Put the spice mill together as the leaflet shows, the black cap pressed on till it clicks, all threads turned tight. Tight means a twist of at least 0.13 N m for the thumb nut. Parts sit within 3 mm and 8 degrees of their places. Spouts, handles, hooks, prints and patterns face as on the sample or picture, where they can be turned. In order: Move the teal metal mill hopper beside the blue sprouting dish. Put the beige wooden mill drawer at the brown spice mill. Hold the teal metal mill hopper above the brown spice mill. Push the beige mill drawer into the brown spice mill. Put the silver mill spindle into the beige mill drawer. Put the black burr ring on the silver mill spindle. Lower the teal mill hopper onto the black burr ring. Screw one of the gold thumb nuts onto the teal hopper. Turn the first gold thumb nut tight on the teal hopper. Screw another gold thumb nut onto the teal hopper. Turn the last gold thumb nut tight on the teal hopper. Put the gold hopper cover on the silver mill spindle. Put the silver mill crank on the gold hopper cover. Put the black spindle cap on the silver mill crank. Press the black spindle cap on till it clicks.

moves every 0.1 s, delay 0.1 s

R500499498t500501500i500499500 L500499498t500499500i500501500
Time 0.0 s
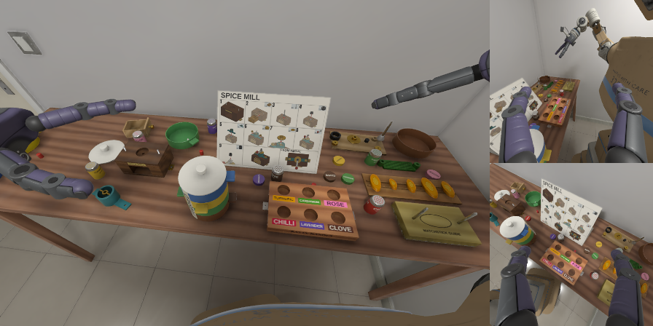C549 R570547329469573561591503542126t500426646i500574647e633513256 L458543296599507510510494401126t500575646i500426647e374574249 E486549

R500500499498503503500t500512500i500488500 L495504501499497501500t500488500i500512500
R499502501496508509500 L488512505498493502500i500512500
R498504502493515515500t500510499i500490499 L479522509496488504500t500490500i500511500
R498506503490520520500t500507499 L473530513494483505500t500493500i500511500
R498507504487522523500t500506500i500496500 L469535515493481506500t500494500i500511500
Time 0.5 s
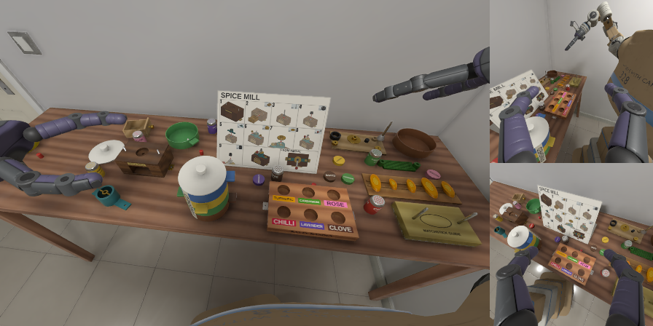C549 R569550330467573560594525523104t500440646i500560647e634516259 L451552301596513526527490404103t500560646i500441647e370576240 E486549

R498508505486523524500t500499501 L468536516493480506500t500495500i500510500
R499508505486523523500t500504502i500482501 L469535517493480506500t500494500i500504500
R499508505486523523500t500501500i500497500 L469535517493480506500t500493500i500503500
R499508505486523523500t500506500i500492500e503515507 L469535517493480506500t500499500i500507500
R499508504486523522500t500500499i500506499e502512505 L470535516493480506500t500488500i500526497
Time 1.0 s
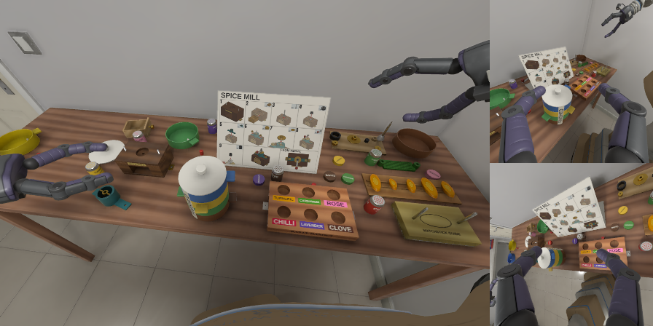C549 R568554334459572556573563473090t500445647i500551647e636524264 L433572311579527555560483422084t500552647i500451647e367577225 E486549

R498508504485522522500e502507500 L470535516493481507500t500498500i500500499
R498508504484523522500e502507501 L469536517493480507500i500493500
R499508504483523522500e501507502 L469536518493480506500
R499509504483523522500e500503499 L470536517493480506500
R499508505483522521500i500501500e501501498 L470535517493480507500
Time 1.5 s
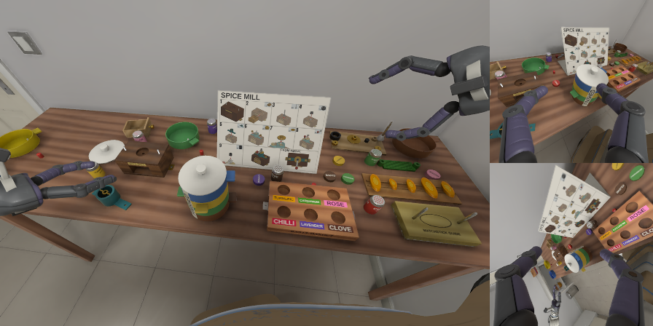C549 R567560337453570554525569432095t500444646i500555646e637528264 L416592322552543574585482450080t500549647i500452647e369580220 E486549

R499508504483522521500 L470535518493479507500i500499500
R498508505482523521500 L470535518493479506500
R498508505482522520500 L471535518493480506500
R498508504481522520500 L471535518493480506500
R499508504481522520500 L471534519494480506500
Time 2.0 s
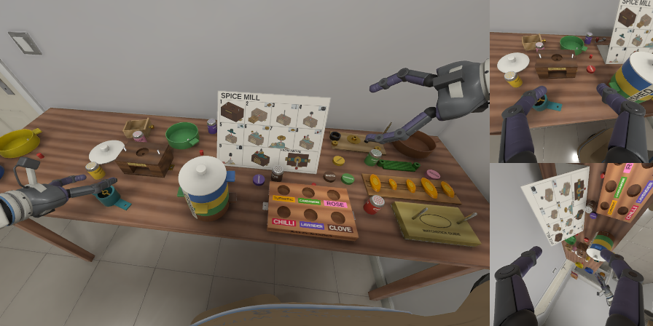C549 R566565340448569551470541414095t500444646i500556646e637530265 L399612332518557580598488486081t500549647i500452647e374587224 E486549

R499508504481522520500 L470535519494480506500
R498508504481522520500 L470535520493480507500
R498507505480522519500 L474530518494482506500e523518521
R498508505479522519500 L480525514495485505500e521516517
R499506503485516514500 L489515508497490503500
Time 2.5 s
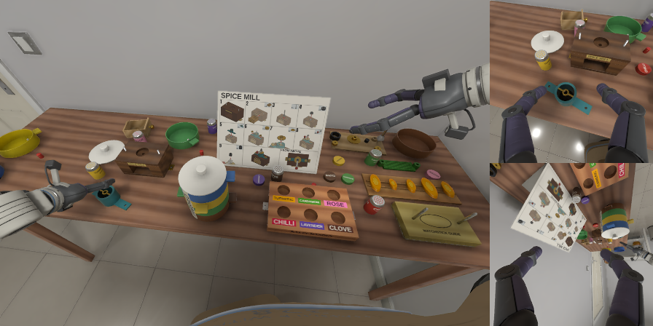C549 R565569343443567548431492428095t500444646i500556646e637532266 L384630341486567573598499520081t500549647i500452647e383595233 E486549

R500502500493508507500 L496504503
hold
R499498497
hold
hold
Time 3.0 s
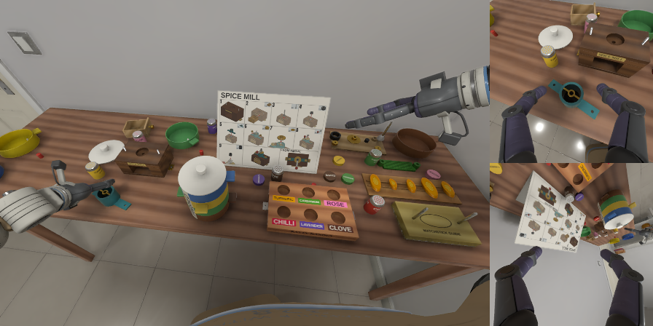C549 R565570344442567548426483434095t500444646i500556646e637531266 L382631342483567572597500523081t500549647i500452647e384596234 E486549

hold
R499498497 L500497499
hold
hold
hold
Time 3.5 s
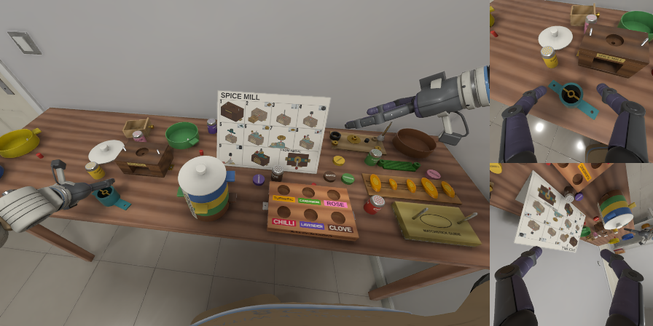C549 R565570343442567547427483434095t500444646i500556646e637531266 L383631342483567572597500523081t500549647i500452647e384596234 E486549

L498504499500508500500t500495500i500505500
L496509499500515500500
L495510499500518500500
L495509499500517500500
L496508499500516500500t500496499i500511499
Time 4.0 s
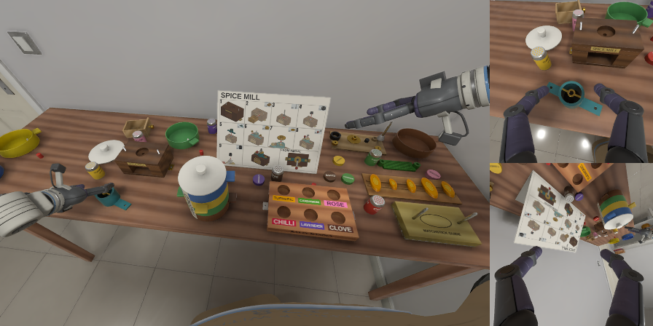C549 R565570343442567547427483434095t500444646i500556646e637531266 L381635343500567574600501500072t500545647i500456647e381593234 E486549

L497507499500515499500t500499500i500501500
L497506499500513499500t500493499i500511499
L497506499500512500500t500501500i500495500
L497506499500511500500
L498506500500510500500
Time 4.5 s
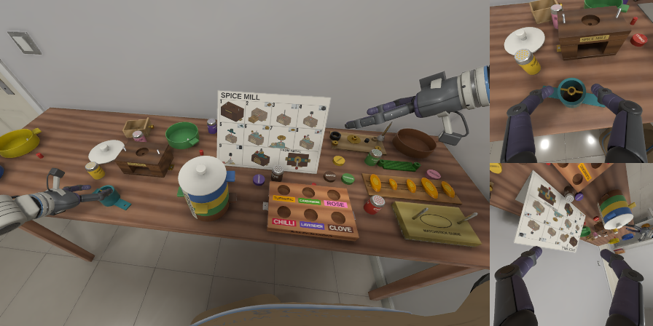C549 R565570343442567547427483434095t500444646i500556646e637531266 L380639343518567572597500476066t500542646i500460646e378588238 E486549

L499513501500506500500
L501519502t500501500
L502520503
L501516502
L501509500
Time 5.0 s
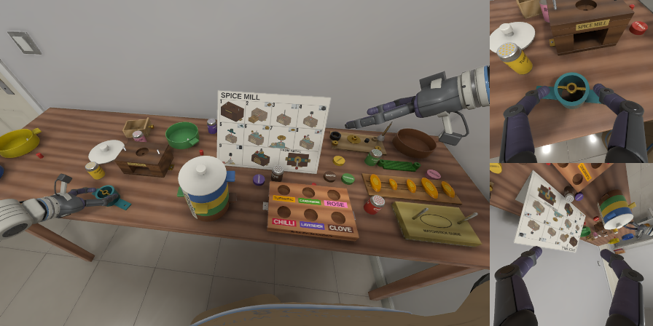C549 R565570343442567547427483434095t500444646i500556646e637531266 L381649344522567571596500471070t500544646i500457646e381589243 E486549

hold
L500499499
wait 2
Lt500495500i500505500
hold
Lt500495500i500505500
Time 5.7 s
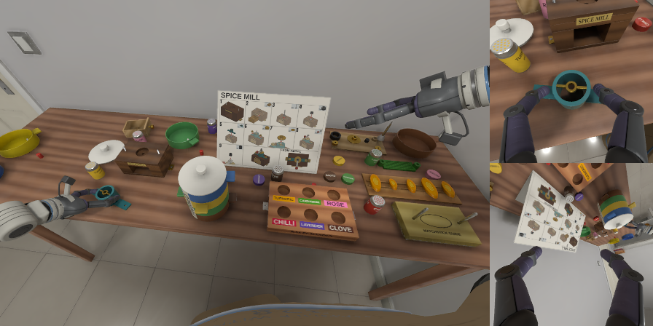C549 R565570343442567547427483434095t500444646i500556646e637531266 L381649344521567571596500471069t500543646i500458646e381589243 E486549

Lt500495500i500505500
Lt500495500i500505500
Lt500495500i500505500
Lt500501500i500505500
Lt500494499i500509499
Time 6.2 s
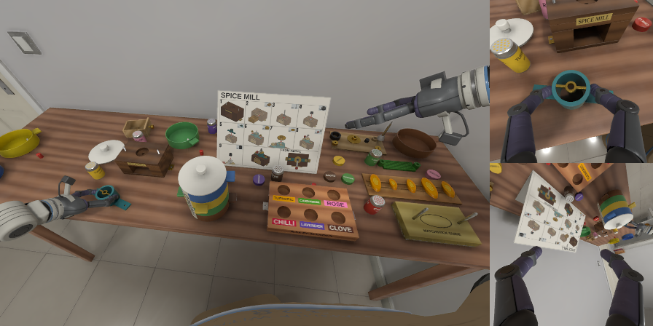C549 R565570343442567547427483434095t500444646i500556646e637531266 L381649344521567571596500471055t500536646i500465646e381589243 E486549

Lt500481495i500527493
Lt500468489i500542483
Lt500466488i500545480
Lt500466488i500547479
hold
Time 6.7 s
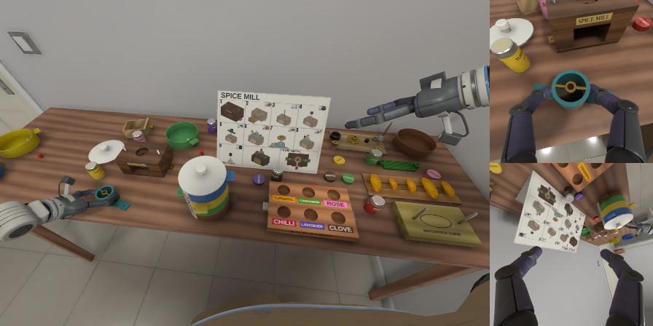C549 R565570343442567547427483434095t500444646i500556646e637531266 L381650344521567571596500471050t500533645i500466646e381589243 E486549

hold
hold
hold
L500498498
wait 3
R501499501495505503500 L501490498
R501500504488510506500 L502482497500501500500
R500502508482515509500 L505475496500502500500
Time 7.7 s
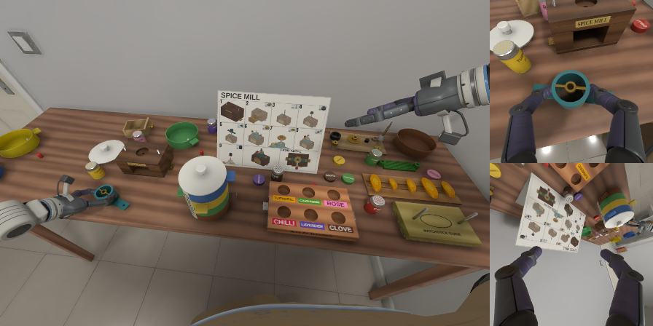C549 R565570344443567547424478439095t500444646i500556646e637532267 L381647344521567571596500471050t500533645i500466646e381589242 E486549

R500503511478519510500 L509470495500504500500
R500503511476521511500e484526541 L510467493500505500500
R500503510475522512500e486509531 L511467493500506499500
R500502510475522512500e488500524 L512467492500506499500
R500503511475522511500e488496520 L512468492500507500500
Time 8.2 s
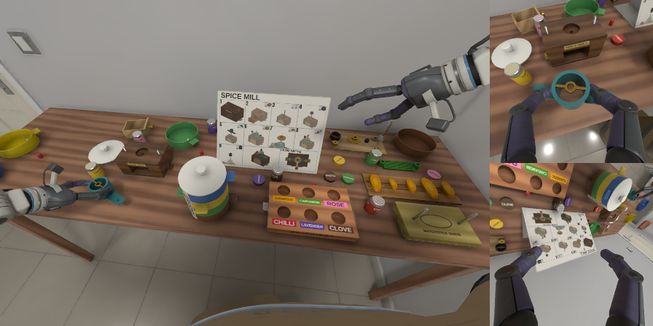C549 R565572350443573537419444485095t500444646i500556646e631544283 L386632341527567569593500464050t500533645i500466646e377586239 E486549

R501503512476522511500e490494518 L512468492500508500500
R501502512476522512500e490495516 L512467493501508499500
R500503511476522512500e490494515 L512468493501507499500e496492503
R500503511475522512500e490493514 L512468493500507500500e493486507
R501503511475522512500e489493514 L513468492499508500500e491482508
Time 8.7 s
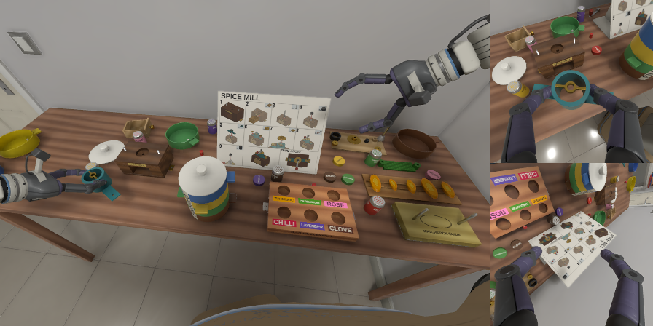C549 R565575357439575526438435543095t500444646i500556646e626542292 L393616338535567566588500452050t500533645i500466646e373580239 E486549

R501503512475522512500e490492512 L512466493500507500500e489477506
R501503511476521512500e491492511 L513468493500506499500e489476504
R500503511476521512500e491492510 L512469492500506499500e489474503
R501503511476522512500e491492510 L510473493500505499500e492479503
R501503511476522512500e491493509 L507479494500503500500e496487504
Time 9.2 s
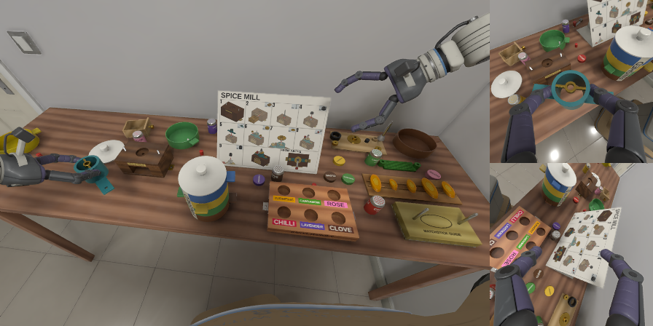C549 R565577364430569518483460590095t500444646i500556646e621536298 L400599334543567560581500442050t500533645i500466646e366567241 E486549

R500503511476522512500e492495509 L504489496e499495504
R500503511476522512500e490498508
R500502508480518509500e493499507 L500498499
R500502506485513507500e495500507
R500500502493507504500
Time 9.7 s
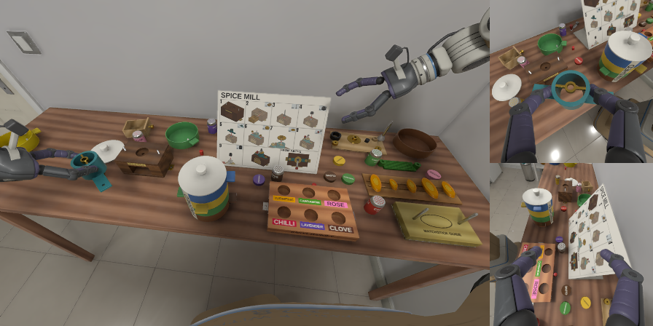C549 R565579369424563517518495598095t500444646i500556646e619535301 L401596333544567560581500441050t500533645i500466646e366566241 E486549

hold
hold
R500499498500500500500
hold
hold
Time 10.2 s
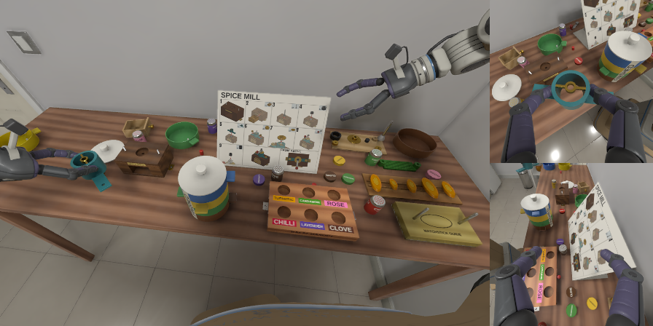C549 R566579370423562517522500598095t500444646i500556646e618535301 L401596333544567560581500441050t500533645i500466646e366566241 E486549

hold
B502502501
B506507503
B511512506
B516517508
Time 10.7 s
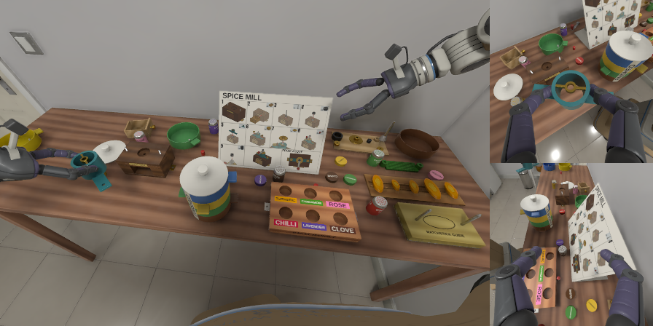C549 R565579370423561517522500598095t500444646i500556646e618535301 L400596334543567560581500441050t500533645i500466646e366566242 E486549

B520522511
B525527513
B528531515
B531534516
B534538518
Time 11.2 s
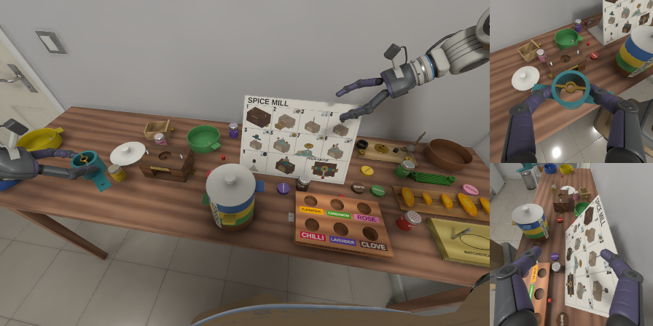C549 R565579370423562517522500598095t500444646i500556646e617535301 L401596334544567560581500441050t500533645i500466646e366566242 E486549

L499499498 B537541520
B540544522
B541546522
B543548523
B544549524
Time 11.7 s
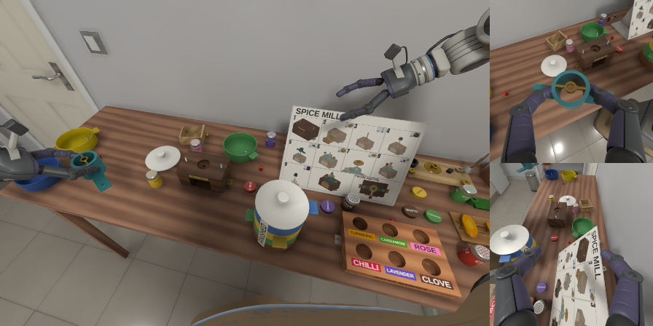C549 R565579370423562517522500598095t500444646i500556646e618535301 L401596333544567560581500441050t500533645i500466646e366566241 E486549

B545550524
B544549523
B545550524
B545550524
B542547523
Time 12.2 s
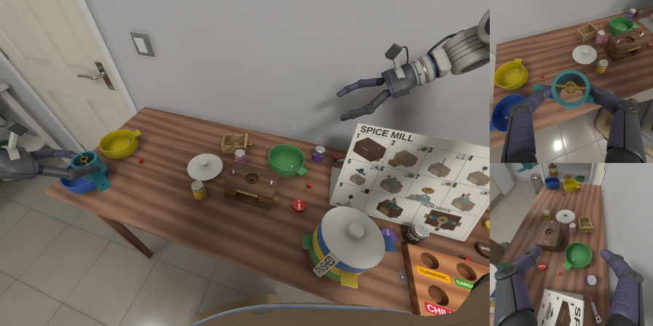C549 R566579370423562517522500598095t500444646i500556646e622535298 L401596333544567560581500441050t500533645i500466646e369566241 E486549

Li500547478 B540544521
B537541520
B536540519
B533536518
B529532515
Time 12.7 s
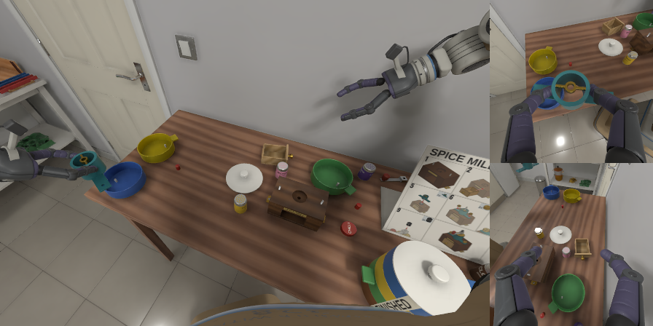C549 R566578370423562517522500598095t500444646i500556646e619535301 L401596333544567560581500441050t500533645i500466646e366566241 E486549

B525528513
B520523511
B517519509
B512513507
B508508504
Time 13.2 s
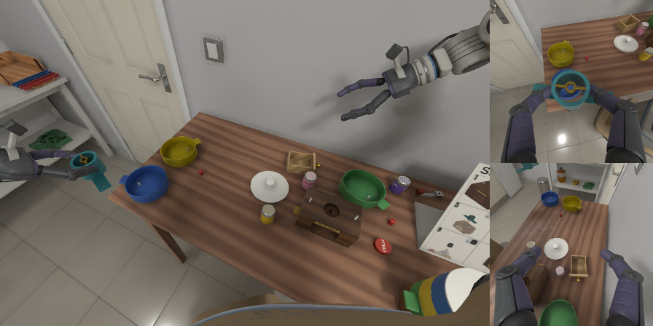C549 R566578370423562517522500598095t500444646i500556646e619535300 L401596333544567560581500441050t500533645i500466646e367566241 E486549

hold
hold
hold
hold
hold
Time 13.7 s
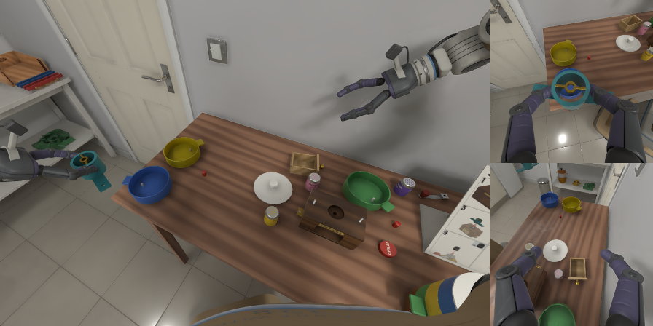C549 R566579370423562517522500598095t500444646i500556646e618535301 L401596333544567560581500441050t500533645i500466646e366566241 E486549

hold
hold
hold
hold
R500500498 L500500498
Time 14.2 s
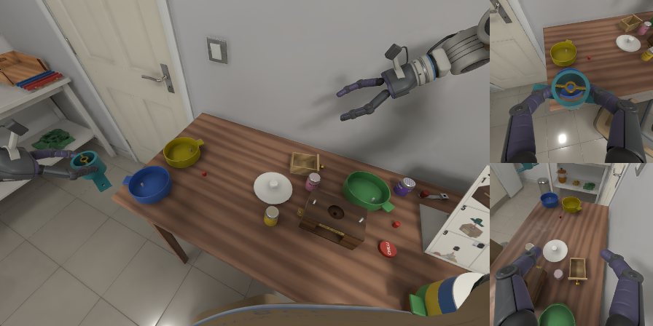C549 R566579370423562517522500598095t500444646i500556646e618535301 L401596333544567560581500441050t500533645i500466646e366566241 E486549

R499506498e494511506 L500505499e502509504
R499513498e492522508 L500513499e503518505
R499521498e493528508 L500521498e503524504
R499524498e494528507 L500523499e502524502
R499523498e494526506 L500522498e502523502
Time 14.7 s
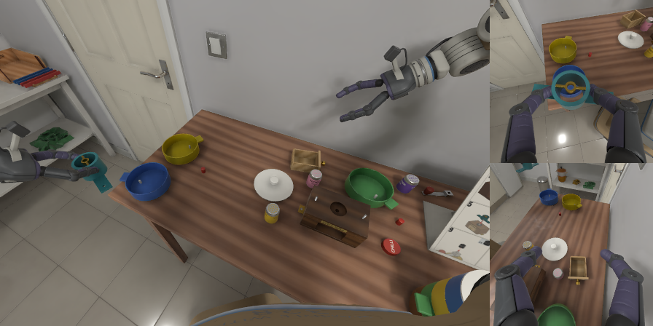C549 R565580370423562517522500598095t500444646i500556646e617539303 L401598333544567560581500441050t500533645i500466646e367568241 E486549

R500518498e495522505 L501518498e501521503
R500518497e495522505 L501518498e501521504
R500519498e496522504 L500519498e501521504
R499521498e497522503 L500520499e501522503
R499520498e497521503 L500519499e501522504
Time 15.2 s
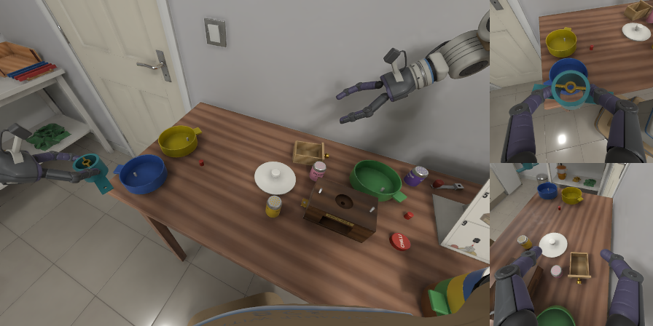C549 R566581370423562517522500598095t500444646i500556646e616540304 L401598333544567560581500441050t500533645i500466646e367568241 E486549

R499519498e498521503 L500518498e502522504
R499518498e498520503 L500518498e501522503
R499515498e498518503 L500515499e501520504
R500510498e497514503 L499509499e501515505
R500503498 Le501508504
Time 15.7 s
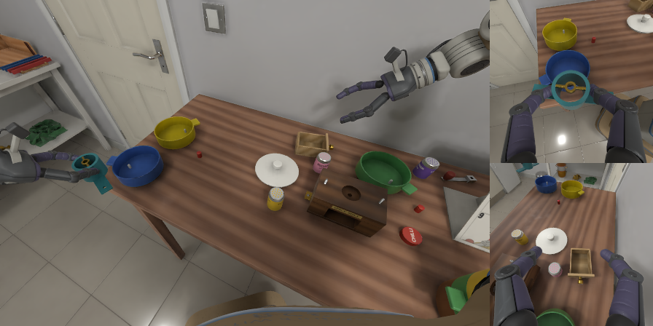C549 R566579369423562517522500598095t500444646i500556646e616540303 L401597333544567560581500441050t500533645i500466646e368569242 E486549

L500499498
hold
hold
hold
R499509501
R499519504e495504505
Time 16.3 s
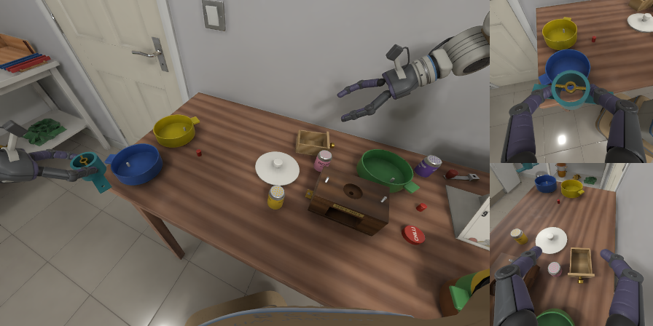C549 R566579369423562517522500598095t500444646i500556646e616540304 L401596332544567560581500441050t500533645i500466646e368568242 E486549

R499530508e493505506
R500537511e490506509
R500540513e483509513
R499539513
R499532510
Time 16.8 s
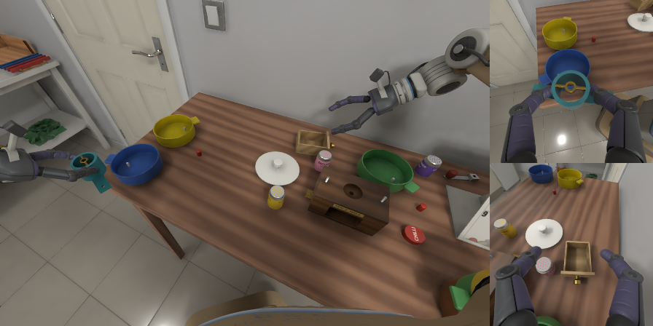C549 R566595374423561517521500598095t500444646i500556646e612543307 L401596332544567560581500441050t500533645i500466646e368568242 E486549

R500524506
R501512503
R500503500
hold
hold
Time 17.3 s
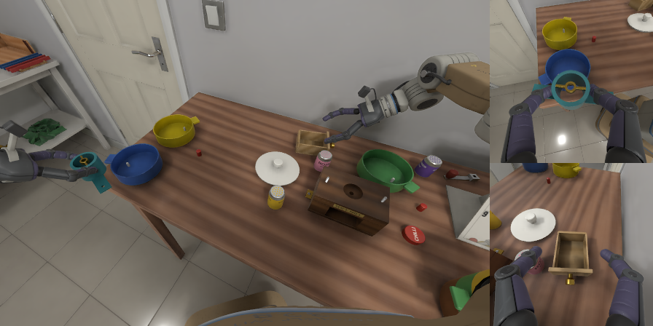C549 R566606378423562517522500598095t500444646i500556646e605547312 L401596332544567560581500441050t500533645i500466646e368568242 E486549

hold
hold
R499499497
hold
hold
hold
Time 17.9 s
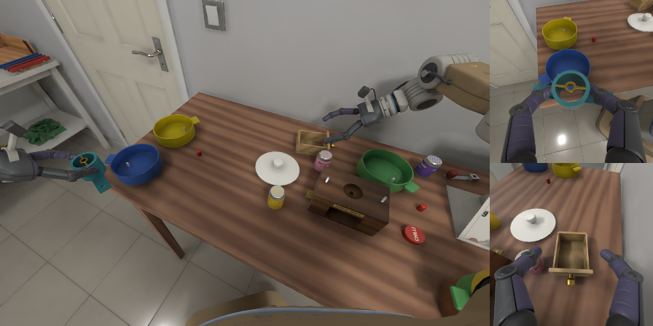C549 R566606378423562517522500598095t500444646i500556646e605547312 L401596332544567560581500441050t500533645i500466646e368568242 E486549

R496516498500501500500t500504500i500494501 Lt500468489i500548477
R493533499t500516500i500477500
R493536499t500505500i500492500
R495528499t500517499i500475497
R498517498500501500500t500494500i500510500
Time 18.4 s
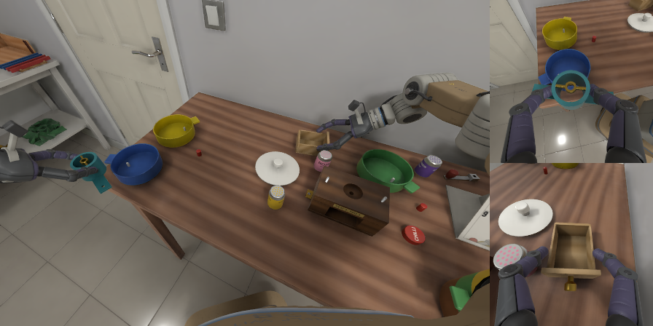C549 R563620379423562517522500597072t500454646i500542647e600555313 L401596332544567560581500441050t500533645i500467646e368568242 E486549

R499505498t500493500i500512500
Rt500492499i500513499
Rt500497499i500505499
Ri500499500
Rt500501500
R500497498
hold
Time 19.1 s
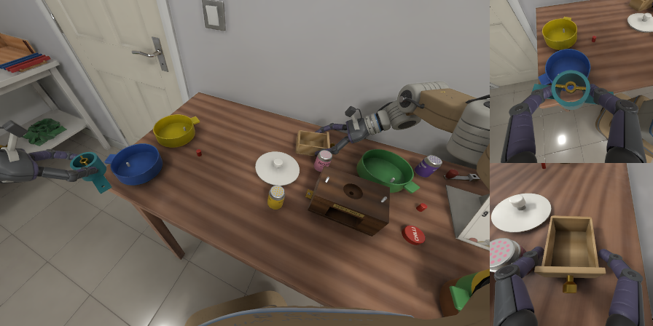C549 R563622379423561518523500597088t500448646i500552647e600556313 L401596332544567560581500441050t500533645i500467646e368568242 E486549

hold
hold
R499498497t500504500i500495500
R499498496
hold
Rt500502500i500495500
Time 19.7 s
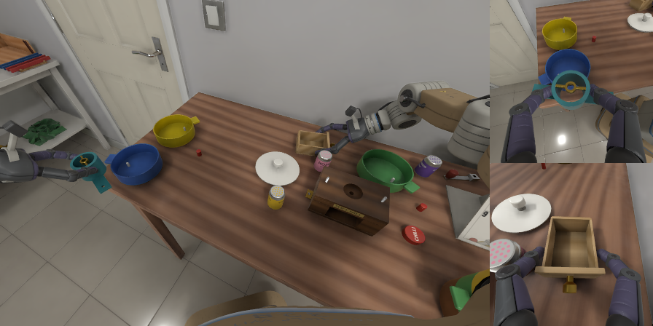C549 R563622379423562518523500597080t500451646i500548647e600556313 L401596332544567560581500441050t500533645i500467646e368568242 E486549

R500498497t500502500i500495500
Rt500497500i500495500
Ri500495500
Ri500495500
Ri500495500
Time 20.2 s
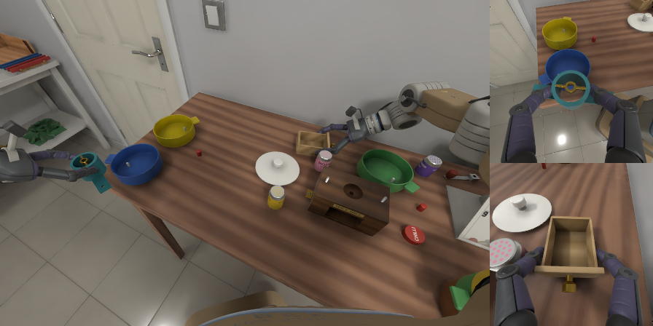C549 R563621378423561518523500597076t500449646i500542647e601556313 L401596332544567560581500441050t500533645i500467646e368568242 E486549

Rt500515500i500483498
Rt500529497i500466491
Rt500538492i500453482
hold
Rt500537492i500450480
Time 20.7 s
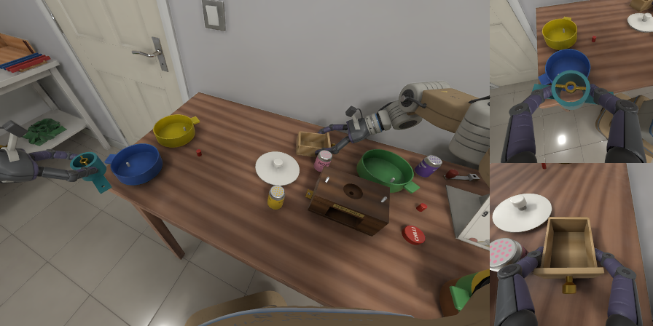C549 R563622378423562518523500597068t500454646i500539647e601556313 L401596332544567560581500441050t500533645i500467646e368568242 E486549

hold
R499497497
R499488497
R497478496
R489469493500502500500
R481464489500505500500
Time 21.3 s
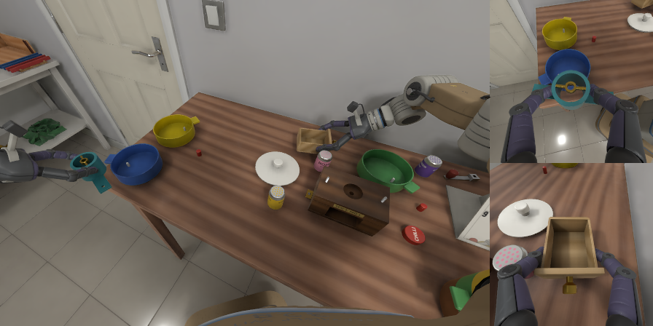C549 R561614378424562519524500597068t500454646i500539647e606554310 L401596332544567560581500441050t500533645i500467646e368568241 E486549

R478463486500507500500e533504474
R474462485500508501500
R470464484500508501500
R470468485500508501500
R475474487500506501500
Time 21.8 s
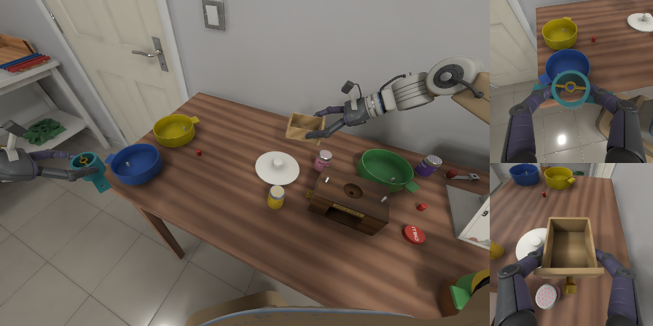C549 R547596371428562530539500592068t500454646i500539647e619554299 L401596332544567560581500441050t500533645i500467646e368568242 E486549

R482481489500504501500
R490488493
hold
hold
hold
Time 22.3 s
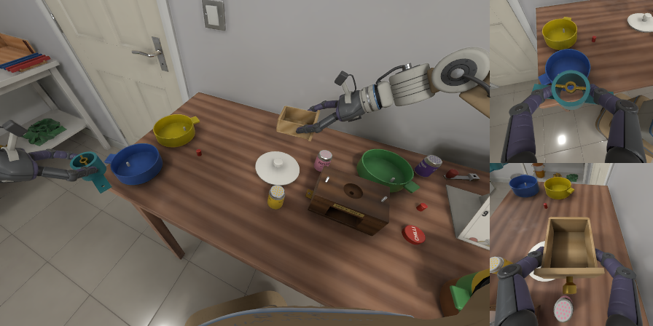C549 R542591369428562533542500591068t500454646i500539647e620554298 L401596332544567560581500441050t500533645i500467646e368568242 E486549

hold
hold
R500499499
hold
R500499499
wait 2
R500496499 L500496499
R500491499e496497502 L500491499e501492502
R500484499e495493503 L500484498e501485502
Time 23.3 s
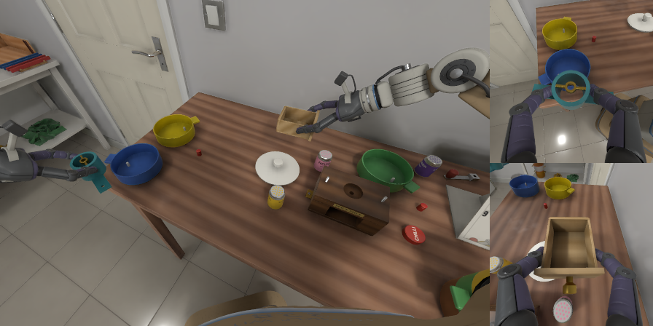C549 R542591369428561533542500591068t500454646i500539647e620554298 L401596332544567560581500441050t500533645i500467646e368568242 E486549

R500477498e494489503 L500476498e501480503
R500474498e494488504 L500473498e501478504
R500477498e494486503 L501476499e502479504
R500478499e495484503 L501478499e502479503
R500479499e495484503 L500478498e502479502
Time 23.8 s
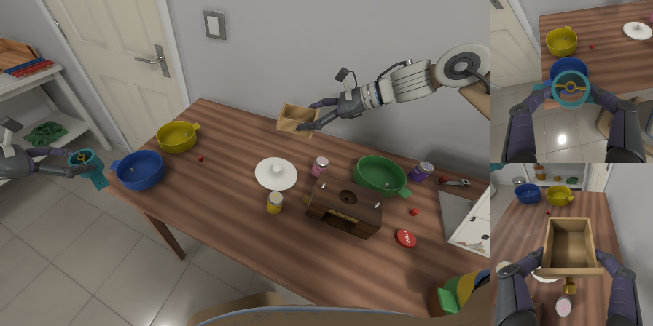C549 R542590370428561533542500591068t500454646i500539647e618557299 L401594333544567560581500441050t500533645i500467646e368568243 E486549

R500477499e495483503 L500477498e501478502
R500476498e495483503 L501476498e501478503
R500478498e496484502 L501478499e501480503
R500480498e496485502 L500480499e502481503
R501479499e495485503 L500479499e502480502
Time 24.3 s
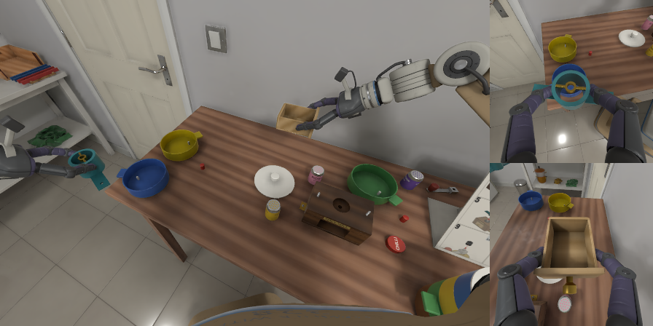C549 R542590370428561533542500591068t500454646i500539647e616559300 L401594333544567560581500441050t500533645i500467646e368567243 E486549

R501480499e494485503 L500479498e501480502
R500485498e495487502 L500484498e502483501
Re495494502 Le502490501
hold
hold
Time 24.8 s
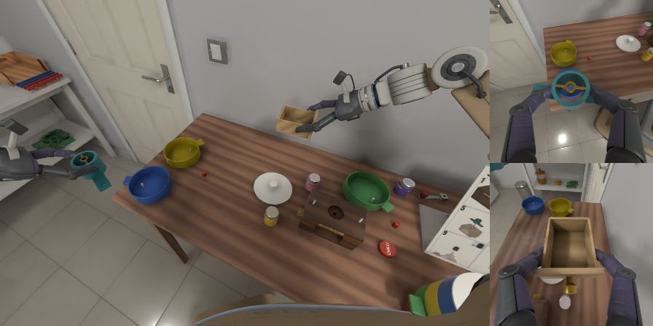C549 R542592370428561533542500591068t500454646i500539647e615563301 L401596334544567560581500441050t500533645i500467646e368569243 E486549

hold
hold
R501497498
B499501496
B498503488
R500498498 B497505478
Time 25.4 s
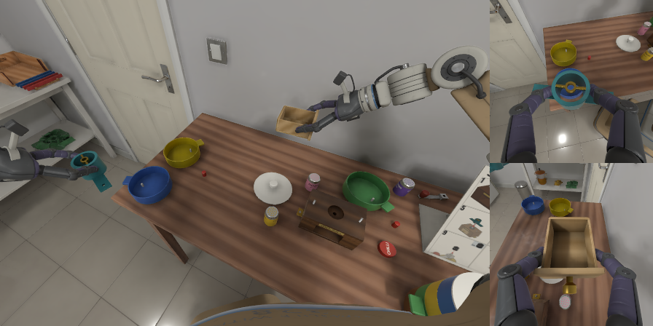C549 R542592370428561533542500591068t500454646i500539647e615563299 L401596333544567560581500441050t500533645i500467646e368569243 E486549

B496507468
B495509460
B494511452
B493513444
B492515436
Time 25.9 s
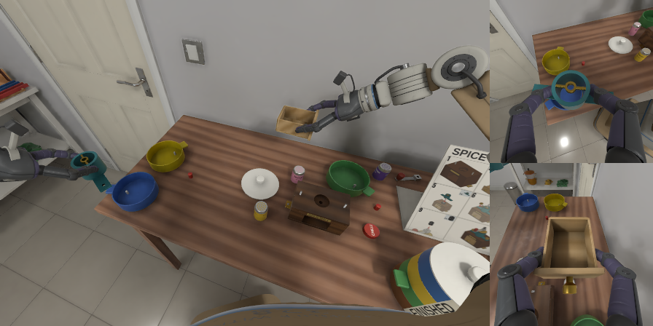C549 R542592370428561533542500591068t500454646i500539647e616563297 L401596333544567560581500441050t500533645i500467646e368569245 E486549

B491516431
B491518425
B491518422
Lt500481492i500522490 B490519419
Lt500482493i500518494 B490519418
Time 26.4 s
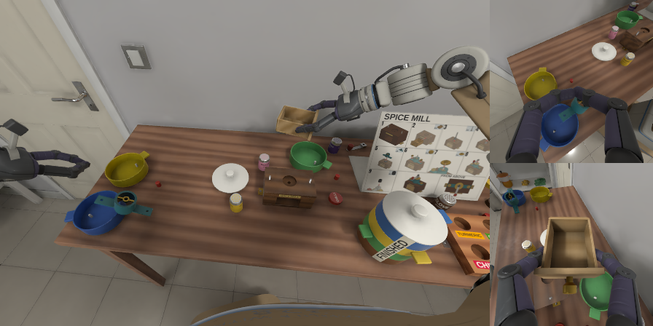C549 R542592370428561533542500591068t500454646i500539647e616563296 L401596333544567560581500441000t500510639i500499634e368569246 E486549

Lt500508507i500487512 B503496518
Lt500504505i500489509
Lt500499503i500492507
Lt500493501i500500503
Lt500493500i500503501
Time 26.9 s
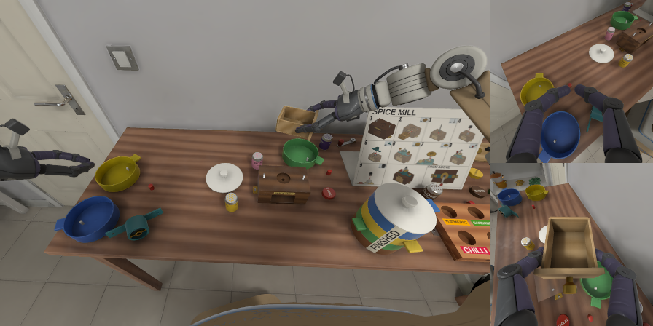C549 R543593370428562532542501591068t500454646i500539647e615563299 L401597333544567559581500441006t500513646i500490646e369569242 E486549

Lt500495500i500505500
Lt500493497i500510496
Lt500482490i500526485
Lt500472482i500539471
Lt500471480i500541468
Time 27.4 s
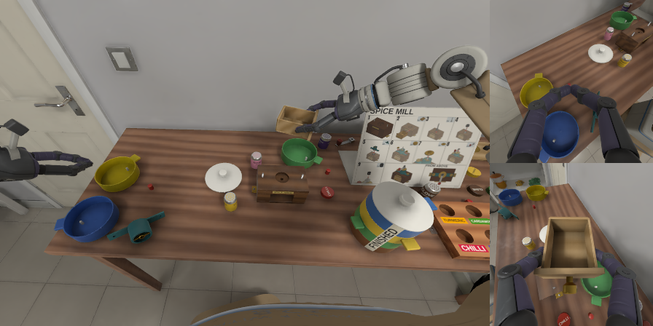C549 R542592370428561533542501591068t500454646i500539647e615563300 L401596334544567560581500441000t500505645i500494646e369569243 E486549

Lt500473481i500540469
Lt500474481i500539469
L500499499t500475481i500538469
Lt500476481
R500499499 Lt500477481i500537469
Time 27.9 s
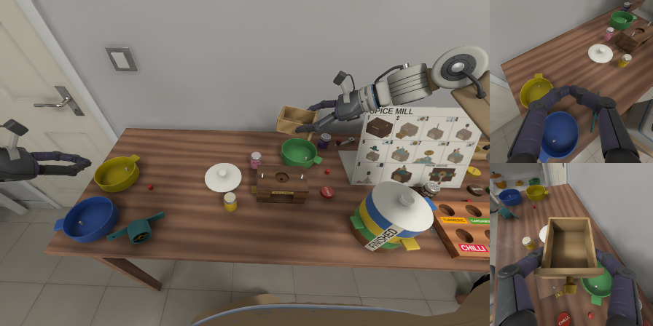C549 R542592370428561533542500591068t500454646i500539647e615563301 L401596333544567560581500441000t500503644i500494646e368569243 E486549

L501500498500502500500t500479483i500534472
L503504496497507502500t500495493i500516487e500491509
L505509494494514505500t500525502i500481502e500480517
L507512493492522508500t500538504i500457505e503470527
L508514492491527511500t500540503i500455505e507460534
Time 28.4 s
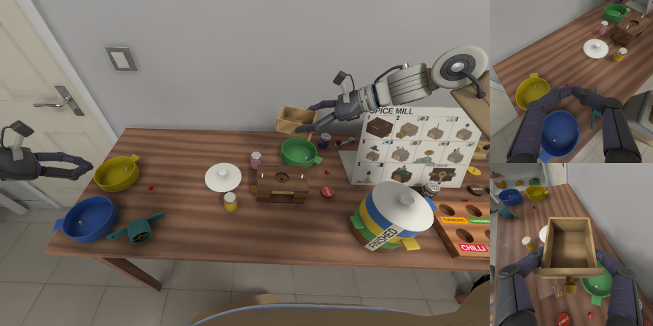C549 R542592370428561533542500591068t500454646i500539647e615563301 L402599332547571552574500433000t500510642i500495642e368565246 E486549

L508513492491529513500t500523500i500471501e513454539
L507512491492529514500t500508500i500490499e520455540
L507511491494529515500e526460538
L507510491496528516500t500498501i500501500e529467534
Re498500502 L507511491497528517500t500498500e531472531
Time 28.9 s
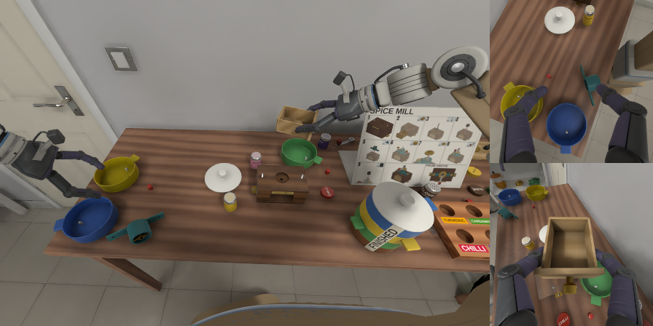C549 R542592370428561533542500591068t500454646i500539647e615563300 L406607328547587516531500405079t500548646i500453647e375544264 E486549

L508511491498528518500t500498500i500502499e529476525
L509512489500528519500e525478518
L510510489502528519500t500499500e520479513
L510511487504527518500t500499500i500501500e517479509
L511511486506527518500t500499500e513483506
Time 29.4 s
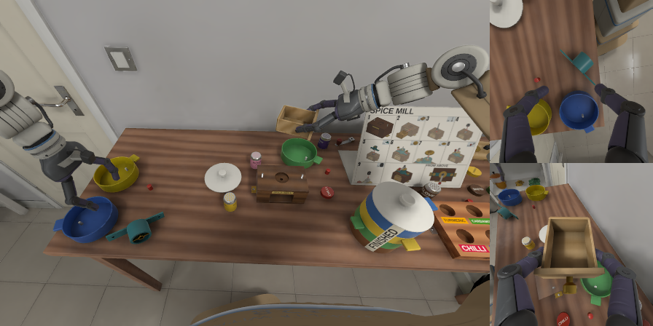C549 R542592370428561533542500591068t500454646i500539647e614563300 L410614323515599497474501403074t500546646i500455647e388529274 E486549

L512512484508526518500e510491505
L513513483510525518500t500499500i500501500e509496505
L514514482513524518500
L515515481514523517500
L517521478516523517500
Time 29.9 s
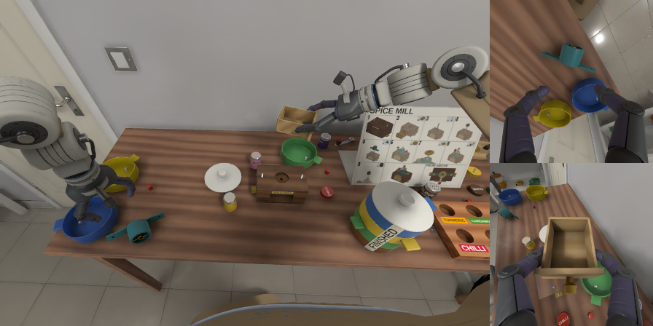C549 R542592370428561533542500591068t500454646i500539647e614563300 L416620317486598512436500423072t500544646i500456647e391525276 E486549

L517526479517521515500
L513527485512513508500
L507523492505505503500
L501514496
hold
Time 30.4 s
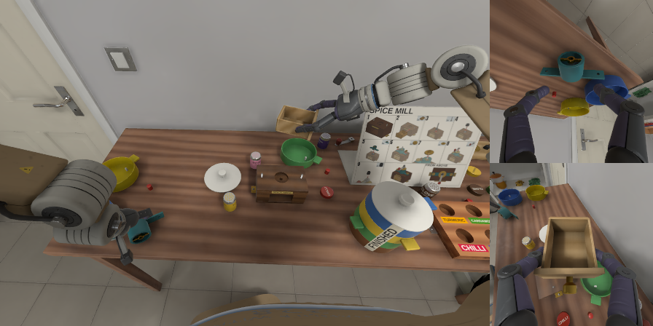C549 R542592370428561533542500591068t500454646i500539647e614563301 L422634309474588539417500444072t500544646i500456647e402536284 E486549

hold
hold
L499517501e501513502
L497535503
L497539503501501500500e494538497
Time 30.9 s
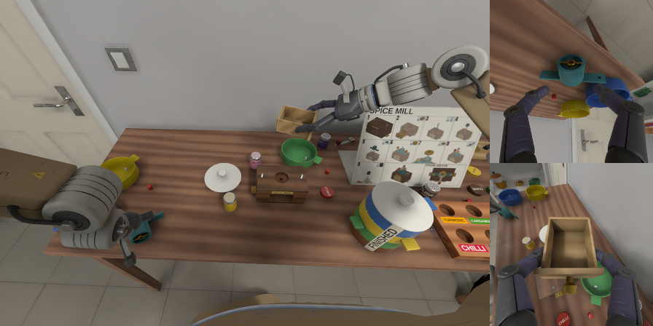C549 R542592370428561533542500591068t500454646i500539647e614563301 L422640310473588539417499444072t500544646i500456647e402543284 E486549

L498531501e489537493
L498518499e491523494
hold
hold
hold
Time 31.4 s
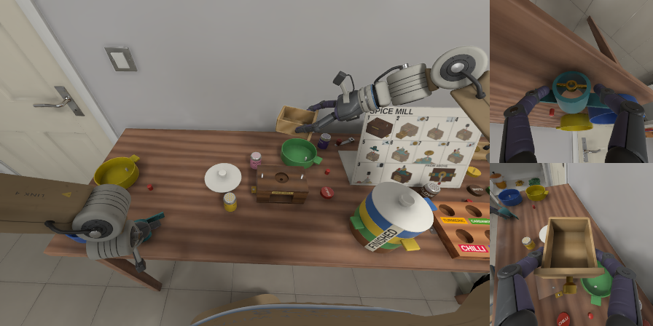C549 R542592370428561533542500591068t500454646i500539647e614563300 L422651311474588539417500445072t500544646i500456647e400552282 E486549

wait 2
L499499498
L499499498
hold
L499499499
Ri500451481
hold
Lt500495500i500505500
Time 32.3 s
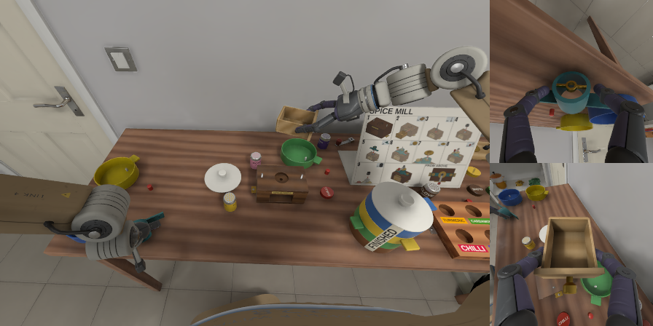C549 R542592370428561533542500591068t500454646i500539647e614563300 L421651311474588540417500445071t500544646i500456647e399552282 E486549

hold
Lt500495500i500505500
Lt500495500i500505500
Lt500495500i500505500
Lt500495500i500505500
Lt500495500i500501500
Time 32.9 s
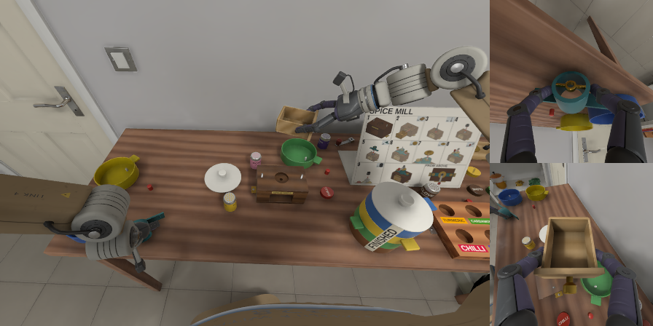C549 R542592370428561533542500591068t500454646i500539647e614563300 L421651311474588540417500445056t500536646i500464647e399552282 E486549

Lt500499500i500501500
Lt500488498i500519496
Lt500476493i500538487
Lt500468488i500548479
hold
Lt500466487i500547479
Lt500467487
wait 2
L499487498
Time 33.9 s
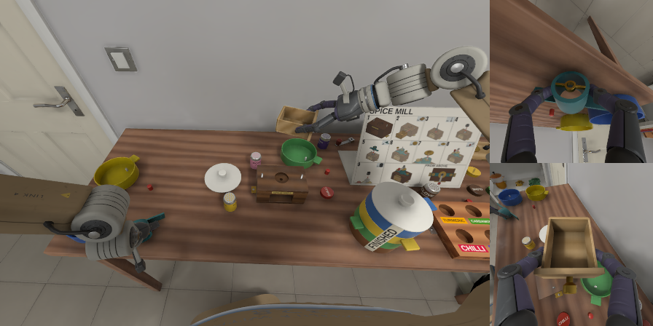C549 R542592370428561533542500591068t500454646i500539647e614563300 L421651311474588540417500445049t500532645i500466646e399553282 E486549

L499474499499499499500
R499497498 L500463503497495497500
L500460506493490495500
L499466509489482491500e496472499
R499498498 L499475511486477487500e498474498
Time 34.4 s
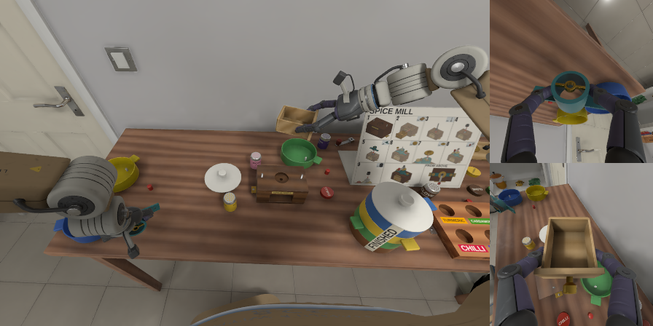C549 R542592370428561533542500591068t500454646i500539647e614563301 L421636312475592530423500436049t500532645i500466646e397543281 E486549

L499482512486475484500e497481497
R499497498 L498484511488474483500
L497487510490474482500
L497487510491473480500
R499497498 L497489510493474479500
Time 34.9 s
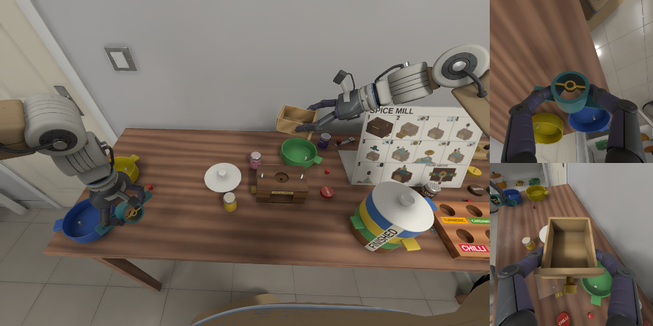C549 R542591370428561533542500591068t500454646i500539647e614563300 L421628318498600501460500408049t500532645i500466646e393535279 E486549

L497490509495474479500
L497491509498474479500
R500497498 L497492508499474479500
L497493508501475479500
L498493508504475479500
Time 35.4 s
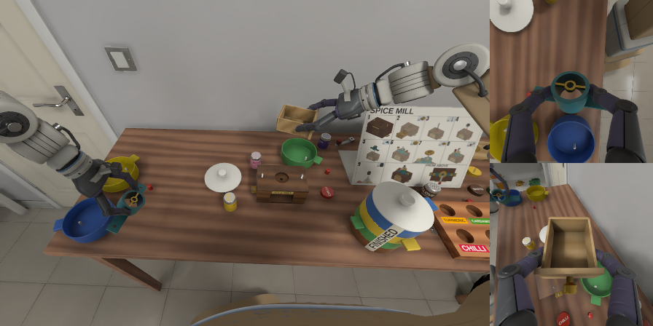C549 R542591370428561533542500591068t500454646i500539647e614563300 L421623324537593503508500400049t500532645i500466646e383540272 E486549

L498493508506475480500
L498493509507473479500
R499497498 L499493509509474480500
L500493509511474482500
L501493511514474483500
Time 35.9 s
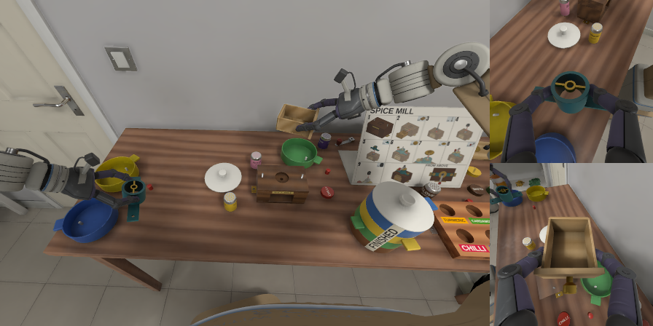C549 R542590370428561533542500591068t500454646i500539647e615562301 L421620330559572536553500415049t500532645i500466646e369553254 E486549

L502492512515475484500
L501492512513479487500
R501498499 L502492510511484490500
L502495506506491495500
hold
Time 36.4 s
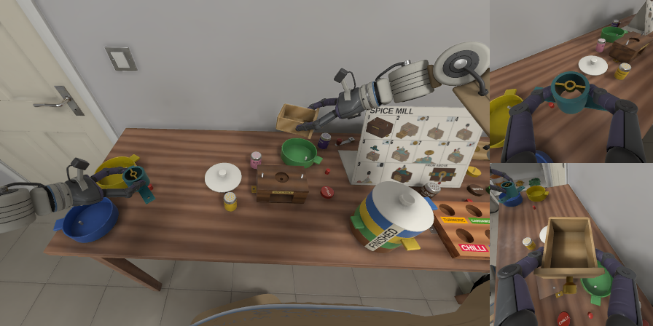C549 R542590370428561533542500591068t500454646i500539647e614562301 L421616338552548571581500441049t500532645i500466646e365565238 E486549

hold
L501498498501500500500
hold
hold
hold
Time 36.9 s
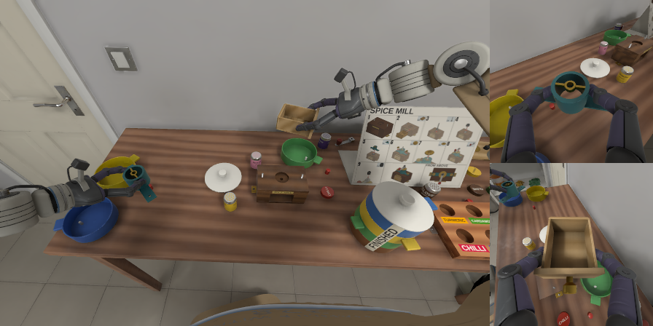C549 R542590370428561533542500591068t500454646i500539647e614562301 L421616338552547571581500441049t500532645i500466646e365565238 E486549

hold
L501499499
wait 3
B500501497
B498503488
B496506475
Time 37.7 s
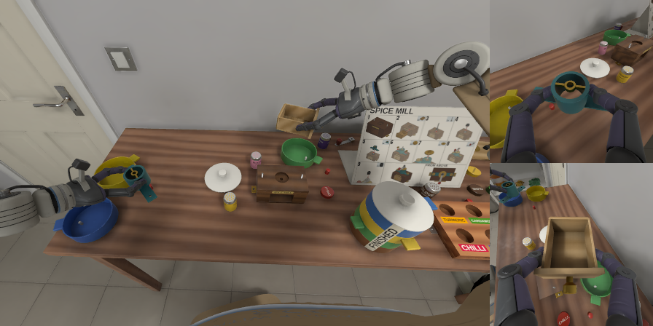C549 R542590370428561533542500591068t500454646i500539647e615562300 L422616338552547571581500441049t500532645i500466646e365566238 E486549

B495508462
B494511451
B492514440
B491516433
R499498498 L500498498 B491518426
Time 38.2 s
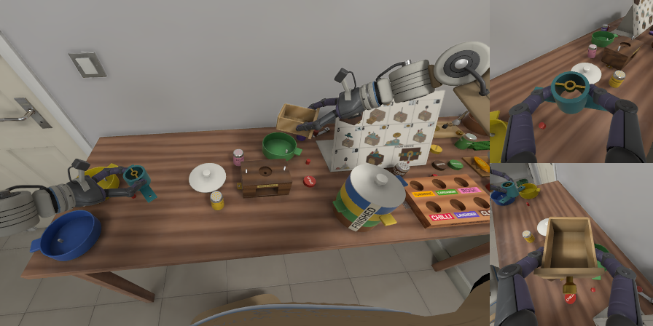C549 R542590370428561533542500591068t500454646i500539647e616562297 L422616338552547571581500441049t500532645i500466646e364566240 E486549

B491518423
B491518423
B491517426
B491516430
B491515436
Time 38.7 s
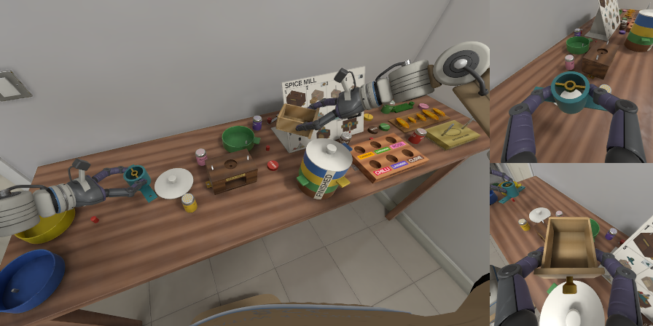C549 R542590370428561533542500591068t500454646i500539647e616562297 L422616338552547571581500441049t500532645i500466646e365566240 E486549

B493513446
B495510458
B496507470
B498503484
hold
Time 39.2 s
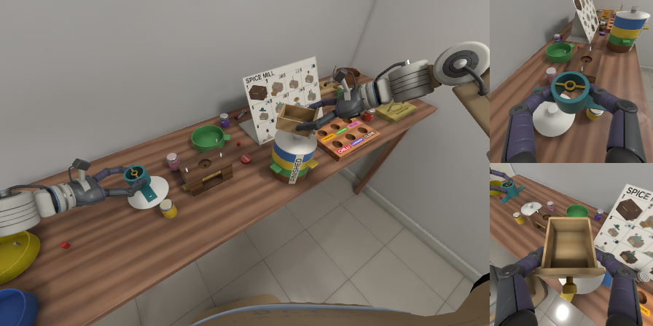C549 R542590370428561533542500591068t500454646i500539647e615562301 L422616338552547571581500441049t500532645i500466646e365566238 E486549

hold
hold
hold
R489501503500501500500
R477504509500503500500
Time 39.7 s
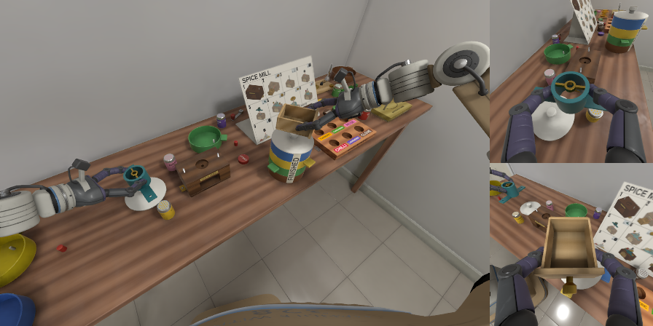C549 R542590370428561533542500591068t500454646i500539647e613563302 L422616338552547571581500441049t500532645i500466646e365566238 E486549

R464507515500505500500
R457510518500506500500
R452511518501508500500
R450512515501509500500
R450512509501510500500
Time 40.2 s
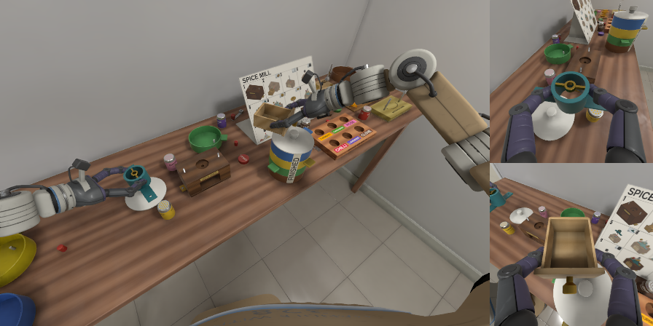C549 R521596380432562540551501586068t500454646i500539647e597568310 L422616338552547571581500441049t500532645i500466646e365566237 E486549

R449514502500511500500
R451515492500511500500
R454516481501511500500
R461516469501511500500e469534487
R468515460501511500500e467543477
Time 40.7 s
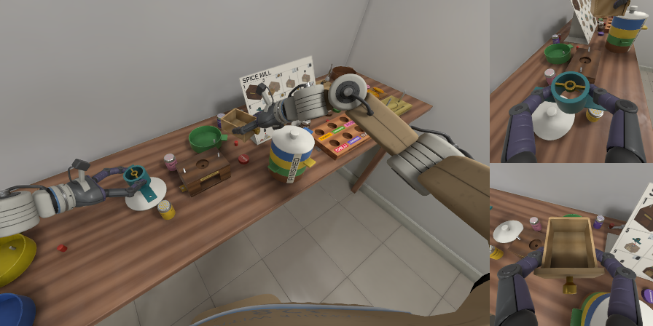C549 R496605377441562552566500575068t500454646i500539647e580580310 L422616338552547571581500441049t500532645i500466646e365565237 E486549

R475517454500511500500e470547468
R481519453500511500500e476544462
R485522454500510500500e489536464
R488526455500509500500e506517481
R490532460500508501500e516495505
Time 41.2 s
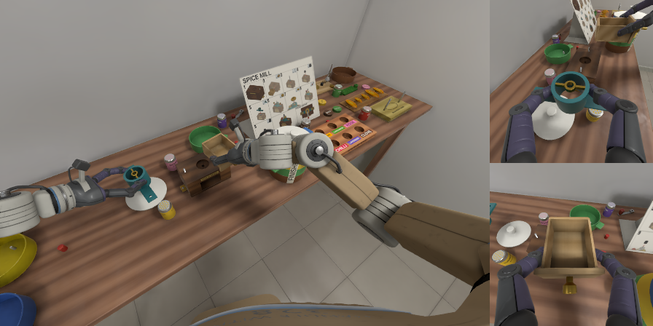C549 R485614357451562562578500562068t500454646i500539647e570598296 L422617338552547571581500441049t500532645i500466646e365566238 E486549

R494540466500508501500e511486515
R498547478501506500500e500488513
R500549486501503500500e493496506
R500540493e493502499
R501531496e494505495
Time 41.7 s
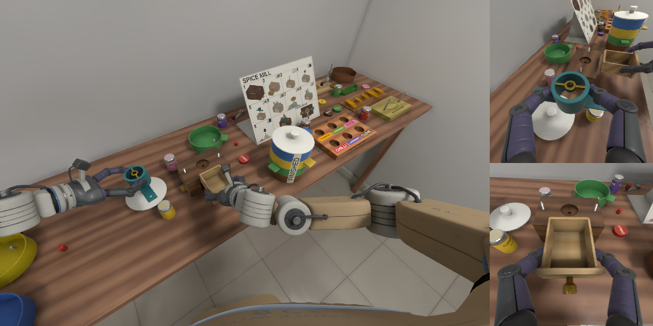C549 R481639342459561567585500553068t500454646i500539647e572595299 L422616338552547571581500441049t500532645i500466646e365566238 E486549

R502516497
R502505498
hold
hold
hold
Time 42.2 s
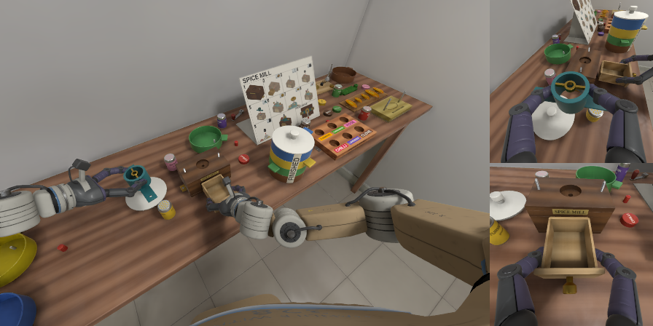C549 R481645342458561567585500553068t500454646i500539647e571596298 L422617338552547571581500441049t500532645i500466646e365566238 E486549

hold
R502498499
hold
R502499499
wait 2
R499505502500501500500
R497510505
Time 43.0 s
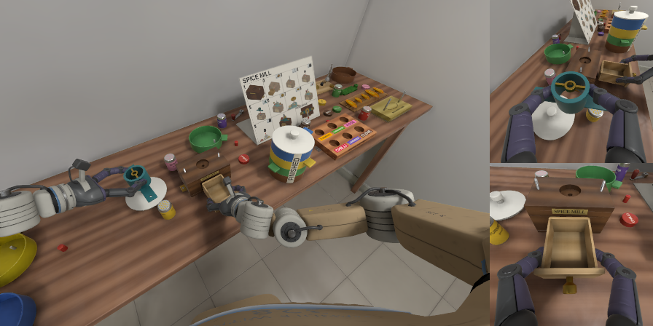C549 R481645342458561567585500553068t500454646i500539647e572596298 L422616338552547571581500441049t500532645i500466646e365566238 E486549

R498507504500501500500
hold
hold
hold
R501498500
R499499501
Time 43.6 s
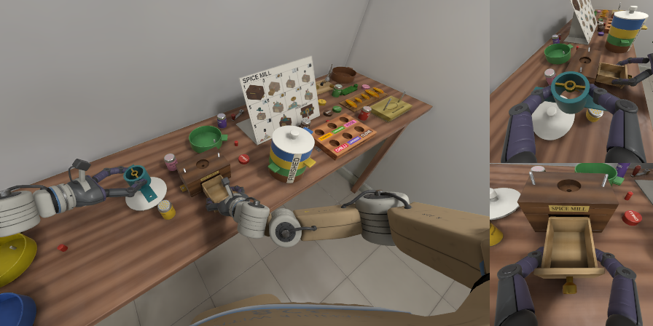C549 R480648344459562568586500552068t500454646i500539647e569597297 L422616338552547571581500441049t500532645i500466646e365566238 E486549

R498499503
R498498503
R498498503
R499498503e496505495
R499498503
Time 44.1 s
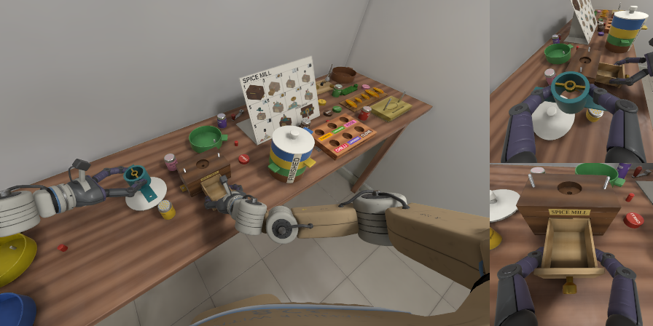C549 R479648346459562568586500552068t500454646i500539647e568598296 L422616338552547571581500441049t500532645i500466646e365566238 E486549

hold
R501499499
hold
hold
R495498509
R488498519
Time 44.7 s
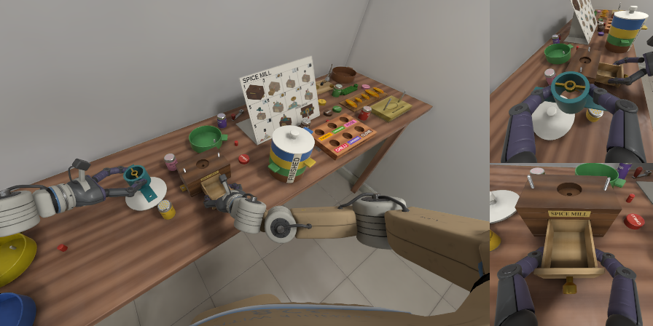C549 R478648347459562568586500552068t500454646i500539647e568598296 L422616338552547571581500441049t500532645i500466646e365566238 E486549

R487498520
R490499516
R495498508
hold
hold
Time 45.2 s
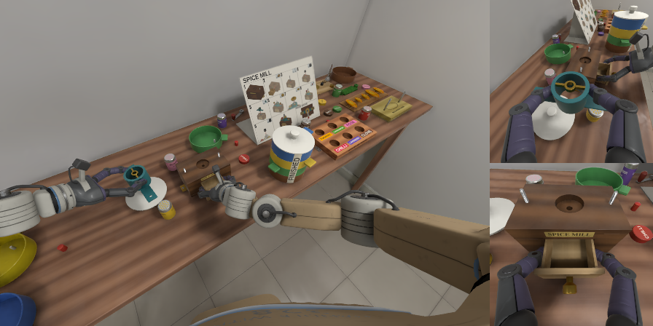C549 R473648355459562567586500552068t500454646i500539647e561598296 L422616338552547571581500441049t500532645i500466646e366566238 E486549

hold
R501499500t500528495i500461489
Rt500510499i500486498
Rt500499500i500501500
Rt500497500i500502500
R502496498t500498500
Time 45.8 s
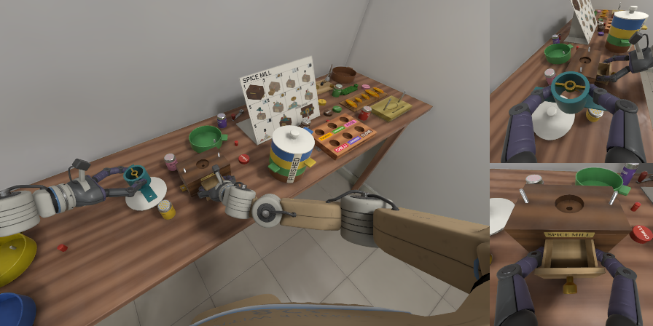C549 R473648355459562568586500552072t500453646i500541647e560598296 L422616338552547571581500441049t500532645i500466646e365566238 E486549

R502484495
R503473492e508495506
R508474489
R515482487t500503500i500502500
R524494484
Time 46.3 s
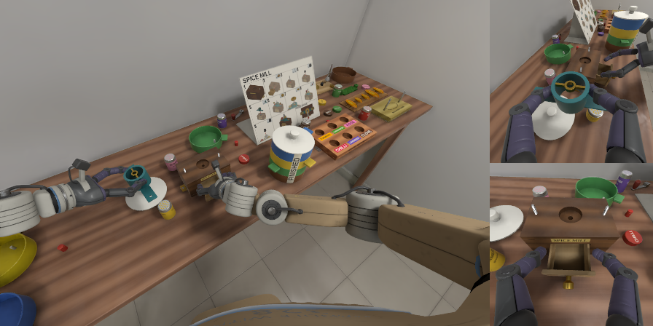C549 R474640352459561568586500552074t500451646i500542647e564596298 L422616338552547571581500441049t500532645i500466646e366566238 E486549

R527503484i500502500
R519514490t500502501
R507522497e501502497
R498516505t500501500e493501499
R493505511e490500501
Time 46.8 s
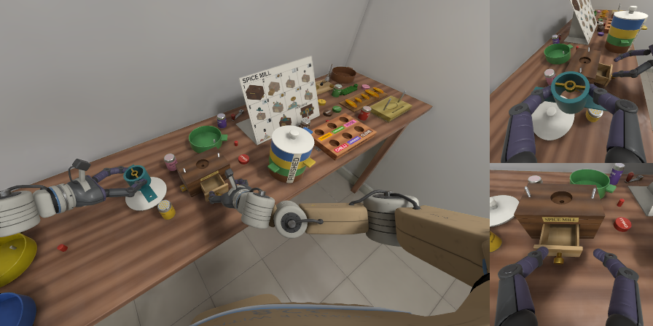C549 R483645347459562567586500552073t500455646i500544647e572597297 L422616338552547571581500441049t500532645i500466646e365566238 E486549

R491499513
R492498513
R492498513
R493498512
R496498507
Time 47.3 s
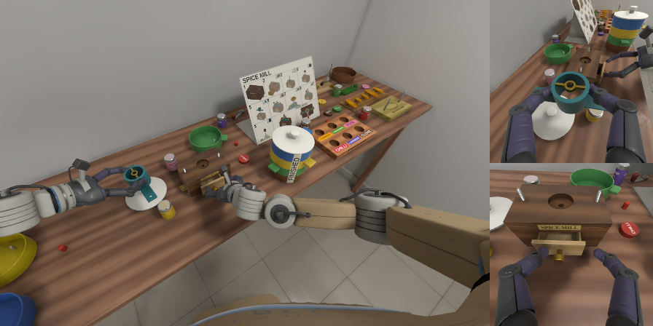C549 R478646354459562568586500552072t500455646i500544647e566597297 L422616338552547571581500441049t500532645i500466646e365566238 E486549

hold
hold
hold
R500499500
R499499502
R498498504
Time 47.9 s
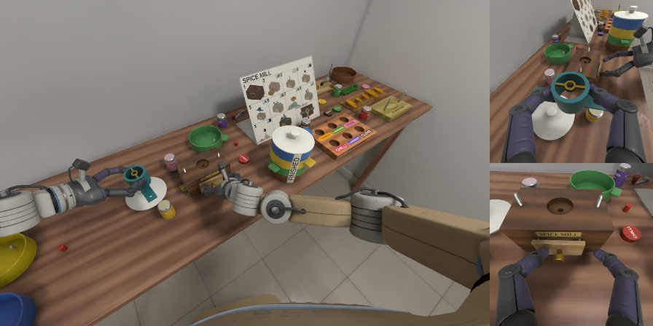C549 R477646356459562568586500552072t500455646i500544647e565597298 L422616338552547571581500441049t500532645i500466646e365566238 E486549

R498498504
R502499499
R502498499t500499501
hold
hold
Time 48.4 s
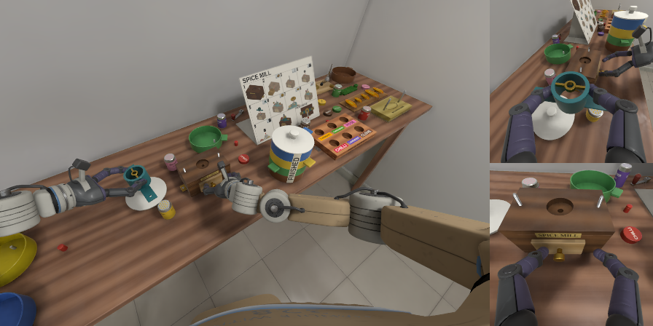C549 R477646356459562567585500552072t500455646i500544647e565597297 L422616338552547571581500441049t500532645i500466646e365566238 E486549

hold
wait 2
R500498501
R499498502
R498497504t500499500
R501498499500500500500
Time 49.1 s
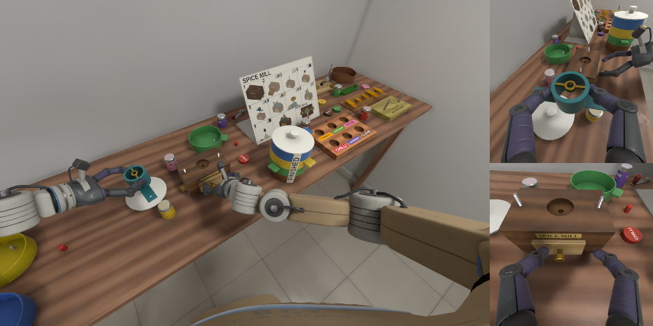C549 R476646357459562567585500552071t500456646i500544647e564597298 L422616338552547571581500441049t500532645i500466646e365566238 E486549

Rt500498500
hold
hold
hold
hold
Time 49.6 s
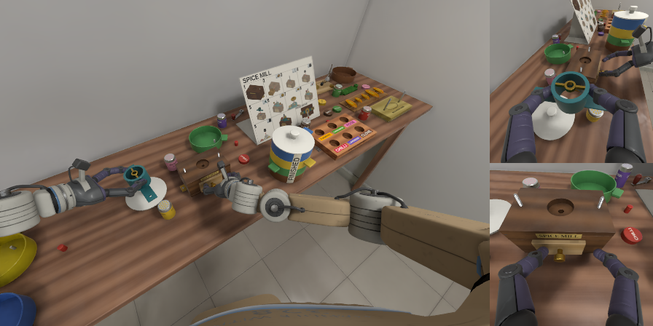C549 R477646356459562567585500552073t500455646i500544647e565597297 L422616338552547571581500441049t500532645i500466646e365566238 E486549

R505487499500501501500t500507500i500493500
R512476497500502501500t500512500i500488500
R529477494500504500500t500512500i500488500
R544483491499507499500t500511500i500489500e535497500
R553490490499510499500t500508498i500488497
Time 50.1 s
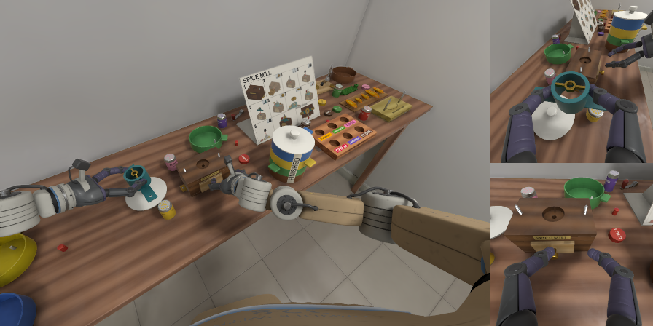C549 R485638355462562568587500549050t500466646i500533647e571597297 L422616338552547571581500441049t500532645i500466646e366566238 E486549

R556496491499511499500t500504500i500496500
R555500492499512499500t500509498i500487497
R555501493498513499500t500518495i500475492e532488500
R556501494498514499500t500498501i500503501
R557500495499514499500
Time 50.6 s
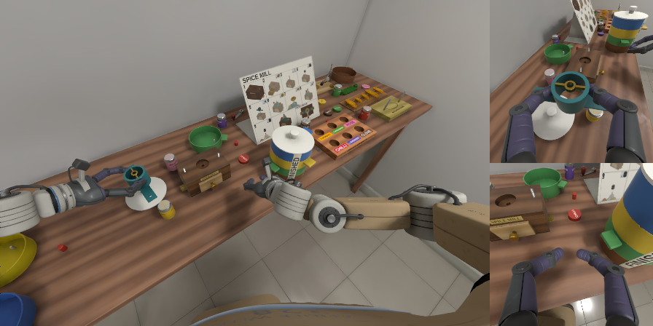C549 R516637351479565573596500527012t500483643i500512642e594591297 L422616338552547571581500441049t500532645i500466646e365566238 E486549

R557500497499515499500
R557499499498515500500
R556498501498515500500t500499500
R557497502499515499500
R555496504499514499500
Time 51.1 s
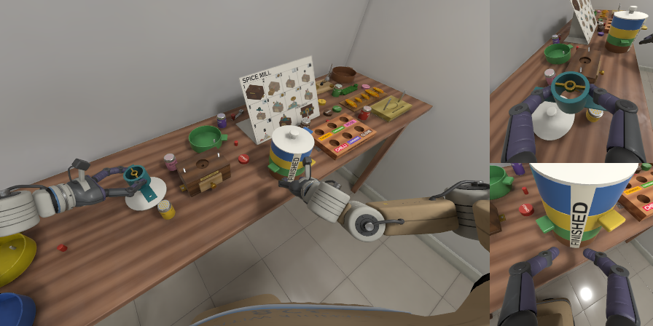C549 R543637351496567574600501504038t500472646i500527647e606585294 L422616338552547571581500441049t500532645i500466646e365566238 E486549

R554496506499513500500
R553496508500512500500
R552494510500512500500
R552492513500511500500
R554492514501510500500
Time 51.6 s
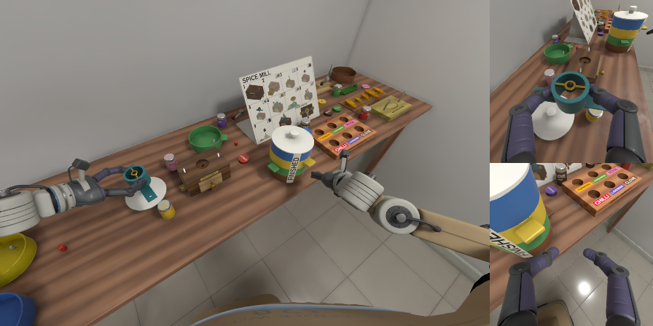C549 R573635355513568572598501481039t500472646i500527647e615593268 L422616338552547571581500441049t500532645i500466646e365566238 E486549

R557491514501510499500
R558490515501510499500
R556489516501509499500
R554489516501508499500
R554489516501507499500
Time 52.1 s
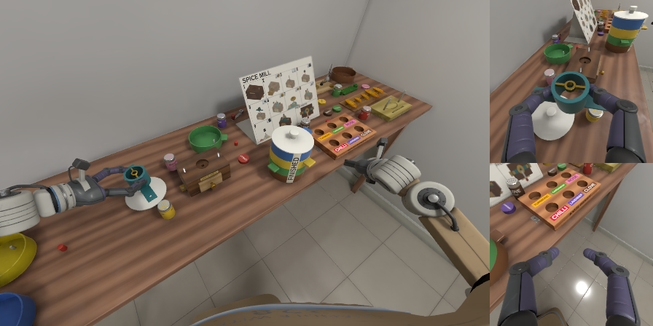C549 R602631363525568569594500466039t500472646i500527647e606603259 L422616338552547571581500441049t500532645i500466646e365566238 E486549

R554490516501507500500e499498516
R554490517501506500500e506492519
R552490516501505499500e509489520
R545493514501504499500e510488517
R534497510e509489513
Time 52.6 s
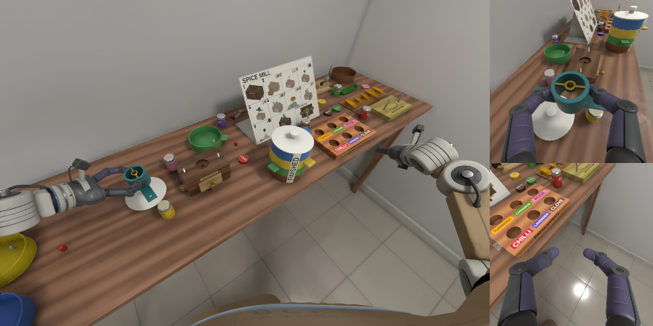C549 R627628371532567567590500457039t500472646i500527647e606601266 L422616338552547571581500441049t500532645i500466646e365566238 E486549

R521498505e506493509
R508497501500501500500e503497504
hold
R499498498
hold
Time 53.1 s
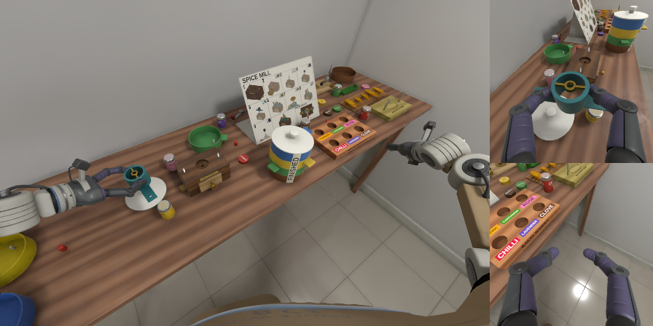C549 R635628374533567566590500456039t500472646i500527647e609598269 L422616338552547571581500441049t500532645i500466646e365566238 E486549

B501498501
B501492504
B503485509
B504479513
B505473516
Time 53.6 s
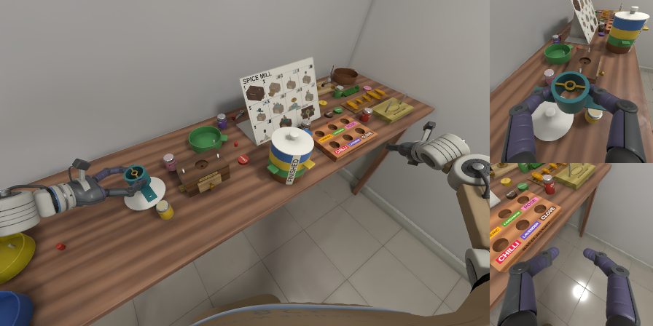C549 R635628374533567566590500455039t500472646i500527647e610598269 L422616338552547571581500441049t500532645i500466646e365566239 E486549

B507467519
B509460523
B509455526
R501499500 B510450529
B512446532
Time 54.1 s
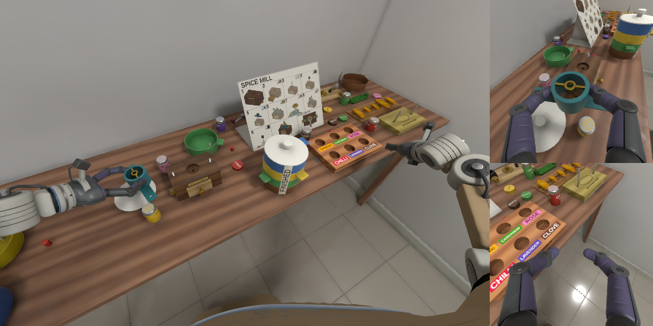C549 R635628374533567566589500455039t500472646i500527647e609598269 L422616338552547571581500441049t500532645i500466646e365566238 E486549

B513442534
B514437537
B514435538
B515431540
B516430541
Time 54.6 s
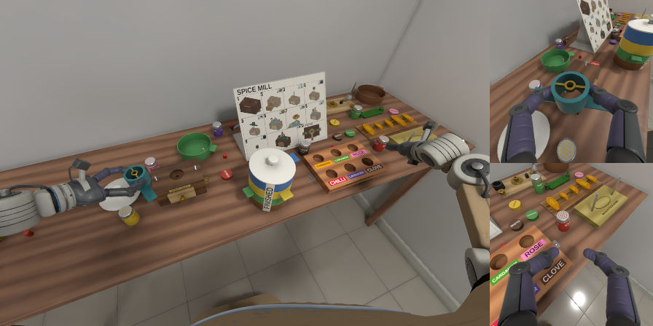C549 R634628374533567566589500455039t500472646i500527647e609598269 L422616338552547571581500441049t500532645i500466646e365566238 E486549

B517426543
B516429542
B516428542
B517427543
B516429541
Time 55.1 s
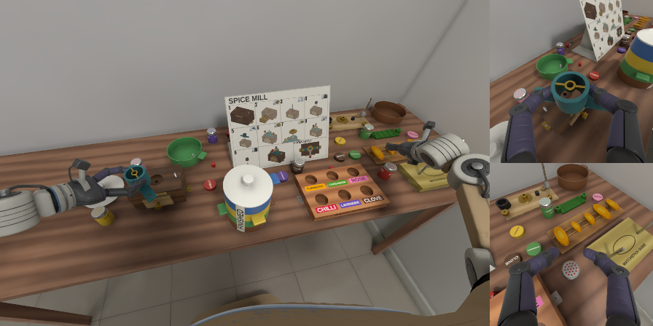C549 R634628374533567566590500455039t500472646i500527647e609598270 L422616338552547571581500441049t500532645i500466646e365566238 E486549

B515431540
B515432540
B515435539
B514438536
B512443533
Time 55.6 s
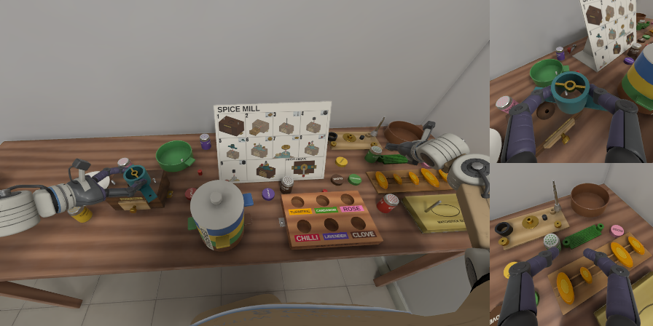C549 R634628374533567566590500455039t500472646i500527647e606598267 L421616338552547571581500441049t500532645i500466646e361566238 E486549

B511446531
B510452528
B509457525
B508464522
B507470518
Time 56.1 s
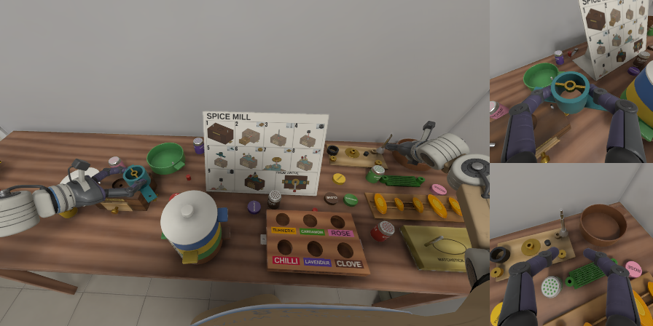C549 R634628374533567566590500455039t500472646i500527647e608598269 L421616338552547571581500441049t500532645i500466646e364566238 E486549

B505475514
B503481510
B502488507
hold
hold
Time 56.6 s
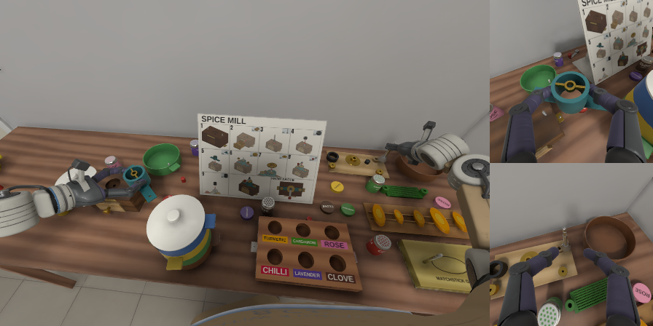C549 R634628374533567566590500455039t500472646i500527647e608598269 L421616338552547571581500441049t500532645i500466646e364566238 E486549

hold
hold
hold
hold
hold
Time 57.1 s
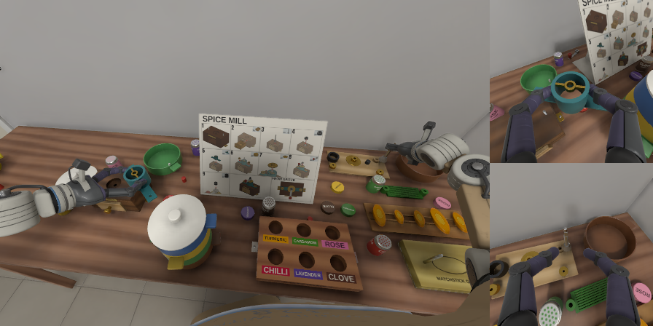C549 R635628374533567566590500455039t500472646i500527647e609598269 L422616338552547571581500441049t500532645i500466646e365566238 E486549

hold
R495497503
R492497508500499499500
R493498506
hold
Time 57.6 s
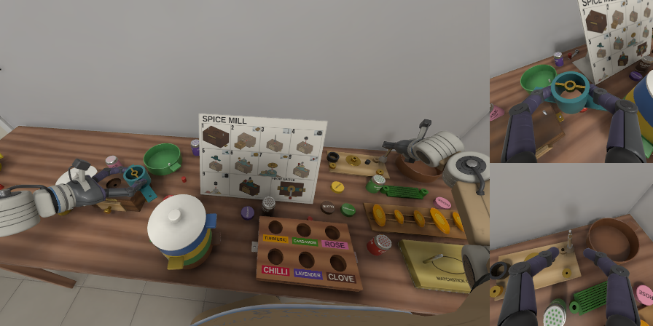C549 R633627376533567567590500456039t500472646i500527647e608598271 L422616338552547571581500441049t500532645i500466646e365566238 E486549

hold
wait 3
R499498499
R498498499
hold
hold
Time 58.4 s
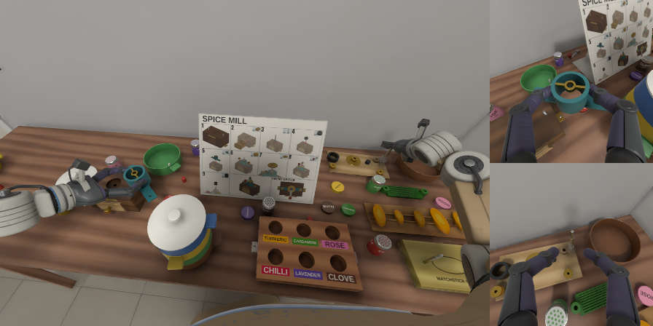C549 R632627376533567567590500456039t500472646i500527647e608598271 L422616338552547571581500441049t500532645i500466646e365566238 E486549

hold
R506511511t500505500i500495500
R512523523
R514524524t500505500i500495500
R511519518t500505500i500495500
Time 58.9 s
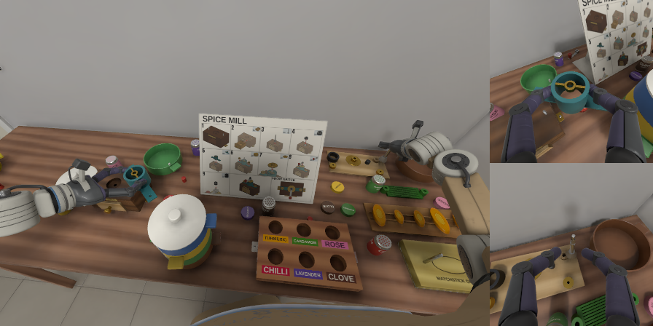C549 R635634383533567566590500456030t500476646i500523647e608596275 L422616338552547571581500441049t500532645i500466646e365566238 E486549

R506510509501500500500t500505500i500495500
R502502502t500505500i500495500
Rt500505500i500495500
Rt500505500i500495500
R500498499t500505500i500495500
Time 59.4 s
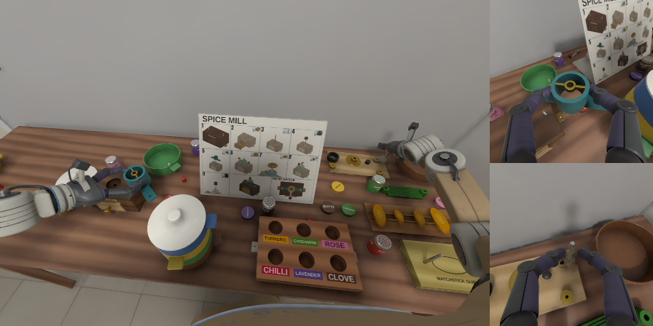C549 R637638387533567567590500456014t500485646i500516647e607594280 L422616338552547571581500441049t500532645i500466646e365566238 E486549

Rt500505500i500495500
Rt500505500i500495500
Rt500505500i500494500
Rt500505498i500492497
Rt500513493i500479489
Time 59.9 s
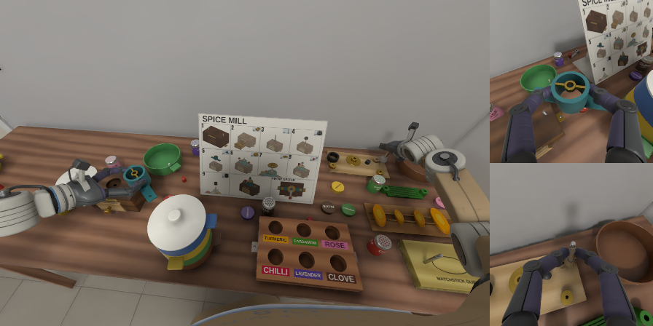C549 R637638387533567567590500456006t500490647i500512648e607594280 L422616338552547571581500441049t500532645i500466646e365566238 E486549

Rt500521487i500468480
Rt500522487i500468480
R500496499t500520489i500471483
R500487498t500514494i500479490
R501476497t500510496i500484493
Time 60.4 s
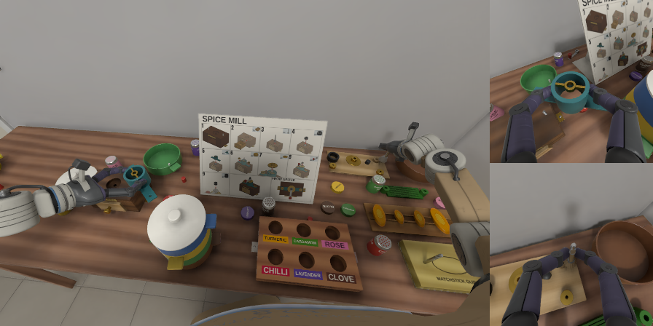C549 R637636386533567567590500456003t500491645i500510646e607594280 L422616338552547571581500441049t500532645i500466646e365566238 E486549

R506468489e509495496
R513464480t500512495i500482492
R521469471t500514493i500479489
R525478465t500517491i500476487
R528484462t500519490i500473485
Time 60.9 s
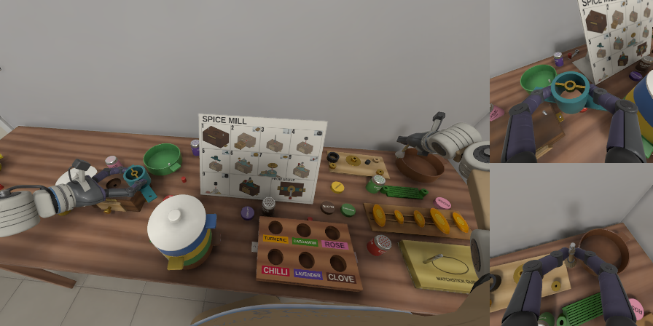C549 R645622376533566567590500456003t500490646i500510646e612594273 L422616338552547571581500441049t500532645i500466646e365566238 E486549

R528488461t500521489i500470482e510500479
R528490461t500522488i500467480e511498479
R529491460e510497480
R529491460e509496481
R527491461e509495482
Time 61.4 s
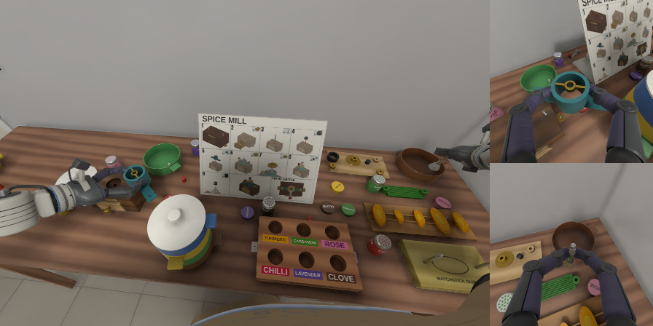C549 R659617358533566567590500456002t500491645i500510646e616593263 L422616338552547571581500441049t500532645i500466646e365566238 E486549

R523492467
R517494476
R509496487
hold
hold
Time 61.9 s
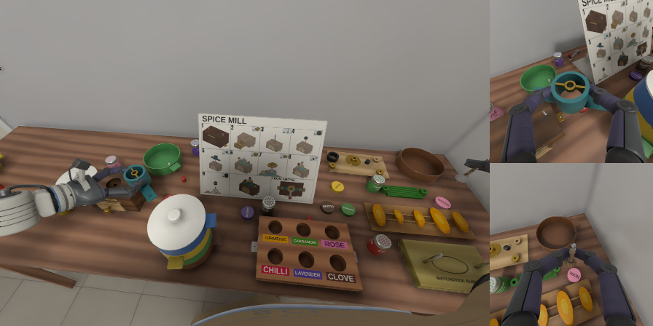C549 R668615346532567567590500456002t500491645i500510646e619592256 L422616339552547571581500441049t500532645i500466646e365566238 E486549

hold
B500500501
B501505509
B504513524
B506521541
B508528554
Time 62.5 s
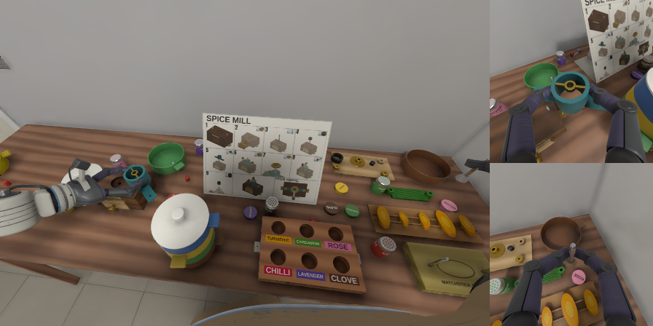C549 R667615346532567567590500456002t500491645i500510646e615592259 L421616339552547571581500441049t500532645i500466646e361566236 E486549

B509533563
B510536569
B509535566
B508532560
B507526550
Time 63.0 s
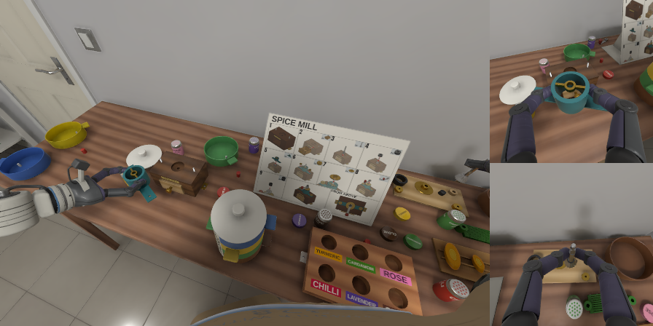C549 R668615345533567567590500456002t500491645i500510646e617592258 L422616338552547571581500441049t500532645i500466646e363566235 E486549

B505517534
B503509517
hold
hold
hold
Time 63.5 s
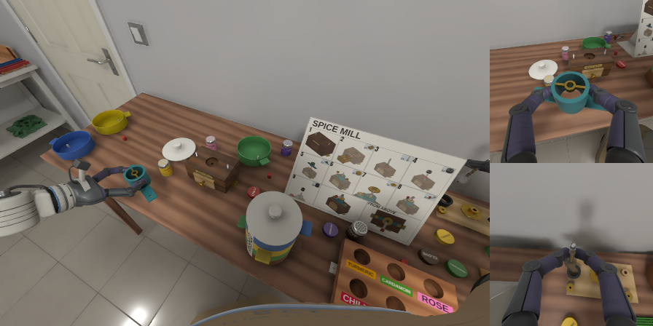C549 R668615345533567567590500456002t500491645i500510646e620592256 L422616338552547571581500441049t500532645i500466646e365566238 E486549

hold
hold
R498484499
R497471501
R488464508500497500500
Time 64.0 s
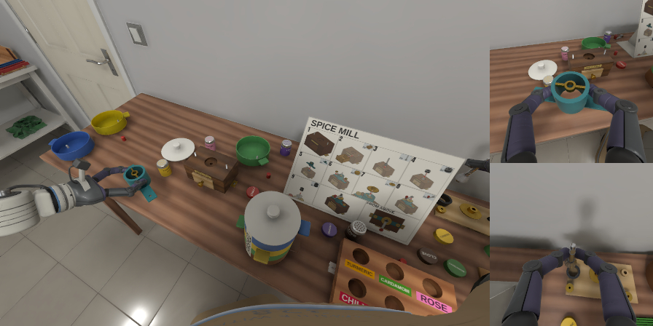C549 R668611346533567567590500456002t500491645i500510646e621589258 L422616338552547571581500441049t500532645i500466646e365566238 E486549

R476463518500494500500e518474512
R465472526501491500500e520471507
R458486530501489500500e512480509
R454495533501487500500
R454497533501486500500
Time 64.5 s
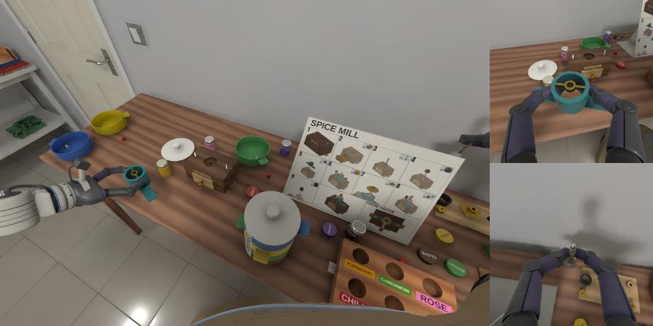C549 R652599358524566571595499469002t500491645i500510646e627579264 L422616338552547571581500441049t500532645i500466646e365566238 E486549

R453499533502484500500
R452499532502483500500
R452498530502483501500
R450496529502483501500
R450494527502482501500
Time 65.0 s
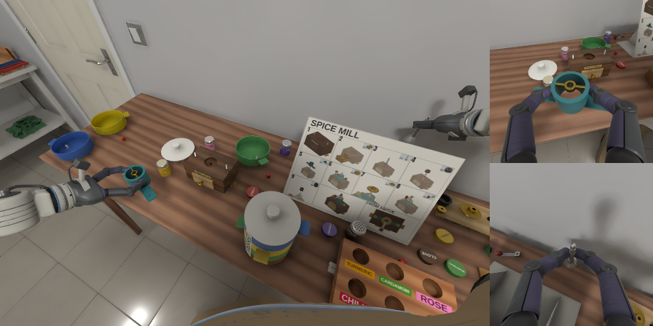C549 R630599374506565576600499493002t500491645i500510646e626577273 L422616338552547571581500441049t500532645i500466646e365566238 E486549

R449493525502482500500
R448492523502482500500
R446490521501482501500
R445488519501482501500
R445488516501483501500
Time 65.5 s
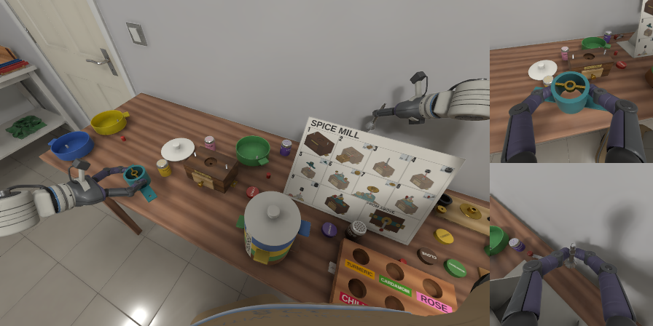C549 R600596389479564574596500527002t500491645i500510646e618574290 L422616338552547571581500441049t500532645i500466646e365566238 E486549

R446488512501484501500
R444487509501484500500
R443488506501485500500e479490525
R444489503500487500500e480490522
R444491500500488500500e478493520
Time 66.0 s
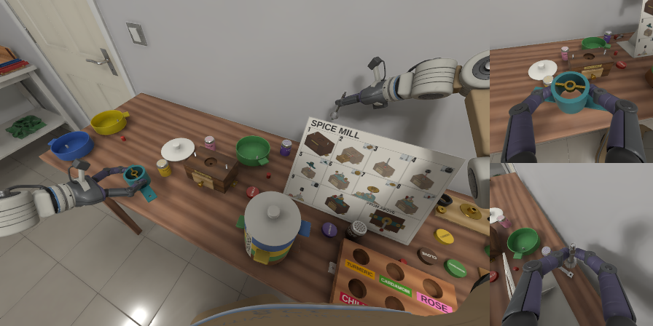C549 R573591394461563567586499550002t500491645i500510646e610571301 L422616338552547571581500441049t500532645i500466646e365566238 E486549

R444493498500489500500e475495519
R443495495500490500500e477494517
R444497492500491500500e477496515
R446500489500492500500
R445502488499492500500
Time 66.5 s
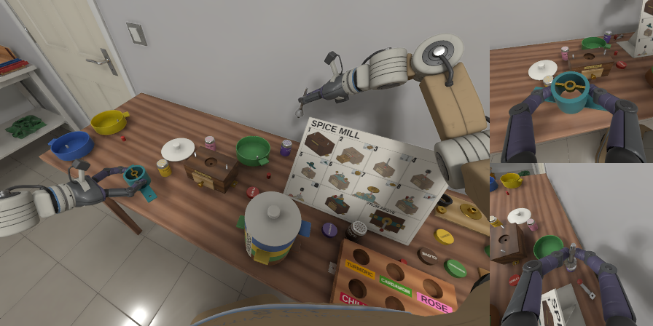C549 R543589393450564558575499566002t500491645i500510646e598568310 L422616338552547571581500441049t500532645i500466646e365566237 E486549

R444506486499493500500
R447508485499494499500
R448512483499495499500
R447514482499495499500
R449516482500496499500
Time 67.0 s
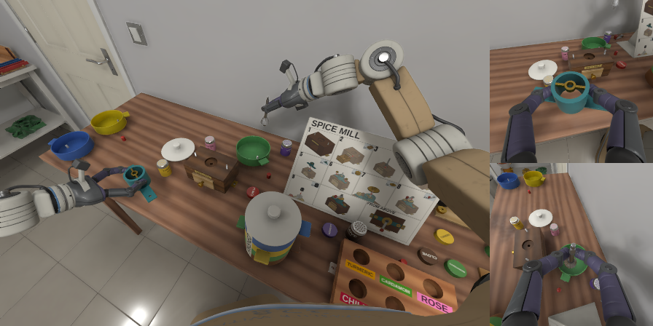C549 R514593387444565551567499575002t500491645i500510646e583571314 L422616338552547571581500441049t500532645i500466646e365565237 E486549

R451517481500496499500
R451519480499497500500
R452520481499497500500
R454522481
R455523481500498499500
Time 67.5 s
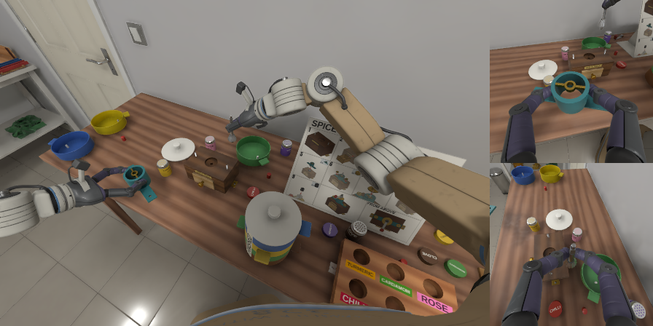C549 R484605377442567546561499579002t500491645i500510646e564579313 L422616338552547571581500441049t500532645i500466646e365565237 E486549

R465521484
R475518488500499500500
R488510493
hold
hold
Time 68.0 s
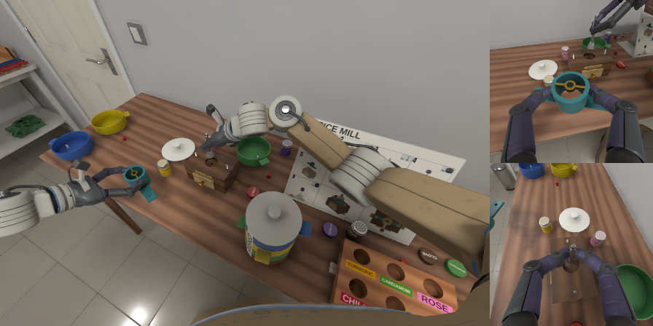C549 R470614371442568544560499580002t500491645i500510646e557582310 L422616338552547571581500441049t500532645i500466646e366565238 E486549

hold
hold
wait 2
R503498499
hold
hold
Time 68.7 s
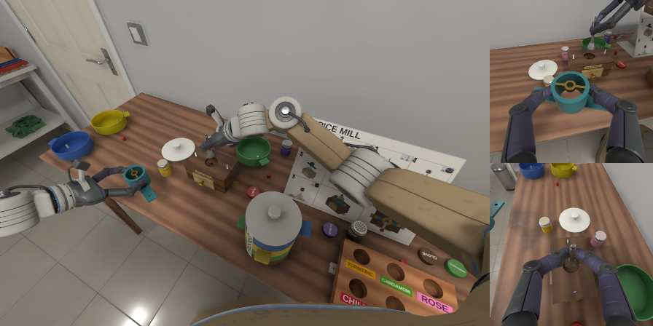C549 R470614371442568544560499580002t500491645i500510646e557582310 L422616338552547571581500441049t500532645i500466646e365565238 E486549

hold
R501513499501495500500
R501525500502492500500
R502520500501494500500
R502505500
hold
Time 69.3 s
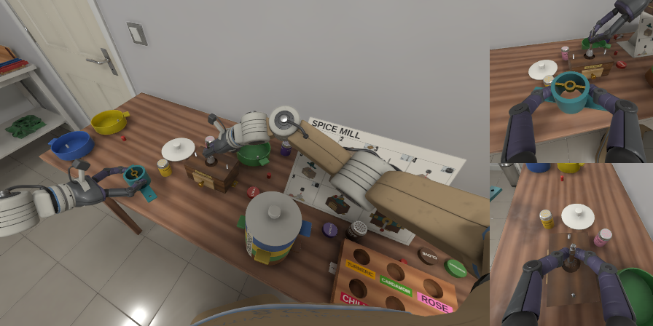C549 R470622371438568540553498585002t500491645i500510646e558583309 L422616338552547571581500441049t500532645i500466646e365565237 E486549

hold
R501498498
R502500499501498500500
R502503499501497500500
R502504499
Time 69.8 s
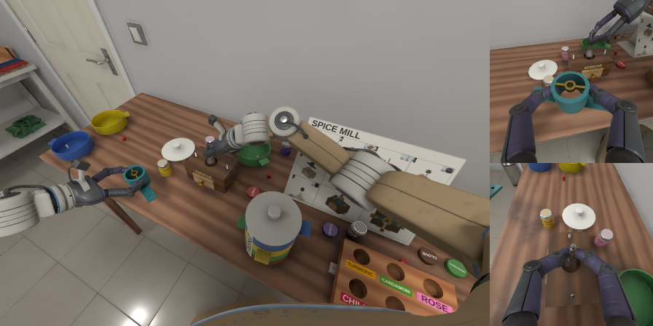C549 R470623371438567540551497586002t500491645i500510646e558583309 L422616338552547571581500441049t500532645i500466646e365565238 E486549

R502505499
R501504499
R501504498
R502502498
hold
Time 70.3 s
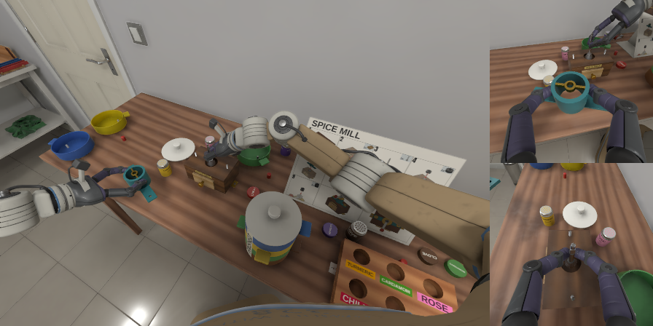C549 R470626371438567539551497586002t500491645i500510646e558584308 L422616338552547571581500441049t500532645i500466646e365565238 E486549

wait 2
E493504
E480511
E472515
E477513
hold
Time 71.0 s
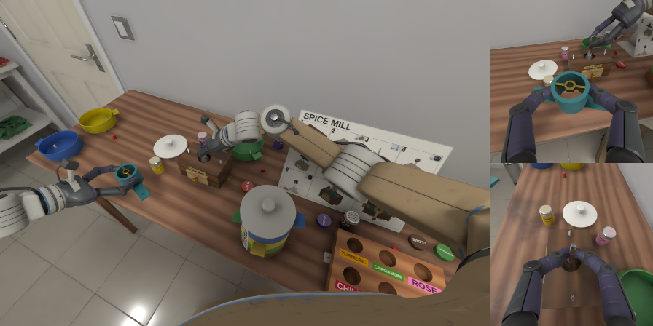C551 R459625369435567534544497590002t500491645i500510646e552583313 L414616332546547575585500447049t500532645i500466646e365565228 E482551

hold
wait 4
R501499499t500517492i500474486
Rt500506497i500491496
Rt500499500i500501500
R502496499t500497500i500503500
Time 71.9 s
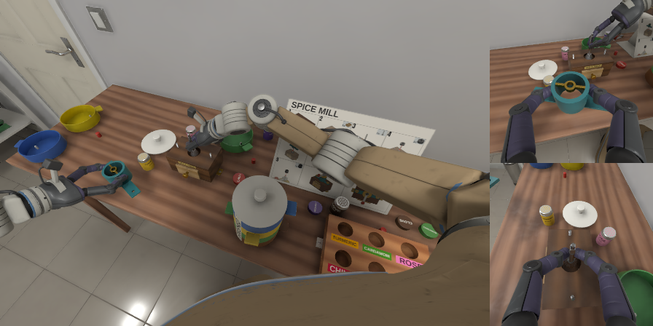C552 R455625368434567533542497591004t500490646i500511647e549583315 L411615330544547577587500450049t500532645i500466646e366564224 E480552

R505486499t500495500i500504500
R510474500500500501500t500483500i500516500
R523466501500501502500t500473500i500527500e517492509
R536463502500502502500t500475500i500526500
R546465504501503503500
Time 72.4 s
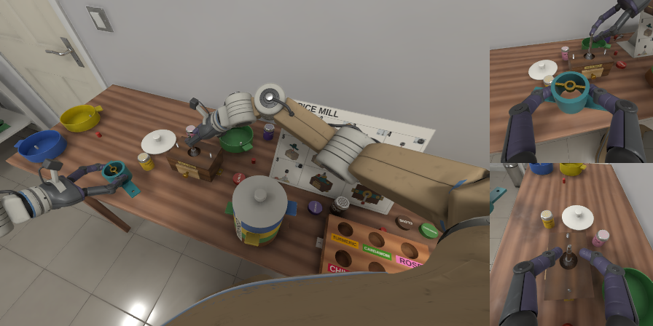C552 R461614369433566534543498590047t500467646i500531647e557581318 L411615330544547577587500450049t500532645i500466646e366564224 E480552

R550468505501503504500
R551472505501503504500i500502500
R551474505502504503500
R552474506502504504500
R552474507502504504500
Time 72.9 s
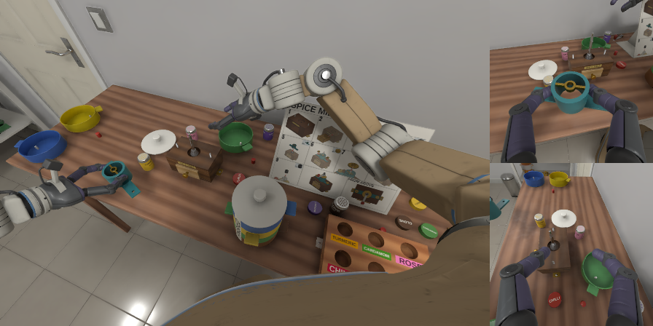C552 R487599372431561540549497587068t500458646i500542647e577581317 L411615330544547576587500450049t500532645i500466646e365565224 E480552

R551476508501505504500
R553476510502506504500
R553476510502506504500
R552477510502506504500
R551478511502507504500
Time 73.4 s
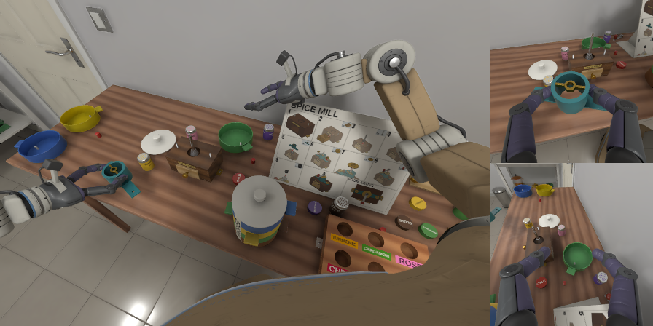C552 R514586377432554549557498582068t500458646i500542647e596577312 L411615330544547576587500450049t500532645i500466646e365565224 E480552

R552479512502508503500
R551481511502508502500
R552482511502509502500e528488485
R552483511502510502500e527488484
R552485511502510502500
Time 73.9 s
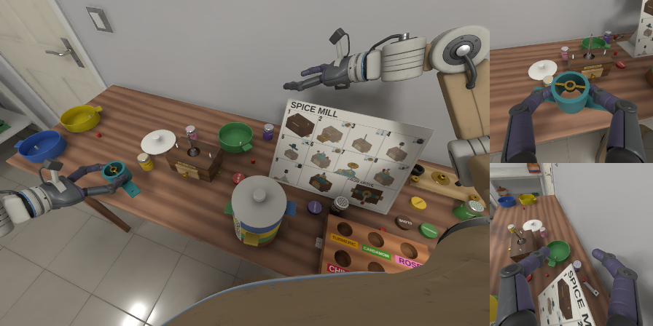C552 R541576384437548561569499572068t500458646i500542647e612571304 L411615330544547576587500450049t500532645i500466646e365565224 E480552

R553488509501511501500
R554490508501512501500
R555492506500513500500
R554495503500513500500
R555498500499514499500
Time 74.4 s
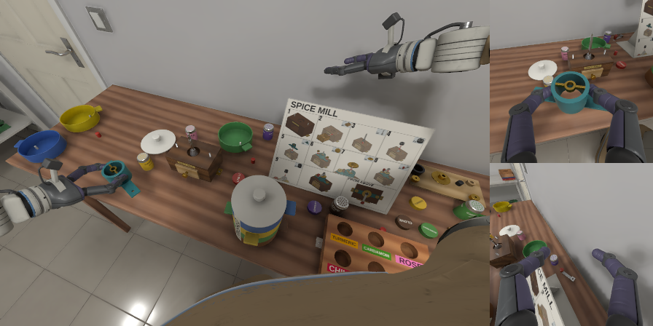C552 R570571389450546573583499556068t500458646i500542647e622566294 L411615330544547576587500450049t500532645i500466646e365564224 E480552

R555502497499514499500
R554505493498515499500
R553509490497515499500
R552512486497516498500e505508481
R551515483496516498500e506507479
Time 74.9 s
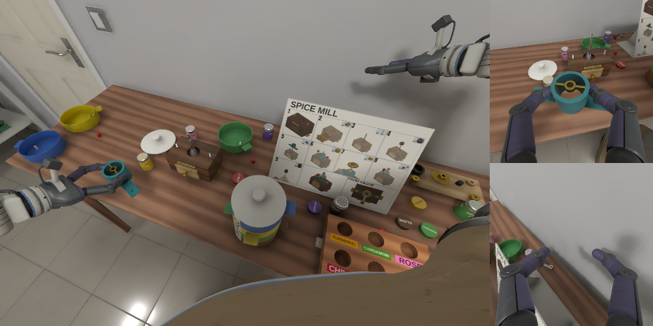C552 R600574387471549582594500533068t500458646i500542647e625569285 L411615330544547576587500450049t500532645i500466646e365564224 E480552

R548517480496516499500e506505478
R546518478496516499500e505505477
R546519476495516499500
R545521474495516499500
R543524473495515499500e502507477
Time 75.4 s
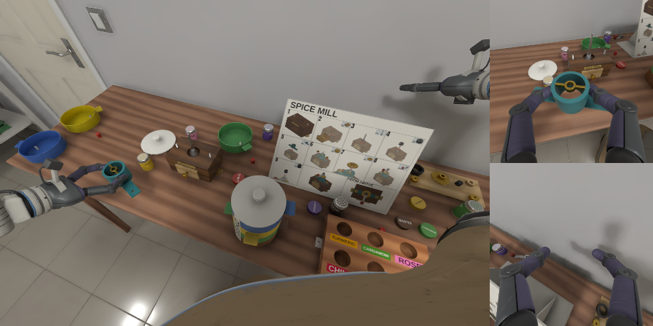C552 R623583378492555583600500509068t500458646i500542647e627573275 L411615330544547576587500450049t500532645i500466646e365565225 E480552

R540526473495515500500e502505476
R539529472495515500500
R535532474495513500500
R531538477495512500500e489521486
R526543480496512501500
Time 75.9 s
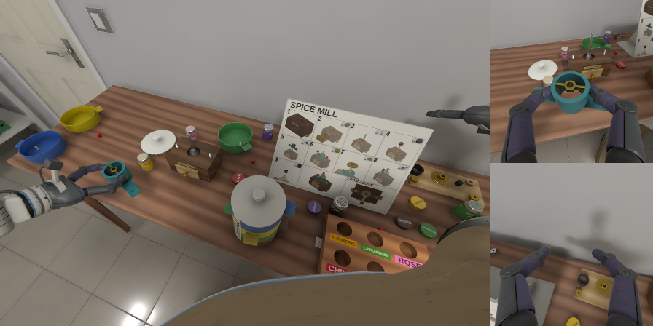C552 R645598365513562578599500484068t500458646i500542647e626578264 L411615330544547576587500450049t500532645i500466646e365565225 E480552

R519548484497511501500
R514551488497510500500
R507554493498507500500
R502552497499504500500e484517494
R499544498
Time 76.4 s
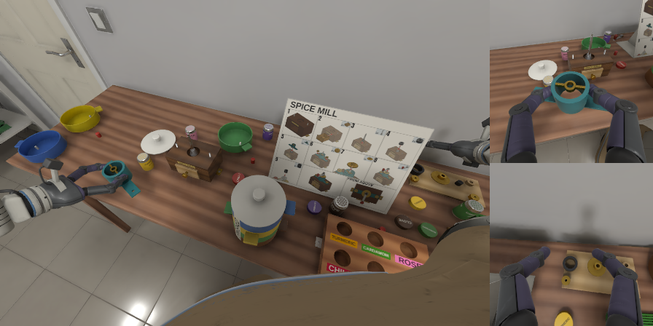C552 R656627357525567570594500466068t500458646i500542647e616591258 L411615330544547576587500450049t500532645i500466646e365565225 E480552

R499533498
R499517499
hold
hold
hold
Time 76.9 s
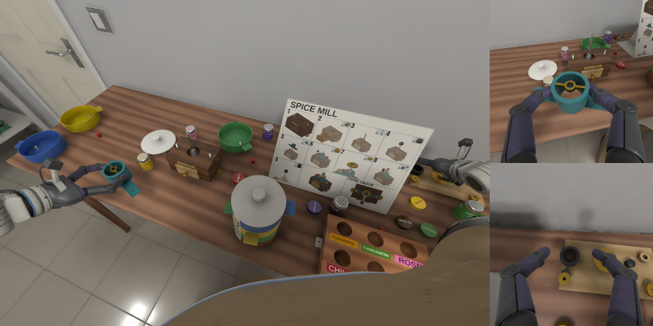C552 R656639357526567570594500465068t500458646i500542647e614594257 L411615330544547576587500450049t500532645i500466646e365565225 E480552

hold
hold
R499498500
R498498500
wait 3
R501512501t500505500i500495500
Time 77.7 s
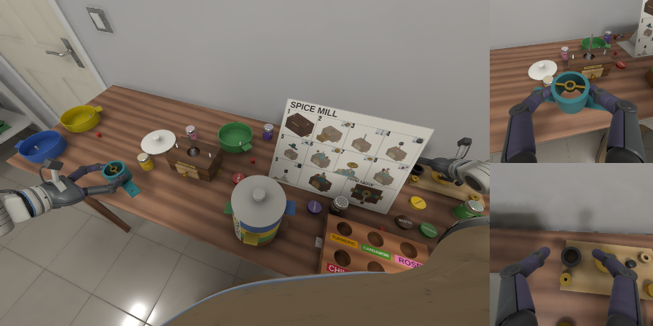C552 R655639358526567570594500465068t500458646i500542647e614594257 L411615330544547576587500450049t500532645i500466646e365565225 E480552

R501525504
R501527505t500505500i500495500
R501520503t500505500i500495500
R501511500t500505500i500495500
R500503499t500505500i500495500
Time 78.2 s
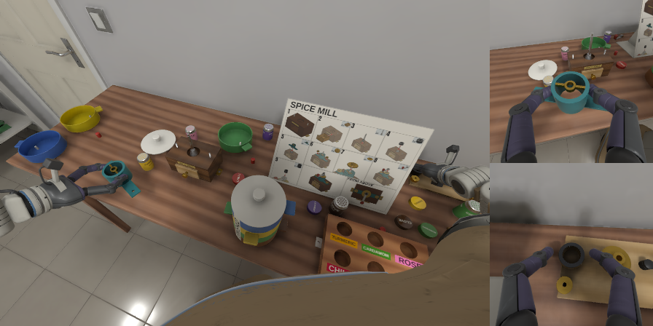C552 R656650360526567570594500465056t500464646i500536647e611596261 L411615330544547576587500450049t500532645i500466646e365565225 E480552

Rt500505500i500495500
Rt500505500i500494500
Rt500505500i500494500
Rt500505500i500494500
Rt500504499i500494498
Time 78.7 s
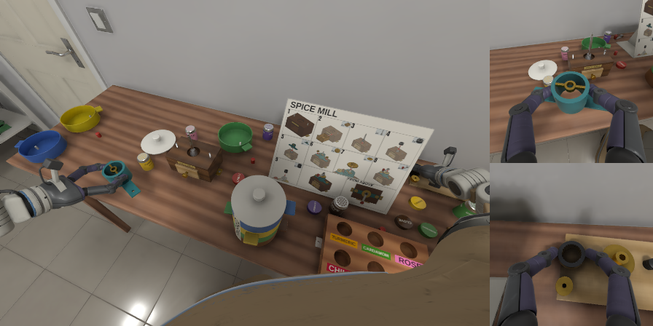C552 R656651360526567570594500465041t500471646i500529647e611596261 L411615330544547576587500450049t500532645i500466646e365565225 E480552

Rt500513496i500480494
Rt500521492i500468487
Rt500524491i500465485
R500496499t500525491i500464485
R499485498t500524491
R498473496
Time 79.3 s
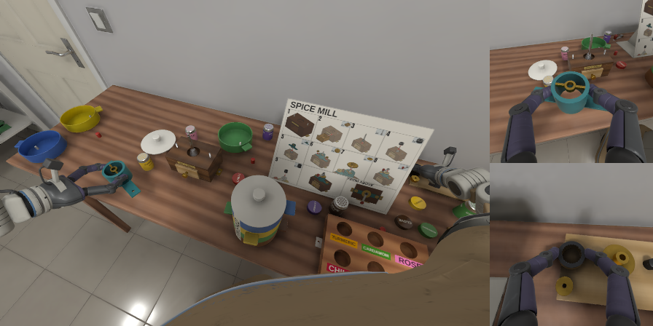C552 R656650360526567570594500465037t500474646i500527646e611596261 L411615330544547576587500450049t500532645i500466646e365565225 E480552

R491464485501497500500e507494479
R483462473502493500500
R477466463502489499500
R474472458503486499500
R472477456503484500500
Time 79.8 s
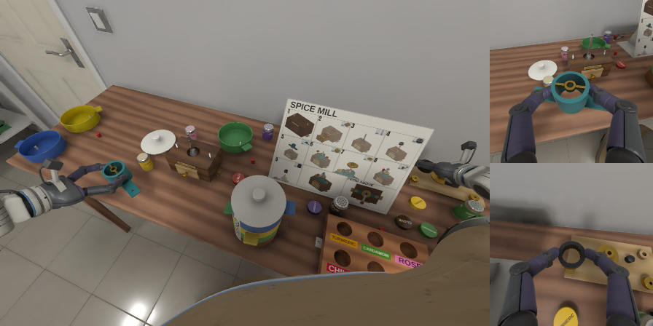C552 R650635350520565573596500473037t500474646i500527646e613594248 L411615330544547577587500450049t500532645i500466646e365565225 E480552

R471481456504483500500
R470483456504482500500
R469485455504481500500
R469486458504481501500
R468486459505480502500
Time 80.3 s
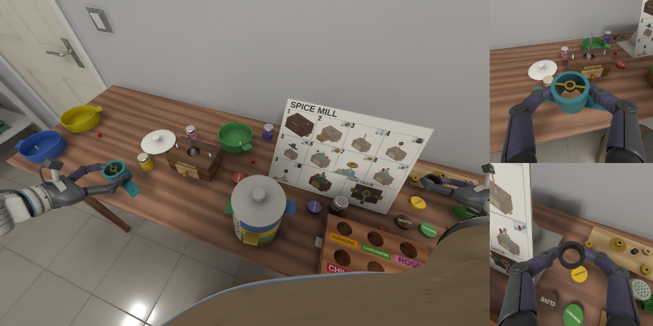C552 R632624326495560580600499507037t500474646i500527646e607587222 L411615331544547576587500450049t500532645i500466646e365565225 E480552

R468486461505480502500
R467487463504480502500
R466487466504480502500
R463486468504480502500
R460486470504480502500
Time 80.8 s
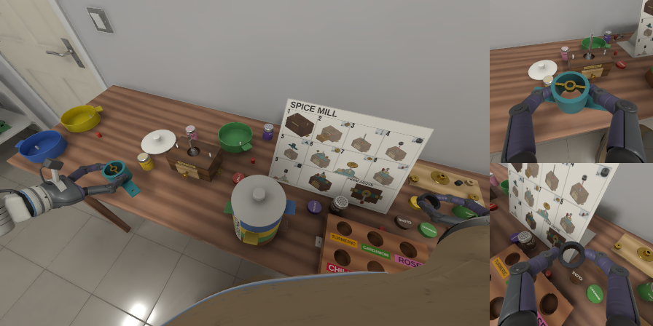C552 R614618307466554577592500540037t500474646i500527646e604579210 L411615331544547576587500450049t500532645i500466646e365565225 E480552

R457486474504480502500
R453486481503480503500
R450486488503481503500
R448487498503482503500
R448489508502482503500
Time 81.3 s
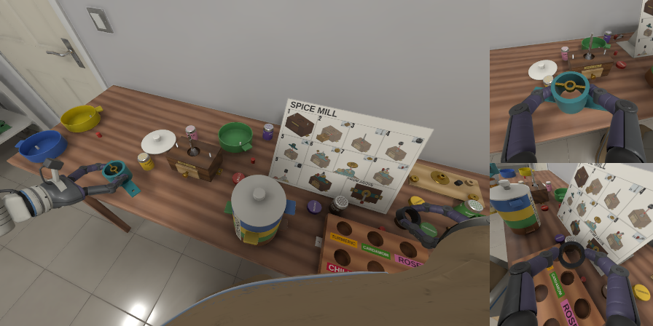C552 R589611297441549564573500568037t500474646i500527646e603575207 L411615331544547577587500450049t500532645i500466646e365565226 E480552

R450490518501484502500
R452492524501485502500
R455493529501487502500e524517543
R458494533501488501500e527513550
R459495536501490500500e524513558
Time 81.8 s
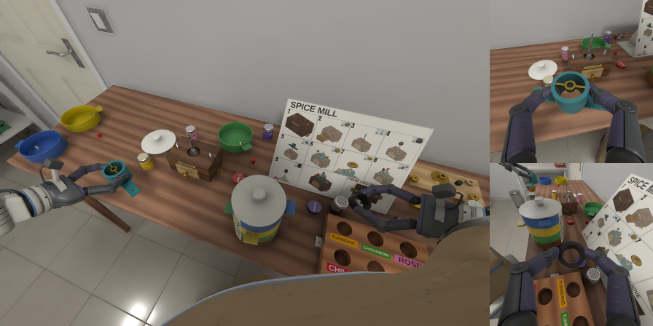C552 R562607308424547546552501585037t500474646i500527646e614583226 L411615331544547576587500450049t500532645i500466646e365565225 E480552

R460496537500492500500
R460496539500494499500
R461496540500495499500
R463497539500496498500
R463498539499498498500
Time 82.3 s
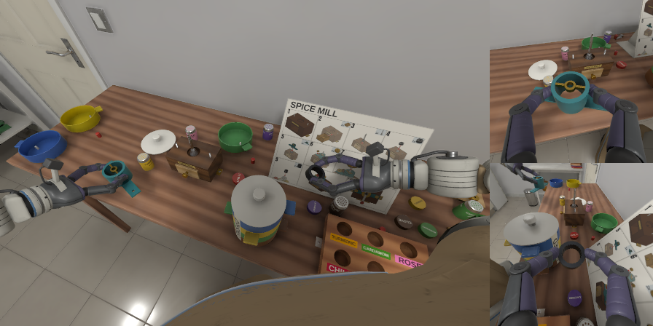C552 R541607328420548535540500592037t500474646i500527646e619589261 L411615330544547576587500450049t500532645i500466646e365565225 E480552

R461498540499499497500
R461498539499500497500e475504562
R460498538500501497500e466505557
R459498535499502497500e461504551
R456498534499502496500
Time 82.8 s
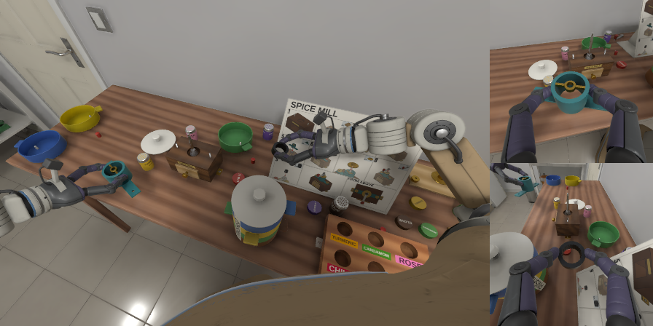C552 R521607349422553533539500592037t500474646i500527646e605591291 L411615330544547576587500450049t500532645i500466646e365564224 E480552

R454499532499503496500
R453499528499503496500
R451499525499503496500
R449498520499504496500
R446498516499504497500e444495520
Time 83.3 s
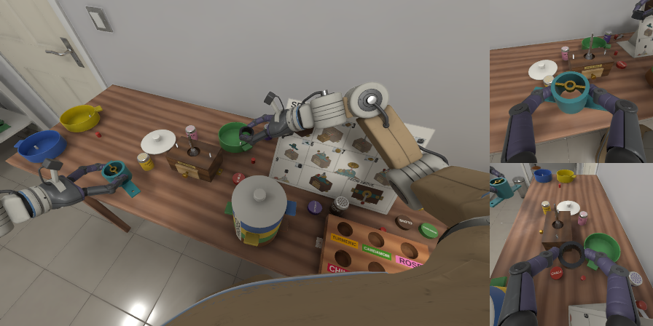C552 R499608363427559534543500590037t500474646i500527646e586590307 L411615330544547577587500450049t500532645i500466646e365564224 E480552

R446498510499504497500e445495513
R445499505499504497500
R444499501499504497500
R447498498499503497500
R455498496499503498500
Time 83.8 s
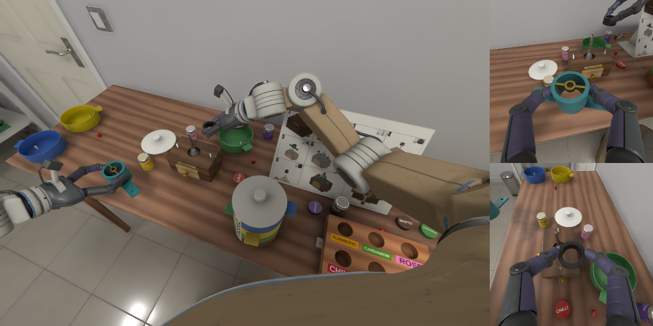C552 R467608369433564537549500587037t500474646i500527646e554585314 L411615330544547577587500450049t500532645i500466646e365564224 E480552

R466499496
R482499497500501499500
hold
hold
hold
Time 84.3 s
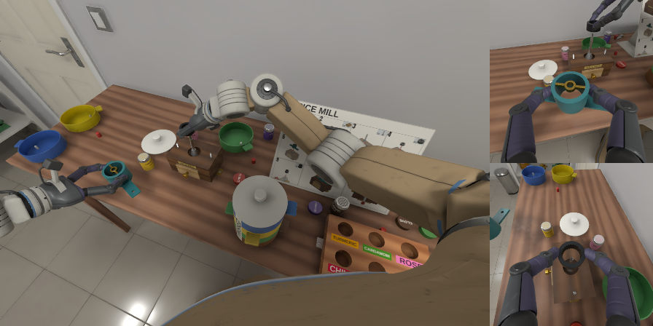C552 R455609368436566538551500586037t500474646i500527646e547582314 L411615330544547577587500450049t500532645i500466646e366564224 E480552

hold
R501498499
R502498499
hold
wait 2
R502517499
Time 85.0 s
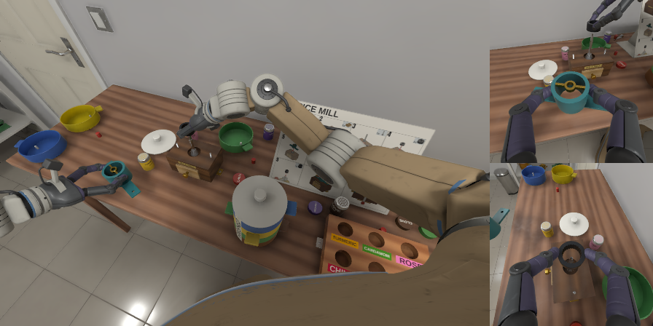C552 R455609368436566538551500586037t500474646i500527646e547582314 L411615330544547577587500450049t500532645i500466646e366564224 E480552

R501535499
R502541499500500499500
R502536499500500499500e501505496
R501531498500500499500
R501525499
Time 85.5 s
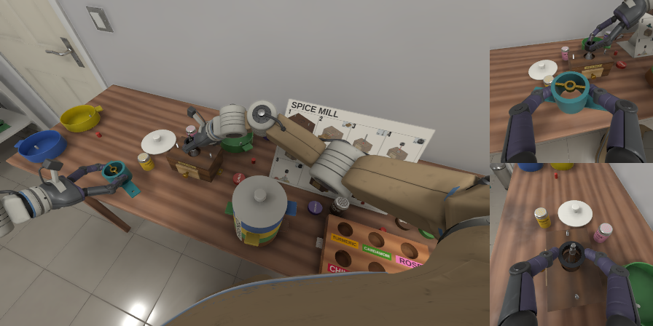C552 R455628368437568538551499586037t500474646i500527646e548587311 L411615330544547577587500450049t500532645i500466646e366565224 E480552

R501513498
R502503499
hold
hold
hold
R502500499
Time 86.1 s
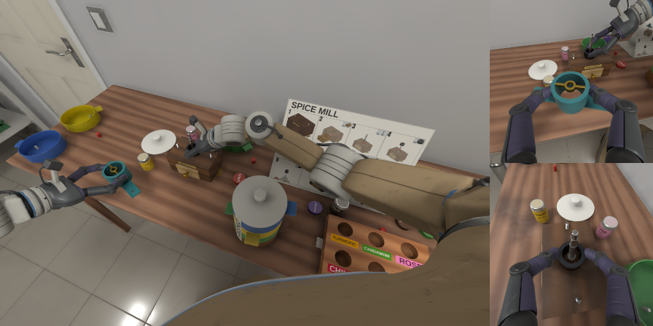C552 R455632368437568538551499586037t500474646i500527646e548588310 L411615330544547577587500450049t500532645i500466646e366565224 E480552

R502502499
R502504498
R502504498
hold
R502499499501500500500
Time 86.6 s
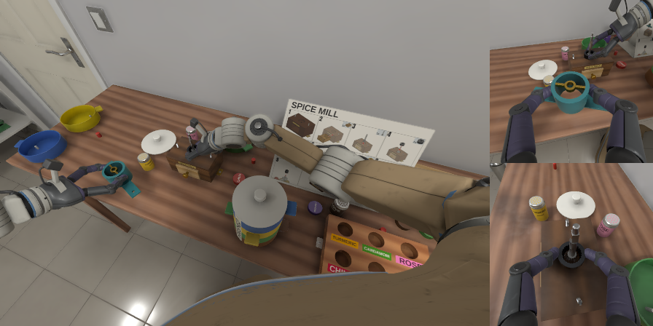C552 R456634368437568538551499586037t500474646i500527646e548589310 L411615330544547577587500450049t500532645i500466646e366565224 E480552

hold
hold
R501498500t500518494i500472490 L508496504500499500500
R501496500t500506499i500490498 L516493511500498500500
R502485499t500499500i500501500 L523490518500496500500
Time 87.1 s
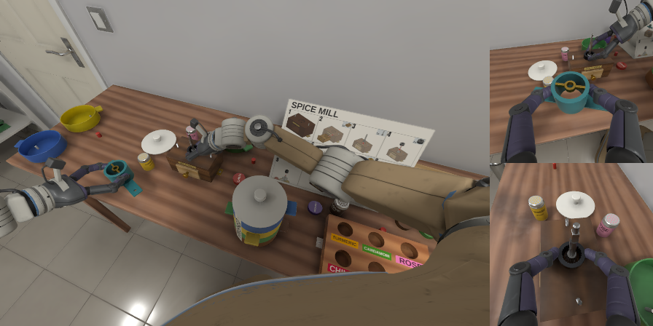C552 R455634368437568538551498586038t500473646i500527647e548589310 L414615332543547577587500451049t500532645i500466646e367565226 E480552

R503472498t500497500i500503500 L529488522500494500500
R510459496500500501500t500496500i500505500 L531487523500493501500
R519453493501499502500t500494500i500506500e514495509 L531487523500493501500
R533458489502497504500i500504500 L531487524500492500500
R544467486502495505500 L531487524500491500500
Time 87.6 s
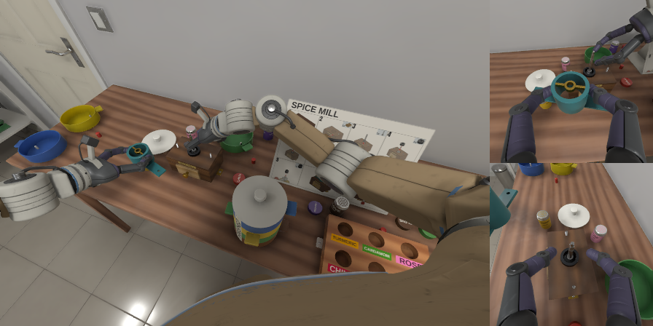C552 R463615365434565539550498587051t500466646i500534647e556588312 L429609345533547582593500462049t500532645i500466646e374570241 E480552

R551478484502494506500 L531487523500491500500e527514531
R555485482502494507500 L531488523500491500500e533519530
R556489481503494508500 L531489523500492501500e537520528
R555490481503494508500 L531489523500492501500e540518527
R554490481502493507500 L530491523500493500500e542517524
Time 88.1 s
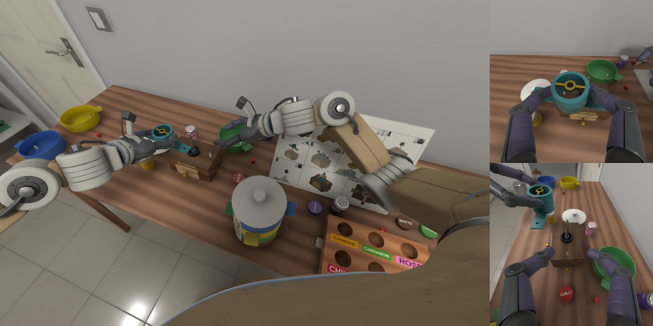C552 R490606357423553535541499591052t500466646i500534647e582594304 L444604358520548585597500477049t500532645i500466646e390578256 E480552

R553490482501494506500 L529495522500494500500e543515521
R545492484501496505500 L523501518500496500500e536512514
R533494487501497503500 L515506512e526509508
R517496492 L506505505501499500500
R505497496
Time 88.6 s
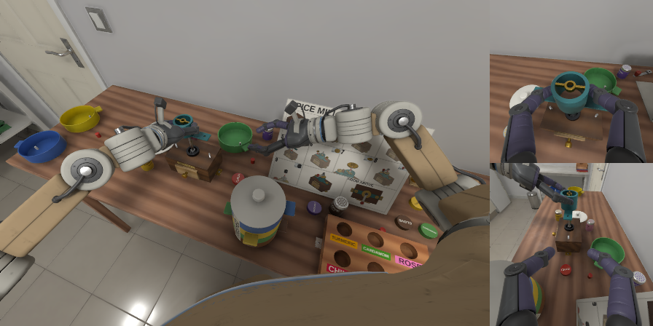C552 R509603350417547531535500594052t500466646i500534647e599592294 L454605367515549586599500483049t500532645i500466646e404583262 E480552

hold
hold
hold
hold
hold
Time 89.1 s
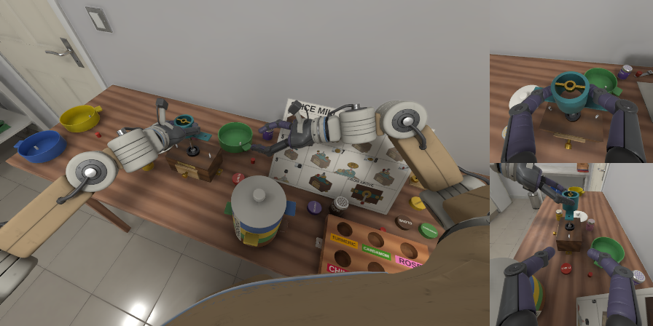C552 R509603350417547531535500594052t500466646i500534647e601592294 L454605367514548586599500484049t500532645i500466646e405584262 E480552

L499497498
hold
hold
hold
L499498498
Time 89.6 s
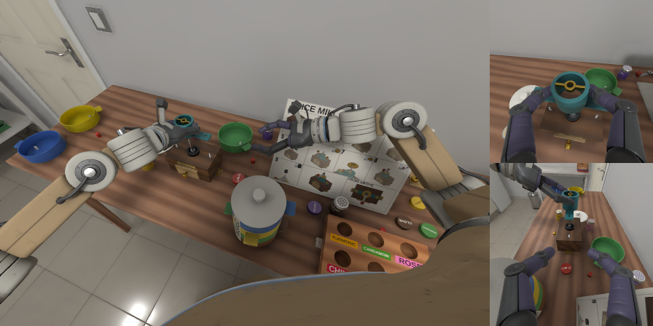C552 R509603350417547531535500594052t500466646i500534647e601592294 L454605367514548587599500484049t500532645i500466646e405584262 E480552

hold
hold
hold
hold
hold
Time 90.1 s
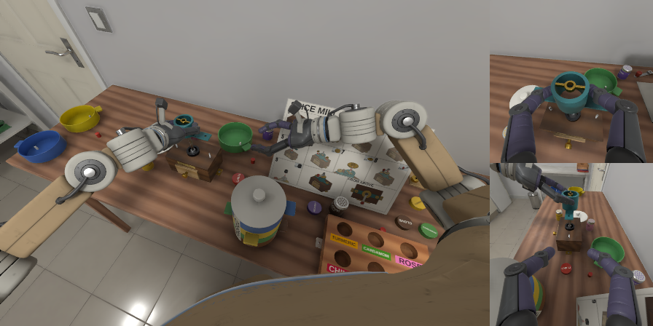C552 R509603350417547531535500594052t500466646i500534647e601592294 L454605367514548587599500484049t500532645i500466646e405584262 E480552

hold
hold
hold
hold
L499514498
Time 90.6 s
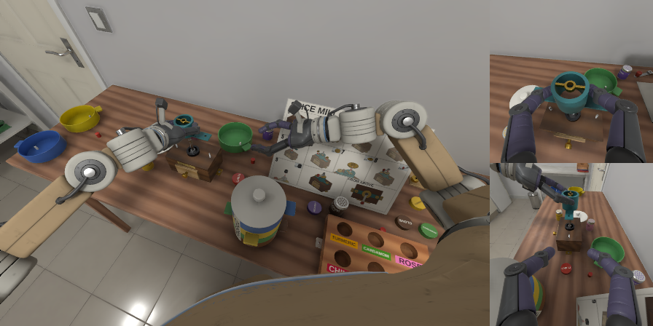C552 R509603350417547531535500594052t500466646i500534647e601592294 L454605367514548587599500484049t500532645i500466646e405584262 E480552

L499529499
L499533498501500500500
L500525498
L499514498
L499503498
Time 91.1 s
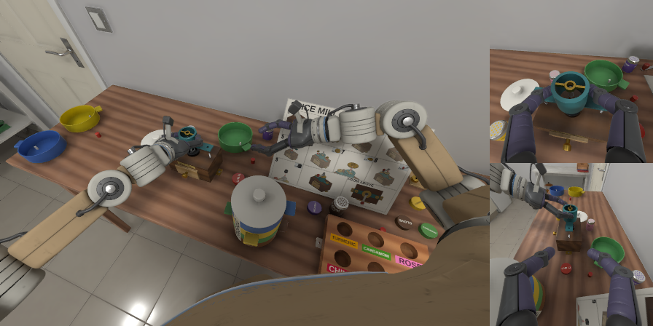C552 R509603350417547531535500594052t500466646i500534647e601592294 L454618367514547587599500484049t500532645i500466646e407588259 E480552

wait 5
L499498499
hold
hold
hold
L500499498
L500502497
L500504497
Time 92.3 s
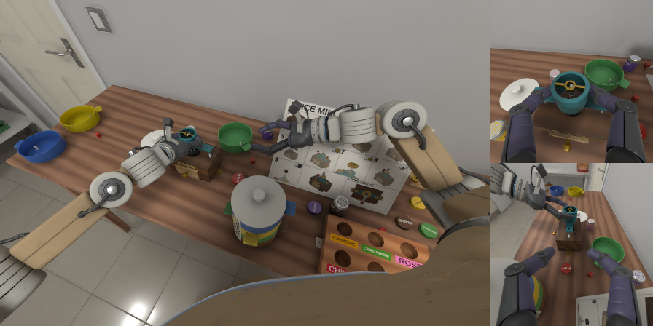C552 R509603350417547531535500594052t500466646i500534647e601592294 L454619367514547587599500484049t500532645i500466646e407588259 E480552

L500504498e501499502
L500503499e501498502
L499503499e502499501
L499504498e502500501
L499504498
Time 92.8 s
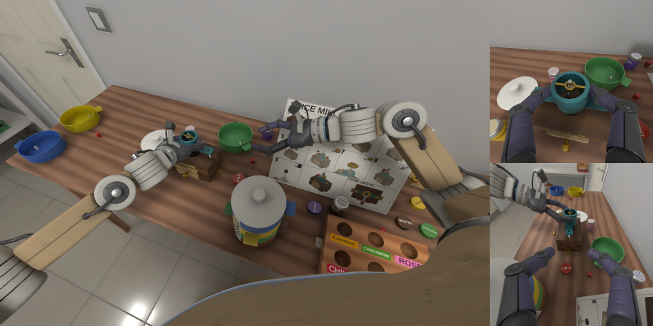C552 R509603350417547531535500594052t500466646i500534647e601592294 L454622367514547587599500484049t500532645i500466646e408588259 E480552

L499503498
L500503498
L500505498
L499507498
L499498499500500500500
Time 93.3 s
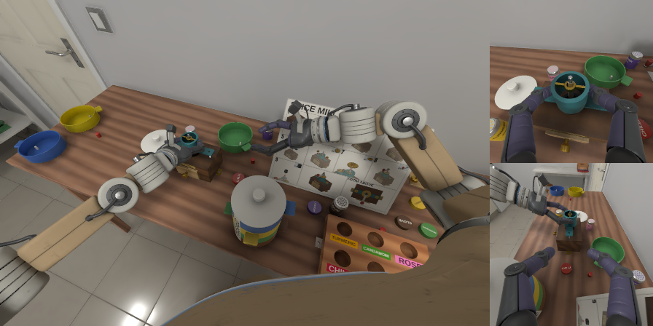C552 R509603350417547531535500594052t500466646i500534647e601592294 L454623367515547587599500484049t500532645i500466646e408589259 E480552

L498498498
hold
hold
hold
hold
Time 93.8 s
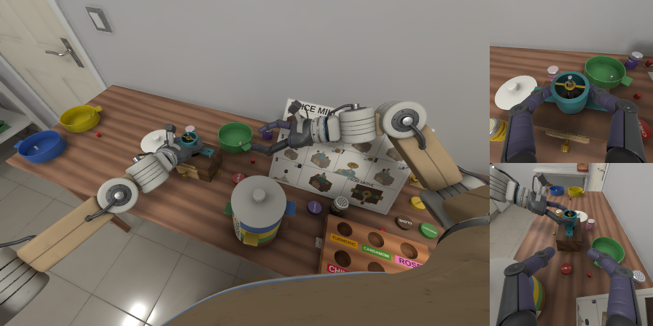C552 R509603350417547531535500594052t500466646i500534647e601592294 L454623367515547587599500484049t500532645i500466646e408589259 E480552

hold
L499501499
L499503498
L499506498
L498508498
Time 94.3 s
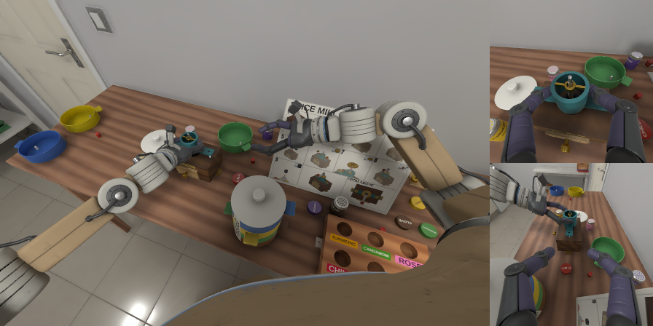C552 R509603350417547531535500594052t500466646i500534647e601592294 L454623367515546587599500483049t500532645i500466646e408589259 E480552

L498510498
L498512498
L499498498499500501500
hold
hold
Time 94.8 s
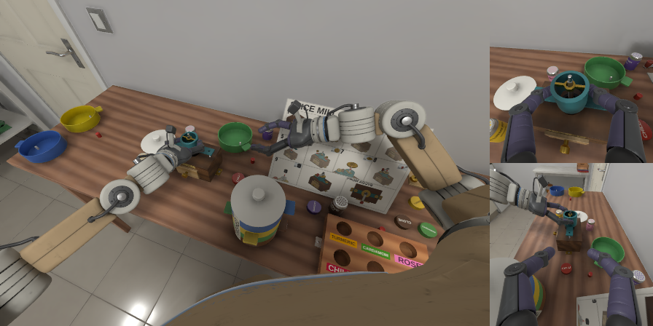C552 R509603350417547531535500594052t500466646i500534647e601592295 L454624368515546588599500483049t500532645i500466646e408590259 E480552

hold
hold
hold
hold
L499497499499499501500
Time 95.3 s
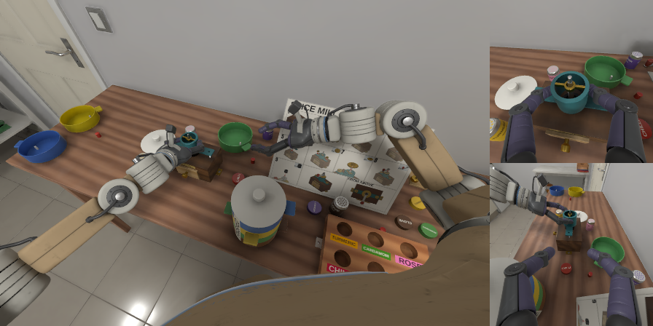C552 R509603350417547531535500594052t500466646i500534647e601592294 L454623367515546587599500483049t500532645i500466646e408590259 E480552

L499496499499499502500
hold
hold
hold
hold
hold
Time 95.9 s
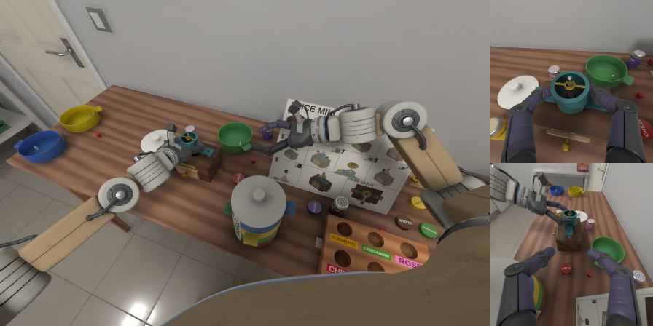C552 R509603350417547531535500594052t500466646i500534647e601592294 L454623367513548587599502484049t500532645i500466646e409589259 E480552

L500500499
L500502499
L500503498
L499505498
L499507498
L499498498500500500500
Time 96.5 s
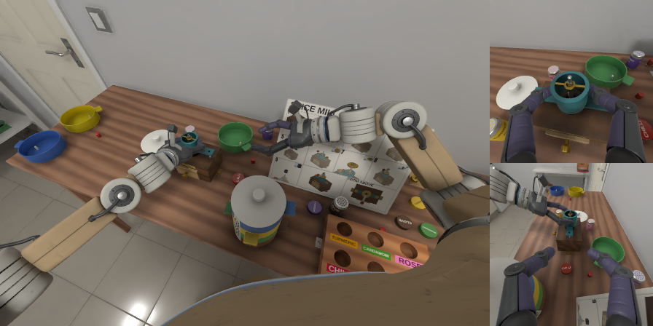C552 R509603350417547531535500594052t500466646i500534647e601592294 L454624368513547587599501484049t500532645i500466646e409590259 E480552

hold
hold
hold
hold
hold
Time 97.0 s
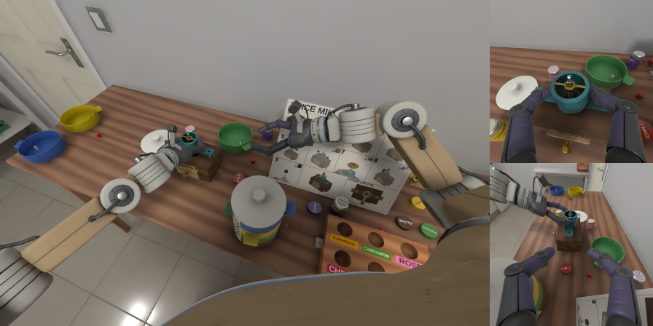C552 R509603350417547531535500594052t500466646i500534647e601592293 L454624367513547587599501484049t500532645i500466646e409590258 E480552

hold
L499500498500500501500
L499503498
L499504498
L499504498
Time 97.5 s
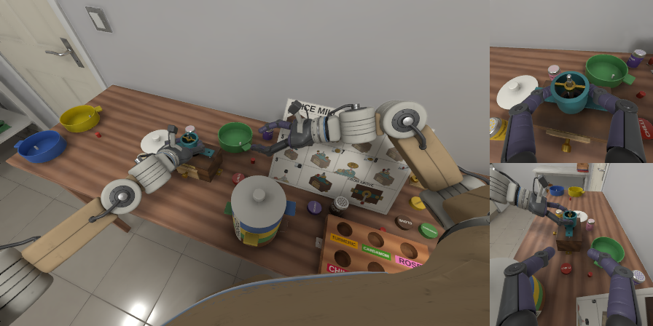C552 R509603350417547531535500594052t500466646i500534647e601592294 L454625367513547587599502484049t500532645i500466646e409590258 E480552

L500503499
L500503499
L499504498
L499504498
L500503499
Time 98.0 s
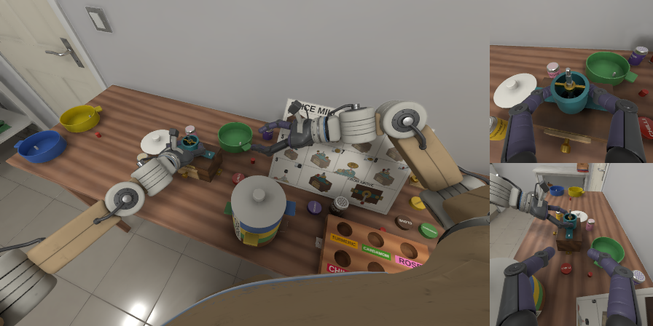C552 R509603350417547531535500594052t500466646i500534647e601592294 L454627367513547587599502484049t500532645i500466646e410591258 E480552

L500503500
hold
hold
hold
R502498498t500502500i500496499 L500500499t500481495i500529492
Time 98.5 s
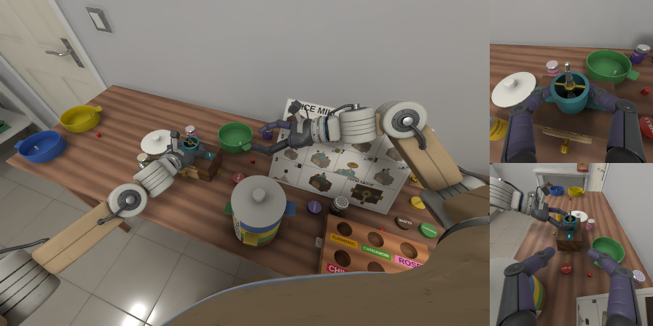C552 R509603350417547531535500594052t500466646i500534647e601592294 L454629368513547587599502484049t500532645i500466646e411591259 E480552

R504497498t500507499i500489498 L500498499t500498500i500503500
R507496498t500503499i500495499 L499487499t500502500i500498500
R509495498t500499500i500502500 L497475496499500500500t500504500i500497500e489493502
R510495497i500505501 L488468483t500508500i500494500e476494493
R510495496 L477471469498500500500t500508500e466499481
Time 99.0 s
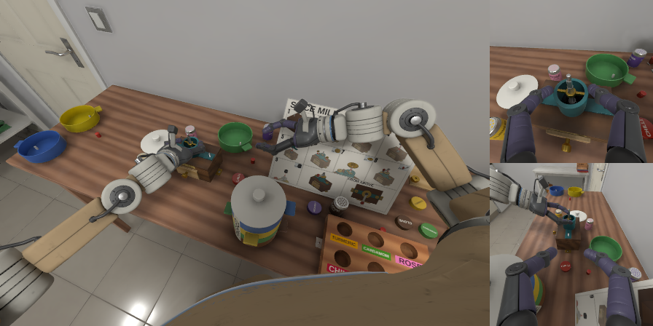C552 R513601349417547531535500594046t500468646i500530646e604590292 L452621365512548587599502485059t500537645i500462646e406590257 E480552

R509494496 L469481459498499499500t500505500i500497500e463503472
R509495497 L465493456497499500500e465503467
R509495497 L463501456497499500500e466500464
R510495498 L462505458496499500500e468496463
R511496498 L458506459496499500500e468492463
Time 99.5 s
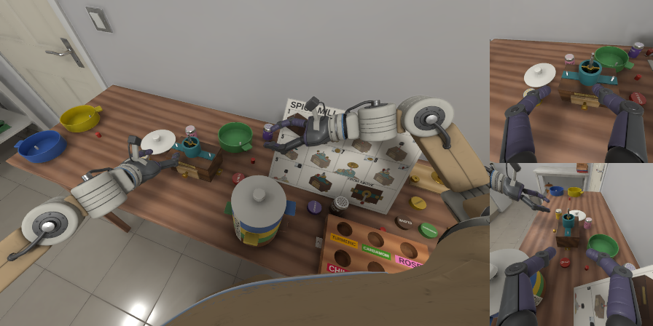C552 R518599349417547531535500594048t500467646i500532646e608588291 L437617346511551585599502486066t500542645i500459647e391590244 E480552

R510495497 L456506462496499500500e469487464
R509495497 L454506466495499500500
R510495498 L451506469495498500500t500500501
R510496498 L449507472495498500500
R510495497 L448506476496499500500
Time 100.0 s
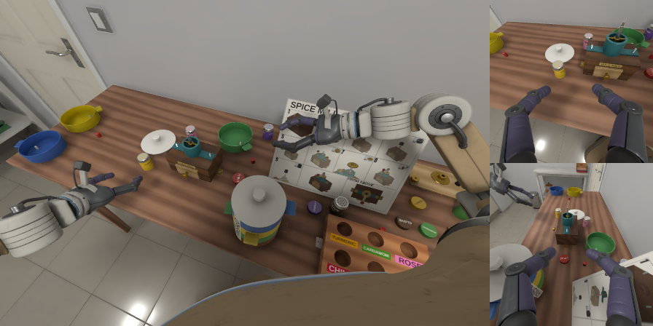C552 R524598348417547531535500594048t500467646i500532646e613585288 L410621327509558581599501489067t500542646i500459647e373581221 E480552

R510495497 L446505480496499500500
R510495498 L446505483496499500500e485475481
R511495498 L445505485496499500500e488477485
R511495498 L446504488497499500500e491482488
R509496498 L456503490498499500500e495488493
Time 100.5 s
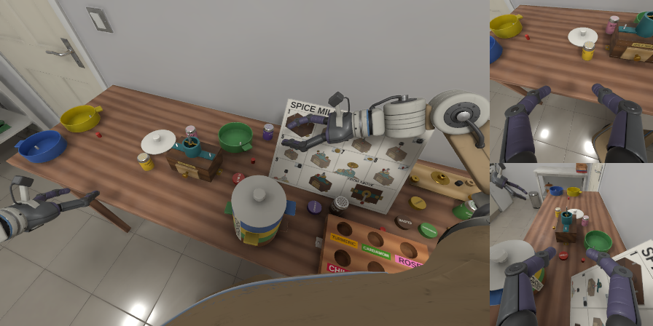C552 R530596348417547531535500594048t500467646i500532646e617583286 L381625319508564577600500490066t500542646i500459647e365569210 E480552

R506497498 L468502493
L483501496
R502499499 L494500498
hold
hold
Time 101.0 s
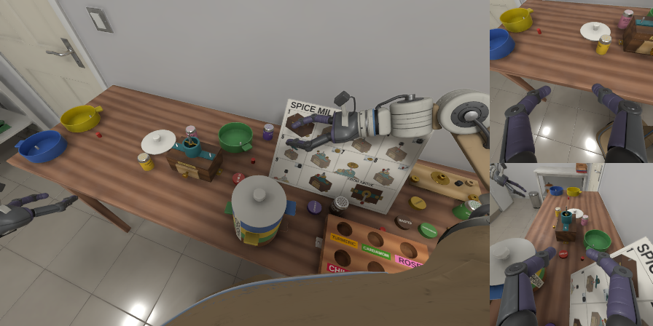C552 R532595348417547531535500594048t500467646i500532646e618583285 L372626317507564576600500491066t500542646i500459647e364567209 E480552

hold
hold
hold
L502499500
hold
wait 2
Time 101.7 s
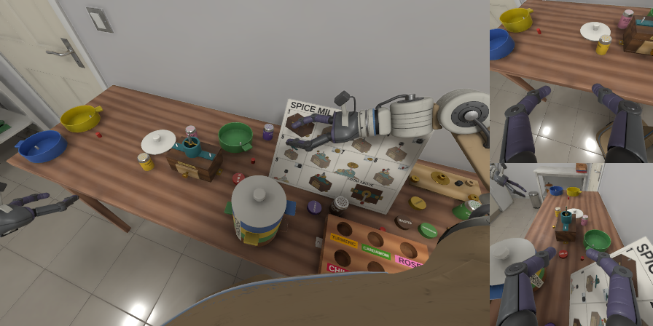C552 R532595348417547531535500594048t500467646i500532646e618583285 L373626317507564576600500491066t500542646i500459647e365567209 E480552

B501501497
B504502485
B508504469
B513507453
B516509441
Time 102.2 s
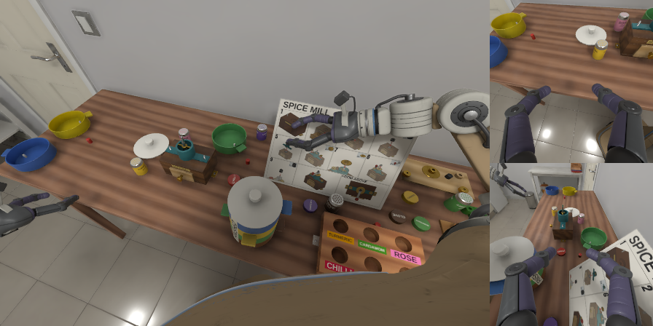C552 R532595348417547531535500594048t500467646i500532646e617583288 L372626318507564576600500491066t500542646i500459647e365567207 E480552

B518510434
B519510432
B518509436
B514507446
L502498498 B510505461
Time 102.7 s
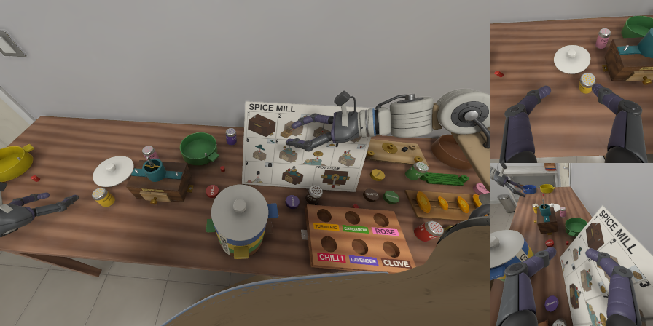C552 R532595347417547531535500594048t500467646i500532646e618583285 L373626317507564576600500491066t500542646i500459647e365567209 E480552

B506503478
hold
hold
hold
hold
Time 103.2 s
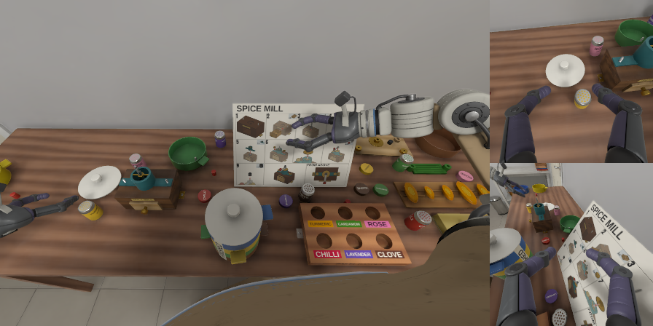C552 R532595348417547531535500594048t500467646i500532646e618583285 L373626317507564576600500491066t500542646i500459647e364567209 E480552

hold
R511505499500501500500
R524512498500502499500
R537518497499504499500
R546521497499506499500
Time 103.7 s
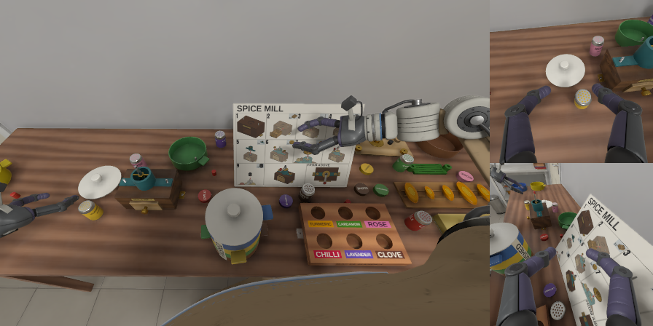C552 R541600347419548533538500593048t500467646i500532646e620583278 L373626317507564576600500491066t500542646i500459647e365567209 E480552

R550522495499508498500
R551520492499509498500
R551516490499510497500
R552513489499512497500
R553512489498514497500e504495464
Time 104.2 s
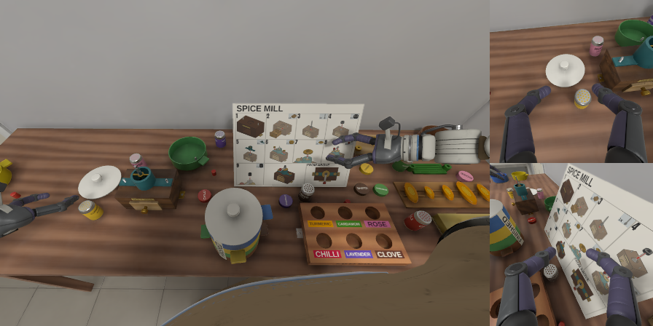C552 R568610344427551545553500585048t500467646i500532646e624583260 L373626317507564576600500491066t500542646i500459647e364567209 E480552

R553511490498516497500e505491465
R550510495498518497500
R548511501497519497500
R543512509497519497500
R535514516497519497500
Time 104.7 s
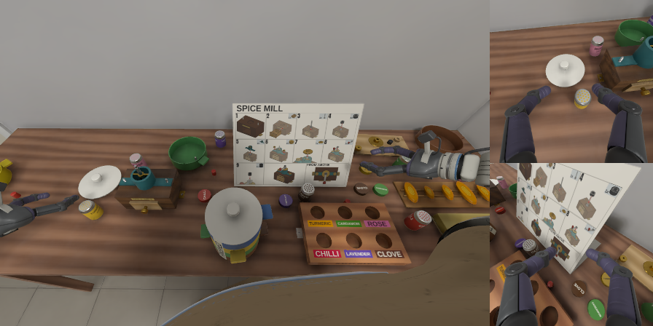C552 R592616344445556561574500567048t500467646i500532646e624581248 L372626318507564576600500491066t500542646i500459647e364567210 E480552

R528515523497520498500e492513507
R522515527497520498500e491515513
R518516531497520498500e491514518
R514517533497519498500e490513521
R511517535497519498500
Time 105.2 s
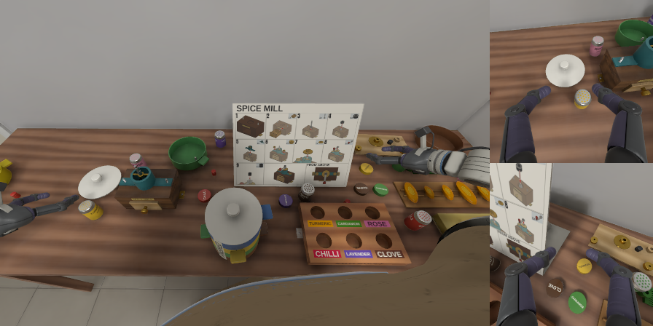C552 R607626360473562574594501534048t500467646i500532646e620588254 L372626317507564576600500491066t500542646i500459647e364567210 E480552

R510518537497520498500
R509521541497520499500
R507523542497518499500
R505522536498514499500
R503518526499509499500
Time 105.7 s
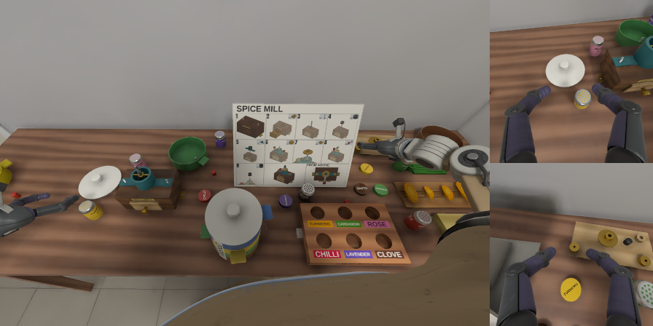C552 R612639380498567574600500503048t500467646i500532646e612595271 L373626317507564576600500491066t500542646i500459647e364567209 E480552

R501509512500504500500
R500502503500502500500
hold
hold
R500511503t500504500i500495500
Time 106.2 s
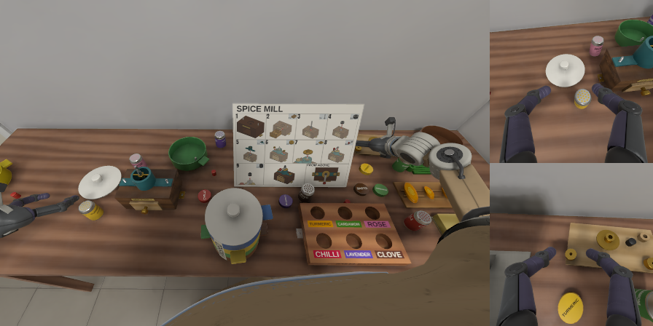C552 R613642383501567574600500499048t500467646i500532646e609596274 L373626317507564576600500491066t500542646i500459647e364567209 E480552

R500523506
R500526506t500504500i500495500
R499520505t500504500i500495500
R500511502t500504500i500495500
Rt500504500i500495500
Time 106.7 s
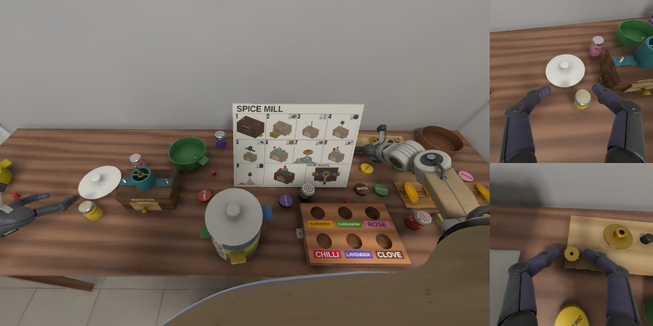C552 R613652386501567574600500499036t500473646i500525646e606597278 L373626317507564576600500491066t500542646i500459647e364567209 E480552

Rt500504500i500495500
Rt500504500i500495500
Rt500504500i500495500
Rt500504500i500495500
Rt500504500i500495500
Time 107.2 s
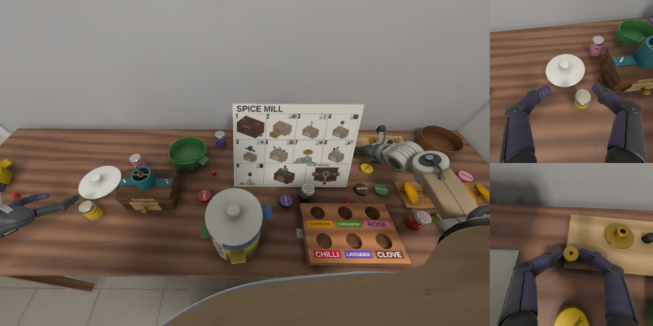C552 R613653386501567574600500499022t500479646i500518647e605597278 L373626317507564576600500491066t500542646i500459647e364567209 E480552

Rt500499500i500499500
Rt500505498i500492497
Rt500511496i500483493
Rt500516494i500478490
Ri500480491
R500496499i500479491
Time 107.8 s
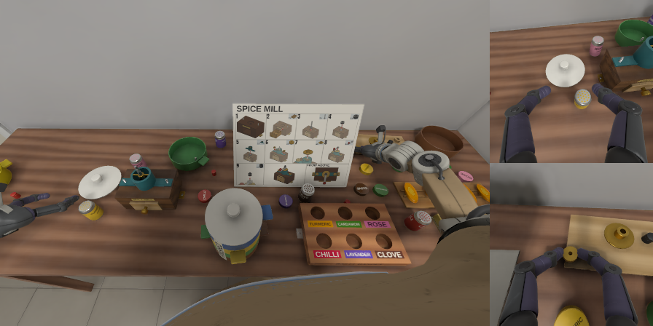C552 R613653386501567574600500499018t500481645i500515646e605597278 L373626317507564576600500491066t500542646i500459647e364567209 E480552

R500486498
R499473496501499500500e511495495
R496462485501495500500
R493458472501491500500
R491460461501487500500
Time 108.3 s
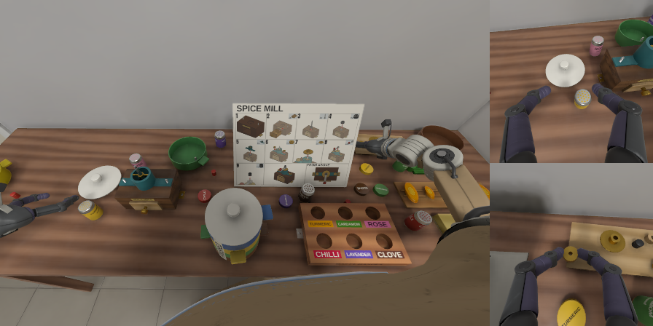C552 R612643384499566575600500501018t500481645i500515646e610595274 L373626317507564576600500491066t500542646i500459647e364567209 E480552

R488466454501483501500
R488473452501481501500
R487476452501480501500
R487480455501480501500
R486482455501479501500
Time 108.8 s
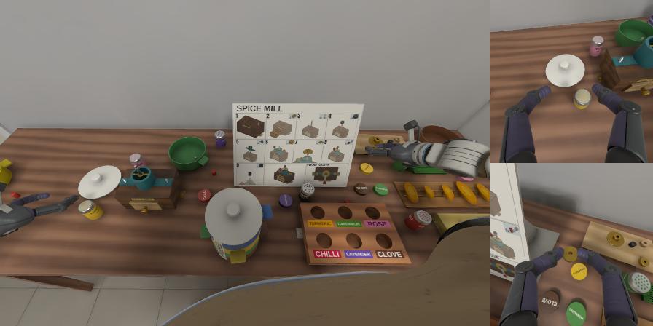C552 R605626361478565573595499530018t500481645i500515646e619589257 L373626317507564576600500491066t500542646i500459647e364567209 E480552

R485483456501479501500
R485483457501479501500
R484484459501479502500e509482482
R483484460501479502500e512475482
R481485462501479502500e511476485
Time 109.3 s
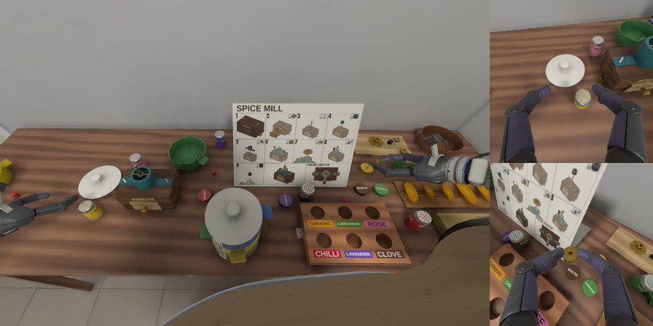C552 R596617337450563559576499565018t500481645i500515646e625578242 L372626317507564576600500491066t500542646i500459647e364567210 E480552

R478485462501479502500
R474484463501479502500
R471484465501479502500
R464485467500479502500e502497503
R458486472500480502500e502502509
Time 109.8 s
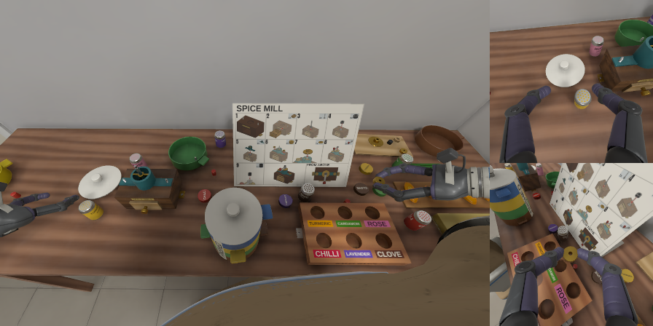C552 R582610318431561538548499588018t500481645i500515646e627573239 L372626318507564576600500491066t500542646i500459647e364567210 E480552

R452488480500480502500
R448491488500481501500
R445493498500484501500
R443496506500486502500
R444498513500488501500
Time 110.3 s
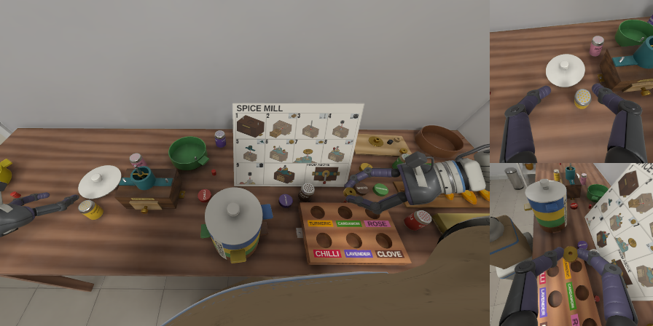C552 R558605311422561516520500598018t500481645i500515646e629574250 L372626318507564576600500491066t500542646i500459647e364567210 E480552

R446500516501490501500
R451501517501493501500
R458502517500496500500e488492553
R460503519e478507548
R457504521501500500500
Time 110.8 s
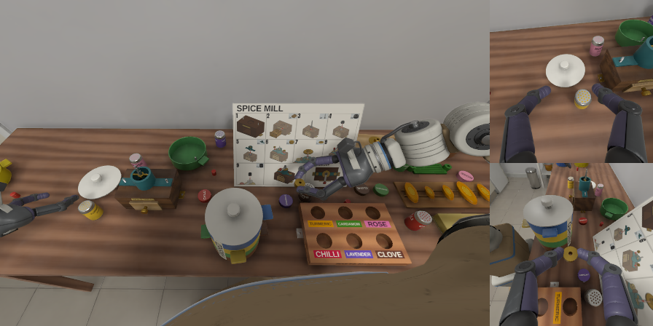C552 R531607318421561502503501600018t500481645i500515646e628569281 L373626317507564576600500491066t500542646i500459647e364567209 E480552

R453505522501500499500
R450505522500501499500
R447506522500503498500
R448507520501504498500
R446507518501506498500
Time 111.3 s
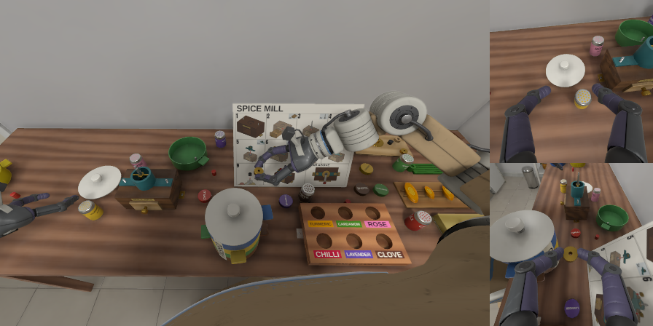C552 R503611331422563504505501600018t500481645i500515646e599584305 L373626317507564576600500491066t500542646i500459647e365567209 E480552

R446508516500507498500
R445508514500507498500
R445508511501507498500
R446508506501508498500
R445508502500508499500
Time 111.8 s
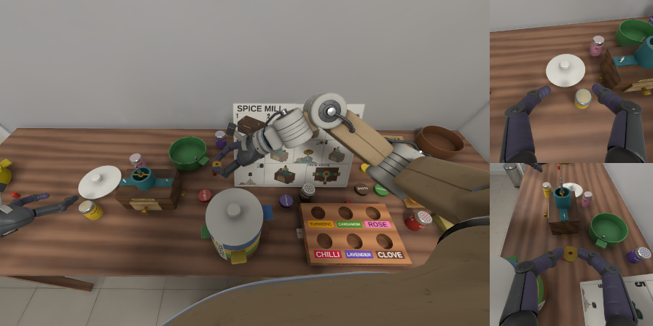C552 R475616339426566512516500599018t500481645i500515646e571589312 L373626317507564576600500491066t500542646i500459647e365567209 E480552

R445508499500508499500
R445508495500507499500
R449507492500506499500
R458506492500505499500
R471504494501504500500
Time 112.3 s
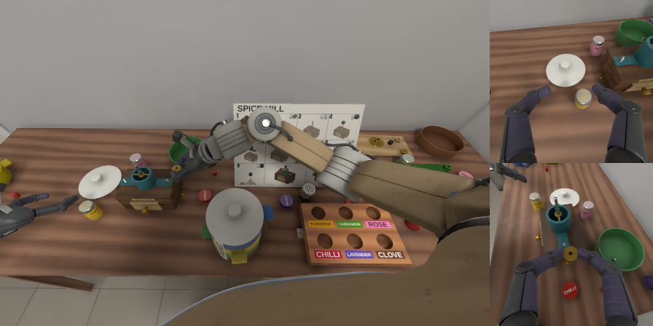C552 R446622337429568520527500596018t500481645i500515646e546589309 L373626317507564576600500491066t500542646i500459647e365567209 E480552

R487501496
hold
hold
hold
hold
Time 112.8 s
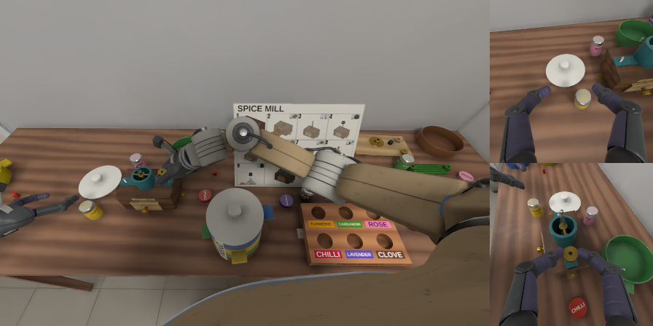C552 R440623336430568522530500595018t500481645i500515646e544589308 L373626317507564576600500491066t500542646i500459647e365567209 E480552

hold
R502499500
hold
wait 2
R501510500499500499500
R501520500499500498500
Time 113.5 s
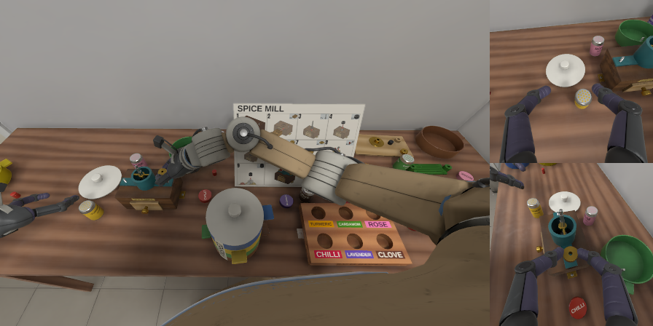C552 R440623337430568522530500595018t500481645i500515646e543589308 L373626317507564576600500491066t500542646i500459647e365567209 E480552

R501516499
hold
hold
hold
R502500500
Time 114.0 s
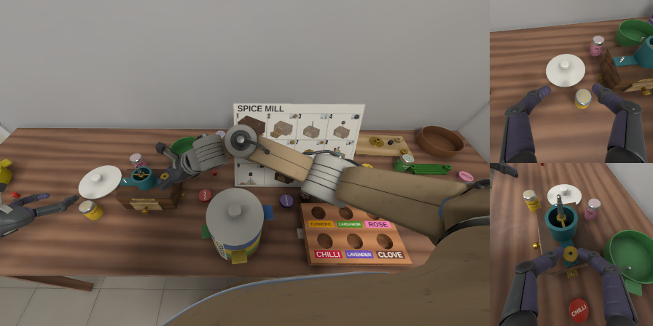C552 R440629337431569521530500595018t500481645i500515646e543590307 L373626317507564576600500491066t500542646i500459647e365567209 E480552

R501502500499500499500
R501503499
R501503499
R502504499
R502504499
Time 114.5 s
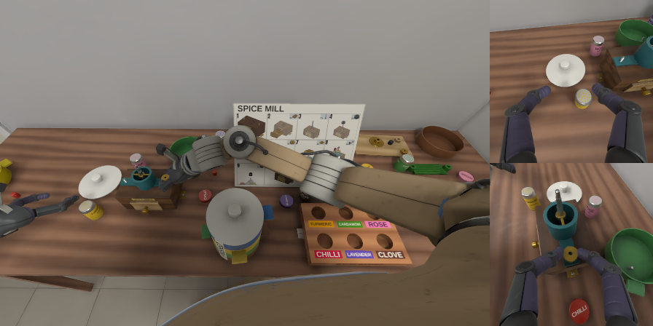C552 R440631337432570521530501595018t500481645i500515646e543590307 L373626317507564576600500491066t500542646i500459647e365567209 E480552

R502503499
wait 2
Rt500511496i500484494
Rt500504499i500495499
Rt500499500i500501500
Rt500497500i500503500
Rt500496500i500503500
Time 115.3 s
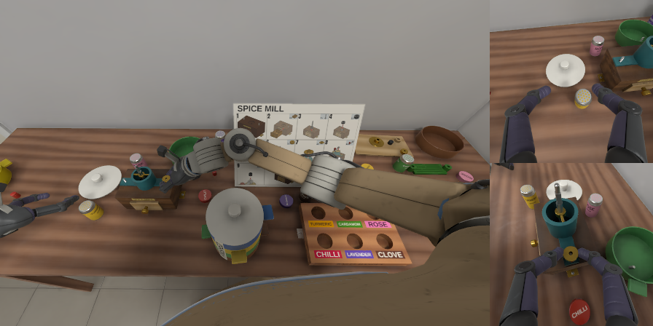C552 R440632337432570521530501595022t500479646i500518647e543590306 L373626317507564576600500491066t500542646i500459647e365567209 E480552

hold
Rt500500499i500503500
Rt500501500i500503500
R503498498t500500501
R508499489501500502500t500499501
R514499482502500504500i500501500e521513494
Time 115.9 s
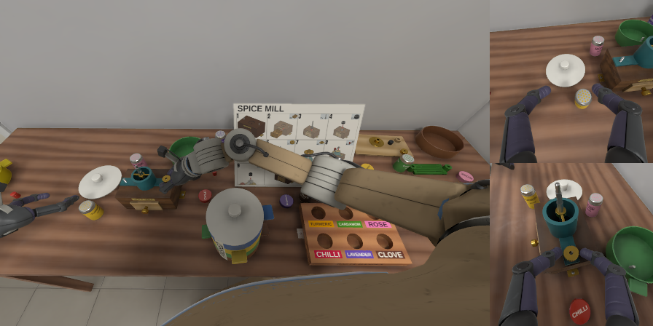C552 R442633335431570521530500595029t500477646i500522647e545592305 L373626317507564576600500491066t500542646i500459647e365567209 E480552

R515498498502500504500e518506501
R510498520e505494509
R492499526
R474499515
R473498495
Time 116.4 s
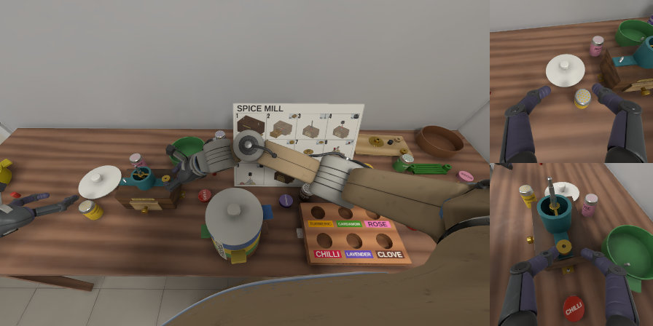C552 R442632340429567521529500596037t500470647i500523647e547592307 L373626317507564576600500491066t500542646i500459647e365567209 E480552

R485499477t500508499
R510498473t500503499
R529498483t500501500
R531499504t500499500e523503505
R517499522t500499500i500490498e507491512
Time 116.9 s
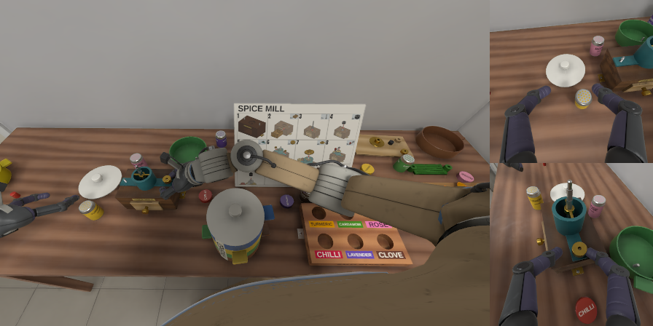C552 R443633332429567522530500595034t500477646i500528648e548594304 L374626317507564576600500491066t500542646i500459647e365567209 E480552

R492499526i500496499
R473499515i500499500
R472497495
R486499477t500508499
R511498473t500503500
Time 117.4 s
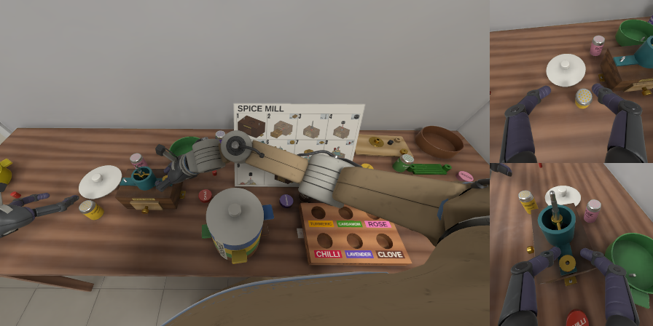C552 R437633336429567522530500595029t500476646i500522647e542591305 L373626317507564576600499491066t500542646i500459647e366567209 E480552

R530498483t500501500
R531500504t500499500i500495498
R516499522i500491498e506492512
R491499526
R474499516i500499500
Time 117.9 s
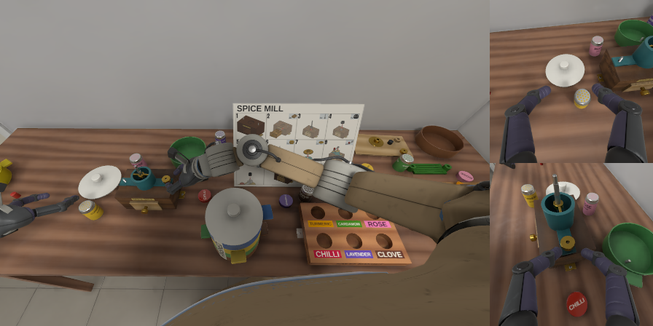C552 R444633339429567522530500595031t500476646i500523647e549593306 L373626317507564576600500491066t500542646i500459647e365567209 E480552

R473498495
R486499476t500508499
R510498473t500503499
R529498483t500501500
R531499505e523503505
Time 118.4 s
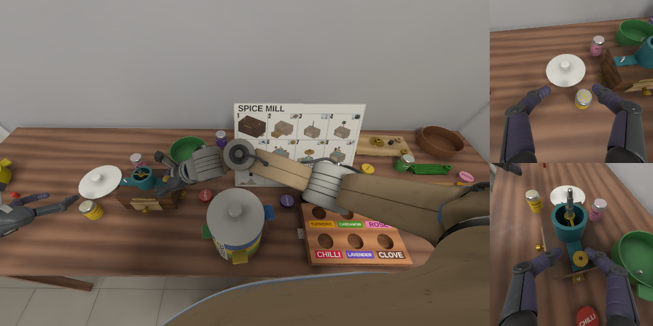C552 R440633333429567523530500595037t500478646i500531649e544593304 L374626317507564576600500491066t500542646i500459647e366567209 E480552

R518499522t500499500i500490497e508491512
R492499526i500496499
R473499515i500499500
R472498495
R486499477t500508499i500501500
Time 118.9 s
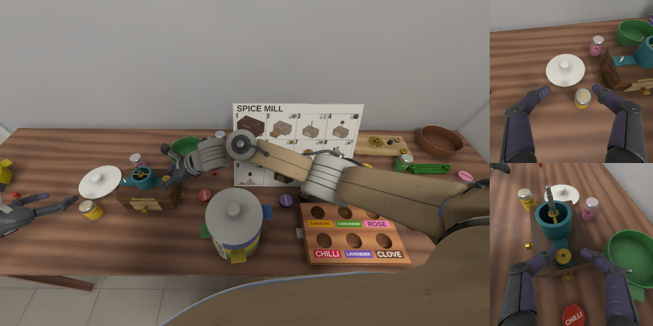C552 R437633339429567522530500596031t500475646i500522647e542590307 L373626317507564576600500491066t500542646i500459647e365567209 E480552

R511498473t500503500
R530498483t500501500
R531500504t500499500i500495499
R516499522i500491498e506492512
R491499526i500496499
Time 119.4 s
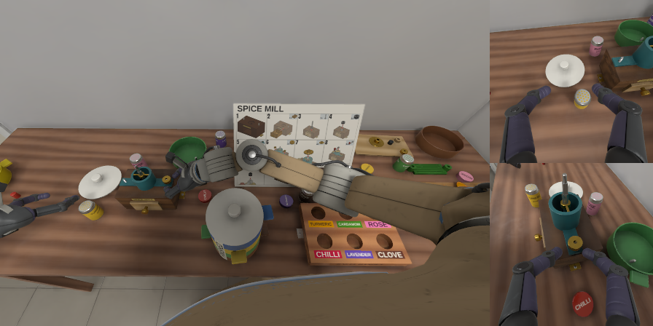C552 R445633337429567523530500595030t500477646i500524647e549593306 L373626317507564576600500491066t500542646i500459647e365567209 E480552

R473499515i500499500
R472497495
R486499477t500507499
R511498474
R530498483t500501500
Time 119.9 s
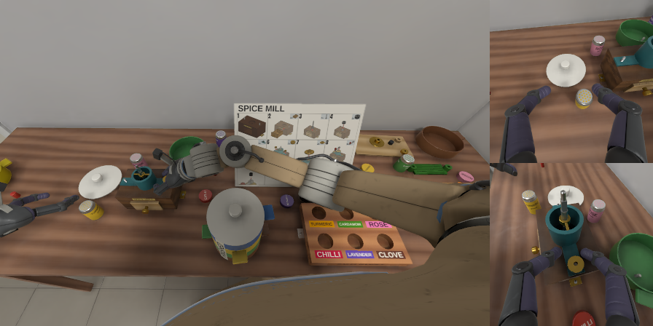C552 R437633334429567522530500595030t500477646i500523647e542591305 L373626317507564576600499491066t500542646i500459647e366567209 E480552

R531499504e523503505
R517499522t500499500i500491498e507492511
R492499526i500496499e483484511
R474500515i500499500
R472497495
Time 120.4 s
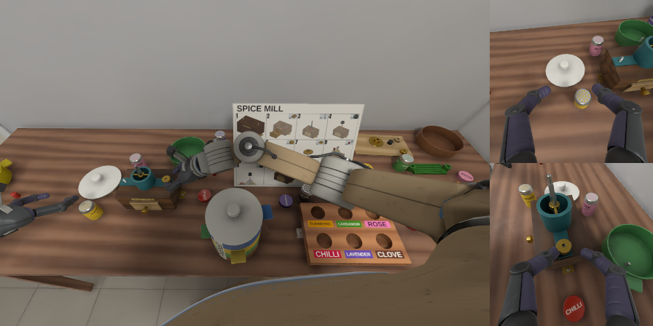C552 R442633340429567521529500596036t500470647i500522647e547592307 L373626317507564576600500491066t500542646i500459647e364567209 E480552

R485499477t500508499
R510498473
R530498482t500501500
R531499504i500495498
R517499522t500499500i500490497e507492512
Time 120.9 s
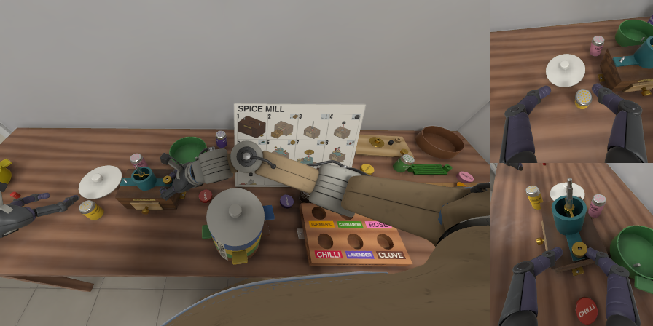C552 R444633334429567523530500595032t500477646i500526647e550595304 L373626317507564576600500491066t500542646i500459647e365567209 E480552

R492499526i500496499
R474499515i500499500
R473498496
R486499477t500507498i500501500
R511498473500499500500t500503499
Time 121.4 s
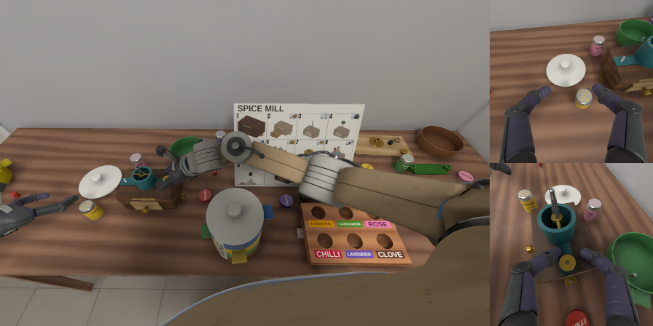C552 R437633336429567522530500595029t500476646i500522646e542591305 L373626317507564576600499491066t500542646i500459647e366567209 E480552

R530498483500497500500t500501500
R530499505500496500500i500494499e522500508
R516499522500496500500t500499500i500490498e506488515
R490499524500495500500i500496499
R472499514500495500500i500499500
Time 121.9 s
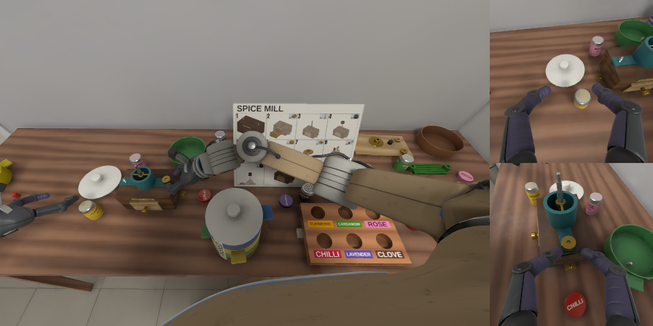C552 R443634339428567517523500597032t500474646i500522646e546590309 L373626317507564576600500491066t500542646i500459647e364567209 E480552

R474497494500497501500t500503500
R490498478500497500500t500506499
R515498477500496500500t500502500
R532497489500496500500
R529499508500496500500
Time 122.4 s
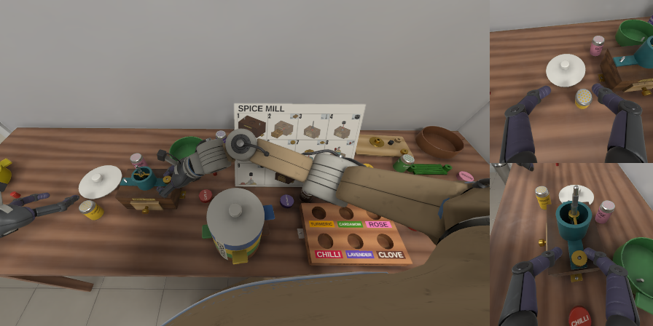C552 R442633333427567512516500599036t500477646i500529648e548591307 L374626317507564576600500491066t500542646i500459647e366567209 E480552

R512499522500495500500i500492498
R487499521500495500500i500497499
R471499509500496500500i500499500
R475497491500497501500
R490498478500497500500t500506499i500501500
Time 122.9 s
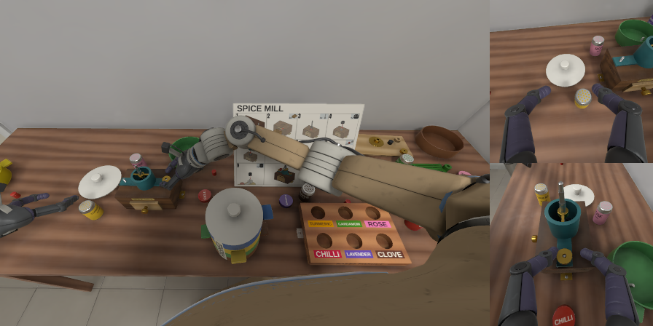C552 R437633339426567506508500600030t500475646i500522647e539584310 L373626317507564576600500491066t500542646i500459647e365567209 E480552

R509498486500496500500t500502500e508502502
R519498503500496500500
R515498508t500499500
hold
hold
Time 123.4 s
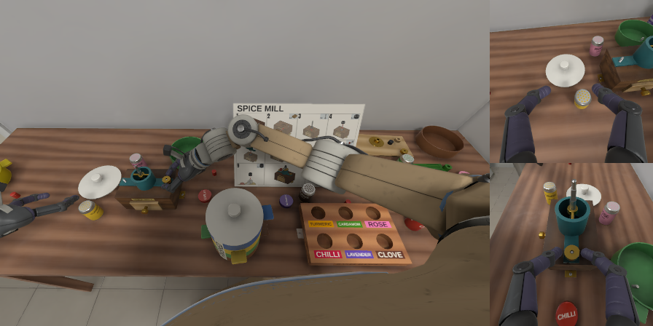C552 R441633337426567502503500600030t500477646i500523647e543585312 L373626317507564576600500491066t500542646i500459647e365567209 E480552

hold
Rt500505500i500495500
hold
Rt500505500i500495500
Ri500498500
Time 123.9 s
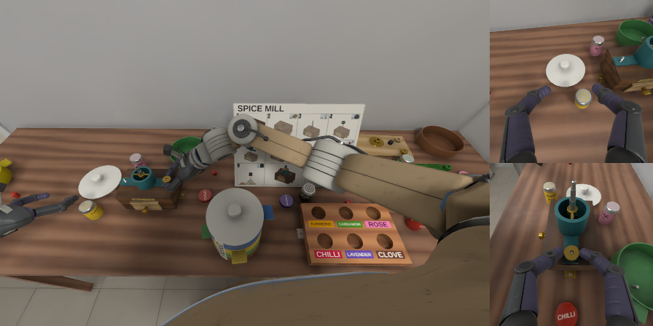C552 R441633337426567502503500600023t500480646i500520647e543585312 L373626317507564576600500491066t500542646i500459647e365567209 E480552

Rt500512496i500483494
Rt500523489i500467483
R502499499500501500500t500531482i500457472
R502499498500506500500t500530483i500458473
R502499498501513500500i500458473
R502498498501516501500
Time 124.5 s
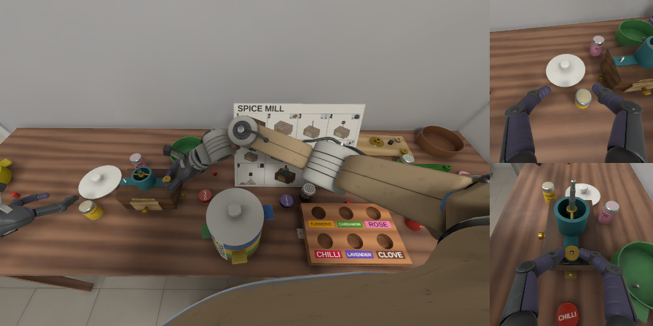C552 R441633337426567505506500600017t500484645i500517646e544586311 L373626317507564576600500491066t500542646i500459647e365567209 E480552

R501498498500517501500
R501498498500517500500
R501498498500517500500
R501498498500516501500
R501498498500516501500
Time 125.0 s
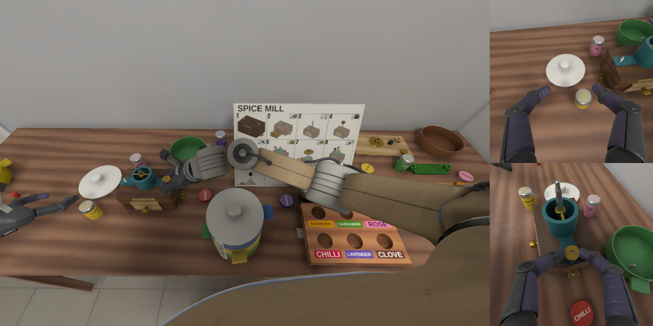C552 R441633336432567529539500592017t500484645i500517646e545595303 L373626317507564576600500491066t500542646i500459647e365567209 E480552

R501498498500517500500e493502494
R501498498500517500500
R501498498500517500500
R501498498500516500500
R501498499500510500500
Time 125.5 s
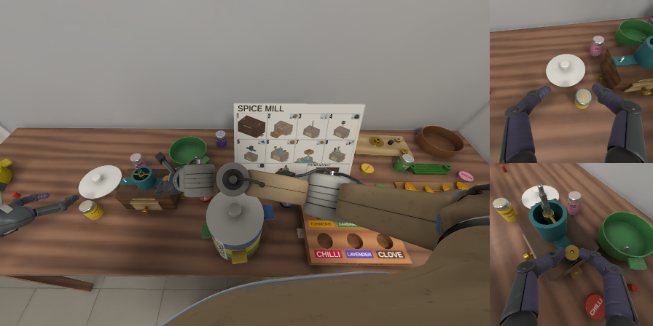C552 R441633336442567546562500578017t500484645i500517646e542595300 L373626317507564576600500491066t500542646i500459647e365567209 E480552

R502498499
hold
hold
Rt500515494i500476490
Rt500501500i500499500
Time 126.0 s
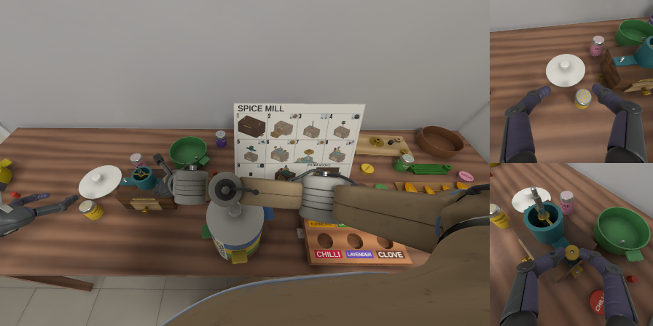C552 R441633336447567551569500572017t500484645i500517646e540595300 L373626317507564576600500491066t500542646i500459647e366567209 E480552

Rt500498500i500502500
Rt500497500i500503500
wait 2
Rt500500499
hold
R501499493
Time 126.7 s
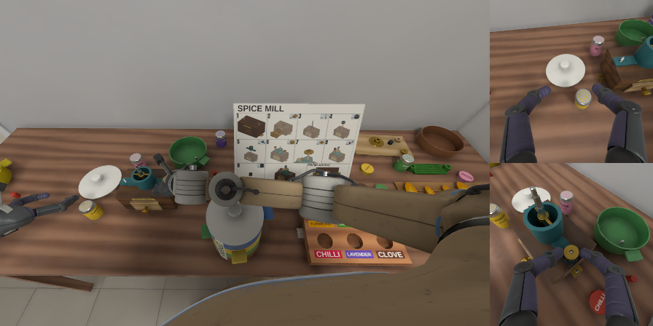C552 R441633336447567551569500572025t500480645i500521646e540595300 L373626317507564576600500491066t500542646i500459647e365567209 E480552

R502498481
R509498485i500501500
R518498505t500500501i500497499
R513499523501497501500t500499501
R492499529501493501500t500498501i500499500e492492506
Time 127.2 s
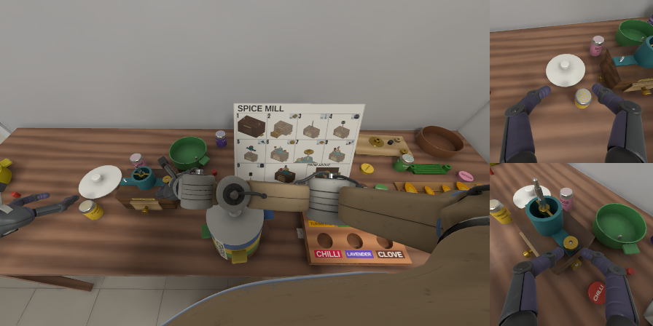C552 R445633336445567550568500574027t500479645i500522646e545597300 L373626317507564576600500491066t500542646i500459647e365567209 E480552

R478498517500491500500i500501500
R475499498499490500500i500501500
R491499478500489500500t500505499
R516498473500489500500t500501500
R529498487500489500500e530509504
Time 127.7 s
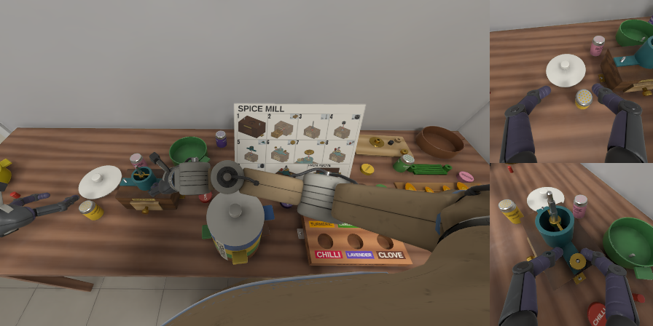C552 R439633334437567540553500585034t500478646i500529648e544596299 L374626317507564576600500491066t500542646i500459647e366567209 E480552

R527499509500488500500t500499500i500493498
R509499524500488500500i500494499
R483499523499489500500t500499500i500498500
R473498508499489500500
R478498489500490500500i500501500
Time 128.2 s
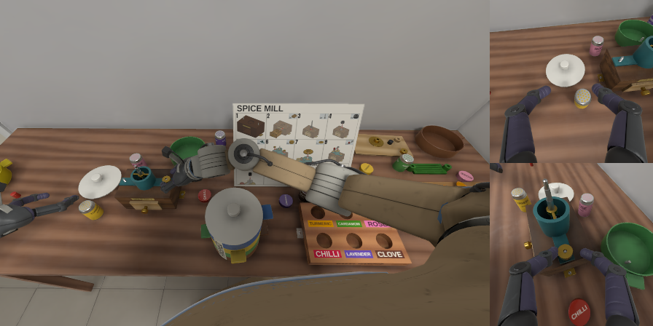C552 R438633340430567525534500594031t500474646i500522647e542592305 L373626317507564576600500491066t500542646i500459647e365567209 E480552

R500498477500489500500t500503500
R525498481500489501500t500501500e523505505
R532499498500489501500
R523500517500489500500i500492498
R505498521500489500500i500494499
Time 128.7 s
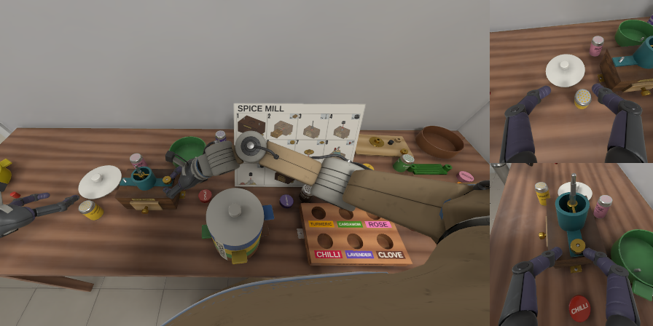C552 R445633336426567511515500599031t500477646i500524647e549591308 L373626317507564576600500491066t500542646i500459647e365567209 E480552

R489498505500489500500i500498500
R485498493500491500500
hold
hold
hold
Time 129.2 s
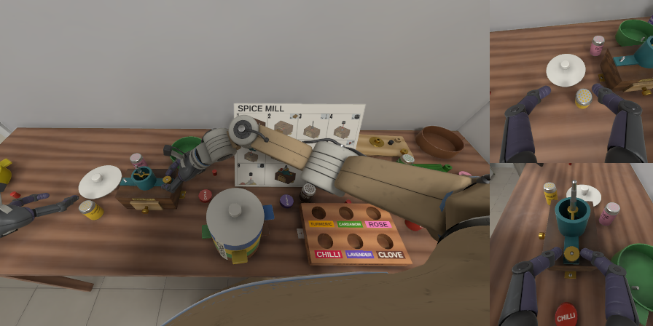C552 R441633337426567502503500600029t500477646i500522647e543586311 L373626317507564576600500491066t500542646i500459647e366567209 E480552

hold
R501499499
hold
R500499499
hold
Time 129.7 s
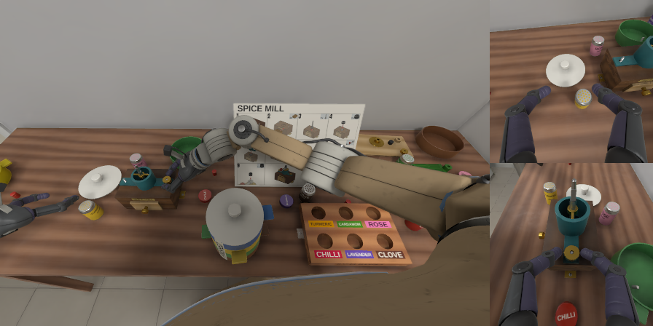C552 R441633337426567502503500600029t500477646i500522647e543585311 L373626317507564576600500491066t500542646i500459647e365567209 E480552

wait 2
Rt500505500i500495500
hold
Rt500505500i500495500
Rt500501500i500499500
Rt500511495i500483493
Rt500523489i500467482
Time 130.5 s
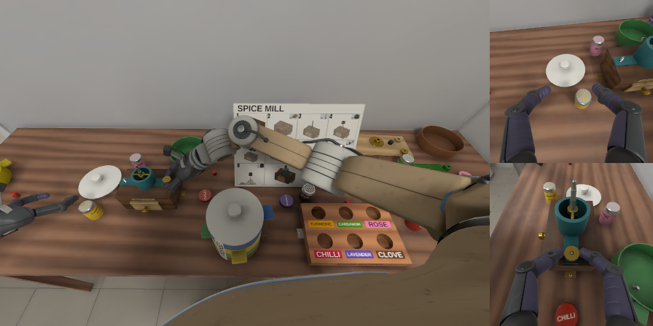C552 R440633337426567502503500600022t500481646i500519647e543585311 L373626317507564576600500491066t500542646i500459647e365567209 E480552

Rt500530483i500457472
Rt500529484i500458473
R502498498500503500500i500459474
R503497498500510500500
R503497497500515500500
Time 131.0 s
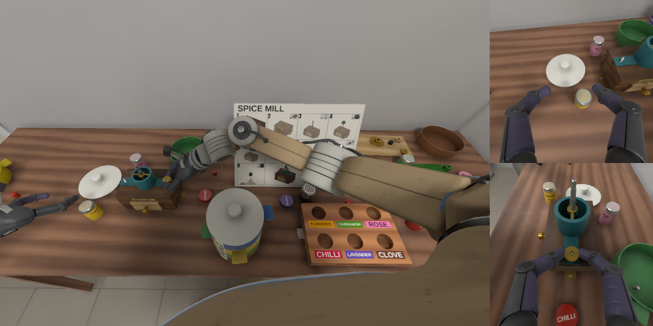C552 R440634337426567503504500600017t500483645i500517645e543586310 L373626317507564576600500491066t500542646i500459647e365567209 E480552

R502497497500517500500
R502497497500517500500
R502497497500517500500
R502497497500517501500
R502497497500517501500e498506491
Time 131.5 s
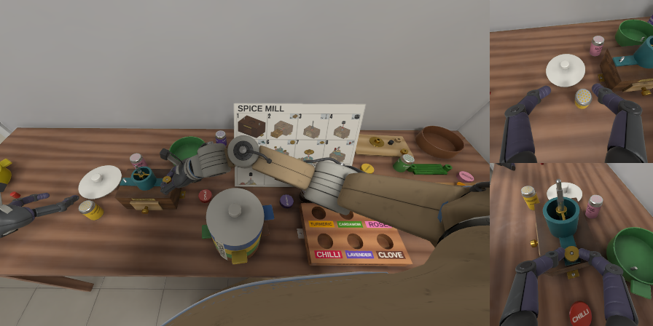C552 R441634336431567526535500594017t500483645i500517645e545595302 L373626317507564576600500491066t500542646i500459647e365567208 E480552

R502497497500515500500
R502497497501510500500
R502497498501507500500
R502497498500506500500
R502497498500506501500
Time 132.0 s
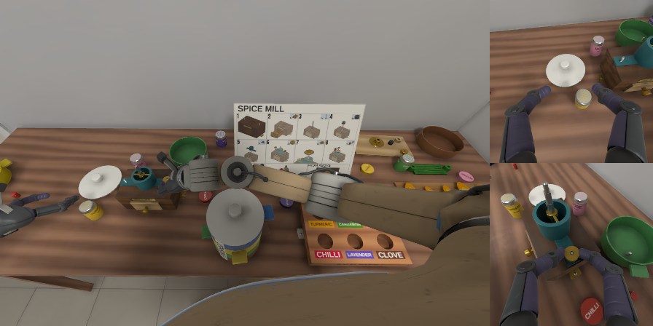C552 R441634336438567540553500584017t500483645i500517646e544596300 L373626317507564576600500491066t500542646i500459647e366567208 E480552

R502497497500506501500
R502497497500508500500
R502497497500512500500
R502497497500512500500
hold
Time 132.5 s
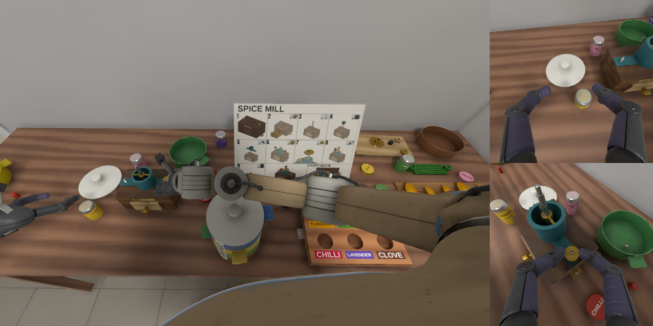C552 R440634336443567548564500577017t500483645i500517646e542596299 L373626317507564576600500491066t500542646i500459647e366567208 E480552

hold
hold
R502498499
hold
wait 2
Rt500518492i500473487
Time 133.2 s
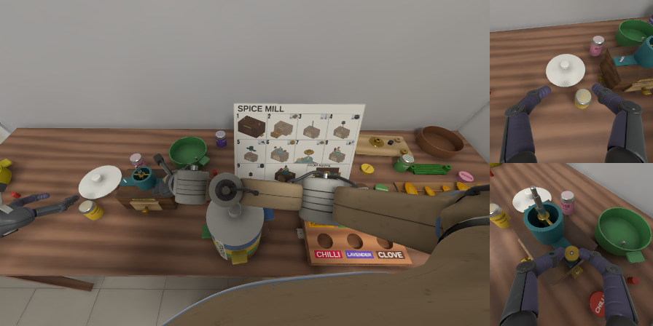C552 R440634336446567551568500573017t500483645i500517646e540596299 L373626317507564576600500491066t500542646i500459647e365567209 E480552

Rt500503499i500495499
Rt500498500i500501500
Rt500497500i500502500
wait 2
R502499500500496500500
R503498500500485500500t500501500
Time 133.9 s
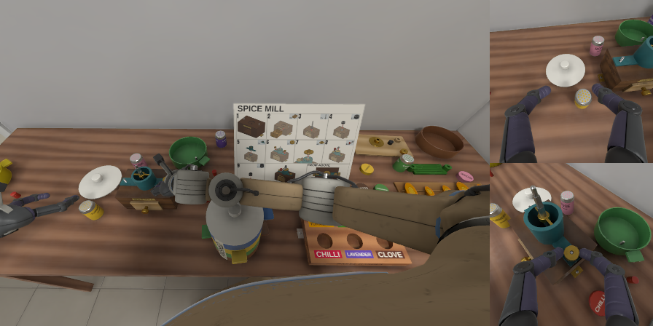C552 R440634336446567550568500573024t500480645i500520646e541596299 L373626317507564576600500491066t500542646i500459647e365567209 E480552

R504498501501475500500e514501506
R504498502500470501500e510494513
R503498503500469500500
R502499502500469500500
R502499501499474500500
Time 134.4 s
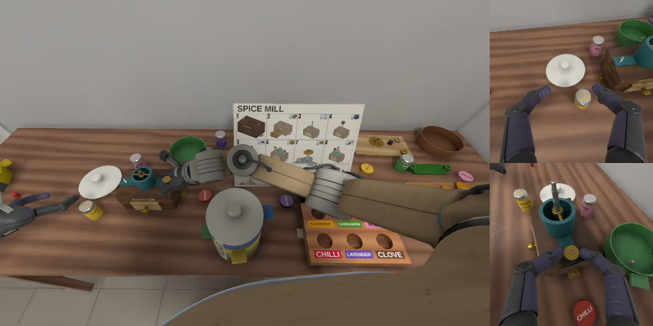C552 R441634337430567525533499594023t500480645i500520646e545594303 L373626317507564576600500491066t500542646i500459647e365567209 E480552

R503498500499486500500
R502497499499495500500
hold
Ri500499499
hold
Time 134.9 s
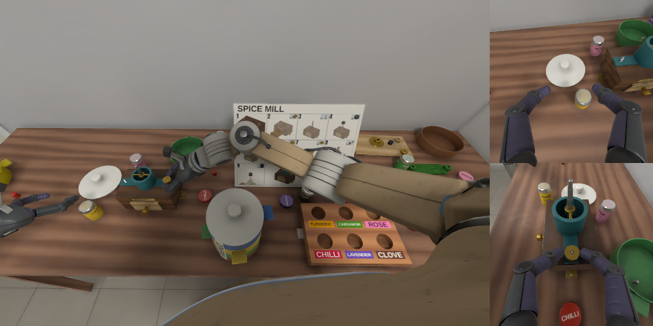C552 R441634336426567507510500600024t500480645i500521646e544589308 L373626317507564576600500491066t500542646i500459647e365567209 E480552

hold
R502498499
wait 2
Rt500502501i500501501
Rt500503501i500502501
Rt500501501
Rt500508497i500486496
Rt500519490i500469486
Rt500529483i500458474
Ri500459475
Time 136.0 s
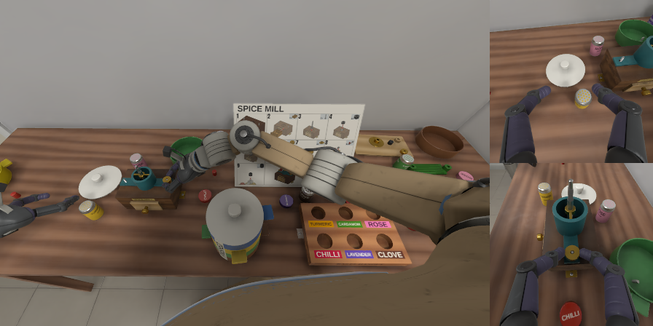C552 R441633336426567507510500600019t500483645i500519646e544589308 L373626317507564576600500491066t500542646i500459647e365567209 E480552

R502498499500506500500t500528485i500458475
R502498499500513500500
R502498499500517500500
R502498498501518501500
R502498499501515501500
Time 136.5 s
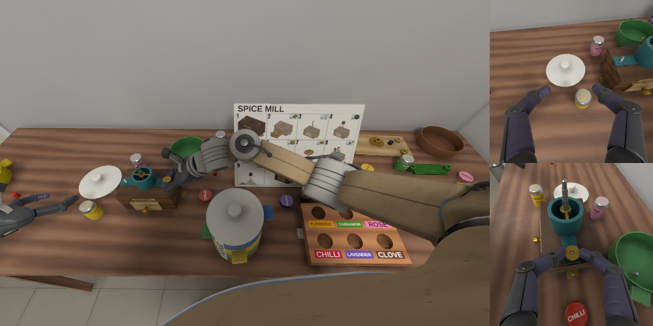C552 R441634337429567520527500596017t500484645i500518646e545594303 L373626317507564576600500491066t500542646i500459647e365567209 E480552

R502499500500500500500
hold
hold
hold
hold
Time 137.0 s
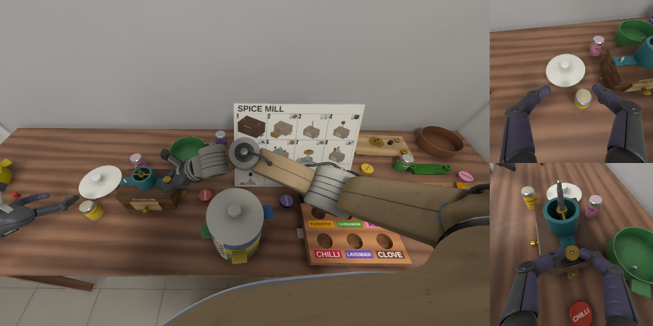C552 R441634336429567523530500595017t500484645i500518646e545594303 L373626317507564576600500491066t500542646i500459647e365567209 E480552

Rt500527486i500461477 L501497499t500499500i500501500
Rt500514494i500479491 L497493500t500495500i500505500
R502496500t500499500i500500501 L492488501
R502486500t500498500i500502500 L486483502t500495500i500505500
R502474499t500497500i500504500 L483479502t500495500i500505500
R509462500t500490500i500511500 L481477501t500497499
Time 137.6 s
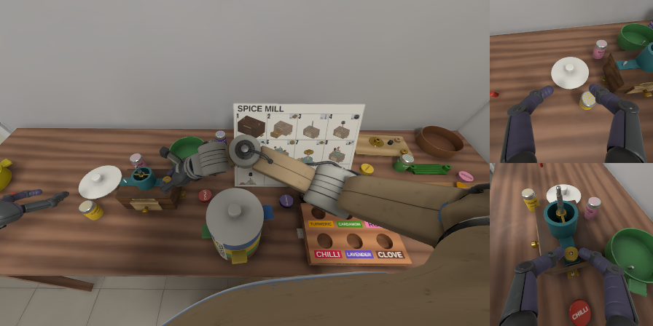C552 R441628337429567523531500595022t500481645i500520646e545594304 L367620318507564576600500491054t500535646i500464647e364564209 E480552

R518457501500500501500t500489501e504492511 L481476501t500486497i500519496
R532463503e515495511 L482476501t500494499i500507499
R544473505501500502500t500496500e525500508 L483476500t500502501i500498501
R550485505501500503500t500498500e535505504 L483475498i500492502
R553492504500500503500i500501500 L483475497
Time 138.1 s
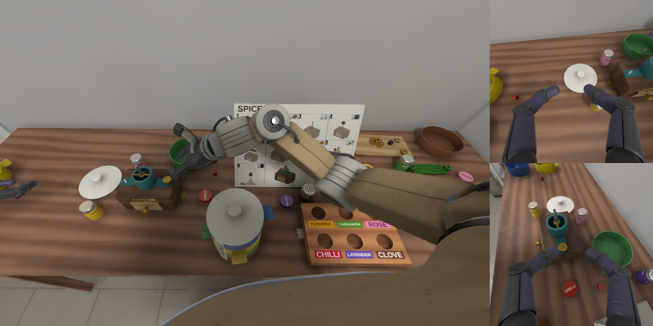C552 R458612339427564525531499595044t500470646i500530647e556594307 L357608318508564576600500491045t500531646i500470646e363559210 E480552

R554496502500500503500 L484475495
R556499501501500503500 L485474494
R555500498501500503500 L486474492
R556499495501500503500 L486474490
R554499492501500504500 L488475488
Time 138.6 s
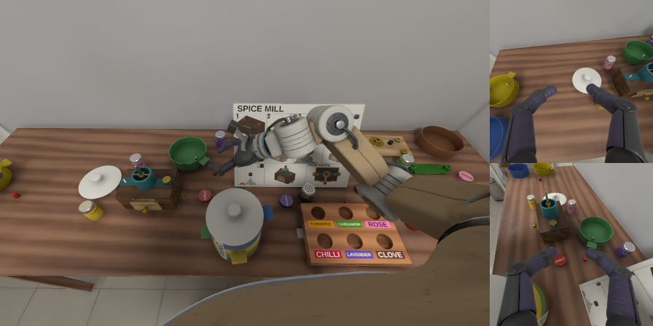C552 R486611339424559527533499595044t500469646i500530647e581597301 L348595315507564576600500491048t500532646i500468647e361553210 E480552

R553499490501500504500 L490475487
R553499487501501504500 L491475485
R551499484501501504500 L493476484
R551499481501500504500 L493476482
R551499479501500504500e543485450 L494476481
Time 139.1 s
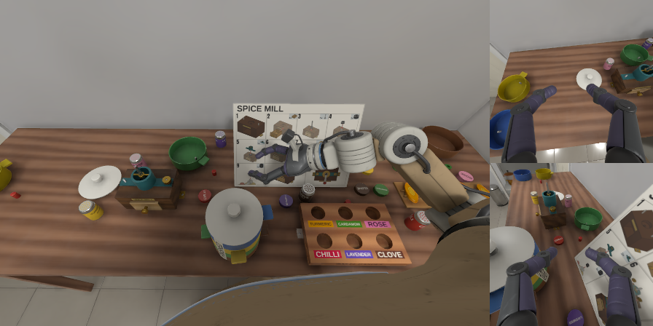C552 R510611333421554529534500594044t500469646i500530647e604595287 L343584308507564576600500491048t500533646i500468647e360548207 E480552

R548499477501501504500e535485446 L495476481
R548499475501501503500e528483443 L495477481
R548499473501500503500 L496477480
R545499474501500503500 L497478480
R539500477 L498482483
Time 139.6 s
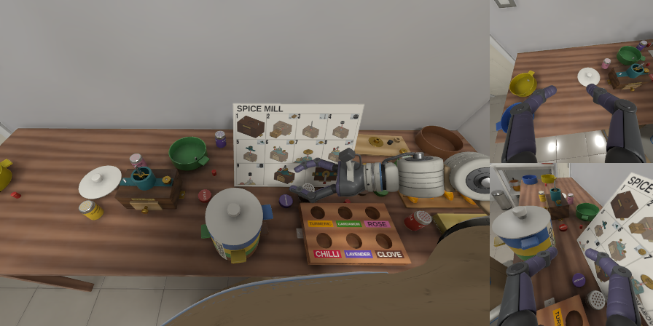C552 R535610321418548530534500594044t500469646i500530647e622586258 L339573299507564576600500491048t500533646i500468647e360543201 E480552

R529500482500501501500 L498486487
R516500491 L500492493
hold
L501499500
hold
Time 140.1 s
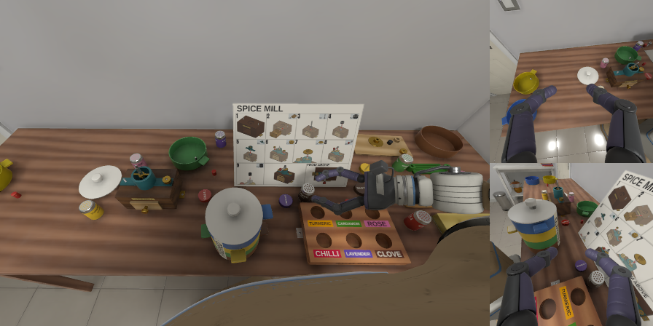C552 R545610315417547531535500594044t500469646i500530647e624580243 L338568295507564576600500491048t500533646i500468647e360541199 E480552

hold
R501499498
L501498498
hold
hold
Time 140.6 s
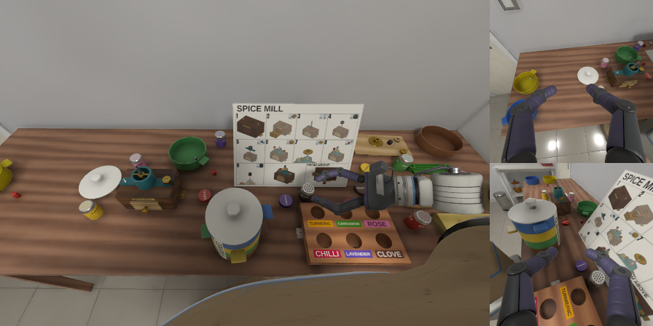C552 R545610315417547531535500594044t500469646i500530647e624580243 L338568294507564576600500491048t500533646i500468647e360541199 E480552

L502498499
hold
hold
B500498497
B499492487
B497483472
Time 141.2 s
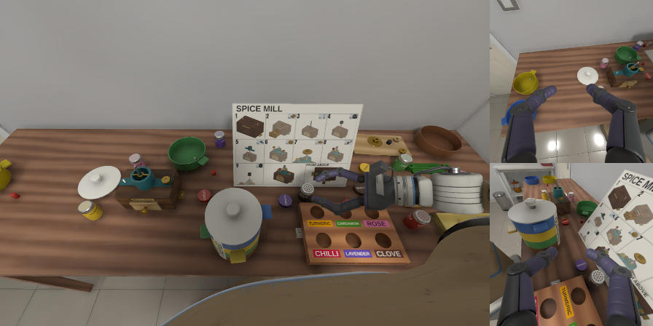C552 R545610315418547531535500594044t500469646i500530647e625580243 L339568294507564576600499491048t500532646i500468647e361541199 E480552

B494473458
B493466446
B491460436
B490457430
B489454425
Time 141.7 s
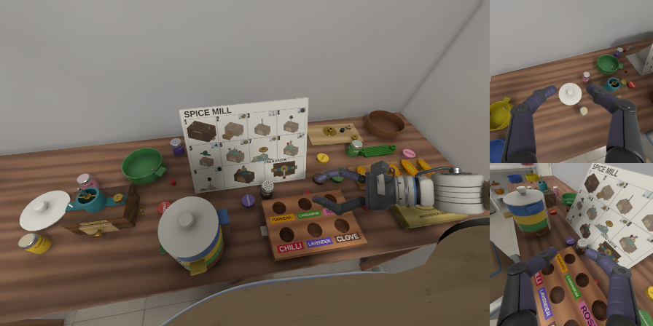C552 R545610315417547531535500594044t500469646i500530647e621580245 L339568294507564576600500491048t500532646i500468647e359541194 E480552

B490454426
B490456429
B491460435
R501499499 B493466446
B494473457
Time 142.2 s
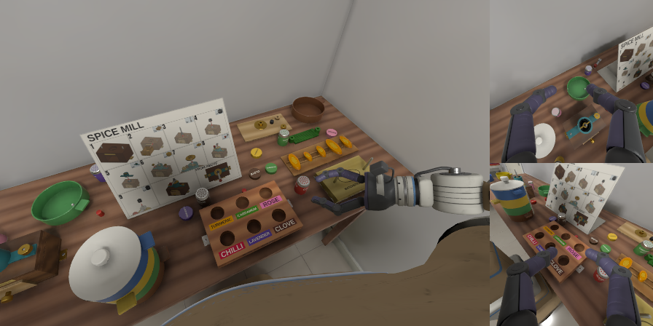C552 R544610314417547531535500594044t500469646i500530647e621580244 L338568294507565576600500491048t500533646i500468647e358541195 E480552

B496481469
B498490484
B501494491
B504490484
B507482470
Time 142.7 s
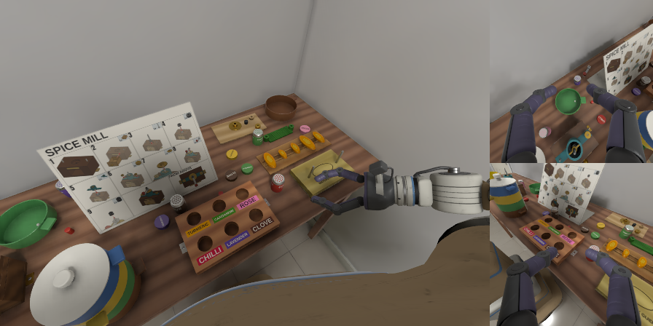C552 R545610315417547531535500594044t500469646i500530647e623580244 L338568294507564576600500491048t500533646i500468647e360541198 E480552

B509473456
B511465444
B513460436
B514456429
B514454426
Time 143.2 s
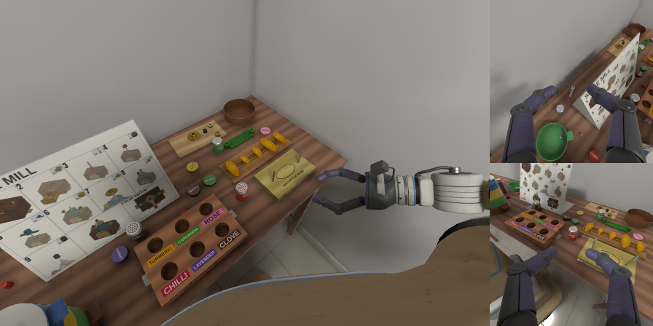C552 R545610315417547531535500594044t500469646i500530647e624580243 L339568295507564576600500491048t500533646i500468647e361541199 E480552

B514454426
B513456430
B512461438
B511467447
B508476460
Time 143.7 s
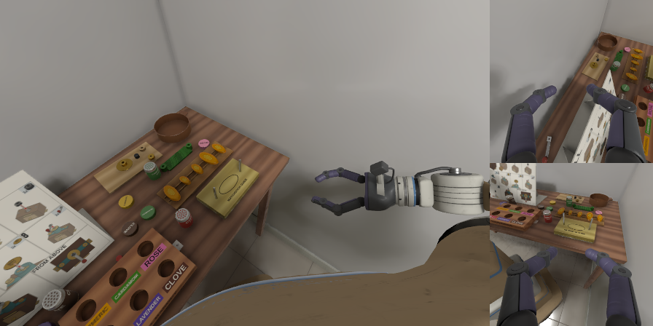C552 R545610314417547531535500594044t500469646i500530647e623580242 L338568294507565576600500491048t500533646i500468647e360540198 E480552

B505485474
B502493488
hold
hold
hold
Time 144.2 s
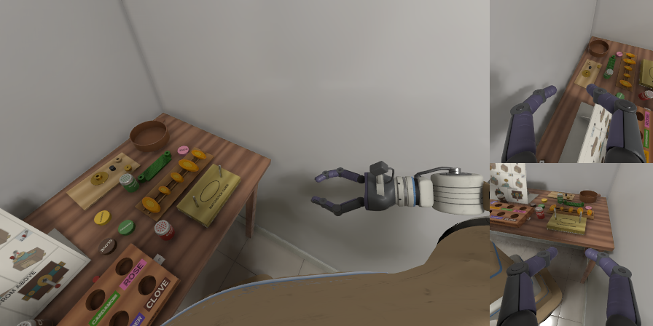C552 R545610315417547531535500594044t500469646i500530647e624580243 L338568294507564576600500491048t500533646i500468647e361541199 E480552

hold
hold
hold
hold
hold
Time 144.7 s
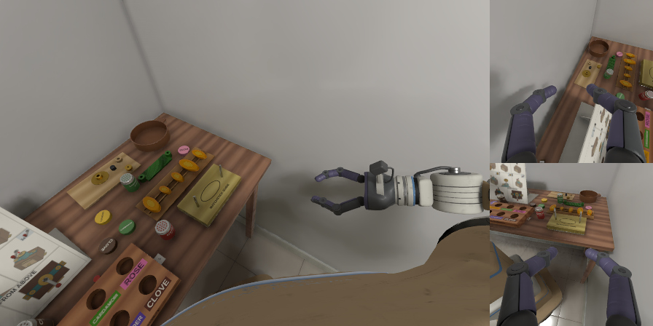C552 R545610315417547531535500594044t500469646i500530647e624580243 L338568294507564576600500491048t500533646i500468647e360541199 E480552

hold
hold
R501501499 L501501499
R501508499e500509500 L501507499e500512502
R501517499e500518501 L502515499e499523504
R501523500e500523500 L502523499e499528504
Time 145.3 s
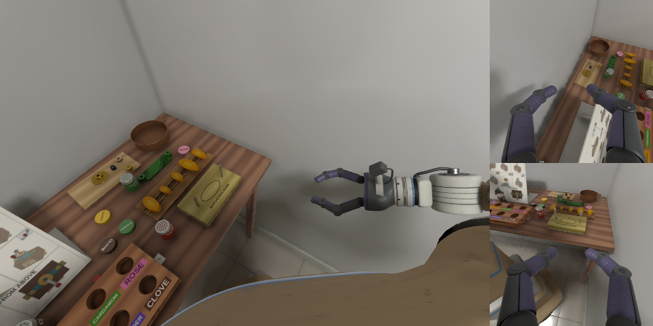C552 R545611315417547531535500594044t500469646i500530647e624581243 L338568294507564576600500491048t500533646i500468647e360541199 E480552

R501525500e499524500 L501525500e500527501
R501523499e499523499 L501523499e500527502
R501518499e500521500 L502517499e499527505
R501510499e501515501 L502510499e499522508
Le500513506
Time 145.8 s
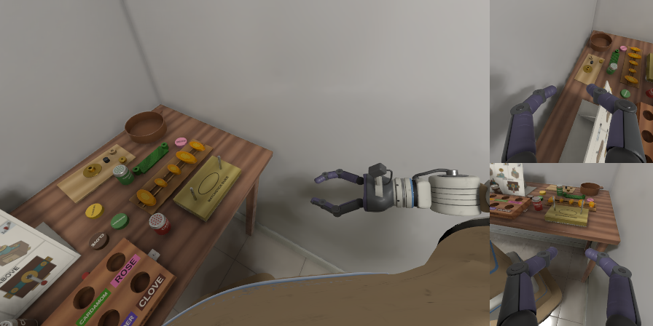C552 R545611315417547531535500594044t500469646i500530647e624581243 L339569294507564576600500491048t500533646i500468647e360545201 E480552

L501498499
hold
hold
hold
L503497508
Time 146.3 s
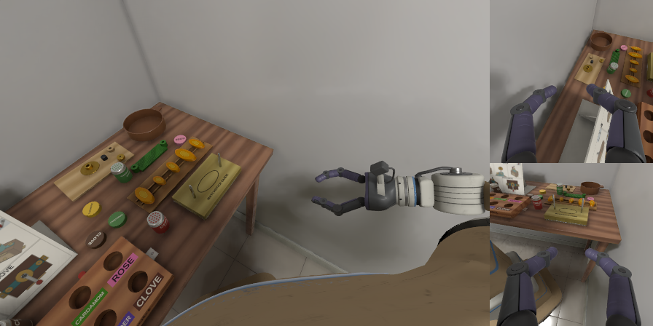C552 R545610314417547531535500594044t500469646i500530647e624580243 L338568294507564576600500491048t500533646i500468647e360545202 E480552

L506496519e497501521
L509505533498500500500e499499527
L512515541e499500529
L514521545497500501500e501501533
L516522543497499501500
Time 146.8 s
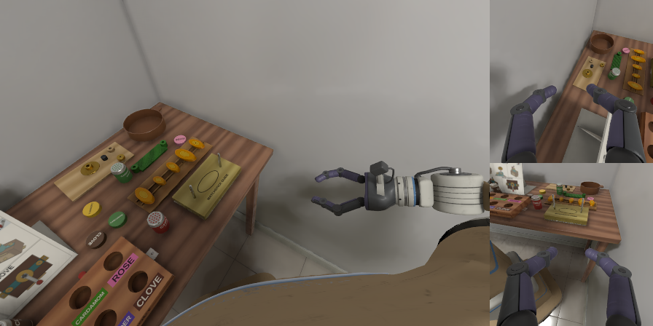C552 R545610314418547531535500594044t500469646i500530647e624580243 L343574311508567574600499490048t500533646i500468647e360545216 E480552

L519522542498498501500
L522522540498498501500
L526522539498497500500
L530521537499495500500
L534522534499493501500
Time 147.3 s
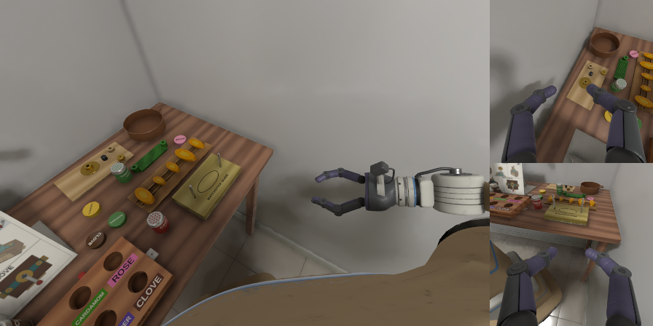C552 R545610314417547531535500594044t500469646i500530647e624580242 L353585331505570571600499494048t500533646i500468647e363549231 E480552

L537521532500491501500
L539520530501490500500e519527528
R501499499 L540521527501490500500e527538530
L540524524502489500500e533543528
L540526522502488501500e534540522
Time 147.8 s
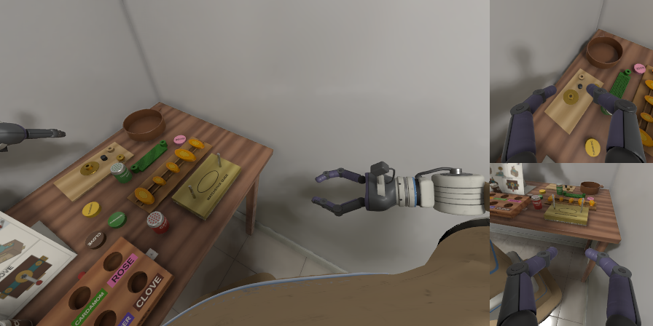C552 R545610314417547531535500594044t500469646i500530647e623580242 L375598349491570571599500512048t500533646i500468647e375567248 E480552

L538530520502487501500e535539517
L535533518503488501500e536538511
L528538514503490501500e532535502
L523543510502492501500e528529498
L512538505501495502500e518520496
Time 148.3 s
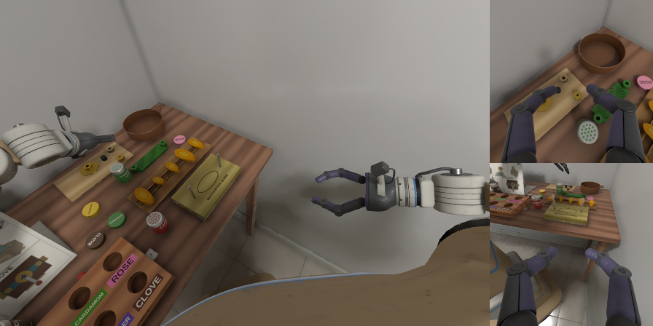C552 R545610314417547531535500594044t500469646i500530647e623580242 L391618358477568570595499532048t500533646i500468647e393585253 E480552

L505531501e511514496
L500516499e505507497
L500505499
L499499499501500500500
hold
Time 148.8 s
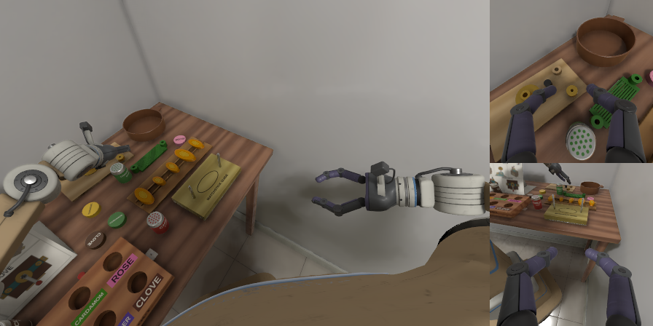C552 R545610314417547531535500594044t500469646i500530647e623580242 L393626359475567570594500533048t500533646i500468647e396589252 E480552

L499500499t500494500i500505500
L499512503500497500500
L499523506500495500500t500494500i500505500
L498525506501494500500t500494500i500505500
L499520504501495500500t500494500i500505500
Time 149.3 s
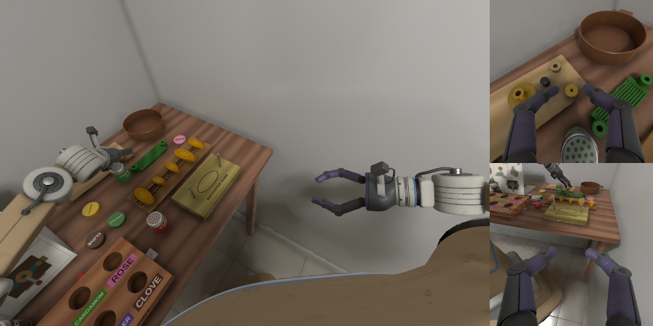C552 R545610314417547531535500594044t500469646i500530647e623580242 L392633361472567568593500538037t500526646i500473647e398589253 E480552

L499511501t500494500i500505500
L499503499t500494500i500505500
Lt500494500i500505500
Lt500494500i500505500
Lt500497498i500505498
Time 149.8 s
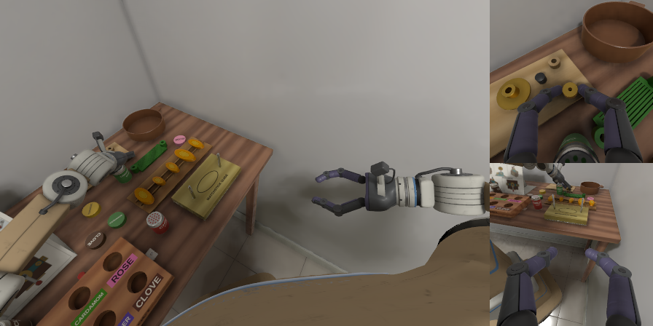C552 R545610314417547531535500594044t500469646i500530647e623580242 L392637362470567568591500541022t500517647i500479647e401589255 E480552

Lt500492496i500514495
Lt500486494i500522491
Lt500485494i500522491
L500498499t500485494i500522491
Lt500487495i500519493
Lt500492497i500512496
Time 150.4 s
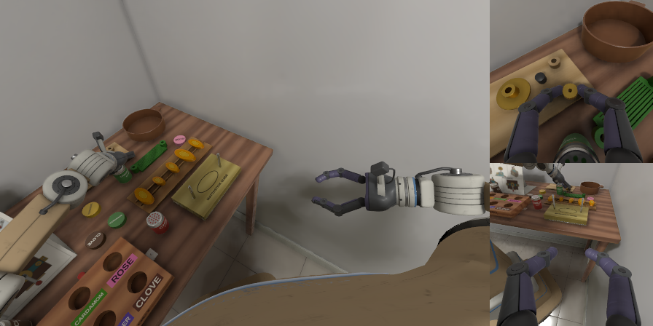C552 R545610314417547531535500594044t500469646i500530647e623580242 L392638362470567568591500541019t500516646i500481646e401589255 E480552

Lt500494498i500510497
L499498499
L498498499i500510497
hold
hold
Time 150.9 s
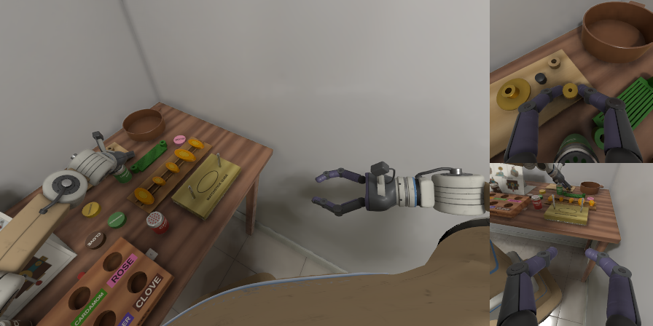C552 R545610314417547531535500594044t500469646i500530647e623580242 L392637362470567568591500541020t500517646i500480646e401589255 E480552

hold
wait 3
L501488495501501500500
L503476489502504500500e486501488
L507467479503511501500e476504474
L510462470505519502500t500491497i500512496e472506464
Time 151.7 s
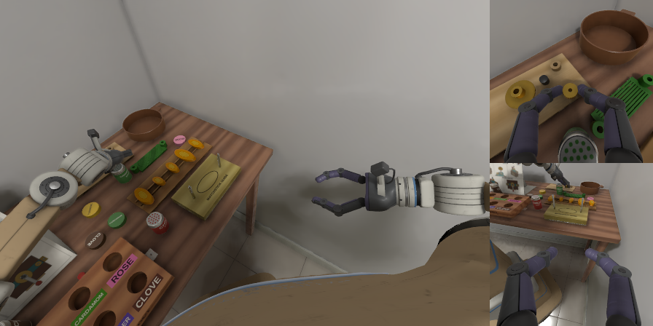C552 R545610314417547531535500594044t500469646i500530647e623580242 L393631359472565570593500537020t500517646i500480646e398590252 E480552

L512461464507524502500t500489496i500515495e471505459
L512461462508527501500t500488495i500517494e470498459
L512464460507530500500t500487495i500519493e468489462
L512467460506531499500t500486494i500521492e468481466
L511469458503531499500t500485494i500522491e468475470
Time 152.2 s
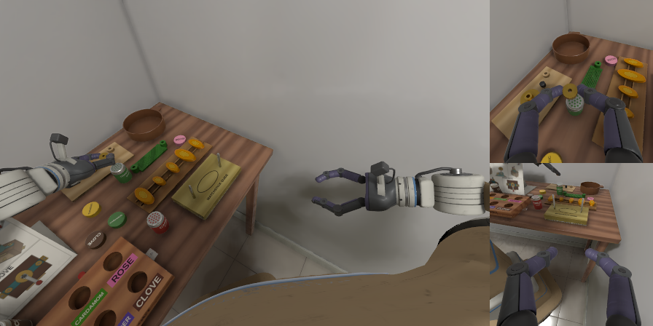C552 R545610314417547531535500594044t500469646i500530647e623580242 L400612341507555583600501492019t500516646i500481646e383590232 E480552

L511471456501530499500e472471476
L509473454498529500500
L508474451496528501500
L506476451494526503500
L504476451494524504500
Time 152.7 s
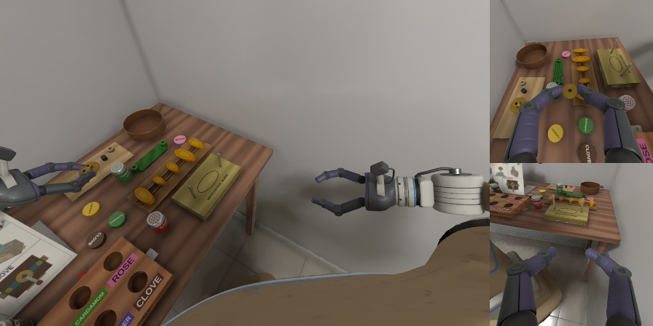C552 R545610314417547531535500594044t500469646i500530647e623580242 L407597314548558566580501440018t500516646i500481646e367572218 E480552

L503477452494521504500e484462487
L502478452494518504500e485458482
L501481458495513504500e490466482
L500485468497509502500
L500491482498505501500
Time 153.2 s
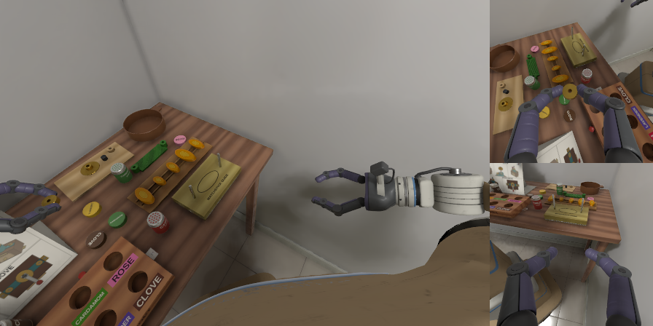C552 R545610314417547531535500594044t500469646i500530647e623580243 L407588292558567546561501421018t500516646i500481646e361555209 E480552

hold
hold
hold
hold
hold
L502499499
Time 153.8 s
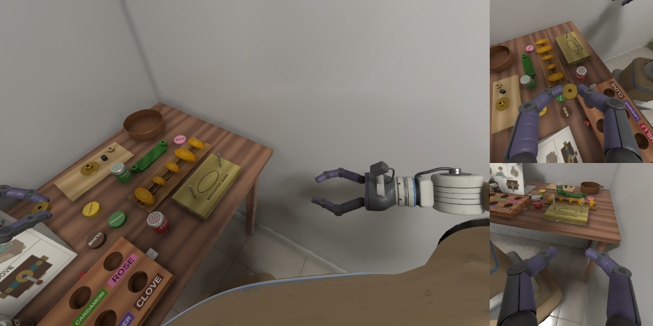C552 R545610314417547531535500594044t500469646i500530647e623580242 L407587291559567544560500420018t500516646i500481646e361554208 E480552

L502499499
hold
hold
B499502502
B496508507
B493517515
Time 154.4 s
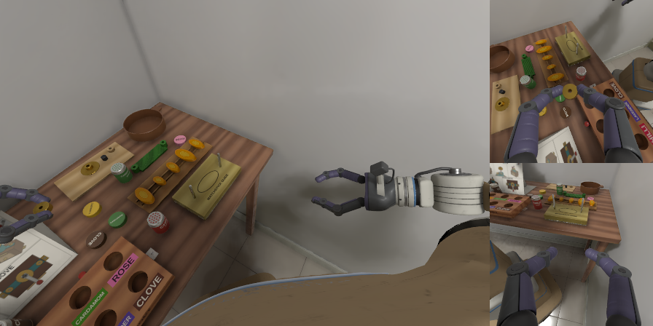C552 R545611314417547531535500594044t500469646i500530647e622580242 L408587291559567544560500420018t500516646i500481646e360554207 E480552

B489527523
B484535530
Lt500491496i500515494 B481541536
Lt500494498i500510497 B479545540
B477549544
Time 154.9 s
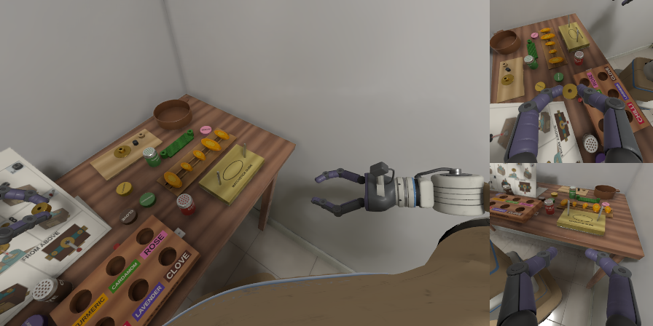C552 R545610314417547531535500594044t500469646i500530647e621580242 L408587290559567544560500420019t500516646i500481646e359554203 E480552

B476550545
Li500510497 B476551546
B478548543
B480545539
B482540535
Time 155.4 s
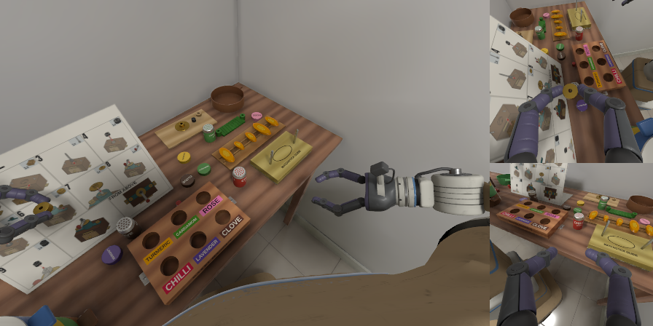C552 R545610314417547531535500594044t500469646i500530647e622580243 L408587291559567544560500420020t500517646i500481646e360554205 E480552

B485532529
B489524521
B493515513
B497507506
B499508506
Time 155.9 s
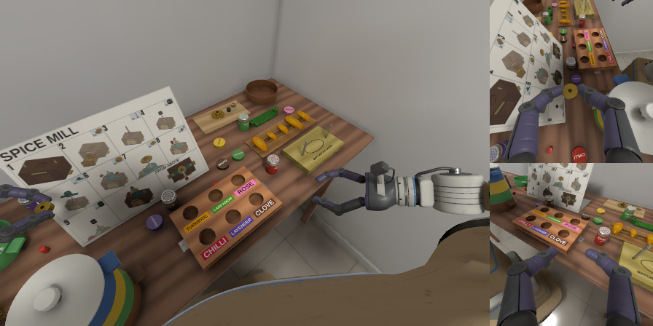C552 R546610315418547531535500594044t500469646i500530647e624580243 L408587291559567544560500420020t500517646i500481646e361555209 E480552

B499517513
B498528522
B497539531
B496547537
B496554543
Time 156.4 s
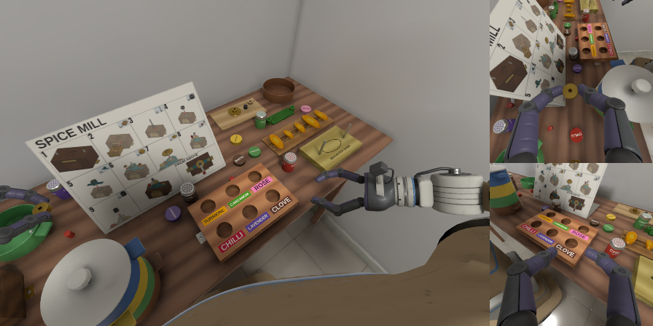C552 R544611314417547531535500594044t500469646i500530647e622580242 L407587290559568544560500420020t500517646i500481646e360554207 E480552

B495559547
B494560548
B494559547
B495556544
B496550540
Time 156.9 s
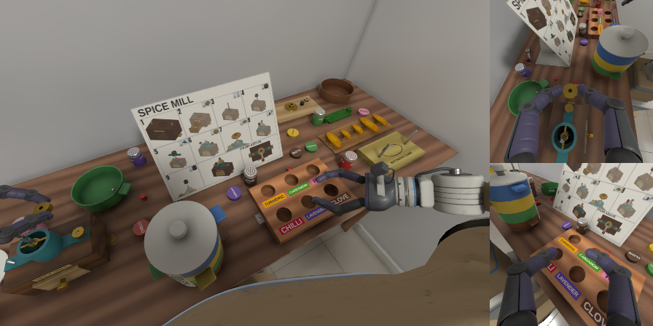C552 R545610314417547531535500594044t500469646i500530647e624580242 L408587291559567544560500420020t500517646i500481646e361554208 E480552

B496542534
B497533526
B498521516
B499510508
hold
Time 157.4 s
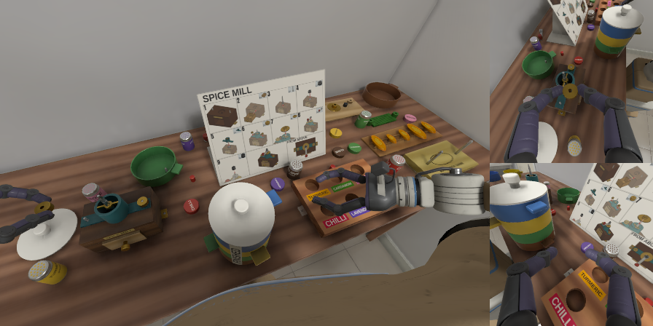C552 R546610315418547531535500594044t500469646i500530647e625580243 L409587291559567544560500420020t500517646i500481646e362555209 E480552

hold
hold
hold
hold
hold
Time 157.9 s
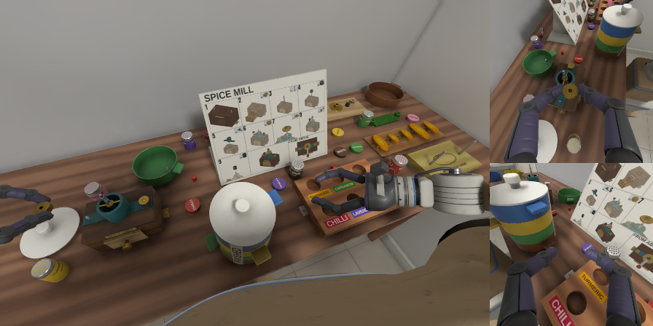C552 R545610314417547531535500594044t500469646i500530647e623580242 L408587291559567544560500420020t500517646i500481646e360554208 E480552

hold
L499509504
L497521509
L495532514
L494539517t500492497i500512496
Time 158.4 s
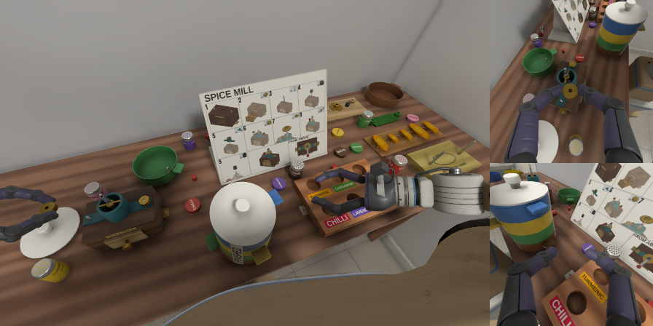C552 R545610314417547531535500594044t500469646i500530647e623580243 L407593294559567544560500420020t500517646i500481646e362559211 E480552

L495535515t500490496i500515495
L497527511t500488496i500517494
L498515505t500487495i500519493
Lt500486494i500521491
Lt500488495i500519493
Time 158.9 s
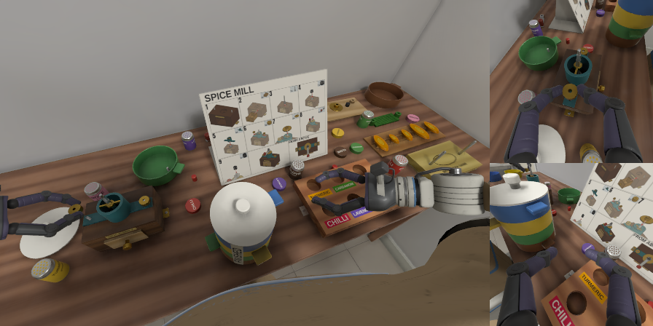C552 R545610314417547531535500594044t500469646i500530647e624580242 L405608300560567544559500420018t500516646i500481646e364564215 E480552

Lt500493497i500512496
L500500500t500494498i500510497
L500510500499500500500
L500519500
L500515499
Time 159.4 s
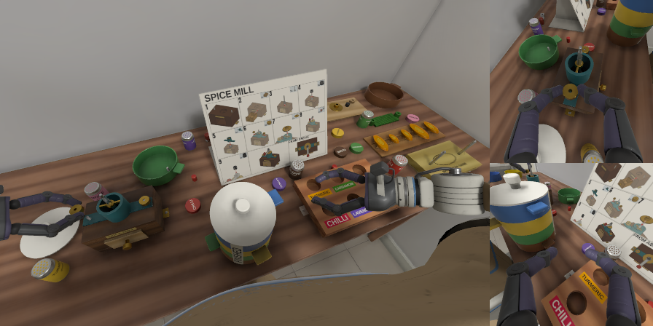C552 R545610314417547531535500594044t500469646i500530647e623580242 L404610300559568544560500420019t500517646i500481646e364565216 E480552

L500505499
hold
hold
hold
L501501499499500501500
L501503499
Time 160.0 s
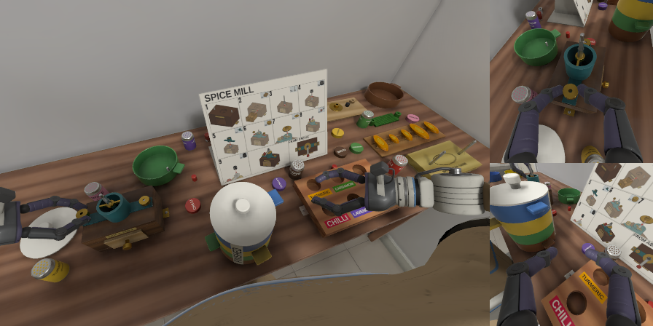C552 R545610314417547531535500594044t500469646i500530647e623580242 L404614300559568544560499420019t500517646i500481646e364567216 E480552

L500504499
L500504499
L500504499
L501504499
hold
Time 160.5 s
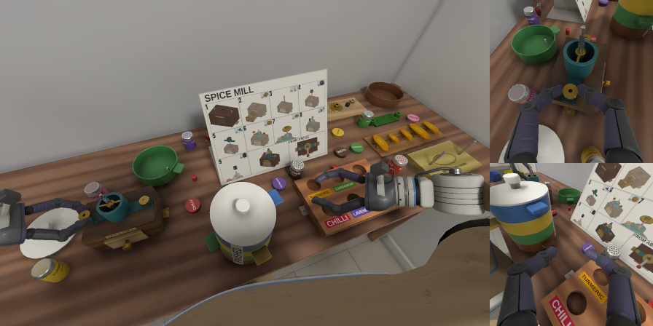C552 R545610314417547531535500594044t500469646i500530647e623580242 L404617300559569543560499420019t500517646i500481646e365568216 E480552

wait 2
Lt500497499i500505499
Lt500500499i500501500
Lt500502500i500498500
Lt500504500i500496500
L500499499
Lt500504500
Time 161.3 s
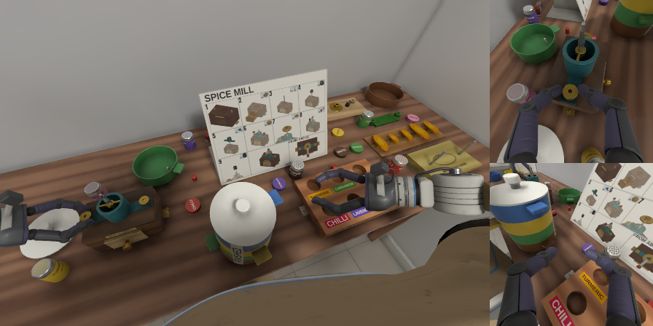C552 R545610314417547531535500594044t500469646i500530647e623580242 L404617300559569543560499420025t500520646i500478647e365568216 E480552

Lt500503500i500500499
Li500501500
L506499498
L516499496502500499500
L513499503
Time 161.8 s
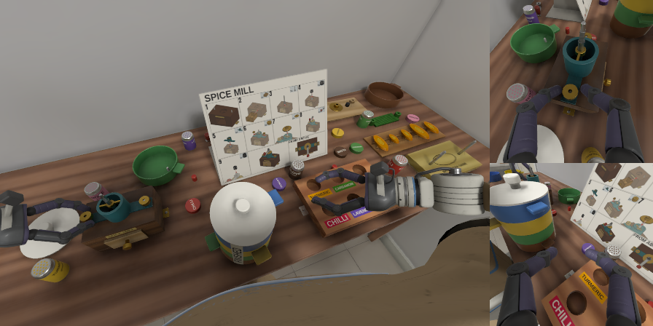C552 R545610314417547531535500594044t500469646i500530647e624580242 L406617300559568543560499420030t500523646i500477647e365569215 E480552

L495499517
L479499515
L471499496
L479499478
L497499469t500491498
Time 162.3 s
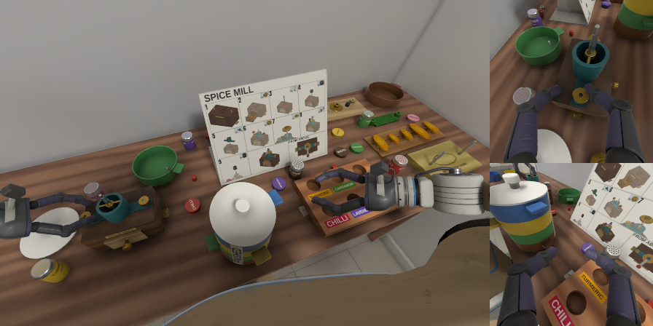C552 R545611314417547531535500594044t500469646i500530647e623580242 L402618303560567544559499419037t500531648i500477647e365568219 E480552

L518499479t500493498
L530499501t500498500
L523498520t500501500i500501500
L505499529
L483498519t500501500i500505499
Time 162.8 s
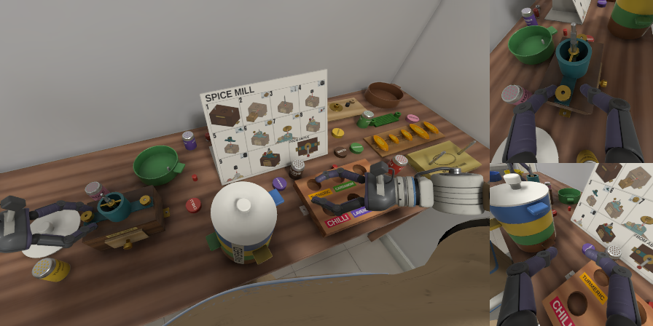C552 R545610314418547531535500594044t500469646i500530647e624580243 L408618301559567544560500420032t500523646i500475647e366570218 E480552

L471499496
L478499477i500501500
L496499469t500491498
L519499480
L531499501t500499500
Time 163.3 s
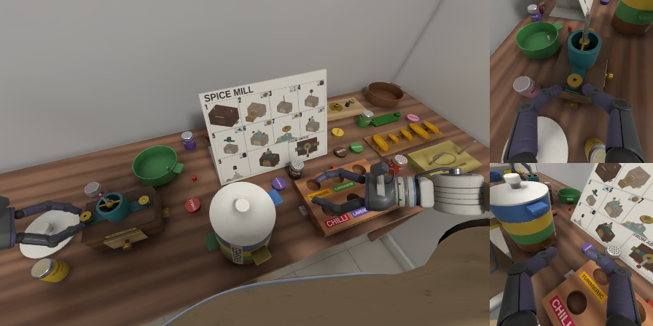C552 R545610314417547531535500594044t500469646i500530647e624580243 L401618296559567544560500420029t500523646i500478647e365567211 E480552

L523499520
L504499529i500509498
L482498518
L471498495i500501499
L479499477
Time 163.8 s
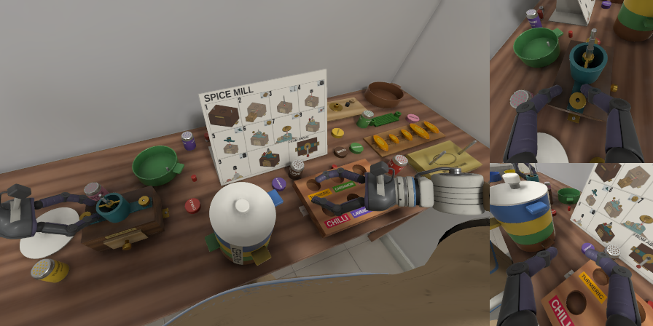C552 R545611314417547531535500594044t500469646i500530647e623580242 L403618304560567544559499419034t500528647i500478646e365569219 E480552

L497499470t500492498i500499500
L518500480t500494498
L530499502t500499500
L522499520
L504499528i500508499
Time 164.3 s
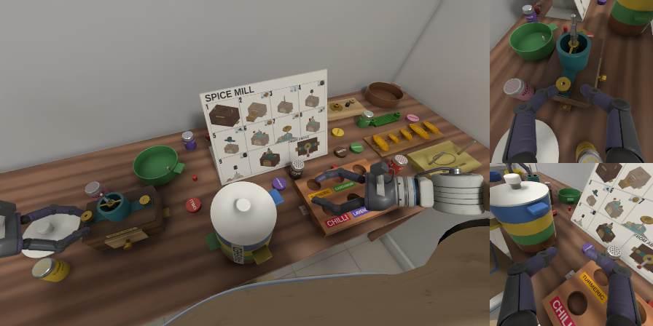C552 R545610315418547531535500594044t500469646i500530647e624580243 L405618297559567545560500420036t500523646i500470647e365569212 E480552

L483498519i500506499
L472498495i500502500
L478499477e492487479
L496499469t500492498
L518500480t500494498
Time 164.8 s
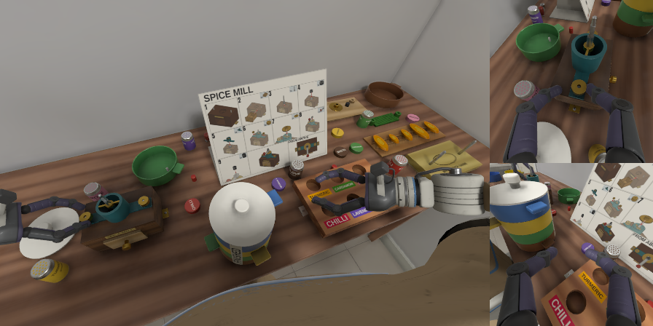C552 R545610314417547531535500594044t500469646i500530647e623580242 L399618299559567544560500420032t500525647i500477646e364567213 E480552

L530499502t500499499
L523498520t500501500
L504499528i500508499
L482498519i500506499
L471499497i500502500
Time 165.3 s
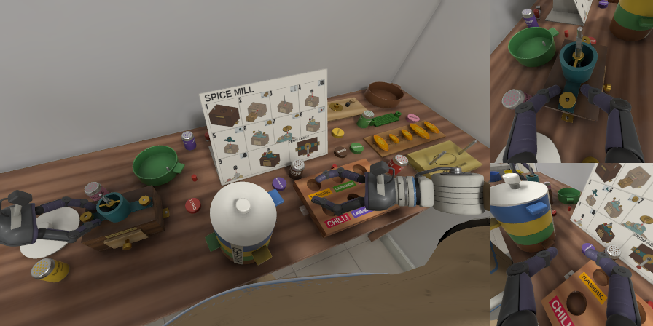C552 R545610314417547531535500594044t500469646i500530647e623580242 L406618304560567544560500420030t500523646i500476647e366570220 E480552

L478499477
L497499469t500491499
L518499480t500493499
L531499502t500498500
L523499520t500501500i500501500
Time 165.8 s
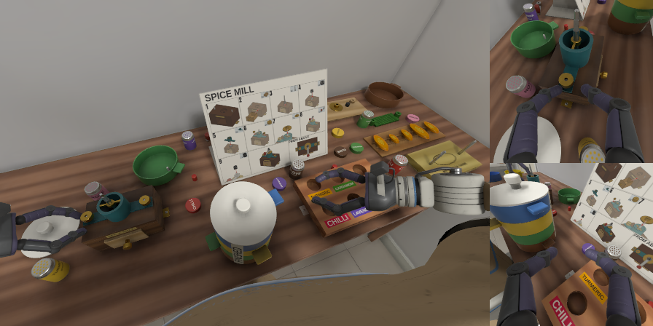C552 R545610315417547531535500594044t500469646i500530647e624580243 L404618296559568545560500420033t500522646i500473647e365568212 E480552

L504499528
L482498518t500501500i500505499
L471499496
L479499478
L497499470t500491498i500500499
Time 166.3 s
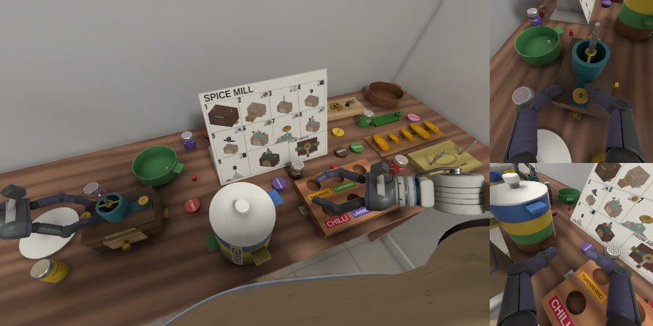C552 R545610314417547531535500594044t500469646i500530647e623580242 L401618303560567544559499419037t500531648i500477647e365569219 E480552

L518499480t500493499i500499500
L531498501t500499500i500499500
L523498520
L504499529i500508499
L482499518i500506499
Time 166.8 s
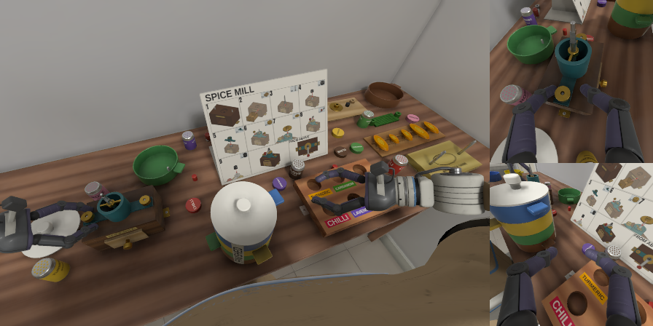C552 R545610314417547531535500594044t500469646i500530647e624580243 L408618301559567544560500420032t500523646i500474647e366571219 E480552

L471498496i500502500
L478499477
L498499470t500492498
L519499480t500494498
L530498502t500499500
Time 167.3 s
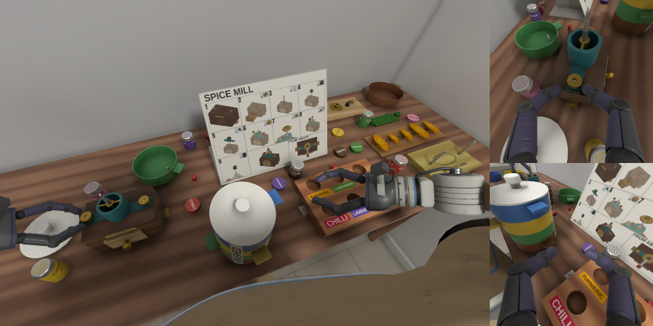C552 R545610314417547531535500594044t500469646i500530647e624580243 L402618296559567544560500420030t500524646i500477647e365568211 E480552

L522498520
L504499528i500509499
L483498518i500505499
L471498495500498500500
L478499477501496500500i500500499
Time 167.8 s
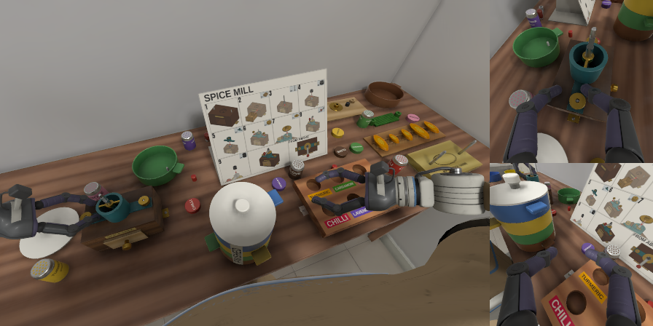C552 R545610314417547531535500594044t500469646i500530647e623580242 L404618304560567544559500420031t500525647i500477647e366570220 E480552

L498499471501495500500t500492498i500499500e494489462
L519500482500496500500t500494498
L530499504500496500500t500499499
L521498521500496500500
L503499525500496500500i500507499
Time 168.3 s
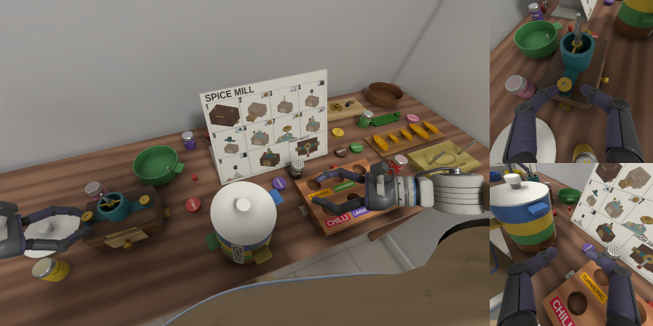C552 R545610315418547531535500594044t500469646i500530647e624580243 L407618299556567549566500425035t500523645i500472647e366570212 E480552

L483498513500496500500t500500501
L473498490500496500500i500502500
L481499475501496500500
L500499471501495501500t500494498
L520499485500496500500t500495498
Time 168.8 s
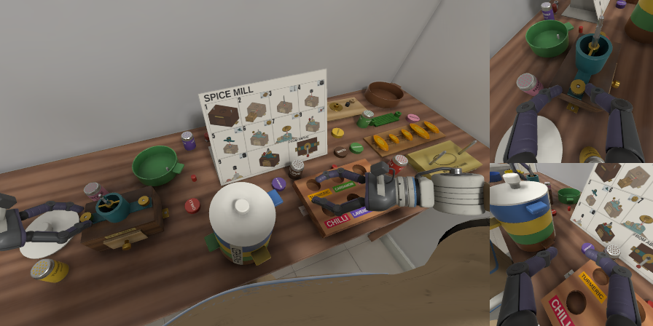C552 R545610314417547531535500594044t500469646i500530647e623580242 L400618299552567553571500430033t500527647i500478647e364568208 E480552

L529499509500496500500t500499500
L518498524500496499500
L499499525500497499500
L487498512500496500500i500504499
L491499490500496501500i500501500
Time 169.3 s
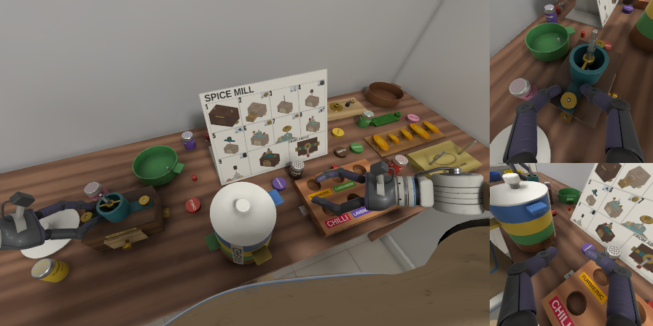C552 R545610314417547531535500594044t500469646i500530647e623580242 L406618303548567557576500436030t500523646i500476647e366571210 E480552

L497499482500497501500
L500499488500498500500
hold
hold
hold
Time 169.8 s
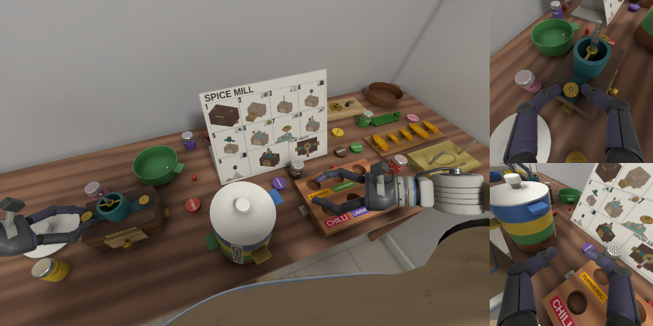C552 R545610315417547531535500594044t500469646i500530647e623580243 L404618300545567559579500439029t500523647i500477647e365569205 E480552

hold
Lt500494500i500506500
hold
Lt500494500i500506500
Lt500497499i500502499
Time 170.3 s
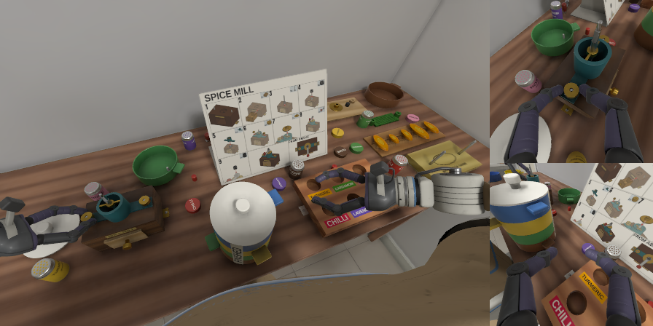C552 R545610314417547531535500594044t500469646i500530647e623580243 L404618300545567559579500439023t500520647i500481647e365569205 E480552

Lt500486494i500519492
Lt500475487i500535481
L500499499501501500500t500468482i500544472
L499499499501508500500
L497498498500515500500
L496498498500519500500
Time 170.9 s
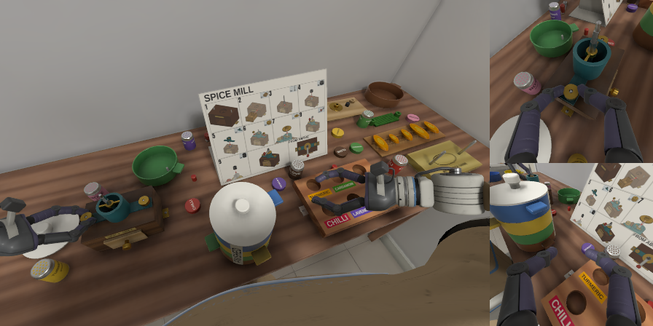C552 R545610314417547531535500594044t500469646i500530647e623580242 L404618300550567556575500433016t500516645i500484646e365570208 E480552

L496499498500519500500
L496498498500519500500
L497498499499519501500e500490534
L497499499499519501500
L496498499500519500500e502483539
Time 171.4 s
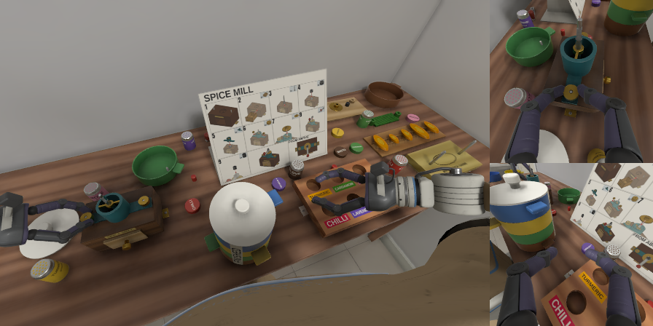C552 R545610314417547531535500594044t500469646i500530647e623580242 L404618300565567535547500412015t500516645i500484646e365567225 E480552

L496498499500519500500e504479541
L497499499500519500500e506475545
L498499499499519500500
L496498500500518501500
L495497500500511502500
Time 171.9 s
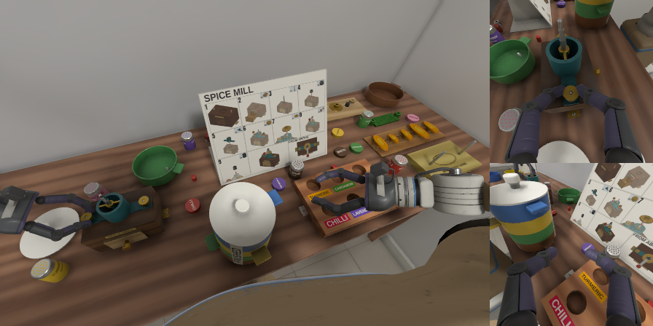C552 R545611314417547531535500594044t500469646i500530647e623580242 L404619300574566511515499401014t500515645i500484646e370555247 E480552

hold
hold
hold
L499499499500500500500
hold
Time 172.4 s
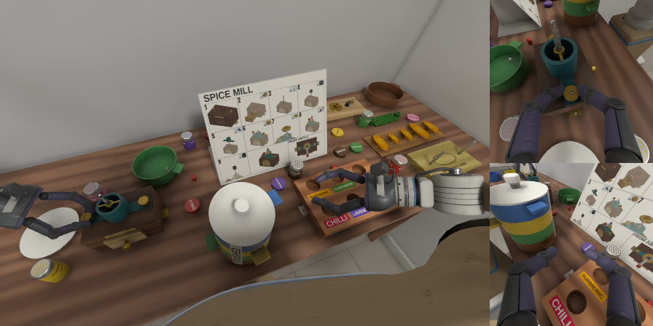C552 R545611314417547531535500594044t500469646i500530647e623580242 L404619300574567506508500400014t500516645i500485646e371553250 E480552

hold
hold
L500499499
hold
L498499498i500539475
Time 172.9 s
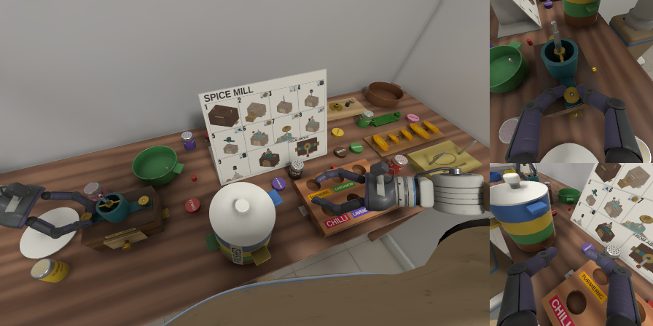C552 R545611314417547531535500594044t500469646i500530647e623580242 L405619301574567506508499400012t500515645i500487645e372554249 E480552

hold
Lt500473485i500536477
Lt500486494i500519491
Lt500501500i500500501
Lt500502500i500498500
Lt500504500i500497500
Li500497499
hold
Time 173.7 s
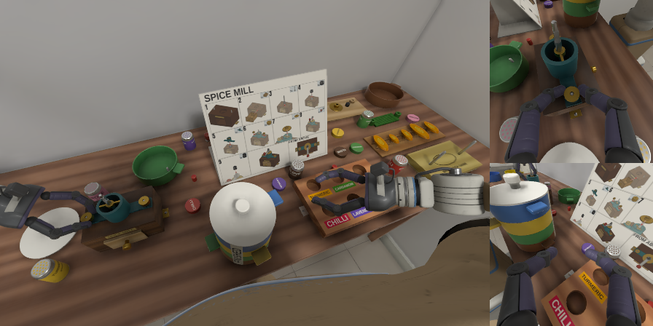C552 R545611314417547531535500594044t500469646i500530647e623580242 L405619301574567506508500400019t500519645i500483646e372553249 E480552

hold
hold
L500499497500493500500
L497499496500480500500e477514447
L496498494501470500500t500501500i500498501
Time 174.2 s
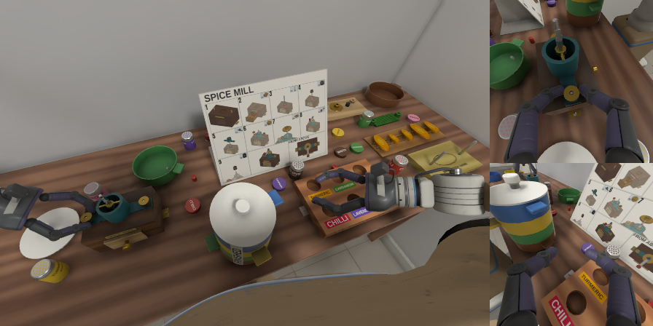C552 R545611314417547531535500594044t500469646i500530647e623580241 L404619300573567515521499402023t500520645i500481645e367556239 E480552

L498496494501466500500
L500497495501465500500
L502497497501464500500
L503496498501471499500t500501500
L503496498501484499500i500499500
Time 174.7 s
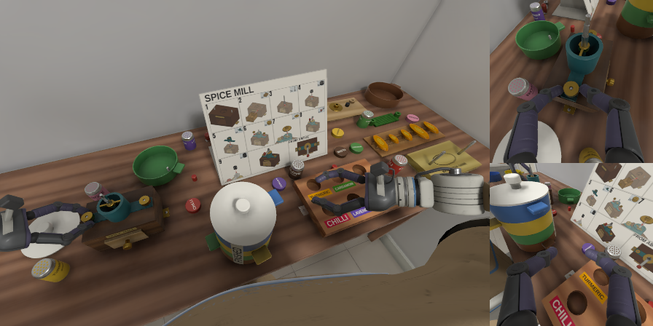C552 R545610314417547531535500594044t500469646i500530647e623580243 L403619300551568553572500430026t500521645i500479646e362559209 E480552

hold
L500499500
hold
Lt500501501
Lt500497501i500504501
hold
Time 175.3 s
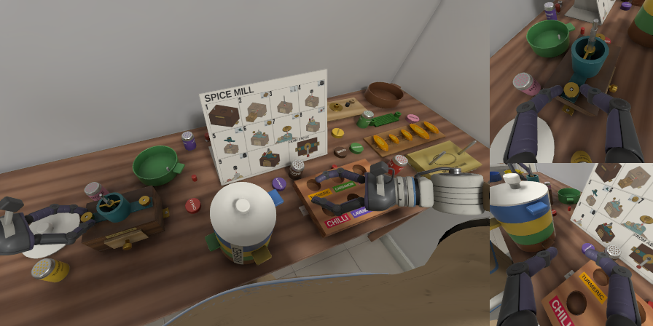C552 R545610314417547531535500594044t500469646i500530647e623580242 L404618300549567556575500434028t500522646i500478646e362559207 E480552

Lt500495500i500505500
Li500501500
Lt500489496i500516494
Lt500478489i500533483
Lt500469482i500544471
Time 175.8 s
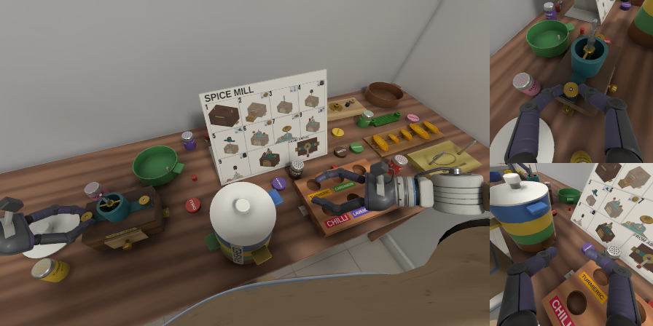C552 R545611314417547531535500594044t500469646i500530647e623580243 L404618300549567555575500433019t500517646i500482647e362559207 E480552

Lt500470483i500543472
L500499499500503500500t500471484i500543472
L499499500500509500500
L499499500500515500500
L499499500500517500500
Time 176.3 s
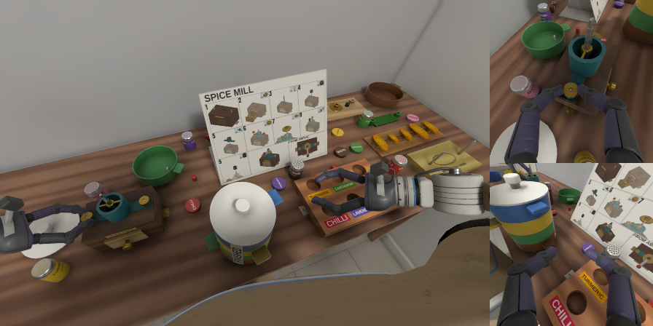C552 R545611314417547531535500594044t500469646i500530647e623580243 L403619300556567549566500425017t500516645i500483646e362560212 E480552

L499499500500517500500
L499499500500517500500
L500498500500515500500
L500498500500511500500
L501498500500508500500
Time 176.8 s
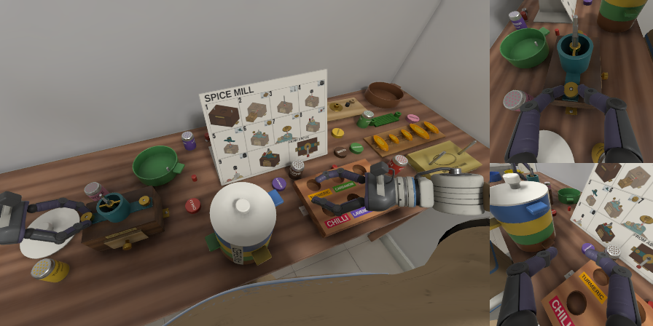C552 R545611314417547531535500594044t500469646i500530647e624580242 L403619300567567532543500410016t500517645i500484645e364561224 E480552

L501498499500506501500i500541474
L501498499500506501500
L501498499500506500500
L501498499500507500500
L501499499500507500500
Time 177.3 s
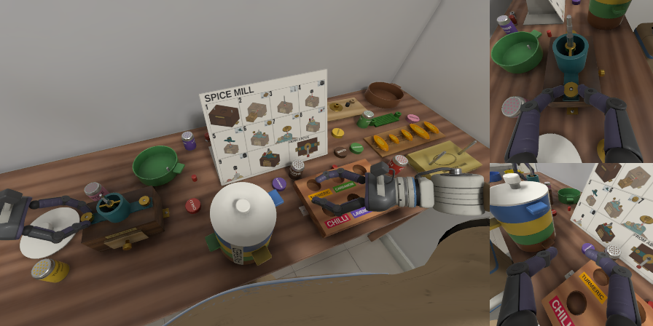C552 R545610314417547531535500594044t500469646i500530647e624580242 L403619300570567526535500406016t500516645i500484645e364560229 E480552

L501499499500499500500
hold
hold
hold
hold
R510500506500503500500 Lt500477489i500533483
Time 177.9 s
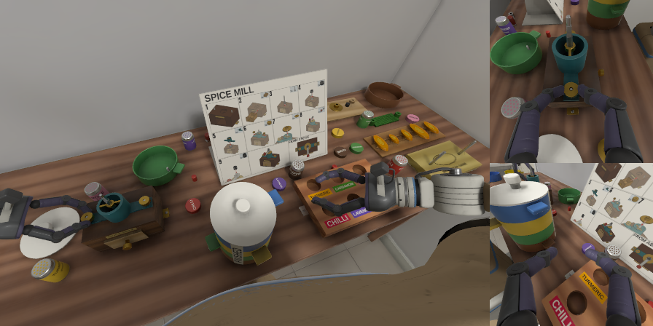C552 R545611314417547531535500594044t500469646i500530647e624580242 L403619300570567525534500406016t500517645i500484645e365560230 E480552

R521501513500506500500 Lt500492497i500512496
R532502521500511500500 Lt500501500i500499500
R539503526500515500500 L501497499t500503500i500497500
R540503526500518499500 L501492499t500504500i500496500
R538503525500519499500 L499486499t500513500i500488500
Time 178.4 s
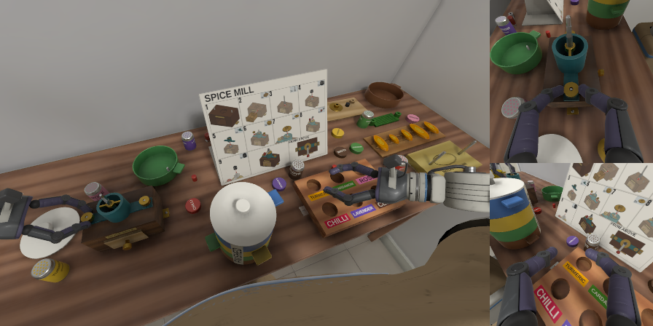C552 R559612325424547545551500586044t500469646i500530647e623580239 L403618300570567525534500406022t500520645i500481646e365559230 E480552

R535503523500519499500 L493482500500498500500e496486498
R533503523500519500500 L485481501500496500500t500508500e495482496
R531503521500519500500 L479485502501494499500e495485495
R531502521500519499500 L474491502501492499500i500499501
R531502521500519499500 L474496502501491499500
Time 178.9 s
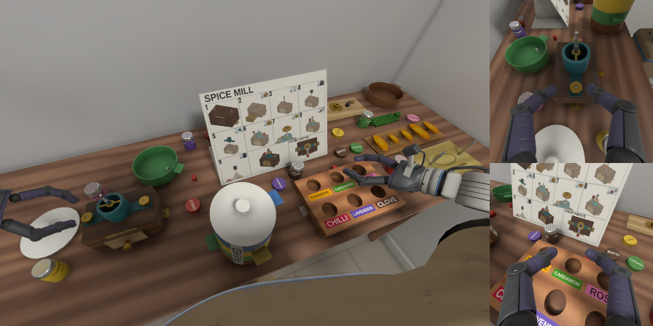C552 R578614338444548567577501564044t500469646i500530647e619584236 L396611301568566530541500409046t500532646i500469646e362553227 E480552

R531502521500519499500 L474498503501491499500
R531502521500520500500 L473499503501491499500
R532502522500519500500 L474500503500491499500
R533502523500519500500 L478500502500493499500
R536503525500519499500 L484500502500495500500
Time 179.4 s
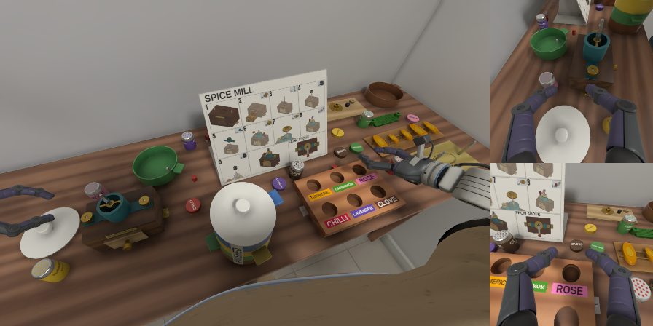C552 R595616350470549582594500534044t500469646i500530647e616589239 L382611303564565542555500416046t500532646i500469647e362552227 E480552

R538504527499519499500 L492499501
R539503528500517500500
R535502524500513500500 L500499499
R526502518500509499500 L501499499501500500500
R514500509500505499500
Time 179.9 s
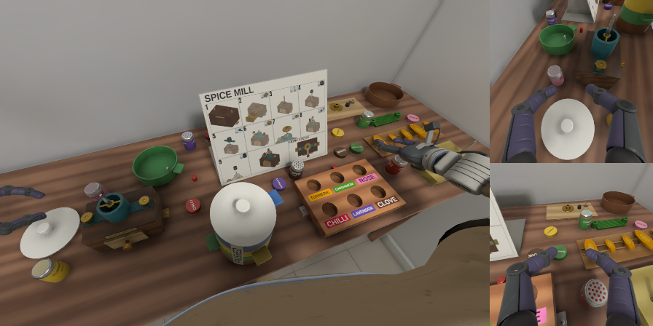C552 R613618363493549587600501508044t500469646i500530647e615592247 L379611304563565543557500418046t500532646i500469647e362552227 E480552

hold
R501498499 L500499498
hold
hold
hold
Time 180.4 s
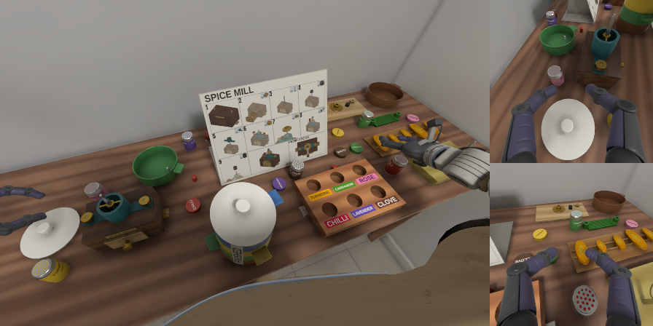C552 R617619366497549587600500503044t500469646i500530647e615593249 L379611304563564544557500418046t500532646i500469647e362552226 E480552

R499499499
hold
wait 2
B499498504
B496492516
B491483533
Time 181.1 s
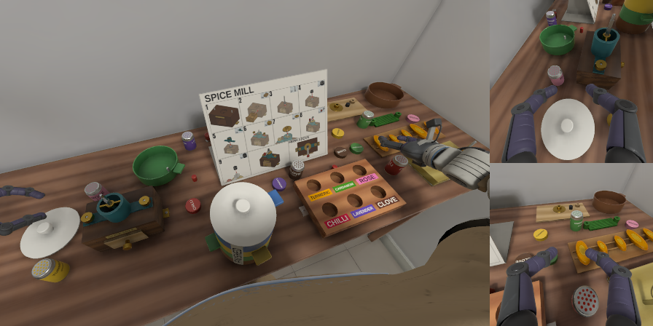C552 R617618365497549587600500503044t500469646i500530647e616593250 L379611304563564544557500418046t500532646i500469647e363552225 E480552

B487475549
R503500499 B485469561
B484466566
B484465567
B485468561
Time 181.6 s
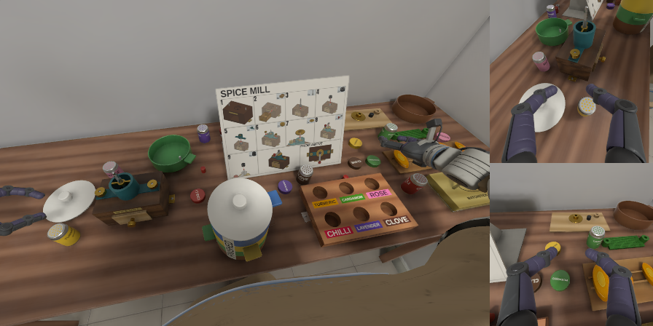C552 R617619366497549587600500503044t500469646i500530647e616593252 L379611304563564544557500418046t500532646i500469647e364552223 E480552

B487474550
B491481537
B495491519
hold
hold
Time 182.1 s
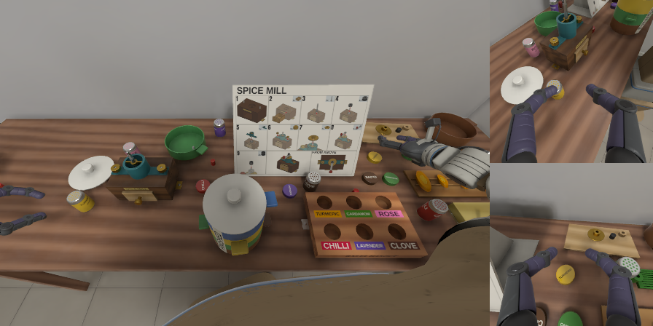C552 R616619366497549587600500504044t500469646i500530647e614593250 L378611304563564544557500418046t500532646i500469647e361552227 E480552

hold
hold
R507500507500502500500
R512501517500505500500
R517502526500509500500
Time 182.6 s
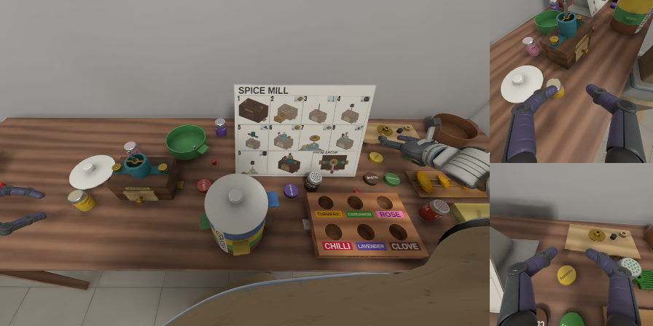C552 R618619368499549587600500502044t500469646i500530647e615593253 L379611304563564544557500418046t500532646i500469647e362552227 E480552

R521502532500513500500
R523503534500516500500
R522504533500516500500
R522506533500515500500
R522508532500514500500e491497538
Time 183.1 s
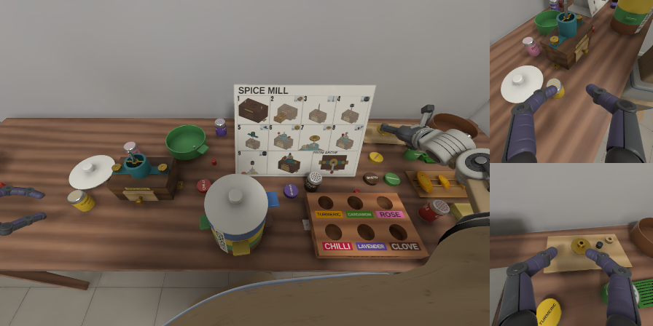C552 R630621385519550585597500478044t500469646i500530647e610596271 L379611304563564544557500418046t500532646i500469647e362552226 E480552

R517511525500510500500e493496531
R512512516500506500500
R506508506
R502502501
hold
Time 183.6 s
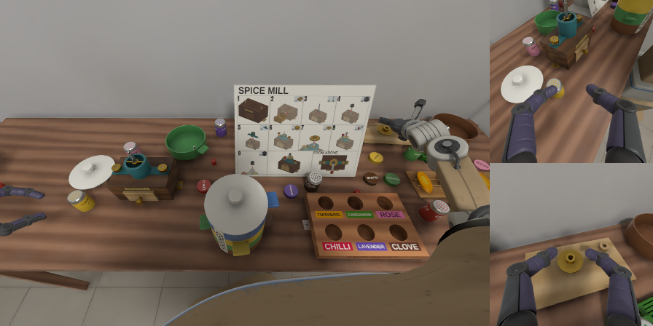C552 R637627395529550582594501466044t500469646i500530647e608595280 L379611304563564544557500418046t500532646i500469647e362552226 E480552

hold
R500511503500503500500t500504500i500495500
R501523507500506500500
R501526508500507499500t500504500i500495500
R501520505500505499500t500504500i500495500
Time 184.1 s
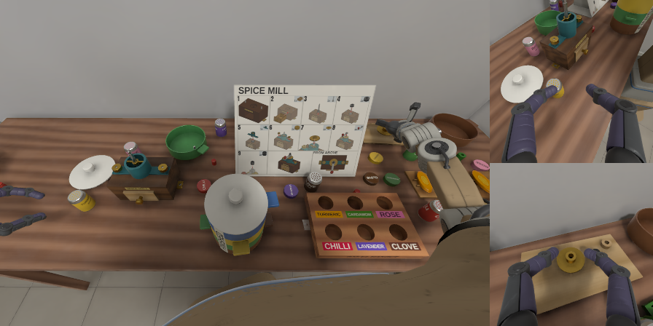C552 R637633397534550580592500461037t500473646i500526646e603596285 L379611304563564544557500418046t500532646i500469647e362552226 E480552

R501510501500503500500t500504500i500495500
Rt500504500i500495500
R500499499t500504500i500495500
Rt500504500i500495500
Rt500504500i500495500
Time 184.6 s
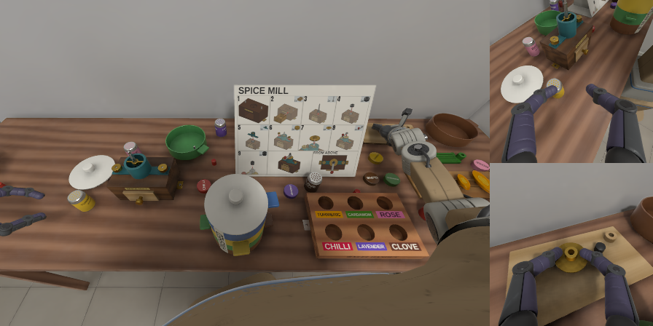C552 R637638398537550578590500457025t500478646i500520646e602597286 L379611304563564544557500418046t500532646i500469647e362552226 E480552

Rt500504500i500495500
Rt500504500i500495500
Rt500501500i500498499
Rt500506498i500490496
Rt500511495i500482492
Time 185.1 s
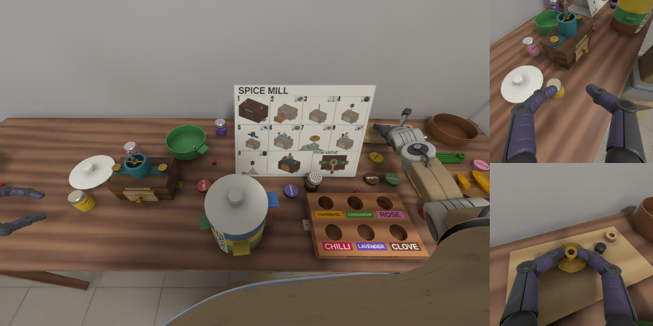C552 R637638398537550578590500457018t500482646i500516647e602597286 L379611304563564544557500418046t500532646i500469647e362552226 E480552

Rt500515493i500478490
Rt500510496i500486494
Rt500505498i500492497
hold
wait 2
R500486499
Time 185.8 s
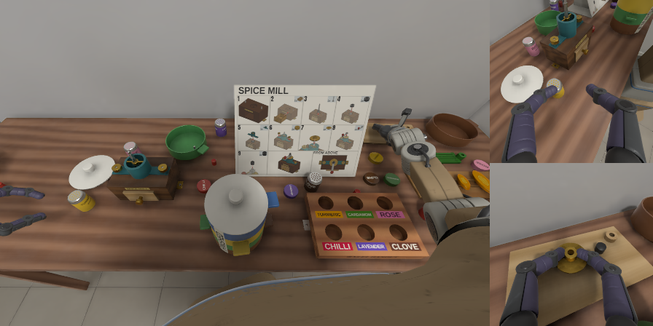C552 R637638398537550578590500457016t500483645i500515646e602596286 L379611304563564544557500418046t500532646i500469647e362552226 E480552

R500472498
R497460491500498500500e514496487
R492455482500496500500e517497479
R486459470500492500500t500507498i500491497
R481470461500488500500t500508497i500488496
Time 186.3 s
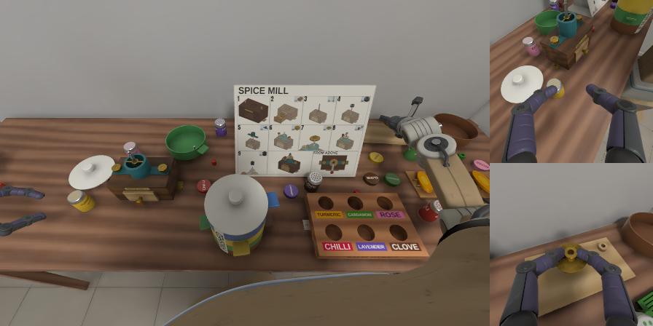C552 R635621393534550580592500461016t500483645i500515646e608596277 L379611304563564544557500418046t500532646i500469647e362552226 E480552

R477479454499485500500t500510496i500486494
R475486452499483500500t500511496i500484494e509500458
R475492453499482501500t500513495i500482492e510496459
R473495452499481501500t500514494i500480491e509493459
R472497454499480501500e507491460
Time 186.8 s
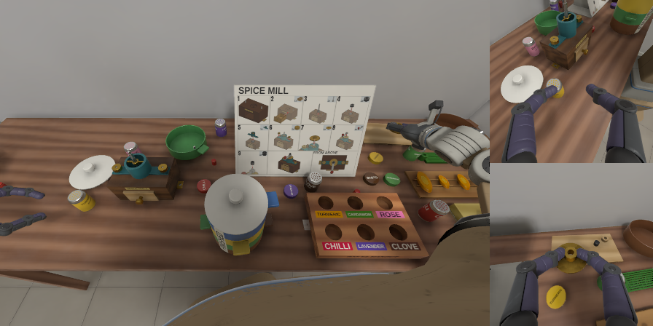C552 R623613373513550585599499485015t500483645i500514646e611597259 L379611304563564544557500418046t500532646i500469647e362552226 E480552

R471497457499480501500e506489464
R470497459499480501500e505489468
R469497462499480501500e504489472
R467496464500479501500e504488476
R466496467500480501500
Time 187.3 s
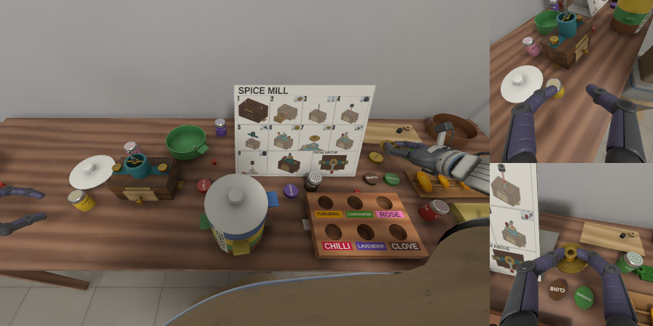C552 R605611349481552583597499523014t500483645i500514646e614591238 L379611304563564544557500418046t500532646i500469647e362552227 E480552

R463496470499480501500
R461496473499480500500
R458495477499479500500
R454494481500479501500
R451494486500480501500
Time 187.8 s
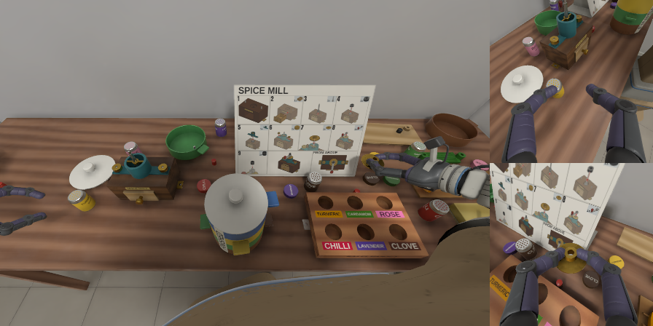C552 R586610336456553573585499552014t500483645i500514646e615587234 L379611304563564544557500418046t500532646i500469647e362552227 E480552

R449494490500480501500
R449494496499481501500
R447493500500481501500
R447493504500483500500
R448492507500484500500
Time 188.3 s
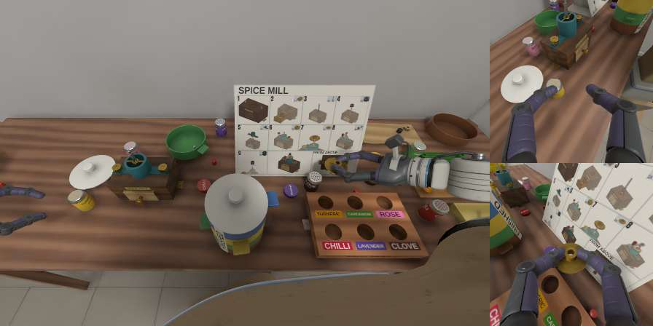C552 R555607332432553551560500580014t500483645i500514646e621586252 L379611304563564544557500418046t500532646i500469647e362552227 E480552

R448492509500485501500
R447492511500486501500
R448492512500488501500e484501560
R447492513500489501500e474505559
R448492513500491501500e466507554
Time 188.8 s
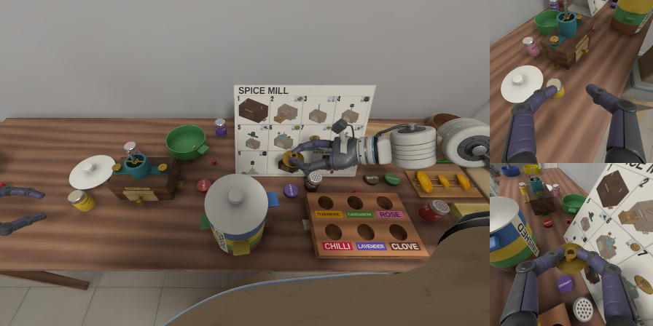C552 R527604337421552532538500592014t500483645i500514646e616587282 L379611304563564544557500418046t500532646i500469647e362552226 E480552

R447491513500492500500e459507551
R447490512500493500500e453506546
R448491511501494501500
R447491510501495501500
R447490508500496501500
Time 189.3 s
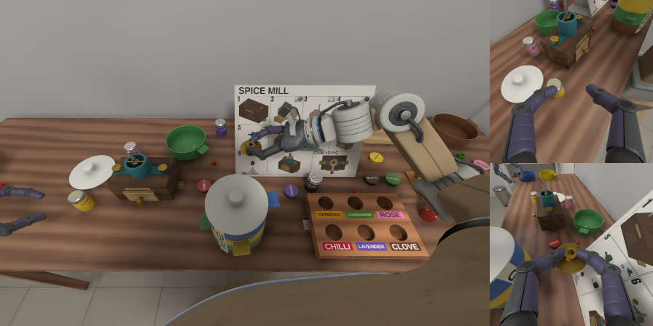C552 R502601343418552522526500596014t500483645i500514646e597589301 L379611304563564544557500418046t500532646i500469647e362552226 E480552

R446490506500497501500
R446490504500497501500
R446490501
R446489499501499501500
R446489496501499501500
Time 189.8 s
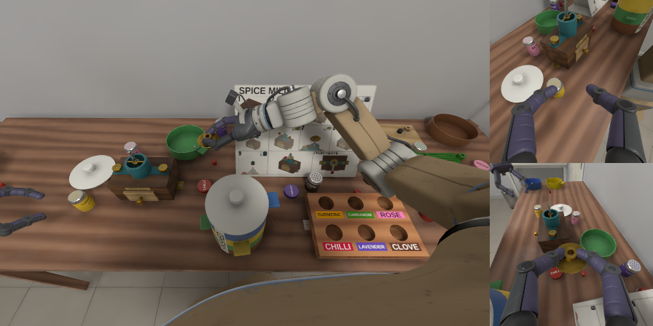C552 R470596346416551517520501598014t500483645i500514646e567587314 L379611304563564544557500418046t500532646i500469647e363552225 E480552

R447489493
R447489490500499501500
R447490488
R448493486
R451497485
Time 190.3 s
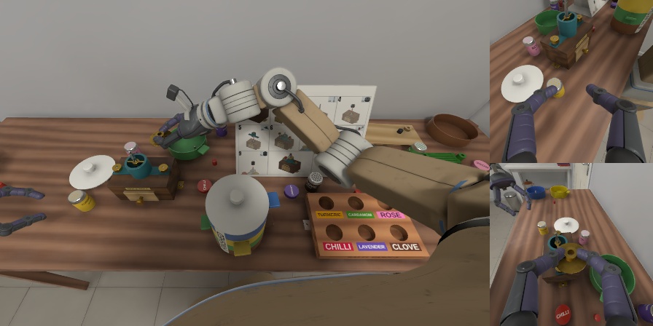C552 R442592342415551515518500598014t500483645i500514646e544582314 L379611304563564544557500418046t500532646i500469647e363552225 E480552

R460505487
R474512491500500501500
R488510495
R498503498
Rt500512495i500484493
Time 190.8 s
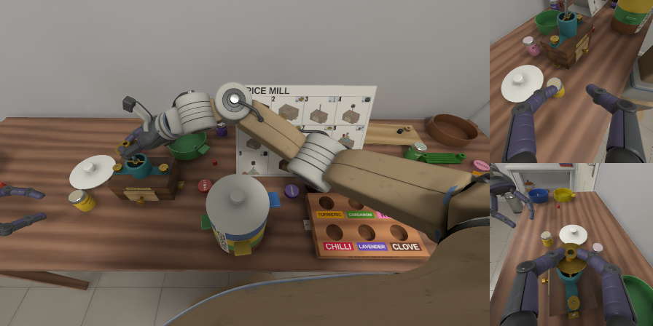C552 R426595338415550515518500598014t500483645i500514646e536581311 L379611304563564544557500418046t500532646i500469647e363552225 E480552

Rt500507497i500491497
Rt500506498i500493498
hold
R502498499t500506498
hold
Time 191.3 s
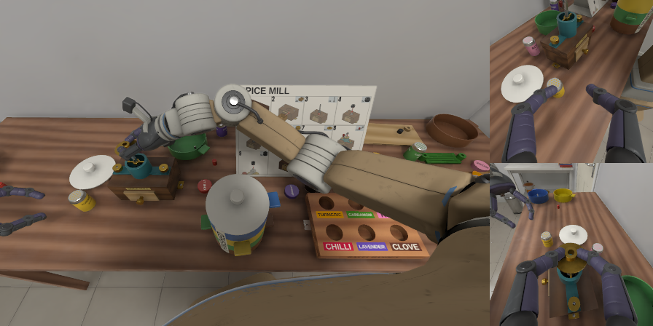C552 R426596338415550515518500598016t500483645i500515646e536581311 L379611304563564544557500418046t500532646i500469647e363552225 E480552

R503498499
hold
hold
hold
R501501498
R500505498501500501500
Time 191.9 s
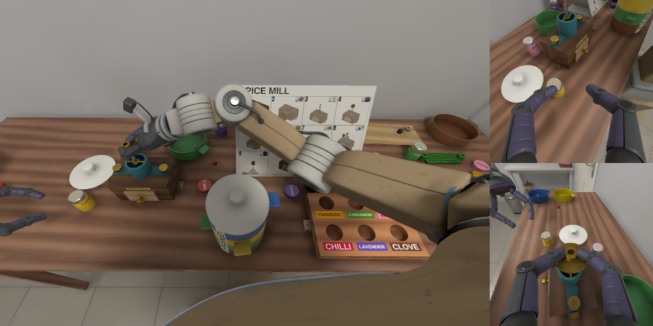C552 R426596338415550515518500598016t500483645i500515646e536581310 L379611304563564544557500418046t500532646i500469647e363552225 E480552

R501508498
R502508499
R502505499
hold
hold
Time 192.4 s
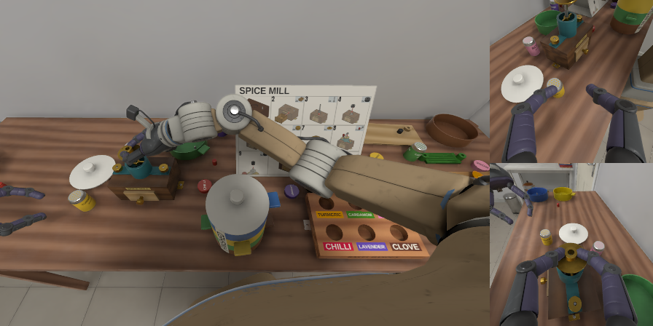C552 R426600338414549516518500598016t500483645i500515646e537584309 L379611304563564544557500418046t500532646i500469647e363552225 E480552

hold
R502499499
R501501499500500499500
R501503499
R501504499
R502505499
R502504499
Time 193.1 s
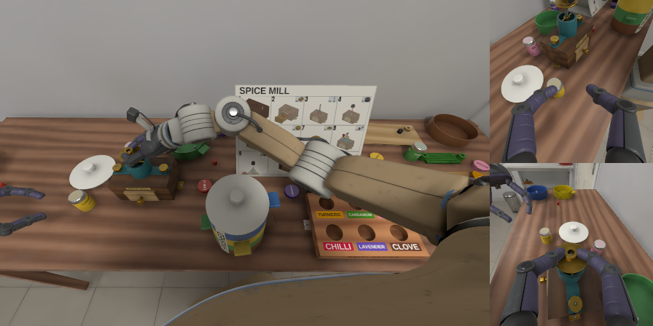C552 R426602338415550516518500598016t500483645i500515646e537584309 L379611304563564544557500418046t500532646i500469647e363552225 E480552

R502504499
R502505499
R502505499
R502504499
R502504499
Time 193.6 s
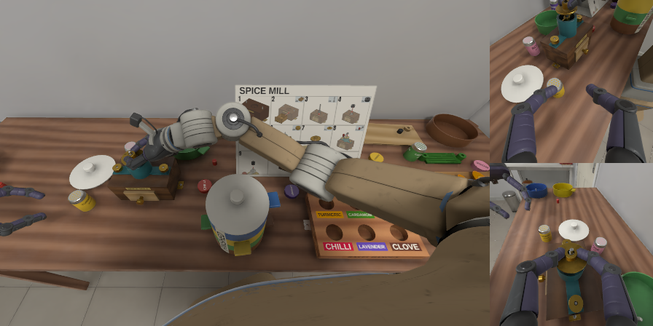C552 R426605338415550516518500598016t500483645i500515646e537585308 L379611304563564544557500418046t500532646i500469647e363552225 E480552

R502506499t500507498i500491497
R501497499t500509497i500487495
hold
Rt500510497i500486495
hold
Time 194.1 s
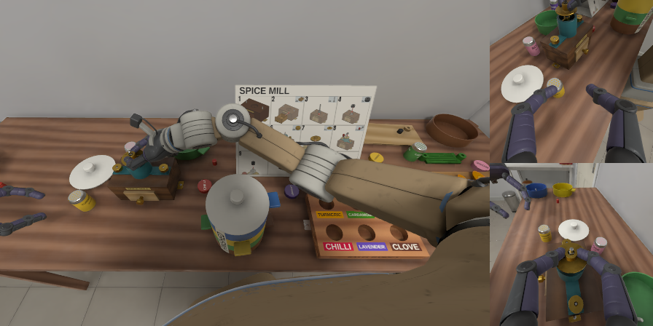C552 R426605337415550516518500598015t500483645i500515646e537585308 L379611304563564544557500418046t500532646i500469647e363552225 E480552

hold
hold
R502499499t500506498i500491497
R502501499t500506497
R502504499
R502504499
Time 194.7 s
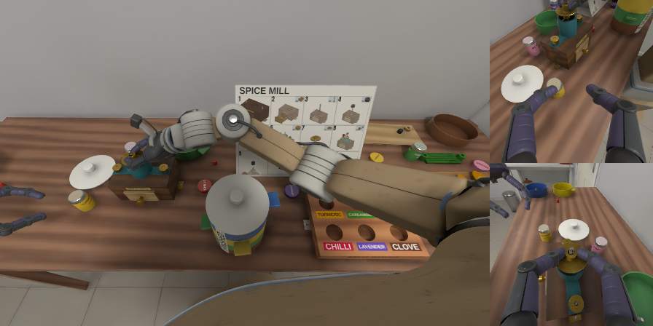C552 R426605337415550516518500598015t500483646i500515647e537585308 L379611304563564544557500418046t500532646i500469647e363552225 E480552

R502504499
R502504499
R501503499
hold
R502499499
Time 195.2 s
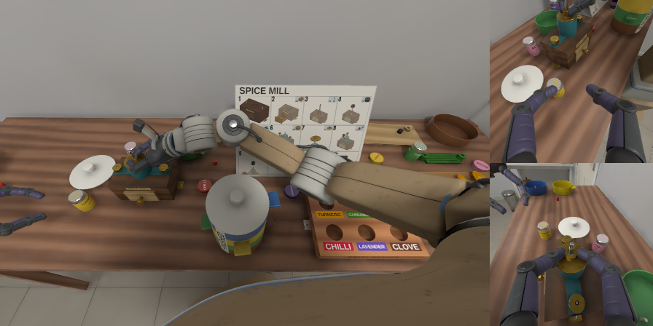C552 R426608337415550516518500598015t500483645i500515647e537587307 L379611304563564544557500418046t500532646i500469647e363552225 E480552

hold
hold
hold
Rt500504499i500494498 L499498497500498500500
R502496499t500501500i500499500 L495498496500496501500
R504486499t500498500i500502500 L492499495500494501500
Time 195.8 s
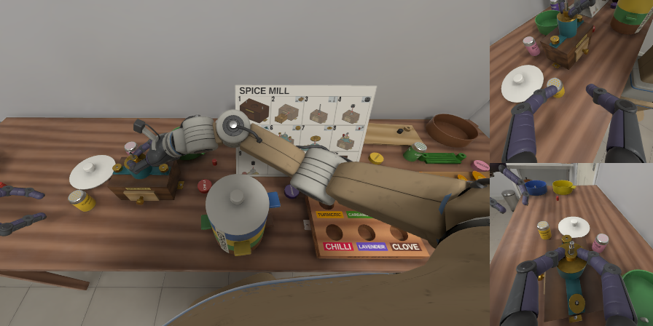C552 R426609337415550516518500598016t500483646i500515647e537587307 L378611303562564545559500419046t500532646i500469647e363552223 E480552

R509476498t500496500i500504500 L491499495499493501500
R527474497500499499500t500492500i500509500 L491499494499493501500
R545477497500498499500t500491500i500512500 L493498495499493501500
R554485496499497498500t500493500i500509500e534503511 L494498495499492501500
R556491496499497498500e536501511 L494498496500492501500
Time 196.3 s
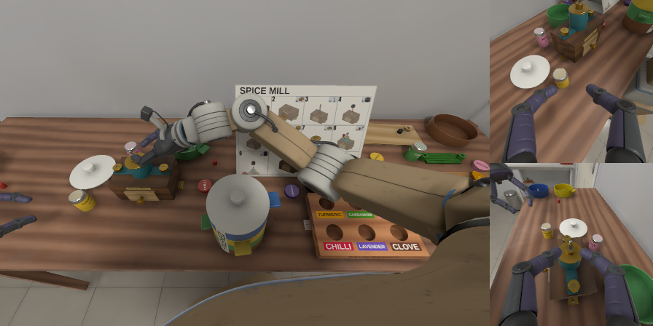C552 R439598336415551515516499599035t500474646i500526647e548588311 L373611301555566551568500427046t500532646i500469647e362552217 E480552

R558494496499496497500 L493499496500492501500
R556495495499496497500e542494511 L494499496499492501500
R558496495499495497500e553485514 L494499496499492501500
R557496496499495497500e559478514 L494498496499493501500
R557496495499495497500e558477508 L494498496499492501500
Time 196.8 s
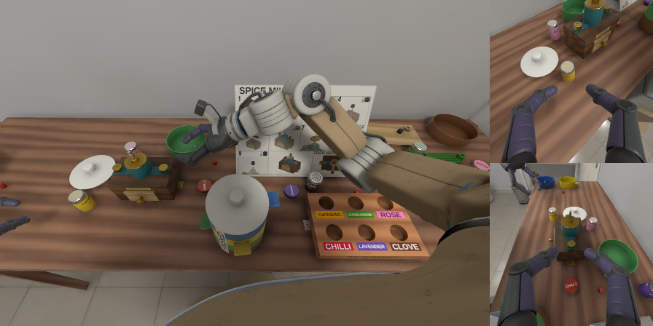C552 R466596334417554510511499599041t500471646i500528647e567586315 L369612300547567557577500437046t500532646i500469647e361552211 E480552

R557495495499495497500e553479500 L494499496499492501500
R557495495499494497500e553477495 L494499495499492501500
R557495495499494497500e553476490 L494499496500493501500
R558495495499495497500 L494498496500493501500
R558495496499495497500 L493498497499492500500
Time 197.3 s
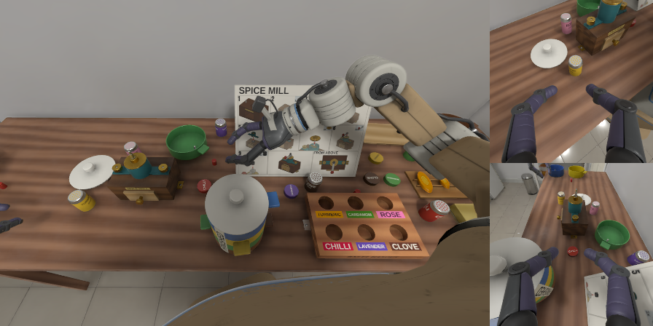C552 R495594332419559502503499600041t500471646i500528647e597574314 L364612298538569562585500448046t500532646i500469647e361550205 E480552

R557496496500495497500 L494499496499492500500
R556497495500496498500 L494499496499492501500
R557502495499496498500 L493498496499492501500
R555511495499496498500e534473467 L491498495499492501500
R546524496500497498500 L490499496499493500500
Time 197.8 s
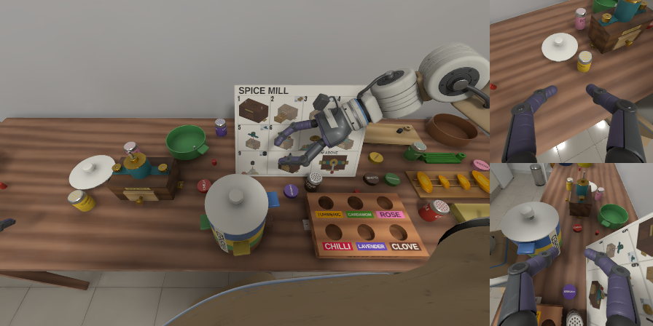C552 R524593330422563497495500600041t500471646i500528647e621561300 L359612297528571565592500461046t500532646i500469647e361549200 E480552

R535535497 L490500495499493500500
R521536498500499499500 L491499496499494501500
R509530498 L492499496500495501500
R503518498 L495499497500497500500
hold
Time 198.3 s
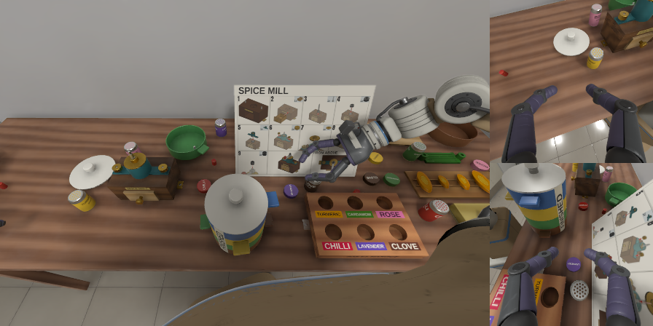C552 R540610329423564494492500600041t500471646i500528647e628556290 L354612295519572567596500472046t500532646i500469647e361547198 E480552

hold
hold
B500500498
B500500492
R501499499 B499501482
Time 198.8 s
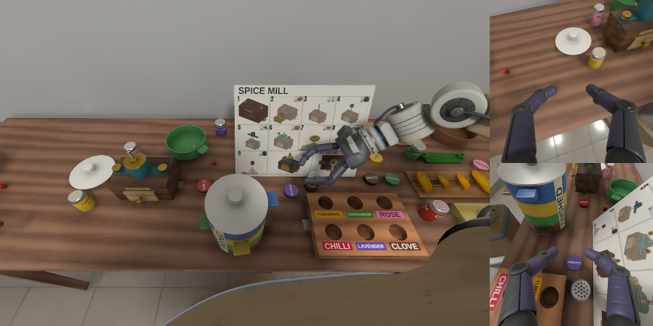C552 R540611329424564494492500600041t500471646i500528647e629556290 L353612295519572567596500473046t500532646i500469647e361547198 E480552

B498501472
B498501462
B498501454
B498502447
B498502439
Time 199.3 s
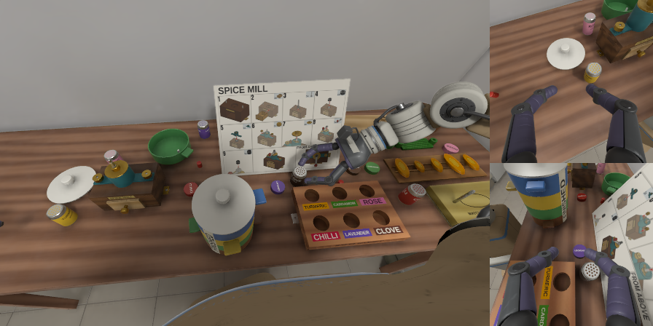C552 R540611329424564494492500600041t500471646i500528647e629556287 L353612295519572567596500473046t500532646i500469647e360547201 E480552

B497503433
B496503427
B496503423
B497502420
B497503418
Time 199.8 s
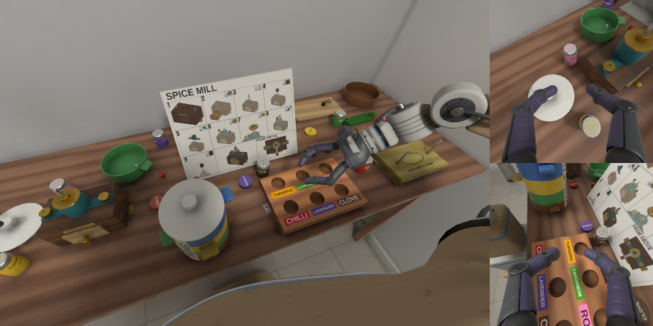C552 R540611329424564494492500600041t500471646i500528647e630556286 L353612295519572567596500473046t500532646i500469647e360547202 E480552

B496503418
B496503417
B497503418
B497503423
B497502425
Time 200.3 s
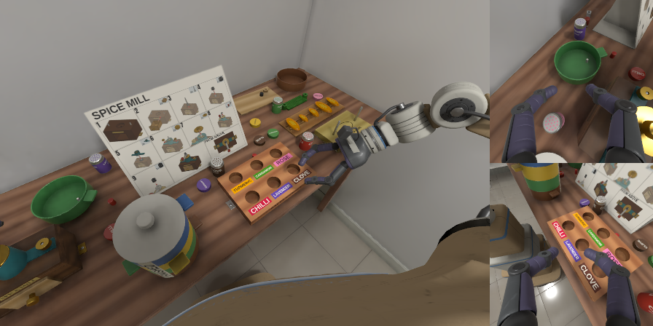C552 R540611329424564494492500600041t500471646i500528647e630556286 L353612295519572567596500473046t500532646i500469647e360547202 E480552

B497502431
B497502435
B497502443
B498502449
B498502458
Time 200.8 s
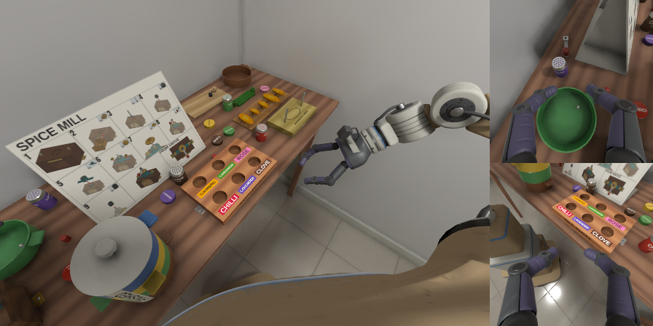C552 R540611329424564494492500600041t500471646i500528647e628556290 L353612295519572567596500473046t500532646i500469647e361547198 E480552

B498501468
B499500478
L501498499 B500500486
hold
hold
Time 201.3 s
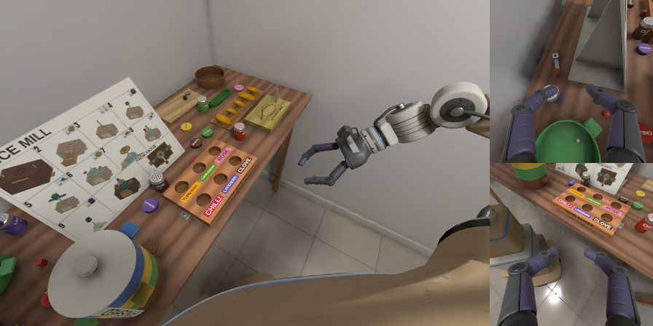C552 R540611329424564494492500600041t500471646i500528647e628556290 L353612295519572567596500473046t500532646i500469647e361547198 E480552

hold
hold
hold
hold
E513496
E541489
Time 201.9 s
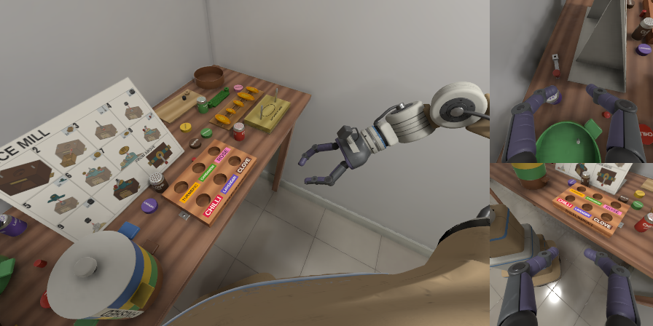C552 R540611329424564494492500600041t500471646i500528647e628556290 L353612295519572567596500473046t500532646i500469647e361547198 E480552

E576480
E606472
E623467
E623467
E606472
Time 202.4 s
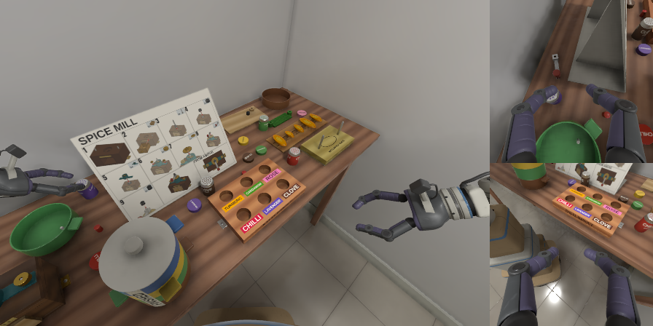C545 R578613299429564528537500593041t500471646i500528647e640558226 L396614352547572551574500433046t500532646i500469647e360549262 E506545

E574480
hold
hold
hold
hold
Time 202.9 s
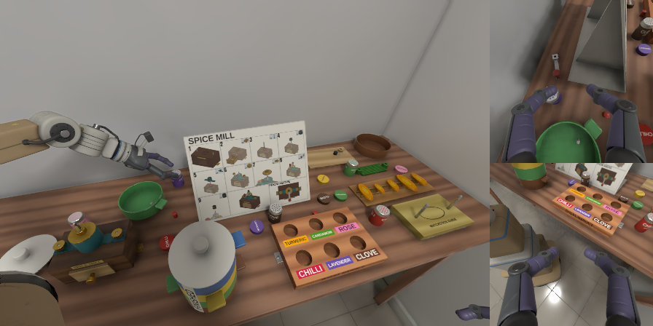C540 R595615270441564549564500576041t500471646i500528647e631560181 L439616378561572534549500413046t500532646i500469647e376551303 E525540

hold
hold
L499499500
L493501509
L487503520
L485508534
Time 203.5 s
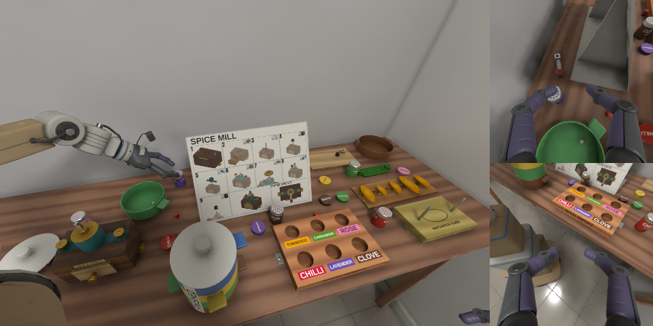C540 R596615270442564550565500576041t500471646i500528647e631560181 L437617383561572534549500413046t500532646i500469647e379553306 E525540

L491512540
L515515532
L536517519
L538518508
L527516501
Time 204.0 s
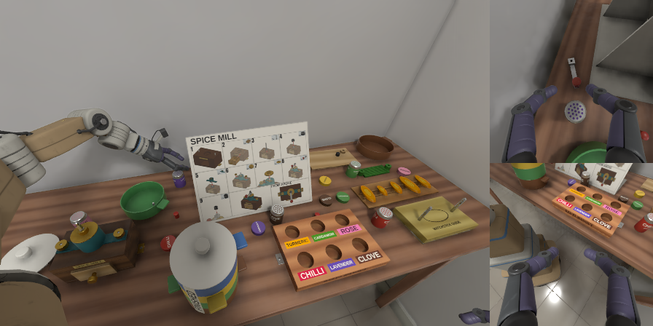C540 R596615270442564550565500576041t500471646i500528647e631559180 L446625396561572533548499412046t500532646i500469647e394562319 E525540

L514510499
hold
L500499499
hold
L500500499t500496501i500505500
L503512500
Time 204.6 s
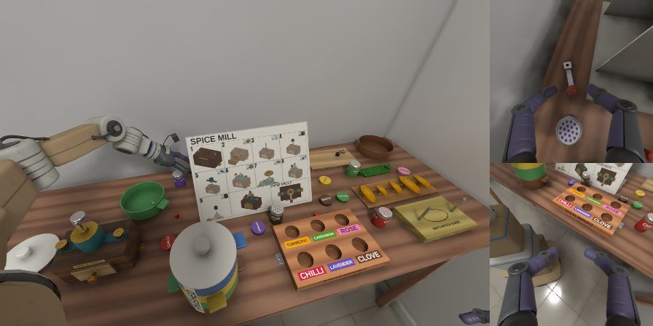C540 R596615270442564550565500576041t500471646i500528647e631559180 L449628396561572534549500413046t500532646i500469647e396564320 E525540

L505524501t500495500i500505500
L505526501t500494500i500505500
L504520500t500494500i500505500
L503511499t500495500i500505500
Lt500494500i500505500
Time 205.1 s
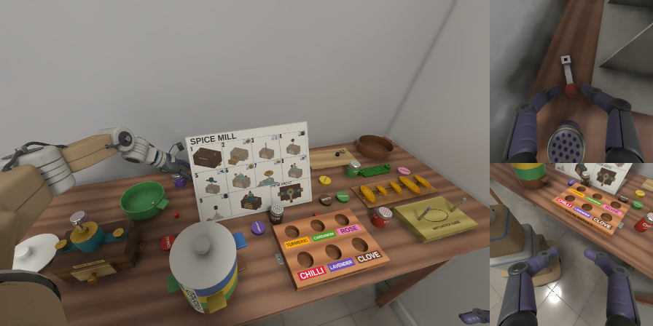C540 R596615270442564550565500576041t500471646i500528647e631559180 L451639397561572534549500413030t500523646i500477647e401568321 E525540

Lt500494500i500505500
Lt500494500i500505500
Lt500497500i500502500
Lt500491496i500515494
Lt500482491i500528486
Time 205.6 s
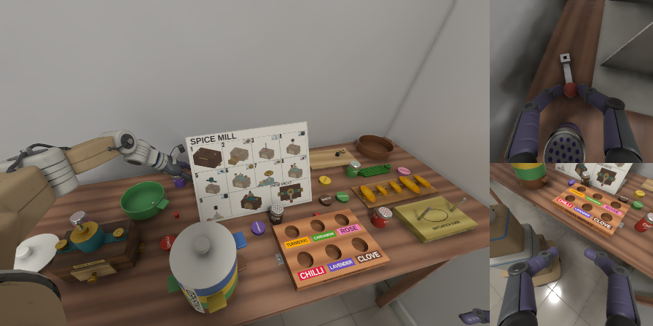C540 R596615270442564550565500576041t500471646i500528647e631559180 L452640397561572534549500413019t500517647i500481647e402569321 E525540

Lt500475487i500537479
hold
hold
R512499501 L499486499
R526499505 L497471500
R540499509 L495456501500498500500
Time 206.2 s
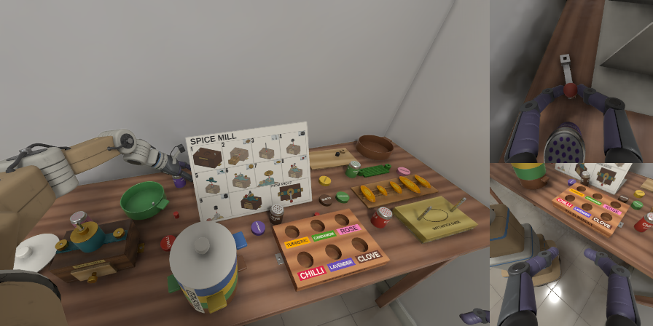C540 R599615271442564550565500576041t500471646i500528647e631561182 L451637397561572534549500413016t500515646i500483646e400567321 E525540

R547499512 L493447502500497500500e485476498
R542498511500499500500e505504533 L492443502500496500500e486474498
R530498507e505496527 L492446502500496500500e491477499
R518498503e503495517 L492453502500497500500
L494464501500498499500
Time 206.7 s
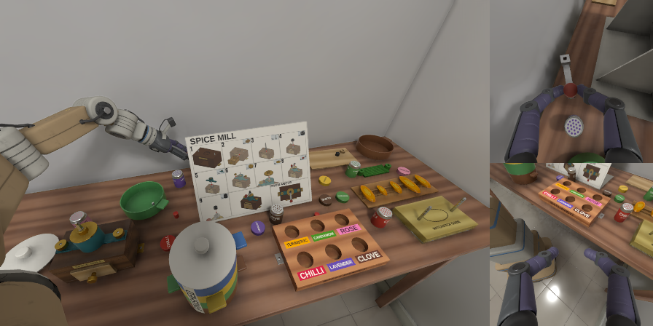C540 R619615276441564549564500577041t500471646i500528647e633562194 L447610399558572538554500416016t500515646i500483646e392555319 E525540

L497480500
L499493499500500500500
L500499499
hold
hold
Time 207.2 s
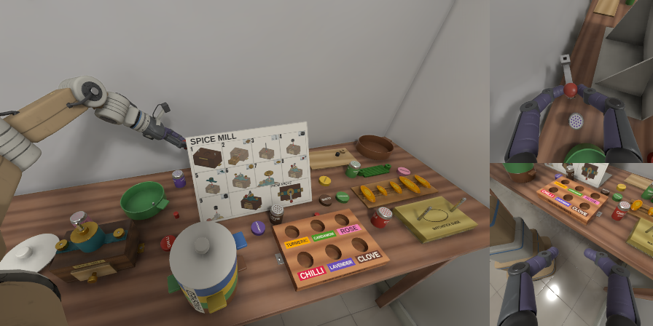C540 R620615276441564549564500577041t500471646i500528647e633562195 L446604400558572538555500417016t500515646i500483646e393553320 E525540

hold
hold
R499500499
hold
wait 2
B500498502
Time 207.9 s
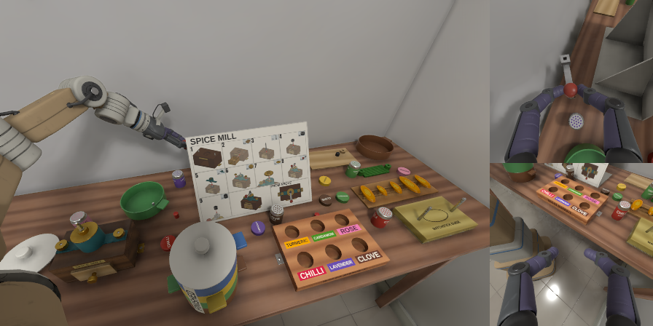C540 R620615276441564549564500577041t500471646i500528647e633562195 L446604400558572538555500417016t500515646i500483646e393553320 E525540

B501493509
B502485520
R501499498 B503477532
B504469543
B505462552
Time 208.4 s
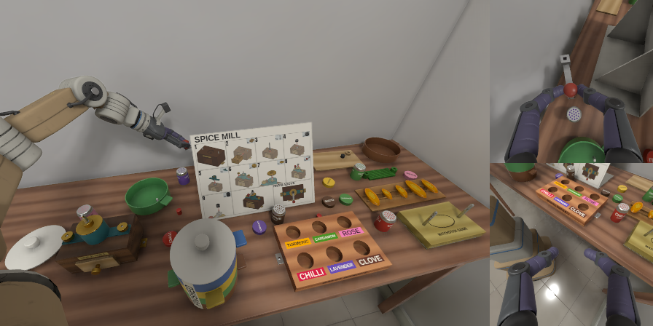C540 R620615276441564549564500577041t500471646i500528647e637562196 L447604400558572538555500417016t500515646i500483646e394553317 E525540

B506457558
B507453565
B508447574
B509444578
B509442580
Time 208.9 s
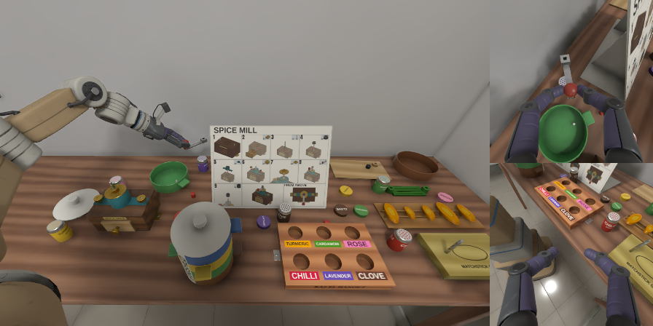C540 R620615276441564549564500577041t500471646i500528647e634562195 L447604400558572538555500417016t500515646i500483646e393553320 E525540

B509441581
B509442580
B510443579
B509446575
B508449571
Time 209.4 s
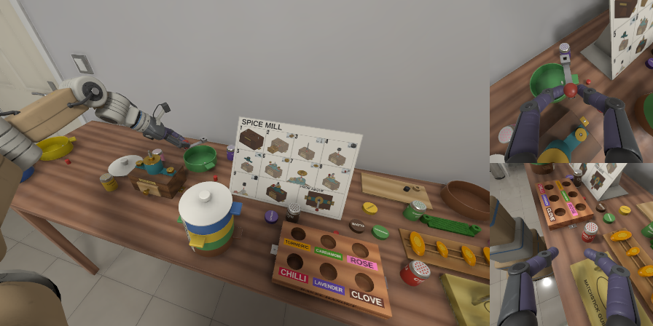C540 R620615276441564549564500577041t500471646i500528647e637563198 L447604400558572538555500417016t500515645i500483646e393553317 E525540

B507454564
B506459556
B504465548
B503471539
B503479529
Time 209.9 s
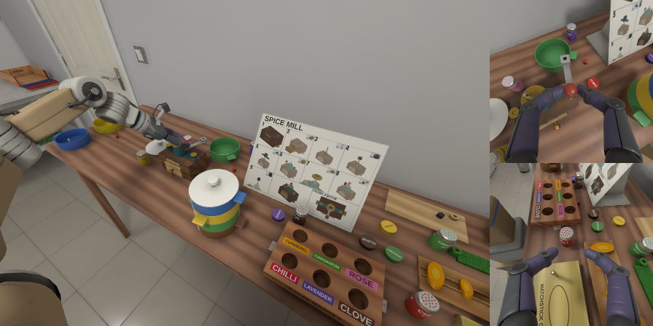C540 R619615276441564549564500577041t500471646i500528647e633562195 L446603400558572538555500417016t500515645i500483646e392553320 E525540

B502487518
hold
hold
hold
hold
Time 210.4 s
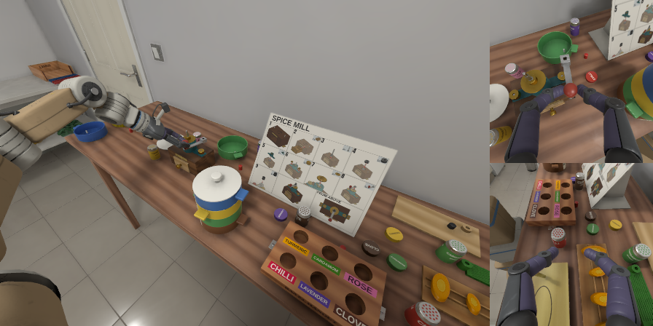C540 R619615276441564549564500577041t500471646i500528647e633562195 L446604400558572538555500417016t500515645i500483646e393553320 E525540

hold
L499497499
L493491502500496500500
L485483506500492500500
L477476510500488500500
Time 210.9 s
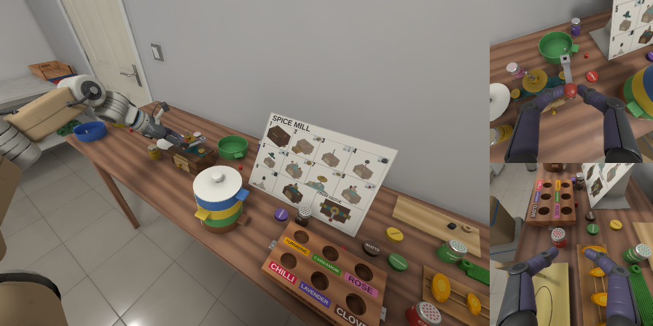C540 R620615276441564549564500577041t500471646i500528647e633562195 L445602400557572539557500418016t500515645i500483646e392553320 E525540

L474474512501485500500
L477483511501487500500
L480492509500492500500
L489498505500497500500
hold
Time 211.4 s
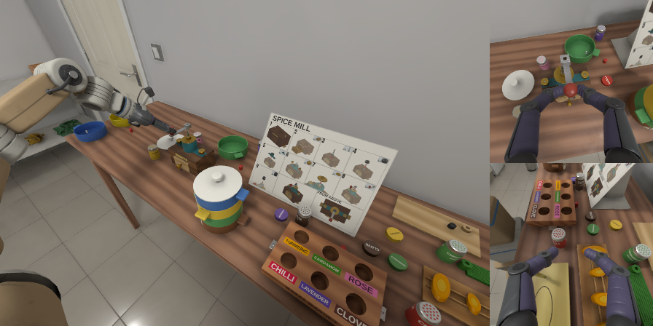C540 R620615276441564549564500577041t500471646i500528647e633562195 L433594407548572550573500431016t500515645i500483646e391549319 E525540

hold
hold
L499506498501499500500
L499512499501499499500
L499509499501500499500
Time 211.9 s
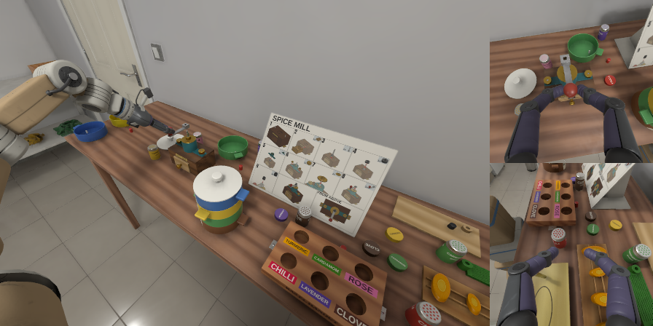C540 R620615276441564549564500577041t500471646i500528647e633562195 L432596408547572552574501432016t500515646i500483646e390550318 E525540

hold
L500499498
hold
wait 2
L500500498
L500502498
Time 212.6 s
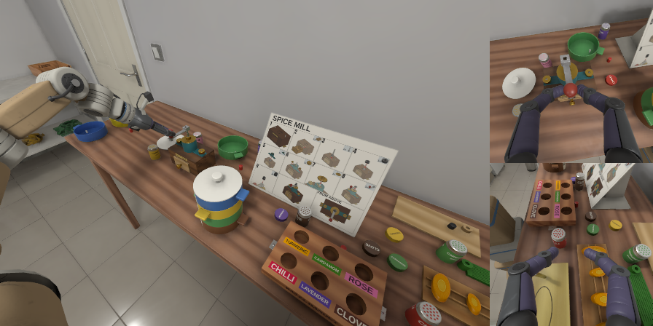C540 R620615276441564549564500577041t500471646i500528647e633562195 L432598408548571552573501432016t500515645i500483646e390551318 E525540

L500504499
L500504499
L500504499
L500503498
L500504498
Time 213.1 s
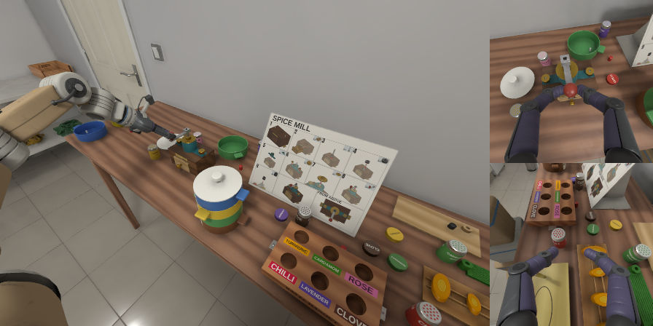C540 R620615276441564549564500577041t500471646i500528647e633562195 L432601408548571552573500432016t500515646i500483646e390552317 E525540

L500504498
L499504499
L499503499500501499500
L499504499
L499504499500501500500
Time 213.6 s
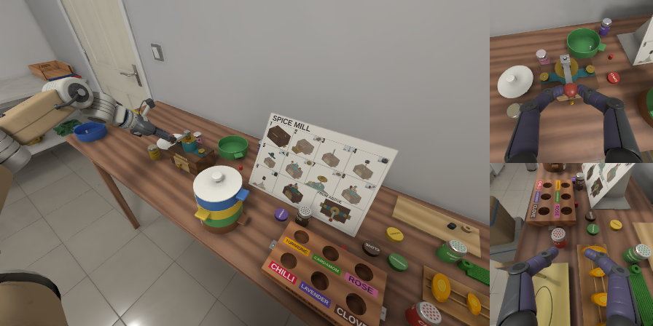C540 R620615276441564549564500577041t500471646i500528647e633562195 L432603408549571551573500431016t500515646i500483646e390553318 E525540

L499503499501501500500
L500502498
L500501498
hold
hold
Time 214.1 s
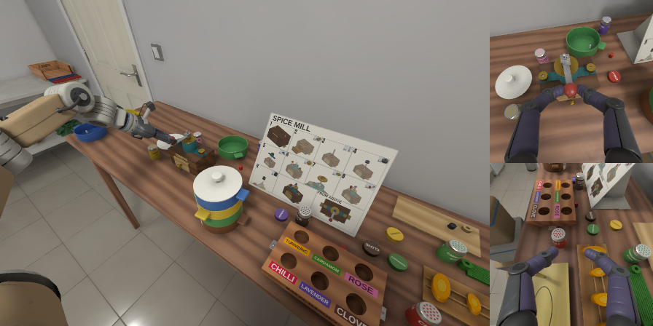C540 R620615276441564549564500577041t500471646i500528647e633562195 L432605408549570551572500431016t500515645i500483646e390554317 E525540

hold
R508501504501507501500 Lt500487495i500520492
R518504511502516502500 Lt500501500i500501500
R524506515504524503500 L500494498t500502500i500498500
R527507516505531503500 L500488498t500504500i500496500
R526505516505534502500 L500482496t500510500i500490500
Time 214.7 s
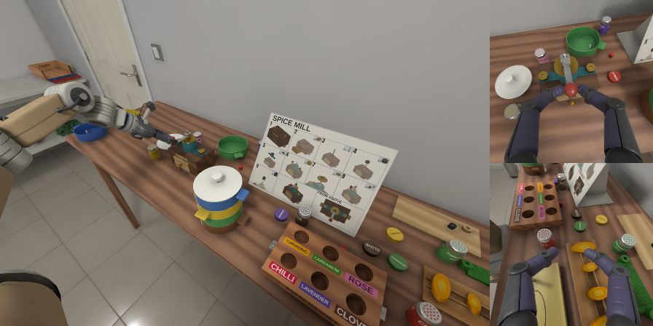C540 R626617280451561562578501562041t500471646i500528647e632564190 L432605408549570551572500431020t500518646i500481647e390554317 E525540

R523504516505535501500 L500479494500501500500t500511500i500490500
R521503517505536501500 L500480489501503499500t500507500i500494500
R520502517504536500500 L501483484503505497500t500502500
R519501516502535500500 L501487481503506496500
R518502516501536500500 L501489480503506496500i500501500
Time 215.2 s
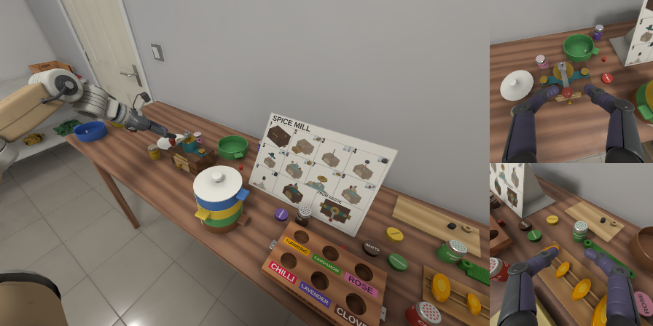C540 R640620291495555583600500505041t500471646i500529647e628569179 L432596404552568551569501428040t500528646i500472647e386551315 E525540

R519501517499536500500 L501492482502505497500
R520501519498536500500 L501495485501503498500
R521500521497535501500e477547551 L501497491
R521500521496534502500e471546561
R522500522495534504500e474530568 L500499498500501500500
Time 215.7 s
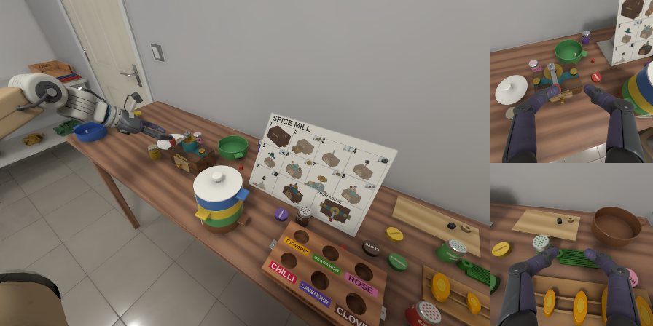C540 R654622301549558565580501440041t500471646i500529647e617594200 L433592396558564549565500424039t500528646i500473647e380550308 E525540

R523500524494533505500e484507570
R522499522495528505500e493490562
R520498517497521503500e498484549
R512498509499511501500
hold
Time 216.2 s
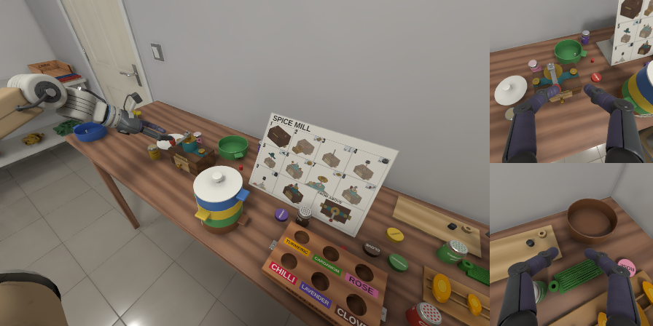C540 R665623310566567533544500410041t500471646i500529647e613593224 L433593396559565549564500423039t500528646i500473647e380549307 E525540

R501498499
hold
hold
B506504500
B515512500
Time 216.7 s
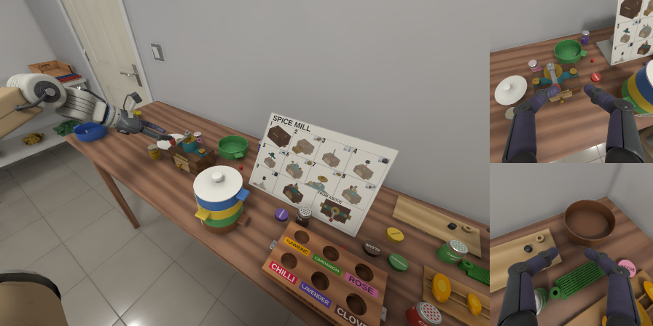C540 R666623311568567531541500409041t500471646i500529647e613592227 L433592396559565549564500423039t500528646i500473647e380549308 E525540

B525520500
B532526500
B535529500
B534528500
B530524500
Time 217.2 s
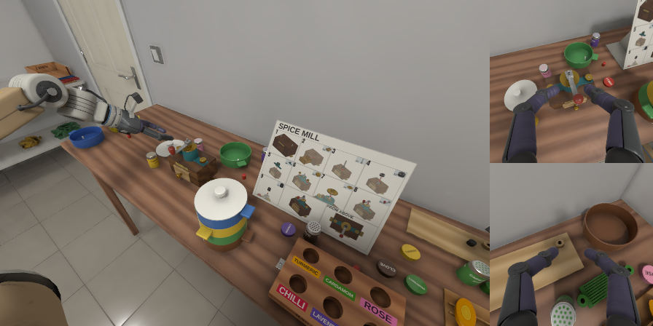C540 R666623311568567531542500409041t500471646i500529647e612592228 L433593396559565549564500423039t500528646i500473647e379549309 E525540

B522517500
B510508500
hold
hold
hold
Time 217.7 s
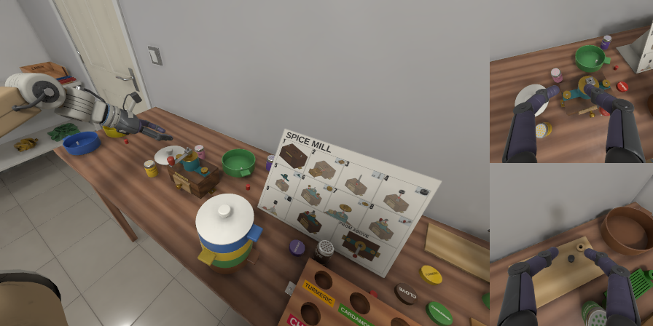C540 R666622310568567531541500409041t500471646i500529647e613592225 L433592395559565549564500423039t500528646i500473647e379549306 E525540

hold
hold
hold
hold
hold
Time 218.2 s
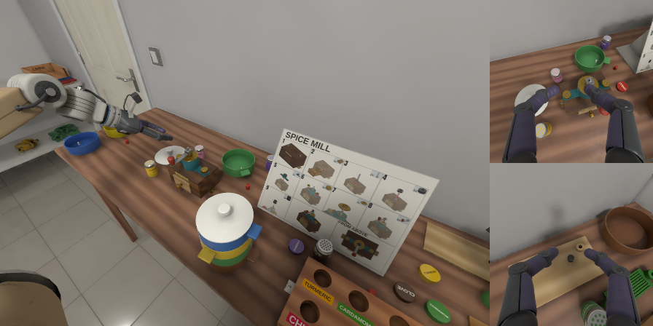C540 R666623311568567531541500409041t500471646i500529647e613592226 L433593396559565549564500423039t500528646i500473647e380549307 E525540

hold
hold
E495501
E475503
E443508
E408512
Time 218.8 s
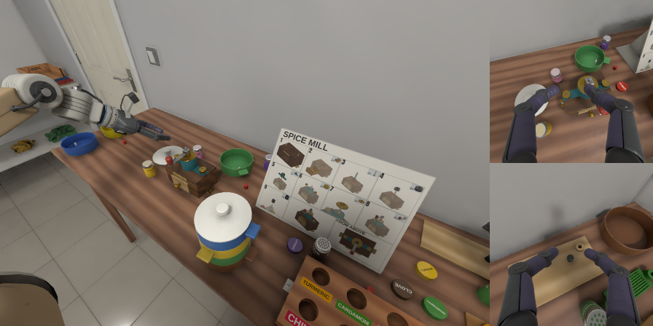C540 R662622320566567534546500411041t500471646i500529647e613592232 L425592393556565552568500426039t500528646i500473647e376549301 E522540

E382516
E373517
E383516
E408512
E443507
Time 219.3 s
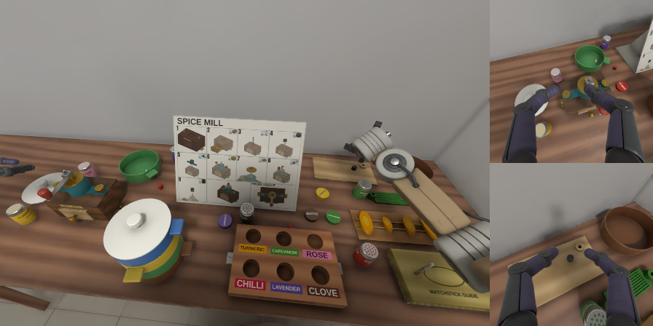C545 R584621396536567565588500452041t500471646i500529647e593590296 L347591324518565574597500477039t500528646i500473647e358548221 E488545

hold
hold
hold
hold
hold
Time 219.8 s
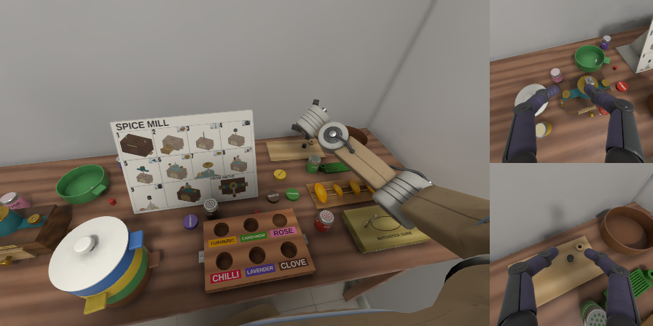C546 R560621407526567570594500465041t500471646i500529647e582590309 L335591302507565576600500491039t500528646i500473647e360547201 E480546

hold
R501507499
R501514500
R500518500e493504499
R501516500
R501510499
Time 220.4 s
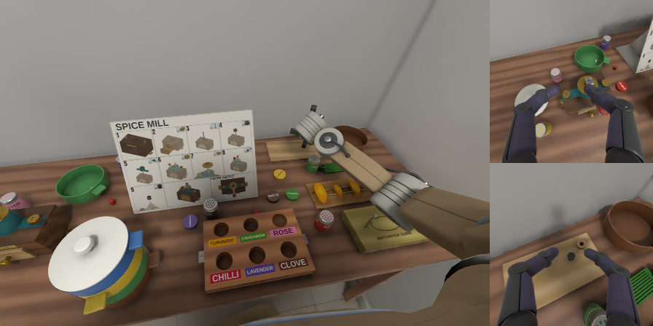C546 R560628407526567570594500465041t500471646i500529647e581592308 L335591302507565576600500491039t500528646i500473647e360547201 E480546

hold
hold
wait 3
R502499500
hold
hold
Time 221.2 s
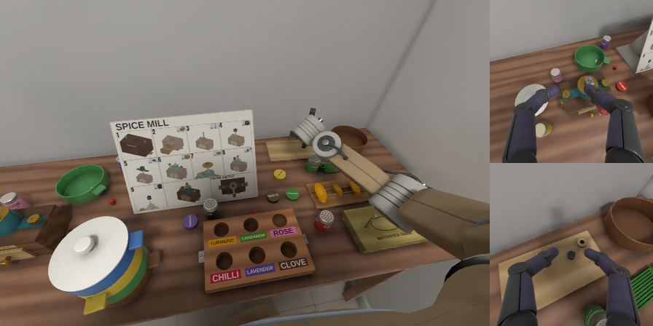C546 R560628407526567570594500465041t500471646i500529647e581592308 L335591302507565576600500491039t500528646i500473647e360547201 E480546

R501499500
hold
R501501500t500505500i500495500
R502512502
R503523504t500505500i500494500
R504526505t500505500i500494500
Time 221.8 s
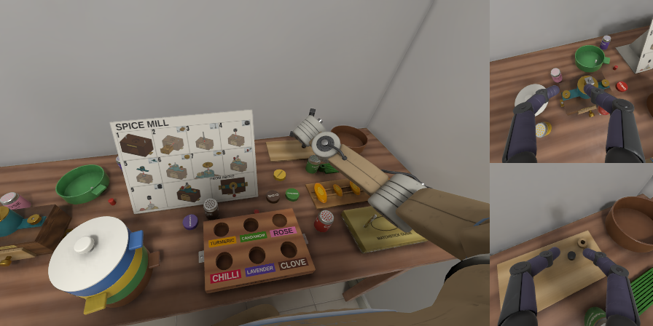C546 R560631408526567570594500465034t500475646i500525647e580592308 L335591302507565576600500491039t500528646i500473647e360547202 E480546

R503522504t500505500i500494500
R502511501t500505500i500494500
Rt500505500i500494500
R502499499t500505500i500494500
Rt500505500i500494500
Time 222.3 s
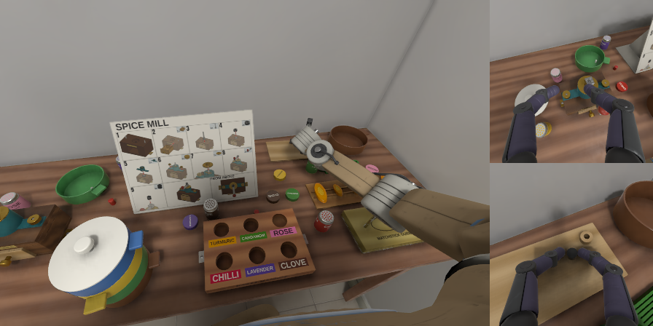C546 R561640410526567570594500465017t500483646i500516647e577592309 L336591302507565576600500491039t500528646i500473647e360547201 E480546

Rt500501500i500498499
Rt500511495i500481491
R501499499t500522488i500466480
Rt500530482i500458471
Ri500459472
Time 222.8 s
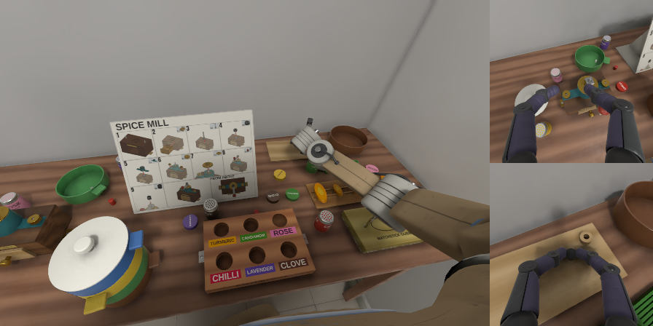C546 R561640410526567570594500465010t500486645i500513646e577592309 L335591302507565576600500491039t500528646i500473647e360547201 E480546

Rt500528484
R501497499
R501487498
R500475494
R497468482501495500500
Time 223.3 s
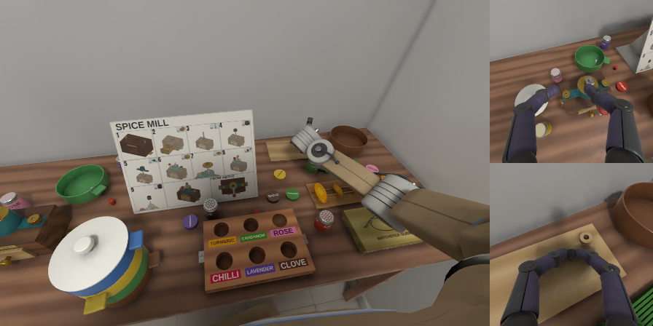C546 R561637409526567570594500465010t500487645i500513646e579592308 L336591302507565576600500491039t500528646i500473647e360547201 E480546

R493466468503489499500
R490472458504484499500e534512471
R487478453504480499500e532513465
R484482451505477500500
R482485452506476500500
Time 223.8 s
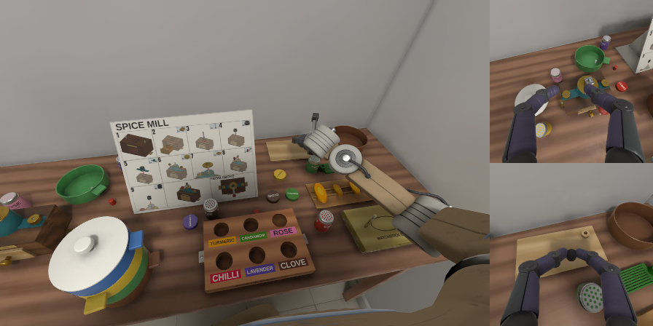C546 R554622391508562578600500490010t500487645i500513646e595599292 L335591302507564576600500491039t500528646i500473647e360547202 E480546

R479486453506475500500
R476485455506473501500e508511465
R472485458505472502500e512502478
R468486461504471502500e517492493
R464487466503472502500e517487506
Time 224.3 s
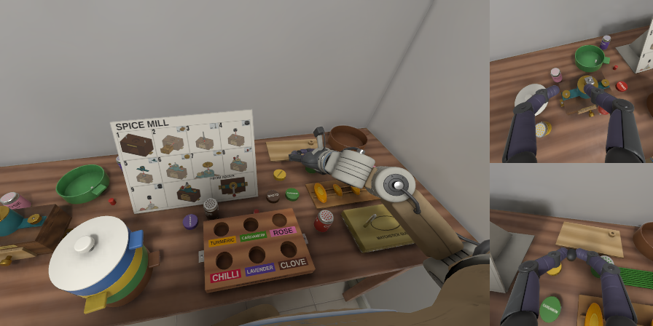C546 R542614370473554580595500532010t500487645i500513646e600603277 L335591302507565576600500491039t500528646i500473647e360548202 E480546

R460487471502472502500e512486516
R456486475501472502500e504486526
R454485479500473501500e495487533
R453485482499474500500e485488540
R451485485498475500500
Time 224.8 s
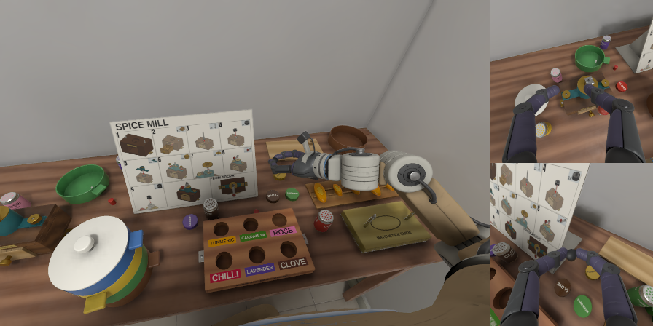C546 R516606354435550557565499576010t500487645i500513646e602596290 L335591302507565576600500491039t500528646i500473647e360548202 E480546

R451487488497478499500
R450487489498479497500
R449487488498481496500
R449488488498483496500e458478538
R448489487498484495500e460471536
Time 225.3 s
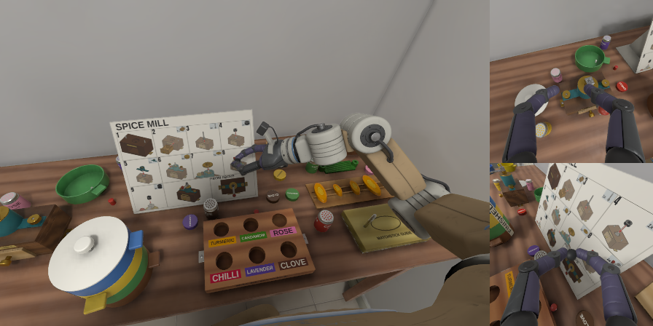C546 R489600347421555528533500594010t500487645i500513646e583588311 L335591302507565576600500491039t500528646i500473647e360547202 E480546

R451490486498486495500e459470531
R452491484499487495500
R451492482499489495500
R451493480499490495500
R452494479500491495500
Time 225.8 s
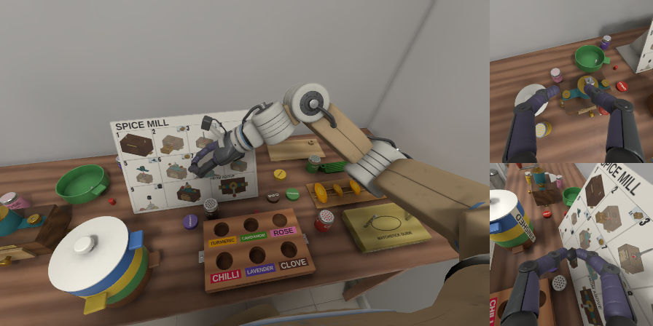C546 R465597340422562509512500599010t500487645i500513646e564578321 L336590302507565576600500491039t500528646i500473647e361547201 E480546

R462495482500494496500
R472495486500496498500
R486497492
R497498497
hold
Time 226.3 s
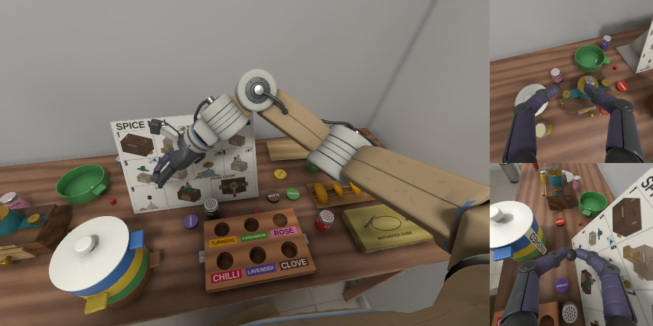C546 R446595332426567501501500600010t500487645i500513646e545570321 L336590302507565576600500491039t500528646i500473647e361547201 E480546

hold
B500501500
B501506502
B504517506
B507529511
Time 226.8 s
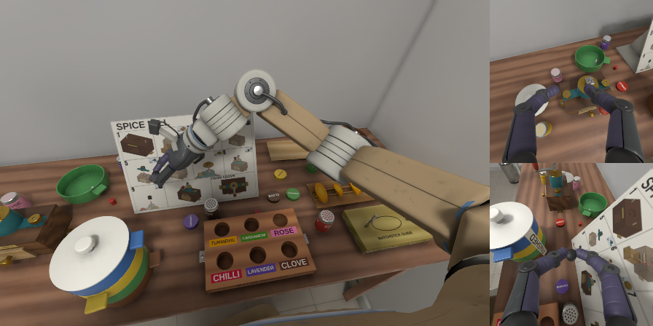C546 R446595332425567501501500600010t500487645i500513646e544570321 L336590302507565576600500491039t500528646i500473647e360547201 E480546

B509540515
B510550518
B512558520
B513562522
B513565524
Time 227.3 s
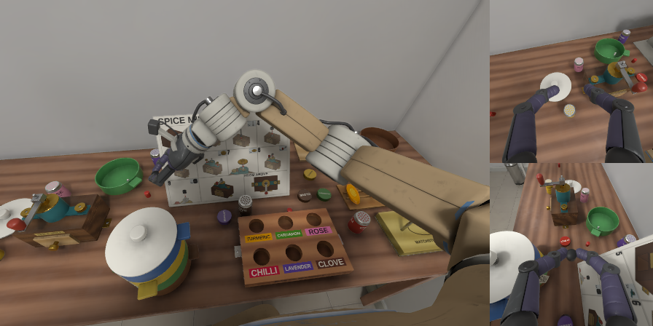C546 R446595332426567501501500600010t500487645i500513646e545570321 L335591302507565576600500491039t500528646i500473647e361547201 E480546

B513565524
B512561522
B511555520
B510547517
B508536513
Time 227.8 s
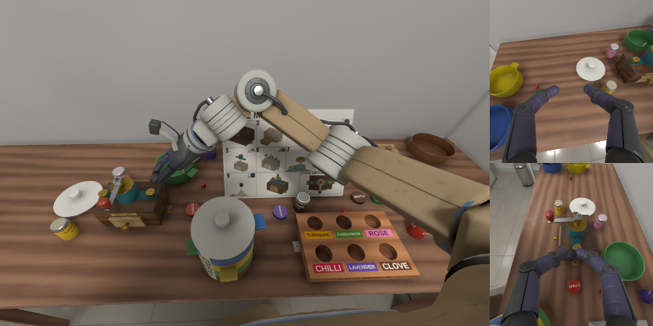C546 R447595332426567501501500600010t500487645i500513646e546570321 L336591302507565576600500491039t500528646i500473647e362547201 E480546

B505525509
B502512505
hold
hold
hold
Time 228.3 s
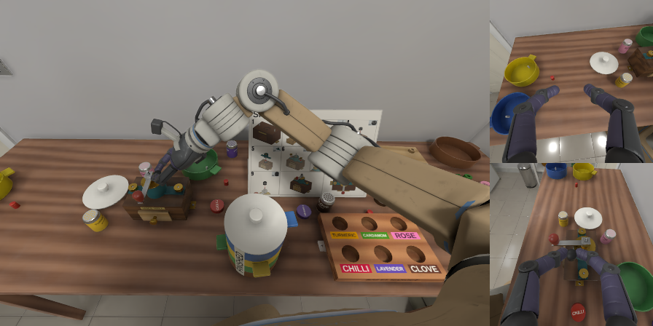C546 R447595332426567501501500600010t500487645i500513646e547571322 L337590302507565576600500491039t500528646i500473647e362547201 E480546

hold
hold
hold
hold
R499498508
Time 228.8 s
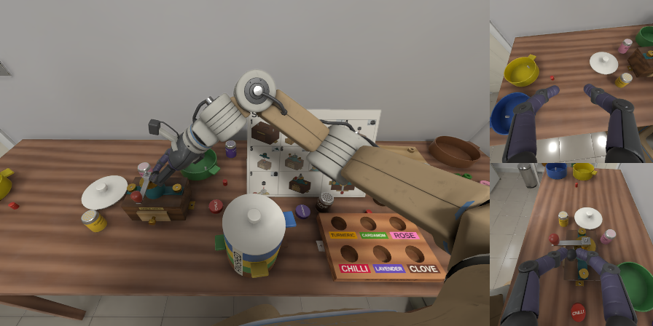C546 R446595332426567501501500600010t500487645i500513646e545570321 L336591302507565576600500491039t500528646i500473647e361547202 E480546

R495497517
R492497520
R493497518
R497498511
R500498504501500500500
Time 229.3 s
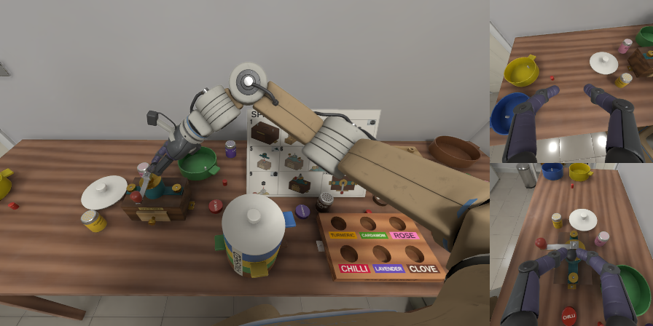C546 R442595341426567500501500600010t500487645i500513646e542565322 L336591302507565576600500491039t500528646i500473647e361547201 E480546

hold
R502498499
hold
hold
R492503498
R483508498500500501500
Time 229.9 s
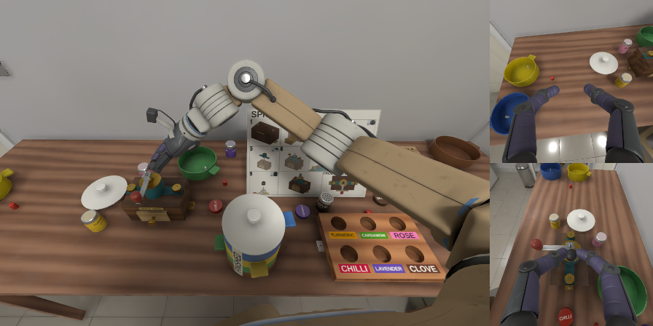C546 R442595341426567501501500600010t500487645i500513646e541565322 L336590302507565576600500491039t500528646i500473647e361547201 E480546

R481508498
R486506498500500501500
R493502499
hold
hold
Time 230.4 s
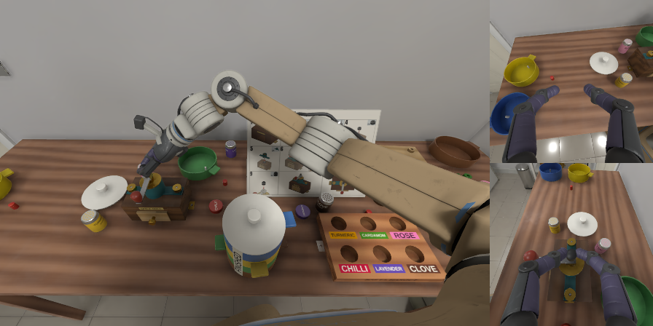C546 R434599341425566500501500600010t500487645i500513646e535564320 L336590302507565576600500491039t500528646i500473647e361547201 E480546

hold
hold
hold
R502498498
hold
R502498498
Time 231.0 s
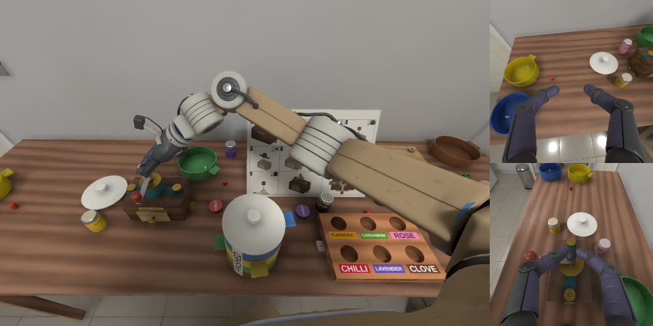C546 R434598341425566501501500600010t500487645i500513646e535564320 L336590302507565576600500491039t500528646i500473647e361547201 E480546

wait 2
R502499499
R502501499500500501500
R502503499
R502505499500500501500
R502505499
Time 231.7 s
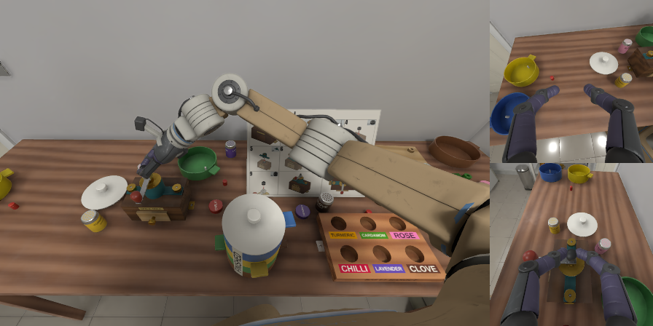C546 R434600341424565501501500600010t500487645i500513646e536566319 L336590302507565576600500491039t500528646i500473647e361547201 E480546

R502505498
R502504499
R501502499
hold
hold
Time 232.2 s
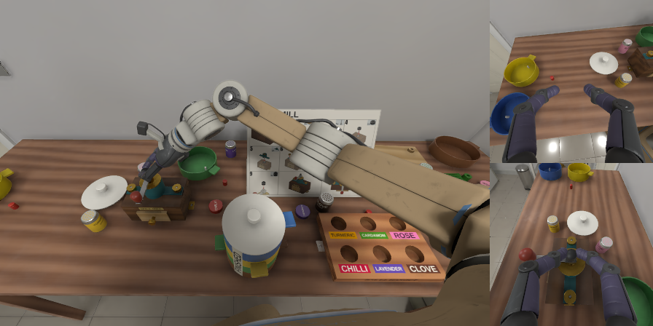C546 R434602341424565501501500600010t500487645i500513646e536567319 L336590302507565576600500491039t500528646i500473647e361547201 E480546

hold
R502502499
R502505499
R503507499
R503510500
R504510500
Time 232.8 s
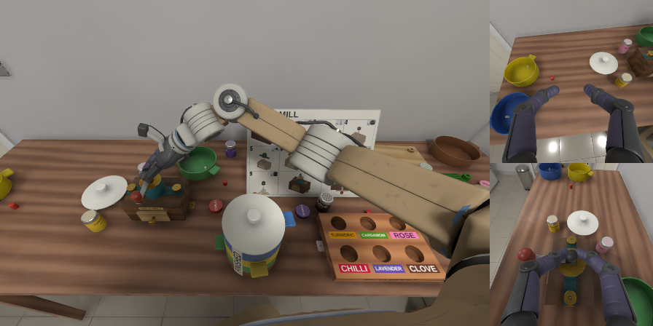C546 R433604341424565501501500600006t500489644i500512645e536568319 L336591302507565576600500491039t500528646i500473647e361547202 E480546

R505511500t500524486
R506512500
R506513500
R507514500
R510512499t500522486i500468478
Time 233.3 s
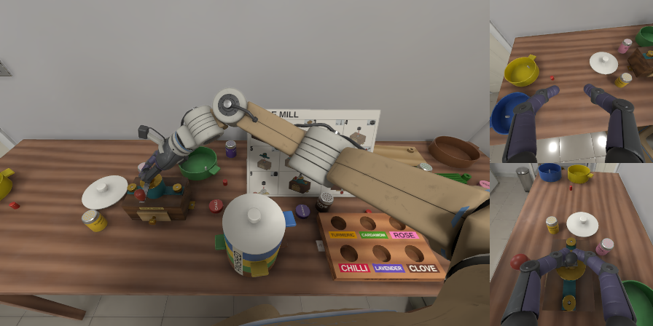C546 R432605342423563501501499600000t500492643i500506642e536569319 L336591302507565576600500491039t500528646i500473647e361547202 E480546

R513500498t500522487i500470480
R513490498
R512489498i500468477
Rt500523486i500466475
Rt500522486i500466474
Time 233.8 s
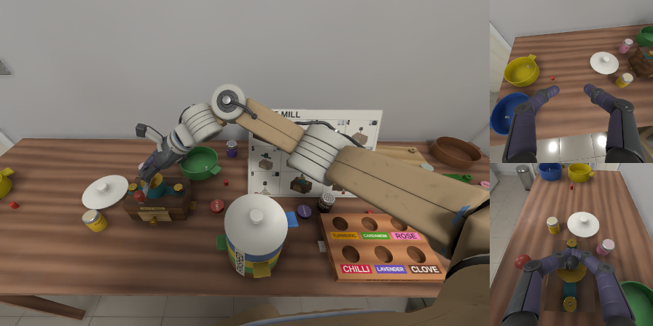C546 R433603340424565500501500600000t500495642i500503643e537567318 L337591302507565576600500491039t500528646i500473647e363547201 E480546

Rt500522486
Rt500497502i500498500
R508498500t500508496i500481490
R506499500t500518488i500468477
R502499500t500524484i500462470
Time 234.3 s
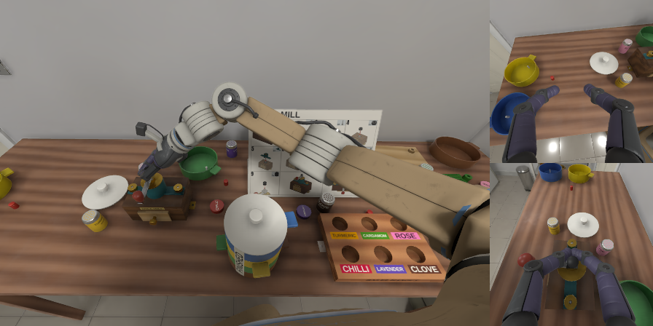C546 R433602341424565500501500600000t500494644i500505646e537567318 L337590302507565576600500491039t500528646i500473647e362547201 E480546

R501499499t500524485i500463471
R500498499
R499497500
R499494500i500463470
R499491499
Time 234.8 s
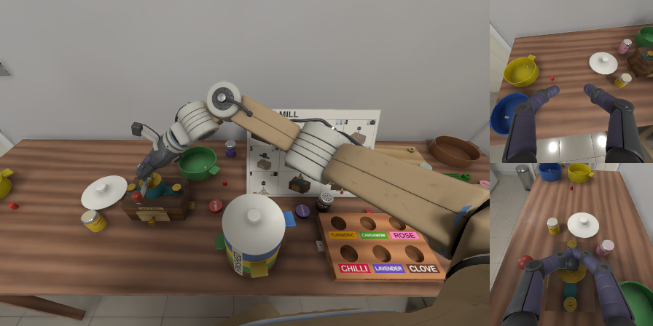C546 R431602341424565500501500600000t500497642i500504646e532565318 L336590302507565576600500491039t500528646i500473647e361547201 E480546

R500490499t500520488i500464472
R501489499i500462470
Rt500521487i500460468
R502496498i500459467
hold
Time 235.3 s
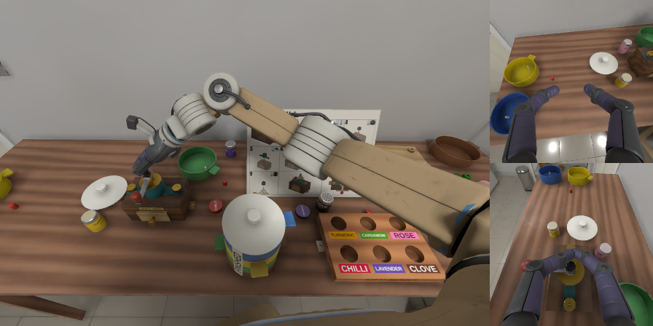C546 R430599341424565501501500600000t500499641i500506647e532563318 L336590302507565576600500491039t500528646i500473647e361547201 E480546

Ri500458466
Rt500520487i500458466
R503497499t500516490i500464473
R505496499t500503497i500482488
R508496499t500491503i500501498
R512498498t500488504i500507501
R514499498
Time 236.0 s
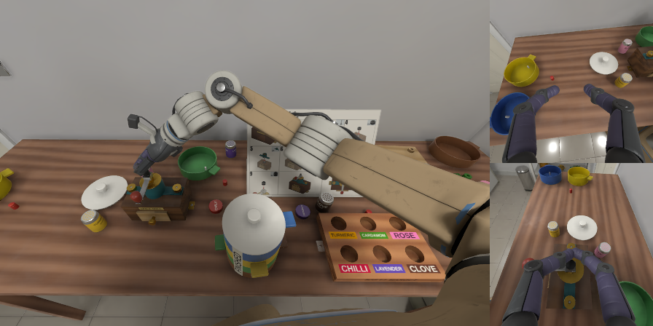C546 R432598341424565501501500600000t500494642i500507646e534564319 L336590302507565576600500491039t500528646i500473647e361547201 E480546

R514500499t500495502i500504501
R509500499t500499501
Rt500501500i500499499
hold
Rt500502500
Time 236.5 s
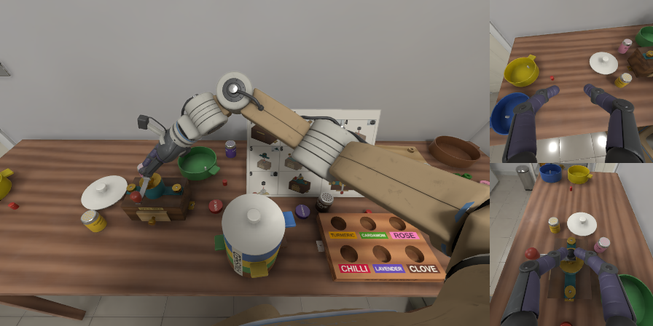C546 R436598341424565501501500600008t500487645i500512647e537566320 L336590302507565576600500491039t500528646i500473647e361547201 E480546

Rt500500501i500497500
Rt500503501i500495500
Rt500503500i500495500
Rt500505500i500495500
Rt500505500
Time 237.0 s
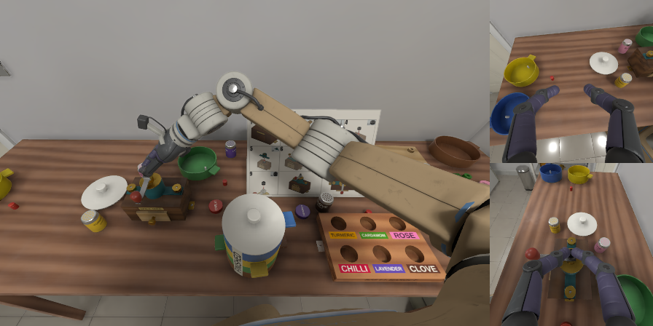C546 R436598341424565501501500600000t500491646i500507647e537566320 L336590302507565576600500491039t500528646i500473647e361547201 E480546

R502499498t500505498i500492496
R502500498t500513493i500479488
R502502499t500507497i500488495
R502504499t500503499i500494498
R502506499t500502499i500495498
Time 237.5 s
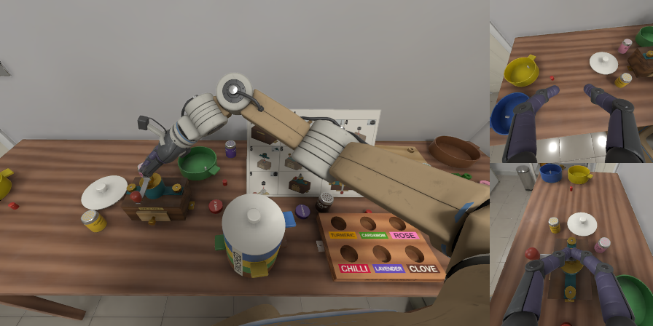C546 R436599341424565501501500600000t500493646i500505647e537567320 L336590302507565576600500491039t500528646i500473647e361547202 E480546

R502508499
R502510499t500503498i500496498
R503512499
R503513499t500503498
R503513498i500497500
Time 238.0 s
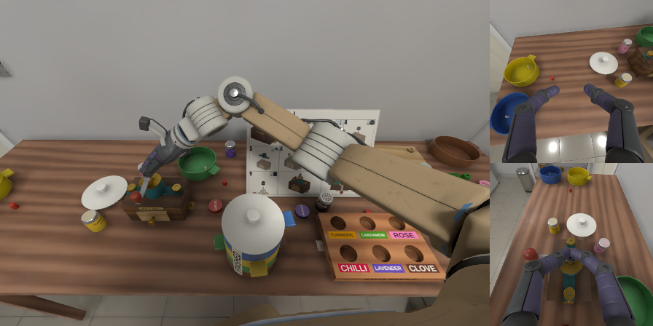C546 R435599342423564501501499600000t500492646i500504645e537567320 L336590302507565576600500491039t500528646i500473647e361548202 E480546

hold
Rt500503499
Ri500498500
Rt500502499
Ri500499501
R503506498t500498500i500504502
R503496498t500488500i500516503
R506483498t500479500i500527503
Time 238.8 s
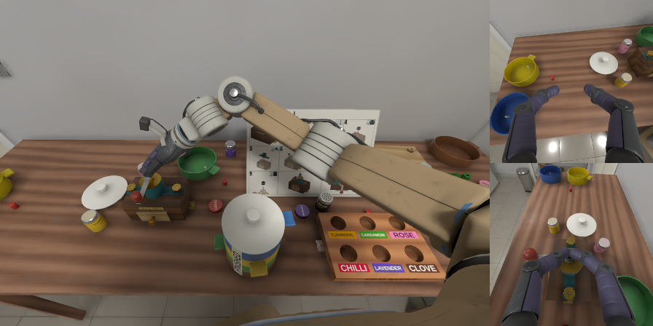C546 R435599342424564501501500600000t500489646i500504644e537567320 L336591302507565576600500491039t500528646i500473647e361548202 E480546

R510468499t500480500i500527502
R520466498t500489500i500516500
R531473498
R533483499i500501499e522496509
R529491499t500501500i500499500e523495509
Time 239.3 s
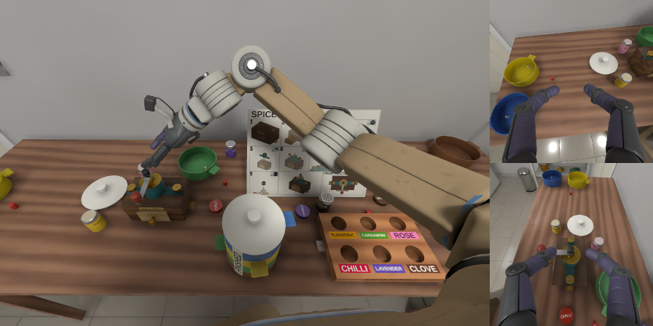C546 R445586341424565501501500600047t500468646i500531647e541563323 L336590302507564576600500491039t500528646i500473647e361547201 E480546

R518496499e514497505
Re504497502
hold
Rt500501500i500499500
hold
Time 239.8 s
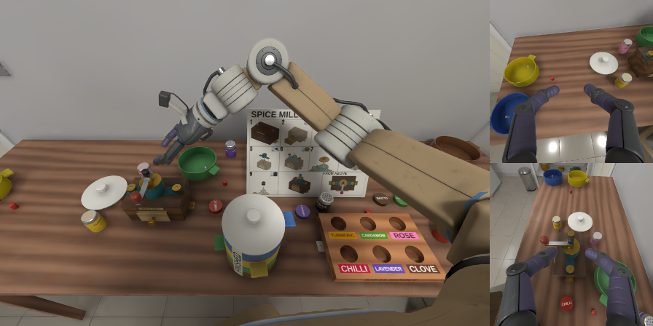C546 R450585341424565501501500600045t500469646i500530647e548562325 L336591302507565576600500491039t500528646i500473647e361547201 E480546

hold
hold
R503499499
hold
R502499499
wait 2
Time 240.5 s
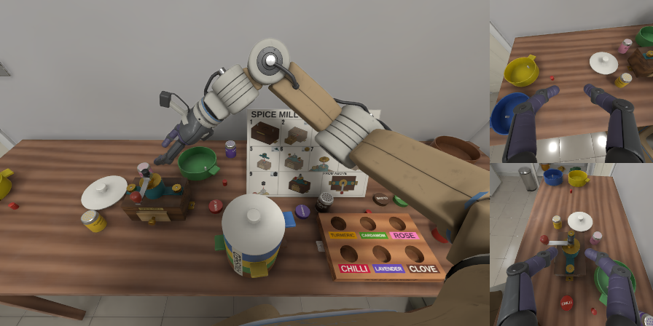C546 R451585341424565501501500600043t500470646i500530647e548562325 L336591302507565576600500491039t500528646i500473647e361547201 E480546

hold
hold
hold
hold
hold
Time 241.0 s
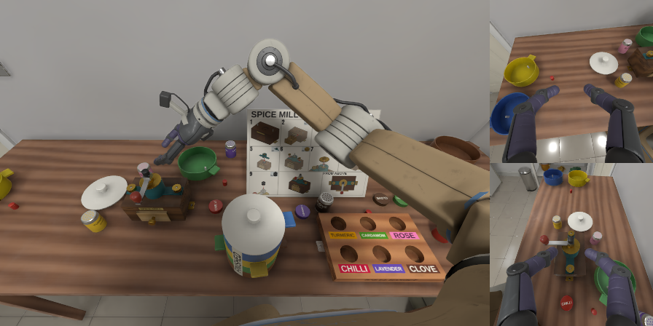C546 R451585341424565501501500600043t500470646i500530647e548562325 L336591302507565576600500491039t500528646i500473647e361547201 E480546

done
